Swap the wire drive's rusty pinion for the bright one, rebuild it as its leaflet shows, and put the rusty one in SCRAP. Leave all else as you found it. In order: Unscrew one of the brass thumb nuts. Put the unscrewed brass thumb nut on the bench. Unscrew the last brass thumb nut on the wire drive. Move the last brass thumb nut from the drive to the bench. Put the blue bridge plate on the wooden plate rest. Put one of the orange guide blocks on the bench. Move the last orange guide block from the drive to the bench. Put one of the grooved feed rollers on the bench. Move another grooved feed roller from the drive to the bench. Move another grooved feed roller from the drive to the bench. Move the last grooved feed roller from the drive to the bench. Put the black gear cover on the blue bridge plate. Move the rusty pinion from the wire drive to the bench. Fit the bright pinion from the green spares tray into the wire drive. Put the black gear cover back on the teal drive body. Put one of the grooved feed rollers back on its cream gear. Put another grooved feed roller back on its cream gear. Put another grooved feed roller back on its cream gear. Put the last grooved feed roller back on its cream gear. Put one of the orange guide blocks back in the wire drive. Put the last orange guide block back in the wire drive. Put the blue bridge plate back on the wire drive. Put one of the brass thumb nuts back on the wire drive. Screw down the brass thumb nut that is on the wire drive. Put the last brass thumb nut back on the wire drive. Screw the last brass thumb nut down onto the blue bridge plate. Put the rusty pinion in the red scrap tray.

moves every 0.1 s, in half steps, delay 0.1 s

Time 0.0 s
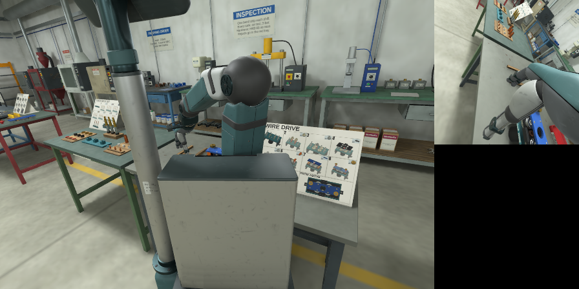C523 R456592456499600499454500589096t515488623i521606624m504606625e512514358

hold
R500498500
R500494500e500494500
R500486500e500486500
R500478500e500478500
R500472500e500472500
R500466500e500464500
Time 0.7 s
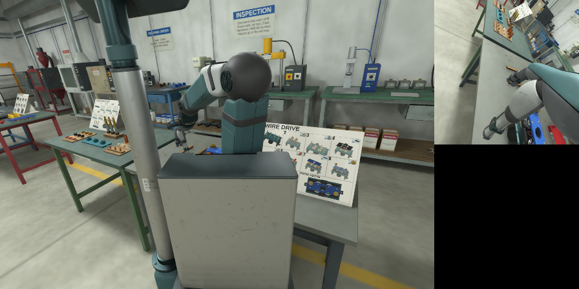C523 R456589456499600499454500589096t515488623i521606624m504606625e513510358

R500460500e500458500
R500456500e500456500
R500450500e501458497
R500448500e501458497
R500452500e502458499
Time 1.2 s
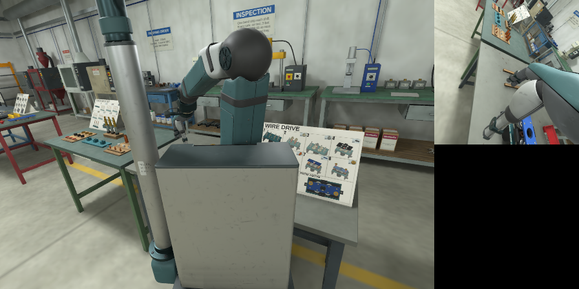C523 R455577456499600500454500589096t515488623i521606624m504606625e513499357

R500456500e500458500
R500458500e500458500
R500458500e500458500
R502460499e500458500
R500460500e500458500
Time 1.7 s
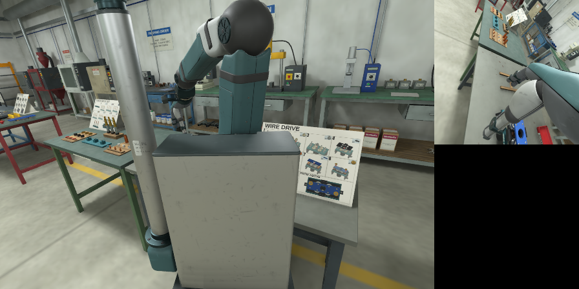C523 R455565456499600500454500589096t515488623i521606624m504606625e513487357

R500456500e500458500
R500458500e500458500
R500460500e500458500
R500458500e500458500
R500456500e500458500
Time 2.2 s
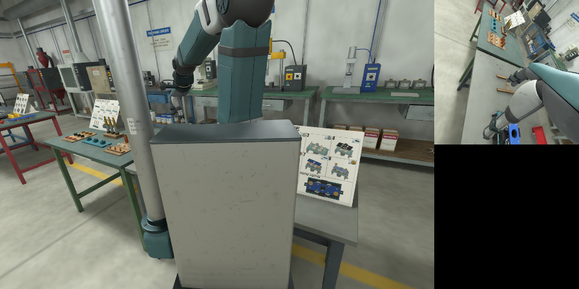C523 R456554456499600500454500589096t515488623i521606624m504606625e513476357

R500458500e500458500
R500460500e500458500
R500460500e500458500
R500456500e500458500
R500456500e500458500
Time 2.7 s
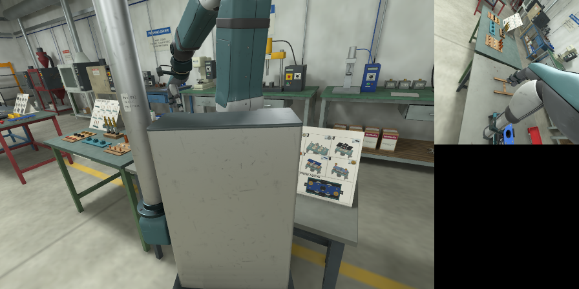C523 R455543456499600499454500589096t515488623i521606624m504606625e513465357

R500458500e500458500
R502462499e500458500
R502458499e500458500
R501456502e500458500
R501458502e498458501
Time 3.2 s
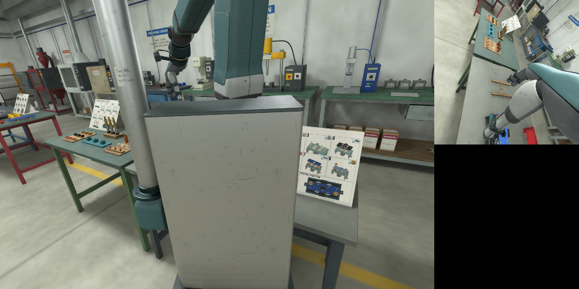C523 R456532456499600500454500589096t515488623i521606624m504606625e513454357

R500460500e500458500
R500456500e500458500
R500458500e500458500
R500458500e500458500
R500460500e500458500
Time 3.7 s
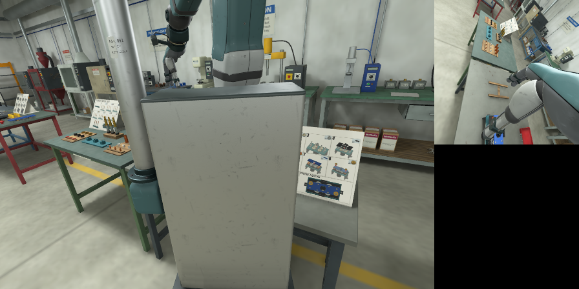C523 R456521456499600500454500589096t515488623i521606624m504606625e513443357

R500460500e500458500
R500458500e500458500
R500458500e500458500
R500458500e500458500
R500458500e500458500
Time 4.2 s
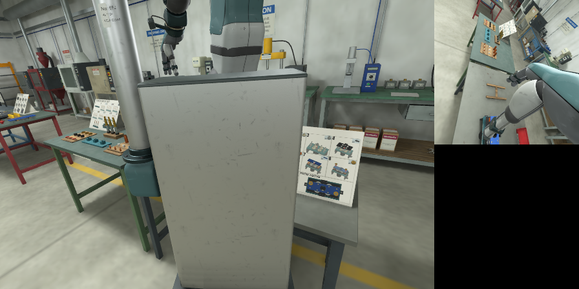C523 R456510456499600500454500589096t515488623i521606624m504606625e513431357

R500458500e500458500
R500460500e500458500
R500462500e500458500
R500464500e498458501
R502470499e499460503
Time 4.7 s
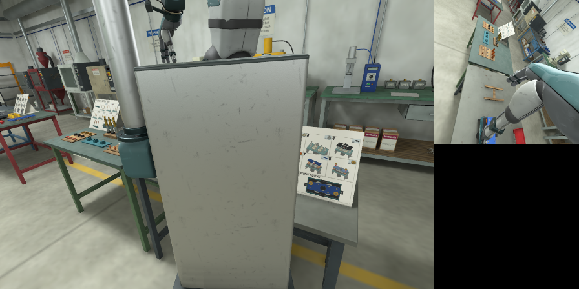C523 R455499456499600500454500589096t515488623i521606624m504606625e513420358

R502478499e498470501
R500486500e500482500
R500492500
hold
hold
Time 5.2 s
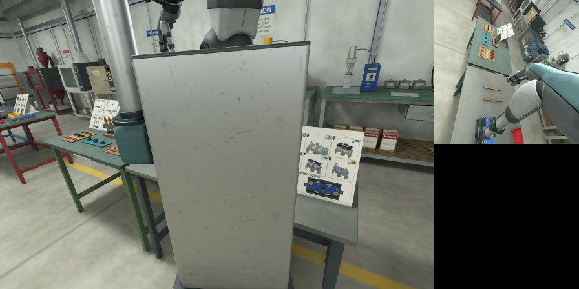C523 R456495456499600499454500589096t515488623i521606624m504606625e513416358

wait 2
Ri499500500m500491500
Ri497500500m500470494
Ri495500500m501447474
Ri495500500m502449453
Rm502469457
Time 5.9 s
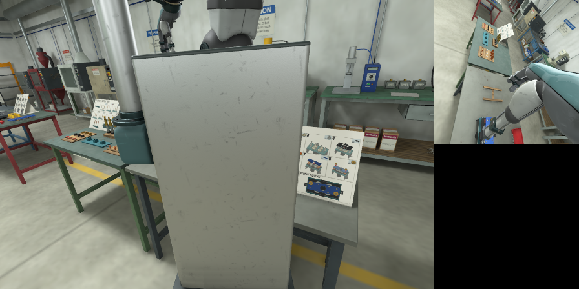C523 R456495456499600500454500589081t515488623i517605624m505563610e513416358

Rm501490474
hold
hold
hold
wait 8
B500500504
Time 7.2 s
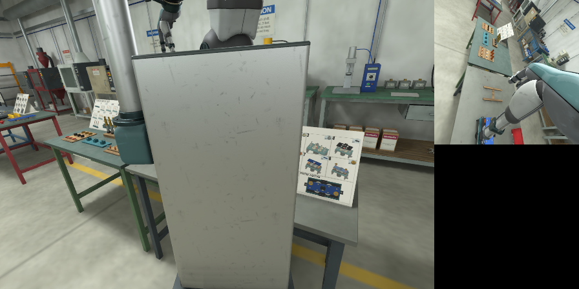C523 R456495456499600500454500589072t515488623i515605624m506544575e513416358

B500500512
B500500523
B500500533
R497500499 B500500542
B500500551
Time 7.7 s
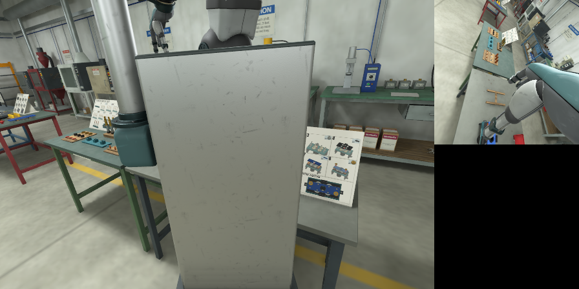C523 R447495451499600499446500584072t515488623i515605624m506544575e513416359

B500500559
B500500566
B500500571
B500500576
B500500580
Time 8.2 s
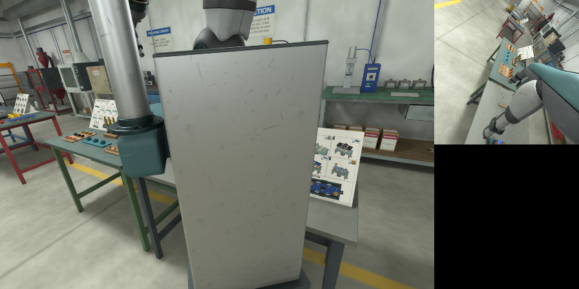C523 R425495435499600499427500568072t515488623i515605624m506544575e512416361

B500500582
B500500582
B500500582
B500500581
B500500577
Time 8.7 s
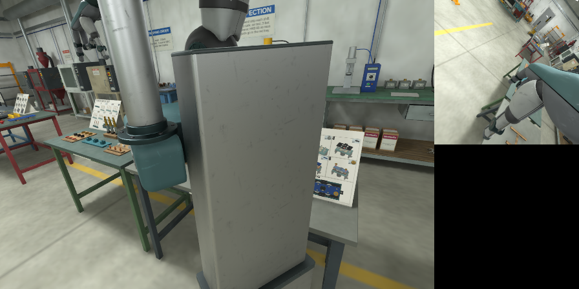C523 R406495408500600499410500543072t515488623i515605624m506544575e511416364

B500500572
B500500566
B500500560
B500500552
B500500543
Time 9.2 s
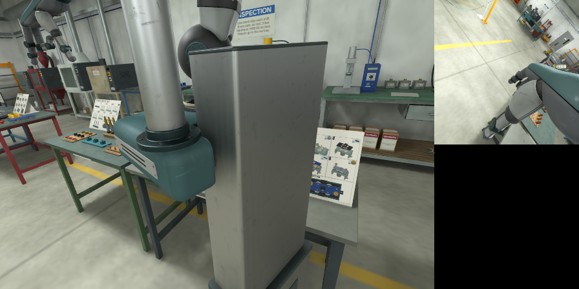C523 R397495384500600499402500521072t515488623i515605624m506544575e509416366

B500500534
B500500525
R501500502 B500500514
B501500505
B507500500
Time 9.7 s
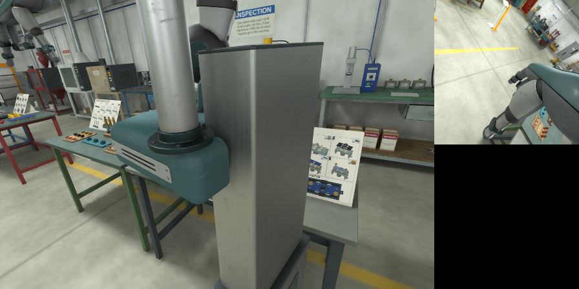C523 R395495376500600499401500513072t515488623i515605624m506544575e508416366

B515500499
B525500499
B534500500
B542500500
B549500500
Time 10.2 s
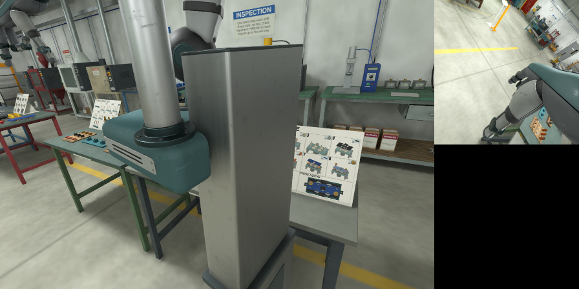C523 R385495385500600499401500513072t515488623i515605624m506544575e498416376

B556500500
B562500500
B566500500
B569500500
B570500500
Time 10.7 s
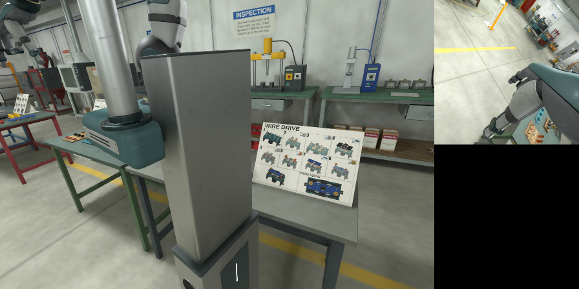C523 R360495408500600499401500513072t515488623i515605624m506544575e473416398

B571500500
B571500500
B570500500
B566500501
B562500501
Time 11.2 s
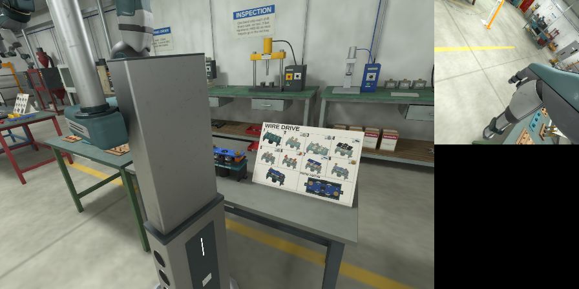C523 R333495433500600499401500513072t515488623i515605624m506544575e446416423

B557500500
B551500500
B543500500
B535500500
B526500500
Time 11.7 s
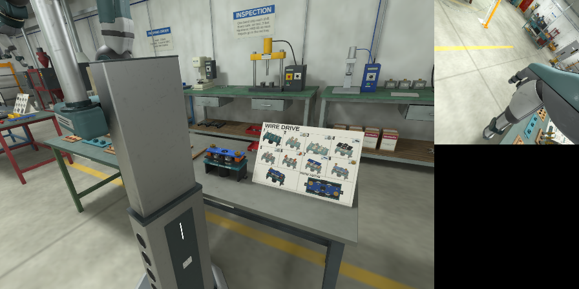C523 R314495450500600499401500513072t515488623i515605624m506544575e427416440

B517500500
B508500500
B502500496
B500500489
B500500479
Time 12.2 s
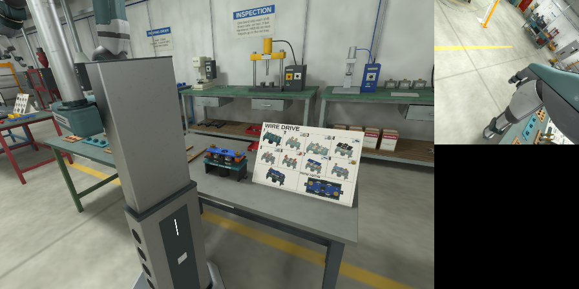C523 R311495454500600499401500514072t515488623i515605624m506544575e424416443

R498500504 B500500469
B500500460
R501500502 B500500452
B499500444
B499500437
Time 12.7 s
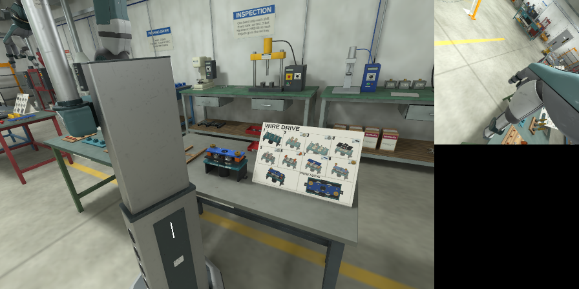C523 R315495470500600499404500529072t515488623i515605624m506544575e425416442

B500500431
R501500502 B501500426
B500500422
B500500419
B500500418
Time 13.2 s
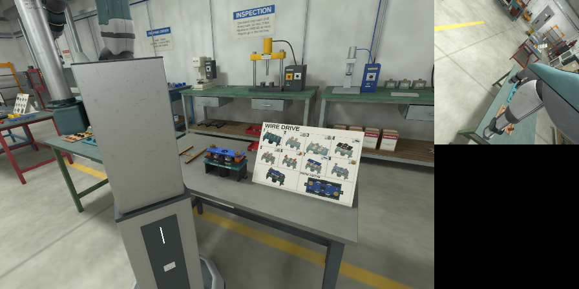C523 R329495497500600499416500554072t515488623i515605624m506544575e427416440

B500500417
B500500417
B500500419
B500500421
B500500425
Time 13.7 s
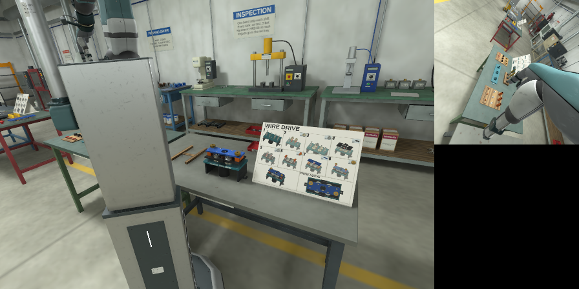C523 R351495521499600499436500577072t515488623i515605624m506544575e428416437

B500500431
B500500437
B500500443
B500500451
R500500500 B500500459
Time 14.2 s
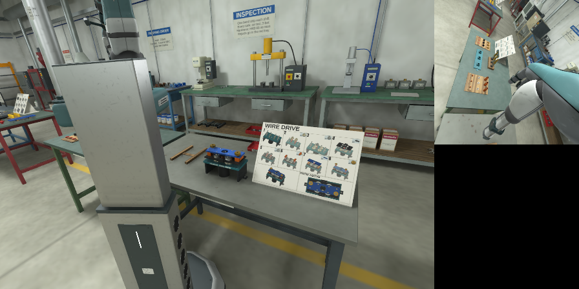C523 R373495534499600500455500589072t515488623i515605624m506544575e428416435

B500500468
B500500477
B500500487
R499500498
hold
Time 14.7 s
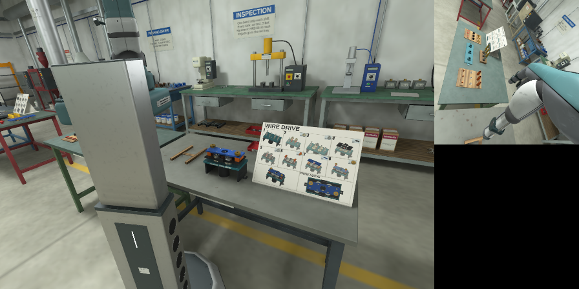C523 R380495537499600500462500592072t515488623i515605624m506544575e428416434

hold
hold
hold
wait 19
R504498502t500501501i500498501
R512494512500504500500t500511502i500490502
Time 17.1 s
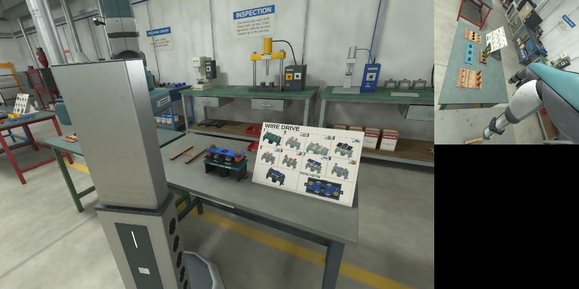C523 R380495536499600500462500592072t515488623i515605624m506544575e428416434

R521494522500508500500t500511501
R535516535500514500500t500512501
R548540543500516500500i500496500
R555556548500518500500i500496500
R559560546500518500500t500497500i500494501m500500499
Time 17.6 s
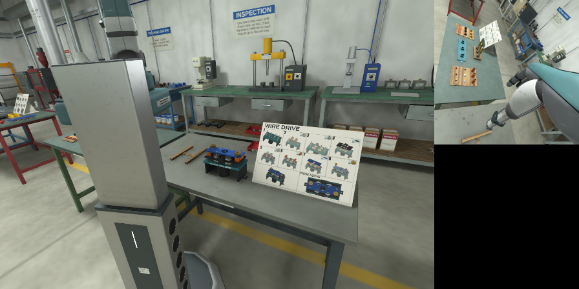C523 R387499544499600499472500596051t515502626i515594626m506544575e424415441

R561562542502518499500t500517500i501477499m500500497
R565564540502518499500t500506500i500495500m500500499
R566564539502518499500t501523498i501482499m500500498
R569564540502518499500t500490498i499514499m500500502
R571562536502518499500
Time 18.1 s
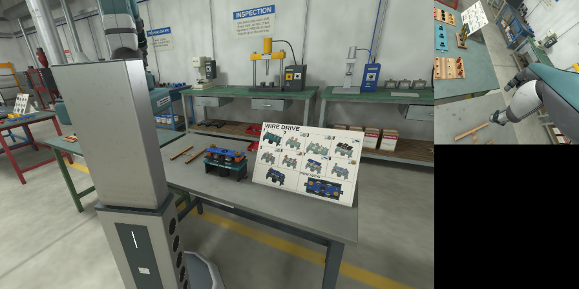C523 R402516555499600500488500599028t516516625i516576626m506544572e420415456

R574562532502518499500
R574562529502518499500
R579564529502518499500t500498500
R580562526499518498500
R580562524499518498500
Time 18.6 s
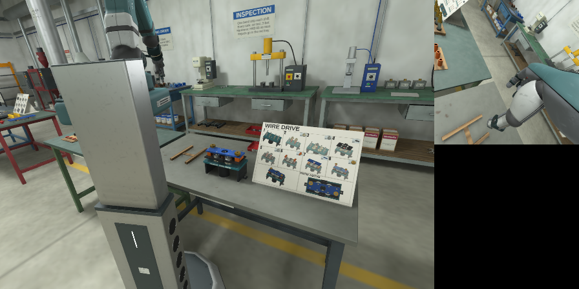C523 R421532564499600500504500600051t515502624i515592625m506544575e422418474

R583562520502518499500
R583562517502518499500
R586564513502518499500
R586564510502518499500
R588562509502518499500
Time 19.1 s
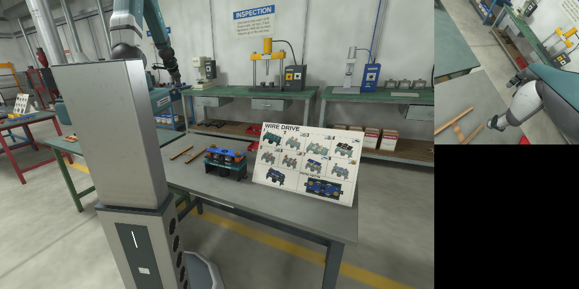C523 R441549568499600500521500598051t515502624i515592625m506544575e430425491

R589562504499518498500
R592562497499518498500
R595562491502520499500
R599558477502522499500
R600550460502522499500
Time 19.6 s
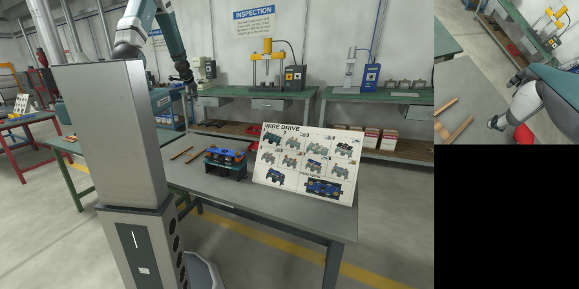C523 R464565569499600500537501593051t515502624i515592625m506544575e443436502

R595542441502524499500
R592534427500524500500
R582526416499524498500
R574520410499524498500
R565516404500526500500
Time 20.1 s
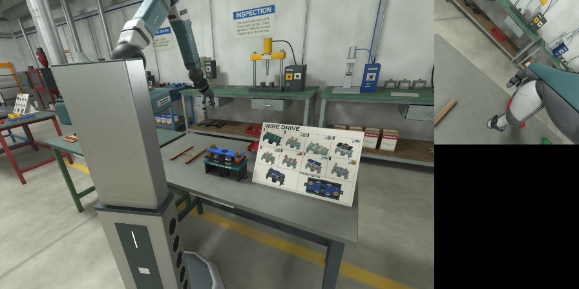C523 R486575552500600500556500583051t515502624i515592625m506544575e456440499

R560516400500526500500
R553516399499524498500
R549516400499524498500
R541516399500526500500
R534516399500526500500
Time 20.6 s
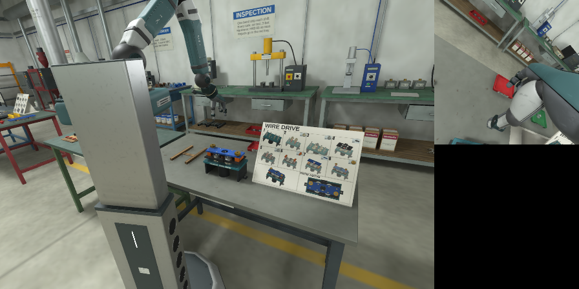C523 R500579527500600500574500567051t515502624i515592625m506544575e467441490

R529516398499524498500
R524516398499524498500
R518516400498524501500
R512516401498524501500
R506516403500524500500
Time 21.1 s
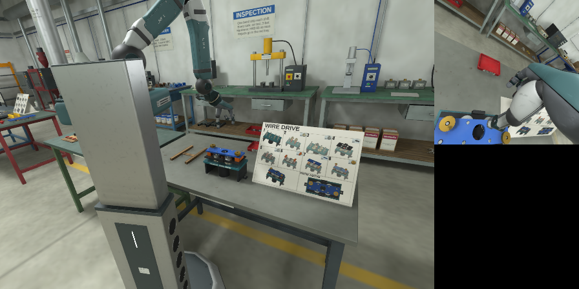C523 R505583501500600500587500549051t515502624i515592625m506544575e477443479

R503520406499524498500
R499526414500522500500
R495532423500520500500
R495536447500514500500
R497534469500508500500
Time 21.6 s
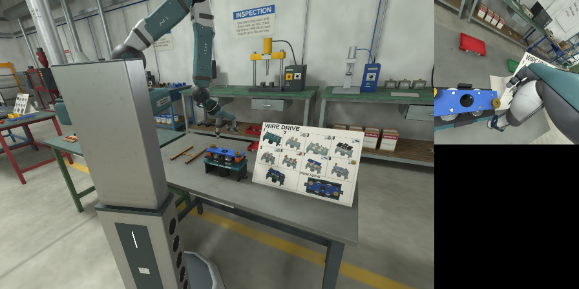C523 R505590480500600500595500530051t515502624i515592625m506544575e488451470

R501520486
hold
hold
R499500498
R501504497500500500500
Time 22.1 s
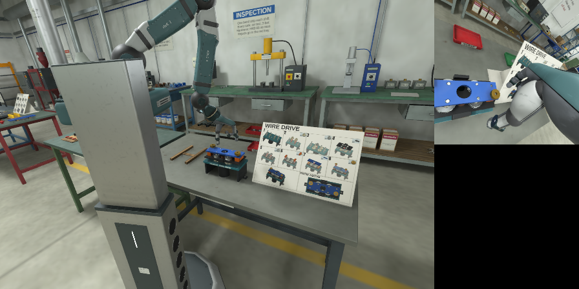C523 R505593478500600500596500528051t515502624i515592625m506544575e490453469

R512516488500504500500
R523534476500508500500
R526554470500510500500
R523568472500510500500
R515564482500508500500
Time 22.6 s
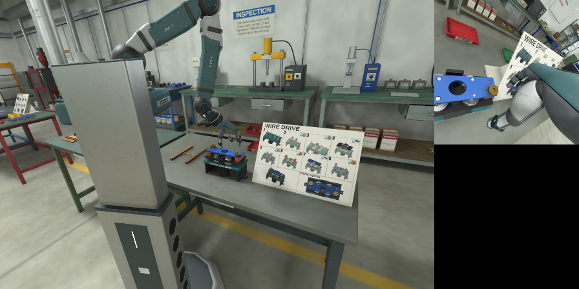C523 R509602473500600500598500522051t515502624i515592625m506544575e497465466

R506550491
R502526496
R501508497
hold
hold
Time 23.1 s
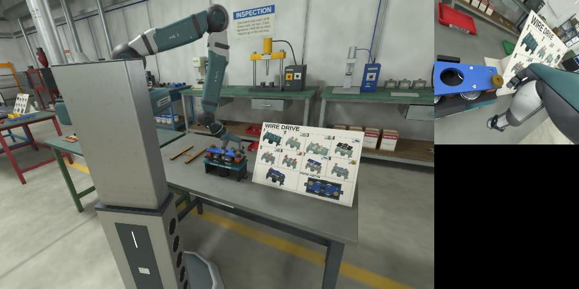C523 R511611471500600500598500519051t515502624i515592625m506544575e500472465

R502500518500496500500
R502500534500490500500
R487498543500486500500
R466498544500484500500
R454500533500486500500
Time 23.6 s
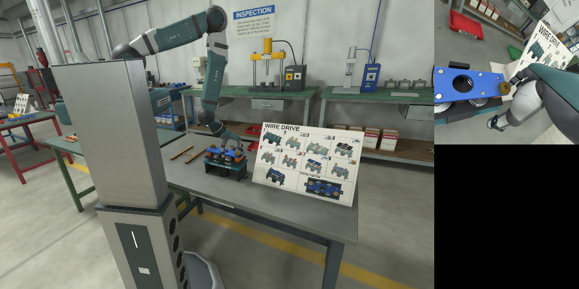C523 R508611479500600500596500528054t515502624i514597624m506544575e499472472

R449500520500490500500i502494502
R460500499500498500500i501490502
R480500479500506500500i500491502
R510500463500512500500i500498500
R533500458500516500500i500501500
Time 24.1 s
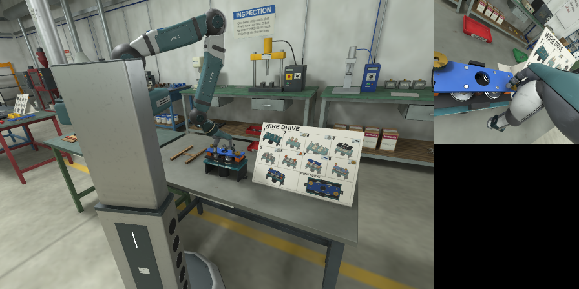C523 R502611477500600500596500528048t515502624i516586626m506544575e499474472

R547500466500514500500i499506499
R553500479500510500500i498511499
R543500502500502500500i499514498
R518500522500494500500i500506499
R489500535500488500500i500501500
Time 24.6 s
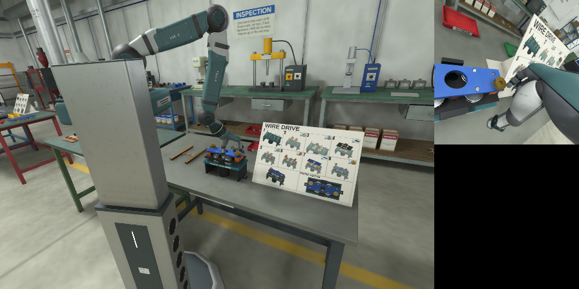C523 R511611475500600500597500523052t515502624i515594625m506544575e500471468

R467498542500486500500i500498501
R457500533500486500500
R450500519500490500500i501492501
R458500497500498500500i501490501
R479500478500506500500
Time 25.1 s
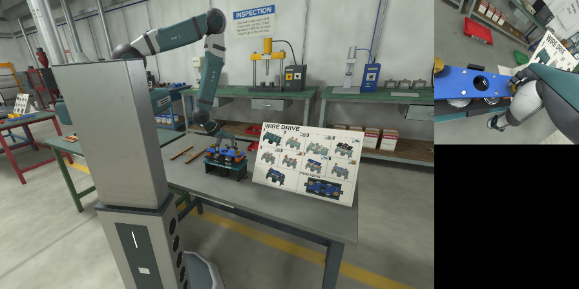C523 R501611481500600500595500532051t515502624i515591625m506544575e498473475

R510500463501512502500i500499500
R533500458500516500500i500502500
R547500466500514500500
R555500478500510500500i498511499
R543500502500502500500i499513499
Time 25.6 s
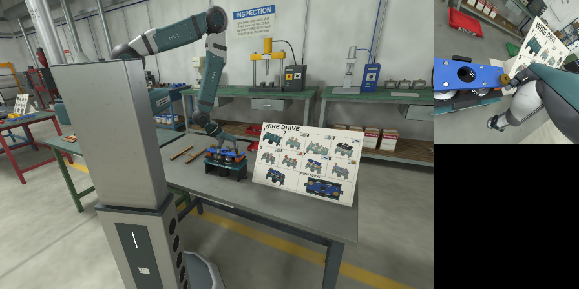C523 R508611472500600500598500521050t515502624i515589626m506544575e500472467

R519500523500494500500i500505499
R488500538500488500500i500499500
R467498542500484500500
R454500533500486500500
R450500519500490500500i502493501
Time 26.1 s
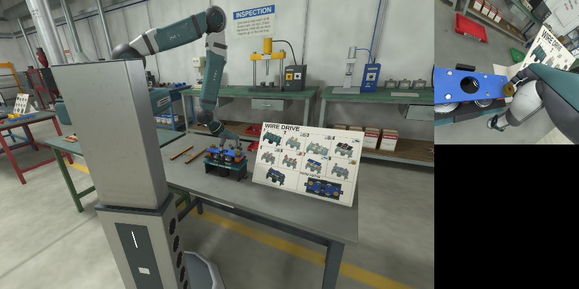C523 R506611480500600500595500531054t515502624i514599624m506544575e498472474

R458500497500498500500i501491502
R481500477500506500500i500493501
R510500463500514500500i500499500
R533500458500516500500i500501500
R547500466500514500500i499505500
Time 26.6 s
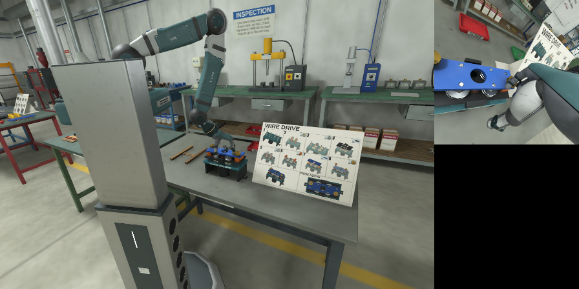C523 R503610475500600500597500525046t515502624i517583626m506544575e500473470

R553500479500510500500i498511499
R542500503500502500500i499513499
R519500523500494500500i500505499
R490498537500488500500i500499500
R467498539500484500500
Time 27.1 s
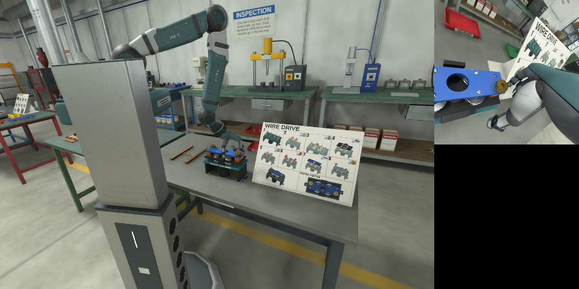C523 R510610477500600500597500525052t515502624i515594625m506544575e499471470

R456500532500486500500
R449500520500490500500i501493501
R457500498500498500500i501491502
R479500478500506500500i500491501
R512500462500512500500i500499500
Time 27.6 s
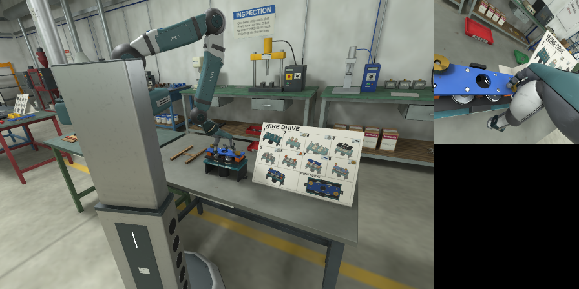C523 R501610479500600500595500531050t515502624i515590626m506544575e498473474

R533500458500516500500
R546500467500514500500i499506499
R554500481500510500500i498511499
R543500502500502500500i499513499
R518500522500494500500i500505500
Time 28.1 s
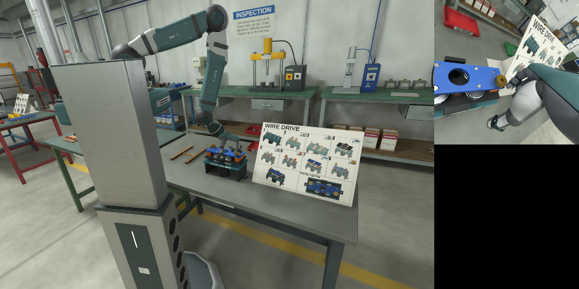C523 R510610473500600500598500522052t515502624i515593625m506544575e500471467

R487500536500488500500i501499500
R467498542500486500500
R457500533500486500500
R450500519500490500500i501493501
R458500497500498500500i500491502
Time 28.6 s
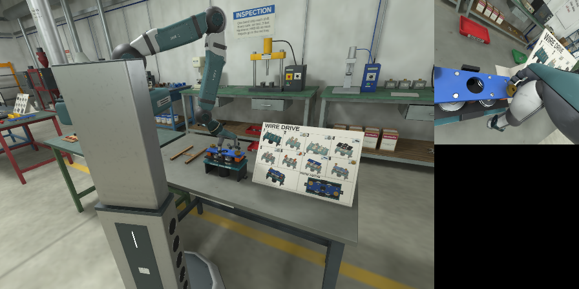C523 R503610481500600500595500532053t515502624i516596625m506544575e498472475

R480500479500506500500
R511500465500512500500i500499500
R533500458500516500500
R547500466500514500500i499505499
R554500476500512500500i498511499
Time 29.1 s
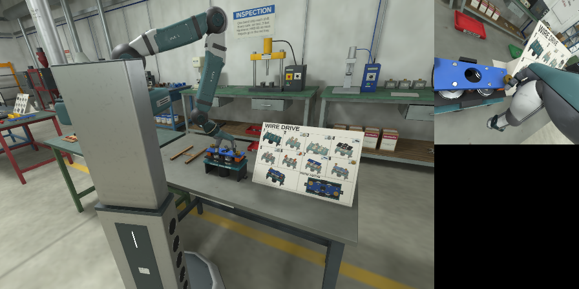C523 R505610473500600500597500523046t515502624i516581626m506544575e500472468

R539500488i499514499
R516500495
Ri500501500
Ri500498500
Ri500497500
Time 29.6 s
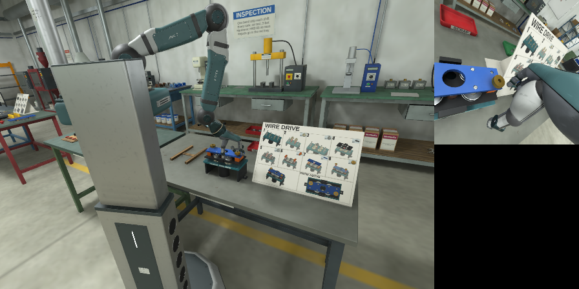C523 R510610472500600500598500520052t515502624i515594625m506544575e500471466

hold
R501500509500498500500
R504498521500494500500
R497498533500490500500
R478500541500486500500
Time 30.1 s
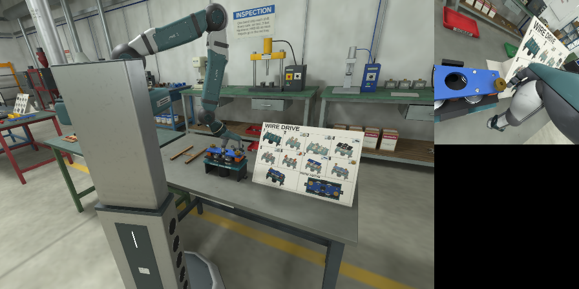C523 R510610476500600500597500524051t515502624i515592625m506544575e499471469

R460500538500486500500
R450500529500488500500
R452500510i502492502
R468500487500502500500i501490502
R496500470500510500500i500496501
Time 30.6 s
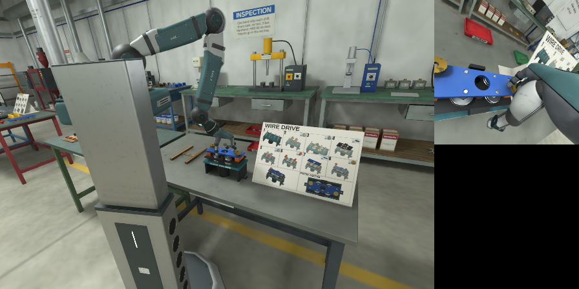C523 R501610480500600500595500531051t515502624i516591626m506544575e498472475

R523500460500514500500i499500500
R540500462500516500500i499503499
R552500470500514500500i498508499
R550500490500506500500i499512499
R532500513498498501500i500510499
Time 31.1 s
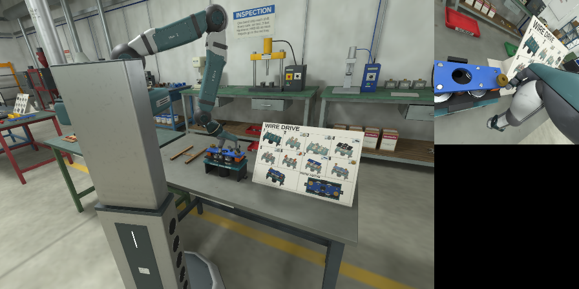C523 R510610473500600500598500521051t515502624i515591626m506544575e500471467

R502500529500490500500i500501500
R476498541500486500500
R460500538500486500500i500497500
R451500528500488500500
R452500510500492500500i502491501
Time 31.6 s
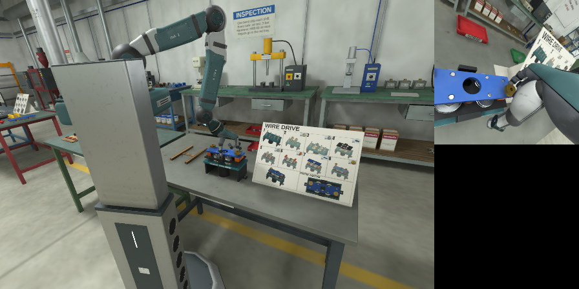C523 R505610481500600500595500531054t515502624i515598624m506544575e498471475

R468500487500500500500i501490502
R497500469500510500500i500497501
R524500459500516500500i500501500
R540500462500516500500
R552500470500514500500i498509499
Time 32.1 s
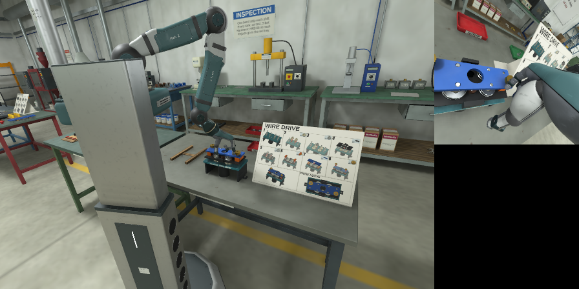C523 R504610474500600500597500524046t515502624i516582626m506544575e499472469

R550500490500506500500i498513499
R532500513500498500500i499511499
R502500529500490500500i500502500
R476498541500486500500i501498500
R460498538500484500500
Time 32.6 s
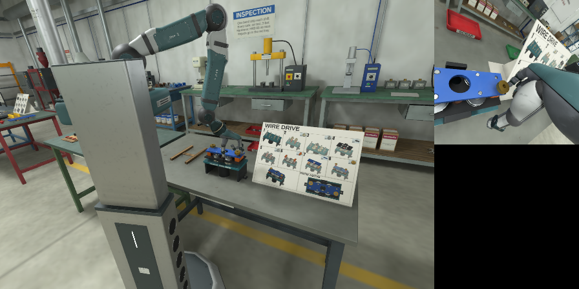C523 R509610478500600500596500527053t515502624i514597625m506544575e498470471

R451500528500488500500i501495501
R454500509i501491501
R468500487500502500500i500491501
R496500470500508500500i500497500
R524500459500514500500i500501500
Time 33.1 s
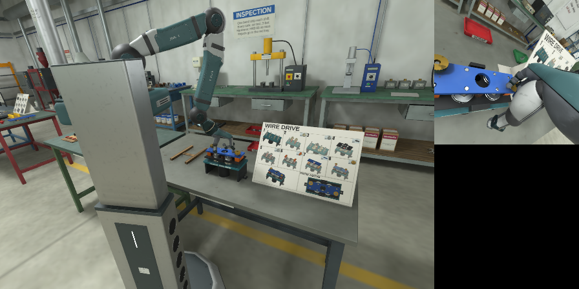C523 R501610478500600500596500530050t515502624i516589625m506544575e498472473

R541500460500516500500
R552500470500514500500i498509499
R550500490i498513499
R532500513500498500500i499511499
R502500529500490500500i500502500
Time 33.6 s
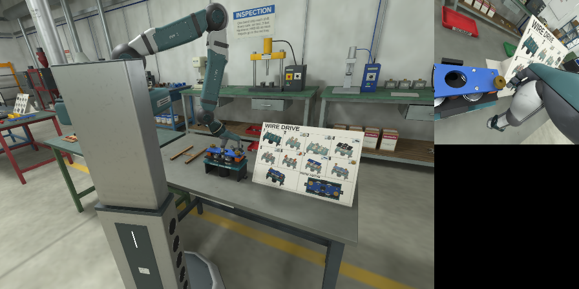C523 R511610474500600500598500522052t515502624i515594625m506544575e499470467

R476500541500486500500i501498500
R460500538500486500500
R451500528500488500500i501495501
R455500507i500493501
R472500485500502500500i499494501
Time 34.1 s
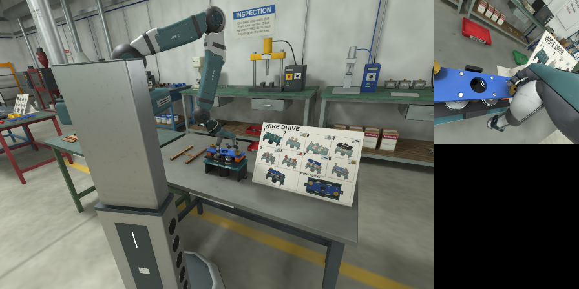C523 R502610481500600500595500532051t515502624i515592625m506544575e498472475

R498500471500510500500i500499500
R523500460500514500500
R540500462500516500500i499504500
R553500472500514500500i499508499
R547502485i499511499
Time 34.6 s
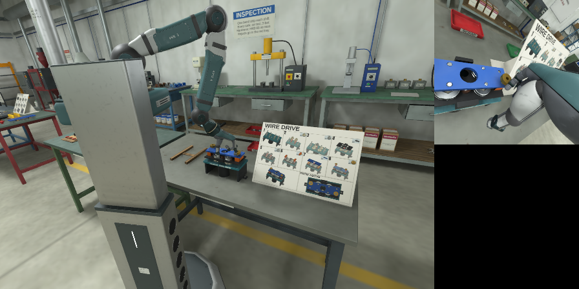C523 R507609473500600500598500522050t515502624i515590626m506544575e500471467

R522500494i500504499
Ri501500500
Ri501498500
Ri500499500
R503486501
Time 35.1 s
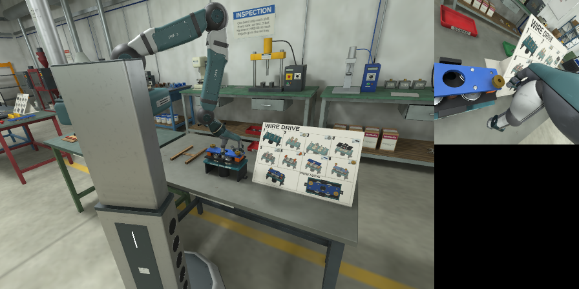C523 R510609472500600500598500521051t515502624i516592625m506544575e500470466

R501458502
R505452509t500511500i500487500
R517478520500496500500
R523506526500494500500t500511500i500487500
R519518523500494500500t500510500i500495500
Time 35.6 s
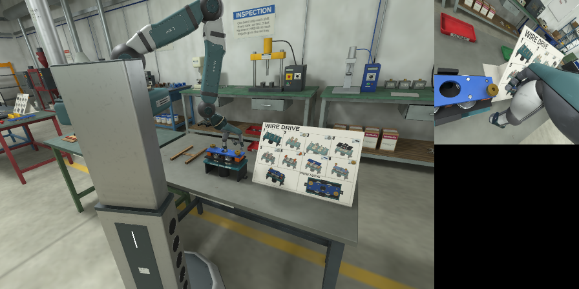C523 R513603475500600500597500523035t515512625i515579625m506544575e496463467

R512520516500496500500t500503500i500495500
R508520514t500502500
R508522514500496500500t500503500
R509522515t500502500i500498500
R510516513500498500500t500507499i500493499m500500498
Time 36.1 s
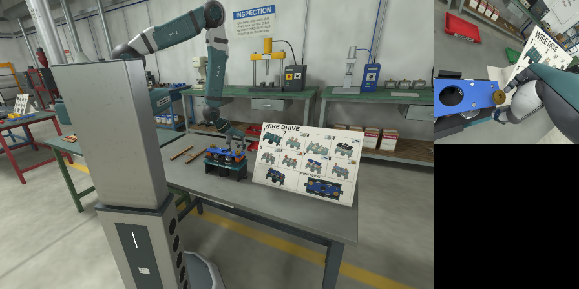C523 R516609479500600500596500526026t515518625i515575625m506544575e498469470

Rt500503500i500497500m500500499
Rt500501500i500501500m500500501
Rt500504500i500497500m500500501
Ri500496500
Rt500505500i500496500
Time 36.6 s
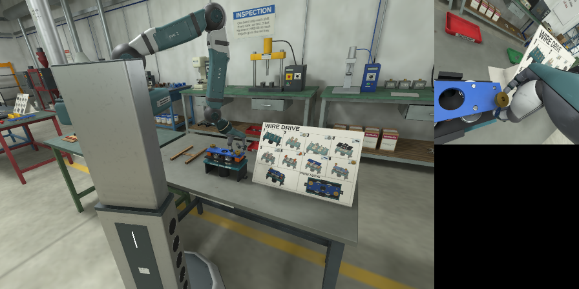C523 R517610480500600500596500527018t515523624i515570625m506543574e498469471

Rt500504500i500497500
Rt500504500i500496500
Rt500504500
Rt500499500i500496500
R500500500i500499500
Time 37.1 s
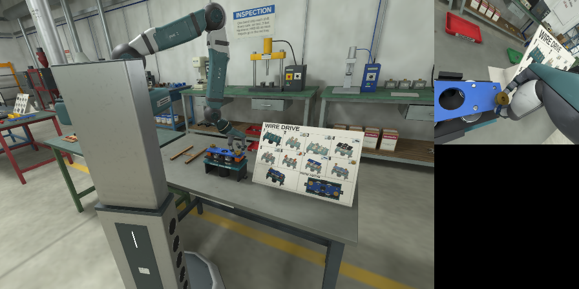C523 R517610480500600500596500527013t515526625i516566625m506543574e498469471

Rt500506499i500496499m500500499
Rt501513497i501490497m500500497
Rt501518496i502486496
Rt501516496i502486496m500500497
Ri502486496m500500497
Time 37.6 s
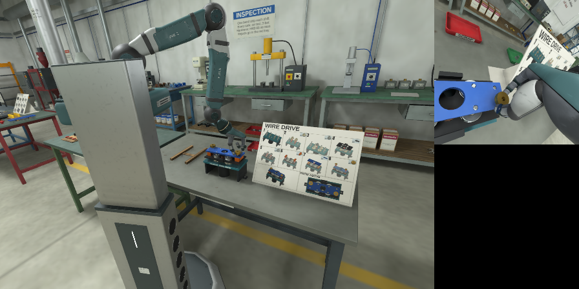C523 R516610480500600500596500527011t515528624i516565625m506543571e498469471

Rm500500497
Rm500500497
R500496500m500500497
R500474500
R503452505m500500497
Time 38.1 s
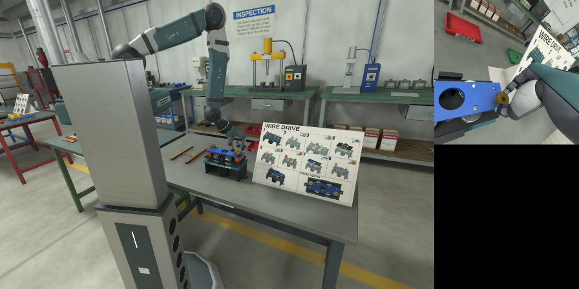C523 R517608480500600500596500527011t515528624i516565625m506544567e497467471

R516454523500496500500
R532474544500490500500
R543510563500486500500t502515496m500501498
R549542576500486500500
R547560581500486500500
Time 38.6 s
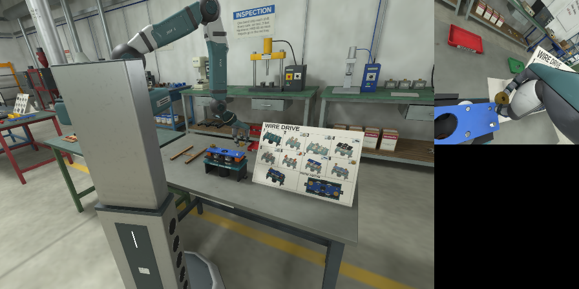C523 R525606492500600500594500535011t515528624i516565625m506544563e494465477

R544562583500486500500
R539566586500486500500
R535568584502486499500
R527576575502488499500
R522584562502490499500
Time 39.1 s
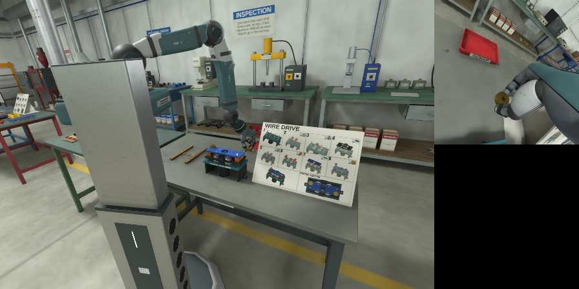C523 R536624513500600500589501546011t515528624i516565625m506545563e496485488

R511582538
R503574517
R498564504
R497552499t502512497i501489497
R500530500t501504499i501496499
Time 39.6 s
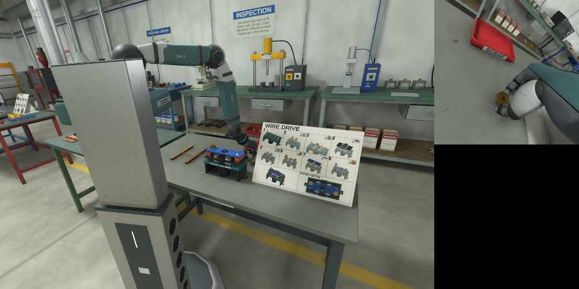C523 R537643518500600500588500548011t515528624i516565625m506545563e496504491

R500510500t500499500i500501500
Rt499497500i500503500
Rt500495500i500505500
Rt500489500i500511500m500499505
Rt501491500i500509500m500500506
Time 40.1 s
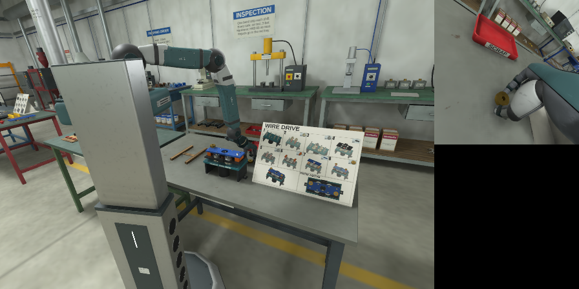C523 R537644518500600500588500548020t515522625i516571625m506544564e496506491

R500500500t500495500i499505500m500500506
Rm500500506
Rm500499505
hold
Rm500500502
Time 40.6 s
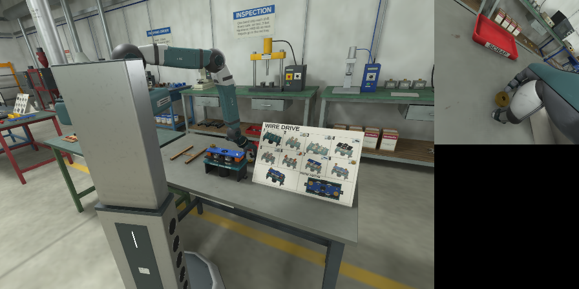C523 R537644518500600500588500548027t515517625i515576625m506543574e496506491

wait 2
R500470500
R498440501
R492414498500498500500
R480402494t500494500i500506500
R458402488500498500500t500485500i500516500
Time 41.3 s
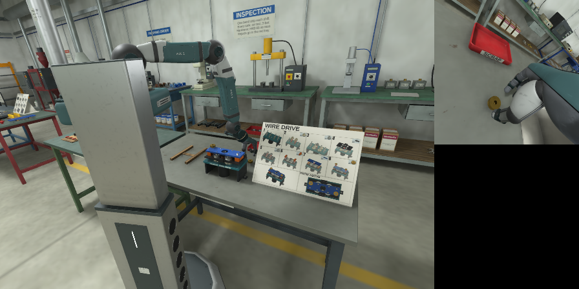C523 R536630518501600500587499549028t515517625i515576625m506544574e495489491

R435414481498496501500
R415434477498494501500
R403450473
R397460467501494502500
R397464462498494501500t500499500
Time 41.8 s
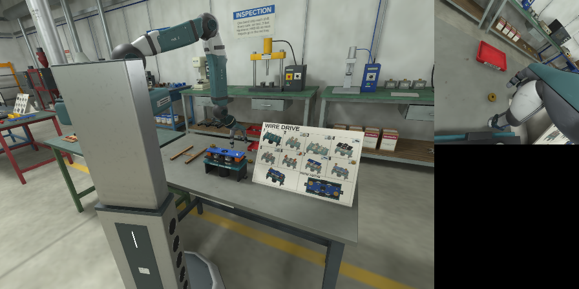C523 R516611512501600500585499552050t515502625i515592625m506544574e489470491

R396466461498494501500
R398470460499494503500
R401484457
R408506458501496502500
R437530470500496500500
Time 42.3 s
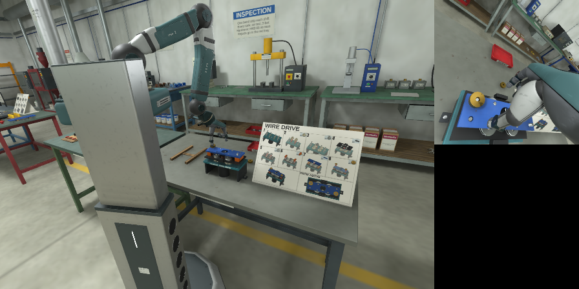C523 R490604501500600500583500556051t515502625i515592625m506544574e486468494

R467542485
R488532496
hold
hold
hold
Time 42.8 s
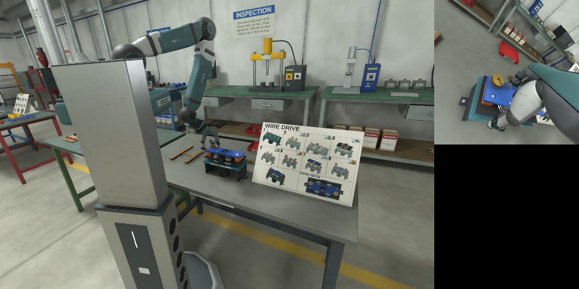C523 R484611498500600500582500557051t515502625i515592625m506544574e488476497

R496500517500494500500
R488500531500488500500
R470498532500484500500
R453498527500484500500
R444500511501484502500
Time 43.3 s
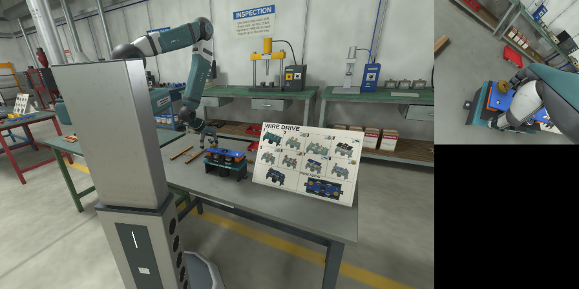C523 R480611503501600500577499564053t515502625i514596625m506544574e483476503

R446500496498488501500i502493502
R465500481498496501500i501490502
R493500474500506500500
R525502473500516500500i500499500
R546500476500520500500i500501500
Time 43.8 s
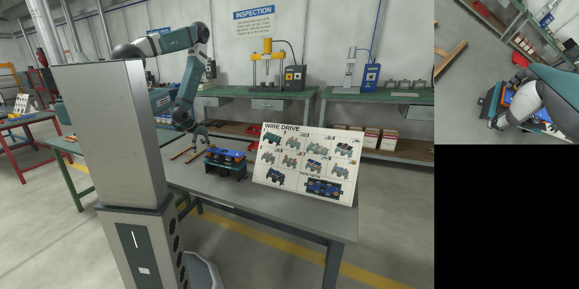C523 R472611500500600500574500567050t515502625i516590626m506544574e484479503

R555498490500516500500i498505499
R556500503500512500500i498511499
R538502519500502500500i499513498
R508500528500494500500i500506499
R475498527500486500500i501500500
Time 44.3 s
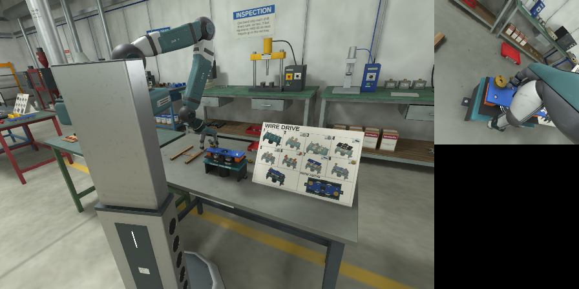C523 R483611500499600500580500560052t515502625i515594625m506544574e486475499

R454498524500482500500i500498501
R448500511500484500500
R449500496500488500500i501492501
R465500481500496500500i501489501
R492500472500506500500
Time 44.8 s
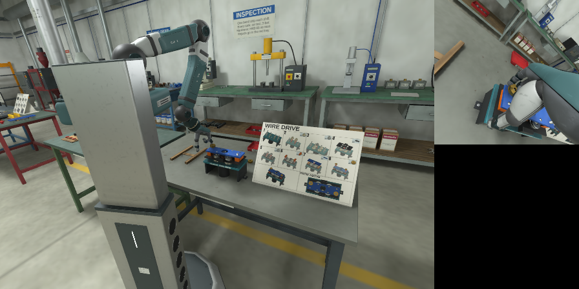C523 R472610503500600500572500569052t515502625i515593625m506544574e481478506

R524500471500516500500i500499500
R546500476500520500500i500502500
R555500490500516500500i499506500
R556500503500512500500i498511499
R536500520500502500500i499512499
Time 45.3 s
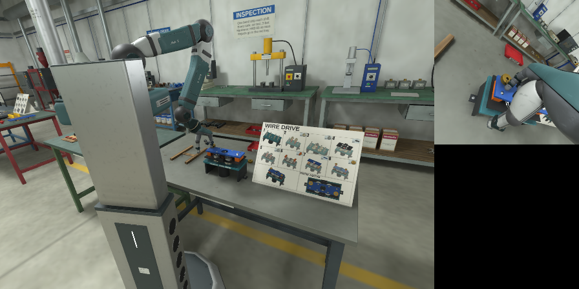C523 R480610498500600500580500560048t515502625i515585626m506544574e487476498

R506500529500492500500i500505499
R475500527499486498500i501500500
R455498523500484500500i500498500
R448500511500484500500
R447500497500488500500i501492502
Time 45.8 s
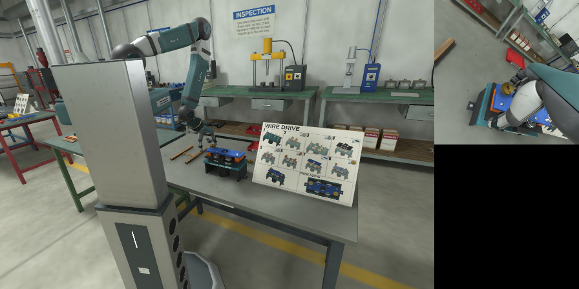C523 R477610504500600500575500566055t515502625i514599624m506544574e482476505

R462500481500498500500i501490502
R492500472500506500500
R524500471500514500500i500499500
R546500476500520500500i500502500
R555500490500518500500i499505499
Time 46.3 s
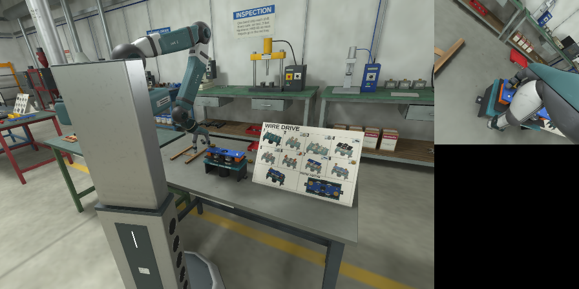C523 R474610499500600500577500564048t515502625i516585626m506544574e485478501

R556500503500512500500i498510499
R538500519500502500500i499512499
R506500529500492500500i500506499
R476500529499486498500i501500500
R455498523500482500500
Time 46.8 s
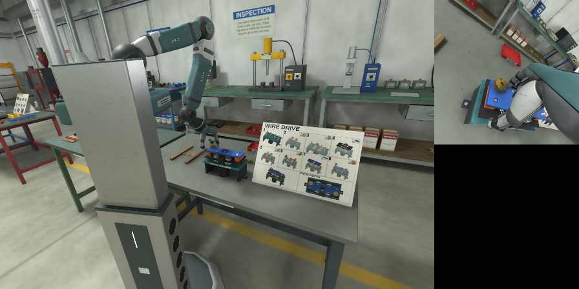C523 R482610502500600500579500562052t515502625i515594625m506544574e485475501

R445500510500484500500
R446500496500488500500i501493501
R465500481500498500500i500491501
R493500474501506502500
R524500471501514502500i499499500
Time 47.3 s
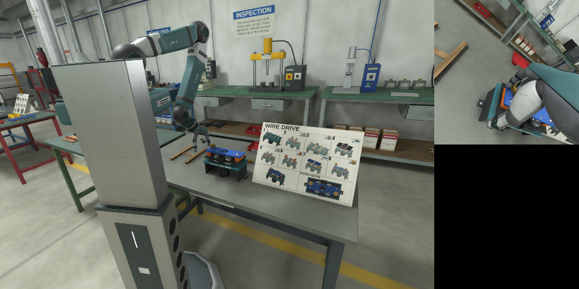C523 R471610502500600500573500568051t515502625i515591625m506544574e482478505

R546500476500518500500i499501500
R556500489500516500500
R556500503500512500500i498510499
R538500519500502500500i500512499
R508500528500494500500i500505500
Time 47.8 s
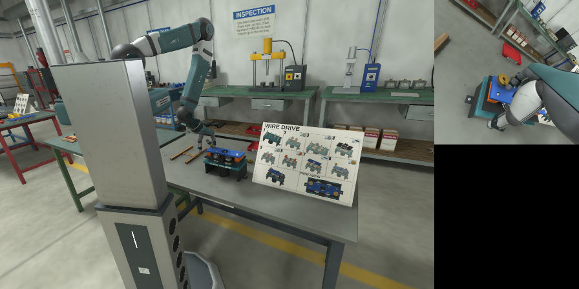C523 R482610499500600500581500559050t515502625i514591625m506544574e487475498

R475500527500486500500i501500500
R454498524500482500500
R446500512500484500500i501497500
R447500497500488500500i501492501
R464500480500498500500i500491502
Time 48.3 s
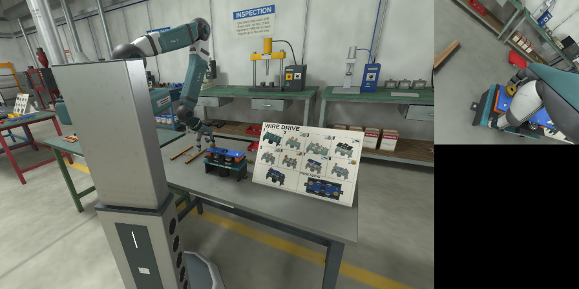C523 R474610504500600500573500568054t515502625i515597624m506544574e481477506

R492500472500506500500i500496501
R525500473500514500500i500500501
R546500476500518500500i500501500
R556500489500518500500i499505499
R557500500500512500500i498510498
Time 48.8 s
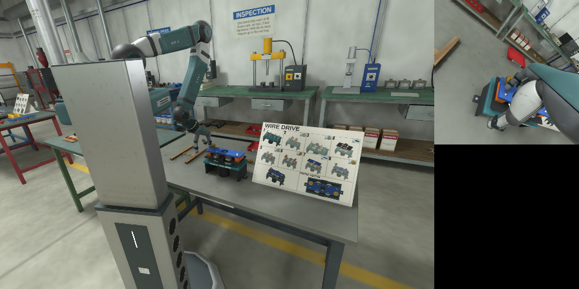C523 R477610498500600500579500562047t515502625i516583627m506544574e487477499

R539500506500506500500i499512498
R514500503i500505499
Ri501500500
hold
R503500501
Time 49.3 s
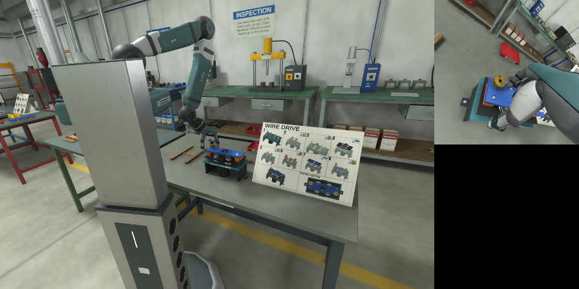C523 R483610499500600500581500558052t515502625i515593625m506544574e487475497

R499500514500496500500
R492498526500492500500
R473498528500486500500
R454498524500482500500
R445500510500484500500
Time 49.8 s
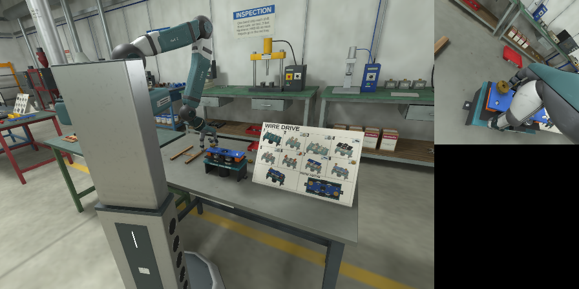C523 R480610503500600500577500564053t515502625i515596624m506544574e483475503

R446500496500488500500i501493502
R463500483500496500500i500490502
R493500474500506500500i499494501
R525500473501516502500i499499500
R546500476501520502500i499502500
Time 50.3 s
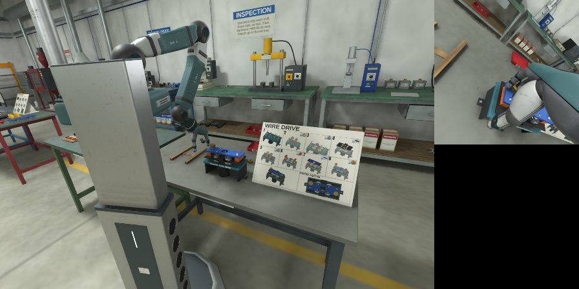C523 R472610500500600500574500567050t515502625i515589626m506544574e484478503

R556500489500516500500i499505499
R556500503500510500500i499510499
R536500520500502500500i500512498
R505500527500494500500i500505499
R475498527499486498500i501500500
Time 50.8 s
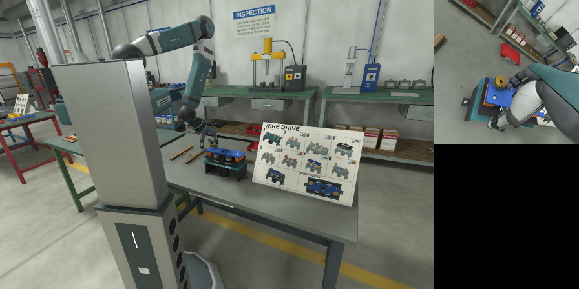C523 R483610501499600500580500560052t515502625i515593625m506544574e486474499

R455498523499482498500i500498501
R448500511500484500500
R447500497500488500500i501492501
R462500481500498500500i501490501
R492500472501508502500
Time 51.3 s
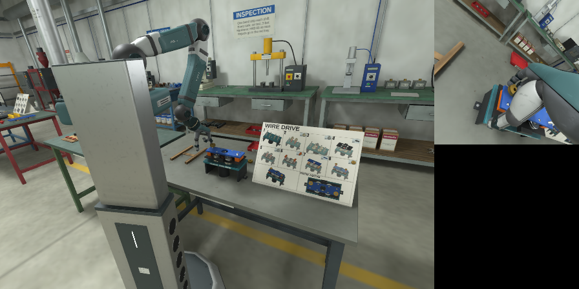C523 R472609503500600500572500569051t515502625i515593625m506544574e481477506

R525500473500516500500i500500501
R546500476500518500500i499502500
R556500489500516500500
R556500503500512500500i498510499
R538500519500502500500i499512499
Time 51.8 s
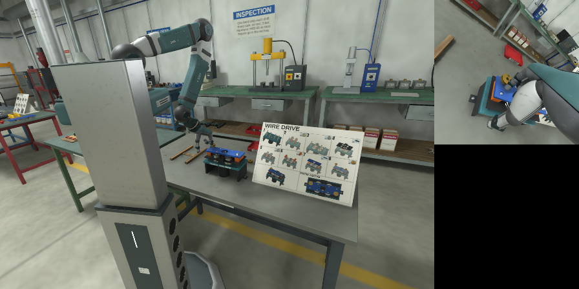C523 R480609498500600500580500559048t515502625i515586626m506544574e487475498

R508500528500492500500i500505499
R475500527499486498500i501500500
R453500522500482500500i501498500
R446500512500484500500
R447500497500488500500i501492501
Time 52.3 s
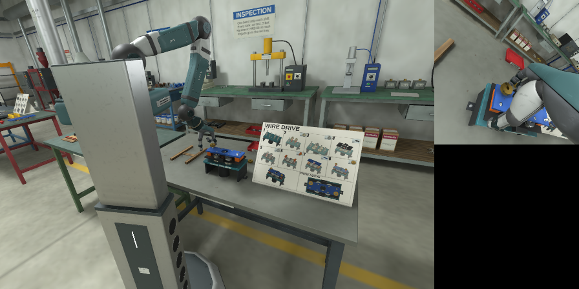C523 R477610504500600500575500567055t515502625i514599624m506544574e482475505

R465500481500498500500i500490502
R492500472500506500500i500495501
R524500471500514500500i500499500
R546500476500520500500i500502500
R556500492500518500500i499505499
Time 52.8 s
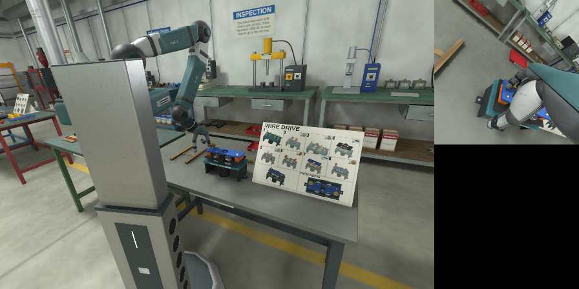C523 R474609499500600500577500564048t515502625i516585626m506544574e485477501

R556500503500512500500i498510499
R539500506i499512499
Ri500505499
Ri501500500
Ri501498500
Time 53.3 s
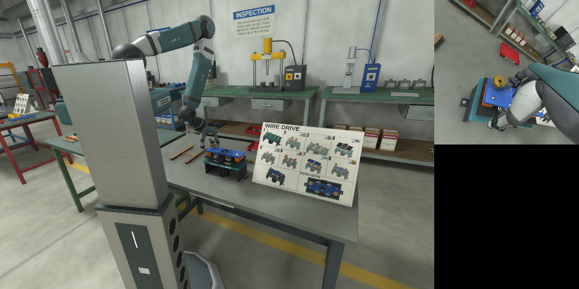C523 R483609499500600500581500558052t515502625i514594625m506544574e487474497

R502496499
R501472502
R500450504t500505500i500493500
R503464517500496500500t500511500i500487500
R509494530500494500500t500511500i500487500
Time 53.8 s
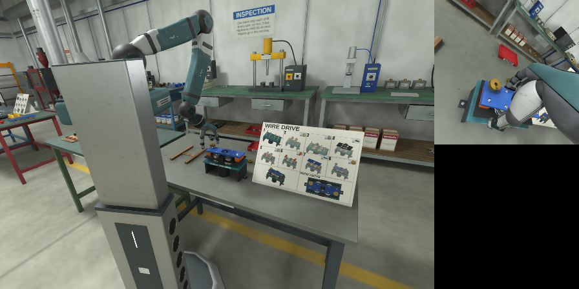C523 R483603499500600500581500559047t515504625i515589625m506544574e484466496

R510514531500494500500t500510500i500488500
R507520524500496500500t500509500i500495500
R503520517500496500500t500502500i500496500
R503520517500496500500t500502500
R502522518500496500500t501499500i500499500
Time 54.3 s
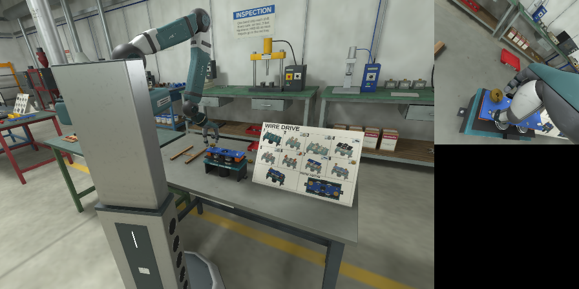C523 R485607506500600500578500563028t515516625i515575625m506544574e483469500

R503520517t500505499i500495499m500500499
R501512509500498500500t500503500i499500500m500500501
Rt500506499i500495499m500500499
Rt500500501i500502500m500500501
Rt500504500i500497500
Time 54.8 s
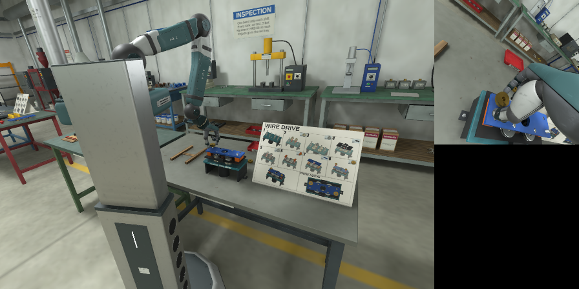C523 R486610508500600500577500564022t515521624i515572625m506543574e483472501

Rt500504500i500498501
Rt500506500
Rt500505500i500496500
Rt500504500i500495500
Rt500505500i500495500
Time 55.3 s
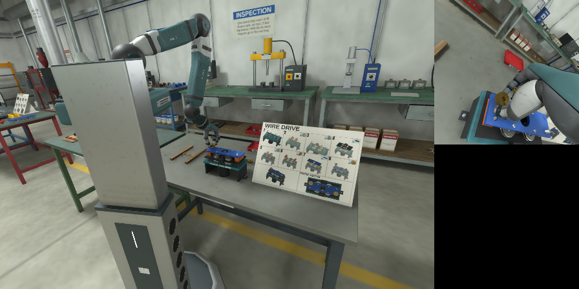C523 R486610508500600500577500564015t515526625i515569625m506543574e483472501

Rt500500499i500498500
Rt500505499i500495499m500500499
Rt501511497i502489497m500500497
Rt501516495i502485495
Rm500500497
Rt502516496i502485496m500500497
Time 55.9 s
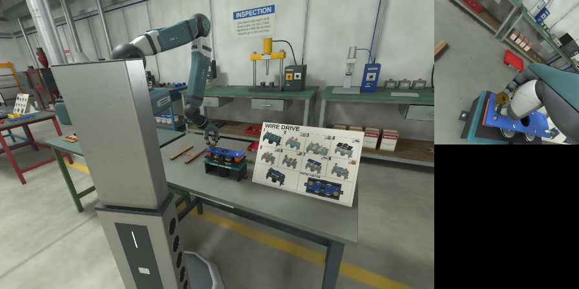C523 R486610508500600500577500564011t515529624i515566625m506544572e483472501

Rm500500497
Rm500500497
Rm500500497
R501496502
R501476502m500500497
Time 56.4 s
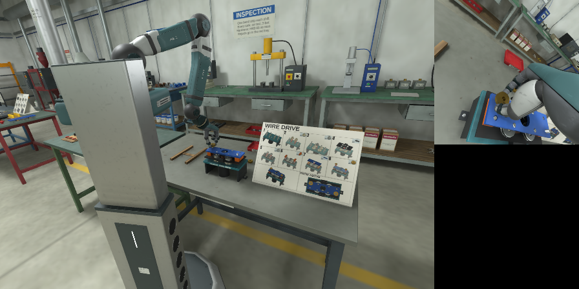C523 R486610508500600500577500564011t515529624i516566625m507544567e483472501

R499456503
R485460514500494500500m500500497
R469486526500486500500t500508498i500494498m500501498
R458530538500482500500t500505499i500495499
R460550534500484500500t499495503i499505503m500500511
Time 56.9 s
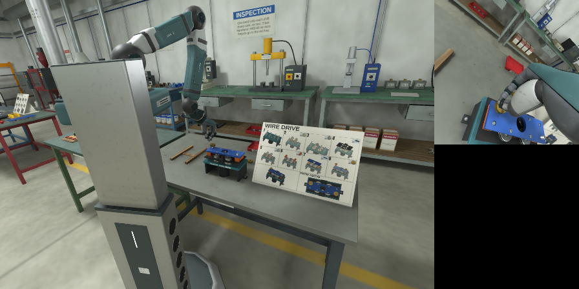C523 R480606513500600500571500570000t516542621i517553622m507544563e477467505

R478534518t499496503i499504503
R493508504500498500500t499498502i499502502
Rt500502501i500498501
Rt500504500i501496500
Rt500505500i501495500
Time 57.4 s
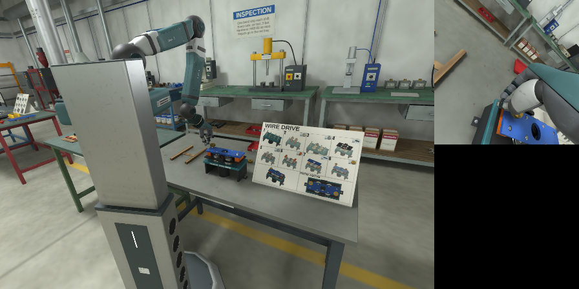C523 R477610515500600500568500573000t515540624i516555626m507544575e476472508

R502498499t500490500i499506500
R503494493500502500500t500477500i499521500
R504488488500504500500t500466500i499533500
R506486487500504500500t500469500i499531500
R506488487500504500500
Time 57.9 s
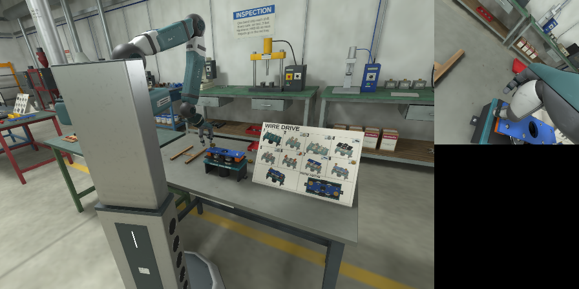C523 R478608514500600500570500572038t515511625i515584626m507544575e477470507

R506488487500504500500t500491499i500508499
R506486487500504500500
R506486487500504500500
R507486484500506500500
R509482480500508500500
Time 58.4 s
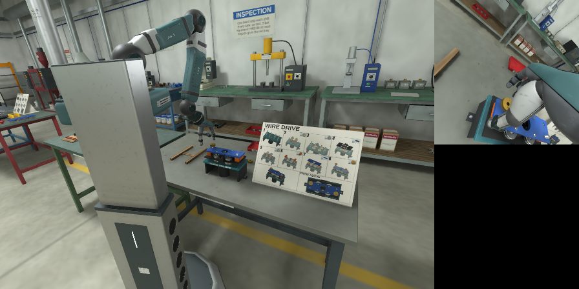C523 R480604510500600500573500568051t515502624i515592625m507544575e478467503

R510478475500508500500
R511478468500510500500
R511482465500512500500
R512496462500512500500
R512512467500510500500
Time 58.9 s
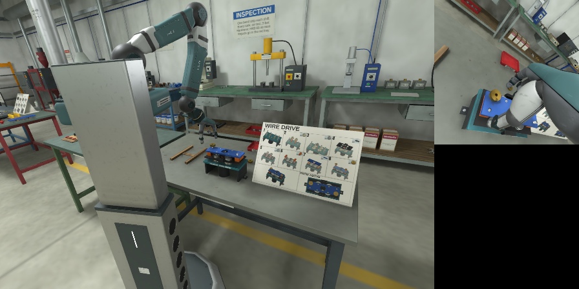C523 R483600502500600500579500561051t515502624i515592625m507544575e482463497

R508528474500508500500
R506536482500506500500
R504540491
R502536496
R502520499
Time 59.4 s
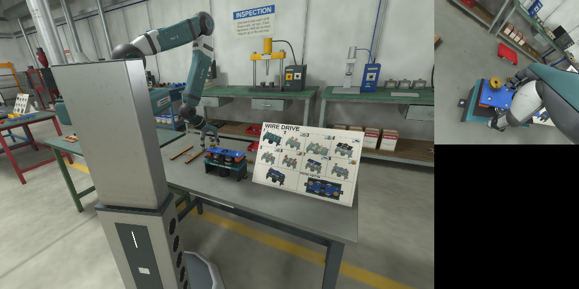C523 R484609498500600500582500557051t515502624i515592625m507544575e488473496

R499506498
hold
hold
R496500517500494500500
R488498531500488500500
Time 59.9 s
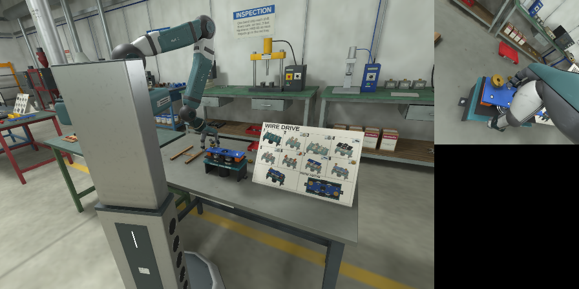C523 R483610499500600500581500559051t515502624i515592625m507544575e487474497

R470498532500484500500
R452500525500484500500
R445500510500484500500
R447500497500488500500i501494501
R465500481499498503500i500492501
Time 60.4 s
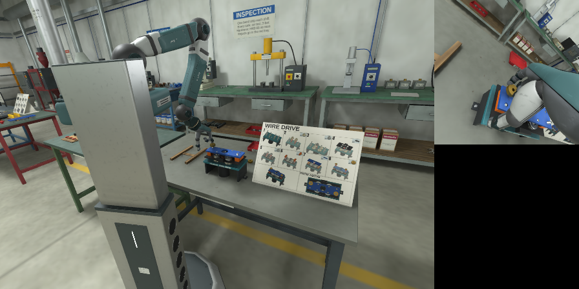C523 R473609504501600500572499569052t515502624i516594625m507544575e481476506

R495500473501508502500
R524500471500514500500i500499500
R545500477500518500500i500501500
R555500490500516500500i499505500
R557502505500512500500i499510499
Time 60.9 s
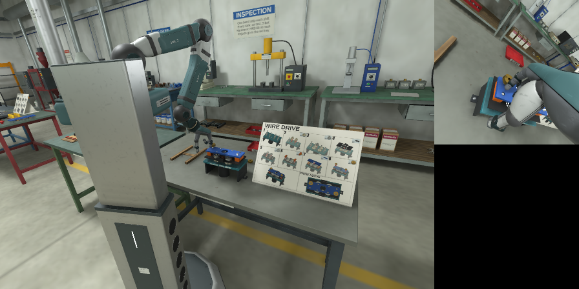C523 R478609498500600500580500560047t515502624i515585626m507544575e486476499

R535502519500502500500i499510499
R505500527500492500500i500502499
R475498527499486498500i500499500
R455498523500482500500
R445500510500484500500
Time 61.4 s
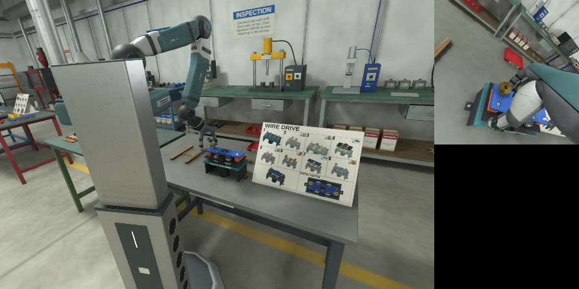C523 R478609504500600500575500566054t515502624i515597624m507544575e483474503

R447502495500488500500i500494501
R467500480500498500500i500493501
R495500473501508502500
R525500473501516502500i500499500
R546502476500518500500i500501500
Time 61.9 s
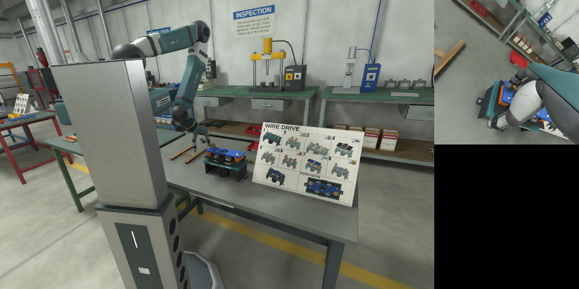C523 R473609499500600500576500565048t515502624i516587626m507544575e484477503

R555500490500516500500i499505500
R556500503500512500500i499510499
R536500506i500509499
R513500502i500502500
Ri500499500
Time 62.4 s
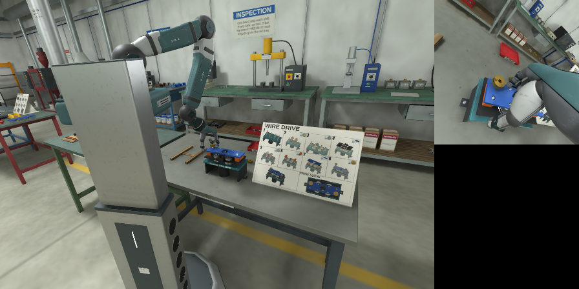C523 R483609499500600500581500558052t515502624i515594625m507544575e487474497

hold
R502496499
R501472502
R500450504t500507500i500493500
R503462517500496500500t500513500i500487500
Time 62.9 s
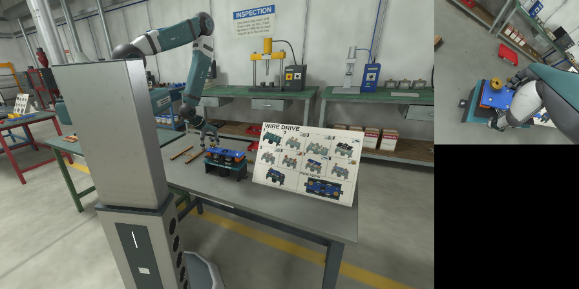C523 R483604499500600500581500558049t515503624i515590625m507544575e485468496

R509492530500492500500t500513500i500487500
R510514531t500511500i500489500
R506520522498496501500t500502500i500496500m500500499
R503522517500496500500t500501500i500496500
R503520517500496500500t500502500i500498500
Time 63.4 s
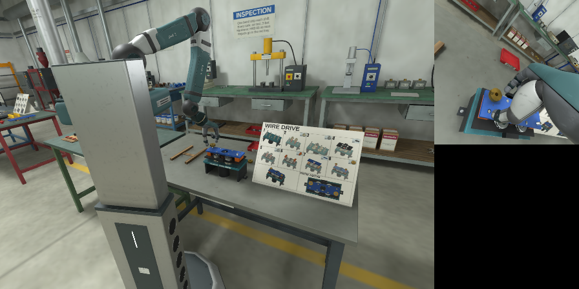C523 R485606505500600500578500562029t515516624i515576625m507544574e483468499

R502522518500496500500t500503500
R503520517500496500500t501505500i501495500
R502512511t500502500i500500501m500500501
Ri500501500
hold
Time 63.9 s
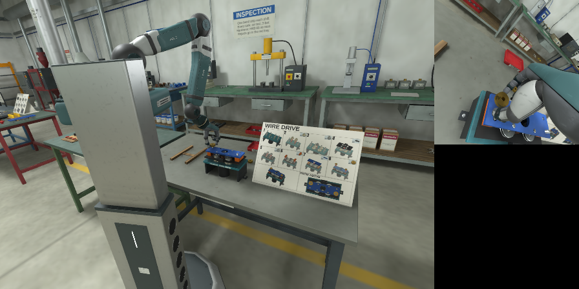C523 R486610508500600500577500564024t515520624i515574626m507544574e483472501

Rt500504500i500493500
Ri500495500
Rt500505500i500495500
Rt500504500i500494500
Rt500504500
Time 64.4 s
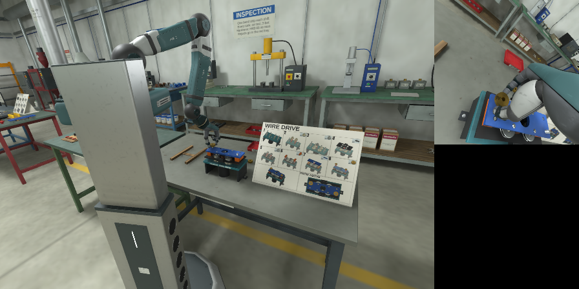C523 R486610508500600500577500564016t515524624i515568626m507544575e483472501

Rt500504500i500494500
Rt500504500i500498500
Rt500503499i501494498m500500499
Rt501509498i502489497m500500497
Rt501515496i503483495
Ri502484495m500500497
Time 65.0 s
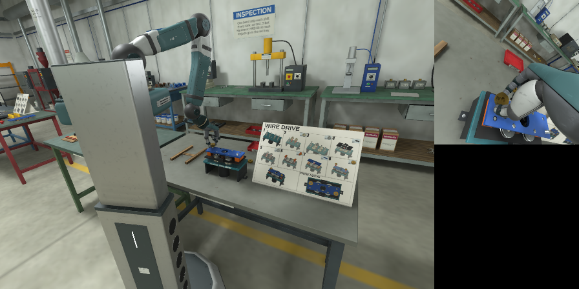C523 R486610509500600500577500564012t516527624i516564626m507544573e483472501

Rt501516496i502483495m500500497
Rm500500497
Rm500500497
Rm500500497
R499498498
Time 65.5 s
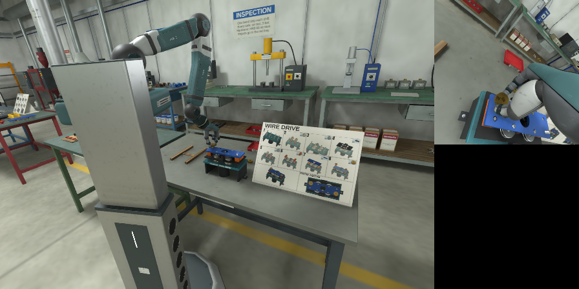C523 R486610509500600500577500564012t515527624i515563626m507544568e483472501

R499492498m500500497
R499486498
R500482500i503483494m500500497
R500482500
R500488500
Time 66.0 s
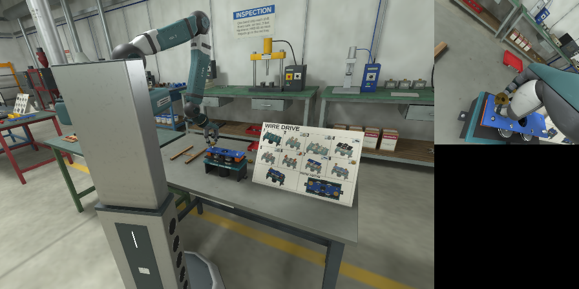C523 R486607508500600500577500564012t515527624i515563626m507544564e482468500

Rm500501498
R500498500
hold
R498498504
R486492516500494500500
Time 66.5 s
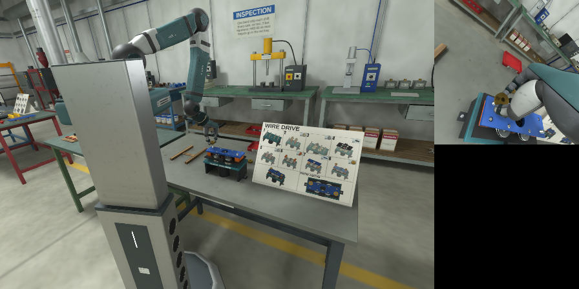C523 R486606508500600500577500564012t515527625i516563626m507545562e482467500

R470486528500486500500
R449500543502478499500
R435522554502474499500
R437554550501476502500
R450576538501482502500
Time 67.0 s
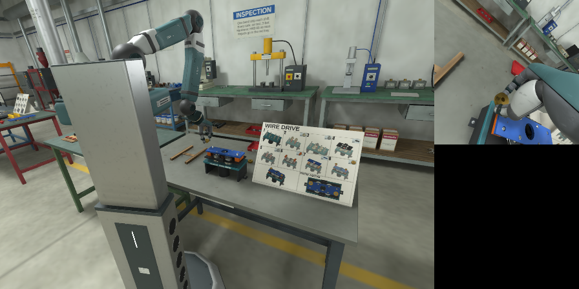C523 R475608518500600500565499576012t515527625i516563626m507545562e472472512

R468586520502488499500
R485584509502494499500
R492576502
R497566502
R498562501
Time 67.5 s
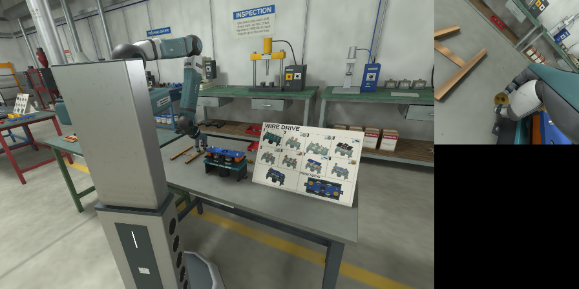C523 R469629522500600501559499581012t515527625i516563626m507545562e471495518

R500560500
R499554498
R500546500t501512497i501488496
R500526500t500504499i500496499
R500508500t500499500i500501500
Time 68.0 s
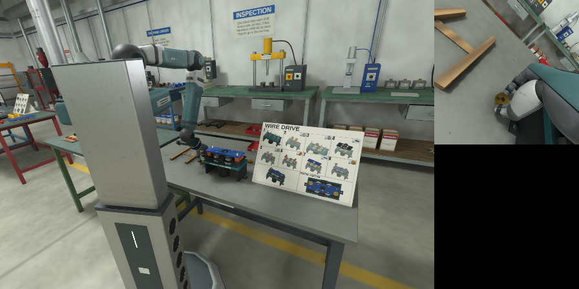C523 R469643522500600501559499581012t515527625i515563626m507545562e471507518

Rt500497500i500503500
Rt500495500i500505500
Rt500488499i500514499m500499505
Rt500492500i500511500m500499506
Rt500496500i500507500m499500506
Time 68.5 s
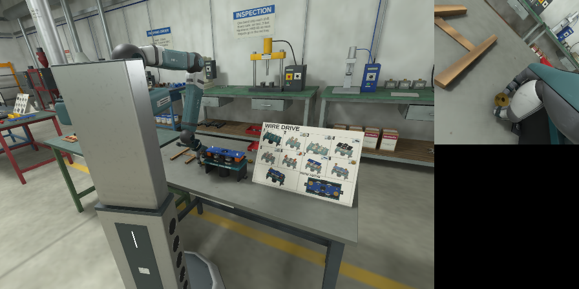C523 R469644522500600501559499581025t515518624i515573625m507544565e471507518

Ri500501500m499500506
Rt500501500m499500505
Rt500501500m500499505
hold
hold
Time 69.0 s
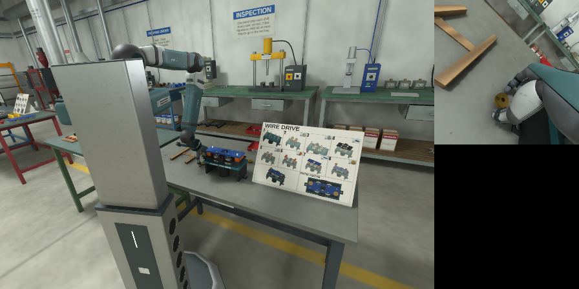C523 R469644522500600501559499581028t515517624i515576625m506544573e471507518

R500472500
R500442500
R500422500
R500414500
R503410498
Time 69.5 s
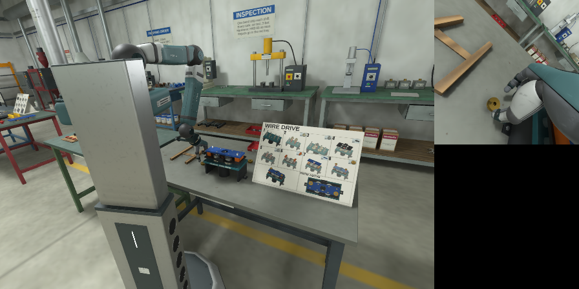C523 R469631522500600501559499581028t515517624i515576625m506543574e471492518

R509412495499500498500t500494500i500506500
R517420490497498495500t500482500i500518500
R527432486496498493500t500472499i500526499
R533452482495498491500t500477498i500522498
R536472478494498490500
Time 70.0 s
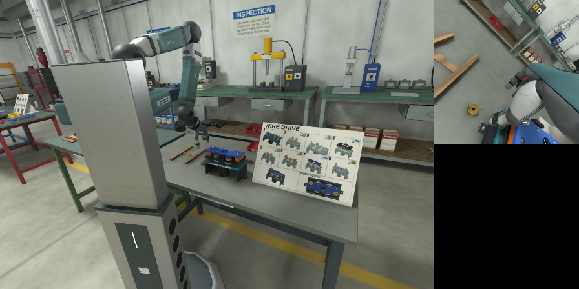C523 R473610520504600499559498581060t515496625i515599625m506543574e472472512

R532486480495498489500t500496499
R525494483495498491500
R519498486496498493500
R519500486497500495500
R519498486497500495500
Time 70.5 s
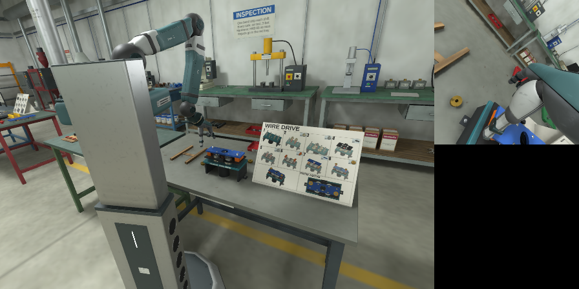C523 R480607515512599495557497582071t515488623i515605624m506543574e477470507

R517498485497498495500
R517498485496498493500
R517498485497498495500
R518498484497500495500
R518498484497498495500
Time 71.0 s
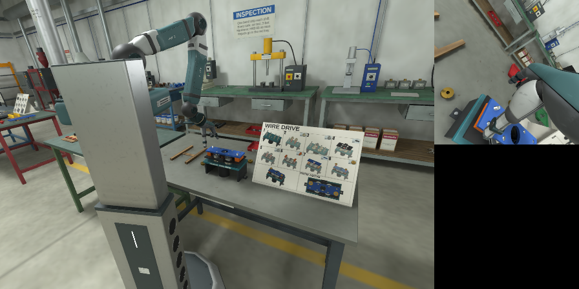C523 R485607511517598492556497583071t515488623i515605624m506543574e480470504

R517498485497498495500
R517498485497498495500
R517498485497498495500
R517498482495500496500
R517498482495500496500
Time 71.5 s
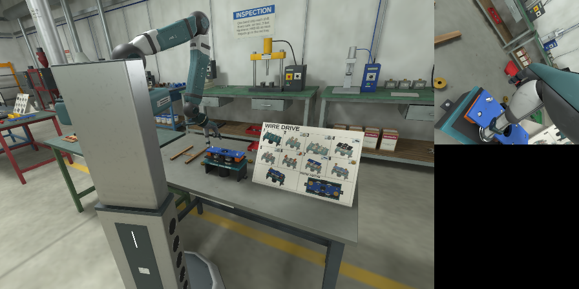C523 R490606507522597489555497584071t515488623i515605624m506543574e483470500

R516498483496498493500
R516498483496498493500
R516498483495500496500
R516498483495500496500
R515498482494498494500
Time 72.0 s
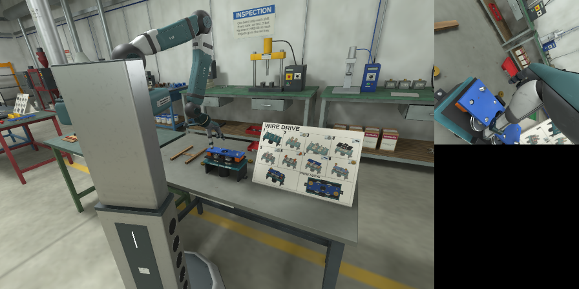C523 R494606503526595486554498584071t515488623i515605624m506543574e486469496

R515498482494498494500
R515498482497500495500
R515498482497500495500
R514498480495500496500
R514498480495500496500
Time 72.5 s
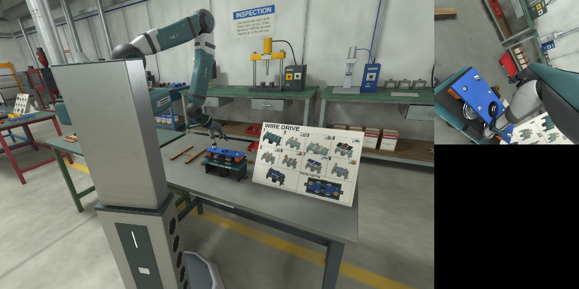C523 R498605498531593482553499585071t515488623i515605624m506543574e488469492

R513498483495498496500
R510500489
R504500495499500498500
hold
hold
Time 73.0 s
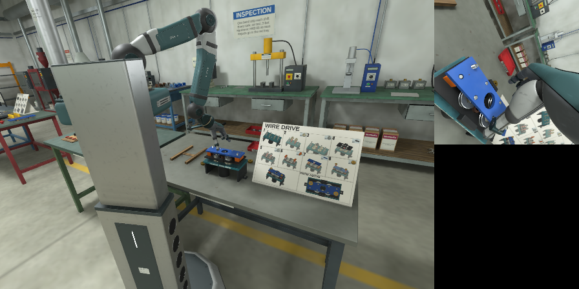C523 R500605495533592479552500585071t515488623i515605624m506543574e490470491

hold
Ri501501500m500500504
Ri503501500m499505522
Ri505500500m498527543
Ri505500501m498552545
Rm499556528
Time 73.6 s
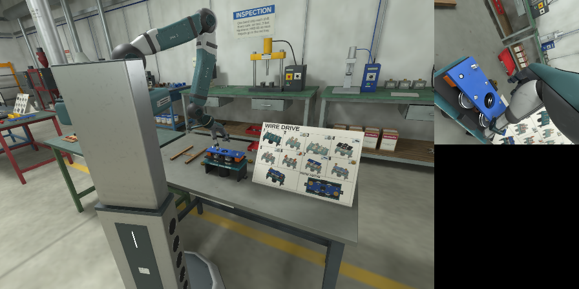C523 R500605495533592479553500585082t515488623i520604625m504566617e490470491

hold
Rm500518500
hold
Rt500505501i500492501m500495499
R500508500t500511501i500484501m500489499
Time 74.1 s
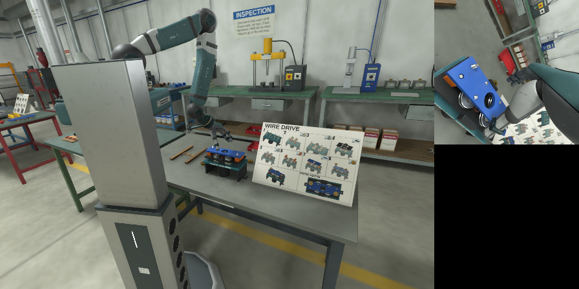C523 R500605495533592479553500585096t515489623i521604624m504605625e490470491

R500516500t500514501i500485501m500489500
R500518500t500512500i500495500m500489500
R500518500t500505500i500497500m500494500
R500518500t500503500m500495500
R498520501t500505500i500495500m500499500
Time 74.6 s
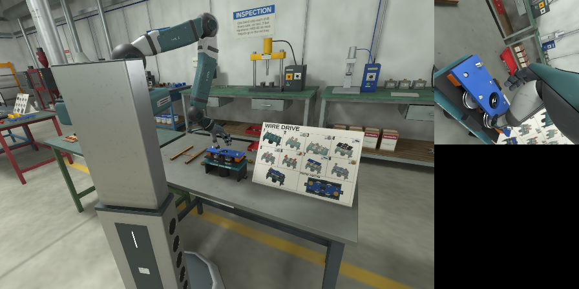C523 R500610495533592479553500585071t515504624i521589625m504590625e491475491

R501518502t500501500i500499500
R500518500m500499500
R500518500t500499500
R498518501
R498512501
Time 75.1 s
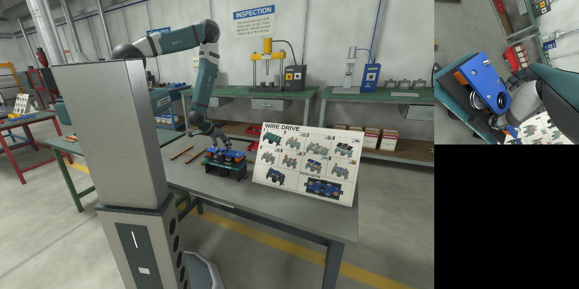C523 R500614495533592480552500585068t515505624i521588625m504588625e492480492

hold
hold
Rt500505500i500495500m500495500
hold
Rt500505500i500495500m500495500
Rt500505500i500495500m500495500
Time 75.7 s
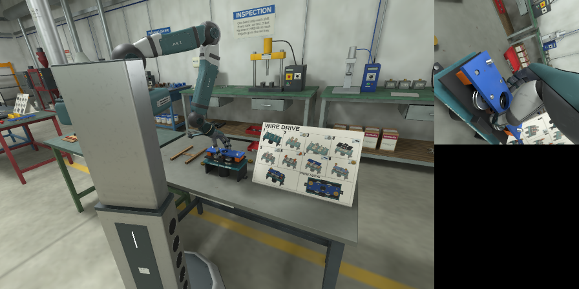C523 R500615495533592480552500585059t515510624i521584625m504584625e492481492

Rt500504500i500495500m500495500
Rt500504500i500499500m500500501
Rt500506500i500497500m500499500
Rt500513499i500492499m500496499
Rt501519498i500488499m500493498
hold
Rt501519497i500487499m500492499
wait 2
R500492500
R500484500
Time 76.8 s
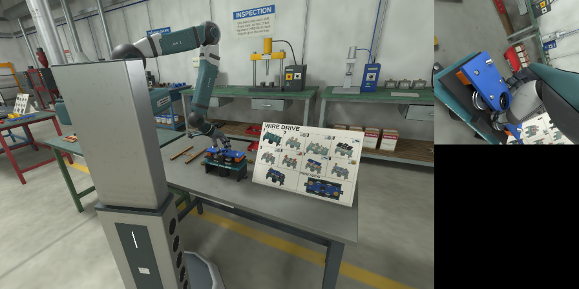C523 R500615495533592480552500585053t515513624i521580626m504581626e492480492

R500480500
R500478500
R500474500
R500472500
R500482500
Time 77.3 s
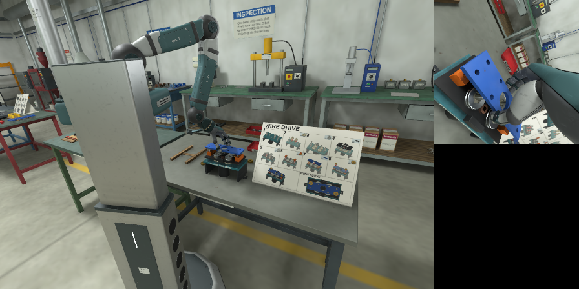C523 R500609495533592480552500585053t515513624i521580626m504581626e491474491

hold
hold
R499474506500498500500
R495452515500494500500
R486458542500486500500
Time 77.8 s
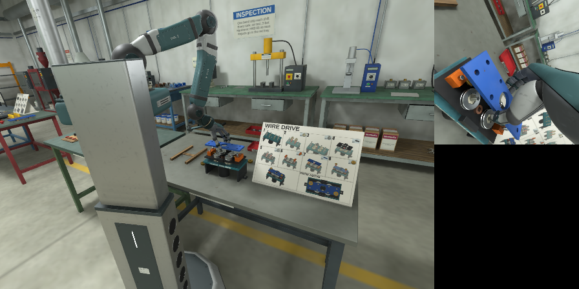C523 R499603496534592480551500586053t515513624i521580626m504581626e488467491

R474480568500478500500
R467506584500474500500
R462524587500472500500
R454534585500472500500
R448536584500472500500
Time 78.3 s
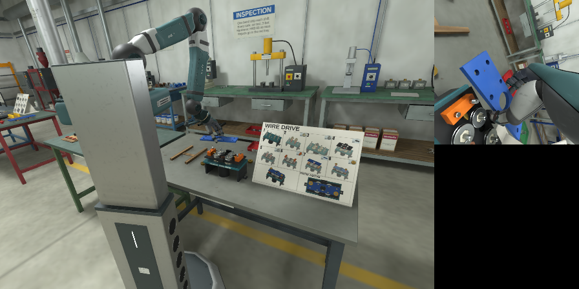C523 R491605517537592488530500595053t515513624i521580626m504581626e477468506

R443536582500472500500
R437536581502472499500
R432536577503474501500
R426538574501474502500
R422536571500472500500
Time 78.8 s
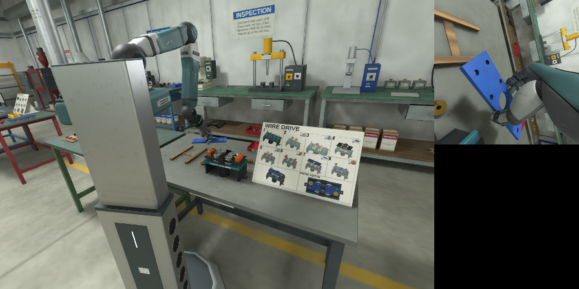C523 R475615537539592498505500600053t515513624i521580626m504581626e463478521

R418536569500472500500
R415536564500472500500
R410538560501472502500
R407540555501474502500
R409546547501476502500
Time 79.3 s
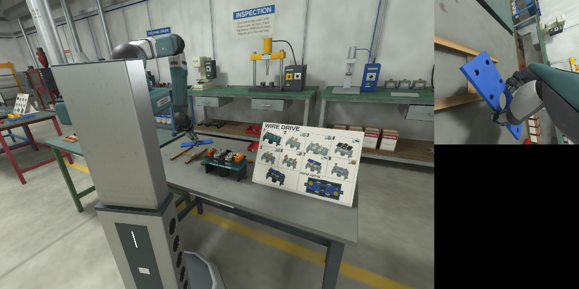C523 R454626554539592507480501598053t515513624i521580626m504581626e445488531

R429556534503480501500
R452562520502488499500
R475558508500494500500
R490548504t501515499i499490499m500495499
R497528499t500505500i500497500m500498500
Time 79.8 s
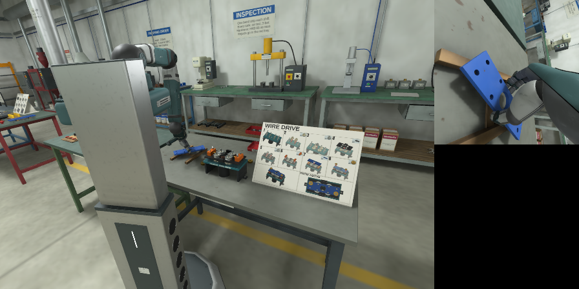C523 R443641559538592511470500595053t516513624i521580626m504581626e437503533

Rt500499500i500501500m500501500
Rt500497500i500503500m500503500
Rt500495500i500505500m500505500
Rt500491500i500510500m500509500
Rt500493500i500507500m500507500
Rt500496500
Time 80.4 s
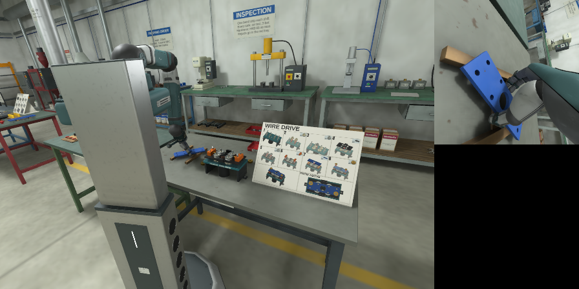C523 R443642559538592512470500595068t515505625i521589626m504588626e436504533

R500500500
hold
R500500500500500500500
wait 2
R500482500
R500462500
R500456500
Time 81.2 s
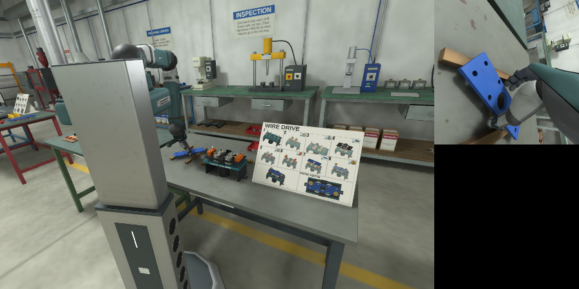C523 R443638559538592512470500595073t515503625i521590626m504591626e436500534

R500464500
R500480500
R500494500
hold
hold
Ri500501500m500499499
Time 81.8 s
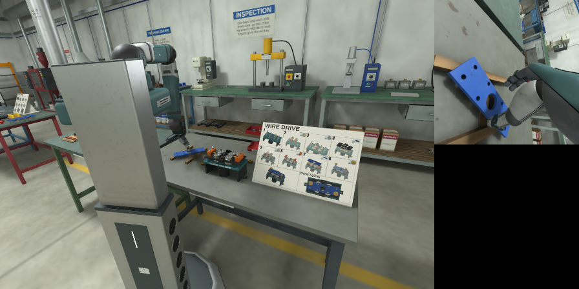C523 R443633559538592512470500595073t515503625i521590626m504591626e436495533

Rt500497500i499505500m500487497
Rt500491500i497510500m501465482
Rt500487499i495513499m501459463
Rt500488498i495510498m502469454
hold
Rt500497499m501496485
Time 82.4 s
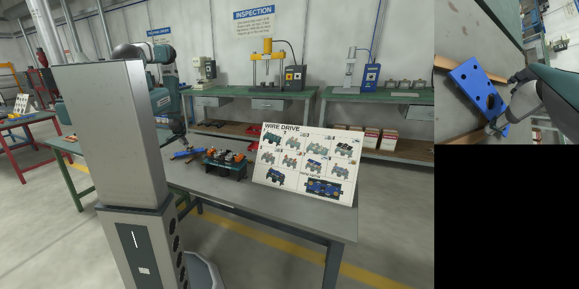C523 R443633559538592512470500595071t515489624i516605624m505545583e436495533

Rm500499496
hold
hold
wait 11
R524490485501508502500t500511502i500490502
R547478469500518504500t500517502i500483502
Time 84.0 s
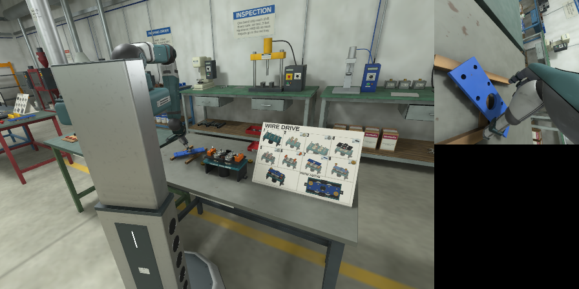C523 R444632558538592511472500596069t515490623i515604624m506544575e438495533

R565470453499526506500t500515501i500484501
R573468443499530506500t500510500i500490500
R573466436499532506500t500501500i500498500m500500499
R572464434499532506500t500509500i500491500m500500497
R569464432499532506500t500505500i500496500m500500499
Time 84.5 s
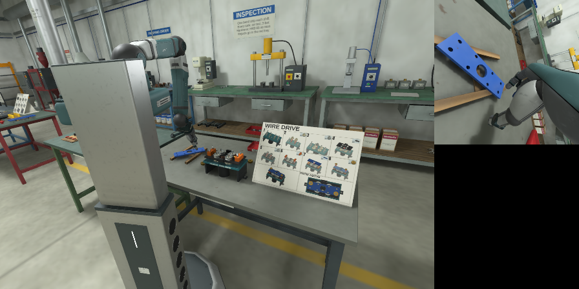C523 R462624543533594501498499600044t515506625i515586626m506544574e454486527

R565466430501532506500t500511500i500491500m500500498
R558466427501532506500t500498500i500504500m500500502
R554466424499532506500
R550464425499532506500
R544464423501532506500
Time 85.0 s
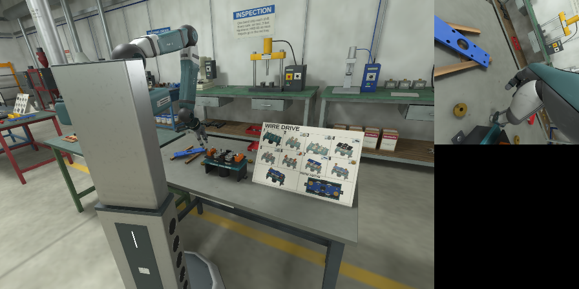C523 R476614524527596493527500596041t515509625i515586626m506544574e470477516

R539466422501532506500
R535472422500532504500
R528498436502526503500
R519528451501520502500
R510542470
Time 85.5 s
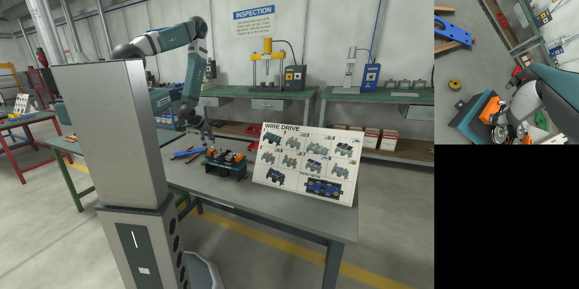C523 R483612507520597489551500586042t515508625i515586626m506544575e481476505

R504540488498504501500
R502524496
R502508499
hold
Rt500503500i500496500
hold
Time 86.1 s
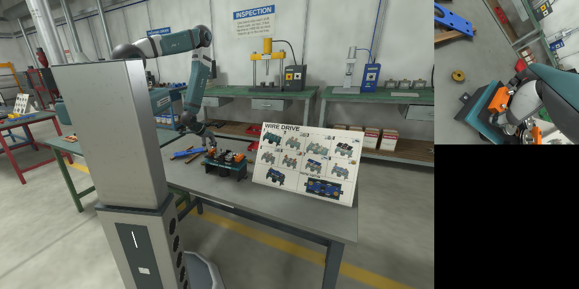C523 R483617505519597488552500585042t515508625i515586626m506544575e484482505

Ri500496500
Rt500502500i500495500
Rt500502500i500495500
Rt500502500i500495500
Rt500503500i500501500
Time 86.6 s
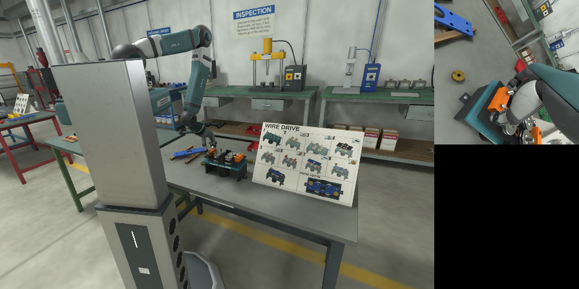C523 R483617505519597488552500585034t515512625i515579626m506544575e484482505

Rt500503500i500501500
Rt500499500i500498500
Rt500505499i500490499m500500498
Rt500511499i501484498m500500497
Rt501517498i502482497
Rt501516498m500500497
Rt501518497i502481497m500500497
Rm500500497
Rm500500497
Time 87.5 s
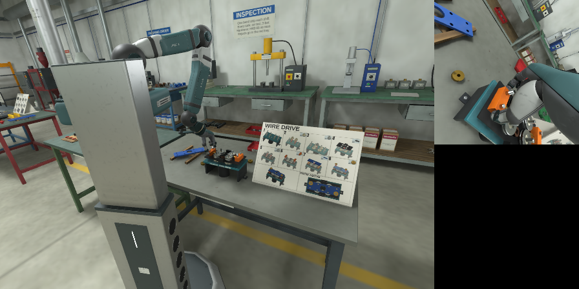C523 R483617505519597488552500585031t515514624i515578626m506544569e484482505

Rm501500497
R500496500
R500480500i502481496m500500497
R500462500
R500452500m500500497
R500448500
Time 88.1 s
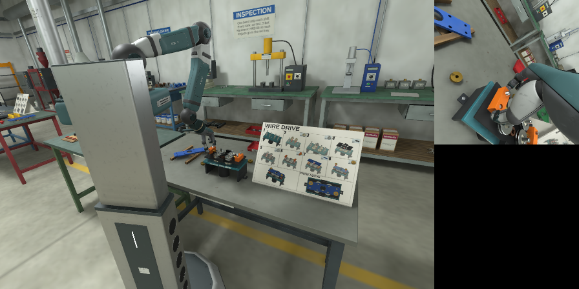C523 R483612505519597488552500585031t515514624i515577625m506544565e482474504

R501444509500498500500
R504444521500496500500m500501499
R506468552500490500500
R509498584500484500500
R506518602500480500500
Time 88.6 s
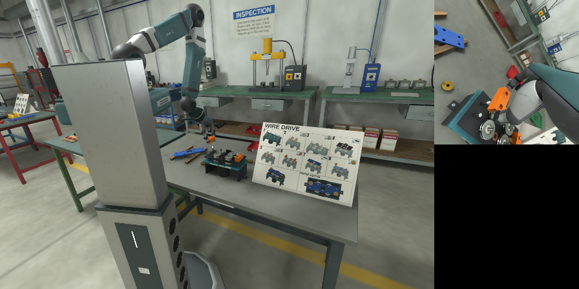C523 R484601513520597489548500588032t515514624i516577625m507545563e475462504

R499524606500480500500
R492534599500482500500
R489548585502484499500
R490560553502490499500
R493566523
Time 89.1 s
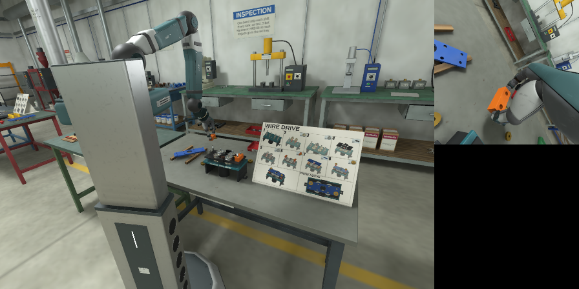C523 R484610537522597492532500595032t515514624i516577625m507545563e468472515

R497566507
R498564501
R497562499500500500500
R497562499
R500562500
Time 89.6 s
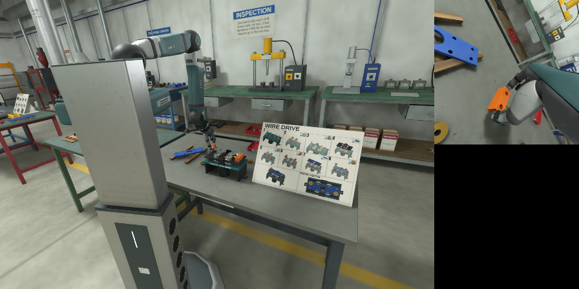C523 R484628539521597493532500595032t515514624i516577625m507545563e470489519

R500562500
R500556500
R497546499t501514498i501486498
R497526499t500505500i500495500
R500508500t500499500i500501500
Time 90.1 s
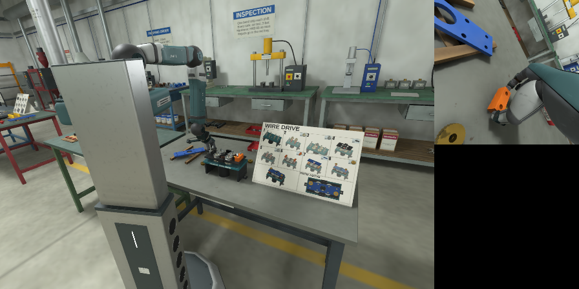C523 R483642539521597493532500595032t515513624i515577625m507545563e470502519

Rt500497500i500503500
Rt500495500i500505500
Rt500491500i500511500m500499505
Rt500494500i500509500m500499506
Rt500497500i500505500m500500506
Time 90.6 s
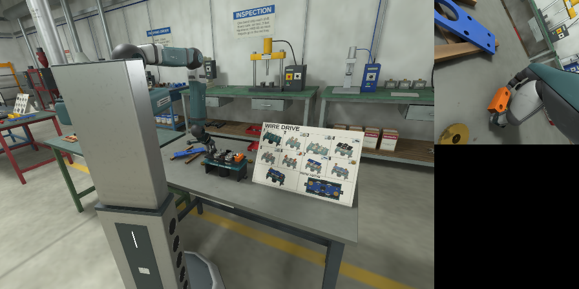C523 R484643539521597493532500595044t515506625i515586626m507544565e470502519

Rm500500506
Rm500500506
hold
hold
R500472500
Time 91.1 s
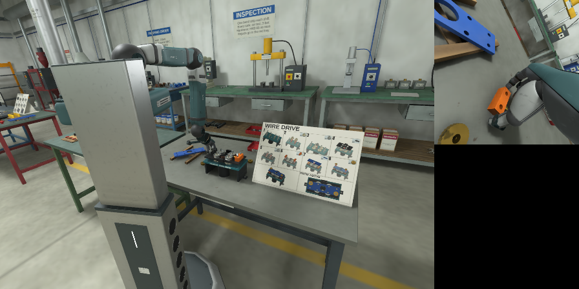C523 R484642539521597493532500595046t515505624i515589626m507544574e470502519

R500444500
R500422500
R502414499i500501500
R514412489499502498500t500504500i500496500
R528418473499504494500t500502500i500498500
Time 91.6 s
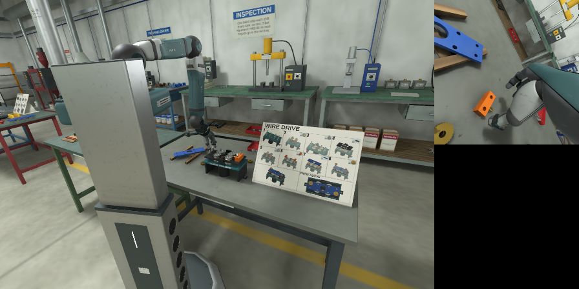C523 R484625539522597493532500595046t515505624i515589626m507544574e470483517

R546438456499506491500t500506500i500495500m500500499
R558462441497508488500t500499500i500501500m499500500
R563474431496508486500t500506500i500494500m500500499
R563476426496508486500t500498500i500501500m500500501
R559476424494510487500
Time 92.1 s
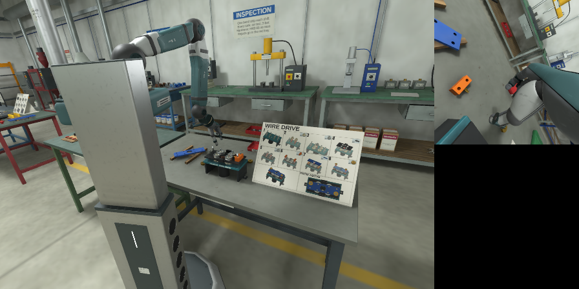C523 R497612525531595490537498593039t515510625i515583626m506544573e480473506

R554478420493510485500t500497500
R551476419493510485500
R546476418492510486500
R542476416492510486500
R538478413492510486500
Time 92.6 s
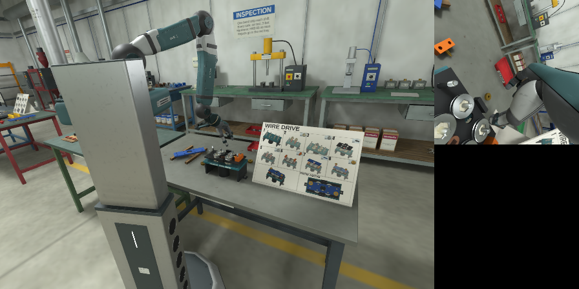C523 R510606504541589481545498589042t515507625i515586626m506544574e489469491

R534482414490510487500
R529490417490510487500
R521518438492508491500
R510546463
R506554482496502498500
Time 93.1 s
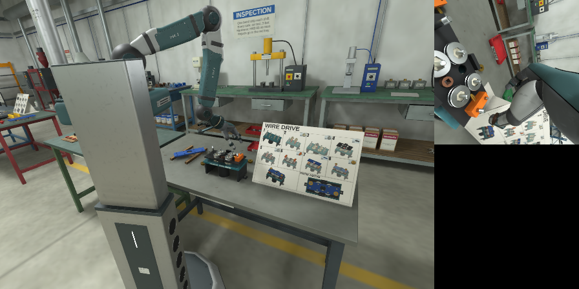C523 R517605485547583472552500585042t515507625i515586626m506544574e497474480

R503548493499500498500
R500544500
R497538499
R498524501
hold
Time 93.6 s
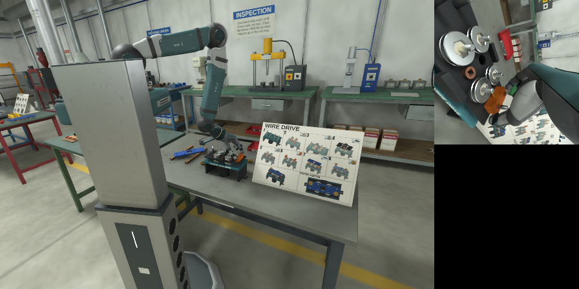C523 R518617484548583471552500585042t515507625i515586626m506544575e499486481

R500500500
Rt500504500i500496500
hold
Rt500504500
Rt500504500i500496500
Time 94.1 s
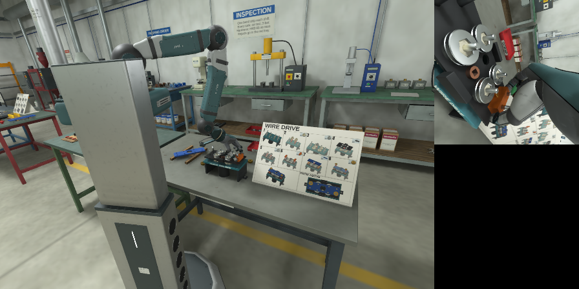C523 R518617484548583471552500585037t515511625i515582626m506544575e499486481

Ri500496500
Rt500503500i500495500
Rt500499500i500500499
Rt500505499i500494499m500500499
Rt501512498i501488498m500500497
Rt501517498i501483498
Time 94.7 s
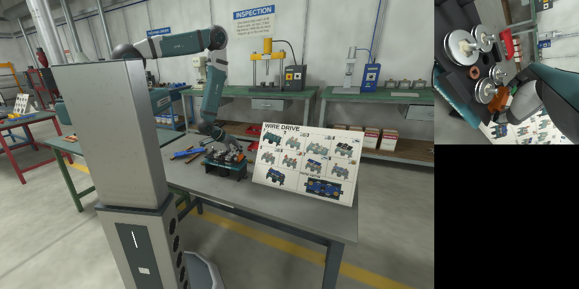C523 R518617484548583471552500585032t515514624i515578625m506544573e499486481

Rm500500497
Rt501518497i502482497m500500497
Rm500500497
Rm500500497
Rm500500497
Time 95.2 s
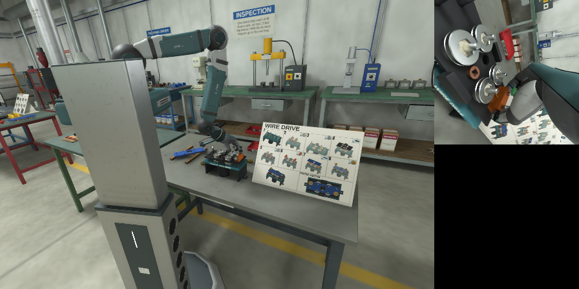C523 R518617484548583471552500585031t515515624i515578625m506544568e499486481

R500496500
R500480500m500500497
R500460500
R500450500t501517498m500500497
R499448503
R500446512500498500500
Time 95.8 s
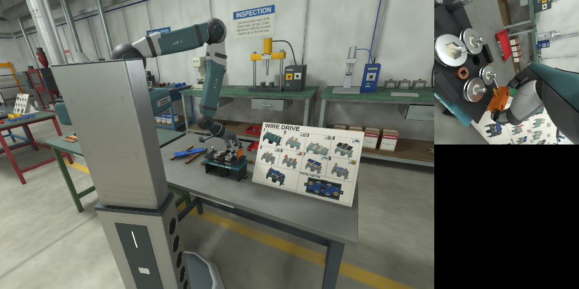C523 R518609484548583471552500585031t515514624i515578625m506544564e497476480

R502450527500494500500
R503482555500486500500
R502518579500480500500
R498538593500476500500
R492540599500476500500
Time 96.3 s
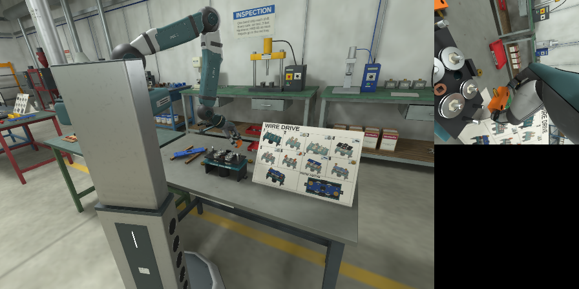C523 R518605497551583476542500591031t515514624i515578625m506544563e492473489

R485540598500476500500
R479540600502476499500
R474540603502476499500
R470540603500476500500
R464540602500476500500
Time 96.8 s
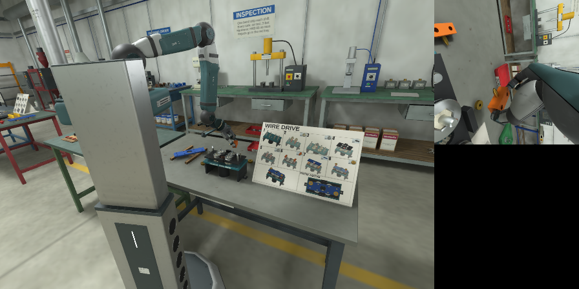C523 R515616523556582487522500598031t515514624i515578625m506544563e484483505

R459542598501478502500
R462556580503482501500
R471572556502488499500
R483574529500492500500
R490566511
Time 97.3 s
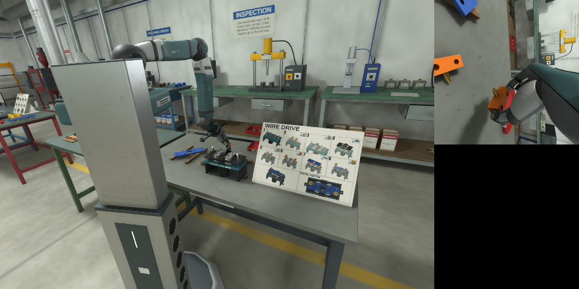C523 R507631543557582496506500600031t515514624i515578625m506544563e477499514

R495558503
R496548500t501514498i501487498m500501499
R498528501t500505500i500495500m500501500
Rt500499500i500501500m500499500
Rt500497500i500503500m500499501
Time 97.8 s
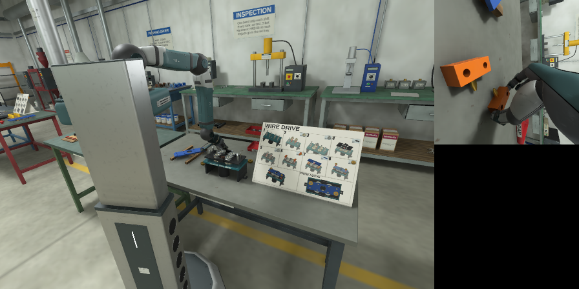C523 R506643544557582497505500600033t515514624i515578625m506545563e476509514

Rt500495500i500505500
Rt500491500i500510500m500500505
Rt500493500i500508500m500500506
Rt500496500i500504500m500500506
Rm500500506
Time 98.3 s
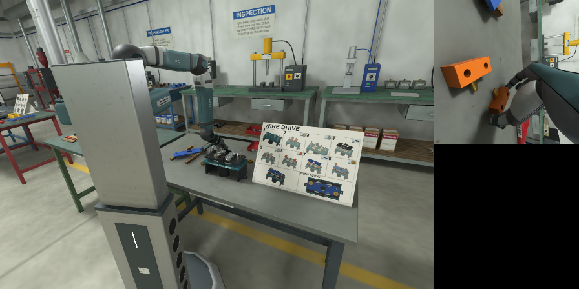C523 R506643544557582497505500600046t515505625i515588625m506544568e476509514

hold
Rt500501500m500500503
hold
Rm500500501
R500496500
R499474498
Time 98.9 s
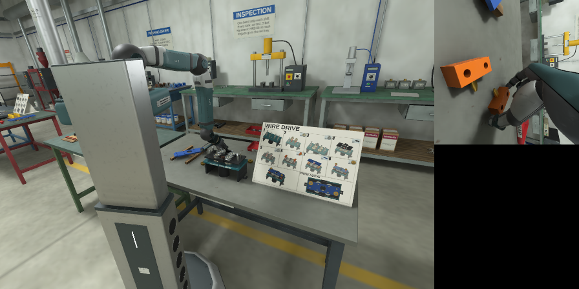C523 R506643544557582497505500600046t515505624i515588625m506543574e476509514

R501448497501502502500t500505500i500494500
R500426493505508504500t500511500i500488500
R501418486508512509500t500511500
R503430477510520513500t500502500i500498500
R503450470512524516500t501506499i501494499m500500498
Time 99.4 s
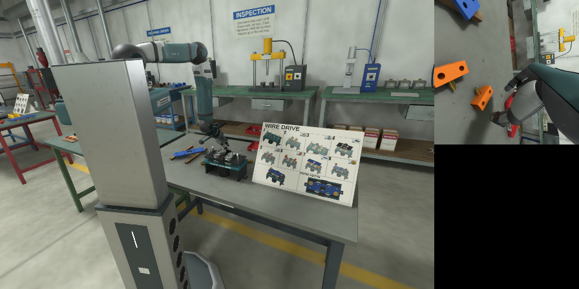C523 R506627542553585497512497599030t515515625i515577626m506543574e477491513

R502468468514528519500t500502500i500499500m500500501
R501480467514530519500t500499500m500500501
R501486464514530519500t500503500i500496500m500500501
R500488465516530518500t500501500i500501500
R500486465516530518500i500501500
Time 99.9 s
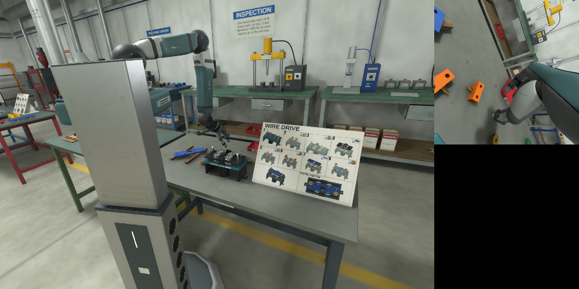C523 R505620534536593497539488592027t515517624i515574625m506543574e481484509

R500486465516530518500
R499488463516530518500
R498488466518530517500
R498486466518530517500
R495486465518530517500
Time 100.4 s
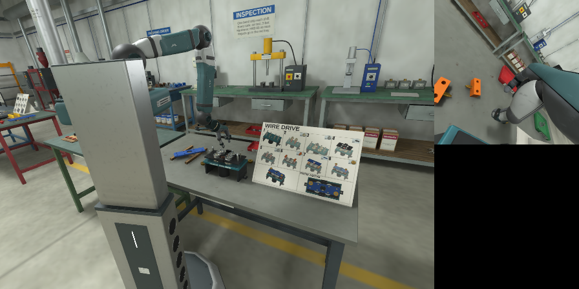C523 R504616525520598504565483575027t515518624i515576625m506543574e484481504

R495488465518532517500
R495488465518532517500
R495488465517530516500
R495488465517530516500
R492488465518530515500
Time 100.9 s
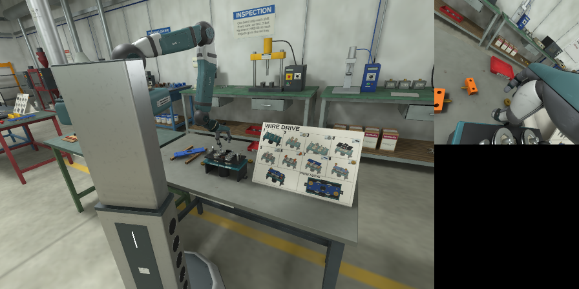C523 R502613517508598516585485550027t515518624i515576625m506543574e488479499

R492488465518532515500
R491488466518532515500
R491488466518532515500
R491490466518530515500
R490496469518530515500
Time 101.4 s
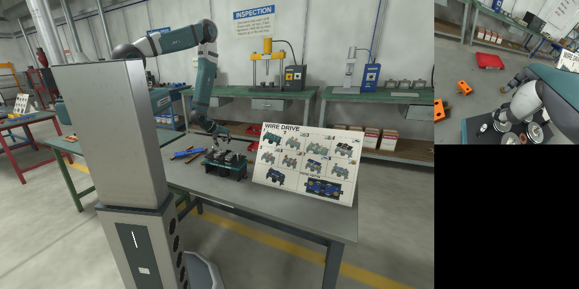C523 R499610508501595532597492521027t515518624i515576625m506543574e491478494

R488514470517528513500
R490532473516526511500
R496544482511518507500
R499544491
R500528496
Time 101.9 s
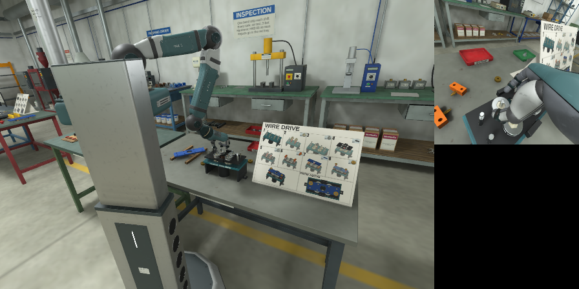C523 R497616502501590544600500499027t515518624i515576625m506543574e495489492

R499510498500500500500
hold
Rt500505500i500495500
hold
Ri500495500
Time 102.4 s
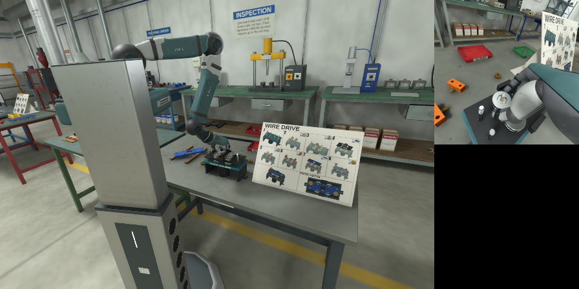C523 R496618502501590544600500499024t515519624i515574625m506543574e495490492

Rt499500500i500499500
Rt500505499i500495499m500500499
Rt501510498i501490498m500500497
Rt501514497i501487497
Rm500500497
Ri502487497m500500497
Rm500500497
Rm500500497
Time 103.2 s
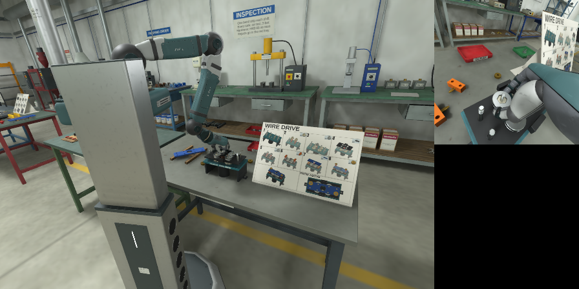C523 R497618502501590544600500499021t515522624i515571625m506544570e495490492

Rm500500497
R500496500
R500480500m500500497
R500462500
R500448500
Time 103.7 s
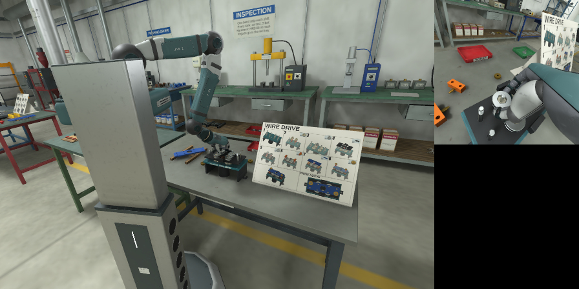C523 R497616502501590544600500499021t515522624i516571625m506544565e494486491

R505446504t502513498m500501498
R529470524500498500500
R553502547500496500500
R565528561500496500500
R569542563500496500500
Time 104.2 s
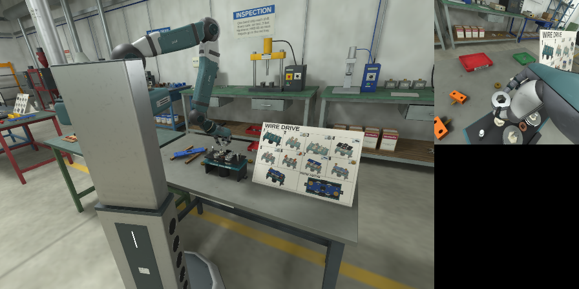C523 R504609509500590544600500501021t515522624i516571625m507545563e492478492

R568548561500496500500
R568548561500496500500
R567550562500496500500
R564552562500496500500
R563554560500496500500
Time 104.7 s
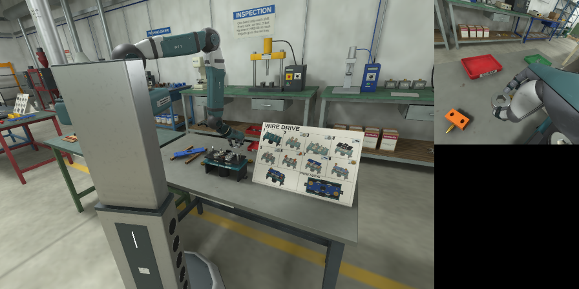C523 R522623526497590544600500505021t515522624i516571625m507545563e492490497

R560558555500496500500
R543564539
R525566522
R510558508
R503548501t501510498i500491498
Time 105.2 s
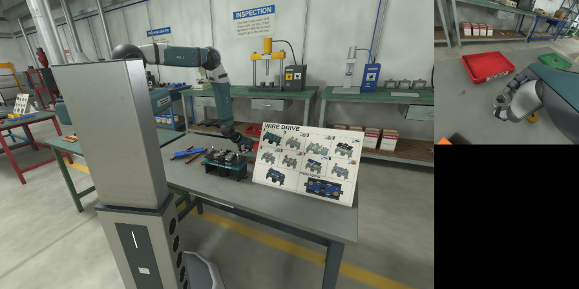C523 R533639537496590544600501507021t515522624i516571625m507545563e491508498

R501528497t500503500i500497500
R500510496499500498500t500499500i500501500
Rt500497500i501503500
Rt500495500i500505500
R500500500500500500500t500494500i500506500m500499505
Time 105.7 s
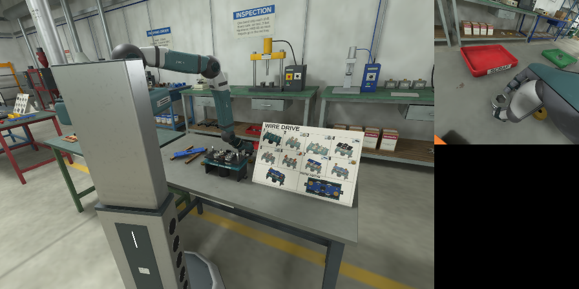C523 R533644537497590544600500507024t515519625i516573625m506545563e491512497

Rt500496500i500504500m500500506
Ri500502500m500500506
Rm500500506
Rm500499505
hold
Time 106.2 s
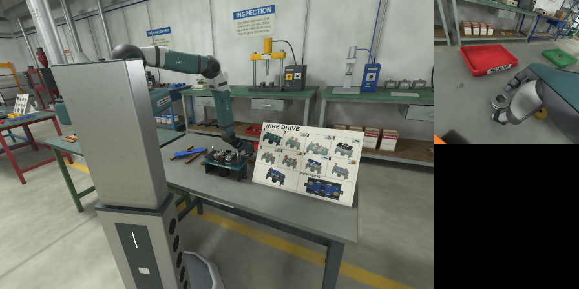C523 R533644537497590544600500507031t515515625i516578625m507544571e491512498

Rm500500502
hold
R500496500
R499472498
R498444497t500501500
R490420487496496498500t500505500i500495500m500500499
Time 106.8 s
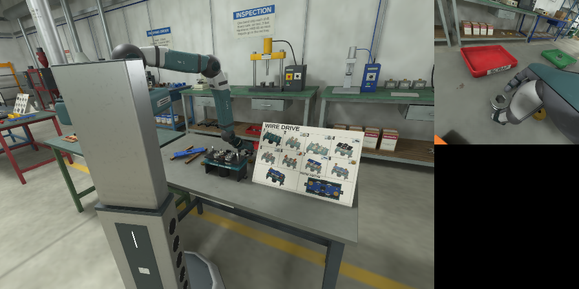C523 R533640537497590544600500507031t515515625i516578625m506544574e491506498

R478410476492492498500t500501500i499500500m499500500
R466418464489490497500t500506499i500495499m500500499
R456436454486488497500t499500500i500501500m500500501
R450454449483486496500
R448464445482484494500t500498500
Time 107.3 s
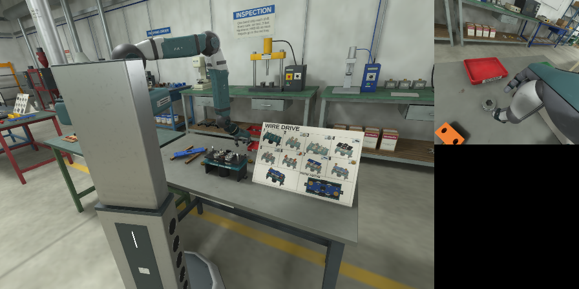C523 R525620527497593536599498515025t515519624i515575625m506543574e491484496

R445468445482484494500
R444468447483484496500
R444468447482484497500
R444468447482482497500
R443468448483482496500
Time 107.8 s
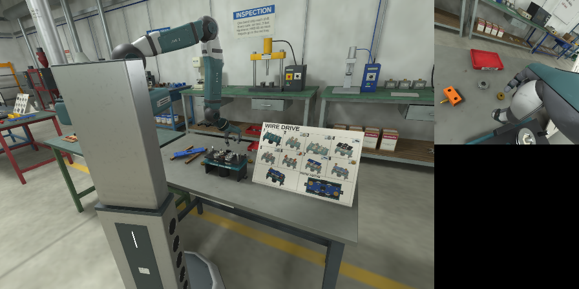C523 R511611512497598520595497530028t515517624i515576625m506544575e490472492

R443470448483482496500
R441474450483482496500
R442486451483482496500
R449520459485486498500
R461554467488488500500
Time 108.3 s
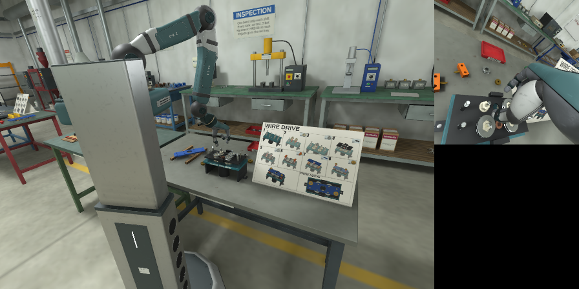C523 R496606498500600505589498545028t515517624i515576625m506544575e490469490

R476564480493494500500
R490556492
R496532498
R497512499500500500500
R500500500
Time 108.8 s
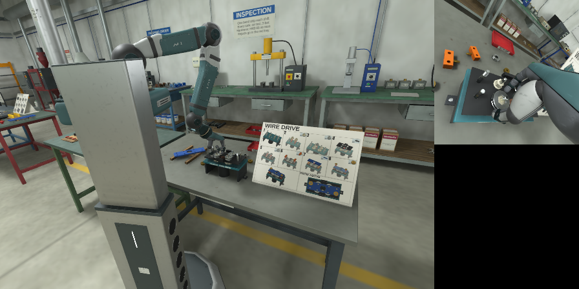C523 R491618494500600501587500549028t515517624i515576625m506544575e494482491

Rt500505500i500496500
hold
R500500500t500505500i500496500
Rt500499500i500496500
Rt500503500i500497500m500500499
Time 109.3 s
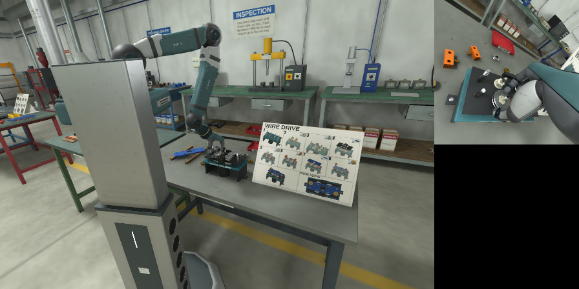C523 R491618494500600501587500549023t515521624i515573625m506544575e494482491

Rt501508499i501493499m500500497
Rt501514497i501489497
Ri501488497m500500497
Rt501514497i501487497m500500497
Rm500500497
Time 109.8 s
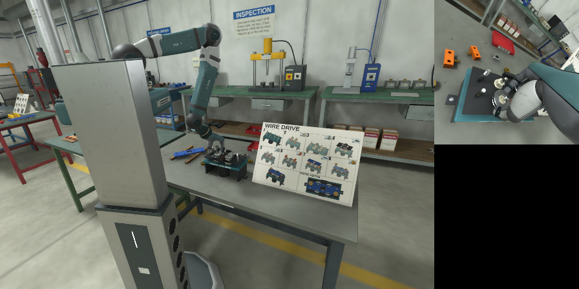C523 R491618494500600501587500549020t515522624i515572625m506544570e494482491

Rm500500497
Rm500500497
hold
R500496500m500500497
R500480500
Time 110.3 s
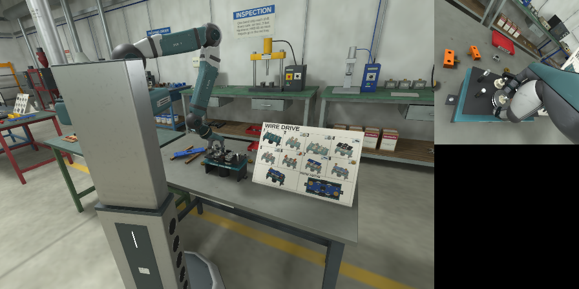C523 R491618494500600501587500549021t515522624i515572625m506544566e494482491

R500460500m500500497
R500446500
R504446495
R521466469500512500500m500501499
R539490438500524500500
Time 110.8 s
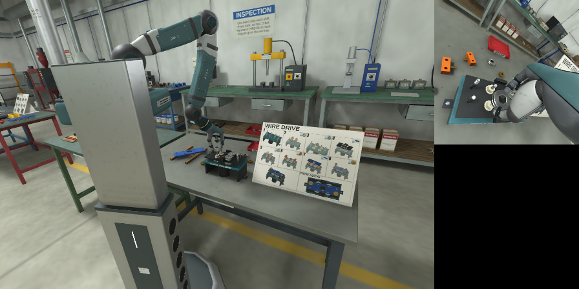C523 R493607492500600500589500546021t515522624i515572625m506544563e492470487

R547514420500532500500
R547528412500532500500
R541538409500532500500
R535546408500532500500
R528560415500528500500
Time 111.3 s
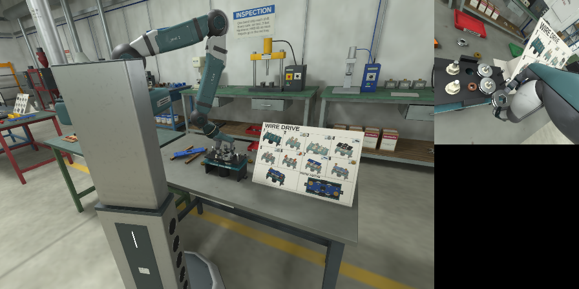C523 R504615470500600501598500518021t515522624i515572625m506545563e502477466

R519572427499522498500
R511578453499514498500
R504576476500508500500
R501570490
R500562496
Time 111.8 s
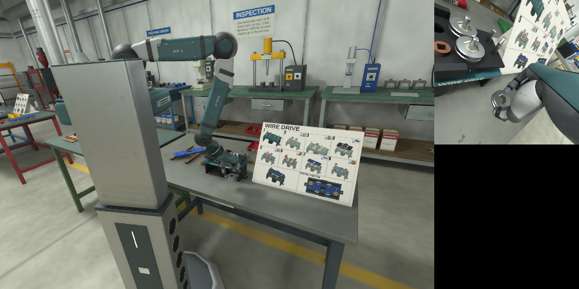C523 R507634460500600501600500506021t515522624i515572625m506545563e506498456

R499554498
R499546498t500510498i501490498
R499528498t500503500i500497500
Rt500499500i500501500
Rt500497500i500503500
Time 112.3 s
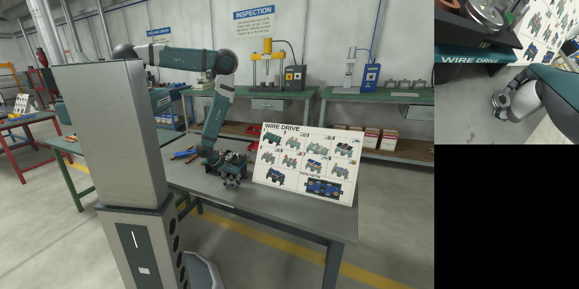C523 R507644460500600501600500506023t515520624i515573625m506545563e506507456

Rt500495500i500505500
hold
Rm500499503
Rt500498500m500499507
Ri500501500m500499509
hold
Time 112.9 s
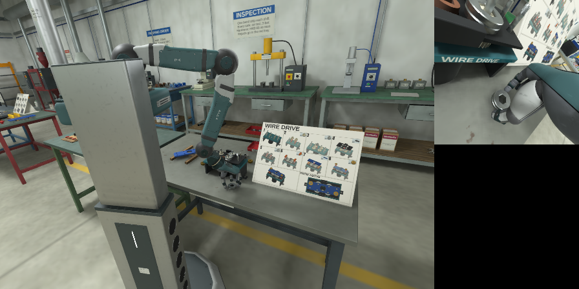C523 R507644459500600501600500506029t515516624i515577625m506543567e506507456

Rm500500505
hold
hold
R500472500
R500444500
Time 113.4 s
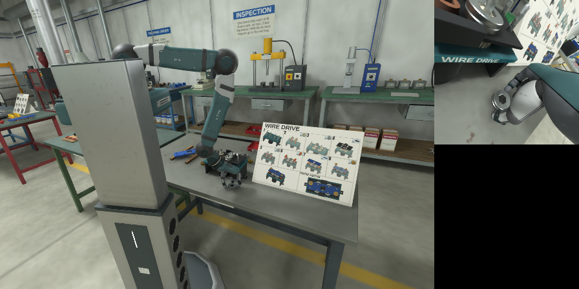C523 R507643460500600501600500506030t515515624i515578625m506543574e506505456

R500424500
R500414500
R500410500
R501410502t500501500
R502410515501498502500t501505500i501495500m500500499
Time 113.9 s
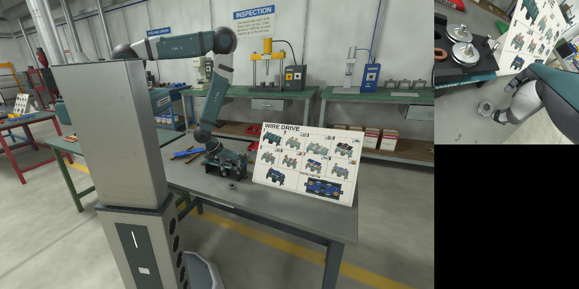C523 R507622460500600501600500506030t515515624i515578625m506543574e505482455

R503416531503494501500t500501500i501500500m500500501
R502434557507492500500t500505500i500495500m500500499
R501458582510490501500t500499500i500501500m500500501
R498474593511486503500
R493486591511488503500i500502500
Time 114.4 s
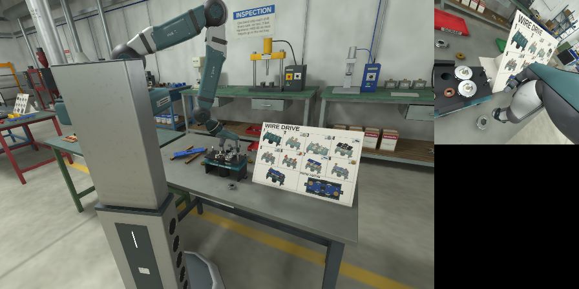C523 R507605473499600506599500513025t515519624i515575625m506543574e497465468

R491514566508492502500
R494542539504494500500
R497552518
R499548506
R498544501
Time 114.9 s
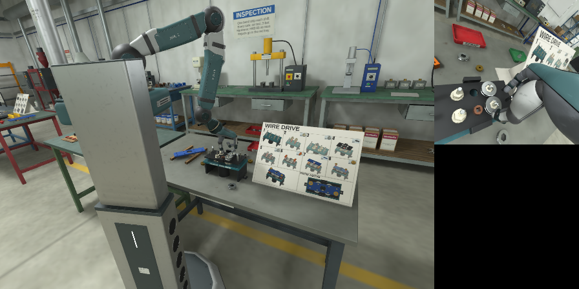C523 R506612485498599511598500520027t515517624i515576625m506543575e498475477

R498538501
R500524500
hold
hold
Rt499505500i500496500
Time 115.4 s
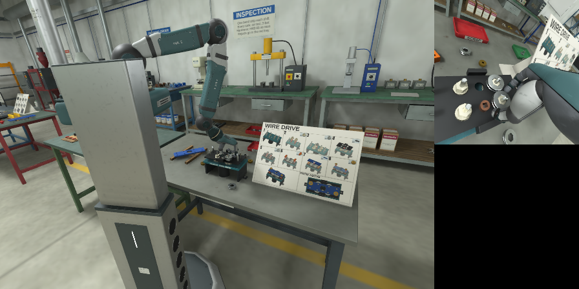C523 R506618485498599511598500519026t516518624i515576625m506543575e500481477

hold
Ri500496500
Rt499499500i500496500
Rt499503500i500497500m500500499
Rt500509499i501493499m500500497
Rt500513498i501491498
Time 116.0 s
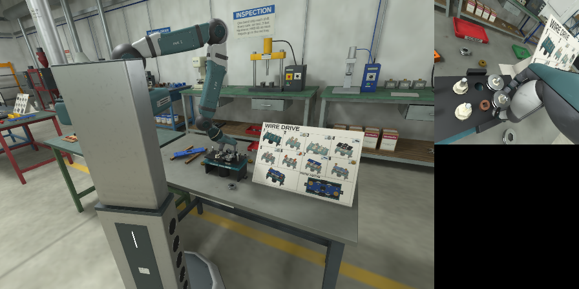C523 R506618485498599511598500519022t516520625i515572625m506543574e500481477

Rt501510498i501493498m500500497
Rt501511498i501490498m500500497
Rm500500497
Rt501511498m500500497
Rm500500497
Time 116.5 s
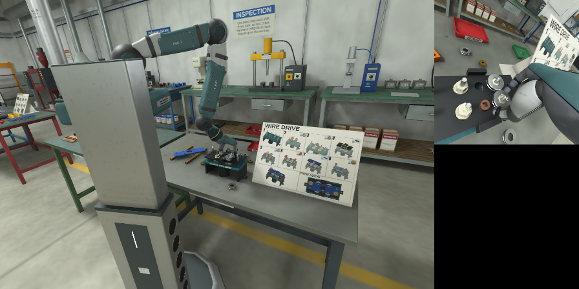C523 R506618485498599511598500519021t516522625i516572625m506543569e500481477

Rt501512497m500500497
R501496502i501489498m500500497
R501478502t501513497m500500497
R500456500i501488498
R500440500t501515497i501487497m500501498
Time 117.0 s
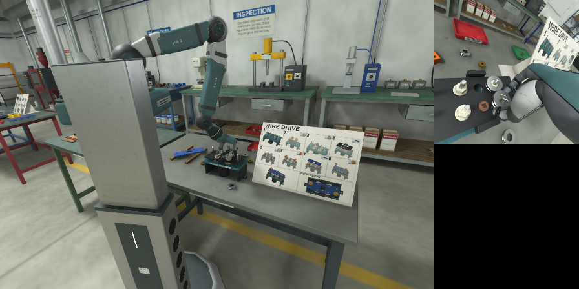C523 R506614485498599511598500519020t516522624i515572625m506543564e498476477

R502436496500502500500
R520448476500510500500m500501499
R541468452500518500500
R551502431501524502500
R556530419500528500500
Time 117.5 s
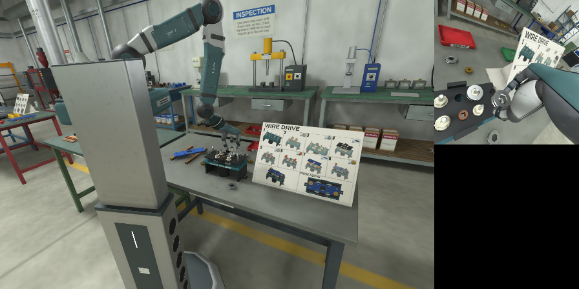C523 R513604477499599511600500508021t516522624i515572625m506545563e497465467

R553546411500528500500
R548554407498526501500
R541564409498524501500
R531576417499522498500
R518584442499516498500
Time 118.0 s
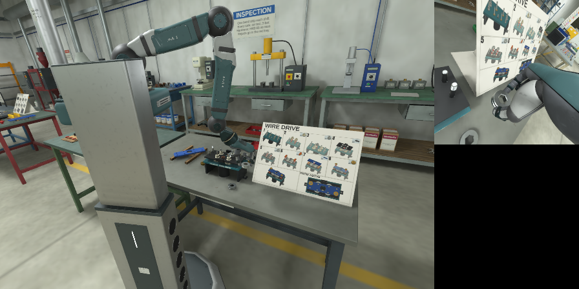C523 R525620455501599512599501485021t516522624i515572625m506545563e504480449

R510586466
R502580485499504498500
R500570493
R500560496500500500500
R499550498t500511498i501490498
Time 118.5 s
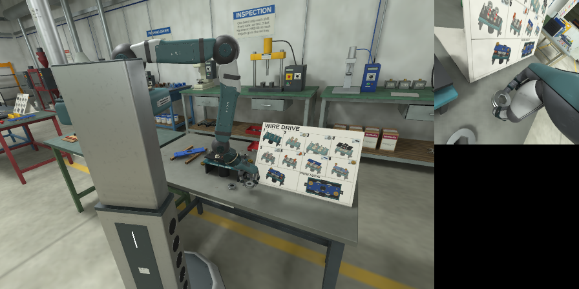C523 R526640450502599511598500481021t516522624i515572625m506545563e506500446

R497530499t500504500i500497500
Rt500499500i500501500
R502500499t500497500i500503500
Rt500495500i500505500
R500500500t500494500i500506500m500499505
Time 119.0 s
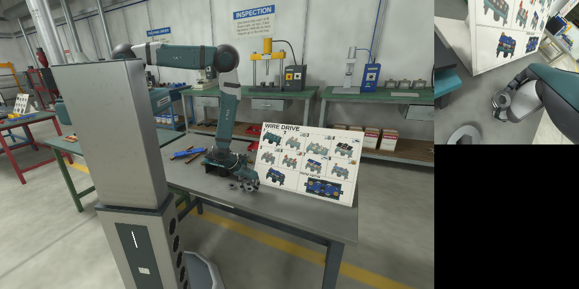C523 R526644450502599511598500481026t515519625i515575625m506545563e506504446

Rt500496500i500504500m500498507
Rm500499509
Rm500500506
Rm500501504
hold
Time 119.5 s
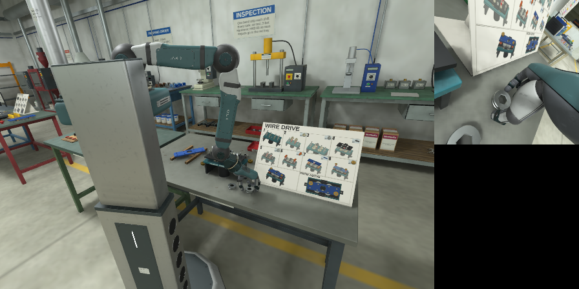C523 R526644450502599511598500481031t515515625i515579625m506544573e506504446

Rm500500502
hold
R500496500
R500476500
R500450504500498500500t500501500i501499500
R498426515500494500500t500505500i501495500m500500499
R496414531498490501500t500501500i500499500m499500500
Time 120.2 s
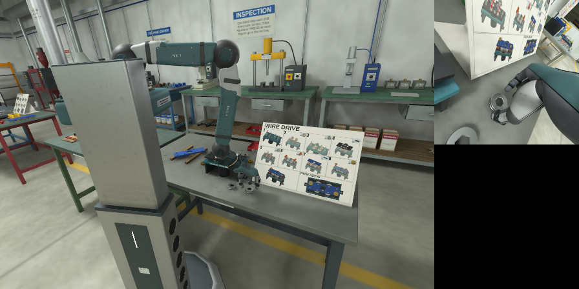C523 R526637451502599511598500482030t515515625i515578625m506543574e506495447

R493416549497482499500t500506499i500495499m500500499
R489424566496476500500t500500499i500501500m500500501
R484436580496472500500t500499500
R479446588496468500500
R474452591494466501500
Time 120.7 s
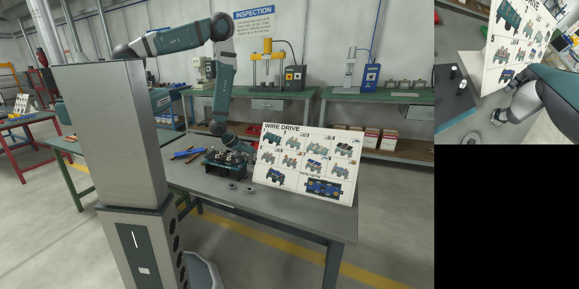C523 R523616466500600508600499501027t515518624i515576625m506543575e502475461

R471456591496466500500m500500499
R464462590494466499500
R460474588494466499500
R463510577496472500500
R470544558497478499500
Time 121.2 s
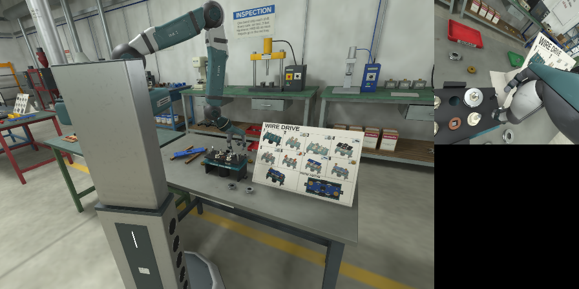C523 R514607488500600502595500532028t515517624i515576625m506543574e495468478

R481556535500486500500
R492548517500494500500
R496530505
hold
hold
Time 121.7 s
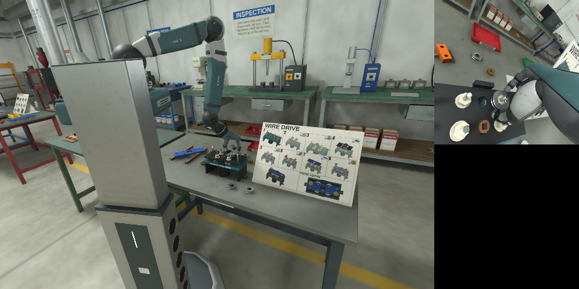C523 R511618494499600501592500540028t515517624i515576625m506543574e497478483

Rt500505500i500495500
hold
Rt500505500i500495500
Rt500499500i500495500
Rt500503499i500496499
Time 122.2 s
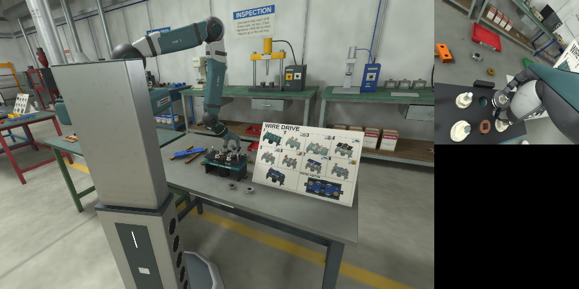C523 R511618494500600501592500540023t515520625i515572626m506543574e497478483

Rt501508498i501492498m500500498
Rt501515497i501489497m500500497
Ri501489498m500500497
Ri501488498m500500497
Rm500500497
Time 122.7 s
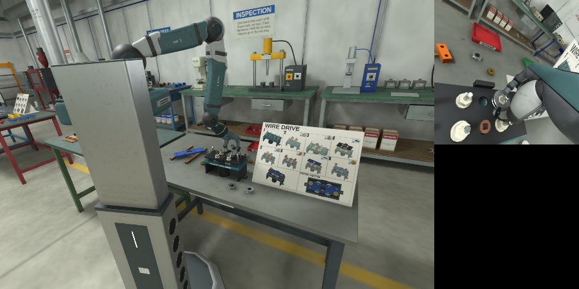C523 R511618494500600501592500540021t515522624i515571625m506543570e497478483

Rm500500497
Rm500500497
hold
R498496501m500500497
R500480500
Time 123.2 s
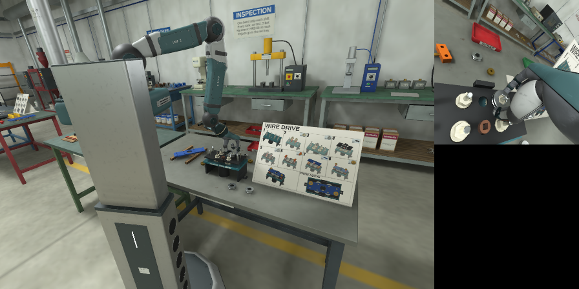C523 R511618494499600501592500540021t515521624i515571625m506543566e496478483

R500460500
R500444500m500501498
R500442507
R504468537500492500500
R505502570500484500500
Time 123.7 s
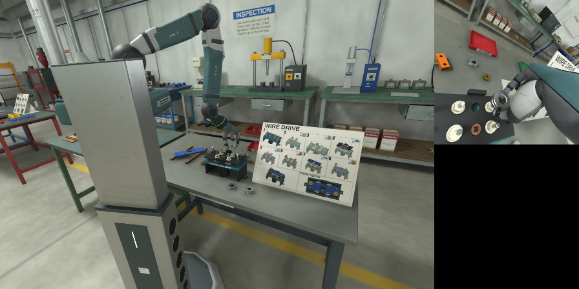C523 R511607497500600501591500542021t515521624i515571625m506544563e492466483

R503528589500478500500
R498538595500478500500
R493544596500478500500
R489544596500478500500
R482544598500480500500
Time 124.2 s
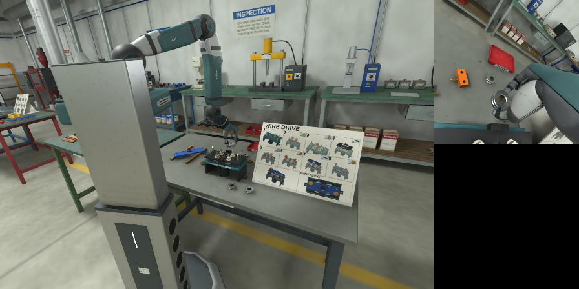C523 R511617521499600500581501559021t515521624i515571625m506544563e487476498

R476544599502480499500
R472544599502480499500
R466544598500478500500
R462546598500478500500
R458546596502480499500
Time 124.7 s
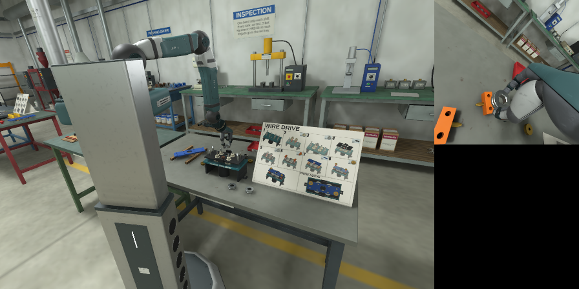C523 R504629546499600500568501574021t515521624i515571625m506544563e478489512

R457550590502482499500
R460554576502484499500
R473554545
R489546516t500509499i501491498
R497528502500500500500t500503500i500497500
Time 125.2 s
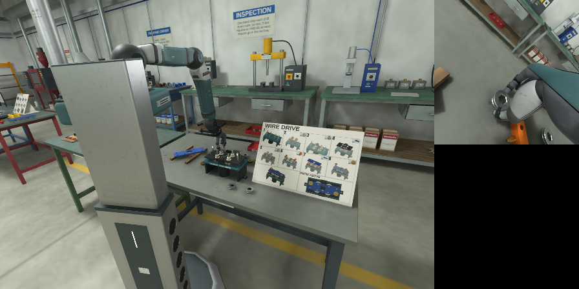C523 R496643562499600500559500581021t515521624i515571625m506544563e471504519

Rt500499500i500501500
Rt500497500i500503500
Rt500495500i500505500
Rt500494500i500507500m500499505
Rt500497500i500505500m500499507
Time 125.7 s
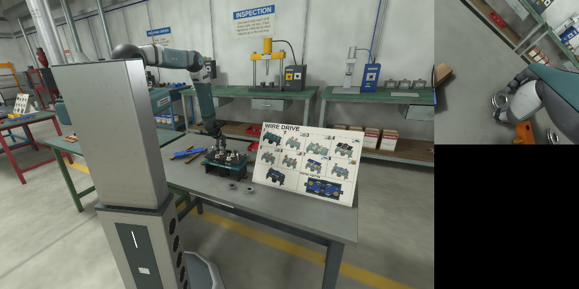C523 R496644562499600500559500581029t515516624i515576626m506544564e471506519

Ri500502500m500499507
Rm500500506
hold
Rm500501503
hold
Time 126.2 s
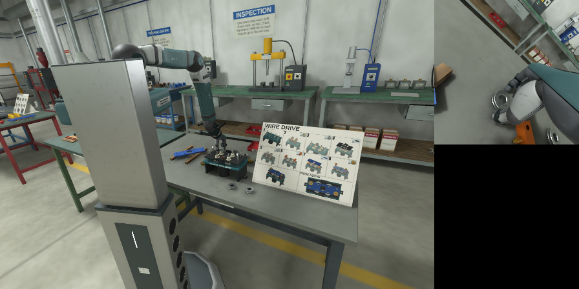C523 R496644562499600500559500581031t515515624i515578626m506544574e471506519

Rm500500501
R500494500
R500472500
R500444500
R501422494
R504414488499500498500t500494500i500506500
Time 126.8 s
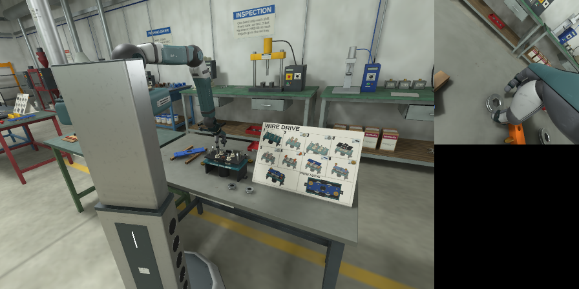C523 R496633561499600501559500581031t515515624i515578626m506543574e471495519

R509418473498500497500t500483500i500517500
R513426457497498495500t500473499i500525499
R517444443496498493500i501520498
R517462436495498491500
R516476438495500491500
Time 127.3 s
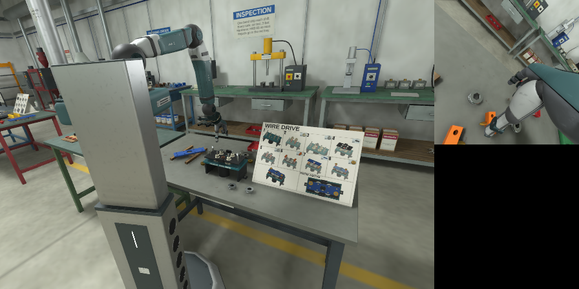C523 R500616550505600498558499581070t515489623i516605624m506543574e474477513

R516484441496500493500i500501500
R512488443496500493500
R509488443496498493500
R508486444495498491500
R508488444496498493500
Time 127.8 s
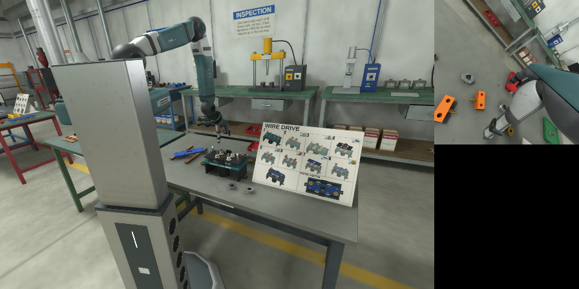C523 R503612534512599494558497582071t515488623i516604624m506543574e478472507

R504488446494500494500
R504488446494500494500
R503488447493498493500
R500488446495498491500
R498488447496500493500
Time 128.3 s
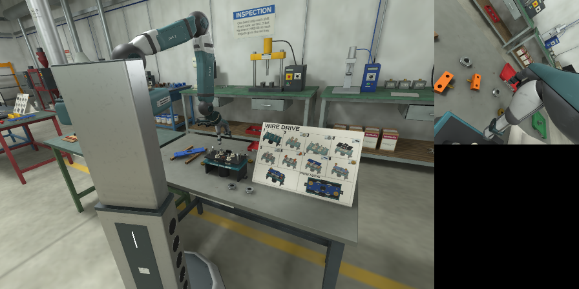C523 R503609520519598490556498583071t515487623i516604624m506543574e482469501

R498488447494500494500
R498488447494500494500
R496488448493500493500
R494488448493498493500
R492490449493498493500
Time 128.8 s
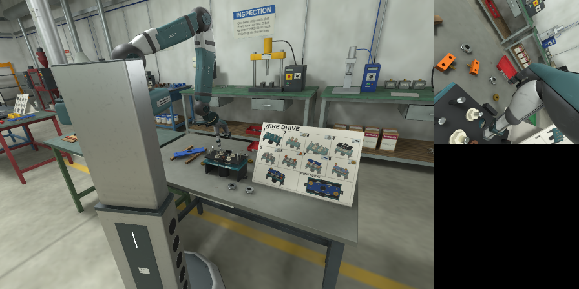C523 R502605507525596485556498583071t515487623i516604624m506543574e485467495

R490494450494500494500
R490502452494500494500
R492516460494500494500
R494526471495498496500
R498520485
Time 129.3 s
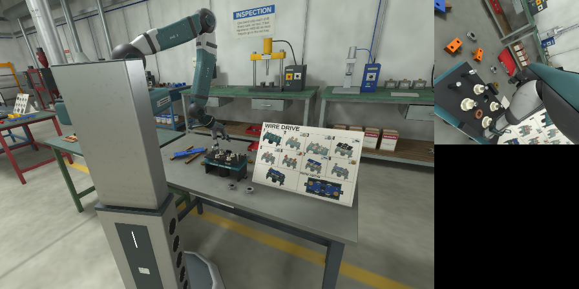C523 R500607496530593481555500583071t515487623i516604624m506543574e490471491

R499508494
hold
hold
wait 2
Rt501497499i500506498m500501505
R500500500500500500500t500489495i502514493m498512524
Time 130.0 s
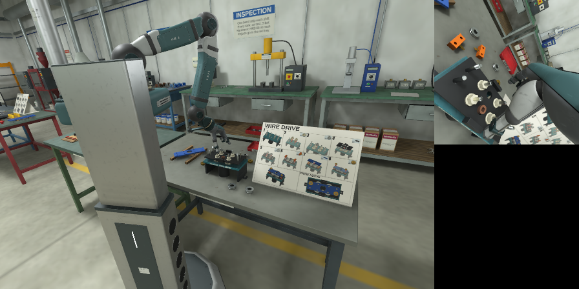C523 R500609495530593480555500583071t515487623i516604624m506543574e491473491

Rt500482489i504518490m497546540
Rt499481486i505521485m498577530
Rt498487489i504516487m500575509
Rt500493493i502509490
hold
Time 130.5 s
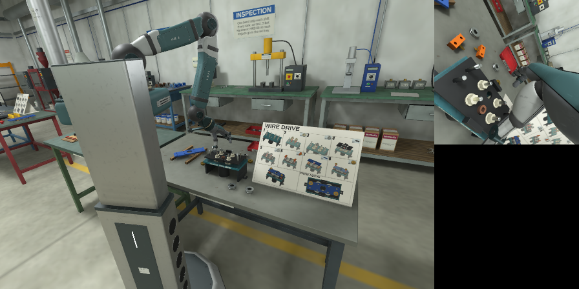C523 R500609495530593480555500583096t514466609i521628610m504621613e491473491

hold
R500512500t501503504i500493506m500494506
R500526500t500512509i500488510m500488509
R500534500t500506506i500498502m500498501
R500532500t500501500i500496503m500495503
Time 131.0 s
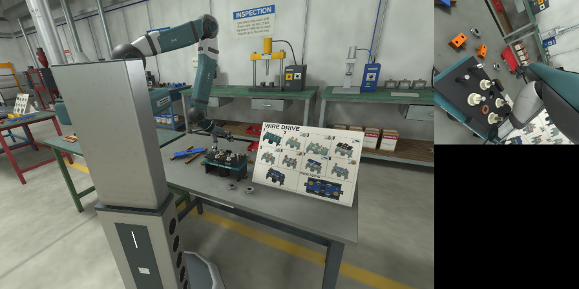C523 R500612495530593480555500583096t515470613i521622614m504622615e492478492

R500532500t500500499i500496503m500497503
R497532499t500501500m500495504
R498532501
R500530500
R500518500t500502501
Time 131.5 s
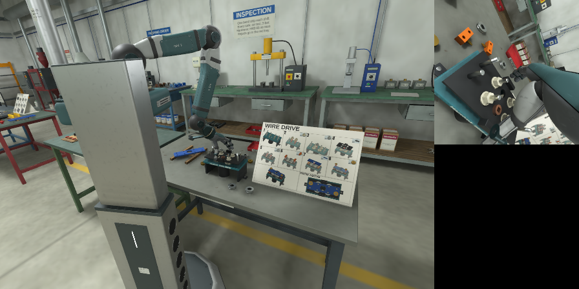C523 R500621495530593480555500583096t515472613i521618617m504619618e494487493

Rt500499500i500498500m500499500
Rt500505503i500494502m500496501
Rt500501501i500495503m500495503
Rt500502501i500499502
Rt500502502i500499502m500497503
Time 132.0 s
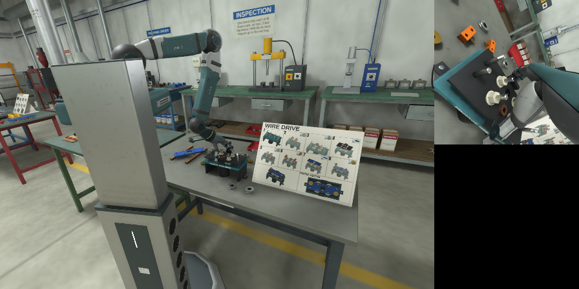C523 R500622495530593480555500583096t515475616i521613619m504615620e494487493

Rt500504502i500503498m500496503
Rt500504503m500496503
Rt500504502m500495503
Rt500504502m500495502
Rm500499500
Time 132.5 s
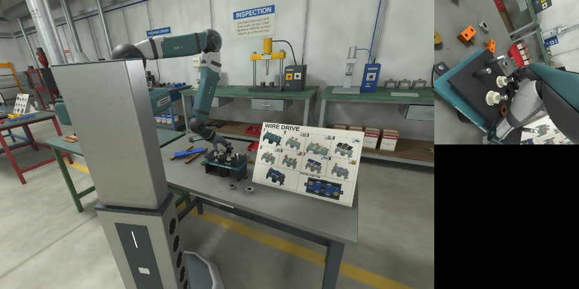C523 R500622495530593480555500583096t515481619i521617617m504610624e494487493

Rt500504501i500498501m500497500
Rt500511504i500493503m500494501
Rt500518505i500489504m500491502
Rt501519505i500489504m500490502
Ri500492503m500489502
hold
Rt500517504m500488502
hold
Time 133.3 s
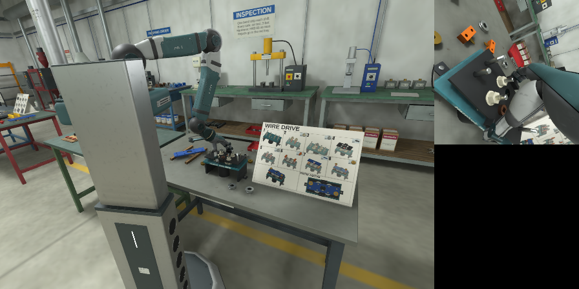C523 R499622495530593480555500583096t515485621i521612620m504610624e494487493

hold
R502494499
R502484499
R502478499
R501476497
R502478499
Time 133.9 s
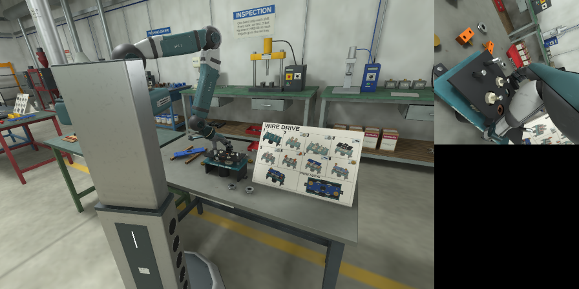C523 R499618495530593480555500584096t515486621i521612620m504611624e493483493

R502478499
R502476499t500515503m500487502
R502476499
R502478499
R502478499
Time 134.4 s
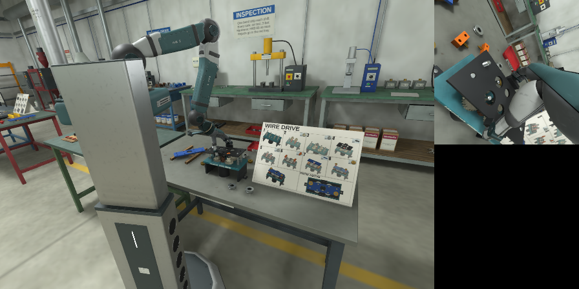C523 R499612495530593480555500584096t516486621i522612620m504611624e492477492

R502474499
R502472499
R502480499
hold
Rt498514503i499491503m500486502
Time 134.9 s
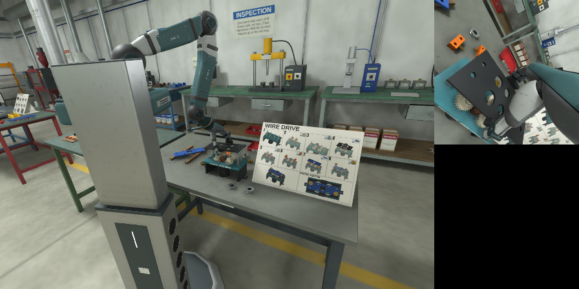C523 R500607495530593480555500583096t516486621i521612620m504611624e490472491

hold
R499498503
R493490519500494500500
R486482542500486500500
R474488565498480501500
R464500583498474501500t497514503m501486502
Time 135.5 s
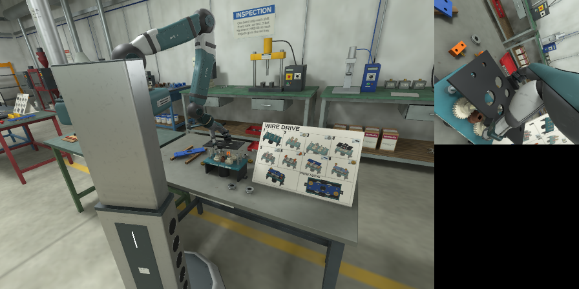C523 R497605503532593483548500588096t516486621i520612620m504611624e485468496

R456508593500470500500
R447510594500470500500
R439510592501470502500
R435510589500470500500
R429512586498468501500
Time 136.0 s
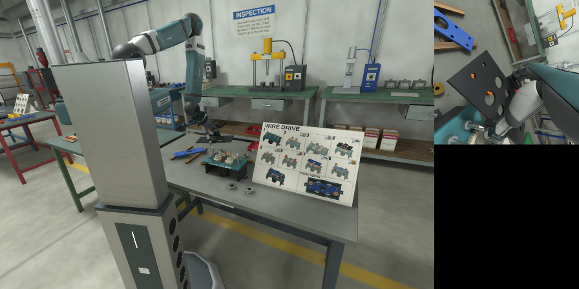C523 R484608527535593491522501598096t515486621i521612620m504611624e471470512

R423512585498468501500
R415512580501470502500
R411512576501470502500
R403512571500468500500
R400516566500468500500
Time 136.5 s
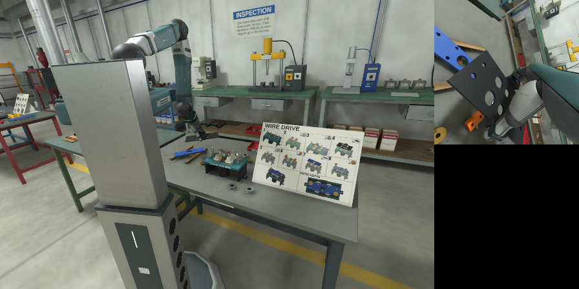C523 R463611547536593500493502600096t515486621i521612620m504611624e452472524

R402530558498472501500t499513503i500491503m500485502
R407548548499474503500
R431566533501482502500
R459576518501490502500
R483576506
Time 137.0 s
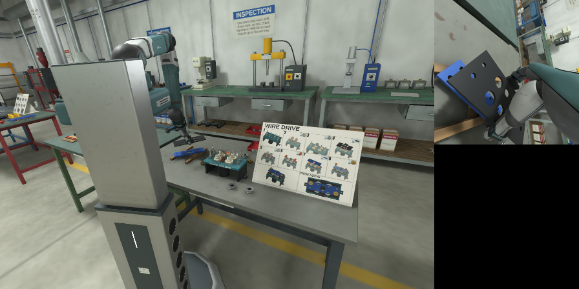C523 R444625558535593506474503597096t515486621i521611620m504610624e437486532

R493570500
R496560498
R497550499t499509502i500494502m500489502
R497530499t500503501i500498501m500496501
Rt500499499i500501499m500501499
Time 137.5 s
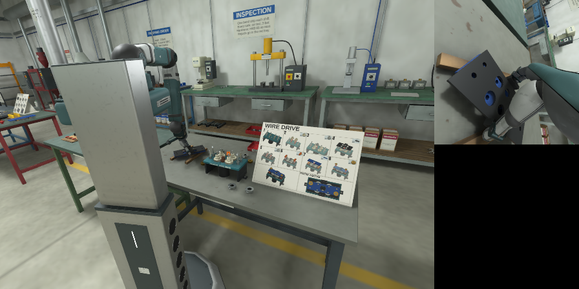C523 R443640558534594507474503597096t515485621i520612619m504611624e437500533

Rt500497498i501503498m500503498
Rt499495498i501504497m500505497
Rt501489494i501510493m500511492
Ri500508495m500508494
Rt499495496i500503499m500504496
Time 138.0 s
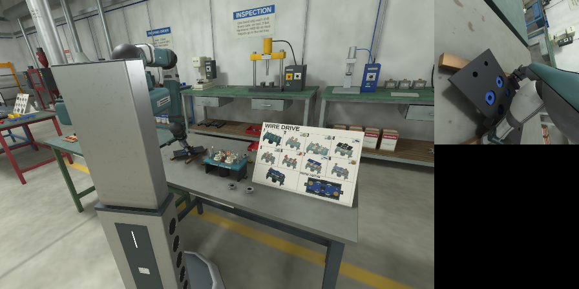C523 R442640558534594507474503596096t515475616i521621613m504621617e437501533

Rt500498498i500498502
Rm500499500
Rt501500500
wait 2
R501482502
R501462502
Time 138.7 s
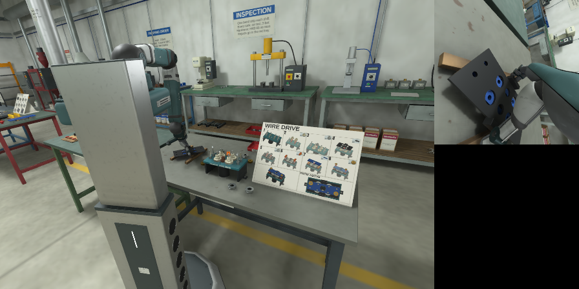C523 R443640558534594507474503596096t515474615i521620615m504621617e437499533

R500456500
R502464499
R502480499
hold
R500500500
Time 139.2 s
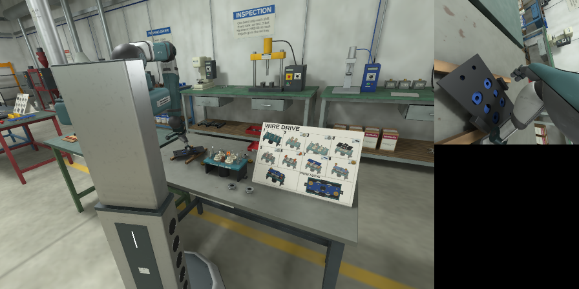C523 R443631558534594507474503596096t515474615i521620615m504621617e437492533

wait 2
Rt500501501i499498502m500492502
Rt503505504i497494505m500469502
Rt500510507i495489508m501434482
Rt499512507i495488507m502435462
Rt500510505m502458461
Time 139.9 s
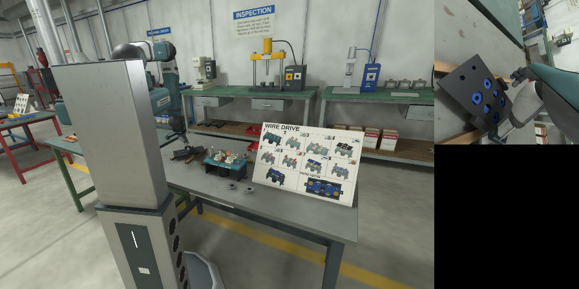C523 R443631558534594507474503596096t516480620i517612621m505570611e437492533

Rt500506502m501486476
hold
Rt499501500m500499494
hold
hold
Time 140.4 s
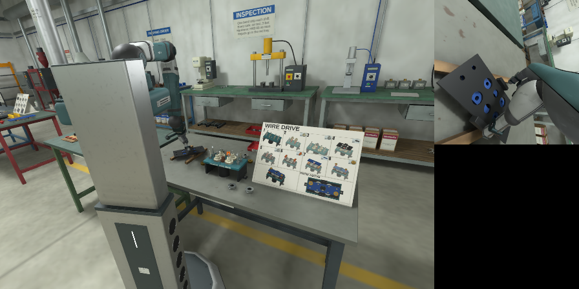C523 R443631558534594507474503596071t516488623i515605624m506544576e437492533

hold
hold
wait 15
R511476495500504500500
R526454489501510502500t500510501i500495501
R546448476500520504500t500517501i500488501
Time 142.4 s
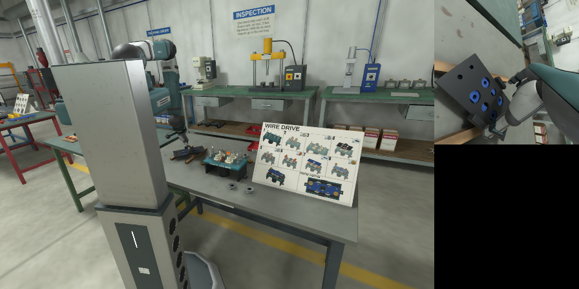C523 R445626557534594506477502597068t515490623i515603625m506544574e439487532

R562456467500528507500t500516501i500487501
R567466464501530509500t500514500
R562474464501528506500t500514500i500491499
R557480463501526506500t500514500i500489500
R553482465501524506500t500513500i500489500
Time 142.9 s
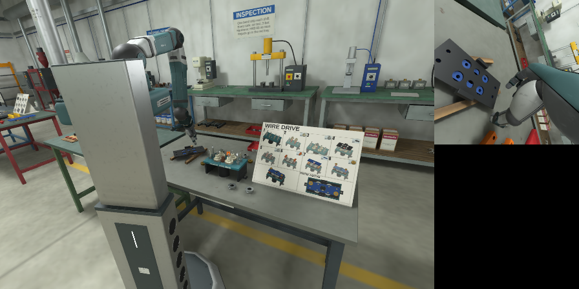C523 R460618548528596499502500600035t515515624i515584625m506544574e451478527

R551484464500524504500t500510500i500488500
R548484463500522504500t500508500i500488500
R545484463501524506500t500498500i500498500
R544484461501524506500t500504499i500494499m500500499
R543482459501524506500t500499500i500497500m500500501
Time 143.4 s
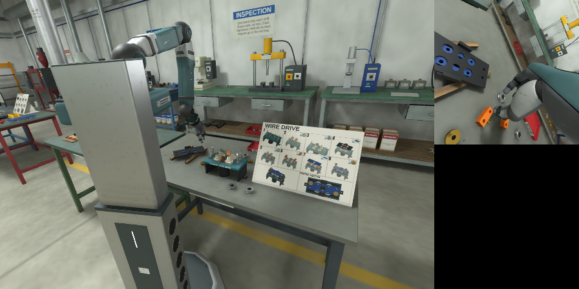C523 R471614538522597495523500597020t515523624i515573625m506544574e462474520

R543482459503524505500t501507499i501491499m500500499
R539484457503522505500t500502500i500497500m500500501
R539484457502522503500t500504499i500496499m500500499
R537484456501524506500t499499501i499501501m500500501
R537484456501524506500t500503499i500496499m500500499
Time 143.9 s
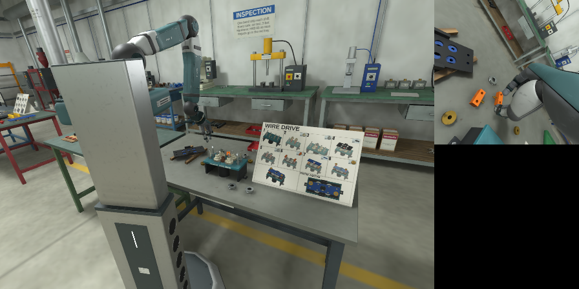C523 R481609528516599494544499590012t515528624i516566625m506544574e471469512

R534482456503524505500t500509498i501490497m500500497
R533484454503524505500t500499500i500501500m500500501
R530484453502524503500
R529484452502522503500m500500502
R527484453502524503500t500497501
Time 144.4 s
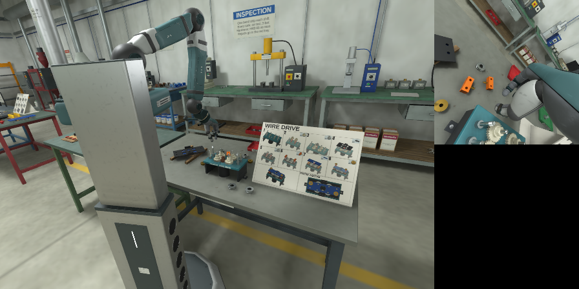C523 R489605516510599494562499578012t515527624i516566625m506543574e478465503

R526484451505524504500
R525482452505524504500
R522484451503524505500
R521484450503524505500
R519486451502524503500
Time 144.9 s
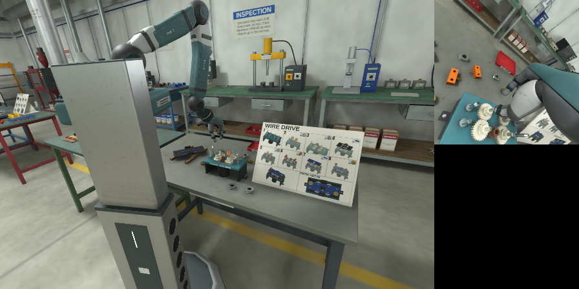C523 R494600504504600496578499563014t515526624i516567625m506544574e484461493

R518494449504524502500
R516504450504524502500
R514520454504522502500
R511536460502518503500
R508548471501512502500
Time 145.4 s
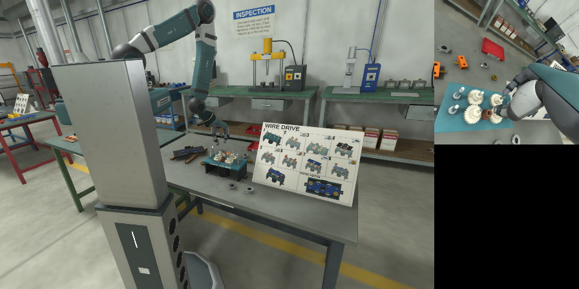C523 R498604492500600499589500546014t515526624i516567625m506544574e491465485

R506556482501508502500
R501556490
R500552496
R501546497
R500540500
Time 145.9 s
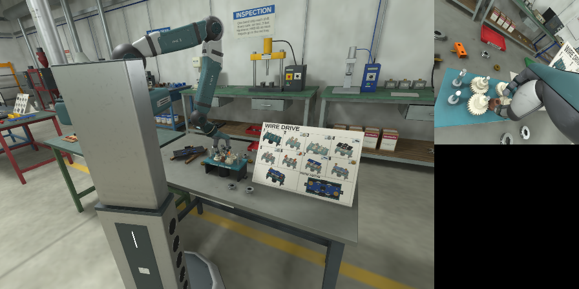C523 R498617490500600500590501543014t515526624i516567625m506543574e496480485

R500524500
hold
hold
Rt500506500i500496500
hold
Ri500495500
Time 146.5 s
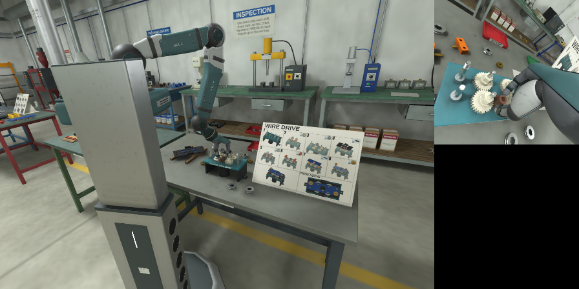C523 R498621490500600500590500543011t515529624i516565625m506543574e497483485

Rt500505500i500495500
Rt500499500i500495500
Rt500501500i500499500
Rt501507498i501494498m500500499
Rt501514496i502489496m500500497
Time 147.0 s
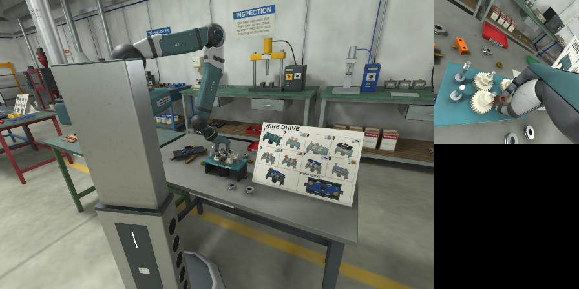C523 R498620490500600500590500543007t515531625i515561626m506543574e497483485

Rt501517494i502486494
Ri502486495m500500497
Ri502485495m500500497
Rt502515495m500500497
Rm500500497
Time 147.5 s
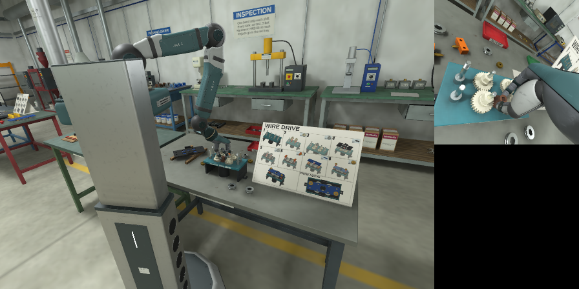C523 R498621490500600500590500543004t515533624i515561625m506544570e497483485

R500496500
R500480500m500500497
R501462502
R513452513502498499500
R524456528500496500500m500500497
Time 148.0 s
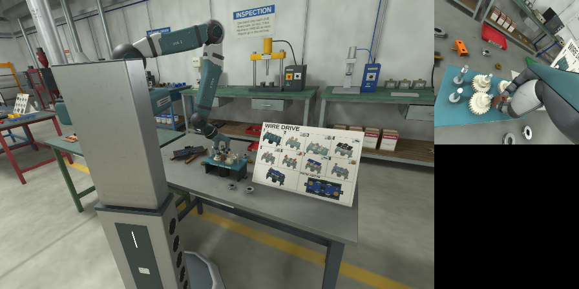C523 R499615490500600500590500543004t515533624i515560625m506544566e495476485

R542486549500492500500
R555516567500490500500
R558530579500488500500m500501499
R555532581500488500500
R551534584500488500500
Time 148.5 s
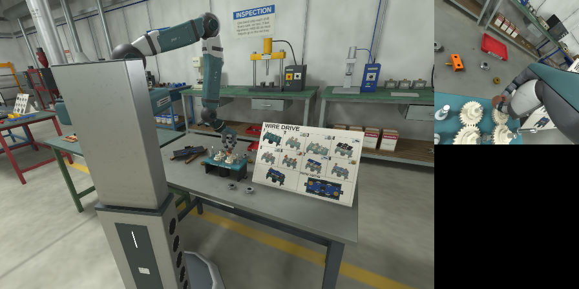C523 R511616506500600500586500550004t515533624i515560625m507544563e492476491

R547538581502490499500
R535552565502492499500
R522566543502494499500
R510570520
R501564506
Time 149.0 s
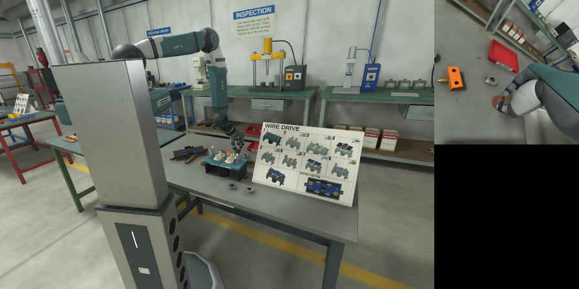C523 R521630522500600500582500557004t515533624i515560625m507545563e491491497

R498554501
R498544501t501511497i502488496
R499528498500500500500t500504499i500496499
Rt500499500i500501500
Rt500497500i500503500
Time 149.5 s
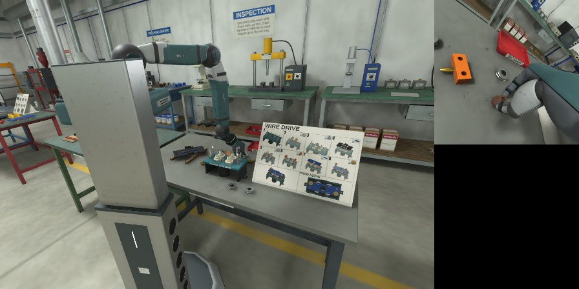C523 R521641523500600500582500557005t515532624i515561625m507545563e492501498

Rt500495500i500505500
Rt500492500i500508500m500499505
Rt500494500m500499504
Ri499503500m500499507
Rm500500506
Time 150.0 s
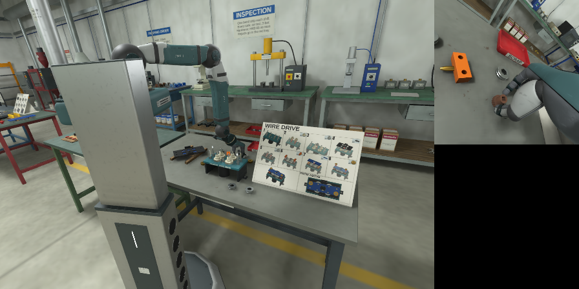C523 R521641522500600500582500557017t515525624i515570626m507544567e492501498

Rm500500503
Rm500500502
Rm500500502
hold
Rm499500502
Rm499500502
R500496500
R500478500
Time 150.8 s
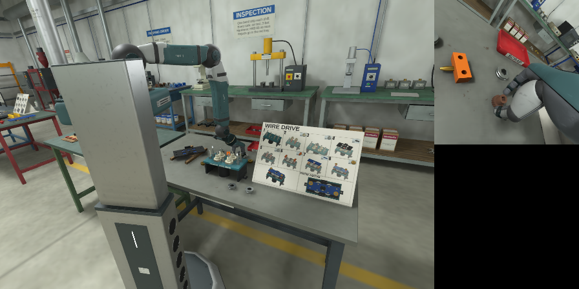C523 R521641522500600500582500557017t515524624i515569626m506543574e492501498

R500458500
R500440500
R500428500
R500422500
R500422500
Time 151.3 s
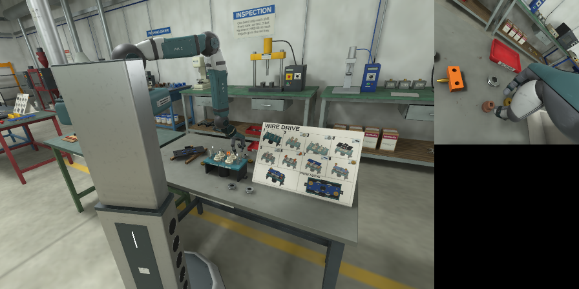C523 R521625522500600500583500557017t515524624i515569626m506543574e491485497

R500422500
R500420500
R498420501
R498420501
R501420502
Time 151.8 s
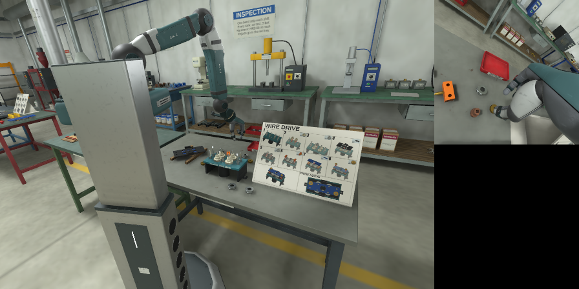C523 R521604522500600500582500557017t515524624i515569626m506543574e485465494

R501420502
R500422500
R502420499
R507416496
R514412492500504500500i500499500
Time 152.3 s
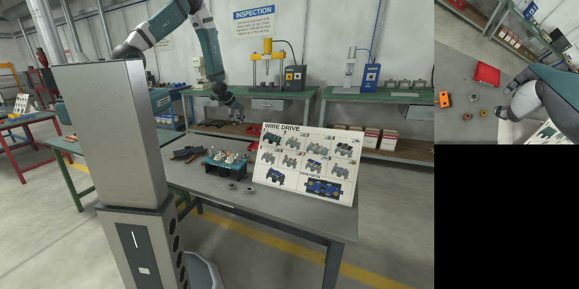C523 R521582522500600500583500556017t515524624i515569626m506543574e476446487

R530418479500508500500t501504500i501494499m500500499
R547430466500512500500t500502500i500498500m500501500
R563450454498516501500t501505499i501494499
R571470444498518501500t500500501i500501500m500500501
R573484436500520500500t500499500
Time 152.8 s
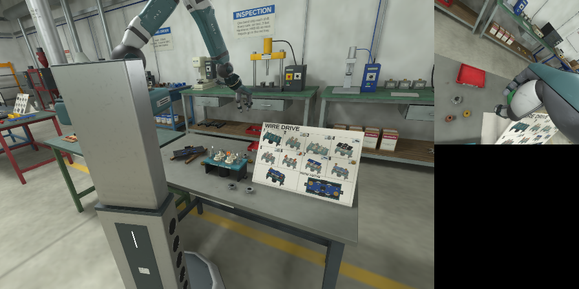C523 R534566513500600500589500546011t515528624i516565625m506544574e472437476

R574490429500520500500
R571492424500520500500t500499500
R570492419500520500500
R566492417499520498500
R564492414499520498500
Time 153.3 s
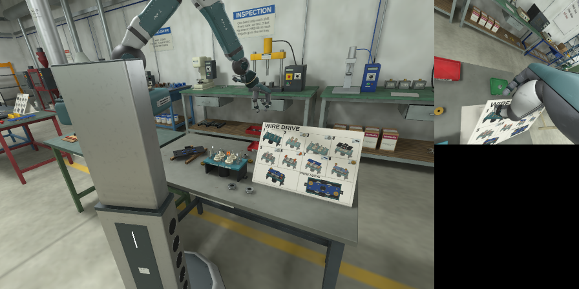C523 R552564494500600500596500529014t515526624i515567625m506543574e478439467

R559492410499520498500
R556492404500520500500
R554490404500520500500
R551490400500520500500
R547492396499520498500
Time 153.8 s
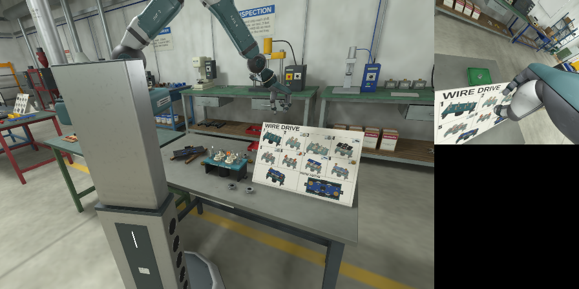C523 R567561470500600500599500511014t515526624i515567625m506543574e483441456

R543492394499520498500
R538492390500520500500
R535490389500520500500
R529492391499518498500
R526492397499516498500
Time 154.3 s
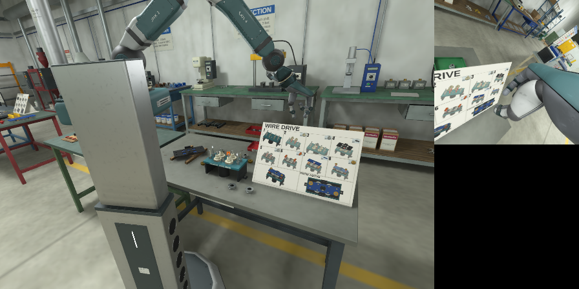C523 R577559442500600500600500493014t515526624i515567625m506543574e486444445

R519494416500514500500
R511496437500510500500
R502498466
R501498486
hold
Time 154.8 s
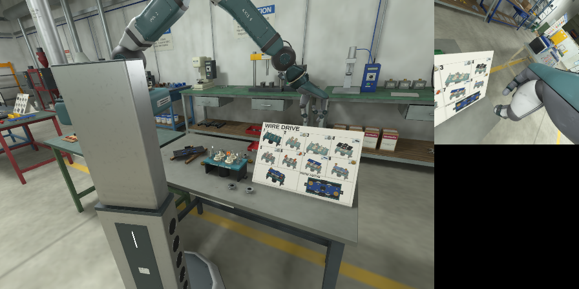C523 R580559429500600500599500485014t515526624i515567625m506543574e487446439

R500500500500500500500
B500500501
B496500508
B490500521
B483499537
R499498498 B476499551
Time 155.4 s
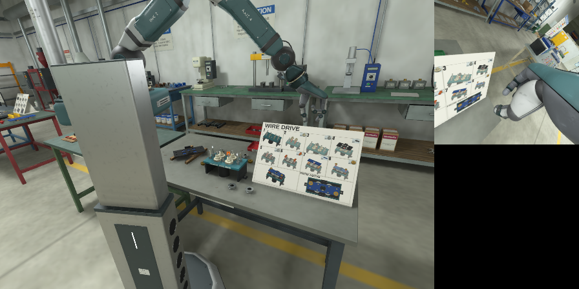C523 R580559433500600500599500489014t515526624i515567625m506543574e486446440

B471498561
B468498568
R498500501 B466498572
B465498572
B467498570
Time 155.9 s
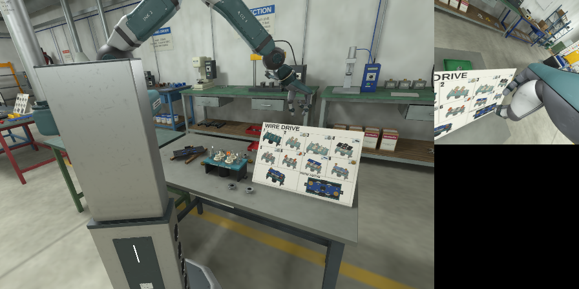C523 R574558456500600500599500513014t515526624i515567625m506543574e481446439

B470498564
B474499554
R501500502 B480499542
B487499528
R501500502 B494500513
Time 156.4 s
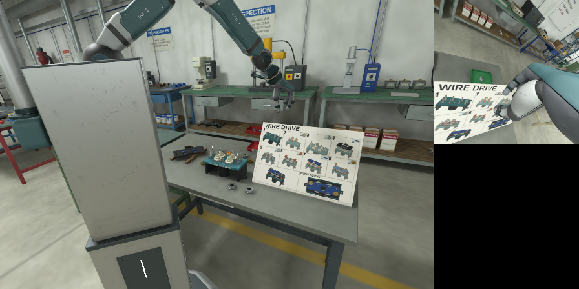C523 R565558472500600500595500533014t515526624i515567625m506543574e478446439

R500500500 B497500504
R500500500 B496500503
B492500506
R501500497 B488500510
B484499513
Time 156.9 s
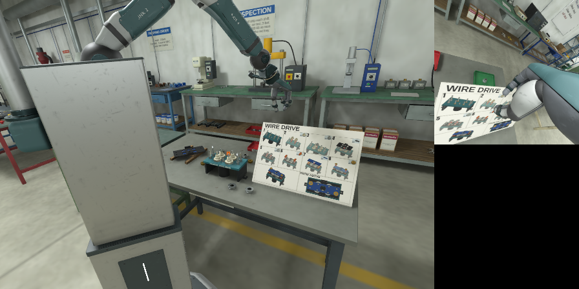C523 R564558473500600500594500535014t515526624i515567625m506543574e478446436

B480499517
B477499518
B474499520
R500500500 B470499523
B466499526
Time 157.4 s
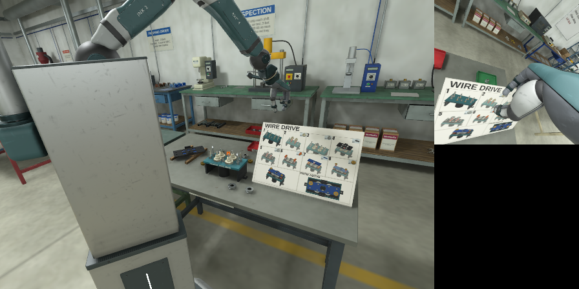C523 R563558472500600500591500541014t515526624i515567625m506543574e479446429

B463499529
B460499532
B457498535
R498500501 B454498538
B451498540
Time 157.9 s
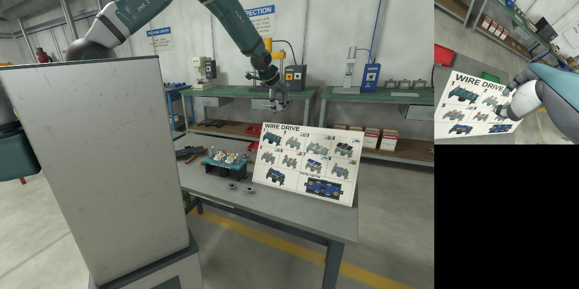C523 R560559469500600500585500552014t515526624i515567625m506543574e483446415

B448498541
B445498544
B442497547
B440497550
B438497550
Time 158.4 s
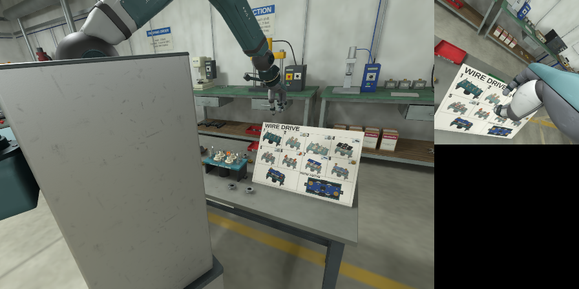C523 R557558464500600500575500566014t515526624i515567625m506543574e490446398

B436497551
B433496554
B431496556
B430496556
B428496558
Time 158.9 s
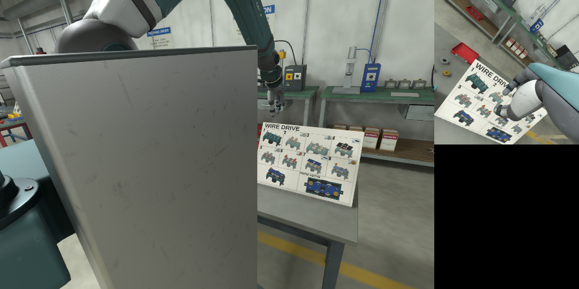C523 R555558458500600500561500579014t515526624i515567625m506543574e503446380

R499500503 B427496559
B426495560
B425495561
B424495560
B423495561
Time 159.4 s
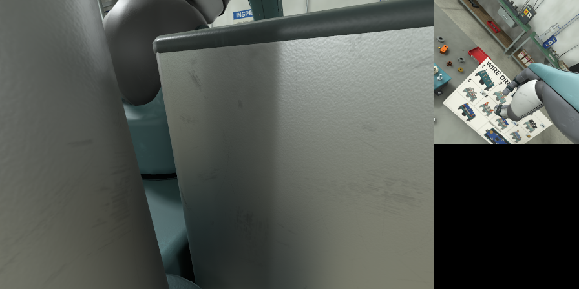C523 R554558451500600500541500591014t515526624i515567625m506543574e521446362

B423495562
B423495561
B422495561
B421495562
B422495562
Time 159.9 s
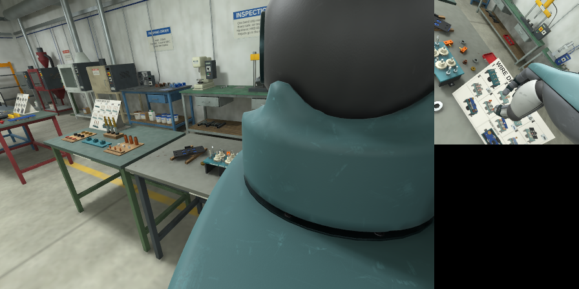C523 R554558443500600500519500598014t515526624i515567625m506543574e543446349

B423495561
B423496560
B424496558
B425496559
B425496560
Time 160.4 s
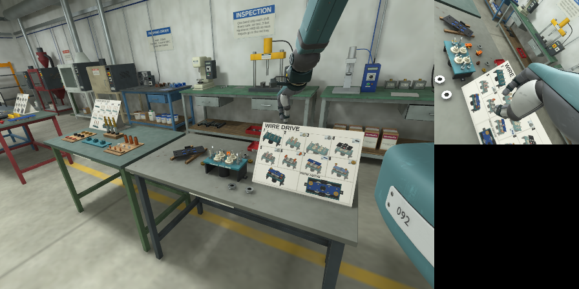C523 R557558436500600500495500600014t515526624i515567625m506543574e568446342

B426496558
B428496557
B430496555
B431497554
R500500500 B433497553
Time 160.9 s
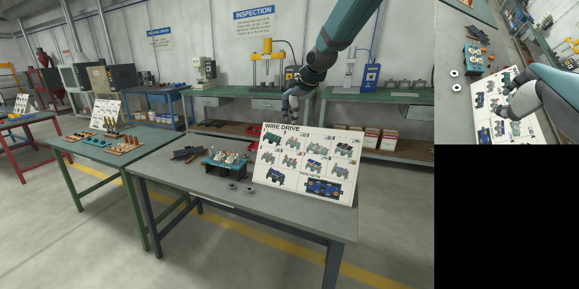C523 R561558430500600500473500596014t515526624i515567625m506543574e592446341

B435497552
B437497551
B440497548
B442497547
B444498543
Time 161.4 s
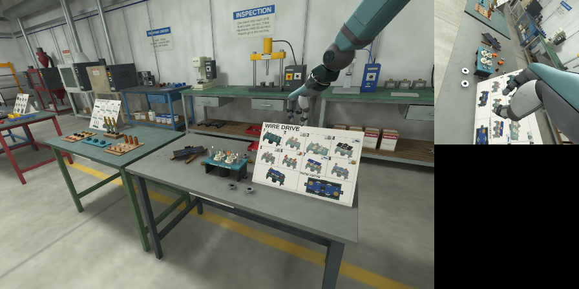C523 R566558425500600500455500589014t515526624i515567625m506543574e613446344

B447498541
B450498540
B453498538
B456498534
B459499532
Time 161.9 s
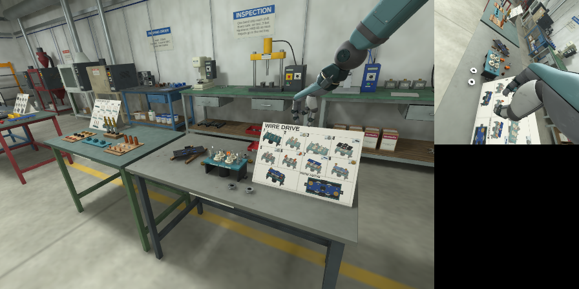C523 R570558422500600500442500581014t515526624i515567625m506543574e629446349

R500500500 B461499529
B465499527
B469499525
B472499521
B475499518
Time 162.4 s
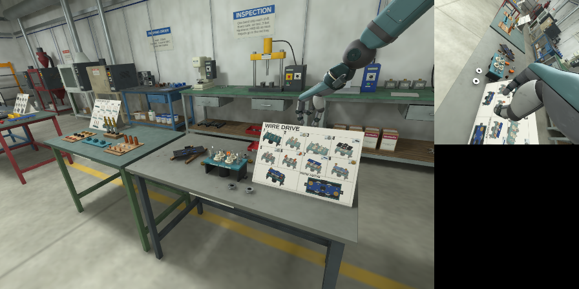C523 R573558421500600500433500575014t515526624i515567625m506543574e639446354

R501500502 B479500515
B483500512
B487500511
B490500509
B494500507
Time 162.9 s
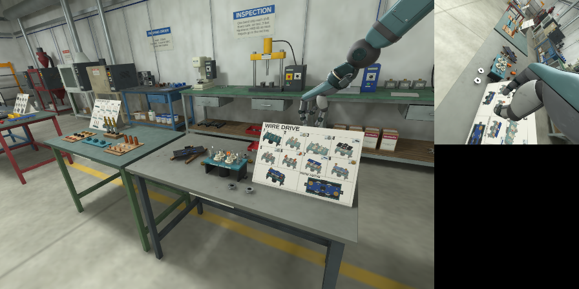C523 R576558421500600500430500571014t515526624i515567625m506543574e644446357

B497500504
hold
hold
hold
hold
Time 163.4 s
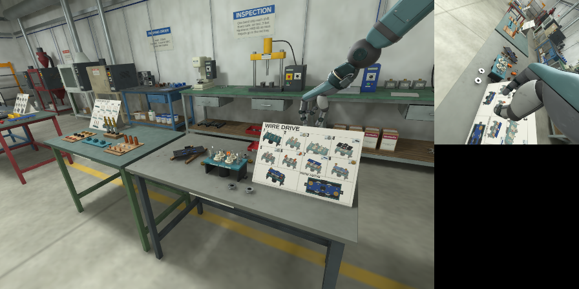C523 R576558421500600500429500571014t515526624i515567625m506543574e644446357

hold
B499500500
B497500502
B492500504
B488500507
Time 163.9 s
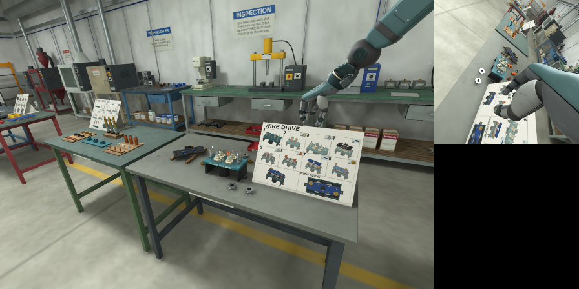C523 R576558421500600500429500570014t515526624i515567625m506543574e645446358

B483500508
B479500511
B474500513
B471500516
B467500519
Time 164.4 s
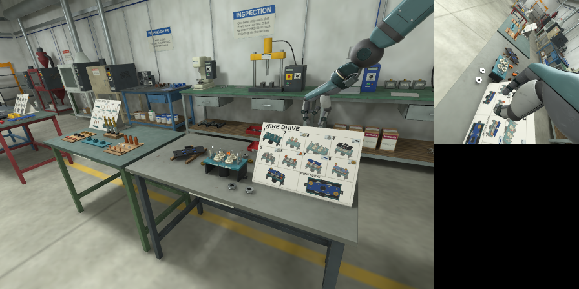C523 R579558422500600500426500567014t515526624i515567625m506543574e652446363

B462499522
R499500498 B458499524
B455499525
B451499528
B448499531
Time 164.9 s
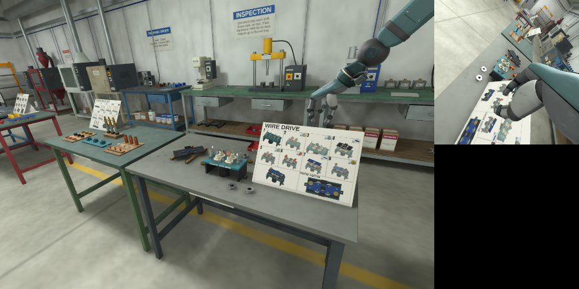C523 R586558426500600500420500560014t515526624i515567625m506543574e665446374

B445498533
B442498535
B439498535
B436498536
B433498539
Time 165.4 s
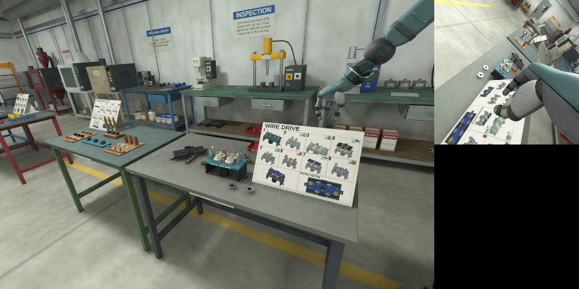C523 R595558432500600500413500550014t515526624i515567625m506543574e680446391

B432497541
B430497542
B428497542
B426497542
B425497544
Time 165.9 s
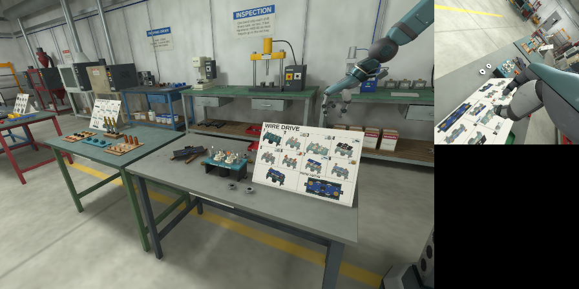C523 R605558441500600500407500536014t515526624i515567625m506543574e696446413

B423497544
R499500498 B423497545
B423496546
B422496546
B423497544
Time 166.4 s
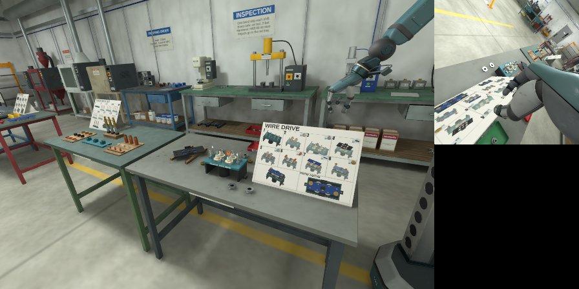C523 R615558452500600500402500519014t515526624i515567625m506543574e708446440

B423497543
B423496545
B424496545
B426497542
B427497541
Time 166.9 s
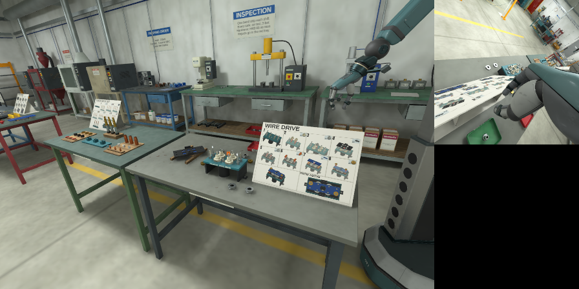C523 R622558465500600500400500503014t515526624i515567625m506543574e716446469

B428497542
B430497541
B431497539
B434497538
B437497536
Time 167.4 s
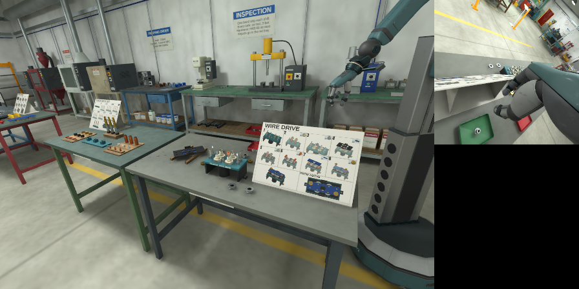C523 R627558478500600500401500487014t515526624i515567625m506543574e719446496

B439498534
B442498531
B445498530
B448498529
B452499526
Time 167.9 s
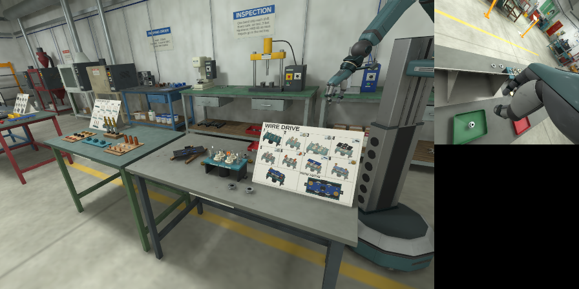C523 R629558489500600500403500474014t515526624i515567625m506543574e718446518

R500500500 B456499523
B459499522
B463499520
B466499518
R500500500 B471499515
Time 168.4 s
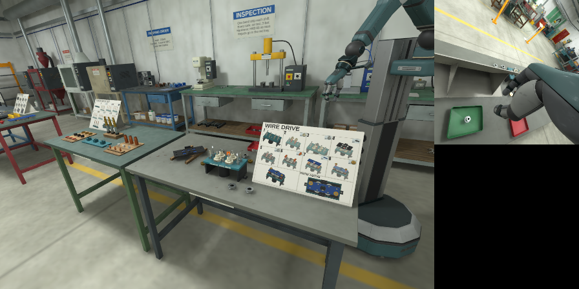C523 R630558497500600500406500466014t515526624i515567625m506543574e716446534

B475500512
B479500509
B483500508
B488500507
B493500505
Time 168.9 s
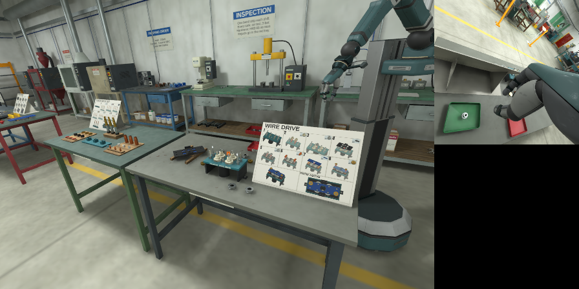C523 R629558503500600500408500462014t515526624i515567625m506543574e714446542

hold
hold
hold
hold
hold
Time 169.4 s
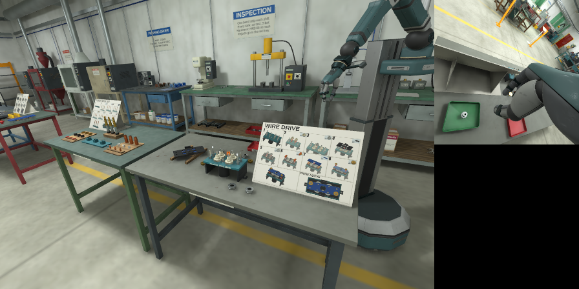C523 R629558503500600500408500461014t515526624i515567625m506543574e714446542

hold
R497524499
R496550500
R492576502
R489588502
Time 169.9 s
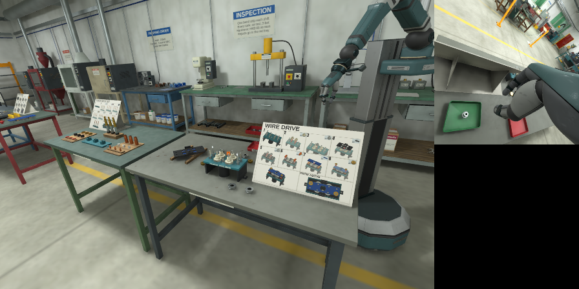C523 R629565502500600500408500461014t515526624i515567625m506543574e710452541

R491598501
R489600502
R489602502
R490602504
R490602504501500502500
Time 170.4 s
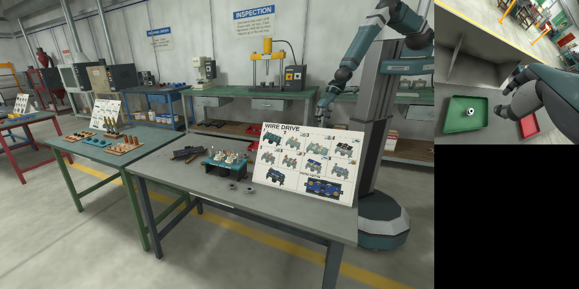C523 R626592503500600501408501462014t515526624i515567625m506543574e701472537

R489600502
R489602502
R489600502
R490596504
R490590504
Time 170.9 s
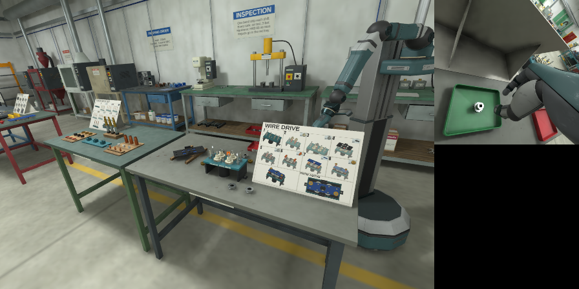C523 R623619503500600501408501461014t515526624i515567625m506543574e696497536

R492572502
R496550500
R498526501
R500510500498502501500
hold
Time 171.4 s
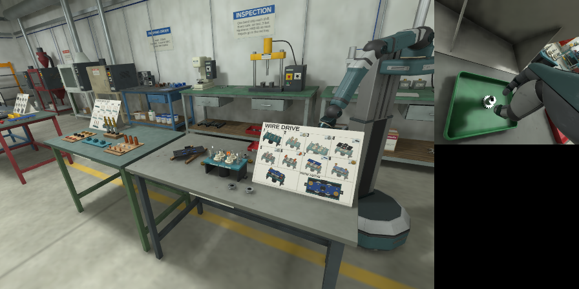C523 R622633503500600501408500462014t515526624i515567625m506543574e697510537

hold
R503510493504494502500
R505522485507488503500
R507534484507488503500
R503534489504492502500
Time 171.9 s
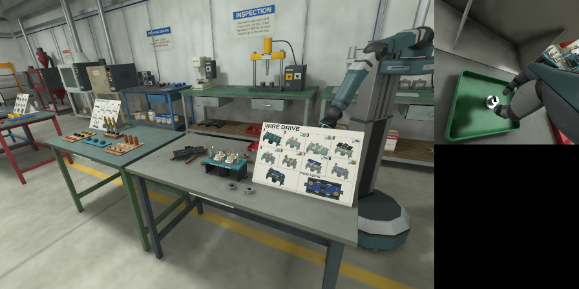C523 R622636502498600504410500457014t515526624i515567625m506543574e698515536

R502522496
R502508499
hold
Rt500505500i500496500
hold
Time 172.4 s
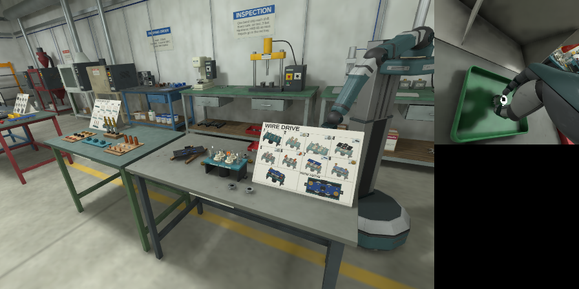C523 R623640501498600505411500455014t515526624i515567625m506543574e699518536

Rt500505500i500496500
Rt500504500i500496500
Rt500504500i500496500
Rt500502500i500496500
Rt500503499i500497499
Rt501509497i501492497m500500497
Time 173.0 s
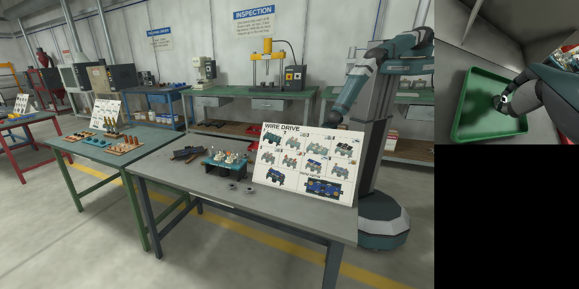C523 R623640501498600505411500455006t515532625i515561626m506543574e699518536

Rt501515495i502486495
Rt501515495m500500497
Rt501515495i502486495m500500497
Rm500500497
Rm500500497
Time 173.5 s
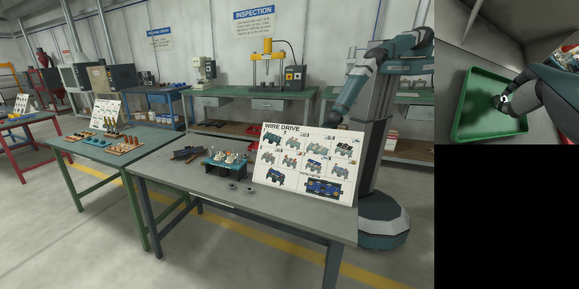C523 R623640501498600505411500455004t515533624i516561625m506544569e699518536

Rm500500497
hold
R500494500m500500497
R500476500
R503454498m500500497
R517440494500498500500
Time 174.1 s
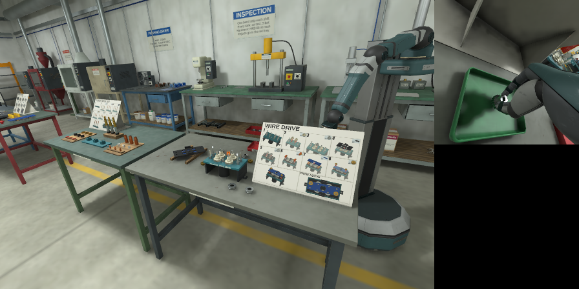C523 R623635501497600504411500455004t515533624i516561625m506544565e698513535

R538440489500496500500
R567450482499494498500m500501498
R591462477499492498500
R604468478499490498500
R606470482501490497500
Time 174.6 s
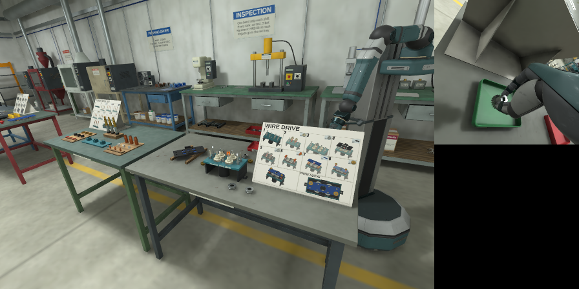C523 R641623496497600503414499450004t515533624i516561625m506545563e700491530

R605470484500490496500
R605470487498490497500
R604468490499490498500
R605468494499490498500
R602470498499490498500
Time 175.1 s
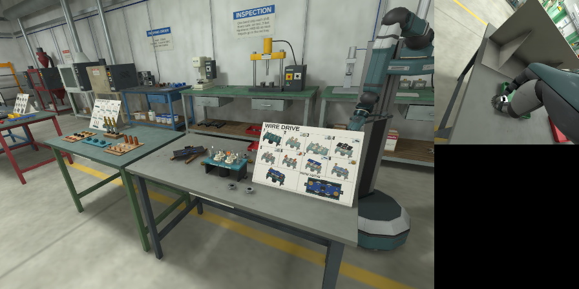C523 R669614494498600502418499442004t515533624i516561625m506545562e707476523

R601470504499490498500
R600470507501490497500
R598470510500490496500
R596470514498492497500
R595470517499492498500
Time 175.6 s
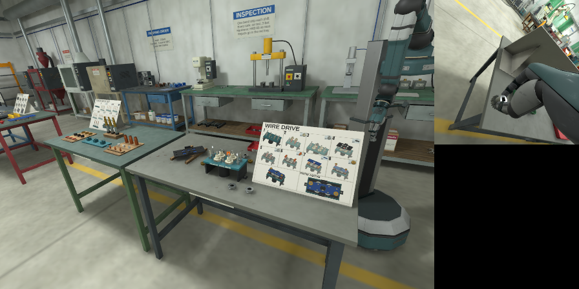C523 R694606497499600501424500435004t515534624i516561625m506545562e715465518

R591470522499490498500
R584472521499492498500
R568478519499494498500
R546484514501494497500
R526492508
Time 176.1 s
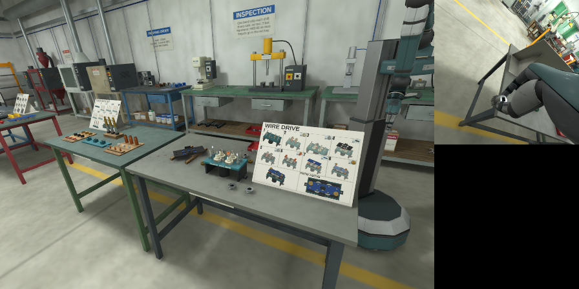C523 R714599502500600500428500430004t515534624i516561625m506545562e721460515

hold
hold
hold
B501500499
B503500497
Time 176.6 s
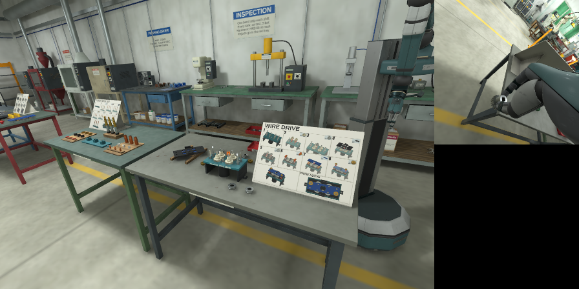C523 R715599503500600500429500430004t515534624i516561625m506545562e722460515

B507500495
B511500493
B515500491
B518500489
B522500487
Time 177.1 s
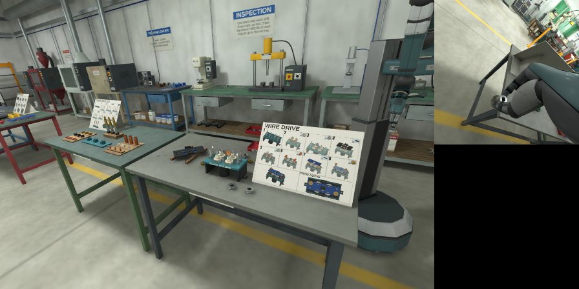C523 R715599498500600500427500432004t515534624i516561625m506545562e722459510

B526500485
B529500483
B533499480
B536499477
B540499477
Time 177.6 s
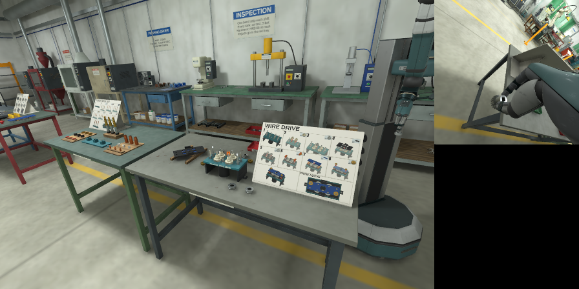C523 R714599487500600500422500437004t515534624i516561625m506545562e722459498

B543499476
B546499473
B548499471
B552498469
B554498467
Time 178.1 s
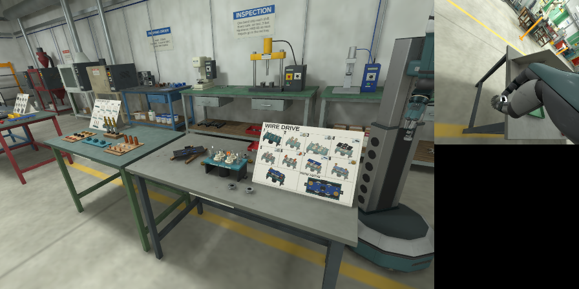C523 R711599470500600500416500445004t515534624i516561625m506545562e721459480

B557498466
B560498465
B562498463
B564498462
R498500501 B566497461
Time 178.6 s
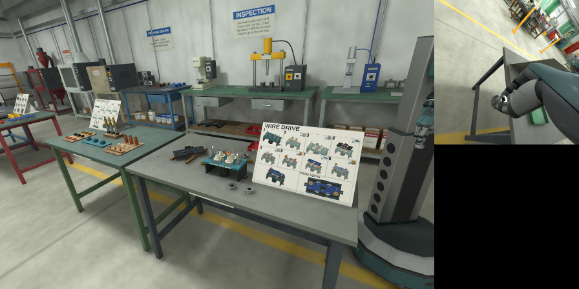C523 R705599447500600500410500457004t515534624i516561625m506545562e716459457

B569497459
B570497459
B572497459
B573497457
B574497456
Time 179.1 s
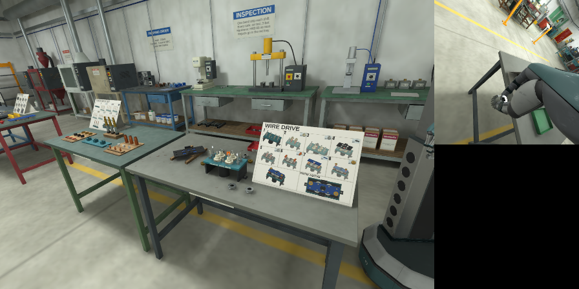C523 R694599423500600500404500472004t515534624i516561625m506545562e707460431

B575497455
B576497455
B578497454
B578496454
B578496453
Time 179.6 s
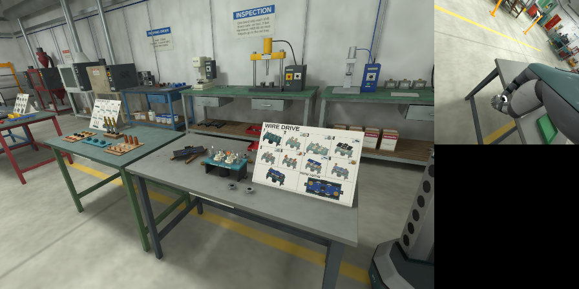C523 R679599399500600500401500489004t515534624i516561625m506545562e692460404

B577496455
B578496455
B578496455
B578497455
B577497455
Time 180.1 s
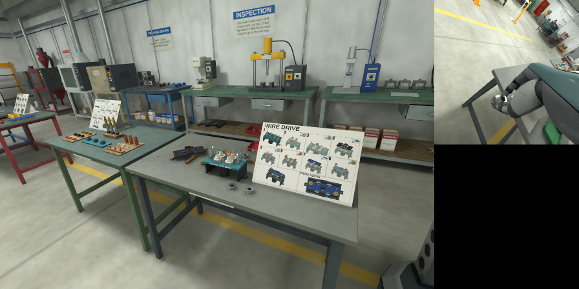C523 R659599377500600500400500506004t515534624i516561625m506545562e673460380

B576496455
B575496455
B575497457
B572497459
B572497458
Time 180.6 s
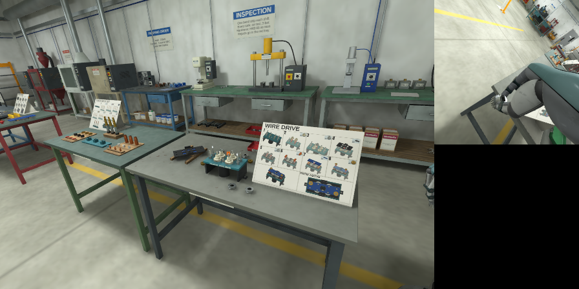C523 R636599360500600500403500523004t515534624i516561625m506545562e650460361

B570497459
B568497460
B566497461
B564497463
B562498466
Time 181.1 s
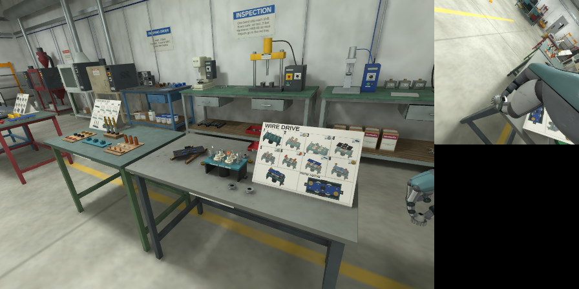C523 R614599349501600500407500537004t515534624i516561625m506545562e628460347

B560498467
B557498468
B554498469
B551498472
B549499473
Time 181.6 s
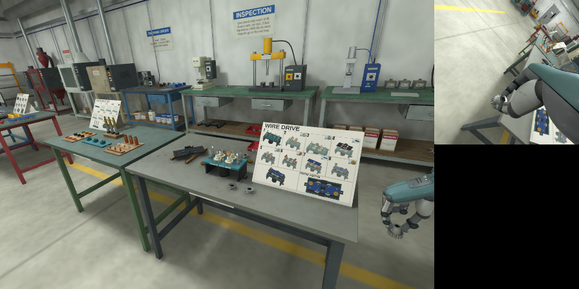C523 R594599341501600500413500549004t515534624i516561625m506545562e608460338

B546499476
B542499477
B539499478
B536499481
B533499483
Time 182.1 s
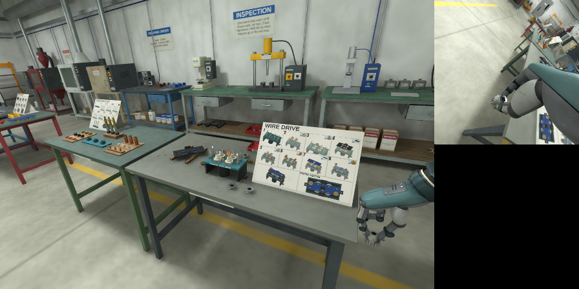C523 R578599338501600500417500556004t515534624i516561625m506545562e592460333

R499500498 B529500485
B525500487
B521500488
B518500489
B514500492
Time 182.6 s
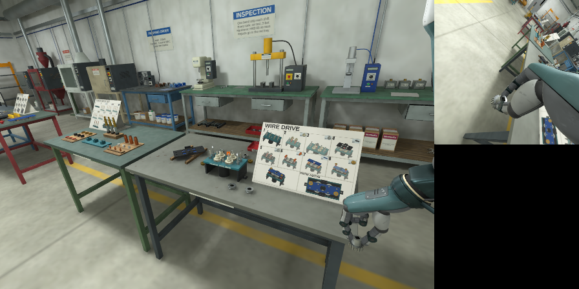C523 R569599336500600500420500560004t515534624i516561625m506545562e582460330

B511500493
B507500494
hold
Rt503514496i503485495 B502500497
B504500495
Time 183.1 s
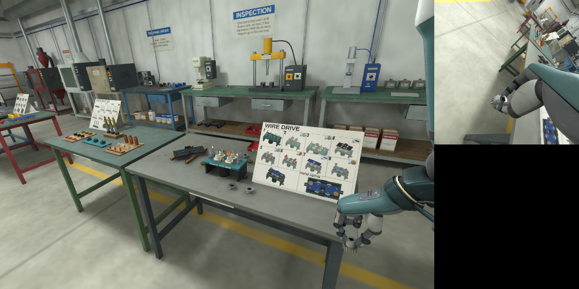C523 R567599335500600500421500561004t515533624i516561625m506545562e580460330

B508500491
B512500488
B517500486
B521500484
B524500481
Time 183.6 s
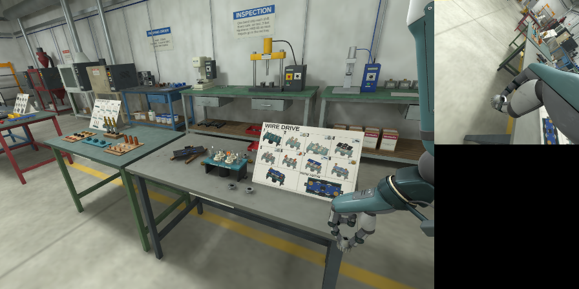C523 R562599336500600500424500565004t516533624i517560625m506545562e575460330

B527499478
B531499474
B535499472
B538499470
R500500500 B542499466
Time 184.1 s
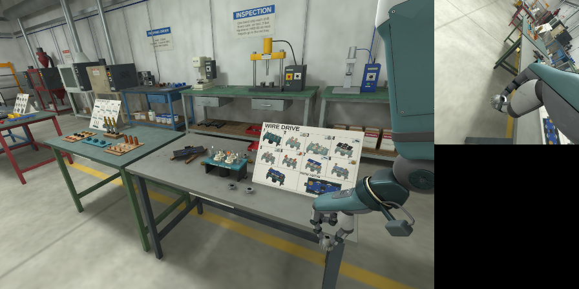C523 R552599338500600500431500572004t516533624i517560625m506545562e564460331

B545499462
B548498458
B551498455
B554498455
B557498452
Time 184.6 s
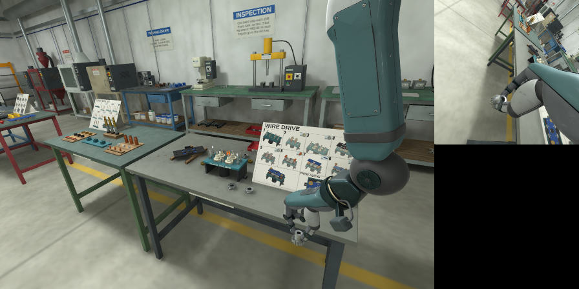C523 R536599343500600500443500582004t516533624i517560625m506545562e547460334

B559497449
B562497446
B564497446
B567496444
B568496442
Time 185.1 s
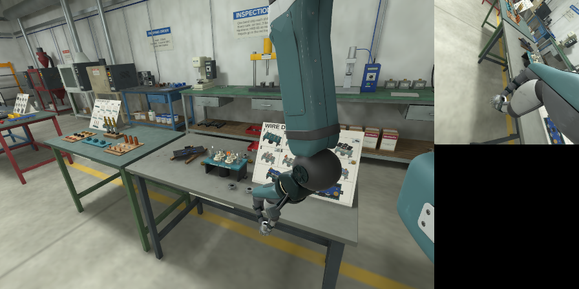C523 R518599353500600500461500592004t516533624i517560625m506545562e527460342

R501500502 B570496441
B572496440
B573495438
B574495437
B576495437
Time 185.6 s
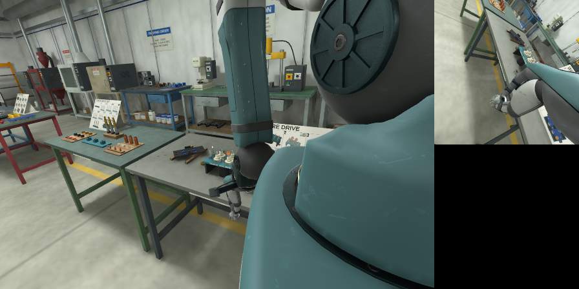C523 R500599369500600500483500599004t516533624i517560625m506545562e507460356

B577495437
B577495435
B577495435
B578495435
B578495435
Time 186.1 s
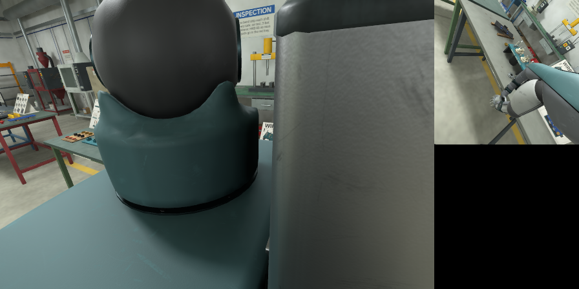C523 R485599390500600500507500600004t516533624i517560625m506545562e488460376

B578495435
B577495435
B576495437
B576495437
B575495438
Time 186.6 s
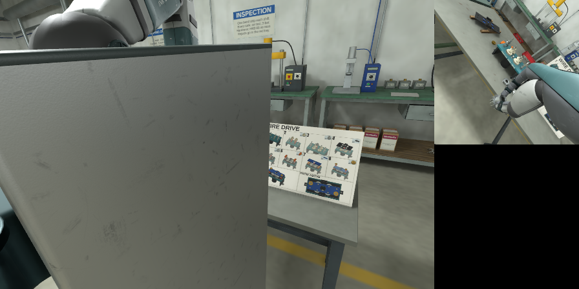C523 R476599414500600500531500595004t516533624i517560625m506545562e475460399

B575495439
B573496441
B571496443
B569496443
B568496444
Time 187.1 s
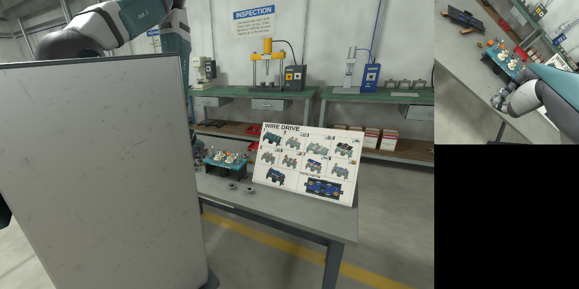C523 R473599438500600499552500585004t516533624i517560625m506545562e469460424

B566496447
B563497449
B562497451
B559497453
B557498454
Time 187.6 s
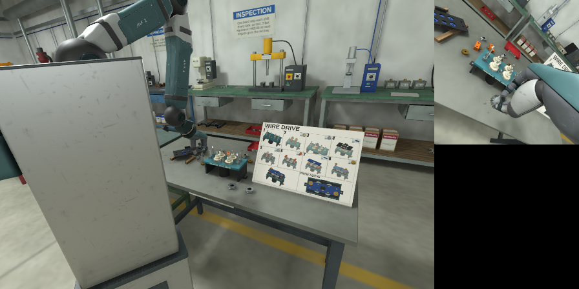C523 R475599459500600500568500573004t516533624i517560625m506545562e468460446

B553498458
R500498500 B550498459
B548498461
B545499465
B541499468
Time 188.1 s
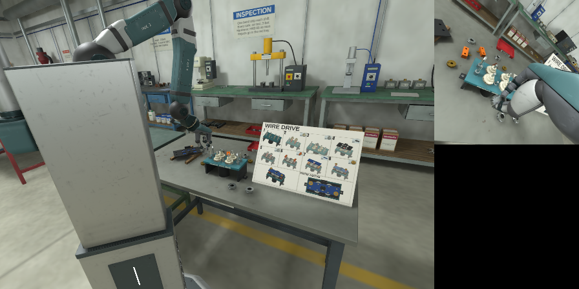C523 R479599475500600500579500561004t516533624i517560625m506545562e470459464

B537499469
B534499471
B531499476
B528499479
B523500482
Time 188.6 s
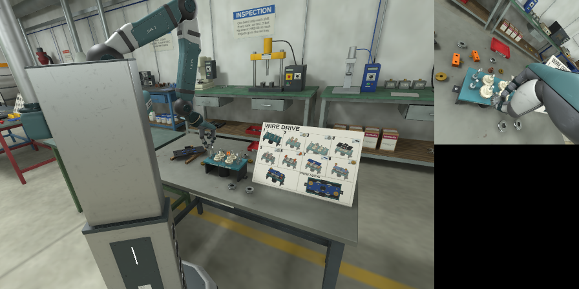C523 R483599486500600500585501553004t516533624i517560625m506545562e473459475

R499500498 B520500485
B516500487
B512500489
B508500492
B504500494
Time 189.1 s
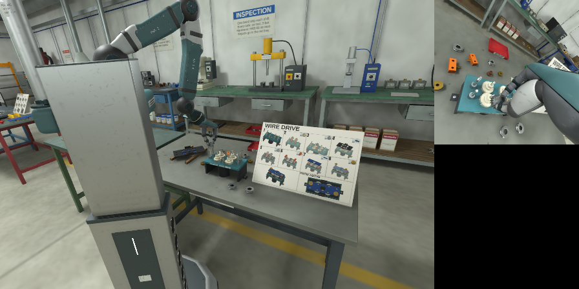C523 R485599490500600500587501549004t516533624i517560625m506545562e475460480

hold
hold
hold
hold
hold
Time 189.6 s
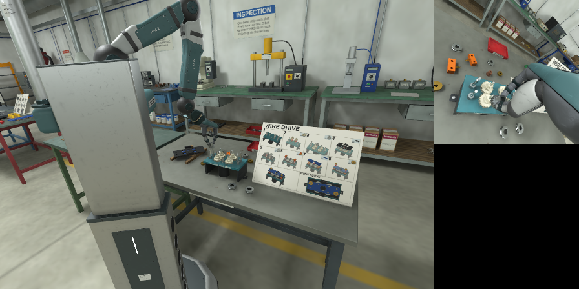C523 R485599490500600500587500549004t516533624i517560625m506545562e475460480

hold
B501500494
B502500482
B503500467
R502500499 B505500455
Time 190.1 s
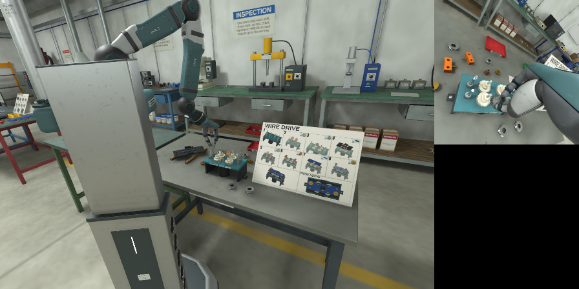C523 R488599487500600500590500544004t516533624i517560625m506545562e477460477

B506500444
B507500435
B507499428
B508499424
B508499424
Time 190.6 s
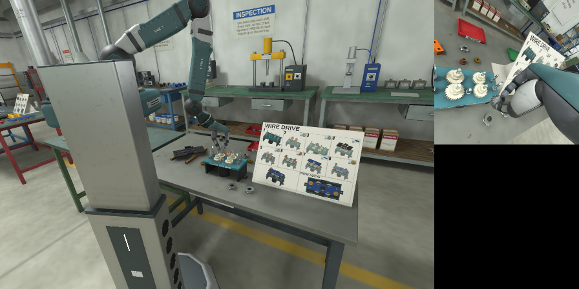C523 R500599470500600500598500521004t516533624i517560625m506545562e487460463

B507499426
B507499429
B507499435
B506500444
B504500455
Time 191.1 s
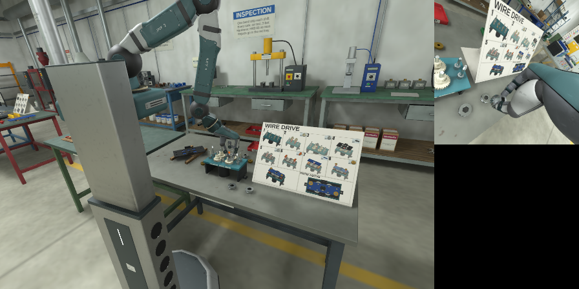C523 R508599450499600500600501496004t516533624i517560625m506545562e494460447

B503500466
B502500479
hold
R499500503
hold
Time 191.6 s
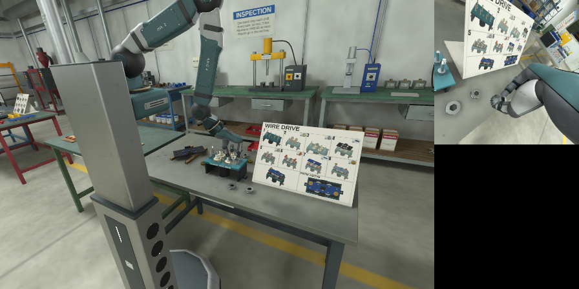C523 R509599445500600500599500490004t516533624i517560625m506545562e495460442

hold
hold
R501478513500496500500
R498460532500490500500
R495478564500480500500
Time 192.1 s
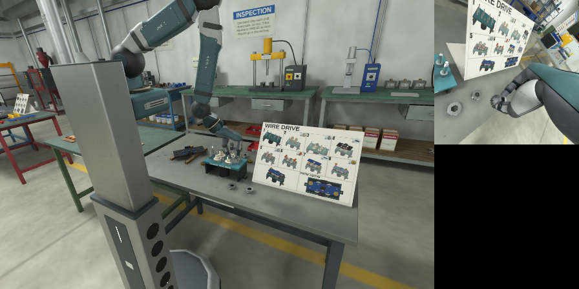C523 R509595448500600500600500493004t516533624i517560625m506545562e492455445

R489510593500470500500
R486530607500466500500
R481534610500464500500
R471534609502464499500
R463536607502466499500
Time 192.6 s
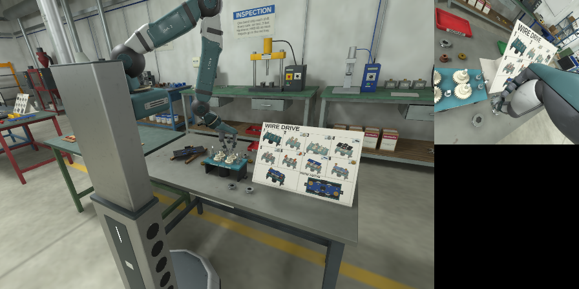C523 R504601473500600499597500523004t516533624i517560625m506545562e495462467

R463544596502468499500
R467552576500474500500
R477556547501484502500
R488550519
R496530505
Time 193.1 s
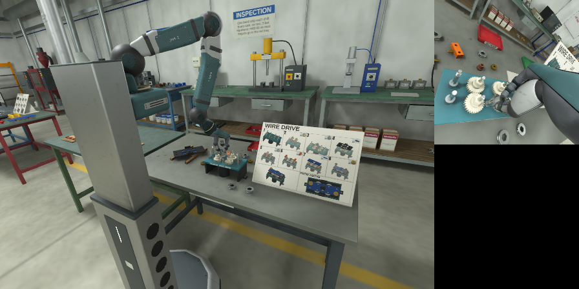C523 R498614489500600499591500541004t516533624i517560625m506545562e495476483

hold
hold
hold
R501500502
R505500504
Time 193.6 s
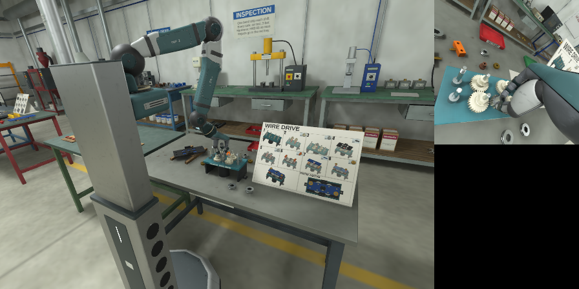C523 R498616489500600500591500541004t516533624i517560625m506545562e495478484

hold
hold
R500502500
hold
R500504500
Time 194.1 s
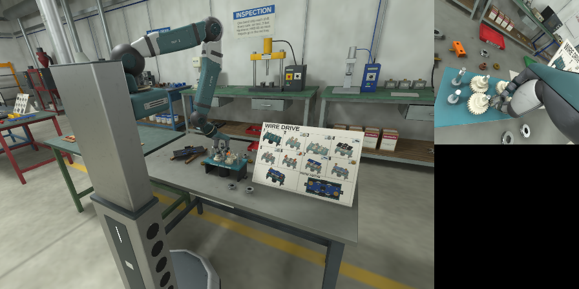C523 R498616489500600500591500541004t516533624i517560625m506545562e495478484

R500506500
R500508500
R500508500
R500508500
R500510500
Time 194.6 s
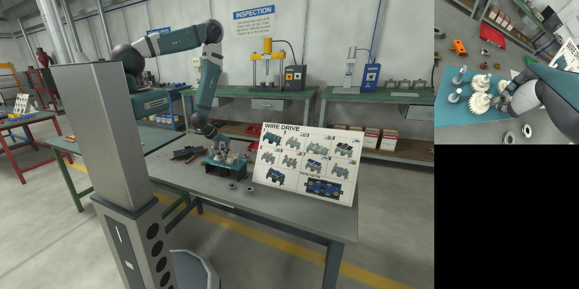C523 R498618490500600500591500541004t516533624i517560625m506545562e496480484

R500512500
R500512500
R500508500
hold
hold
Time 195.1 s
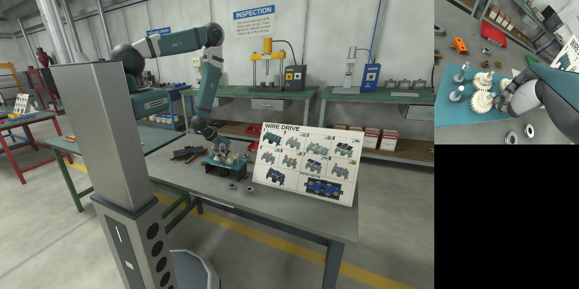C523 R498620490500600500591500541004t516533624i517560625m506545562e496483484

Rt502511497i501489497
Rt500504499i500496499
Rt500499500i500501500
Rt500497500i500503500
Rt500495500i500505500
Rt499494500i499506500m500499505
Rt499496500i499504500m500499506
Rm500501507
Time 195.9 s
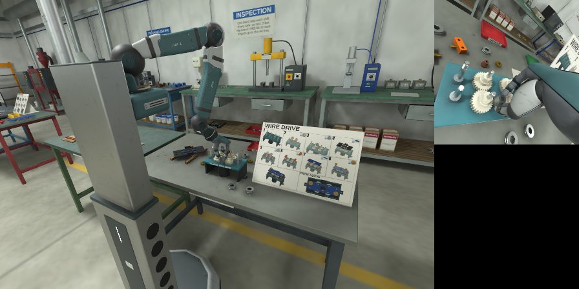C523 R498620490500600500591500541013t516527624i516567625m506544565e496483484

R500496500m500500506
R500472500m500500505
R500446500m500499504
R499426498m500500502
R498416501500498500500t499494500i499506500
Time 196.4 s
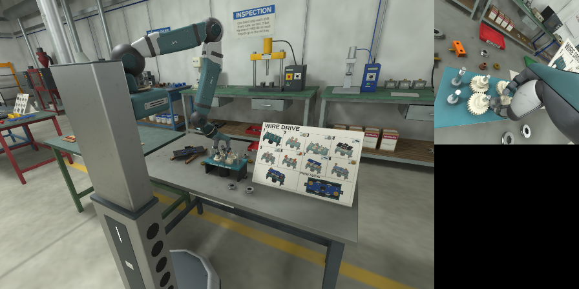C523 R498613490500600500591500541015t516526624i516568625m506543573e494472483

R496422517499492498500t499482500i499518500m500500501
R492440533496484498500t500471500i500529500
R489472544496478498500t500468498i500530498
R486502551495476496500i501521498
R485518552495476496500i500510498
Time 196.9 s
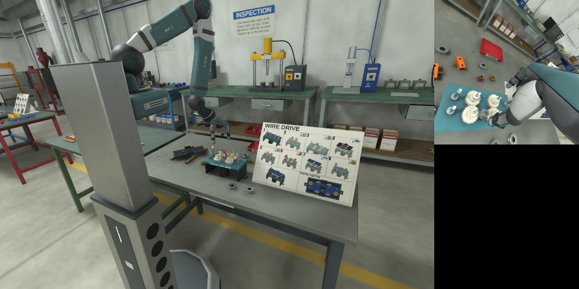C523 R497598496502600498586499552061t515495624i515599625m506543574e485459487

R483520553497476495500
R480520552497476495500
R478520551497476495500
R477520550495476496500
R475520551495476496500
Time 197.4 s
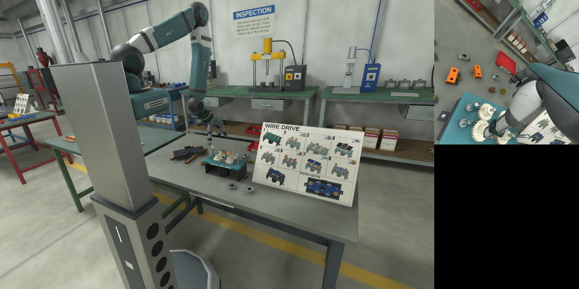C523 R492603509507600495572498570071t515488623i515606624m506543574e481464499

R473520552497476495500
R472518550497476495500
R470518547497476495500
R468520548497476495500
R466520547499476494500
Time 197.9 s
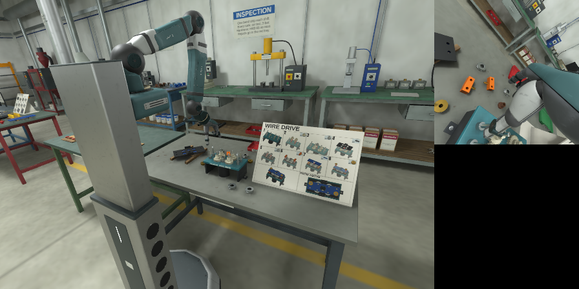C523 R486609522513599493554498584071t515488623i515606624m506543574e474470509

R466518547499476494500
R463520546497476495500
R463520546497476495500
R459520544499476494500
R458518542499476494500
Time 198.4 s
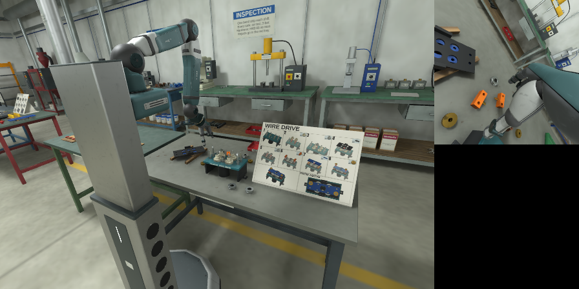C523 R477614534520598495534498594071t515488623i515606624m506543574e466475518

R457518541499476494500
R454520540499476494500
R454520540500476496500
R453520538500478496500
R450518538499476494500
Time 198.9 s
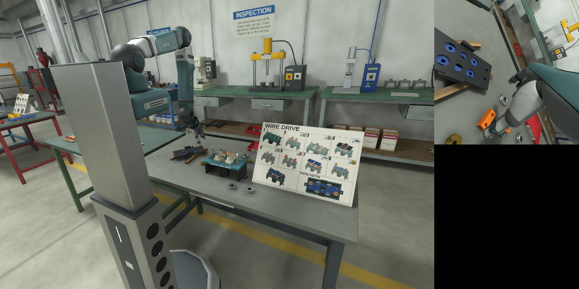C523 R466619544526596498513498599071t515488623i515606624m506543574e456481525

R449518536499476494500
R448520534499476494500
R445520533500476493500
R444520532501476494500
R445518529501478494500
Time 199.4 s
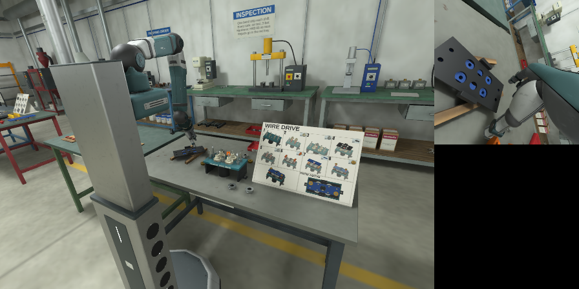C523 R453624553532595504490499600071t515488623i515606624m506543574e444486531

R447518525500478496500
R454514521500482496500
R471508513501488497500
hold
hold
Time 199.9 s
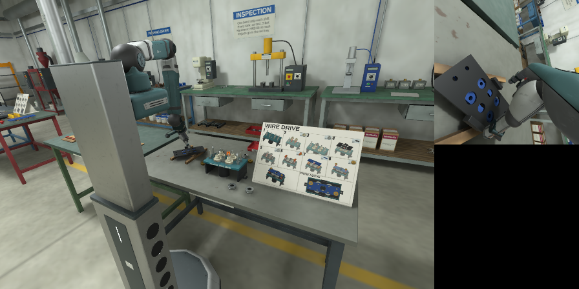C523 R443628559535593509475500597071t515488623i515606624m506543574e437489533

hold
hold
Rt500499500i500502500m500500501
Rt501493498i502508497m499504512
Rt500485493i504516491m498527535
Rt500481488i505523485m498565538
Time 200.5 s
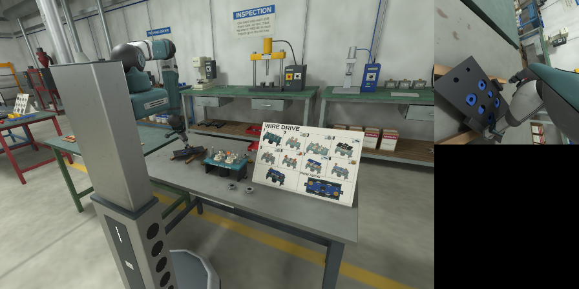C523 R443628559535593509475500597078t515484622i516610622m506545582e436489533

Rt500483486i504517486m499579520
Rt501489490i503510490m500558501
Rt499495494m500529493
Rt500498497m500511495
Rt500500499
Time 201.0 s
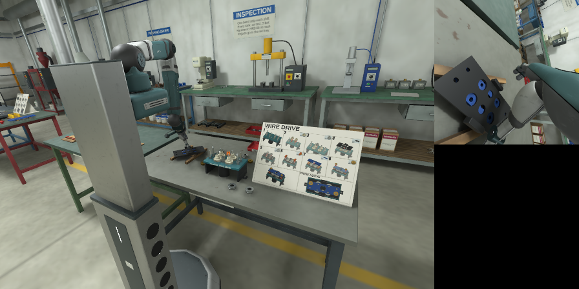C523 R443628559535593509475500597096t515464607i521630607m504627610e436489533

R500506500t500507507i500488510m500491508
R500518500t500509509i500495504m500498502
R499526498t500505504i500495503m500498501
R499528498t500502501i500494503m500494504
R499528498t500501500i500495504m500495504
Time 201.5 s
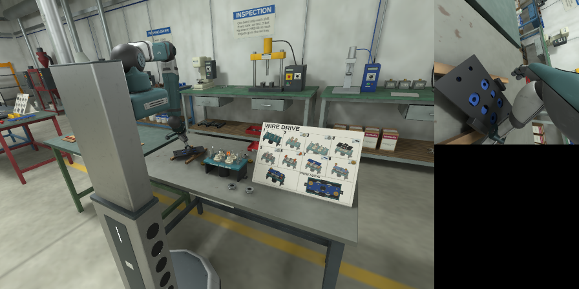C523 R443632559535593509475500597096t515470613i521623612m504626612e436494534

R499530498
R500530500t500502501i500498501m500497502
R499530498t500502502i500499501
R498522501t500502502
R499512498t500500501m499500500
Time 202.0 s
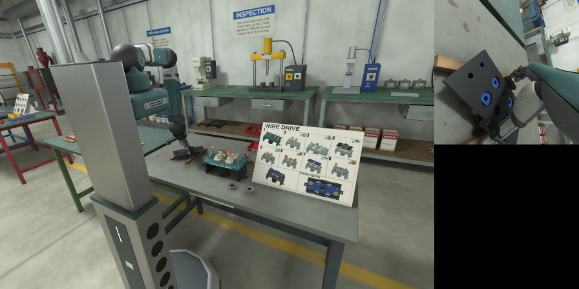C523 R443640558535593509475500597096t515473614i521618617m504619618e436502534

R500502500t500504502i500494502m500497501
Rt500501500i500499500m500500501
Rt500505502i500495503m500496503
Rt500504502i500498502m500496503
Rm500495503
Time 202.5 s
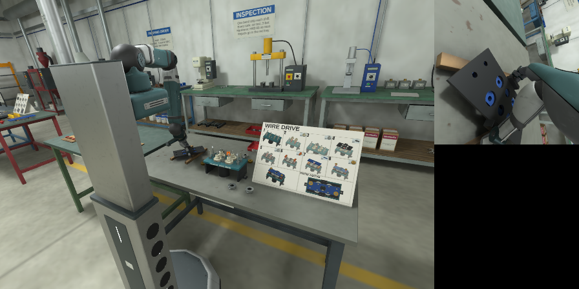C523 R443640559535593509475500597096t515477617i521615619m504616620e436502534

Rt500503502i500501499m500495503
Rt500503502m500495503
Rm500495503
Rt500497498i500501499m500495502
Rt501504501i500497501m500498500
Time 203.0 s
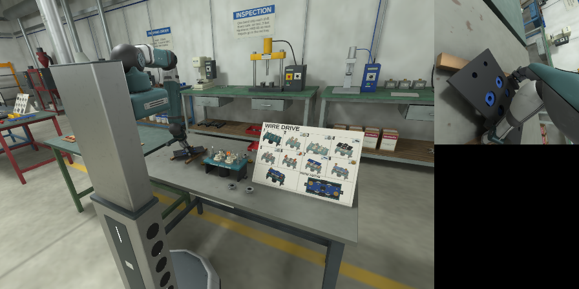C523 R443640559535593509475500597096t515480619i521615618m504610624e436502534

Rt501513504i500492503m500496500
Rt500521506i500488504m500494500
Rt500518505
Rt500517504i500491504m501491502
hold
Rm500490502
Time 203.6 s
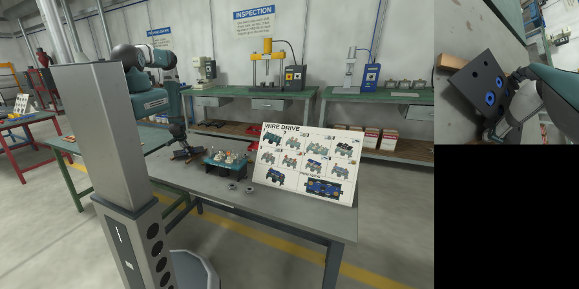C523 R442640559535593509475500597096t515486621i521613620m504610624e436502534

Rt500514503i499488504
R501488502
R503466501
R513440494500502500500
R528418485500506500500
R549416477500512500500
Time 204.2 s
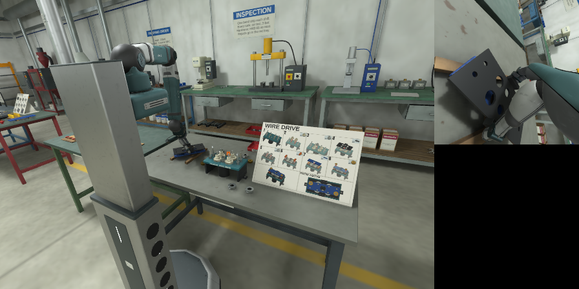C523 R444631558535593508476500597096t516485621i521612620m504610624e438490533

R568428465500520500500
R582446454500524500500
R590462445499526498500t498514503i500488504
R591470437499528498500
R588474434499528498500
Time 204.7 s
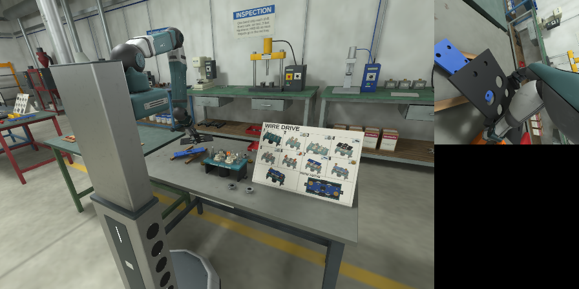C523 R463616547536593501496500600096t516485621i521612620m504610624e454477525

R584474430499528498500
R579474423499528498500
R574474422499528498500
R569474418499528498500
R564474416499528498500
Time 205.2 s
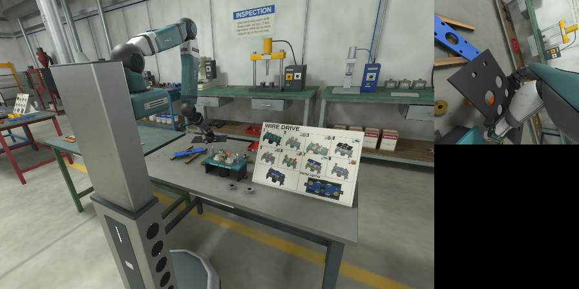C523 R483609528536593492521500598096t515485621i521612620m504610624e471470512

R559474412499530498500t498513503m501489502
R553474411499530498500
R547476408499528498500
R540484412499526498500
R532500422499524498500
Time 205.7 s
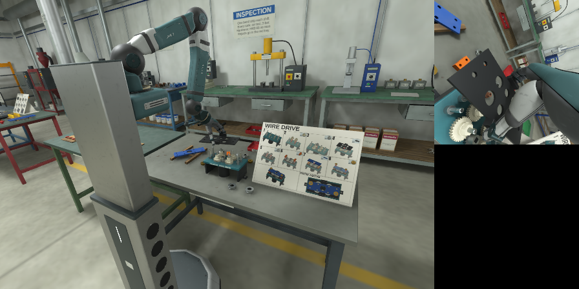C523 R496602505533593483546500589096t515485621i522612620m504610624e484465495

R523518441498518501500
R512536469
R504534491
hold
hold
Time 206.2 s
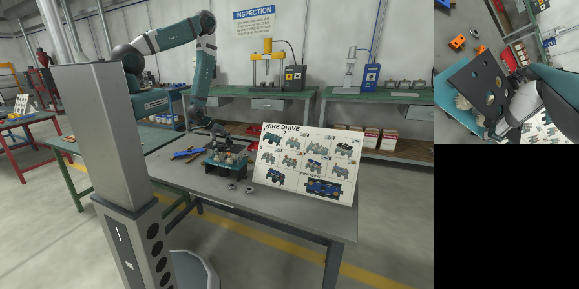C523 R499608495530593479555501584096t515485621i522612620m504610624e490472491

hold
hold
R500500500
R500504500
R502506499
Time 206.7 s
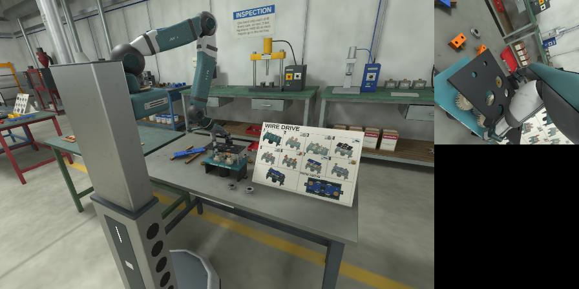C523 R499608495531593479555501584096t515485621i522612620m504610624e490473491

R502506499
R500506500
R500506500
R500504500
R500506500
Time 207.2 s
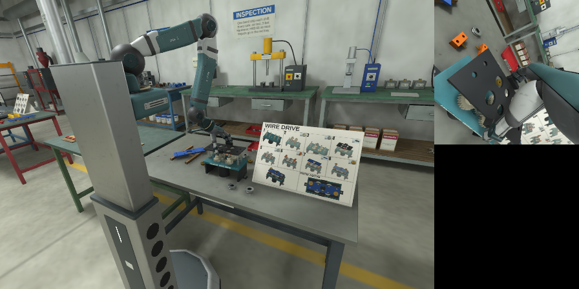C523 R500610495531593479555501584096t515485621i522612620m504610624e490474491

R500508500
hold
hold
hold
R499502498t499512502i499487504
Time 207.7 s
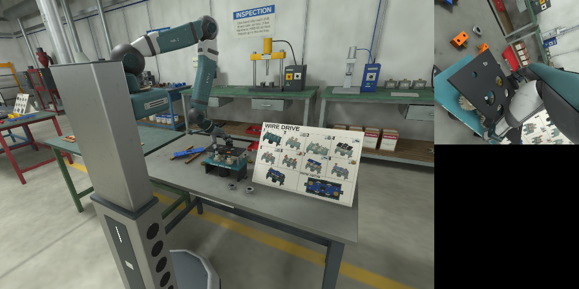C523 R500611495531593479555501584096t515485621i522612620m504610624e491476491

R499506498
R500510500
R500510500
R500510500
R500510500
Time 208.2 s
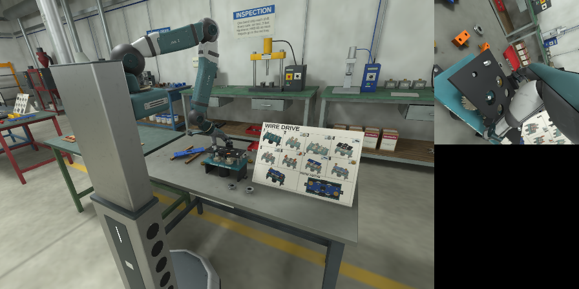C523 R500614495531593479555501584096t515486621i521612620m504610624e491478492

R500510500
R500510500
R500510500
R500510500
R500510500
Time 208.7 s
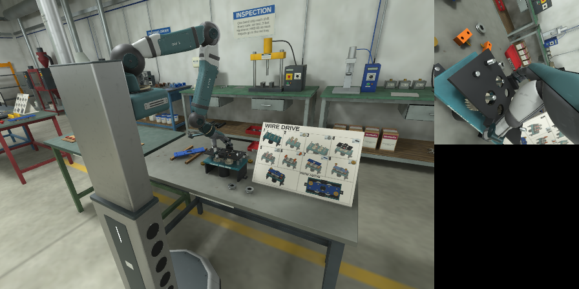C523 R500617495531593479555501584096t515486621i521611620m504610624e492481492

R499510498
R499510498
R500510500
R500510500
R500510500
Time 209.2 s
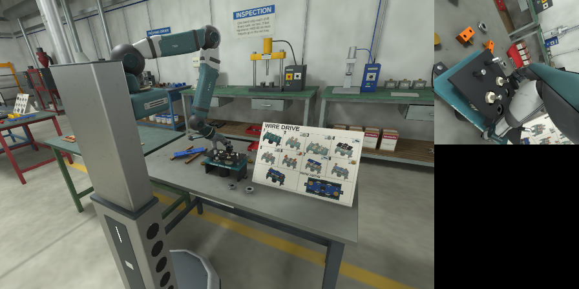C523 R500620495531593479555501584096t515486621i521611620m504610624e492485492

R500510500
R500510500
R500508500
hold
hold
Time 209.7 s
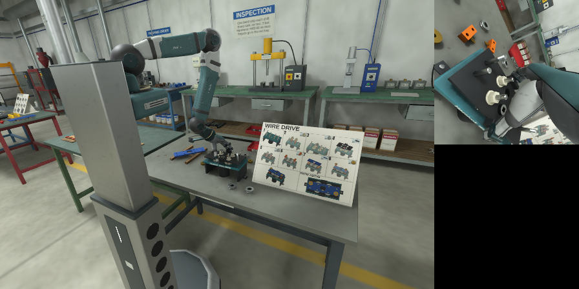C523 R499622495531593479555501584096t515485621i521611620m504610624e493487493

hold
Rt499505501i500493502m500494501
Rt501500500i500500501m501500500
Rt500498499i500502499m500502499
Rt500496498i500504497m500504497
Rt502494497i500505496m500509494
Rt499493496i500507495m500507494
Rt497495498i500503499m500504497
Rt499498498i500499501
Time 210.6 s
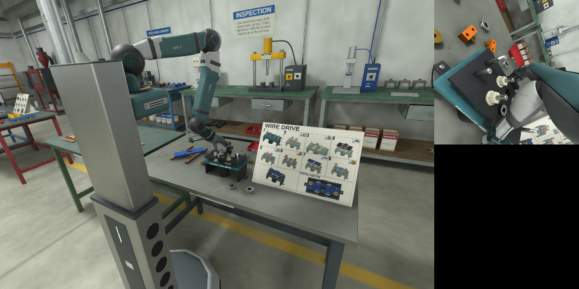C523 R500622495531593479555501584096t515477617i521620615m504619618e493487493

R500490500t501497498i500499501m500502499
R500472500t501498498
R499456498m500501499
R499444498t500499500
R500446500i500501500
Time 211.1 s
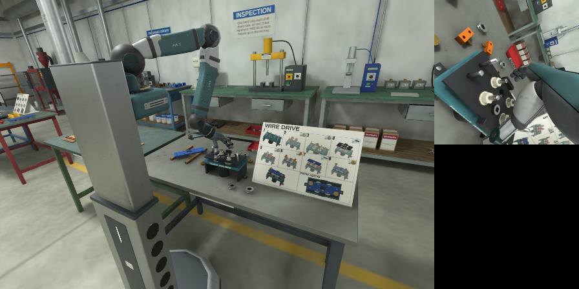C523 R499615495531593479555501584096t515474615i521619616m504620617e491478492

R502456499
R502472499
hold
R500496500
hold
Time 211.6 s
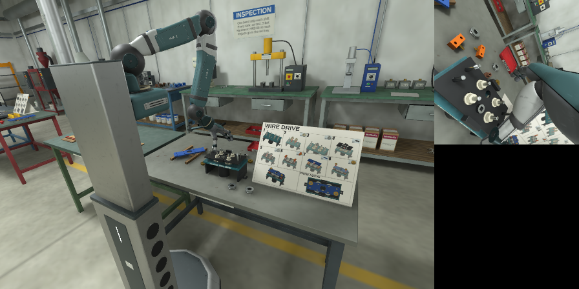C523 R500607495531593479555501584096t515473615i521620616m504620617e489471491

hold
Rt500501500i500499500m500499500
Rt500503502i498496503m499483503
Rt501508505i496491506m500446493
Rt500512507i495488507m501432472
Rt502511506i496489505m502445458
Rt502507504i498493503m502474464
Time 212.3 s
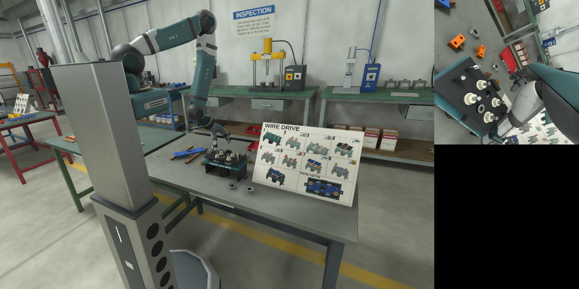C523 R500607495531593479555501584087t515482621i517611622m505558602e489471491

Rt500504501
hold
Rt498500500
R502496508501502502500t499517502i500488502
R506488522505502504500t500518502
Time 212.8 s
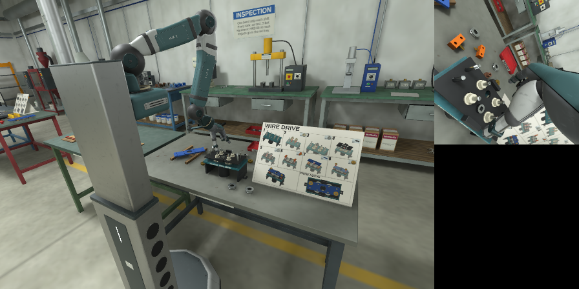C523 R500607495530593479555501584071t515488623i515605624m506543575e489470491

R512488539506502506500t500515501i500487501
R514498553507502507500t500510500i500489500
R511506556510502508500t500510500i500489500
R508510551509504506500t500511500i500489500
R508510547507502507500t500499500i500499500
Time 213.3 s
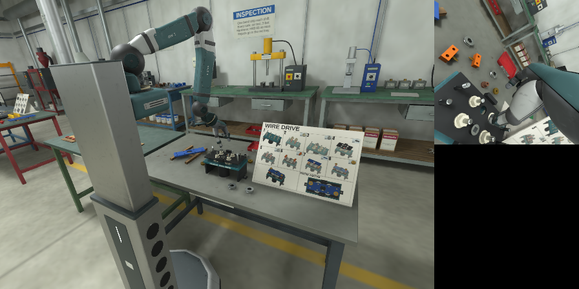C523 R502606507525596484557499582038t515511625i516584626m506543575e485468496

R507510545506502506500t500504499i500495499m500500499
R504510545506502506500t500501500i500495500m500501500
R502510546506502506500i500495500
R500510547506502506500t500501500
R500510547506502506500t500510499i500490499m500500498
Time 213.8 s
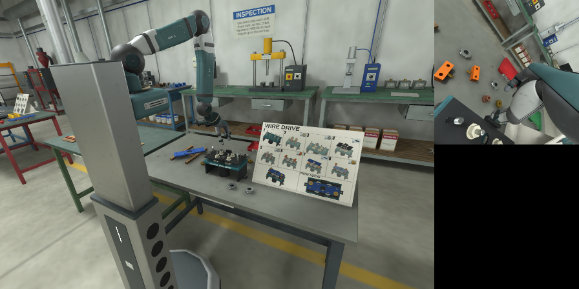C523 R504609518519598489558498581031t515515625i516577626m506544574e482470501

R499510545504502507500t500502500i500499500m500499500
R498510546504502507500t500507499i500493499m500499499
R496510547506502506500t500497500i500504500m500500501
R496508547506502506500
R494508548506502506500
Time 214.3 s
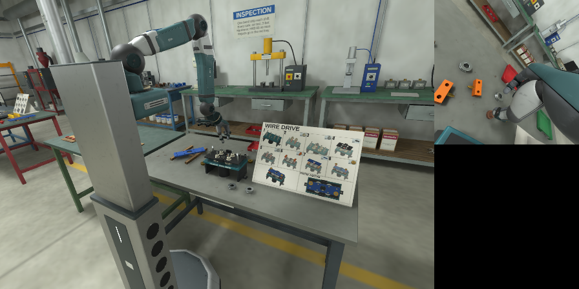C523 R503612531513599493560498580023t515520624i516573625m506543574e479472506

R494510548504502507500
R493510549504502507500
R493510549504502507500
R490510548504502507500
R488510550504502507500
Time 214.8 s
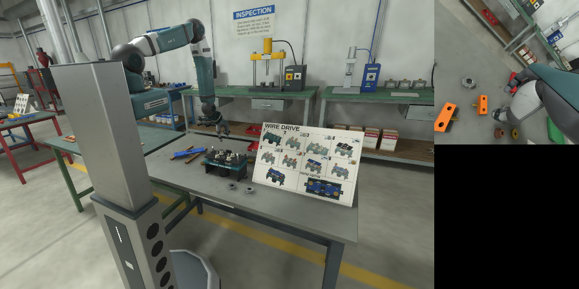C523 R502615543506600497561499579027t515518624i516576625m506544574e475476511

R486514551504502507500
R486520551504502507500
R487530548504502507500
R487540543504502507500
R487548536
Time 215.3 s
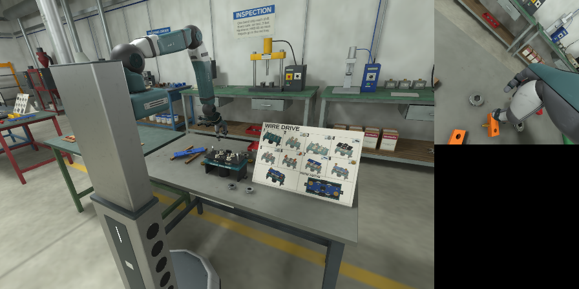C523 R498621556499600501563500578027t515518624i516576625m506544574e471484516

R491556527504500502500
R493558516
R494556509
R498540504501502502500
hold
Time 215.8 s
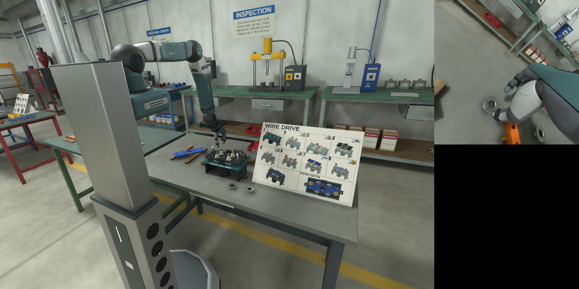C523 R496635562497600502563500578027t515518624i516576625m506544574e470498519

R500504500500500500500
hold
hold
R500514500
R500530500499498498500
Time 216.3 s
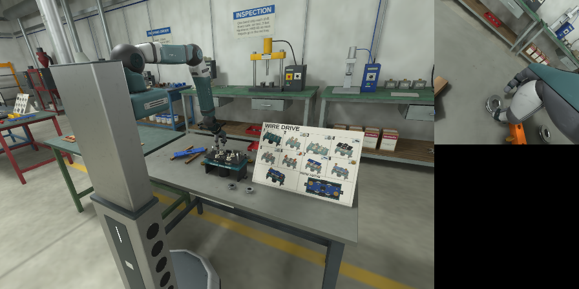C523 R496637562497600502563500577027t515518624i516576625m506544574e470499519

R500536500
R500530500
R499518498
R500506500
hold
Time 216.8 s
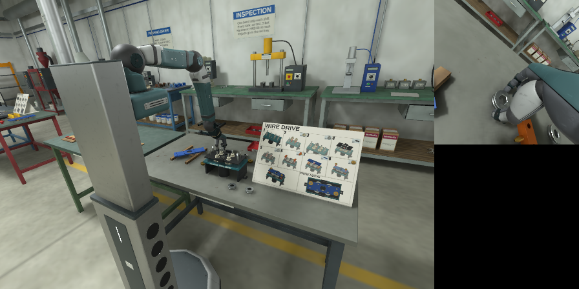C523 R496644562497600502562500578027t515518624i516576625m506544574e470506519

R500500500t500505500i500496500
hold
Rt500505500
Rt499500500i500501500
Rt500504499i500496499m500500499
Rt501509498i501490498m500500497
Rt501513498i501487498
Rt501512498m500500497
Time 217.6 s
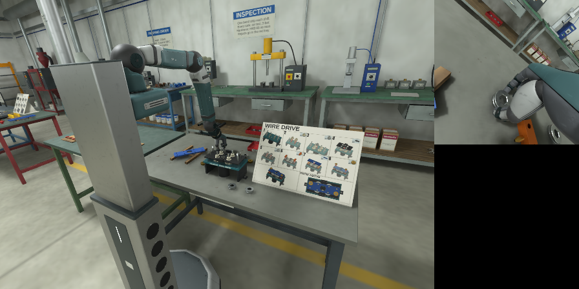C523 R496644562497600502562500578021t515522624i516572625m506544572e470506519

Rt501513498i501488498m500500497
Rm500500497
Rm500500497
R500496500m500500497
R502476496
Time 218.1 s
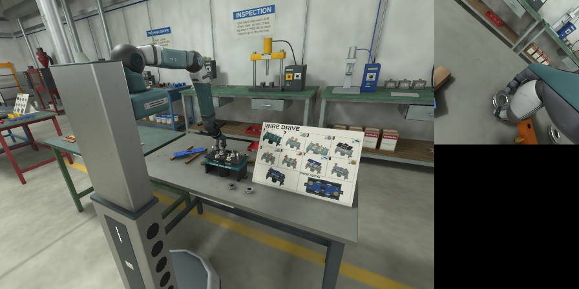C523 R496644562497600502562500578020t515522624i515572625m506544567e470505519

R507454489500502500500m500500497
R518436468500508500500
R528428446500512500500
R535434427500516500500t500512497m500501498
R538448413500518500500
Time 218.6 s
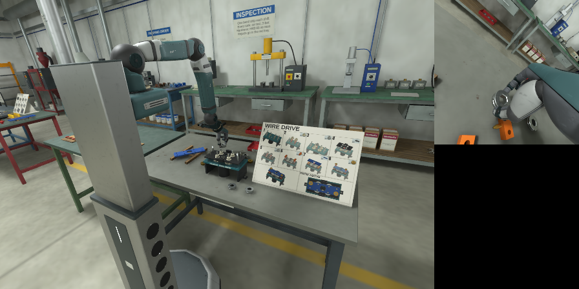C523 R501628551498600503569500573020t515522624i515572625m506544564e475489514

R537458404498520501500
R535462401498520501500
R530462400498520501500
R525462400500520500500
R521464400500522500500
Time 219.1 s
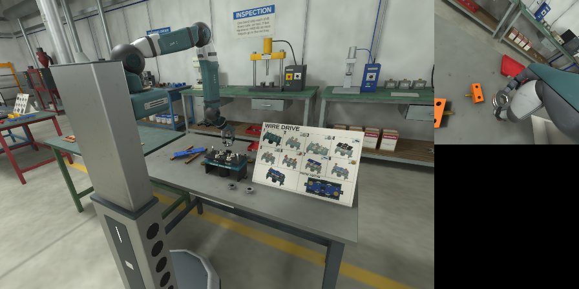C523 R509617526498600503581500559021t515522624i515572625m506545563e484477501

R516464401498522501500
R510464402498520501500
R507464404499520498500
R502470407499520498500
R498480417498518501500
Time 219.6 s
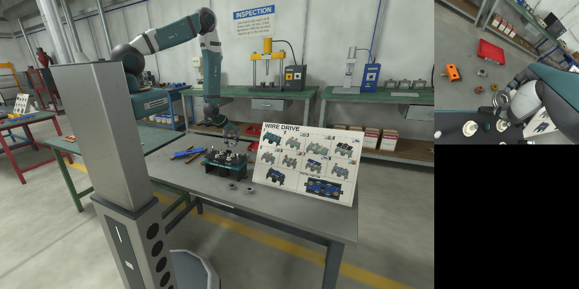C523 R511608502499600503591500542021t515522624i515572625m506545563e490468486

R497506445498512501500
R500528474
R502536492
R501528497
R501514497500500500500
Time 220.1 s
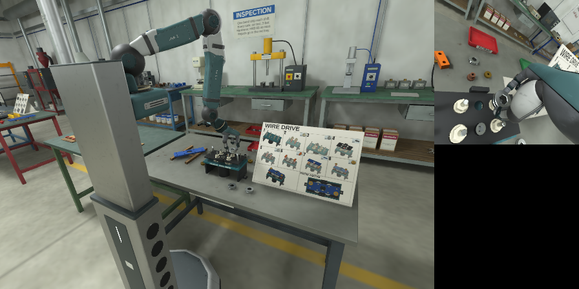C523 R511614494499600502593500537021t515522624i515572625m506545563e494473483

hold
R500500500
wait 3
R498498501
R498500501
hold
R500504500
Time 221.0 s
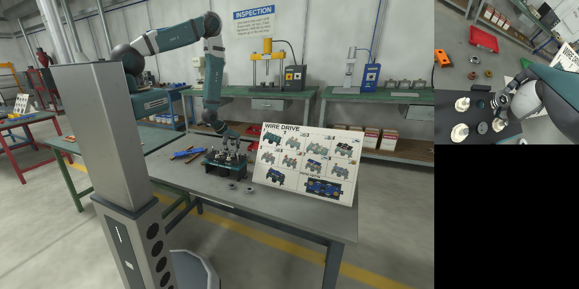C523 R511614494499600502593500537021t515522624i515572625m506545563e494474483

R500504500
R500504500
R501504502
R500506500
R500508500
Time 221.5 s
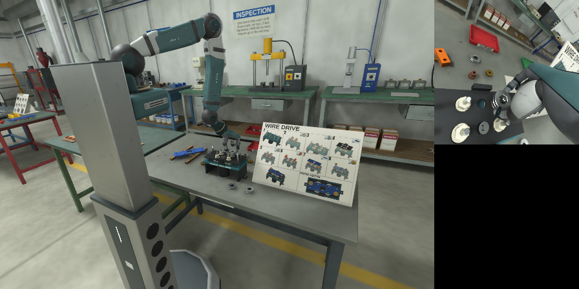C523 R511615494499600502593500537021t515522624i515572625m506545563e495475483

R500510500
R500510500
R500508500
R500506500
R500504500
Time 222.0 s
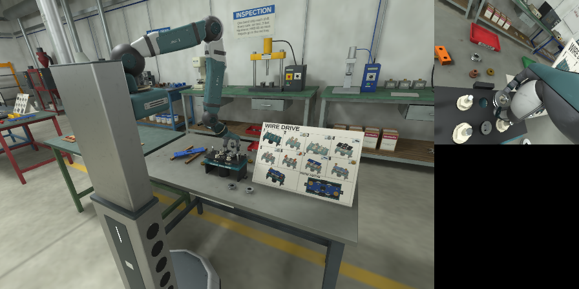C523 R511618494499600502593500537021t515522624i515572625m506545563e495478483

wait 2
Rt501509498i501491498
Rt500503500i500497500
Rt500499500i500501500
Rt500497500i500503500
Rt500497500i500503500
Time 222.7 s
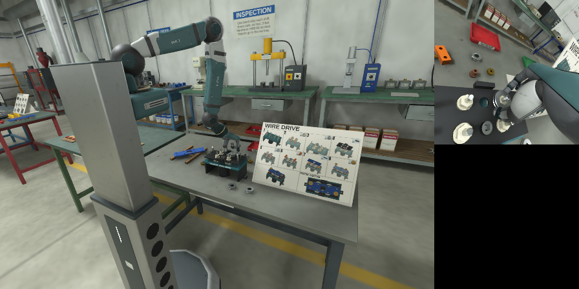C523 R511618494499600502593500537025t514519624i515575625m506545563e496478483

hold
Rt500498500m500499503
Ri500501500m500499506
R500496500
R501474497t501499500m500500506
R505448492500502500500m500500505
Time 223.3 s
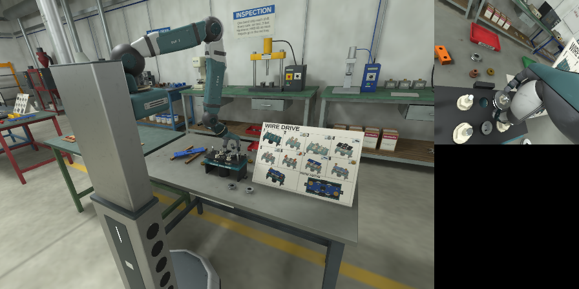C523 R511616494499600502593500537027t515518624i515576625m506544569e495476483

R517438471501512502500m500500505
R529448444504524502500
R537486423506532501500
R540524412506534501500
R540546408504536500500
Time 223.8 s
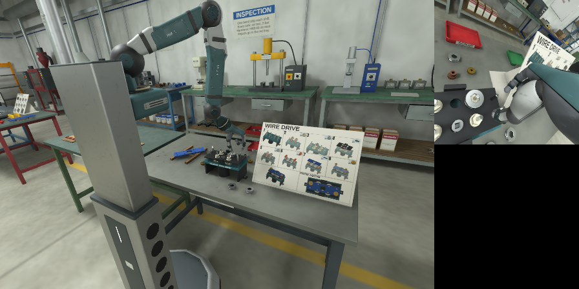C523 R518609480498600506599501516028t515517624i515576625m506544574e497469470

R535552404506536499500
R526554402506536499500
R520558403504534500500
R516568415503528498500
R513576429503524498500
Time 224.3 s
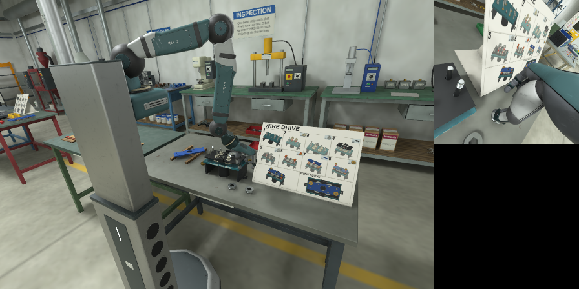C523 R525624457501599512599500486028t515517624i515576625m506544574e504485451

R507570454502516499500
R500556474
R498532489
hold
hold
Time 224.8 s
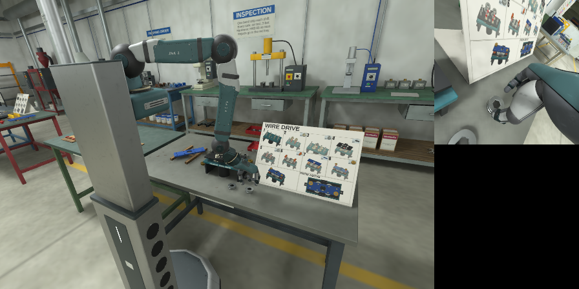C523 R526636451503599512598500479028t515517624i515576625m506544574e505497446

hold
R501516497502502499500
R501530497502504499500
R499536498
R499532498500502500500
R500518500
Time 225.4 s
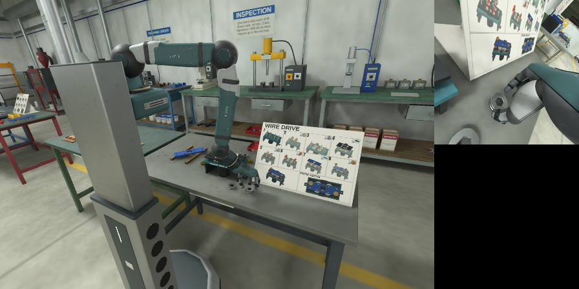C523 R526642450503599513597500477028t515517624i515576625m506544574e505504446

hold
R500500500500500500500
Rt500505500i500495500
hold
Ri500495500
Rt500499500i500499500
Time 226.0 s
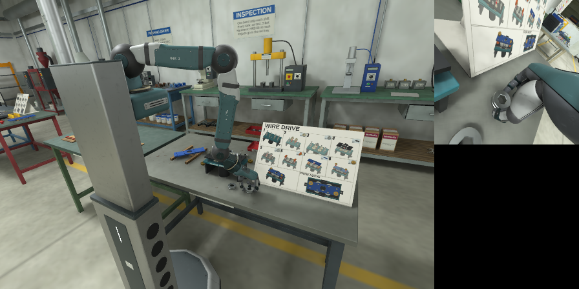C523 R526644450503599513597500477023t515520624i515573626m506544574e505504446

Rt500504499i501495499m500500499
Rt500509498i501490498m500500497
Rt501513498i502487497
Rm500500497
Rt501513498i501487498m500500497
Rm500500497
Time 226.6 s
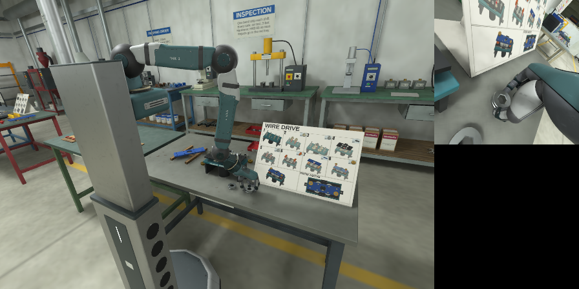C523 R526644450503599513597500477021t515521624i516571625m506544571e505505446

Rm500500497
R500496500i501487497m500500497
R500474500
R500448500m500500497
R500426500
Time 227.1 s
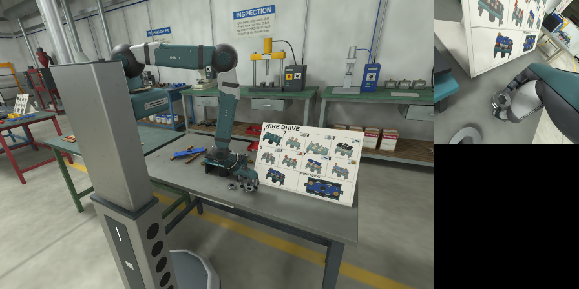C523 R526640450503599513597500477021t515521624i515571626m507544566e505499446

R500416500
R499408506i502488497m500501498
R496404517500496500500
R486408539500490500500
R477418561501484502500
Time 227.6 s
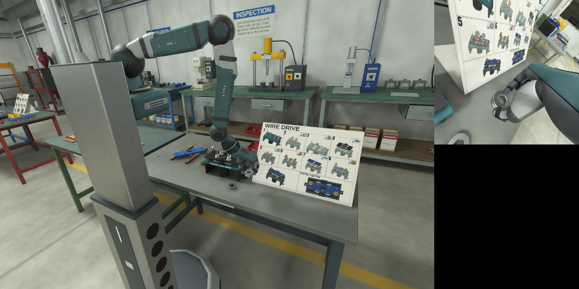C523 R525617452504599513598499479021t515521624i515571625m507545563e502475449

R465440580499478503500
R456460593499474503500
R446474596501472502500
R443482594501472502500
R443498582501474502500
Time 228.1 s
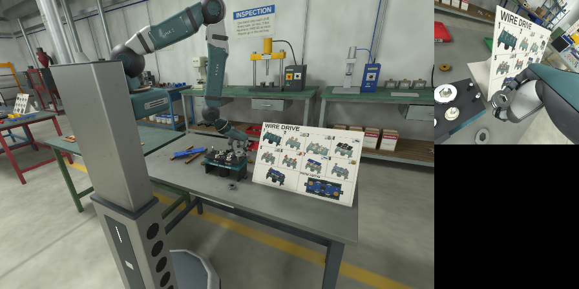C523 R514604473499599513600501501021t515521624i515571625m507545563e496464466

R450514568501478502500
R468534543501486502500
R488548519
R499544506
R498530501
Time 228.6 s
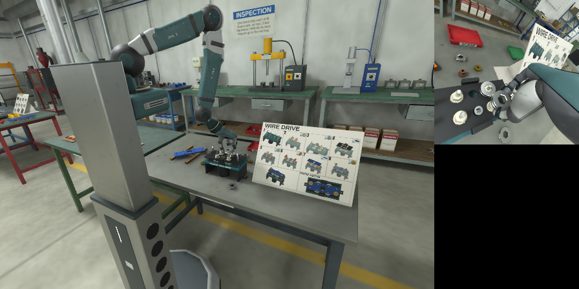C523 R506611485496599513599502514021t515521624i515571625m507545563e497474476

R498514501
hold
R500500500
hold
hold
R500500500499498498500
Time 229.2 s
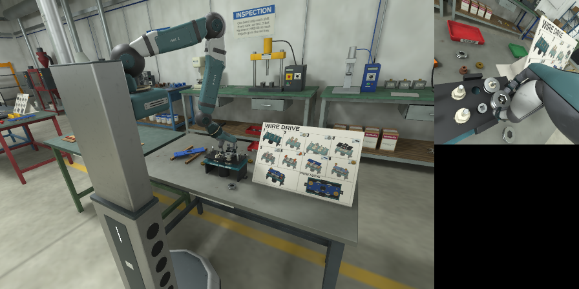C523 R505614485496599513599502514021t515521624i515571625m507545563e498476476

R503500501
hold
hold
R500502500
R500504500
R500506500
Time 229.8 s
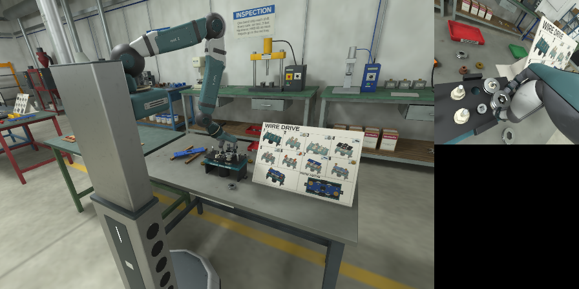C523 R506615485497599513599501515021t515521624i515571625m507545563e498477476

R500506500
R500506500
R500506500
R500508500
R500510500
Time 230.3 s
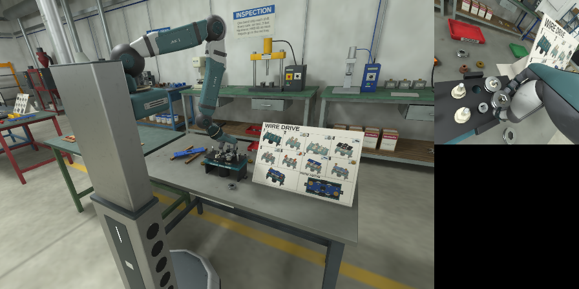C523 R506616485497599513599501515021t515521624i515571625m507545563e498479477

R500510500
R500508500
hold
hold
R500502500498498501500t501510498i501491498
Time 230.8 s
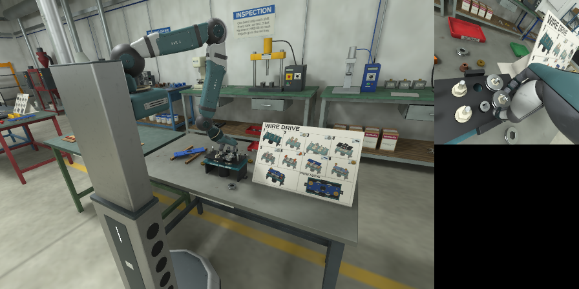C523 R506618485497599513599501515021t515521624i515571625m507545563e499480477

Rt500503500i500497500
R500500500500500500500t500499500i500501500
Rt500497500i500503500
Rt500496500i500504500
hold
hold
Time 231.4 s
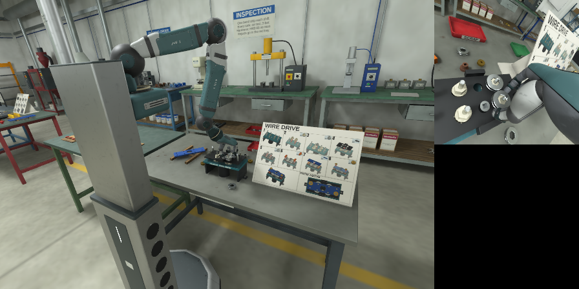C523 R506618485497599513599501515026t516518624i515574625m507545563e499480477

hold
R499496498t499497500
R499474498
R499450498
R500428496t499499500m500499502
R501424486498502501500t500501500i500501500m500499506
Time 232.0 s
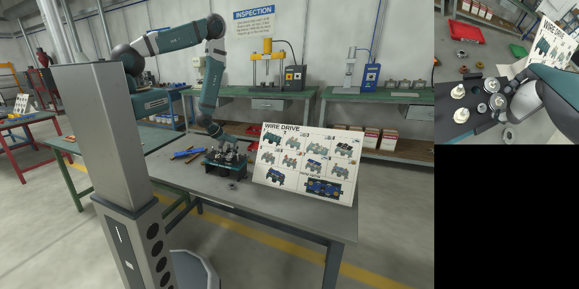C523 R506611485497599512599501515029t515516624i515575625m507545563e496470475

R506456456494508499500m500498507
R509500427493512497500m500499507
R508528413492514498500t500501500m500500505
R503540414490514499500m500501504
R498556428492512498500
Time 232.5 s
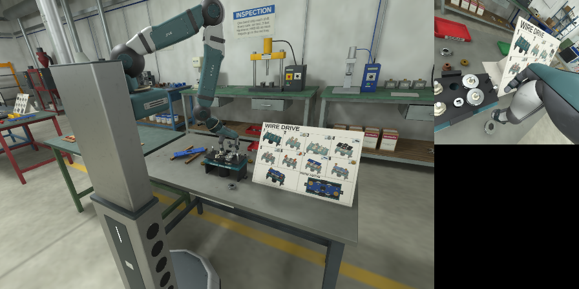C523 R507607469499600508600501506028t515517624i515576625m507543572e499470461

R497568445494508499500
R499572468494504499500
R499570487497502499500
R500564496
R499562498
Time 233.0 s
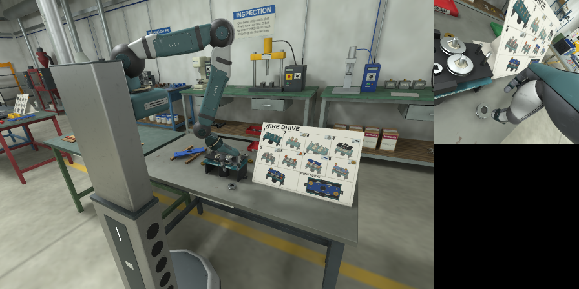C523 R507625460500600504600500501028t515517624i515576625m507544574e504490455

R499556498
R499548498
R500528500
hold
hold
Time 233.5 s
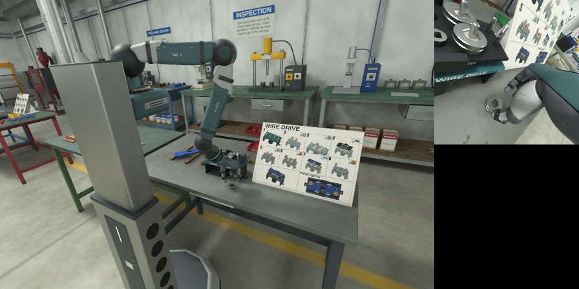C523 R507636460500600504600500501028t515517624i515576625m507544574e505500455

hold
R500516500500502500500
R500530500502502499500
R500536500
R500530500
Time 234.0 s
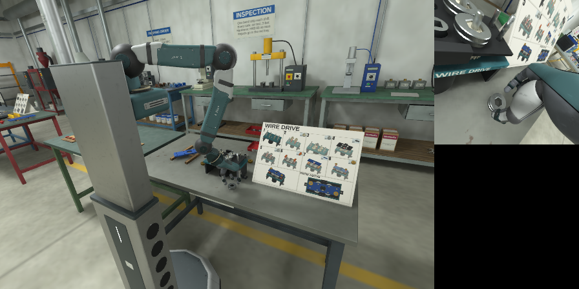C523 R507641460500600504600500500028t515517624i515576625m507544574e505505455

R500518500
R500506500
hold
Rt500505500i500495500
R500500500501502502500
Rt500505500i500495500
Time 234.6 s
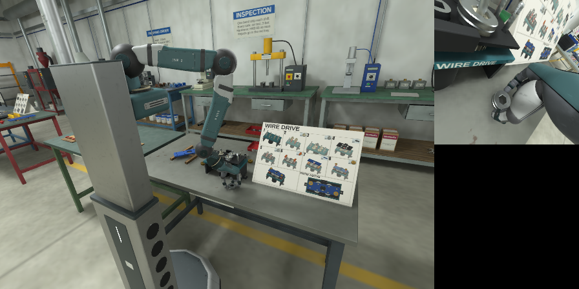C523 R507644460500600504600500500025t515519624i515574626m507544574e505507455

R500500500500500500500t499500500i500499500
Rt500505499i501494499
Rt500510498i501490498m500500497
Rt501514497i502486497
Rm500500497
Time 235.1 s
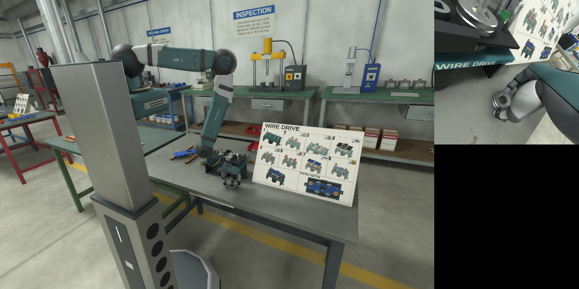C523 R507644460500600505600500500021t515522624i515571625m507544572e505507455

Ri501486497m500500497
Ri501486497m500500497
Rm500500497
R500494500m500500497
R500472500
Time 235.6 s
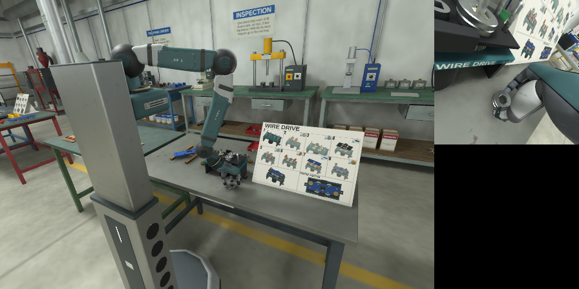C523 R507644460500600505600500500021t515522624i515571625m507544567e505507455

R500446500m500500497
R499420506500498500500
R496404517500494500500m500500497
R491404536500488500500
R485410556498480501500
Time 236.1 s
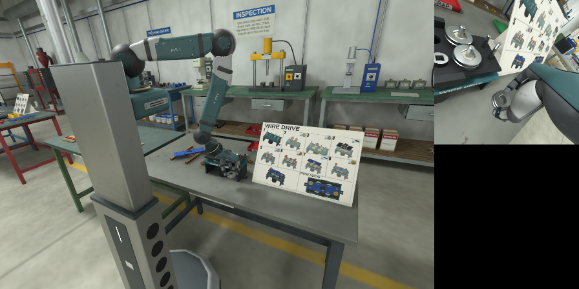C523 R506623463500600505600500504021t515522624i515571625m507544563e504486459

R477424573498474501500
R469438587498470501500
R460450592498466501500
R454456594498464501500
R451472589500466500500
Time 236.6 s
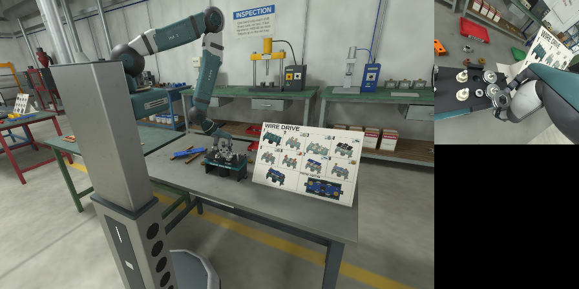C523 R497607484498600502595501532021t515522624i515571625m507544563e494469478

R453490576501472502500
R470520547501482502500
R488542519
R496544505
R499532503
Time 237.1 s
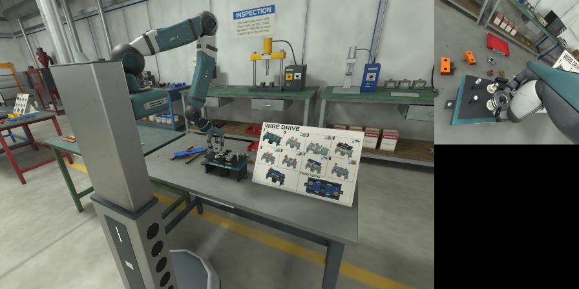C523 R491612494498600502589501545021t515522624i515571625m507544563e491475490

R499516503
hold
hold
hold
R500500500
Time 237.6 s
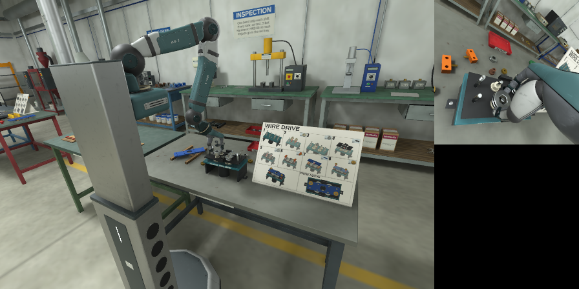C523 R491614495498600502589501545021t515522624i515571625m507544563e492477490

R500502500
R502504499498498501500
R502504499
R500504500500500500500
R500504500
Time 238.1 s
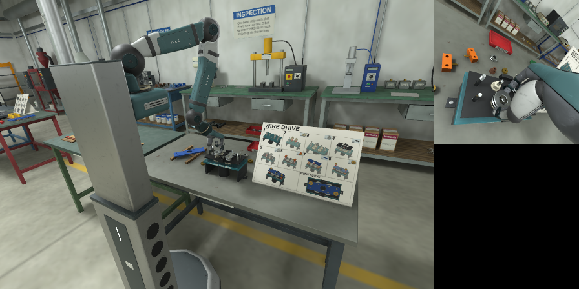C523 R491615494497600502589502545021t515522624i515571625m507544563e492478490

R500506500
R500508500
R500508500
R500508500
R499508498
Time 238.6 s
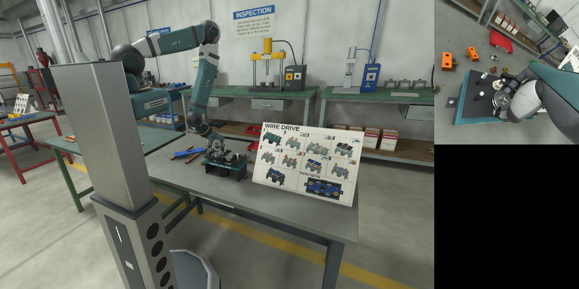C523 R491617495497600502589501545021t515522624i515571625m507544563e493480491

R499508498
R500506500
hold
hold
R500502500t501510498i501490498m500501500
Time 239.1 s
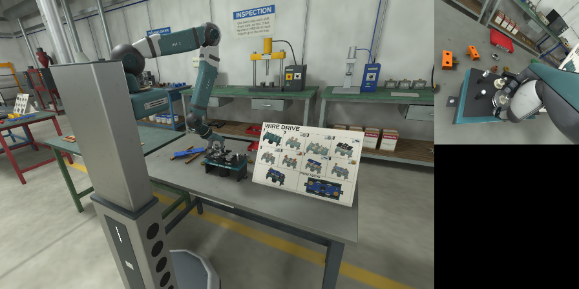C523 R491618494498600502589501545021t515522624i515571625m507544563e493482491

Rt500503500i500497500
Rt500499500i500501500m500499500
Rt500497500i500503500m500499500
Rt500497500i500504500
hold
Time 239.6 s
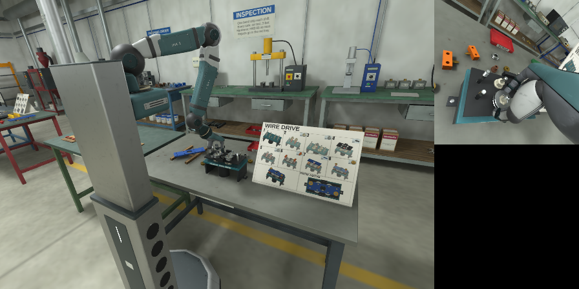C523 R491619494497600502589501545025t515519624i514574625m507544563e493482491

Rm500500502
Rm500500506
R500494500
R500470500i501501500m500500506
R501442502m500500506
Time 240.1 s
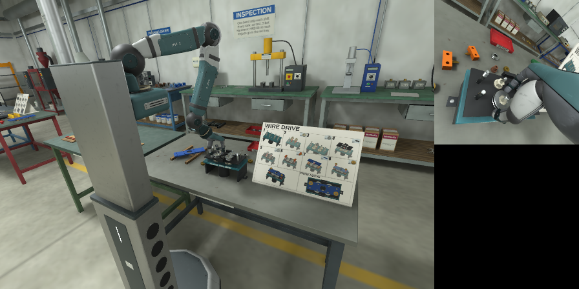C523 R491616495498600502589501545027t515517624i515576625m507543569e492479490

R508424505503502501500
R516424511504506500500
R533462527510510501500
R549510542514516503500
R557534552517518504500
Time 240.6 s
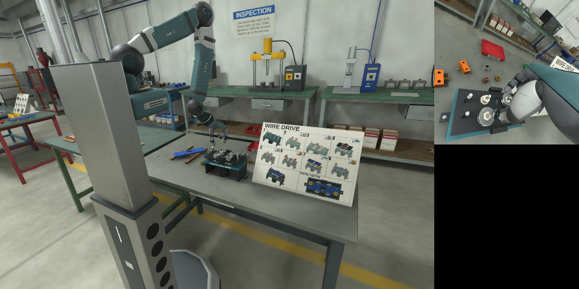C523 R498604500497600509592499538027t515517624i515576625m507543574e488466489

R557538552518518503500
R554538549517518501500
R554538549518518503500
R555538551518516503500
R555538551518516503500
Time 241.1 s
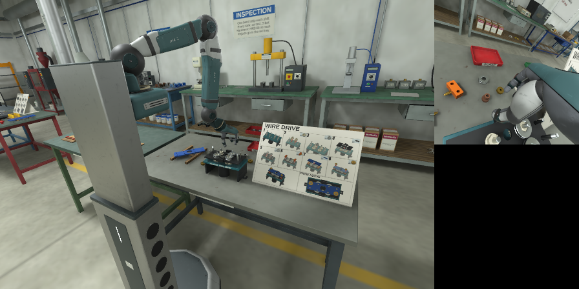C523 R513615515497597525597498523027t515517624i515576625m507543574e490477493

R553538552518516503500
R551538553520516502500
R550540554520516502500
R550540554518516503500
R549542552519514505500
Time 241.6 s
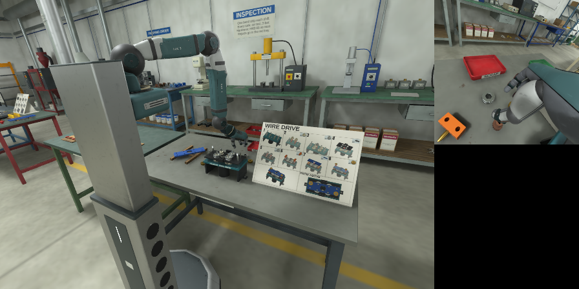C523 R526625530498591542600499508027t515517624i515576625m507543574e491492497

R544544548517512504500
R529548532513508502500
R514548515507504500500
R507530503
hold
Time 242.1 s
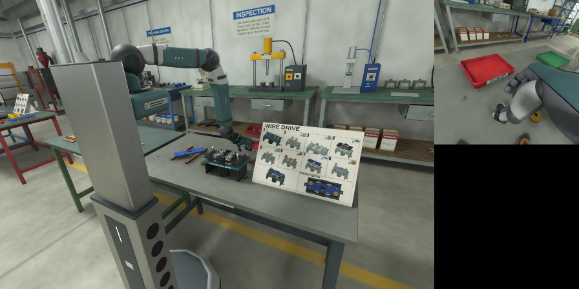C523 R533636538499586550600500501027t515517624i515577625m507543574e490506498

R501500497
R499500498500500500500
R502504499
R502516499
R503528501
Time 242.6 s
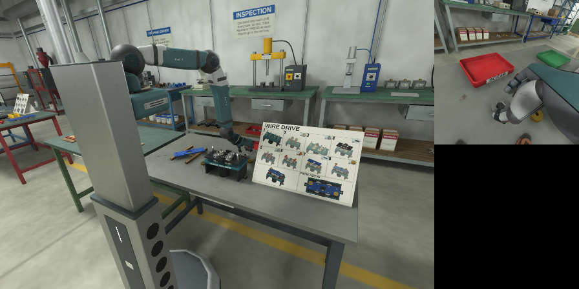C523 R533638538499586550600500501027t515517624i515577625m507543574e490508498

R503534501
R503532501
R499520498
hold
hold
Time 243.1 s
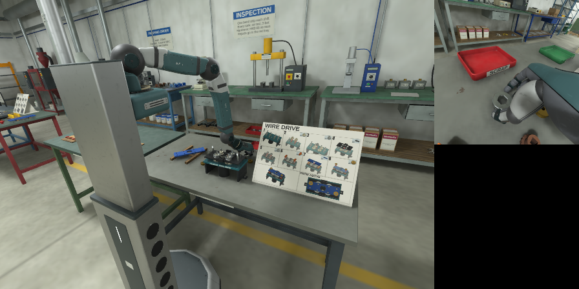C523 R533644538499586550600500501028t515517624i515577625m507543574e489514498

Rt500505500i500495500
hold
Rt500505500i500495500
Rt500499500
Rt500503499i500496499
Rt501507499i501493499m500500497
R500500500497498499500
R501500502493494500500m500500497
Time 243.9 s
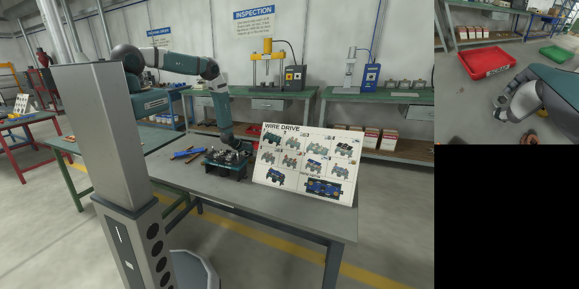C523 R533644538499587550600500502022t515521624i515572625m507543572e489514498

R502498503488488500500t500507499m500500497
R502498503486486499500m500500497
R501500502486486499500t500505499i500495499
Rt500502500i500498500m500500501
R498500501497496499500t500499500i500501500m500500502
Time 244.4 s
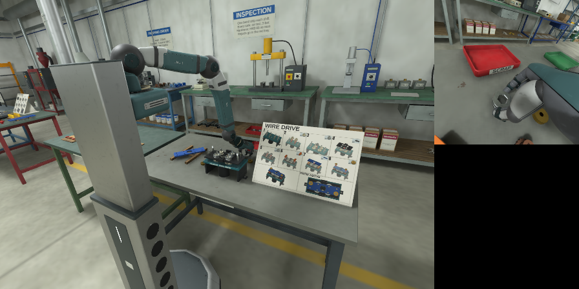C523 R534644538496592540599500511022t515521624i515572626m507543568e489512498

Rt500496500i500503500
R500500500i500503500
hold
Rt500498500
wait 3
R500500500497498499500
R500500500496496500500
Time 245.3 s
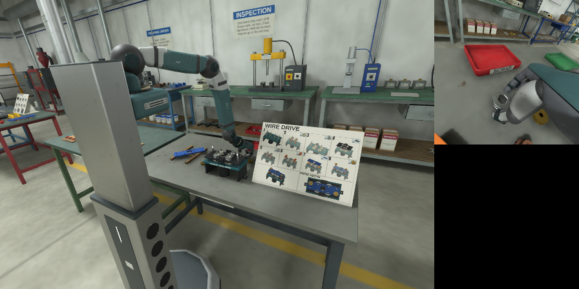C523 R533644538496592539599500512028t515517624i515575626m507544570e489512498

R500498500493494500500
R501498502494494499500
Rt500501500i500501500m500500502
Rm500500503
hold
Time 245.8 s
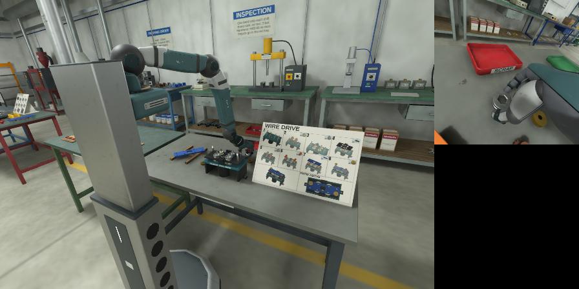C523 R533644538494593535599500516028t516517624i515576626m507543571e489511498

Rt500505500i500494500m499500503
hold
Rt500505500i500494500
Rt499501500i500497499
Rt500506499i501492498m500500498
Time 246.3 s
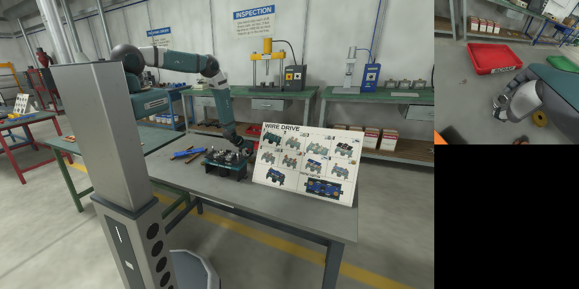C523 R533644538494593536599500516022t516520625i515572626m506543574e489511498

Rt500511498i501487497m500500497
Rt501514497i501487497
Ri501487497m500500497
Rm500500497
Rm500500497
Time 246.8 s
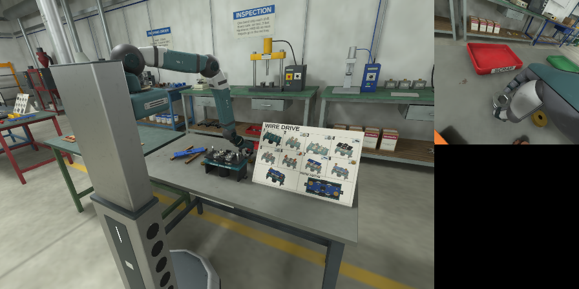C523 R533644538494593535599500516021t516521624i515571625m506543570e489511498

Ri502487497m500500497
R499484498
R499458498m500500497
R491436489
R473422472498502501500m501500497
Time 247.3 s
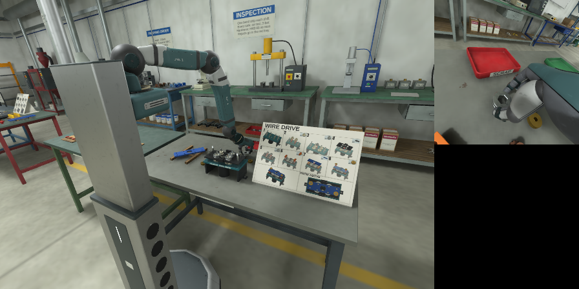C523 R533636537495593535599500516021t515521624i515571625m506543566e490503498

R454424451501504502500
R438434437501506502500
R429446431501506502500m500501499
R427450430501506502500
R427450430501506502500
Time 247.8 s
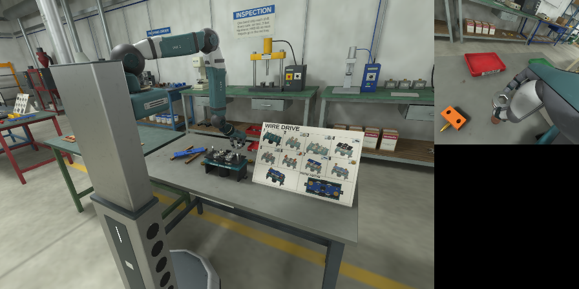C523 R517619521496593536599500511021t515521624i515571625m507544564e491484495

R425448431501506502500
R424450434501506502500
R425454436501506502500
R440476448
R461510467500502500500
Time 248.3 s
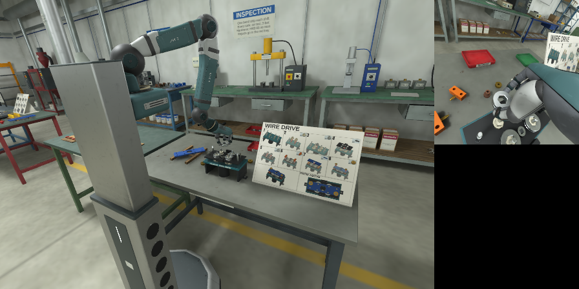C523 R499608504498593537600500506021t515521624i515571625m507544563e491474490

R482532485501502502500
R493536497
R497524499
R499510498
hold
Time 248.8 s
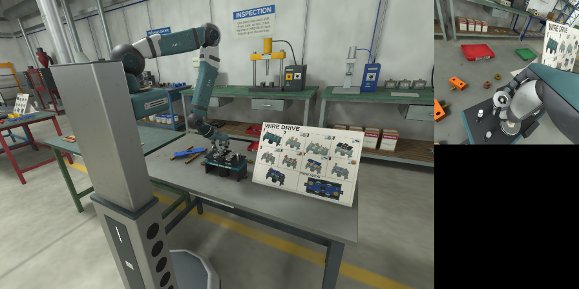C523 R496614502497593537600501504021t515521624i515571625m507544563e493482491

hold
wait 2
R501498502499500503500
R502500503
hold
R500502500
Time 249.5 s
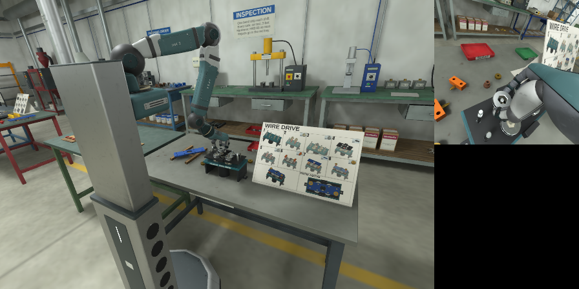C523 R497614503496593537600502504021t515521624i515571625m507544563e493482491

R500504500
R500504500
R500504500
R500506500
R500508500
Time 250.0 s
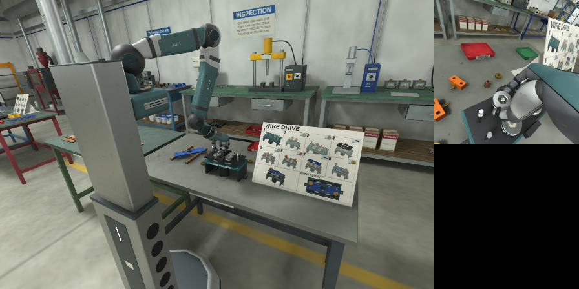C523 R497615503496593537600502504021t515521624i515571625m507544563e493483491

R499508498
R499510498
R500498500
hold
hold
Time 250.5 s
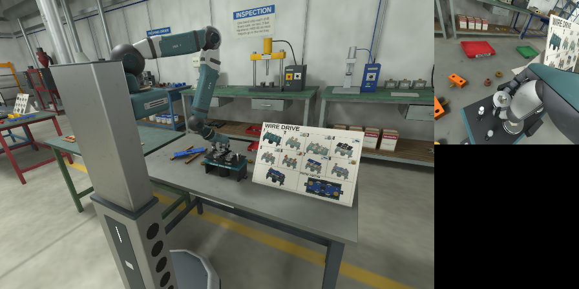C523 R497616503496593537600502504021t515521624i516571625m507544563e493484491

hold
hold
hold
R499500498501502502500
R499502498507508503500t502514497m500501499
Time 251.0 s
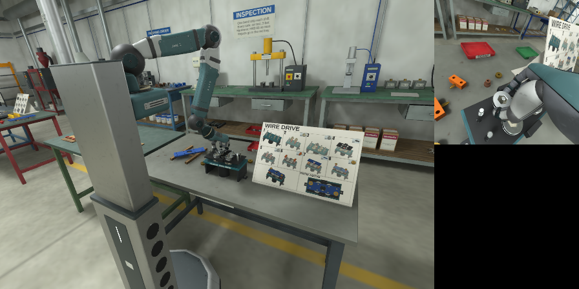C523 R497616503496593537600502504021t515521624i516571625m507544563e493484491

R498502497510514505500
R500502496510514505500
R501502497507508503500
R500502500497498499500
R499502503491488496500
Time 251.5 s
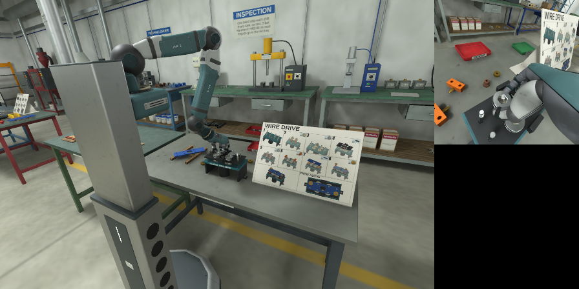C523 R497617502497590543600505496022t516521624i516571625m507545563e493485491

R500502504486482492500
R500502504485478491500
R499502503486480492500
R499502503491486494500
R499502503499498498500
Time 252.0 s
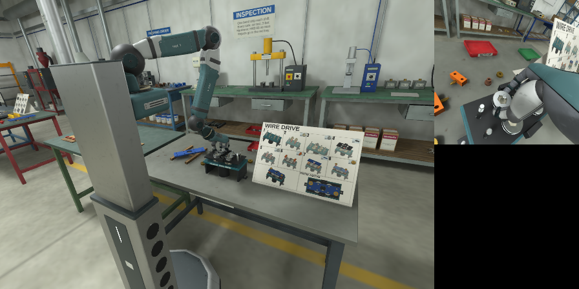C523 R496618503496595532599500512022t516521624i516571625m507545563e493485492

R500502500505508504500
R501502497509514506500
R501502497510514505500
hold
hold
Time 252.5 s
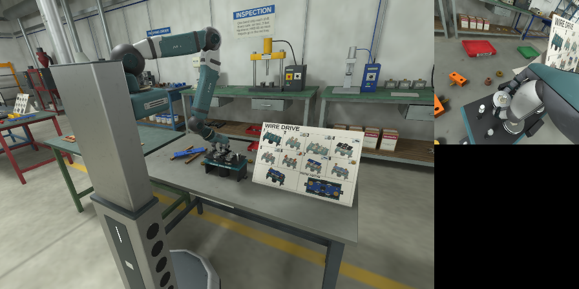C523 R497618503496593537600502504022t516521624i516571625m507545563e493486492

hold
hold
R499500498
hold
R499500498
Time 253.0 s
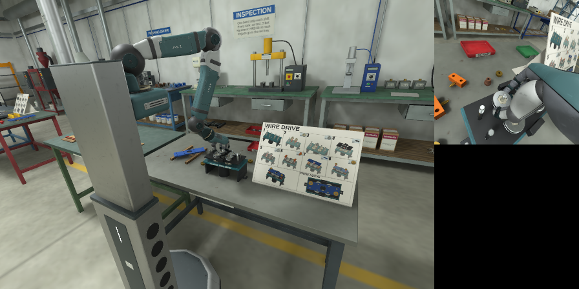C523 R496618503496593537600502504022t516521624i516571625m507545563e493486492

R499498498
hold
hold
Rt501511498i501489498
Rt500505499i500495499
R500500500t500499500i500501500
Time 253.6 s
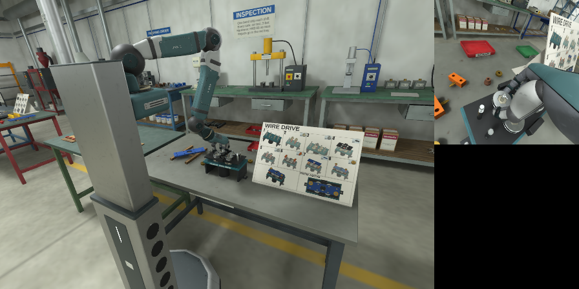C523 R496618502496593537600502504022t516521624i515571625m507545563e493486492

Rt500497500i500503500
Rt500497500i500503500
hold
Rm500500501
Ri500501500m500499505
R500498500i500501500m500499506
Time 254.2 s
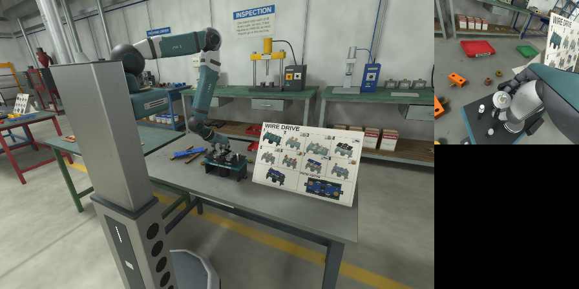C523 R496618502496593537600502504027t516518624i515575625m507545563e493486492

R500482500t499499500m500500506
R501460502499496498500t499496500i500504500m500500506
R505448511494488494500t499490500i500511500m499499505
R508450521489480493500i500510500m499499504
R511468529487472490500t500493500
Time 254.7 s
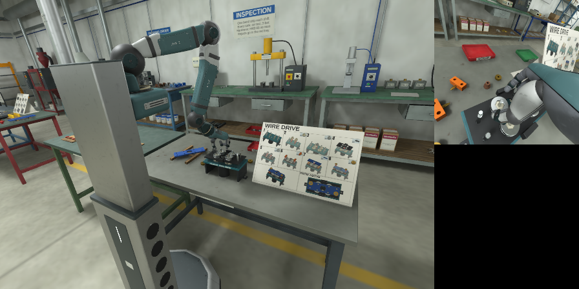C523 R497610504497594534600500510036t515512624i515582626m506544573e490475492

R510490531484470486500m500500501
R511502533483468484500
R511506533483468484500
R509508534484468486500
R508510535484468486500
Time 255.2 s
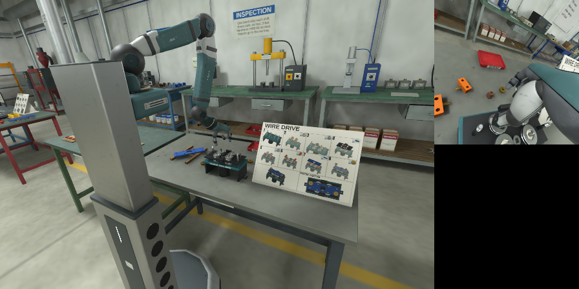C523 R500609511502598519592491538043t515507624i515586625m506543574e487473496

R507510534483468484500
R507508534483468484500
R507508534483470484500
R505508535485470483500
R505508535485470483500
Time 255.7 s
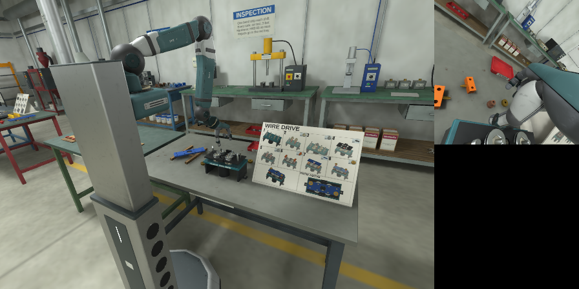C523 R503611520512599506576487564043t515507624i515586625m506543574e484475501

R505510535485470483500
R505510535484470482500
R503510536484468482500
R501508537484470482500
R502508534486470481500
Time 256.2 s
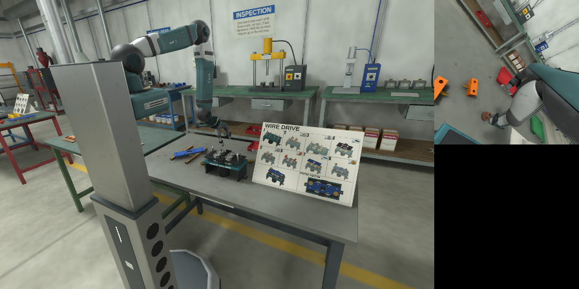C523 R505614528528596497552487585043t515507624i515586625m506543574e480478506

R499510533486470481500
R500510535486472481500
R500510535486472481500
R500512535486472481500
R499524533486472481500
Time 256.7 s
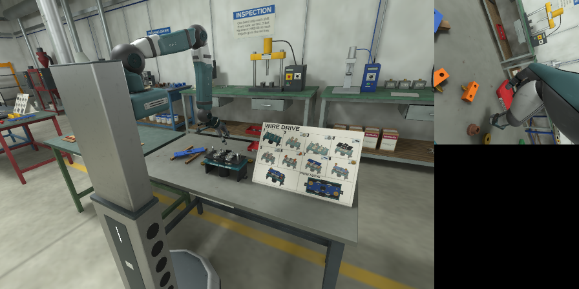C523 R506616537546589495525493597043t515507624i515586625m506543574e477482511

R498538532487474482500
R499558524491480485500
R497572518494486490500
R497570511497492495500
R499554506
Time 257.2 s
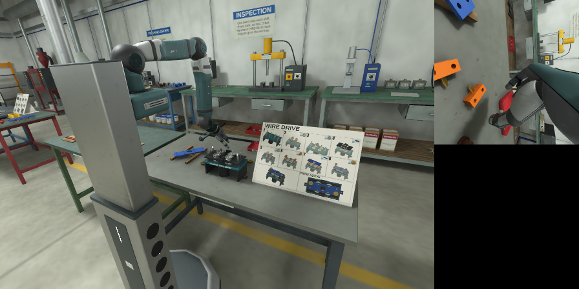C523 R506630544558582497506500600043t515507624i515586625m506543574e476498515

R498532501
hold
hold
hold
R498516501
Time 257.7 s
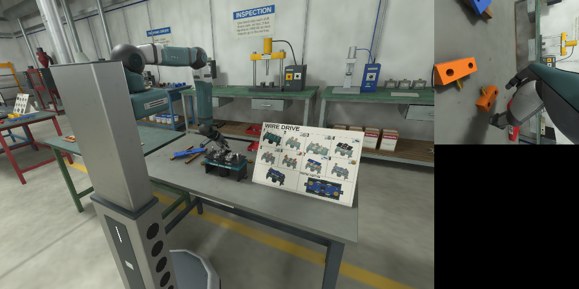C523 R506635544558581497506500600043t515507624i515586625m506543574e476502515

R498530501499498498500
R500536500
R500532500500500500500
R500518500
R498506501
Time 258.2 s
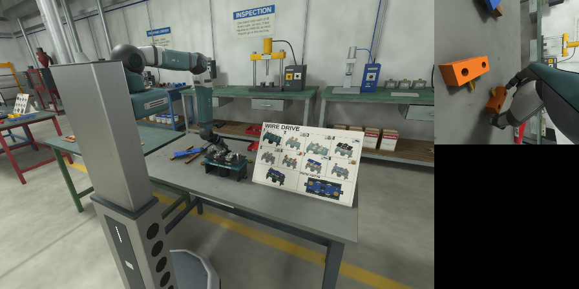C523 R506643544558581497505500600043t515507624i515586625m506543574e475510514

hold
Rt500506500i500495500
hold
Ri500495500
Rt500504500i500495500
Ri500495500
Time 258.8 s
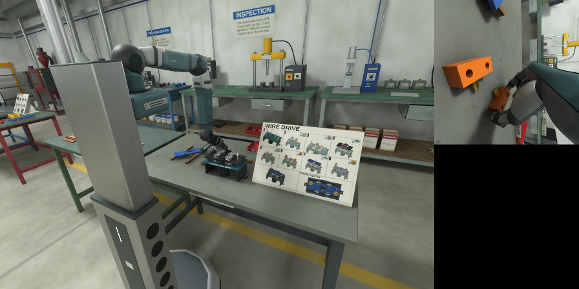C523 R506643544558581497505500600034t515513624i515581625m506543574e475510514

Rt500504500i500499500
Rt500505500i500495500
Rt501511499i501489499m500500497
Rt502516498i502482497
Rt501516498m500500497
Rt501518497i502482497m500500497
Rm500500497
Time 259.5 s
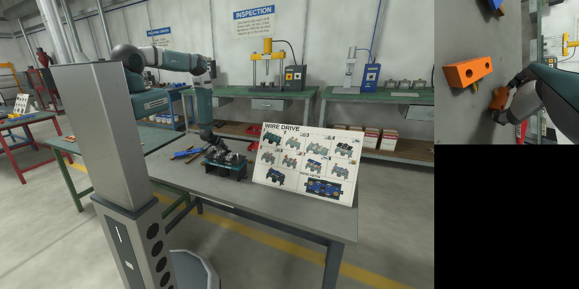C523 R506643544558581497505500600031t515514624i516578625m506544570e475510514

Rm500500497
R500496500m500500497
R502476499
R502454496m500500497
R508432486500504500500
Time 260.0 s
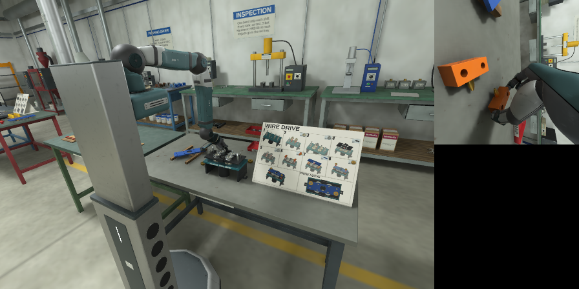C523 R506638544559581497505500600031t515515624i516578625m506544566e476505515

R514418470500508500500m500500497
R523420450500512500500
R530430435500516500500m500501498
R533444421500520500500
R533454412500522500500
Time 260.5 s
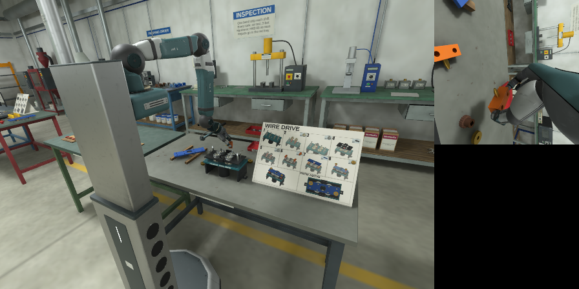C523 R512619530557581491517499599031t515515624i516578625m506544563e481486508

R530460407500522500500
R526464404500522500500
R523464404500524500500
R519466404501524502500
R514466404500524500500
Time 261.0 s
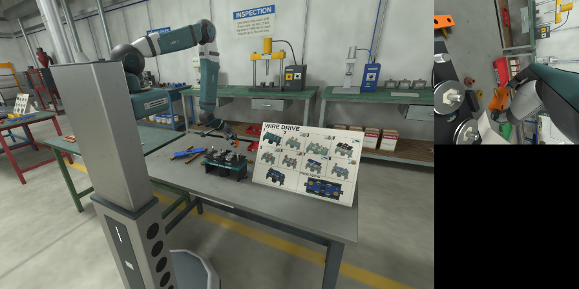C523 R517609506554582480537499593031t515515624i516578625m506545562e490476493

R508466406500522500500
R504468411500522500500
R500478420498520501500
R501500445498514501500
R501522471
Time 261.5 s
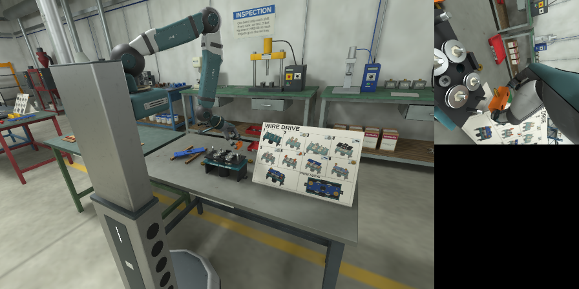C523 R518603485549582471552499585031t515515624i516578625m506545562e494471480

R501522490
hold
hold
hold
hold
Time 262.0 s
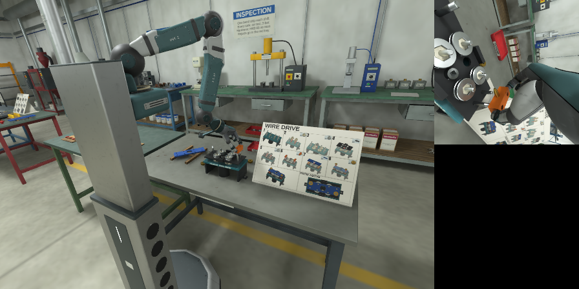C523 R518606484548582470553499585031t515515624i516578625m506545562e496474480

R502500499
R501500497
R499502498
hold
R500502500
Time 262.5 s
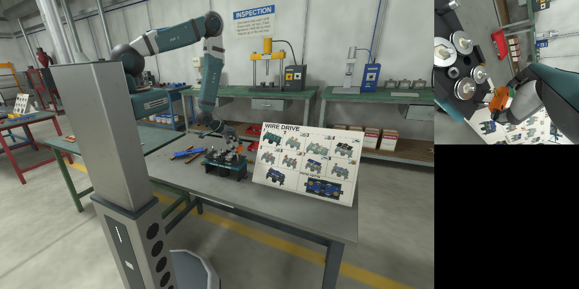C523 R518606484548582470553499585031t515515624i516578625m506545562e496474479

R500504500
R500506500
R500506500
R500508500
R499510498
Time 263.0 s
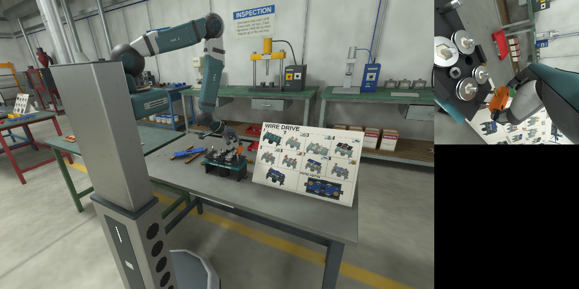C523 R518608484549582470553499585031t515515624i516578625m506545562e496476480

R499512498
R500512500
R500512500
R500512500
R498512501
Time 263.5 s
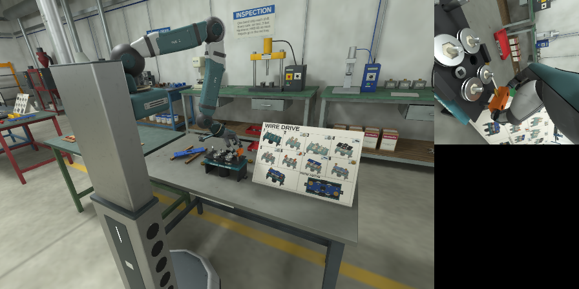C523 R518611484549582470553499585031t515515624i516578625m506545562e497479480

R500510500
R500510500
R499512498
R500512500
R500512500
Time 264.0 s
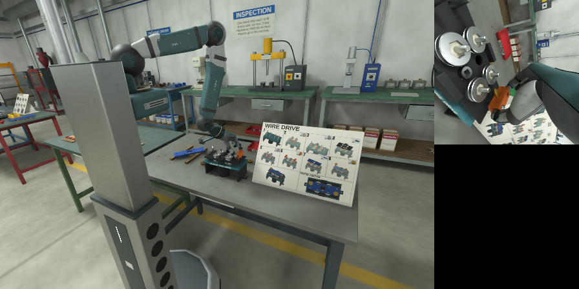C523 R518614484548582470553500585031t515515624i516578625m506545562e498483480

R500510500
R500512500
R500512500t502518498
R500510500
R500506500
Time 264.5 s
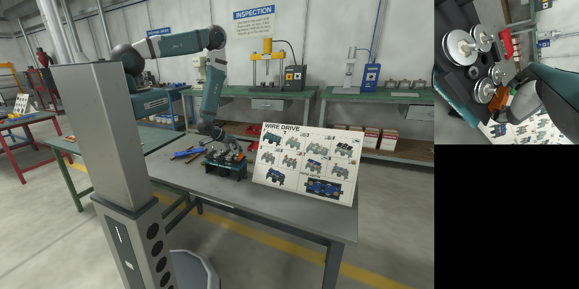C523 R518617484548582470553500585031t516515625i516578625m506545562e498486480

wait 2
Rt501513498i500486498
Rt500505500i500495500
Rt500499500i500501500
Rt500497500i501503500
Rt500495500i500505500
Rt500492500i500507500m500499505
Rt500495500i500505500m500499506
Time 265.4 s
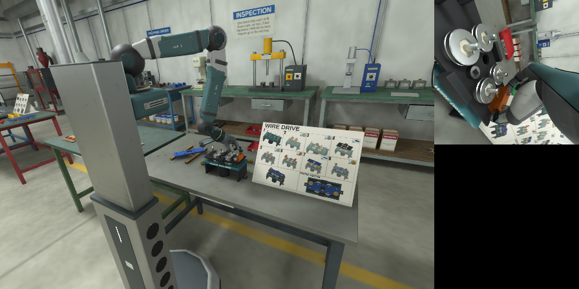C523 R518618484548582470553500585040t515509625i515584626m506544563e498486481

Rm500501507
R500496500m500500506
R500474500m500500505
R499448506m500499504
R493430523502496503500
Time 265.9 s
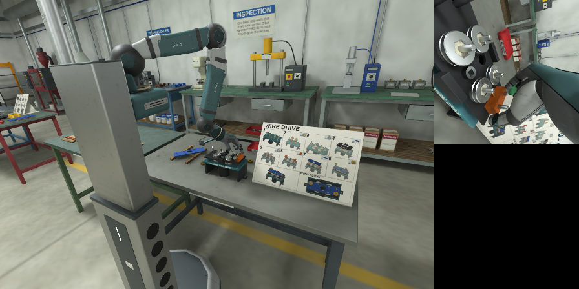C523 R518612484549582471553499585043t515507625i516587626m506544573e497480480

R487430541504494507500
R481458561508492509500
R473490575509492511500
R469512580509490511500
R466520582508490514500
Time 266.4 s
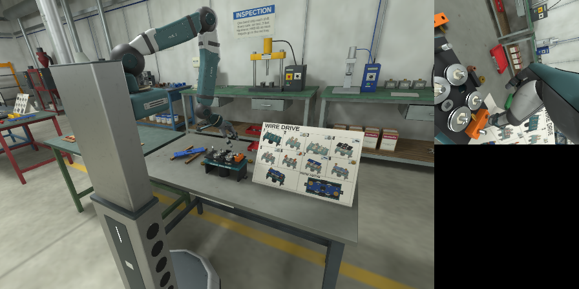C523 R512604500544588479547498588043t515507625i516587626m506543574e489469490

R459524582508490514500
R455524579508490514500
R451524577506490513500
R448524576506490513500
R445524574504490514500
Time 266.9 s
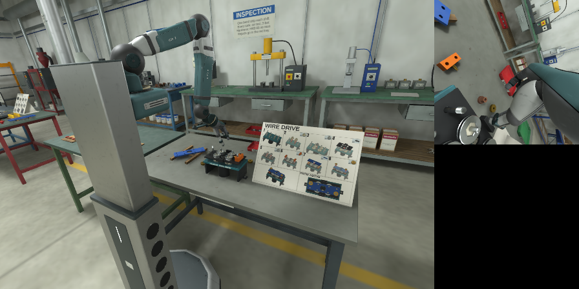C523 R500611521534593488539498592043t515507625i516587626m506543574e480473504

R442528571504492514500
R441538564504492514500
R442550559503492512500
R453568545504494510500
R465580531501496506500
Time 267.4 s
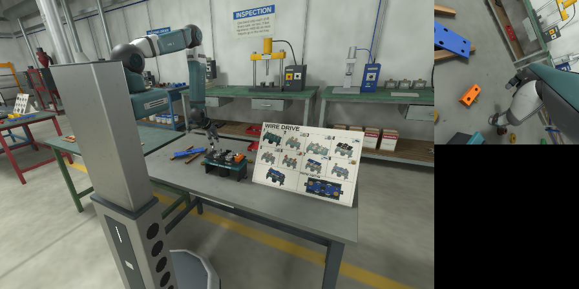C523 R486623536524597492533500595043t515507625i516587626m506543574e471483516

R480572517500498504500
R489554509
R495530503
hold
hold
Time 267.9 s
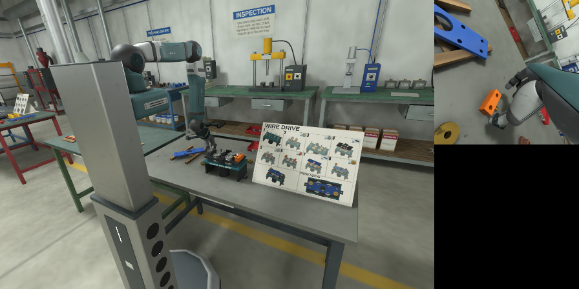C523 R483635539522597492532500595043t515507625i516587626m506543574e470495519

hold
hold
R500514500
R500530500
R500536500
R500532500
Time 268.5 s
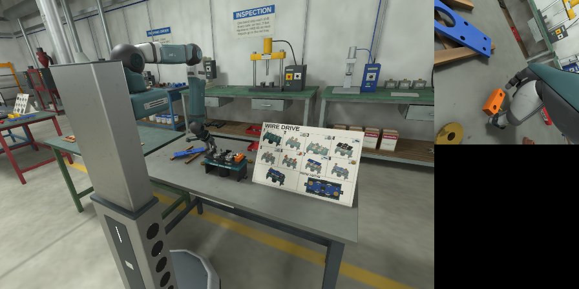C523 R483640539522597492532500595043t515507625i516587626m506543574e470500519

R499520498
hold
hold
Rt500503500i500496500
hold
Rt500503500i500496500
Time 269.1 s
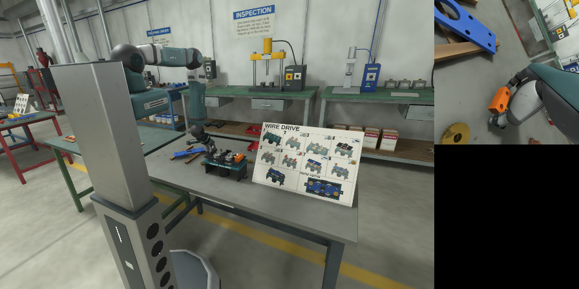C523 R483643539522597492532500595040t515509625i516584626m506543574e470503519

Rt500503500i500496500
Rt500503500i500495500
Rt500503500i500495500
Rt500503500i500495500
Rt500499500i499500500
Rt500506499i500494499m500500499
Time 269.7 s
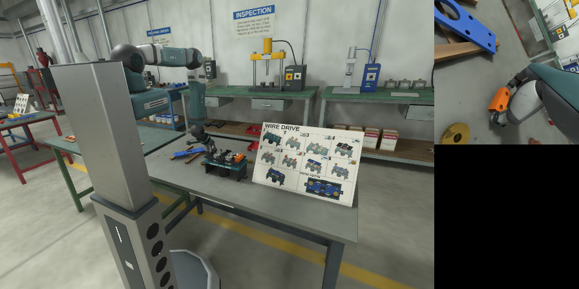C523 R483643539522597492532500595034t515512625i516578626m506543574e470503519

Rt501513499i501488498m500500497
Rt501518498i502483497
Rm500500497
Rt501518498i502482497m500500497
Rm500500497
Rm500500497
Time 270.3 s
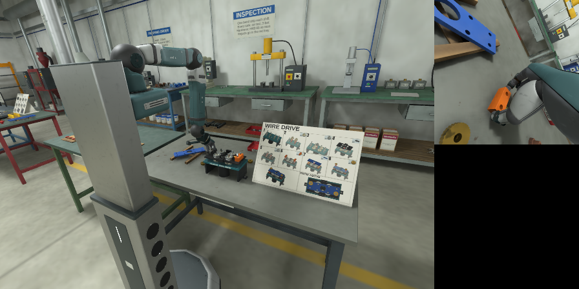C523 R483643539522597492532500595032t515513625i516577625m506543569e470503519

R500494500t501518497m500500497
R500472500
R500446500m500500497
R501424502
R501414497
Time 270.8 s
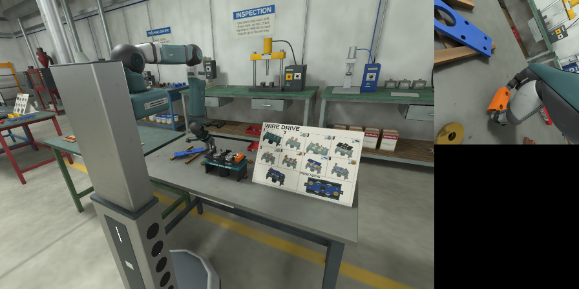C523 R483635539522597492532500595032t515513624i516577625m506544565e470492519

R502406485500504500500m500501498
R505406466500508500500
R509418438500512500500
R509430415498516501500
R506438403498520501500
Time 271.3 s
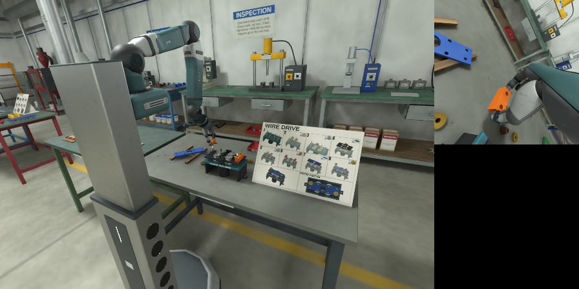C523 R484612529522597491538500593032t515513624i516577625m506545563e472470511

R501442403498520501500
R497458408498518501500
R496478420498516501500
R497512450500510500500
R500534481500504500500
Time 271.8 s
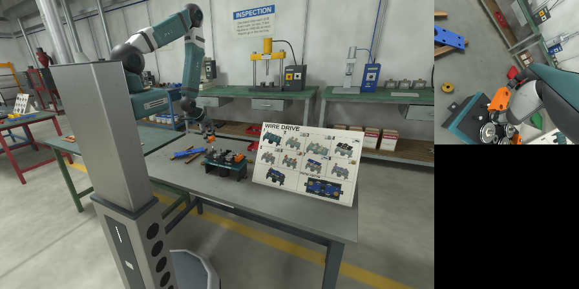C523 R483601507519597488552501585032t515513624i516577625m506545563e478464501

R502530496
hold
hold
hold
hold
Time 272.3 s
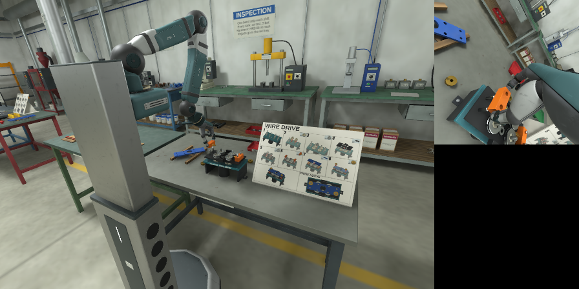C523 R483606506519597487553501585032t515513624i516577625m506545563e480469502

R502502499
R503504498499500498500
hold
R500502500
R500504500500500500500
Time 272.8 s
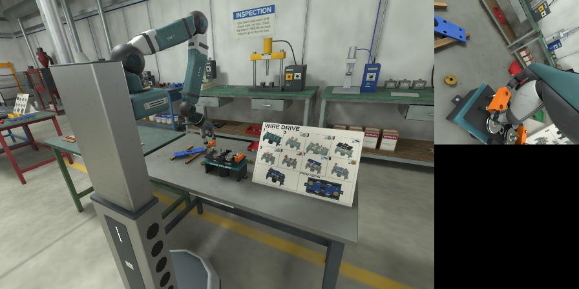C523 R484606505520597487553501585032t515513624i516577625m506545563e480469502

R500504500
R500504500
R500506500
R500508500
R500510500
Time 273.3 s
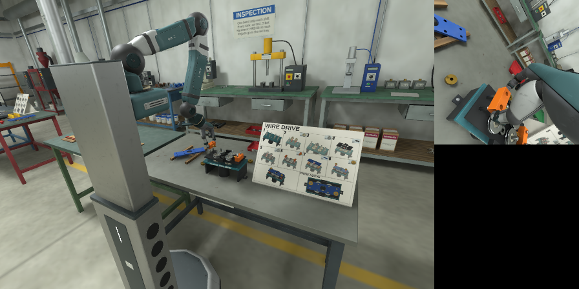C523 R484608505520597487553501585032t515513624i516577625m506545563e481471503

R500512500
R500512500
R500512500
R500512500
R500512500
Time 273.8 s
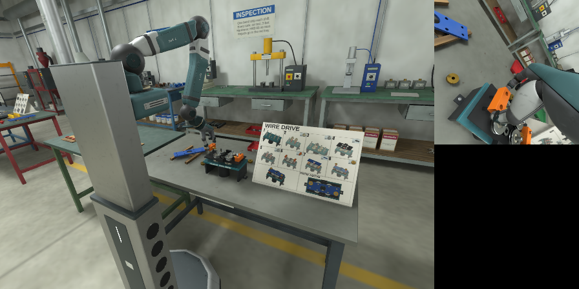C523 R484611506520597487553501585032t515513624i516577625m506545563e482475503

R500510500
R500510500
R500512500
R500512500
R500512500
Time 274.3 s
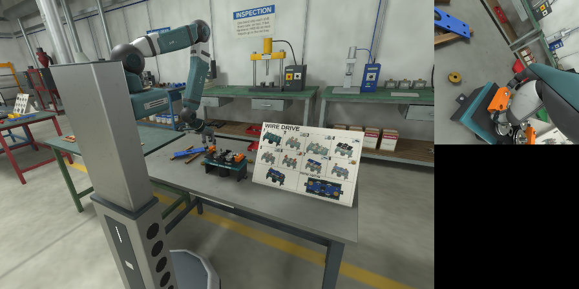C523 R484614506520597487553501585032t515513624i516577625m506545563e482478504

R502512499
R502512499
R500510500
R500510500
R500508500
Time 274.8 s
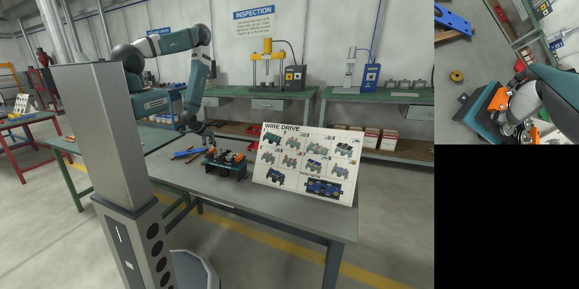C523 R484617506520597487553501585032t516513624i516577625m506545563e483481504

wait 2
Rt500510499i500490499
Rt500501500i500499500
Rt500498500i500502500
Rt500496500i500504500
Rt500493500i500508500m500499502
Ri500508500m500499506
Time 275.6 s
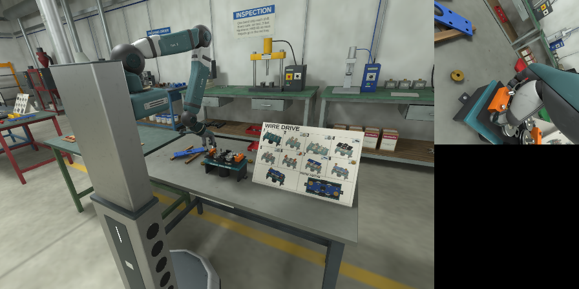C523 R484618506520597487553501585039t515509624i516581626m506544563e483482505

Rt500498500i500505500m500498507
Rm500499507
R500488500m500500506
R500462500m500501504
R495452515499494498500t500498500i500502500
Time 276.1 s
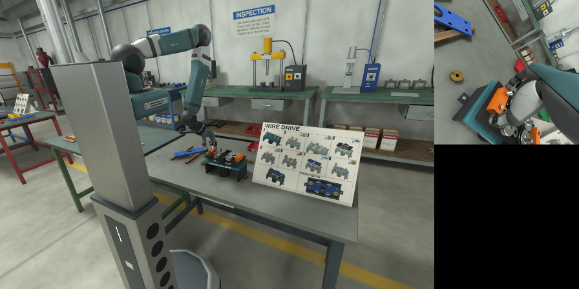C523 R484614506520597487553501585043t515507624i516586626m506543573e483478504

R485464544498482497500
R475490570497470495500t500499500
R467518584498466492500
R457538587499464494500
R450544587500464493500
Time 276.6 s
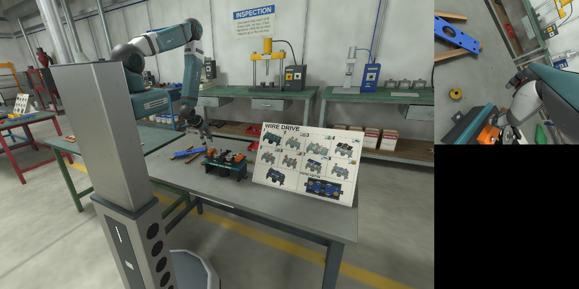C523 R477614523527596491530501595045t515505624i515588626m506543574e471476515

R443542587500462493500
R435542585500462493500
R429544583500462493500
R424544579500464493500
R419542575501464494500
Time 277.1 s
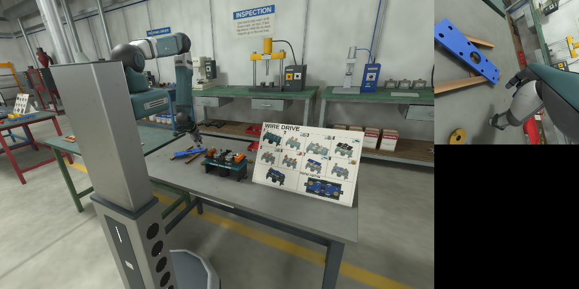C523 R462625545536593501496500600045t515505624i515588626m506543574e453487528

R415540568503464493500
R421536558503468493500
R434528545502476496500
R455518530501484497500
R475508513
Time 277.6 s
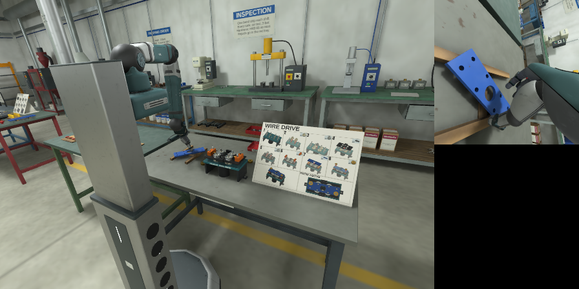C523 R445634559539591511472500596045t515505624i515588626m506543574e437496534

R490502504
hold
hold
hold
R500514500
R498530501500500500500
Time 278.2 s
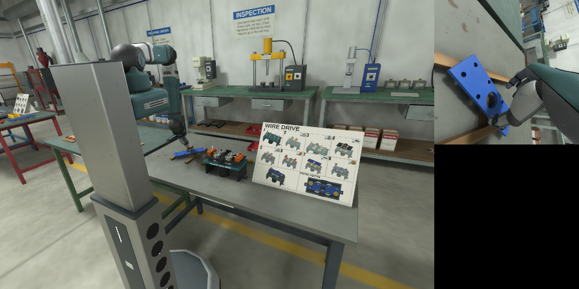C523 R444635559539591512471500596045t515505624i515588626m506543574e437497534

R499536498
R500532500
R500518500
hold
R498500501
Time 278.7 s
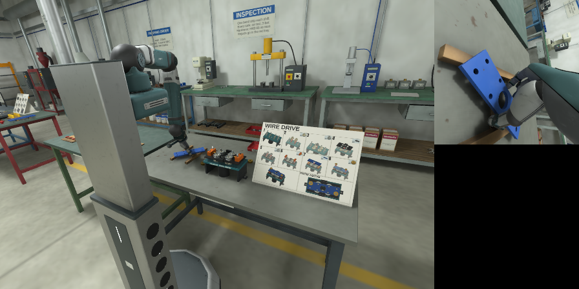C523 R443641559539591512471500596045t515505624i515588626m506543574e436504534

Rt500505500i500496500
R500500500
Ri500496500
Rt500504500i500496500
Rt500504500i500496500
Ri500495500
Rt500498500i500495500
Rt500505500i500494500
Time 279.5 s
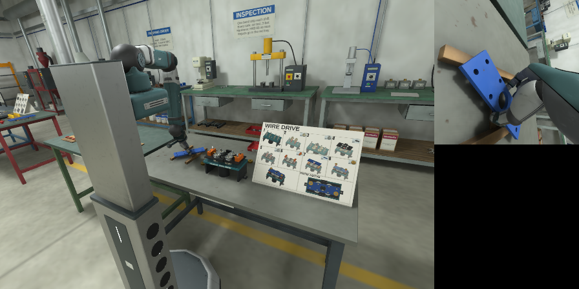C523 R443641559539591512471500596037t515510624i515580626m506543574e436504534

Rt501513499i501488499m500500497
Rt501521497i501483497
Rm500500497
Rt501521497i502481497m500500497
Ri502481497m500500497
Rm500500497
Rm500500497
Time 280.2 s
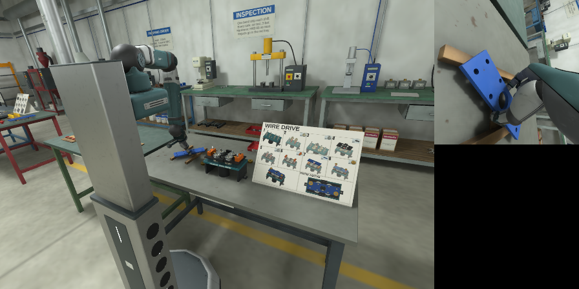C523 R443641559539591512471500596034t516513624i516580625m506544568e436504534

R500496500
R502474499m500500497
R505448497500502500500
R520426490500506500500
R536414482500510500500m500501498
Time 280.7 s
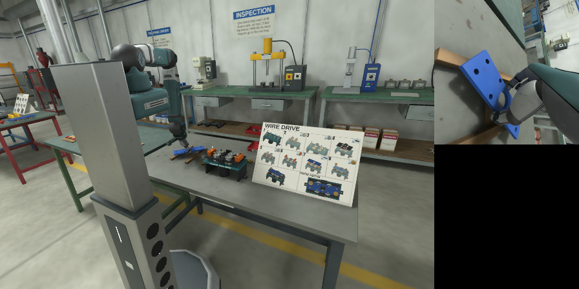C523 R444634559539591512472500596034t516513624i516580625m506544565e438494534

R558420472500516500500
R575436458500522500500
R587454447500526500500
R592464439499528498500
R591470435499528498500
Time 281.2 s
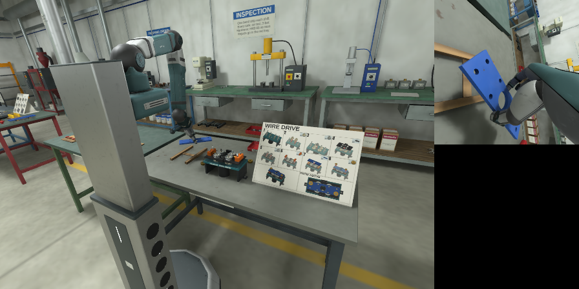C523 R461617549540592505489500599034t516513624i516580625m506545563e453479526

R586472430499528498500
R581472425499528498500
R577472422500530500500
R572472418500530500500
R566472417497528499500
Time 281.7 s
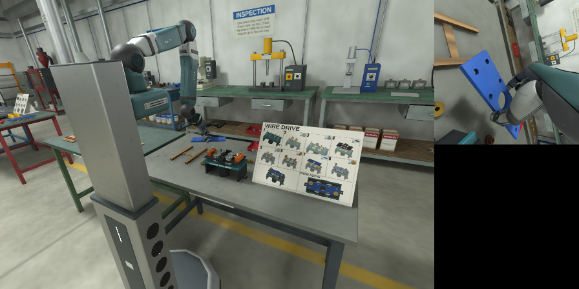C523 R482610530539592494516500599034t516513624i516580625m506545563e470472514

R560472414497528499500
R556472412499528498500
R551472408499528498500
R545476409499528498500
R535490415500526500500
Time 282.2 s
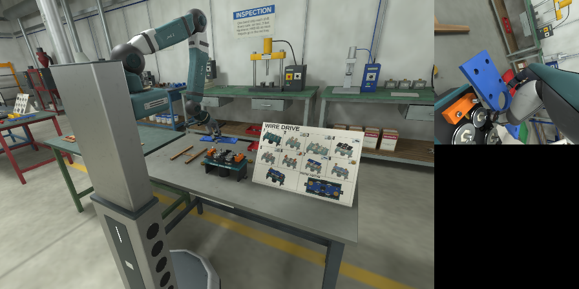C523 R496603507537591483540500592034t515513624i516580625m506545563e483466497

R526508428500522500500
R515526456499514498500
R507536481
R502526496
hold
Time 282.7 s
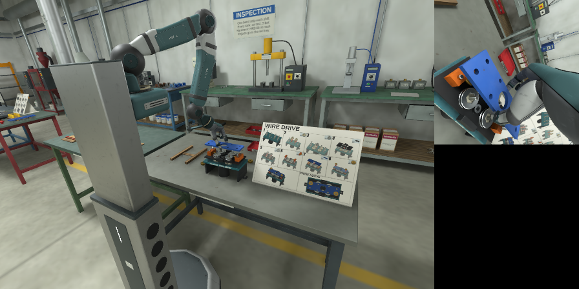C523 R500607495535591479552500585034t516513624i516580625m506545563e490473491

hold
R499498498
hold
R502502499
R501506497499502503500
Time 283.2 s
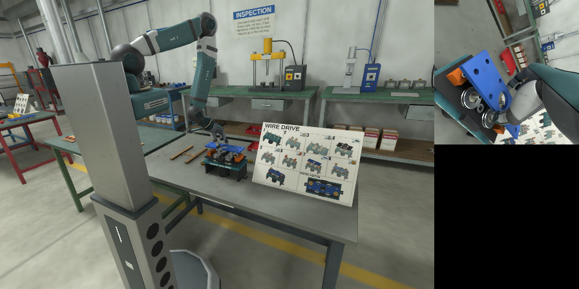C523 R500608495535591479552500585034t516513624i516580625m506545563e490473491

hold
R500502500500500500500
R500502500
R500504500
R500504500
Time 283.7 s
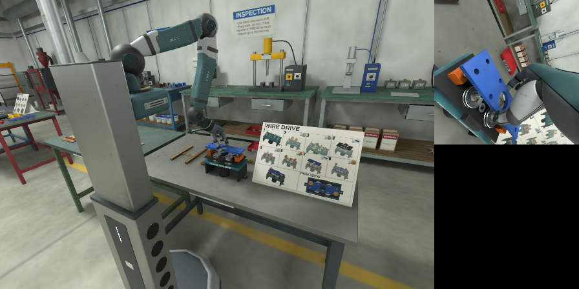C523 R500609495534591478552501585034t516513624i516580625m506545563e490474491

R500504500
R500504500
R500504500
hold
hold
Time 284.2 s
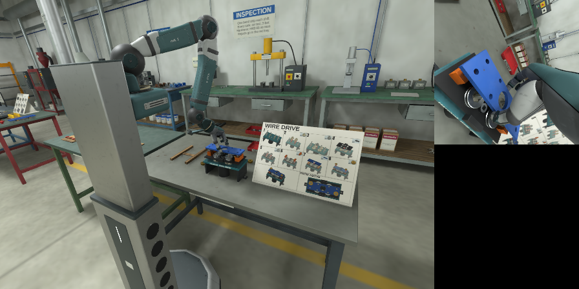C523 R500611495534591478552501585034t515513624i516580625m506545563e491476491

hold
R498502501
R500506500
R500510500
R500508500
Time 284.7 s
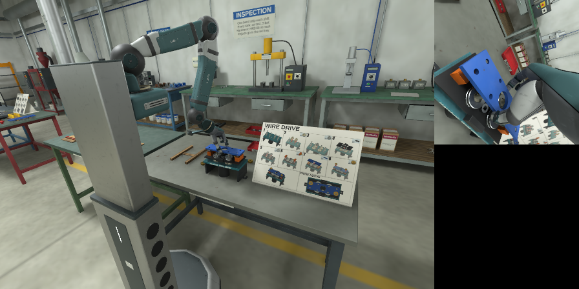C523 R500612495534591478552501585034t515513624i516580625m506545563e491477491

R500506500
R500508500
R500508500
R500508500
hold
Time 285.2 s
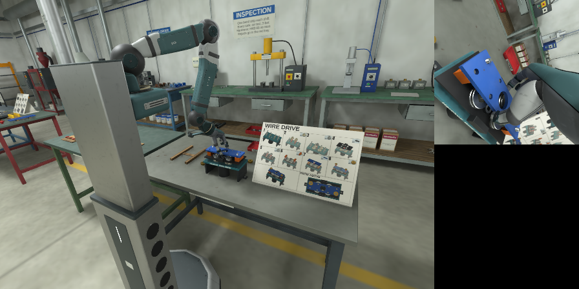C523 R500614495534591478552501585034t515513624i516580625m506545563e492480492

hold
R499500498
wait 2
R500500500t500510499i500490499
Rt500499500i500499500
Rt500498500i500502500
Rt500496500i500504500
Rt500493500i500508500m500499503
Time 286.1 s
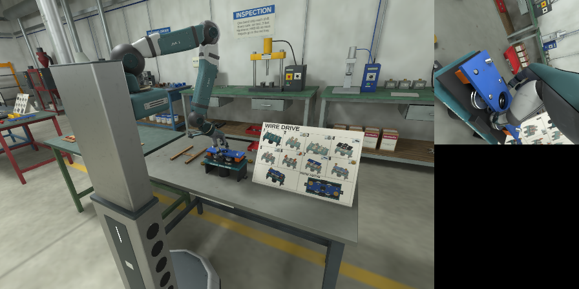C523 R500615495534591478552501585038t515510624i515582625m506545563e492480492

Rm500500506
Rt500497500i500504500m500500506
Rm500500506
R498486501m500500505
R496462505501500502500m500499504
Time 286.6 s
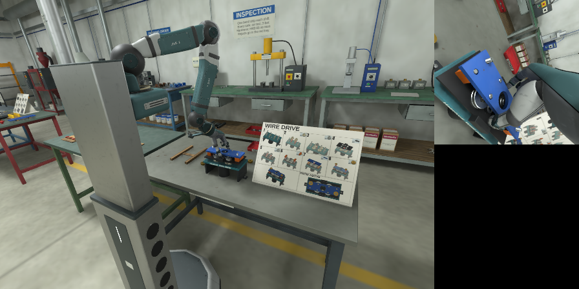C523 R500614495534592478552501585046t515505624i515589626m506544571e491479492

R488448515505502504500t500512500i500489500m500500503
R479454527507502507500
R471470537509502511500t500511500i500489500
R469490540512502512500t500501500i500499500
R466502540512502512500t500507499i500493499m500500498
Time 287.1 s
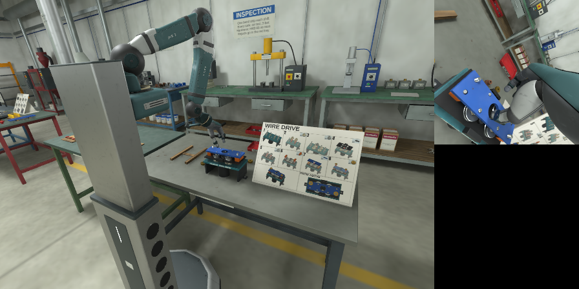C523 R494605502527595484554499584029t515516624i515577626m506544574e485468496

R463508539510502513500t500502500i500497500m500500501
R462510537510502513500t500499500i500498500m500500501
R461512536510502513500t500506499i500492499m500500499
R460512534508502514500t500501500i499500500m500500501
R460510534508502514500i500501500m500500501
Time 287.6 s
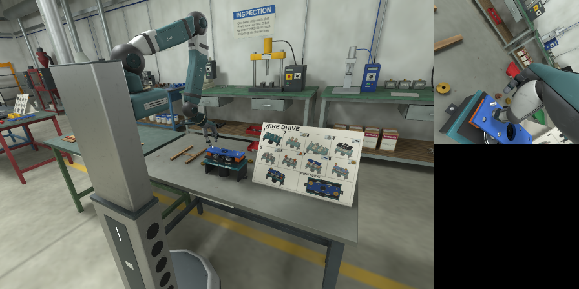C523 R484607512516598492556498583020t515521624i515570625m506544573e479470505

R459510532508504514500m500500501
R458512531508504514500
R458520528507502512500t500499500
R460530527506502510500
R464546522505502511500
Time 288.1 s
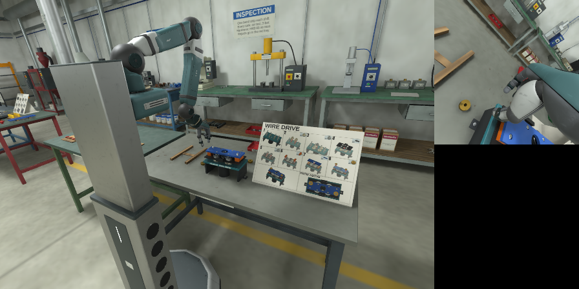C523 R473612519505600498559499581024t515520624i515574625m506544574e472475513

R473562517504502510500
R480574510503502505500
R489576505
R495572503501500502500
R498560501
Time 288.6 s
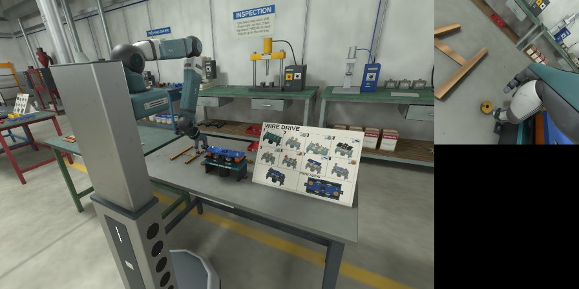C523 R469631522500600500560500580024t515519624i515574625m506544574e471494518

R500542500
R500518500
hold
hold
hold
R500516500
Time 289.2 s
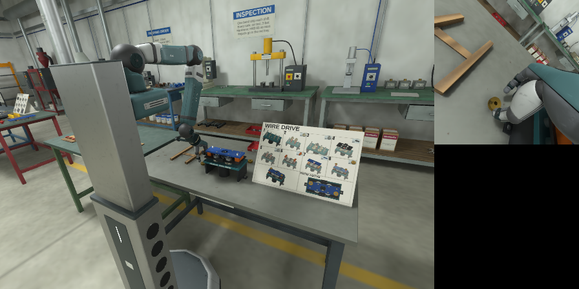C523 R469636522500600500560500580024t515519624i515574625m506544574e471500519

R499532498
R499536498
R502530499
R502518499
R500506500
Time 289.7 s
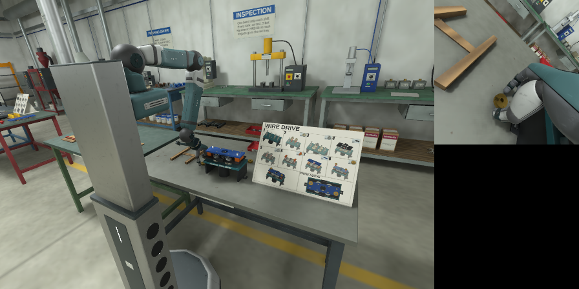C523 R469643522500600500560500580024t515519624i515574625m506544574e471507518

hold
R500500500t500505500i500495500
hold
Ri500495500
Rt500504500i500495500
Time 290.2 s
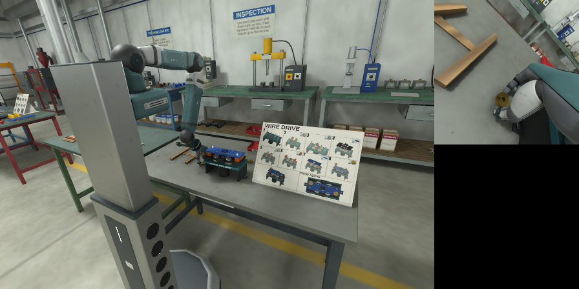C523 R469644522500600500560500580018t515524624i515570625m506544574e471507518

Rt500503500i500495500
Rt500503500i500495500
Rt500504500i500495500
Rt500501500i499500500
Rt500505499i500494498m500500499
Rt501510497i502488496m500500497
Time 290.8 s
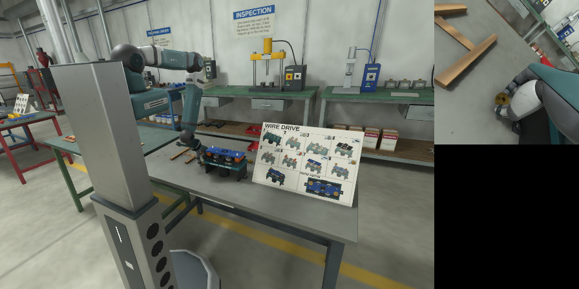C523 R469644522500600500560500580013t515526624i515566626m506544574e471507518

Rt501515496i503484495
Rm500500497
Rt501515496m500500497
Rm500500497
Rm500500497
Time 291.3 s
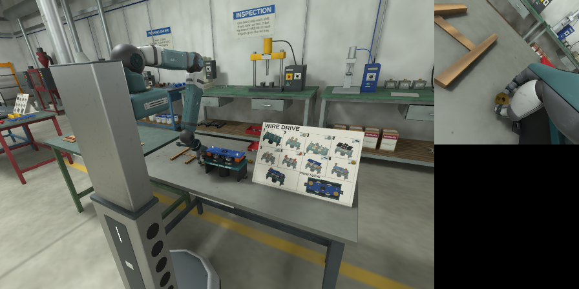C523 R469644522500600500560500580011t515527624i516564625m506544570e471507518

R500494500
R500472500m500500497
R500446500
R500424500m500500497
R502412499
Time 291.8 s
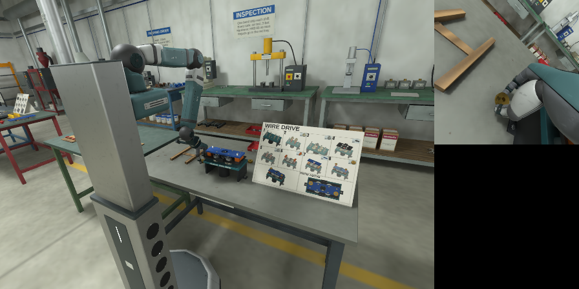C523 R469636522500600500560500580011t515527624i516564625m506544566e471497519

R505402497500502500500m500501498
R512398493500506500500
R530402479500512500500
R549414465500520500500
R566438450500526500500
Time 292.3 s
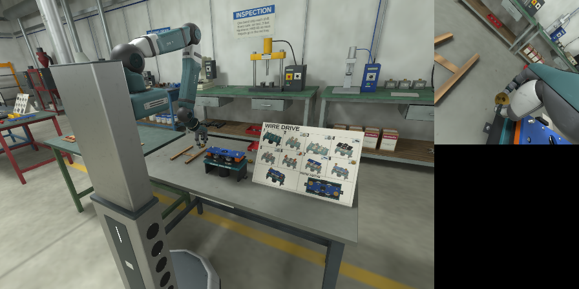C523 R473610519500600500565500576012t515527624i516564625m506545564e473470510

R572464442500528500500
R554498455500522500500
R531522474500512500500
R513522490
R504508495
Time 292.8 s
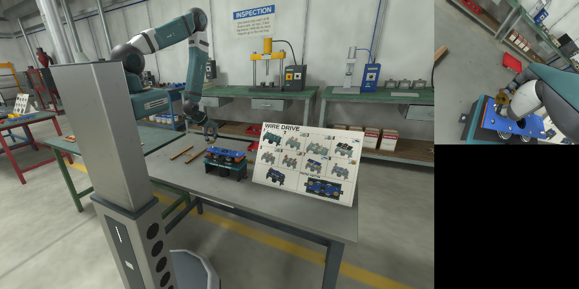C523 R486607509500600501578499563012t515527624i516564625m506545564e481469501

hold
R501500497500500500500
hold
hold
R502502499501500497500
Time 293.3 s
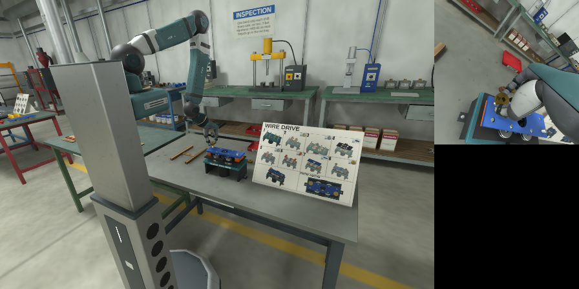C523 R486607509500600500578499563012t515527624i516564625m506545564e482469500

hold
R500504500
R500506500t502515496i501486496m500500499
R500506500
R500508500
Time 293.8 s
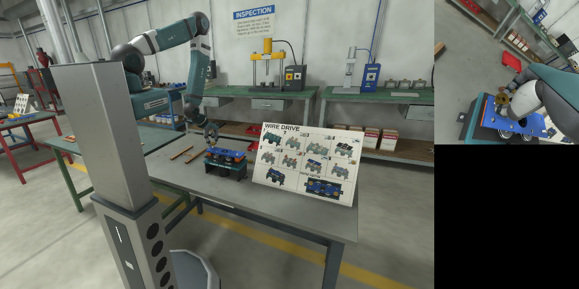C523 R486608508502600501578498563012t515528624i515564625m506545563e482471501

R500510500
R500508500
hold
hold
Rt500509498i501492498
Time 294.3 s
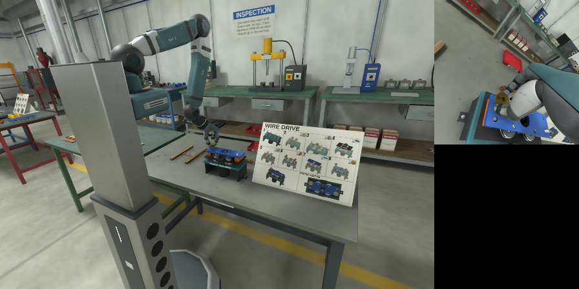C523 R486610508501600501578498563012t517527624i515564625m506545563e483472501

Rt500501500i500498500
Rt500498500i500502500
Rt500496500i500504500
Rt500492500i500509500m500500502
Rt499492500i500509500
Rt499496500i500506500m500500506
Rm500500506
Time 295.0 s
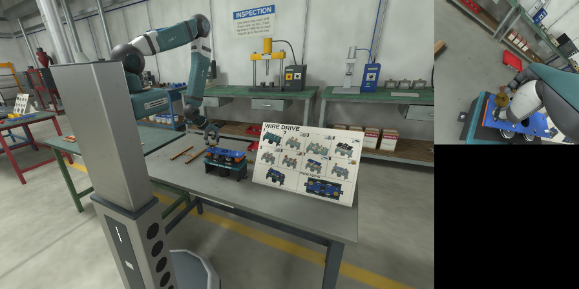C523 R486610508501600501578498563026t516519624i515574626m506545565e483472501

Rm500500506
Rm500499505
R499492498t499491500i500509500m500499504
R496470493500502500500t499483500i500517500m500499503
R492454484500504500500i500516500
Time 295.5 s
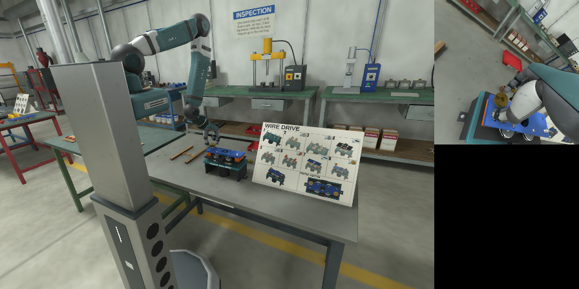C523 R486607508501600501578498563036t515512625i515582626m506543573e482470500

R486456469500506500500t500490500
R483468461498508501500
R485482464498506501500
R486494469498506501500
R486504469498506501500
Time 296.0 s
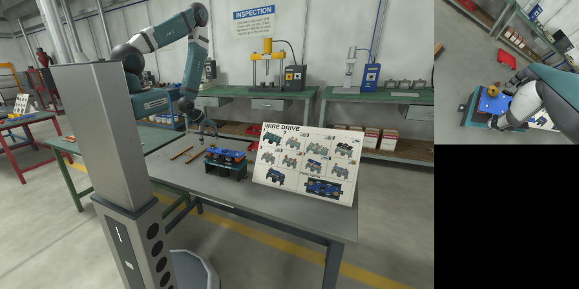C523 R482600499501600500581499559051t515501624i515592626m506543574e483464495

R487514471498506501500
R490528480500504500500
R493538488
R497540495500502500500
R499532498
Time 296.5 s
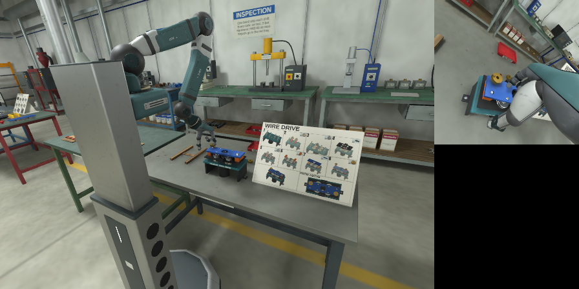C523 R479607495500600500583500556051t515501625i515592626m506543574e487474496

hold
R500504500
R500500500
hold
R494500501500498500500
R481500507500494500500
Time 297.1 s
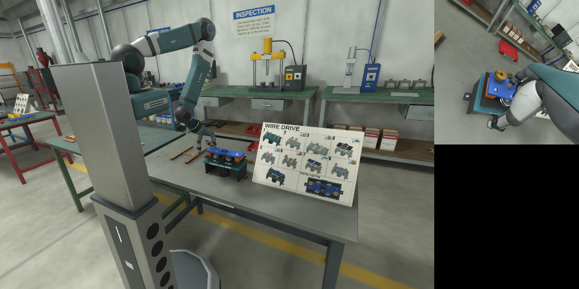C523 R479609495500600500583500556051t515501625i515592626m506543574e488477496

R472500519500488500500
R474500537500482500500
R484500550500480500500
R499500559500484500500
R515502554500490500500i502510499
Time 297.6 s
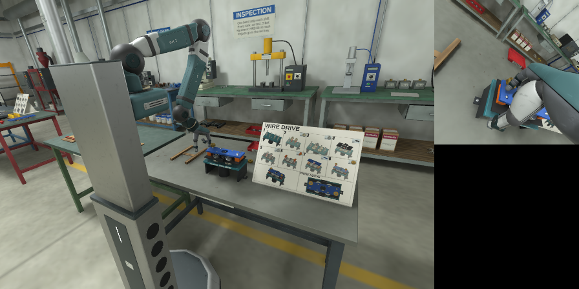C523 R474609503500600500575500567046t515501624i515582626m506543574e481476505

R529500529500500500500i501513499
R529500494500508500500i500505499
R523498465500516500500i499500500
R514500449500518500500i499498500
R500500446500516500500i499495501
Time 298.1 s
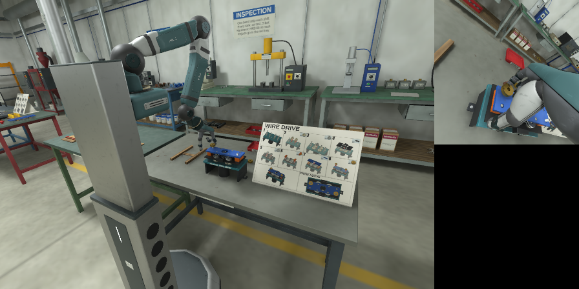C523 R480609502500600500579500561054t515502625i515598624m506543574e484474500

R485500453500510500500
R475500475500500500500i500493501
R474502507500492500500i500499500
R477502535500484500500
R486500551500482500500
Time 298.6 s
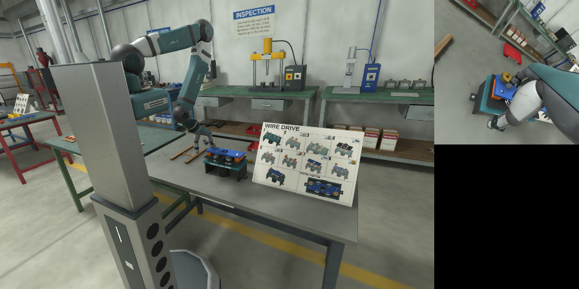C523 R474610498500600500579500562048t515502625i513586626m506543574e484477501

R501500558500484500500i502506500
R515502552500490500500i502511499
R528500527500498500500i501514499
R529500494500508500500i500505499
R523498465500516500500i500499500
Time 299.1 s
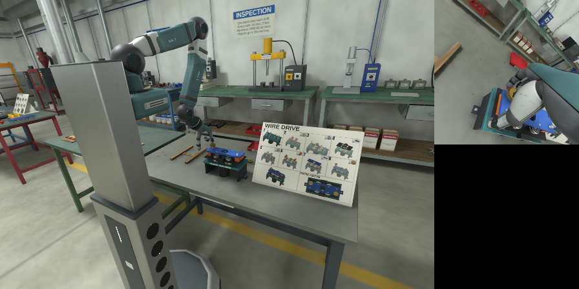C523 R478610506500600500575500566052t515502624i516594625m506543574e481474504

R512500448500518500500
R500500446500516500500
R486500455500510500500i498492501
R475500475500500500500i499492501
R473500505500492500500i500498500
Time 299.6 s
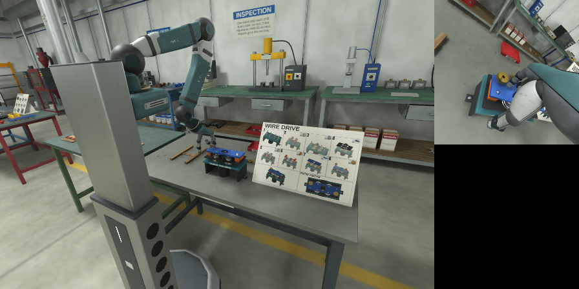C523 R477610496500600500582500558050t515502625i515591625m506543574e487477498

R477500535500484500500i500501500
R486502551500480500500
R500502557500484500500i502506500
R515502552500490500500i502511500
R528500527500500500500i501514499
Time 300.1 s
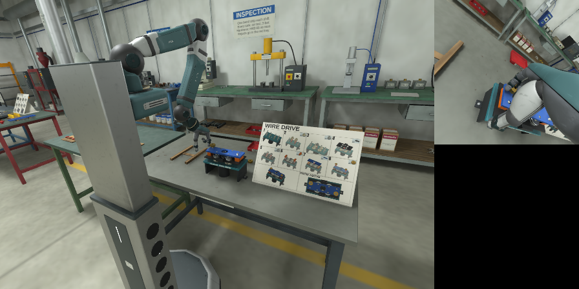C523 R475610506500600500574500568050t515502625i515589626m506543574e480475505

R529500494500508500500i500505499
R523498465502516499500i500499500
R514500449500518500500
R500500446500516500500
R486500455500510500500i499492501
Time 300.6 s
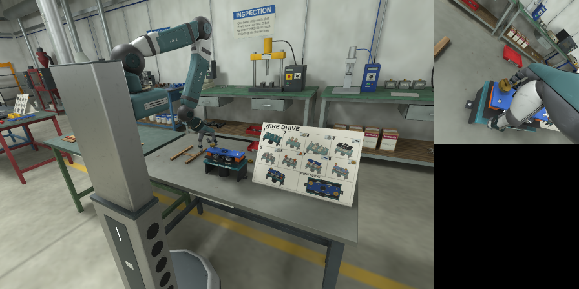C523 R480610499500600500581500559053t515502625i515597625m506543574e486476498

R474500476500500500500i499492501
R473502505500492500500i499498500
R477502535500484500500i500501500
R486500551498480501500
R500500557500484500500
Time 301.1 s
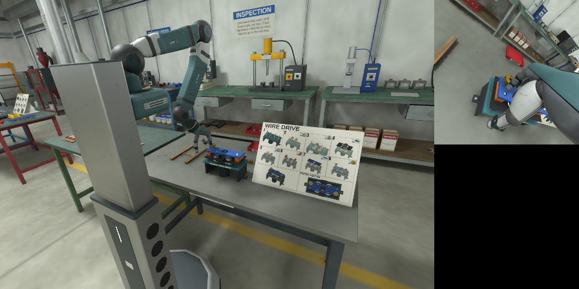C523 R474610501500600500576500565046t515502625i514583626m506543574e483477503

R515502552500490500500i502511499
R528500527500500500500i501513499
R529498494500508500500i500504499
R523498465500516500500i499499500
R514500449500518500500i499498500
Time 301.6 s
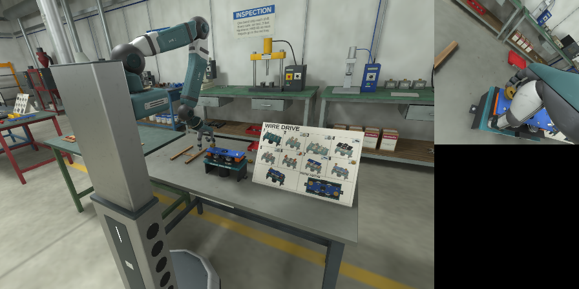C523 R479610504500600500577500563053t515502625i516596625m506543574e483474502

R500502446500516500500i499495501
R487500452500510500500i499492501
R475500475500500500500i500493501
R474500507500492500500i500499500
R477502535500484500500
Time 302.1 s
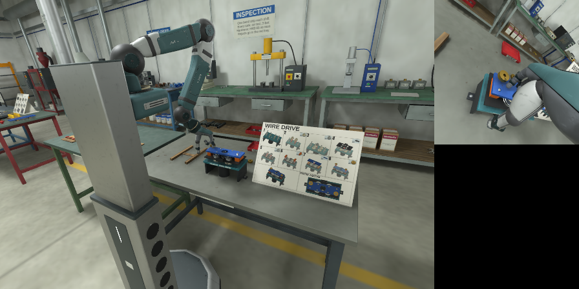C523 R476610497500600500580500559050t515502625i515590626m506543574e486478499

R485502549500480500500
R500502557500482500500i502506500
R515502552i502511499
R528500530500500500500i501514499
R529498494500508500500i500506499
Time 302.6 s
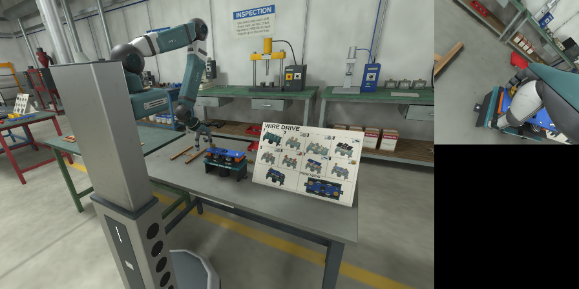C523 R477610507500600500574500567051t515502624i516593625m506543574e480474505

R523498465500516500500i499500500
R514500449500518500500i499497500
R500502446500516500500
R491500451500512500500i499492501
R492500472i500493501
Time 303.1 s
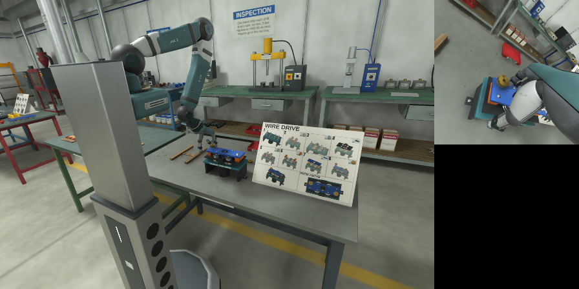C523 R479610496500600500582500557051t515502625i515593625m506543574e487477497

Ri500498501
Ri500501500
R502500499
hold
hold
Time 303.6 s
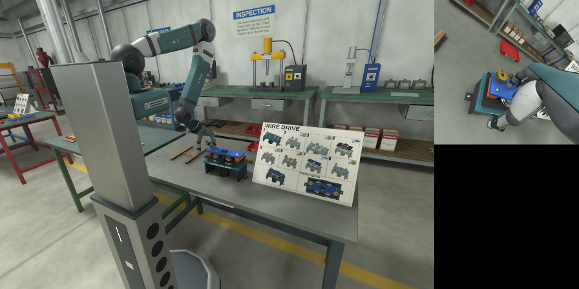C523 R479610495500600500583500557051t515502625i515592625m506543574e488477497

hold
hold
R487500501500496500500
R475500508500492500500
R474500530500486500500
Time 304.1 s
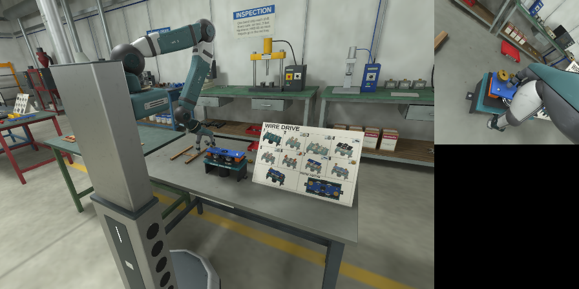C523 R476610496500600500581500559051t515502625i515592625m506543574e487478499

R480500548500482500500
R495500557500482500500
R510500558500486500500i503509500
R525500536500496500500i502513500
R530500503500506500500i501510499
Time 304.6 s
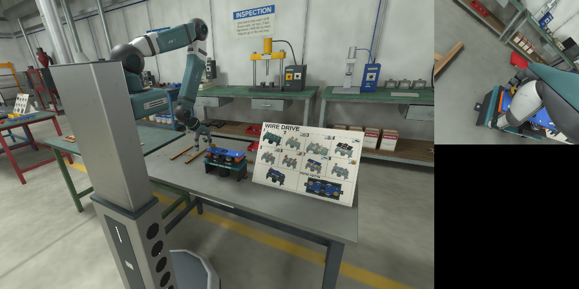C523 R476610507500600499574500568051t515502625i516592626m506543574e480475505

R525500473502514499500i500501500
R517500452500518500500i499498500
R504500446500516500500
R490500450500512500500i498493501
R478500469500504500500i499492501
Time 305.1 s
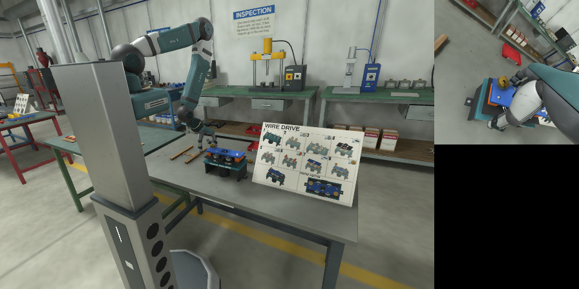C523 R479610497500600500582500558052t515502625i515593625m506543574e487477498

R472500496500494500500i500497500
R475502527500486500500i500500499
R482502546500482500500i500501500
R497500556500482500500
R510500555500488500500i502509500
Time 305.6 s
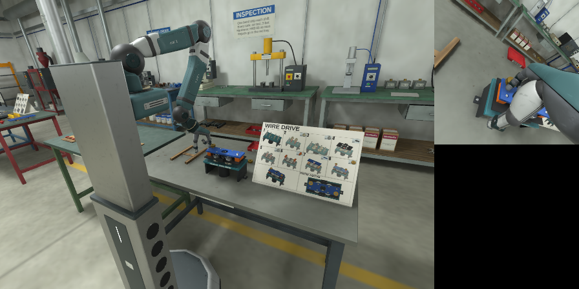C523 R474610502500600500575500566046t515502625i515581626m506543574e482477504

R525500536500496500500i501514499
R531500504500506500500i500511499
R527500472500514500500i500501500
R517500452500518500500
R503500447500516500500i499496500
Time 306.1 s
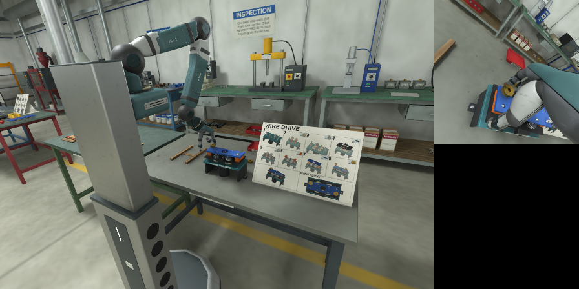C523 R480610502500600500579500562054t515502625i516598625m506543574e484475501

R490500450500512500500i498493501
R478500469500504500500i499492501
R472500496500494500500i500497500
R475500527500486500500i501500500
R482502546500482500500
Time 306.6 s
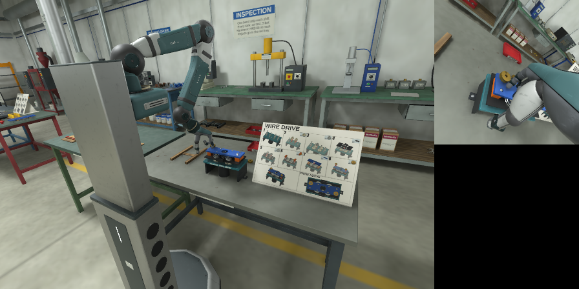C523 R475610498500600500579500561049t515502625i514588625m506543574e485478501

R497500556500482500500
R511502556500488500500i502509500
R525500536500496500500i501513499
R528500504500506500500i500509499
R524498471500514500500i499501500
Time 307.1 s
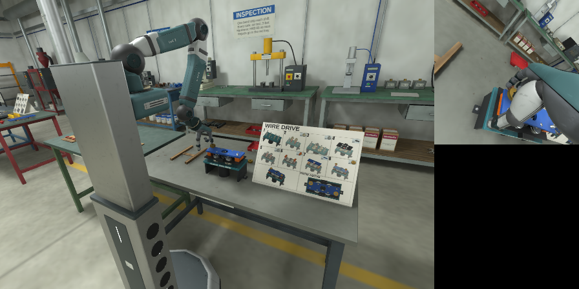C523 R478611506500600500575500566052t515502625i516594625m506543574e481475504

R517500452500518500500i499498500
R505500447500516500500i499496500
R492500449500514500500i499492501
R478500469500504500500i500492501
R472500496500494500500i500498500
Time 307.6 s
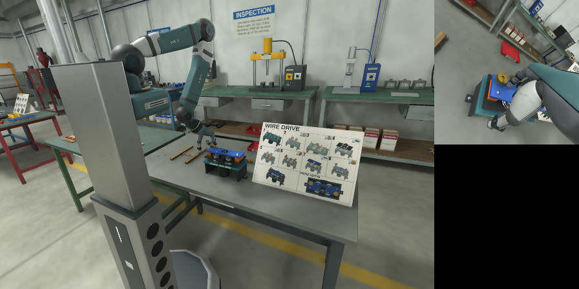C523 R478610496500600500582500557050t515502625i515591626m506543574e487478498

R475502527500486500500
R482502546500480500500i500502500
R496500554500482500500
R510500555500488500500i502509500
R525500536500496500500i501513499
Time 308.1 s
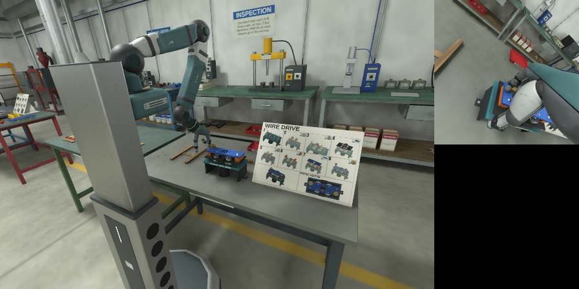C523 R474610505500600500574500567048t515502625i516586626m506543574e480476505

R529500506500506500500i500510499
R525500473500514500500i500501500
R517500452500518500500
R504500446500516500500i499496500
R490500450500512500500i498493501
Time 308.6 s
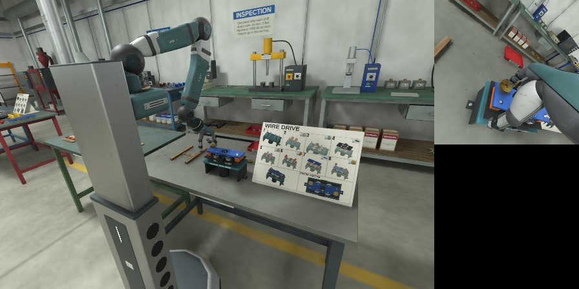C523 R480611499500600500581500559054t515502625i515598625m506543574e486476499

R478500469500504500500i499491501
R472500496500494500500i500497500
R474502526500486500500i501500500
R481502545500482500500
R497500556500482500500i501504500
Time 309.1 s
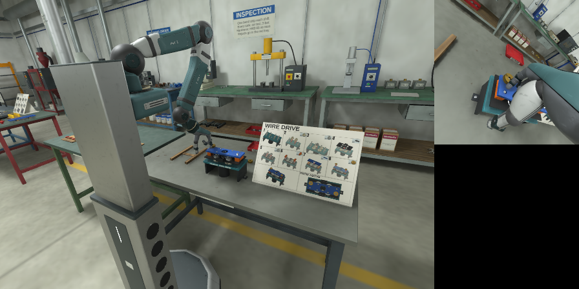C523 R474611500500600500577500564047t515502625i514585626m506543574e483478503

R514498557500488500500i501509499
R530500541500498500500i501513499
R534500510500506500500i499510499
R525498473502514499500i500501500
R516498450502518499500i500498500
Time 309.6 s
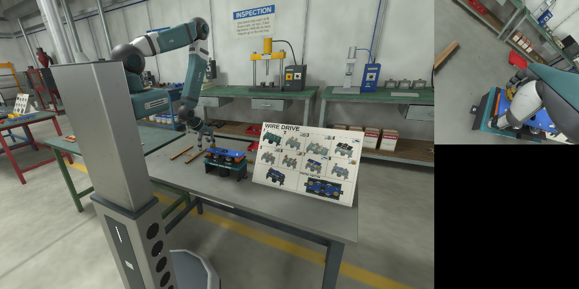C523 R479611505500600500577500564052t515502624i515595625m506543574e483475503

R500500443500516500500i500497500
R488502446498512501500i499495501
R488500465500508500500i500494501
Ri500498500
R501500497
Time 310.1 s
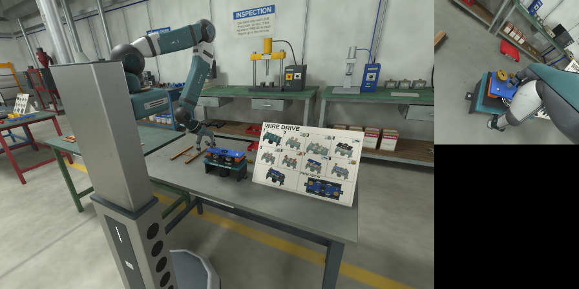C523 R478610495500600501583500556050t515502625i515591626m506543574e488478497

Ri500501500
hold
hold
R485500502500496500500
R473500510500490500500
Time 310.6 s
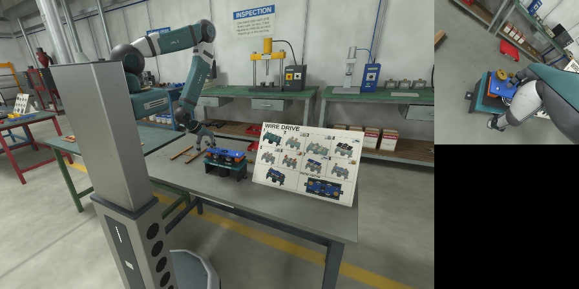C523 R477611495500600500582500557051t515502625i515592626m506543574e488478497

R473500528500484500500
R483500548500480500500
R499500559500482500500
R515500559500488500500i501507499
R530500538500498500500i501513499
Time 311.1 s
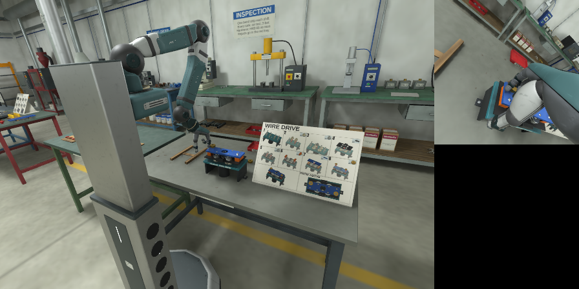C523 R475611506500600500573500568048t515502625i516587626m506543574e480476506

R532500506500506500500
R525498473500514500500i500501500
R516498450500518500500
R500500443500518500500
R485502446500514500500i499494501
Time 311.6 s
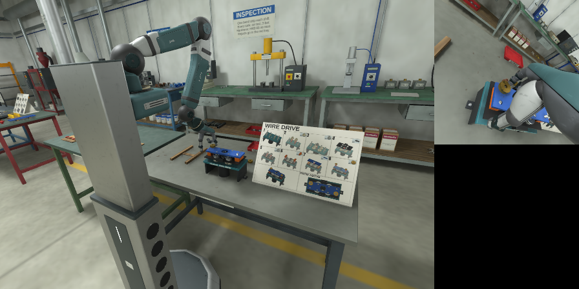C523 R480610499500600500581500559053t515502625i515596625m506543574e486476499

R475500466500504500500i500494501
R469500496499494498500
R475500527500484500500i500500499
R484502550500482500500i500501500
R501500558500484500500
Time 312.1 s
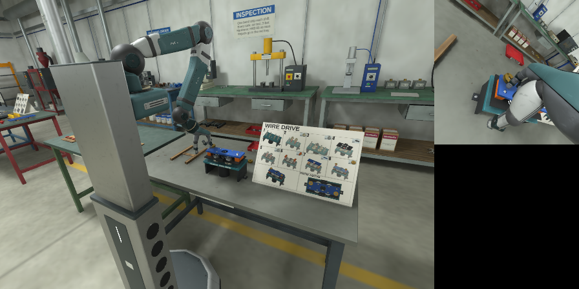C523 R474611500500600500577500564047t515502625i514585625m506543574e483478503

R515500559500488500500i501508500
R529500539500496500500i501513499
R532500506500506500500i500510499
R527498472500514500500i500502500
R516498450500518500500i500498500
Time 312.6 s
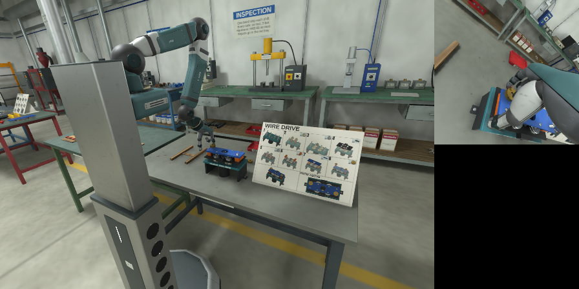C523 R479611505500600500577500564052t515502625i515595625m506543574e482475502

R500500443500516500500
R488502446500514500500i499494501
R488500465i500494501
Ri500498500
R501500497
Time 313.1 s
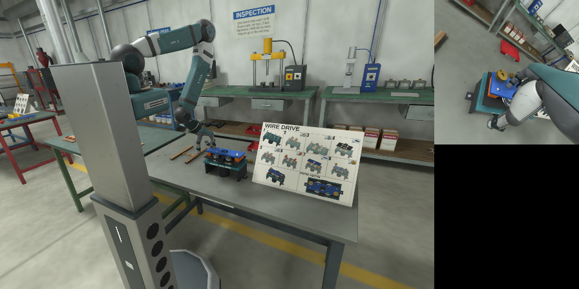C523 R478610495500600500583500556050t515502625i515591626m506543574e488478497

Ri500501500
hold
hold
R521490511500502500500t500511500i500489500
R542482523
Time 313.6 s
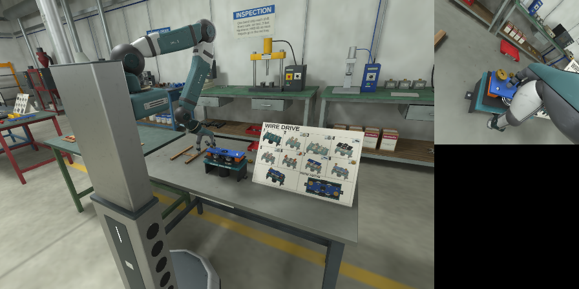C523 R480610496500600500583500556048t515503625i515589626m506543574e488476496

R565486533500502500500t500511500i500490500
R580494538500504500500t500510500i500495500
R588500540500504500500i500495500
R588504540500504500500t500502500i500495500
R590506539500504500500t500502500i500496500
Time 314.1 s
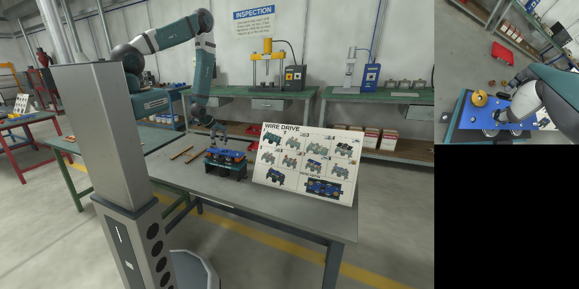C523 R500609506500600500585500553027t515518625i515577626m506543574e487468493

R590506536500504500500t500503499i500495499
R594506534500504500500t500502500i500499500
R593508532502504499500
R592516531502504499500
R587528527502504499500
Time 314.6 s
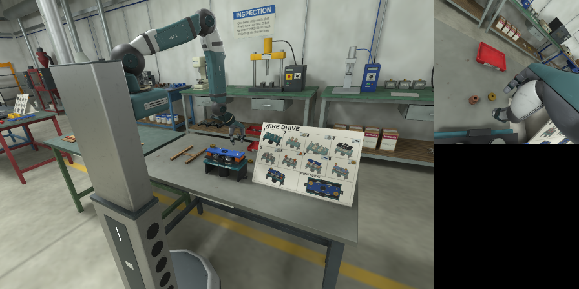C523 R525611515500600500587500550025t515519625i515575626m506543574e490472490

R574550521500504500500
R556570515
R533580508
R513578502
R502568499
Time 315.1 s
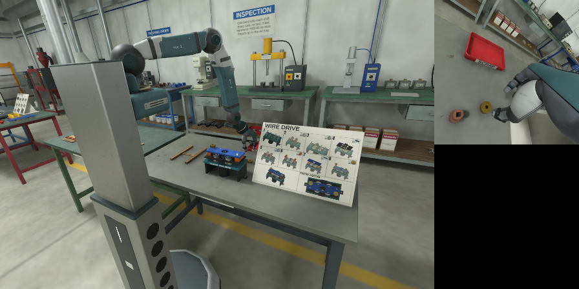C523 R537629519499600499588501548025t515519625i515575626m506543574e494491491

R499554498
R499530498
R499510498
hold
hold
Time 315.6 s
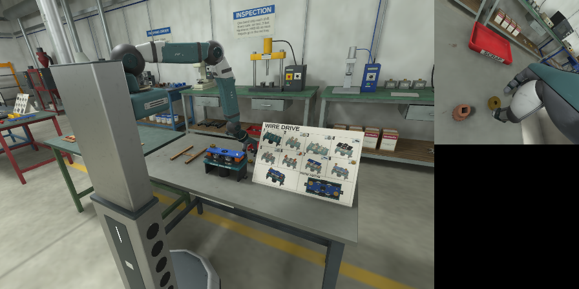C523 R537636518500600500588500548025t515519625i515575626m506543574e495498491

R500516500
R500530500
R498536501
R500530500
R499520498
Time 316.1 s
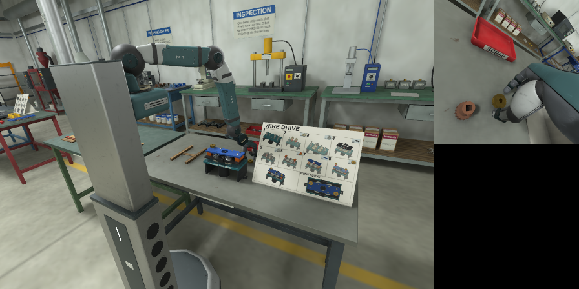C523 R537643519500600500588501548025t515519625i515575626m506543574e495505491

hold
hold
Rt500505500i500494500
hold
Rt500505500i500494500
Rt500505500i500494500
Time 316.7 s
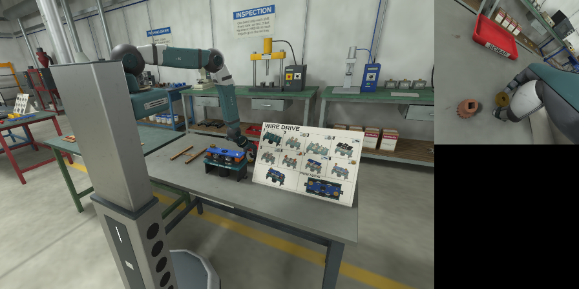C523 R537644518500600500588500548018t515523625i515570626m506543574e495506491

Rt500505500i500494500
Rt500505500i500494500
Rt500501499i500498499
Rt500506498i501492498m500500499
Rt501513497i502487496m500500497
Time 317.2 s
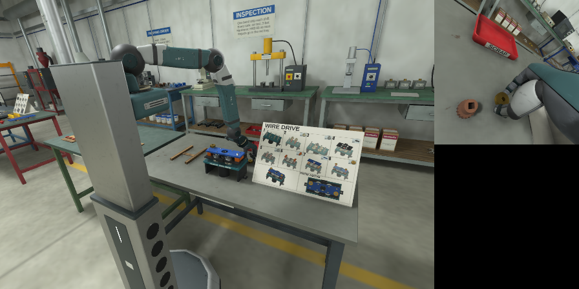C523 R537644518500600500588500548013t515526625i515565626m506543574e495506491

Rt501517495i502484495
Rm500500497
Rt502517495i503484495m500500497
Rm500500497
Rm500500497
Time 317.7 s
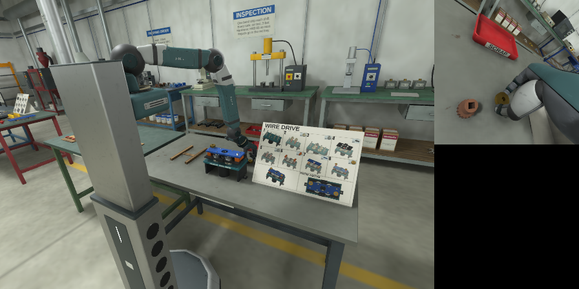C523 R537644518500600500588500548011t515528624i515564625m507543570e495506491

hold
R500496500m500500497
R500472500
R500444500m500500497
R498420492500502500500
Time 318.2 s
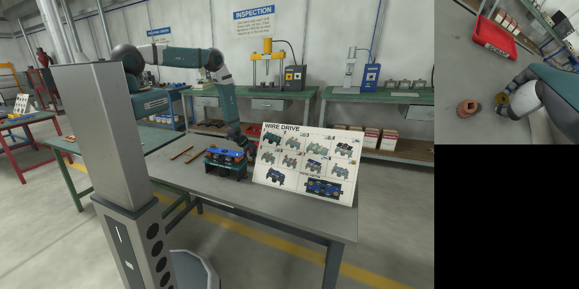C523 R537640518500600500588500548011t515528624i516564626m507544566e495500491

R494406483500504500500
R486402462500506500500t502516496m500501498
R476410442500508500500
R467428424500512500500
R461444409500514500500
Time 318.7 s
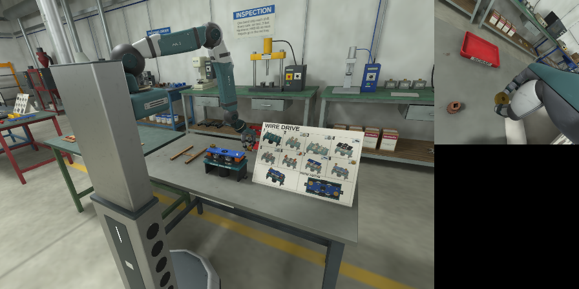C523 R533616509501600500590499543011t515528624i516564626m507544563e494476485

R454454406498516501500
R450460407498516501500
R446464411500516500500
R446472420500516500500
R463498443498512501500
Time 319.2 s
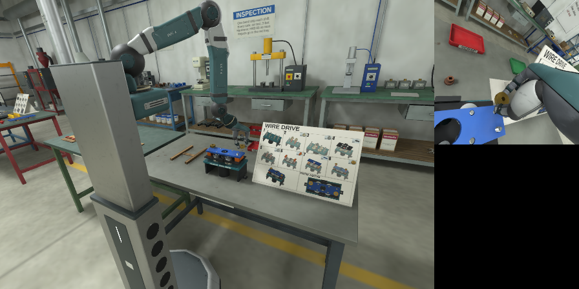C523 R520605486501600501595498530011t515528624i516564626m507545563e494464473

R481520469
R493520488
hold
hold
hold
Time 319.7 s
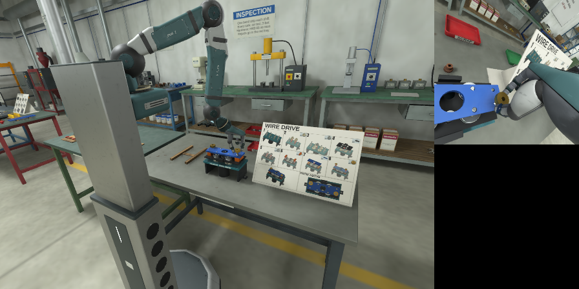C523 R516607480501600500596499526011t515528624i516564626m507545563e496467471

R502500499
R502500499502502499500
R501500497
R501500497502502499500
R502502499
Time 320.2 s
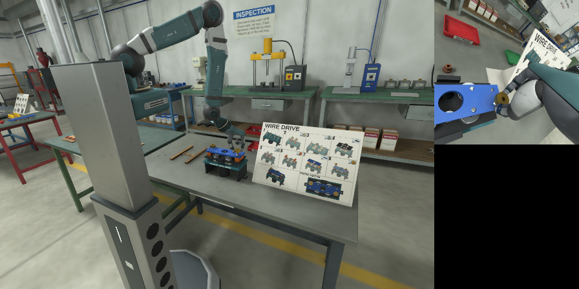C523 R516607480501600501597498525011t515528624i516564626m507545563e496467470

R500504500
R500504500
R500504500
R500506500
R500508500t503516496
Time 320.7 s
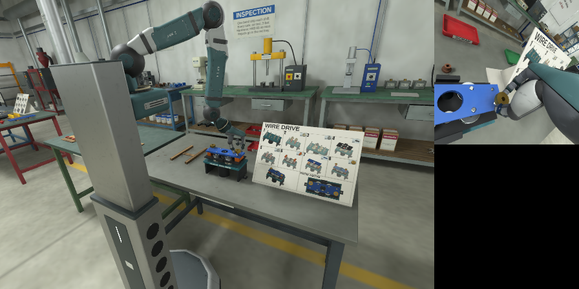C523 R517608480502600501597498525011t515528624i516564626m507545563e497469470

R500510500
R500508500
hold
hold
Rt501510497i501490497
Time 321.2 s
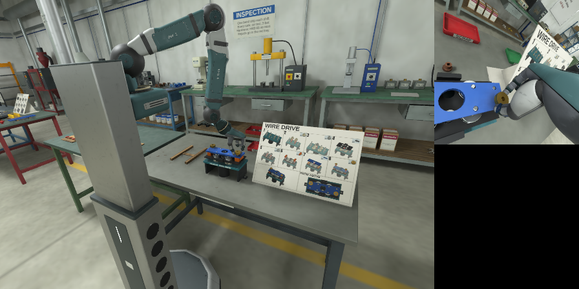C523 R517610480502600501597498525013t516526625i516565626m507545563e497470471

Rt500502500i500498500
Rt500498500i500502500
Rt500496500i500504500
Rt500493500i500508500m500500502
Rt500492500i500509500m500499506
Rt499495500m500500507
Rt499498500i499503500m500500506
Rt499500500m499500506
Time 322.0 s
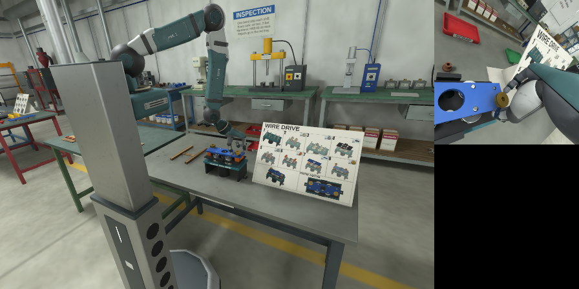C523 R517610480502600501597498525026t515518625i516575626m507544569e497470471

Rt500501500
R498492497t500492500i500508500
R493470493t500483500i500517500
R485454488500502500500m500500501
R475456478499504503500
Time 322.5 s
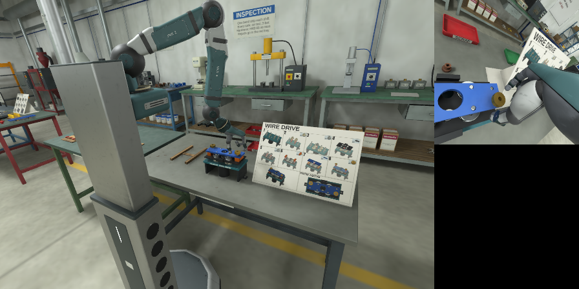C523 R515605478502600501597498524046t515505625i515589626m506544574e495465469

R469468472499506503500
R473482475
R475494478500504500500
R475504478500506500500
R475514478
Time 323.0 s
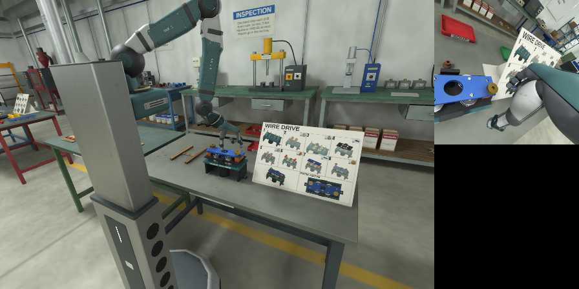C523 R508600472501600500598499520051t515501625i515592626m506544574e494461465

R482528485499502503500
R490536492499502503500
R495540496
R499532498
R499518498
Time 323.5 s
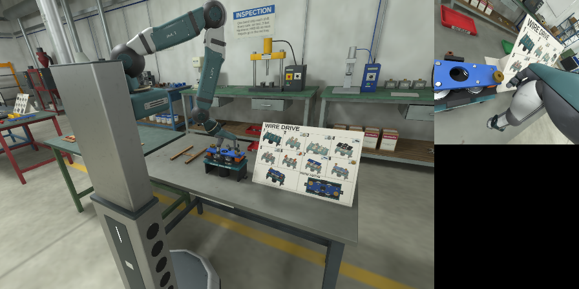C523 R505609470500600500598500518051t515501625i515592626m506544574e499470465

hold
hold
R488498512500496500500
R481500526500490500500
R487500543500486500500
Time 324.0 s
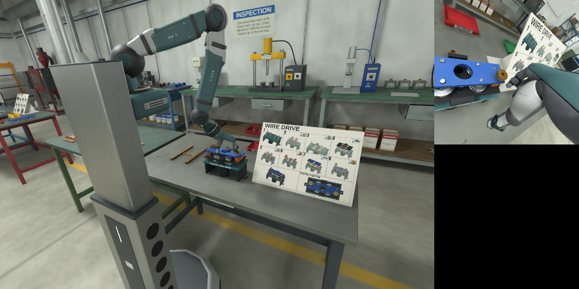C523 R503609472500600500598500521051t515501625i515592626m506544574e499472467

R501500556500482500500
R520500556502484499500
R532500548502490499500i502509499
R537500522500498500500i501514499
R530500491500504500500
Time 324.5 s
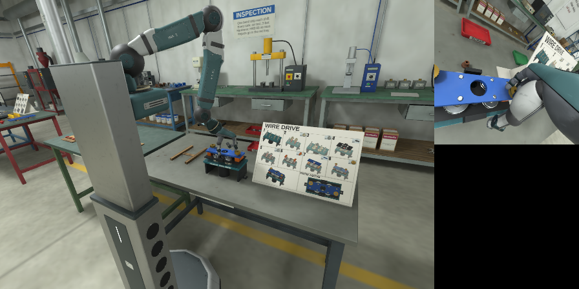C523 R507610483500600500595500531051t515501625i515592626m506544574e496470475

R513498464500512500500i500501500
R495498449500516500500i500498500
R482500448500514500500i499497500
R471502457500510500500i499493501
R465502481500504500500i499492501
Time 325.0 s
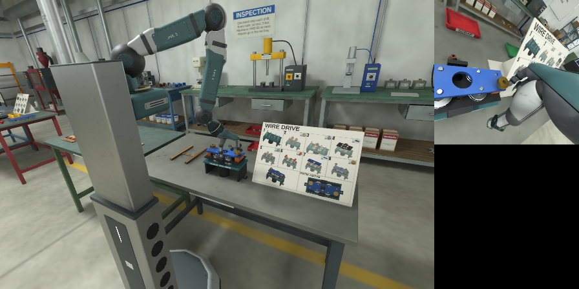C523 R506609472500600500598500520052t515502625i515593625m506544574e498471467

R472500508500496500500i500498500
R489500535500488500500
R504500552500484500500
R519500554500484500500i502504500
R532502548500488500500i502510500
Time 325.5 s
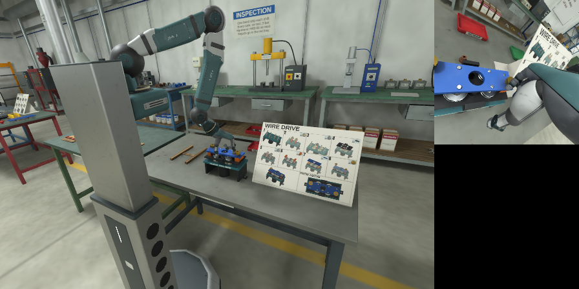C523 R503609480500600500596500529046t515502625i515581626m506544574e497471474

R537502522500496500500i501514499
R530500491500506500500i500508499
R513498464502512499500i499500500
R496498448500516500500
R480500449500514500500i499496500
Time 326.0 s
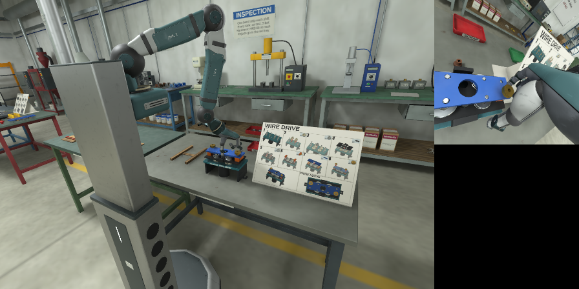C523 R509609477500600500597500524054t515502625i516598625m506544574e497470470

R469502458500510500500
R467502480500502500500i500493501
R475500508500494500500i500498501
R490500537500488500500i501500500
R504500552500484500500i500501500
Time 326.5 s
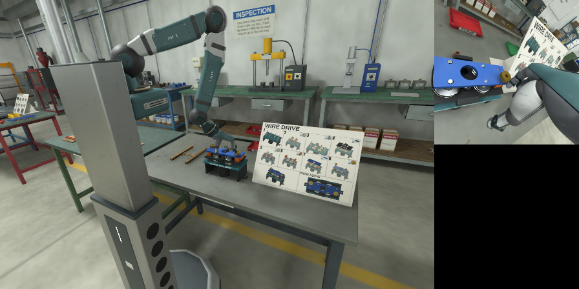C523 R502610475500600500597500524049t515502625i513588626m506544574e498472470

R519500554500484500500i502504500
R532502548500488500500i502510500
R538500524500498500500i501514499
R530500491500506500500i500510498
R513498464500512500500i500501500
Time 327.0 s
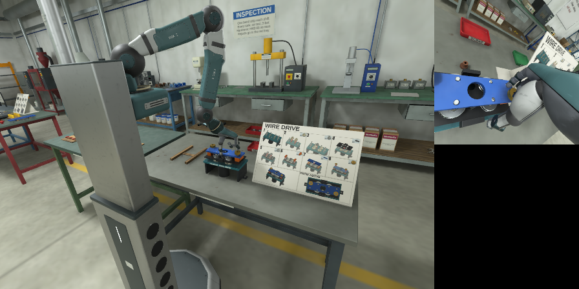C523 R509610482500600500596500529052t515502625i516594625m506544574e496470474

R495500449500514500500i500498500
R480500449500514500500
R471502457500512500500i499493501
R467502480500504500500i499492501
R473500510500494500500
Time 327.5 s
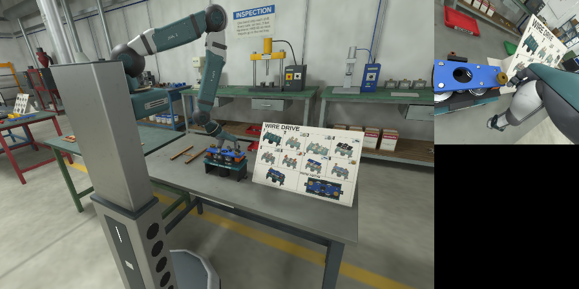C523 R504610471500600500598500520051t515502625i515592626m506544574e499472467

R487500536500486500500i500499500
R504500552500484500500i500501500
R521500553500486500500i502504500
R534500547500488500500i502510500
R537500522500496500500i501514499
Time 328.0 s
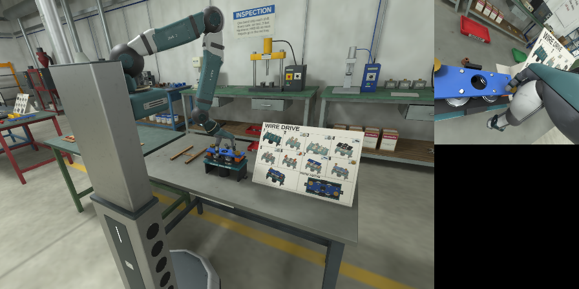C523 R505610482500600500595500531049t515502625i516587626m506544574e496471475

R527500490500506500500
R512500462502512499500i500500499
R496500448500516500500i499498500
R483500449500514500500
R471500457500510500500i498493501
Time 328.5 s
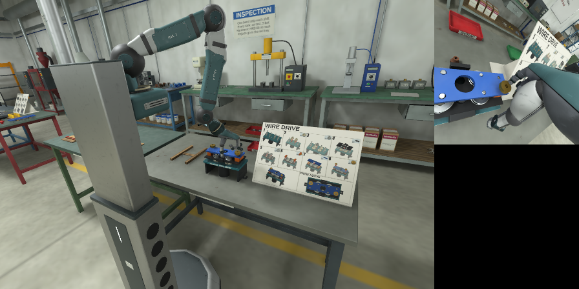C523 R508610474500600500598500522054t515502625i515597624m506544574e498471468

R467500480i500493501
R473500510500496500500i500498501
R487502536498486501500
R504502552498482501500i500501500
R519500554500486500500
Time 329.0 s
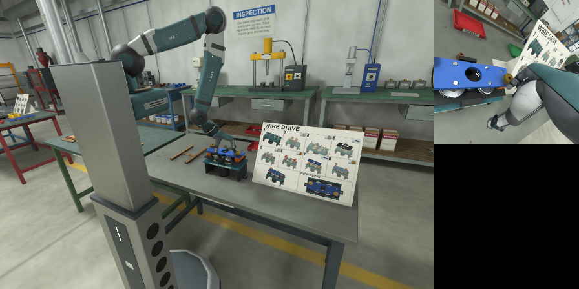C523 R502610477500600500596500527047t515502625i513584626m506544574e498472472

R532500548502490499500i502509499
R538500524500498500500i502514499
R531500493500504500500i500510499
R513500464500512500500i500501500
R496500448500516500500i499498500
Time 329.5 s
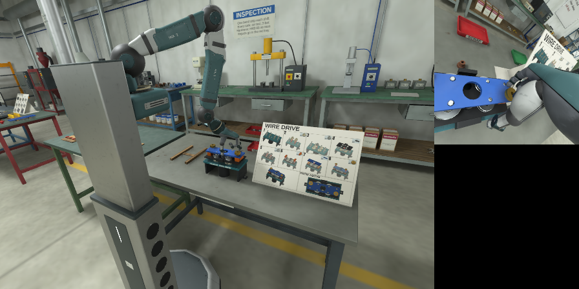C523 R509610479500600500596500527053t515502625i516595625m506544574e497470472

R480500449500514500500i499497500
R471500457500512500500i499493501
R476500472i500493501
Ri500498500
hold
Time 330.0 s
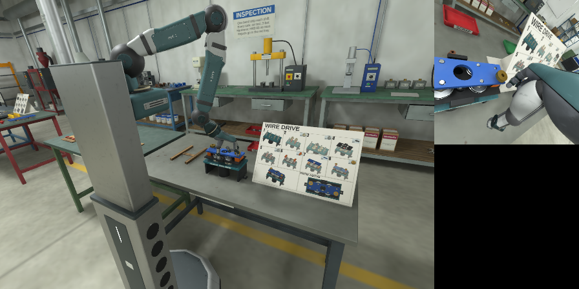C523 R504610471500600500598500519050t515502625i515591626m506544574e499472466

Ri500501500
hold
R490500506500496500500
R482500520500492500500
R488500538500488500500
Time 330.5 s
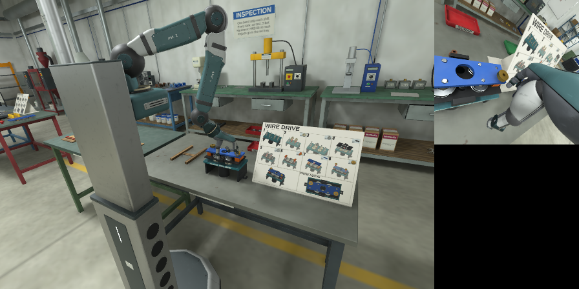C523 R503610472500600500598500522051t515502625i515592626m506544574e499472468

R502500553500484500500
R520500556500484500500
R532500548500488500500i502509499
R537500522500498500500i501514499
R528500492500506500500
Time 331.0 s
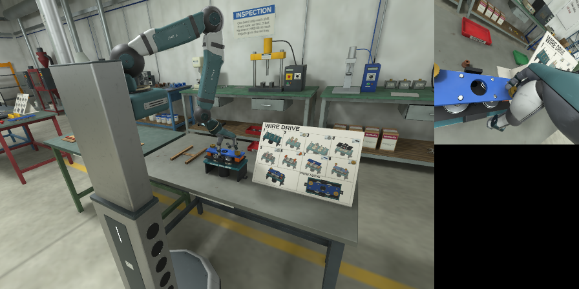C523 R507610483500600500595500531051t515502625i515592625m506544574e496470475

R513500464502512499500i500501500
R496500448500516500500i500498500
R482500448500514500500i499497500
R471500457500510500500i498493501
R467500480500502500500i499492501
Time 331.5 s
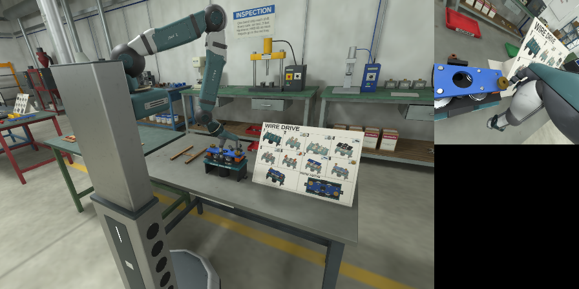C523 R506610472500600500598500520052t515502625i515593625m506544574e499472467

R473500510500494500500i500497501
R487502536500488500500i501500500
R504502552500484500500
R519500554500486500500
R532500548500490500500i502510499
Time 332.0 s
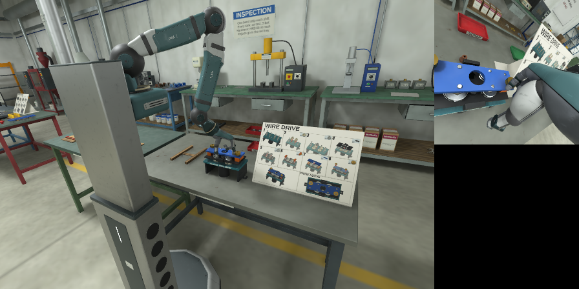C523 R503610480500600500596500529046t515502625i515582626m506544574e497472474

R537500522i500513499
R530500491500504500500
R512498462500512500500i499500500
R496500448500516500500
R480500449500514500500
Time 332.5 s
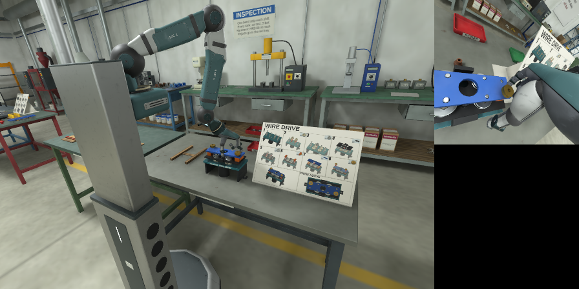C523 R509610477500600500597500525054t515502625i516597624m506544574e498471470

R469502458500512500500i499493501
R467500480500504500500i500493501
R475500508500494500500i500498501
R489502535498488501500
R504502552500484500500i500501500
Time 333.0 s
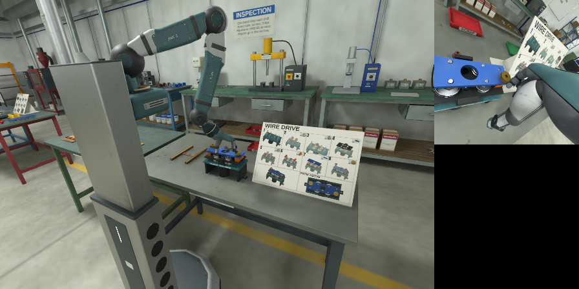C523 R502610474500600500597500524049t515502625i513588626m506544574e498472470

R519500554500484500500
R532500548500488500500i503509499
R538500524500498500500i502514499
R530500491500506500500i500510499
R513500464502512499500i499501500
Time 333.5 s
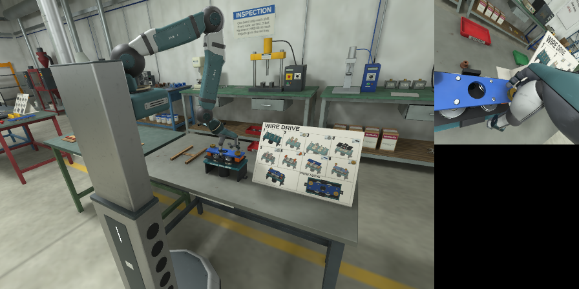C523 R509610481500600500596500529052t515502625i516594625m506544574e497471474

R495500449500516500500i499498500
R480500449500514500500i499497500
R471500457500510500500i499493501
R467500480500502500500i500492501
R473500510500494500500i500498500
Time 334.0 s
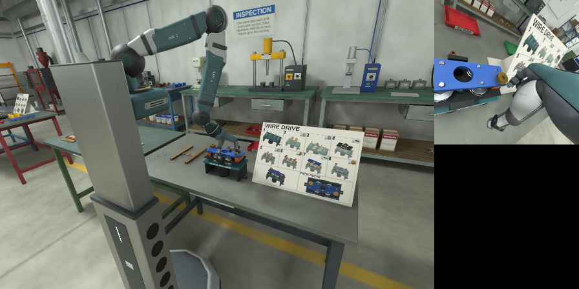C523 R504610471500600500598500520051t515502625i515591626m506544574e499472467

R487502536500488500500
R504502552500484500500
R521500553500484500500i502504500
R534500547500488500500i502509500
R538500524500498500500i501513500
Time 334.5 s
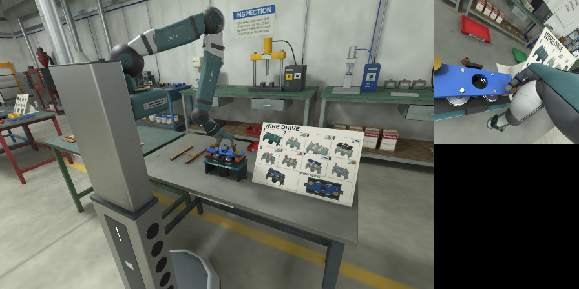C523 R505610482500600500595500531049t515502625i516587626m506544574e496472475

R528500492501506502500i500508499
R512498462500512500500i500501500
R496500448500514500500i500498500
R482500448500514500500i499497500
R470500455500512500500i498493501
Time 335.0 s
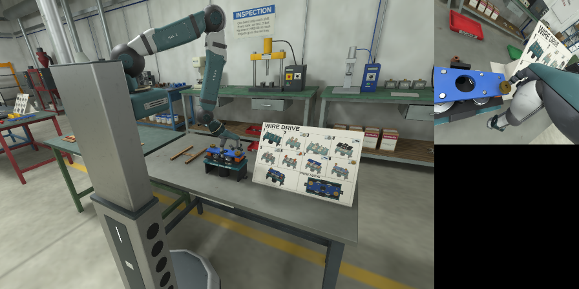C523 R508610474500600500598500522054t515502625i516598625m506544574e498471468

R467500480500504500500i499492501
R473500510500494500500i500497500
R487502536500486500500i501500500
R504502552500484500500i500502500
R519500554500486500500
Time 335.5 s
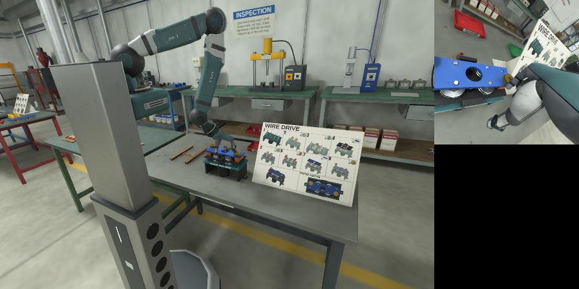C523 R502610477500600500596500527047t515502625i514584626m506544574e498473472

R531500547500490500500i502510500
R537500522500498500500i501513499
R530500491500506500500
R513500464500512500500i500500499
R496500448500514500500i499498500
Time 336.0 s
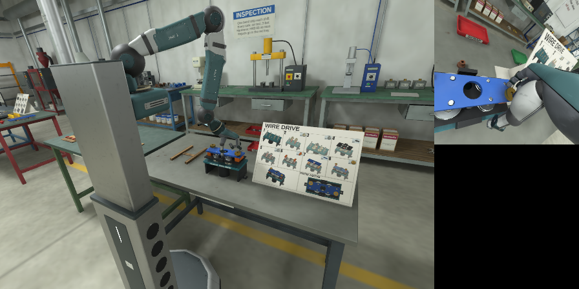C523 R509610479500600500596500527053t515502625i516595625m506544574e497471472

R482500448500514500500
R470500455500512500500i499493501
R478500471i500493501
Ri500498500
hold
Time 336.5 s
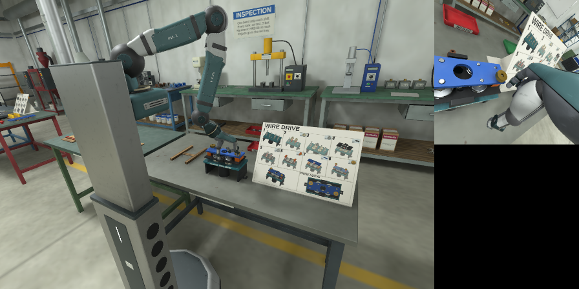C523 R505610471500600500598500519050t515502625i515590625m506544574e499473466

Ri500501500
R497500499i500501500
R488500507500496500500
R482500520500492500500
R488500538500488500500
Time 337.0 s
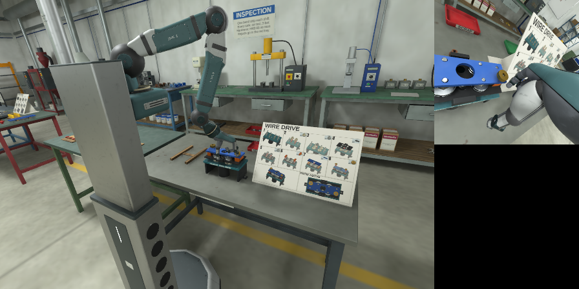C523 R503611472500600500598500522051t515502625i515591625m506544574e499473468

R499500552500484500500
R518500557500484500500
R536502555500488500500i503509500
R543500528500498500500i502514500
R534500493500506500500i501512499
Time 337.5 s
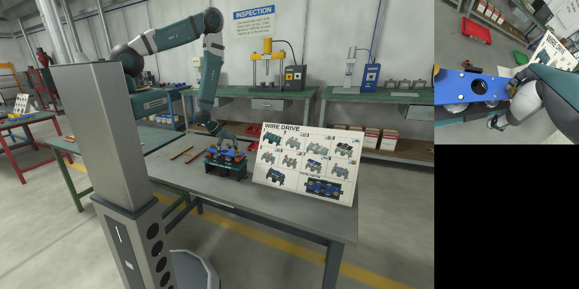C523 R508611483500600500595500531051t515502625i516592626m506544574e496471475

R513498464502512499500i500501500
R494500448500514500500i499498500
R478500448500514500500
R466500455500510500500i499494500
R462500481500502500500i500494500
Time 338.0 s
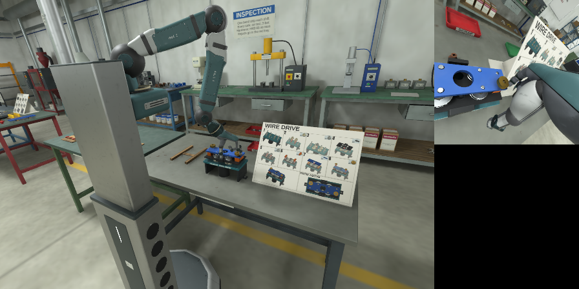C523 R505611472500600500598500520052t515502625i515593625m506544574e499472467

R470500509500494500500
R487502536500488500500i500501500
R506500552500484500500
R524500554500486500500
R538500547500490500500i502508500
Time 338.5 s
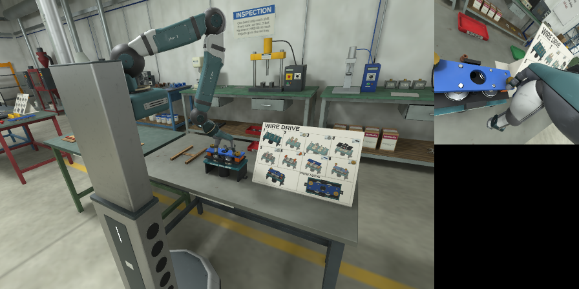C523 R503611479500600500596500529046t515502625i515581626m506544574e497472474

R543500525i501513499
R534500493500504500500i500510499
R513498464500512500500i500501500
R494498448500516500500
R478500448500514500500i499497500
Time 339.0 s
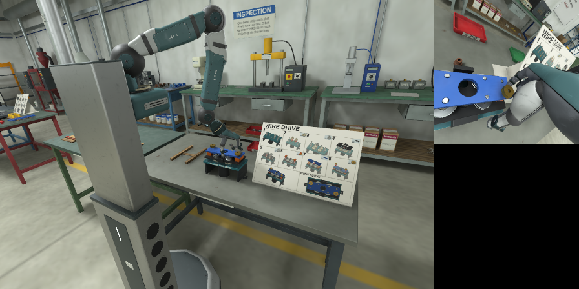C523 R509610477500600500597500524053t515502625i516596625m506544574e498471470

R467502454500512500500
R475500471i500493501
Ri500497501
Ri501500500
Ri500501500
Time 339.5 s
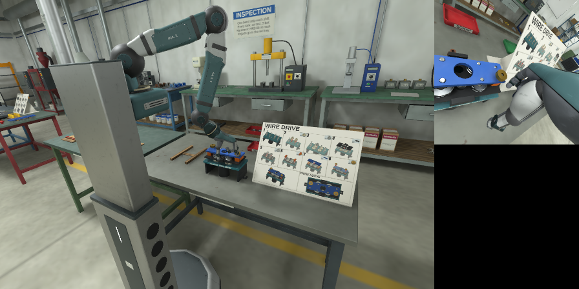C523 R504611471500600500598500519050t515502625i515591626m506544574e499473466

R499496498
R499474498
R502450503t500504500i500495500
R515446521500496500500t500510500i500489500
R526458538500490500500t500510500i500489500
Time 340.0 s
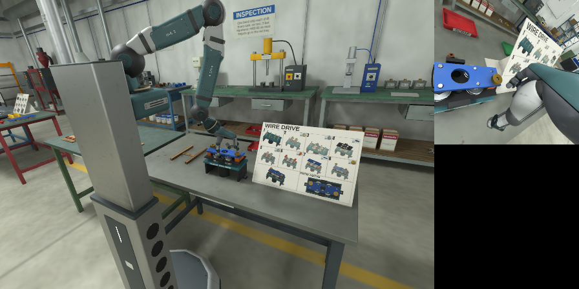C523 R506603472500600500598500520045t515505625i515587626m506544574e496463466

R529480548500488500500t500510500i500489500
R528500549500488500500t500509500i500489500
R528510549500488500500t500509500i500488500
R526512550500488500500t500509500i500494500
R522510552500488500500t500509500i500495500
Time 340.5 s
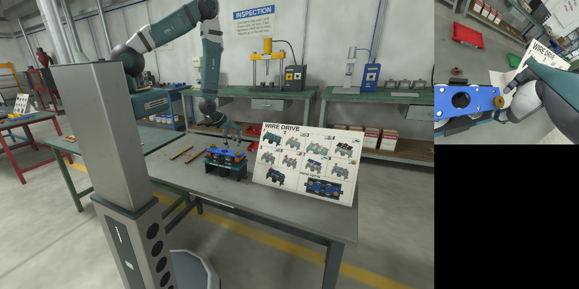C523 R513602484500600500595500531022t515520625i515570626m506544574e492461474

R522510555500488500500t500503499i500493499
R520512556500488500500t500503500i500497500
R520512556500490500500t500504499i500495499
R518510557502490499500t500510498i501492498m500500497
R514510557502490499500t500501500i500501500m501500500
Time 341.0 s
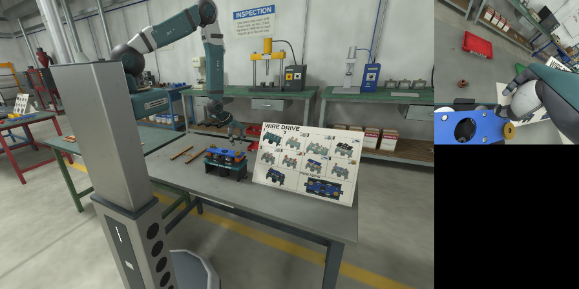C523 R519605499500600500591500541011t515528624i516563625m506544573e491464482

R514510557500488500500m500500501
R513510560500488500500i499506501
R513514563500488500500
R510518562500488500500
R507530554500490500500
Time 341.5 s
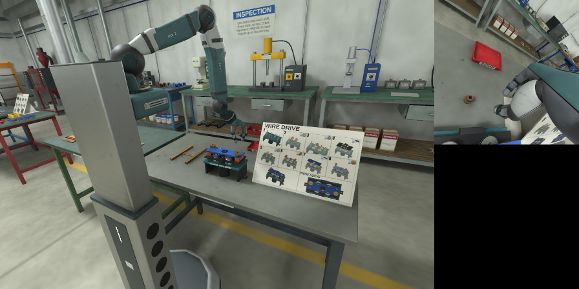C523 R522608514500600500586500551014t515526624i515567625m506544574e489468490

R503546543502494499500
R501558525502496499500
R499564510
R499566503
R500564500
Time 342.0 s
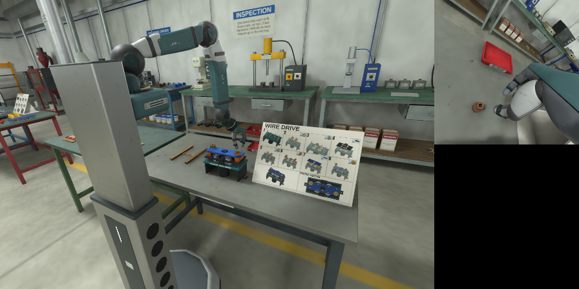C523 R523623520500600500584500554014t515526624i515567625m506544574e491483495

R500558500
R499550498
R499528498
R500510500
R500500500
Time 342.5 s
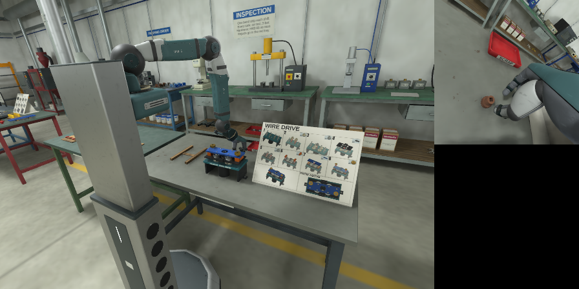C523 R523634520500600500584500554014t515526624i515567625m506544574e492494496

hold
R498502501
R495514508500498500500
R491526515500496500500
R490534513500496500500
R494532509
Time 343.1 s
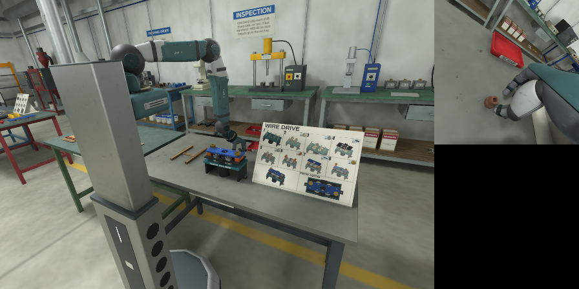C523 R522637522500600500583500555014t515526624i515567625m506544574e491498497

R498522504
hold
hold
Rt500506500i500495500
hold
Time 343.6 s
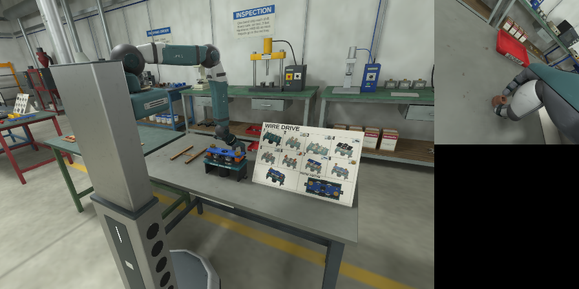C523 R521641523500600500583500556013t515527624i515566625m506544574e491501498

Ri500495500
Rt500505500i501495500
Ri501495500
Rt500502499i500497499
Rt501508497i501492497m500500498
Rt501514495i502486495m500500497
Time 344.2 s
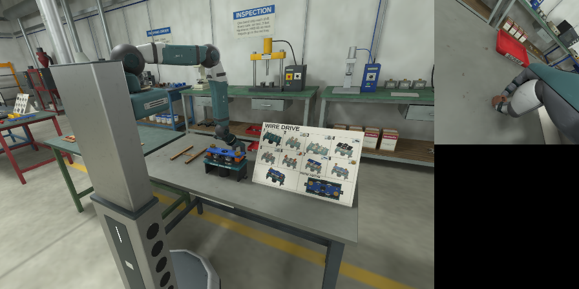C523 R521641523500600500583500556005t515532624i516561625m506544574e491501498

Rt501516495i502486495
Ri502485495m500500497
Rm500500497
Rm500500497
Rt502515495m500500497
hold
Rm500500497
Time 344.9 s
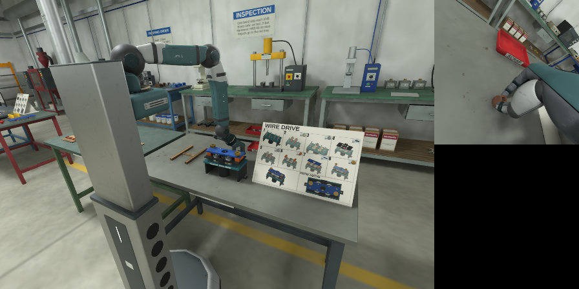C523 R521641523500600500583500556004t515533624i516560625m506544568e491501498

hold
R499500503m500500497
hold
Rm500500497
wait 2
R502478503
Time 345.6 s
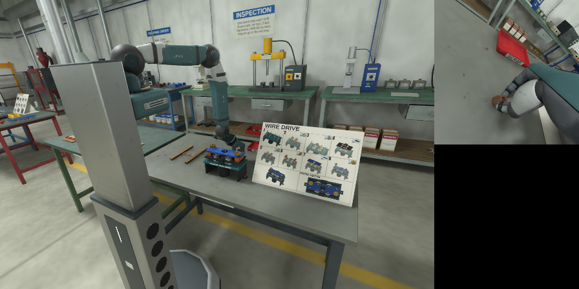C523 R521641523500600500583500556004t515533624i516560625m506544563e491501498

R509458511500498500500
R533456534
R556468560500496500500
R566476577500494500500
R566478581500494500500
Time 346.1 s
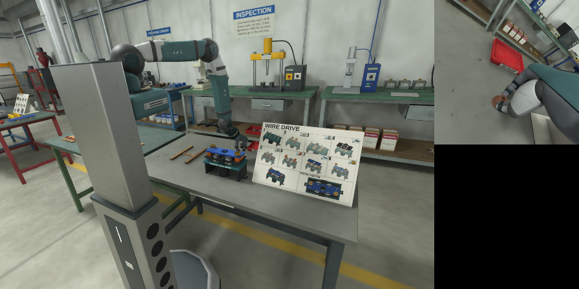C523 R529633532500600500582500557004t515533624i516560625m506544563e489495500

R566478581500494500500
R566478581
R561482580500496500500
R555482579502496499500
R543486563502496499500
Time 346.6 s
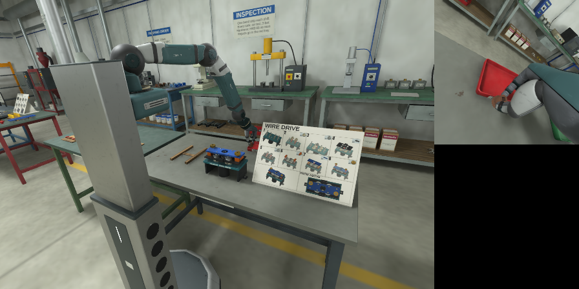C523 R546628553499600500579501561004t515533624i516560625m506544563e487503503

R532488544
R516494523
R505496509
hold
hold
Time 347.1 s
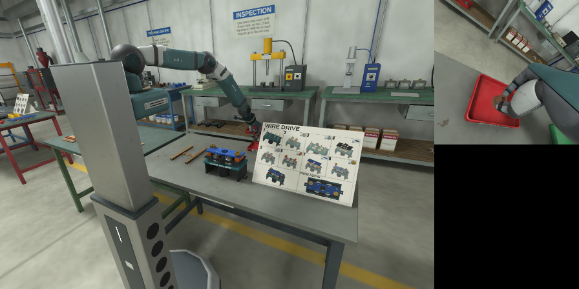C523 R552626562500600500578500562004t515533624i516560625m506544563e486508503

R506484501
R515468502
R529454506500502500500
R539452506
R538460505500502500500
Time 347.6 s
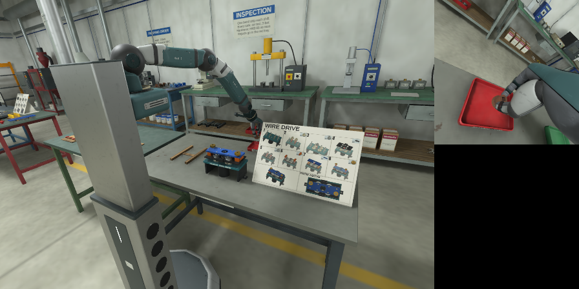C523 R556619562500600500579500562004t515533624i516560625m506544563e487504503

R530468503500502500500
R516482499
hold
R500500500
hold
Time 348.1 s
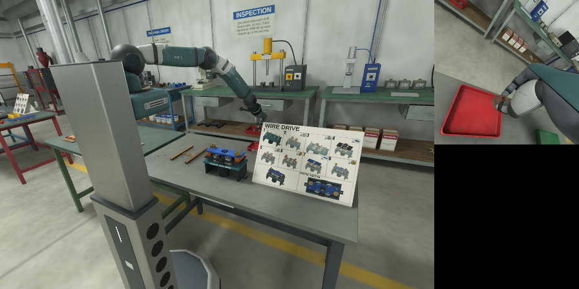C523 R561614563500600500580500561004t515533624i516560625m506544563e488503502

hold
R500508500e500508500
R500524500e500524500
R500540500e500540500
R500550500e500550500
R500556500e500556500
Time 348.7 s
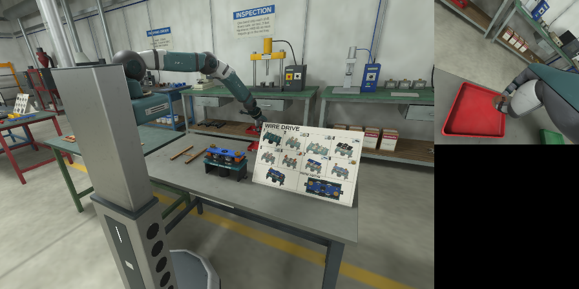C523 R561621563500600500580500561004t515533624i516560625m506544563e488511502

R500554500e500556500
R500550500e500550500
R500540500e500540500
R500526500e503526501
hold
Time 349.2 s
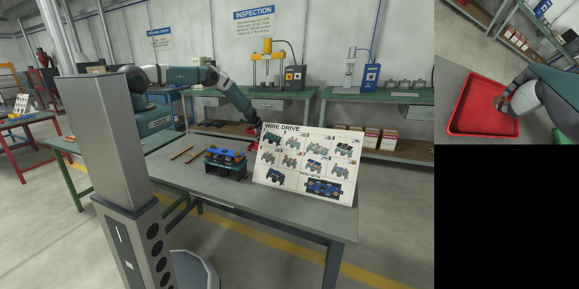C523 R561633563500600500580500561004t515533624i516560625m506544563e488523502

hold
hold
R499502498
hold
R500504500
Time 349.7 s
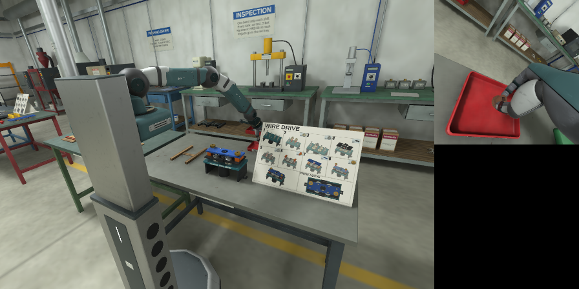C523 R561633563500600500580500561004t515533624i516560625m506544563e488523502

R506518501
R506532501499498498500
R504536500
R501530502t501510497i502490497m500501500
R500516500t500502499i500498499m500501500
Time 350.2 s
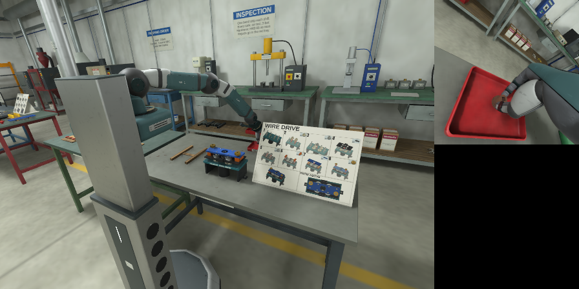C523 R562640563501600499579500561004t515533624i516560625m506544563e487532501

Rt500498500i500502500m500499500
Rt500497500i499504500m500499500
Rt500494500i500507500m500499501
Rt500494500i500507500m500500505
Rt500496500i500504500m500500504
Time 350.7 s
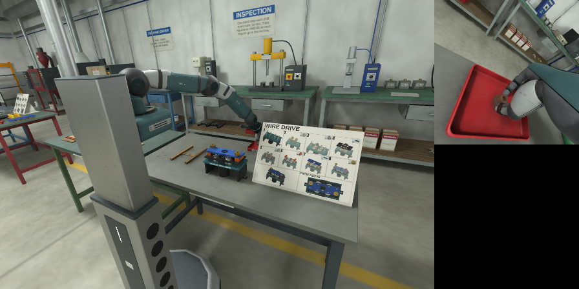C523 R562641563501600500579500561013t515527624i515567625m506544564e487533501

Rm500500508
Rm500500503
Rm500500502
Rm500500502
Rm500499503
hold
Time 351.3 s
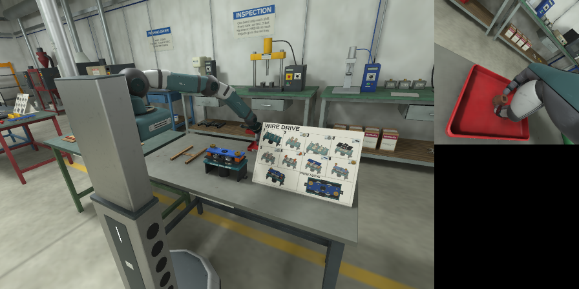C523 R562641563501600500579500561015t515525624i515569625m506543572e487533501

R500494500m500500502
R500472500
R500446500t500491500i500509500m500501501
R500422500t500484500i500516500m500501501
R500410500i500514500
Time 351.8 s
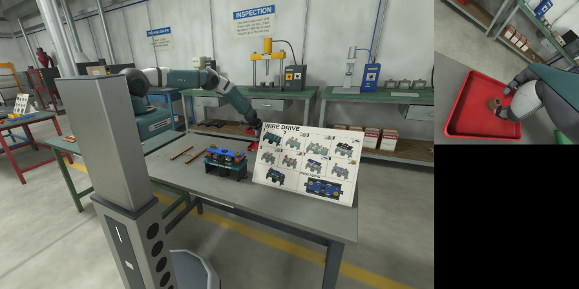C523 R562631563501600500579499561026t515518624i515576626m506543574e488521502

R500402500t500491500
R500404500
R500422500
R500446500
R500474500
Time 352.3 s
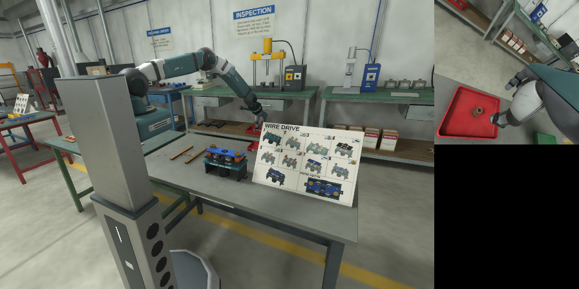C523 R562609563501600500579499561039t515509624i515584625m506544574e486502501

hold
hold
hold
hold
hold
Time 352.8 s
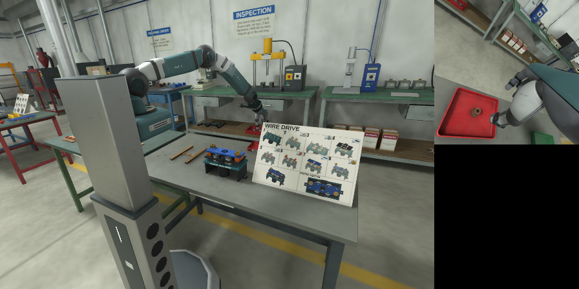C523 R562608563501600500579500561039t515509624i515584625m506544574e486501501

hold
hold
hold
hold
hold
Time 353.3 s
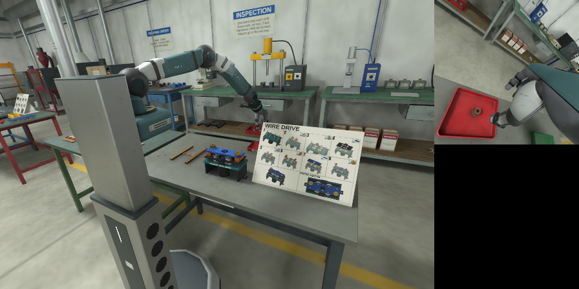C523 R562608563501600500579500561039t515509624i515584625m506544574e486501501

done
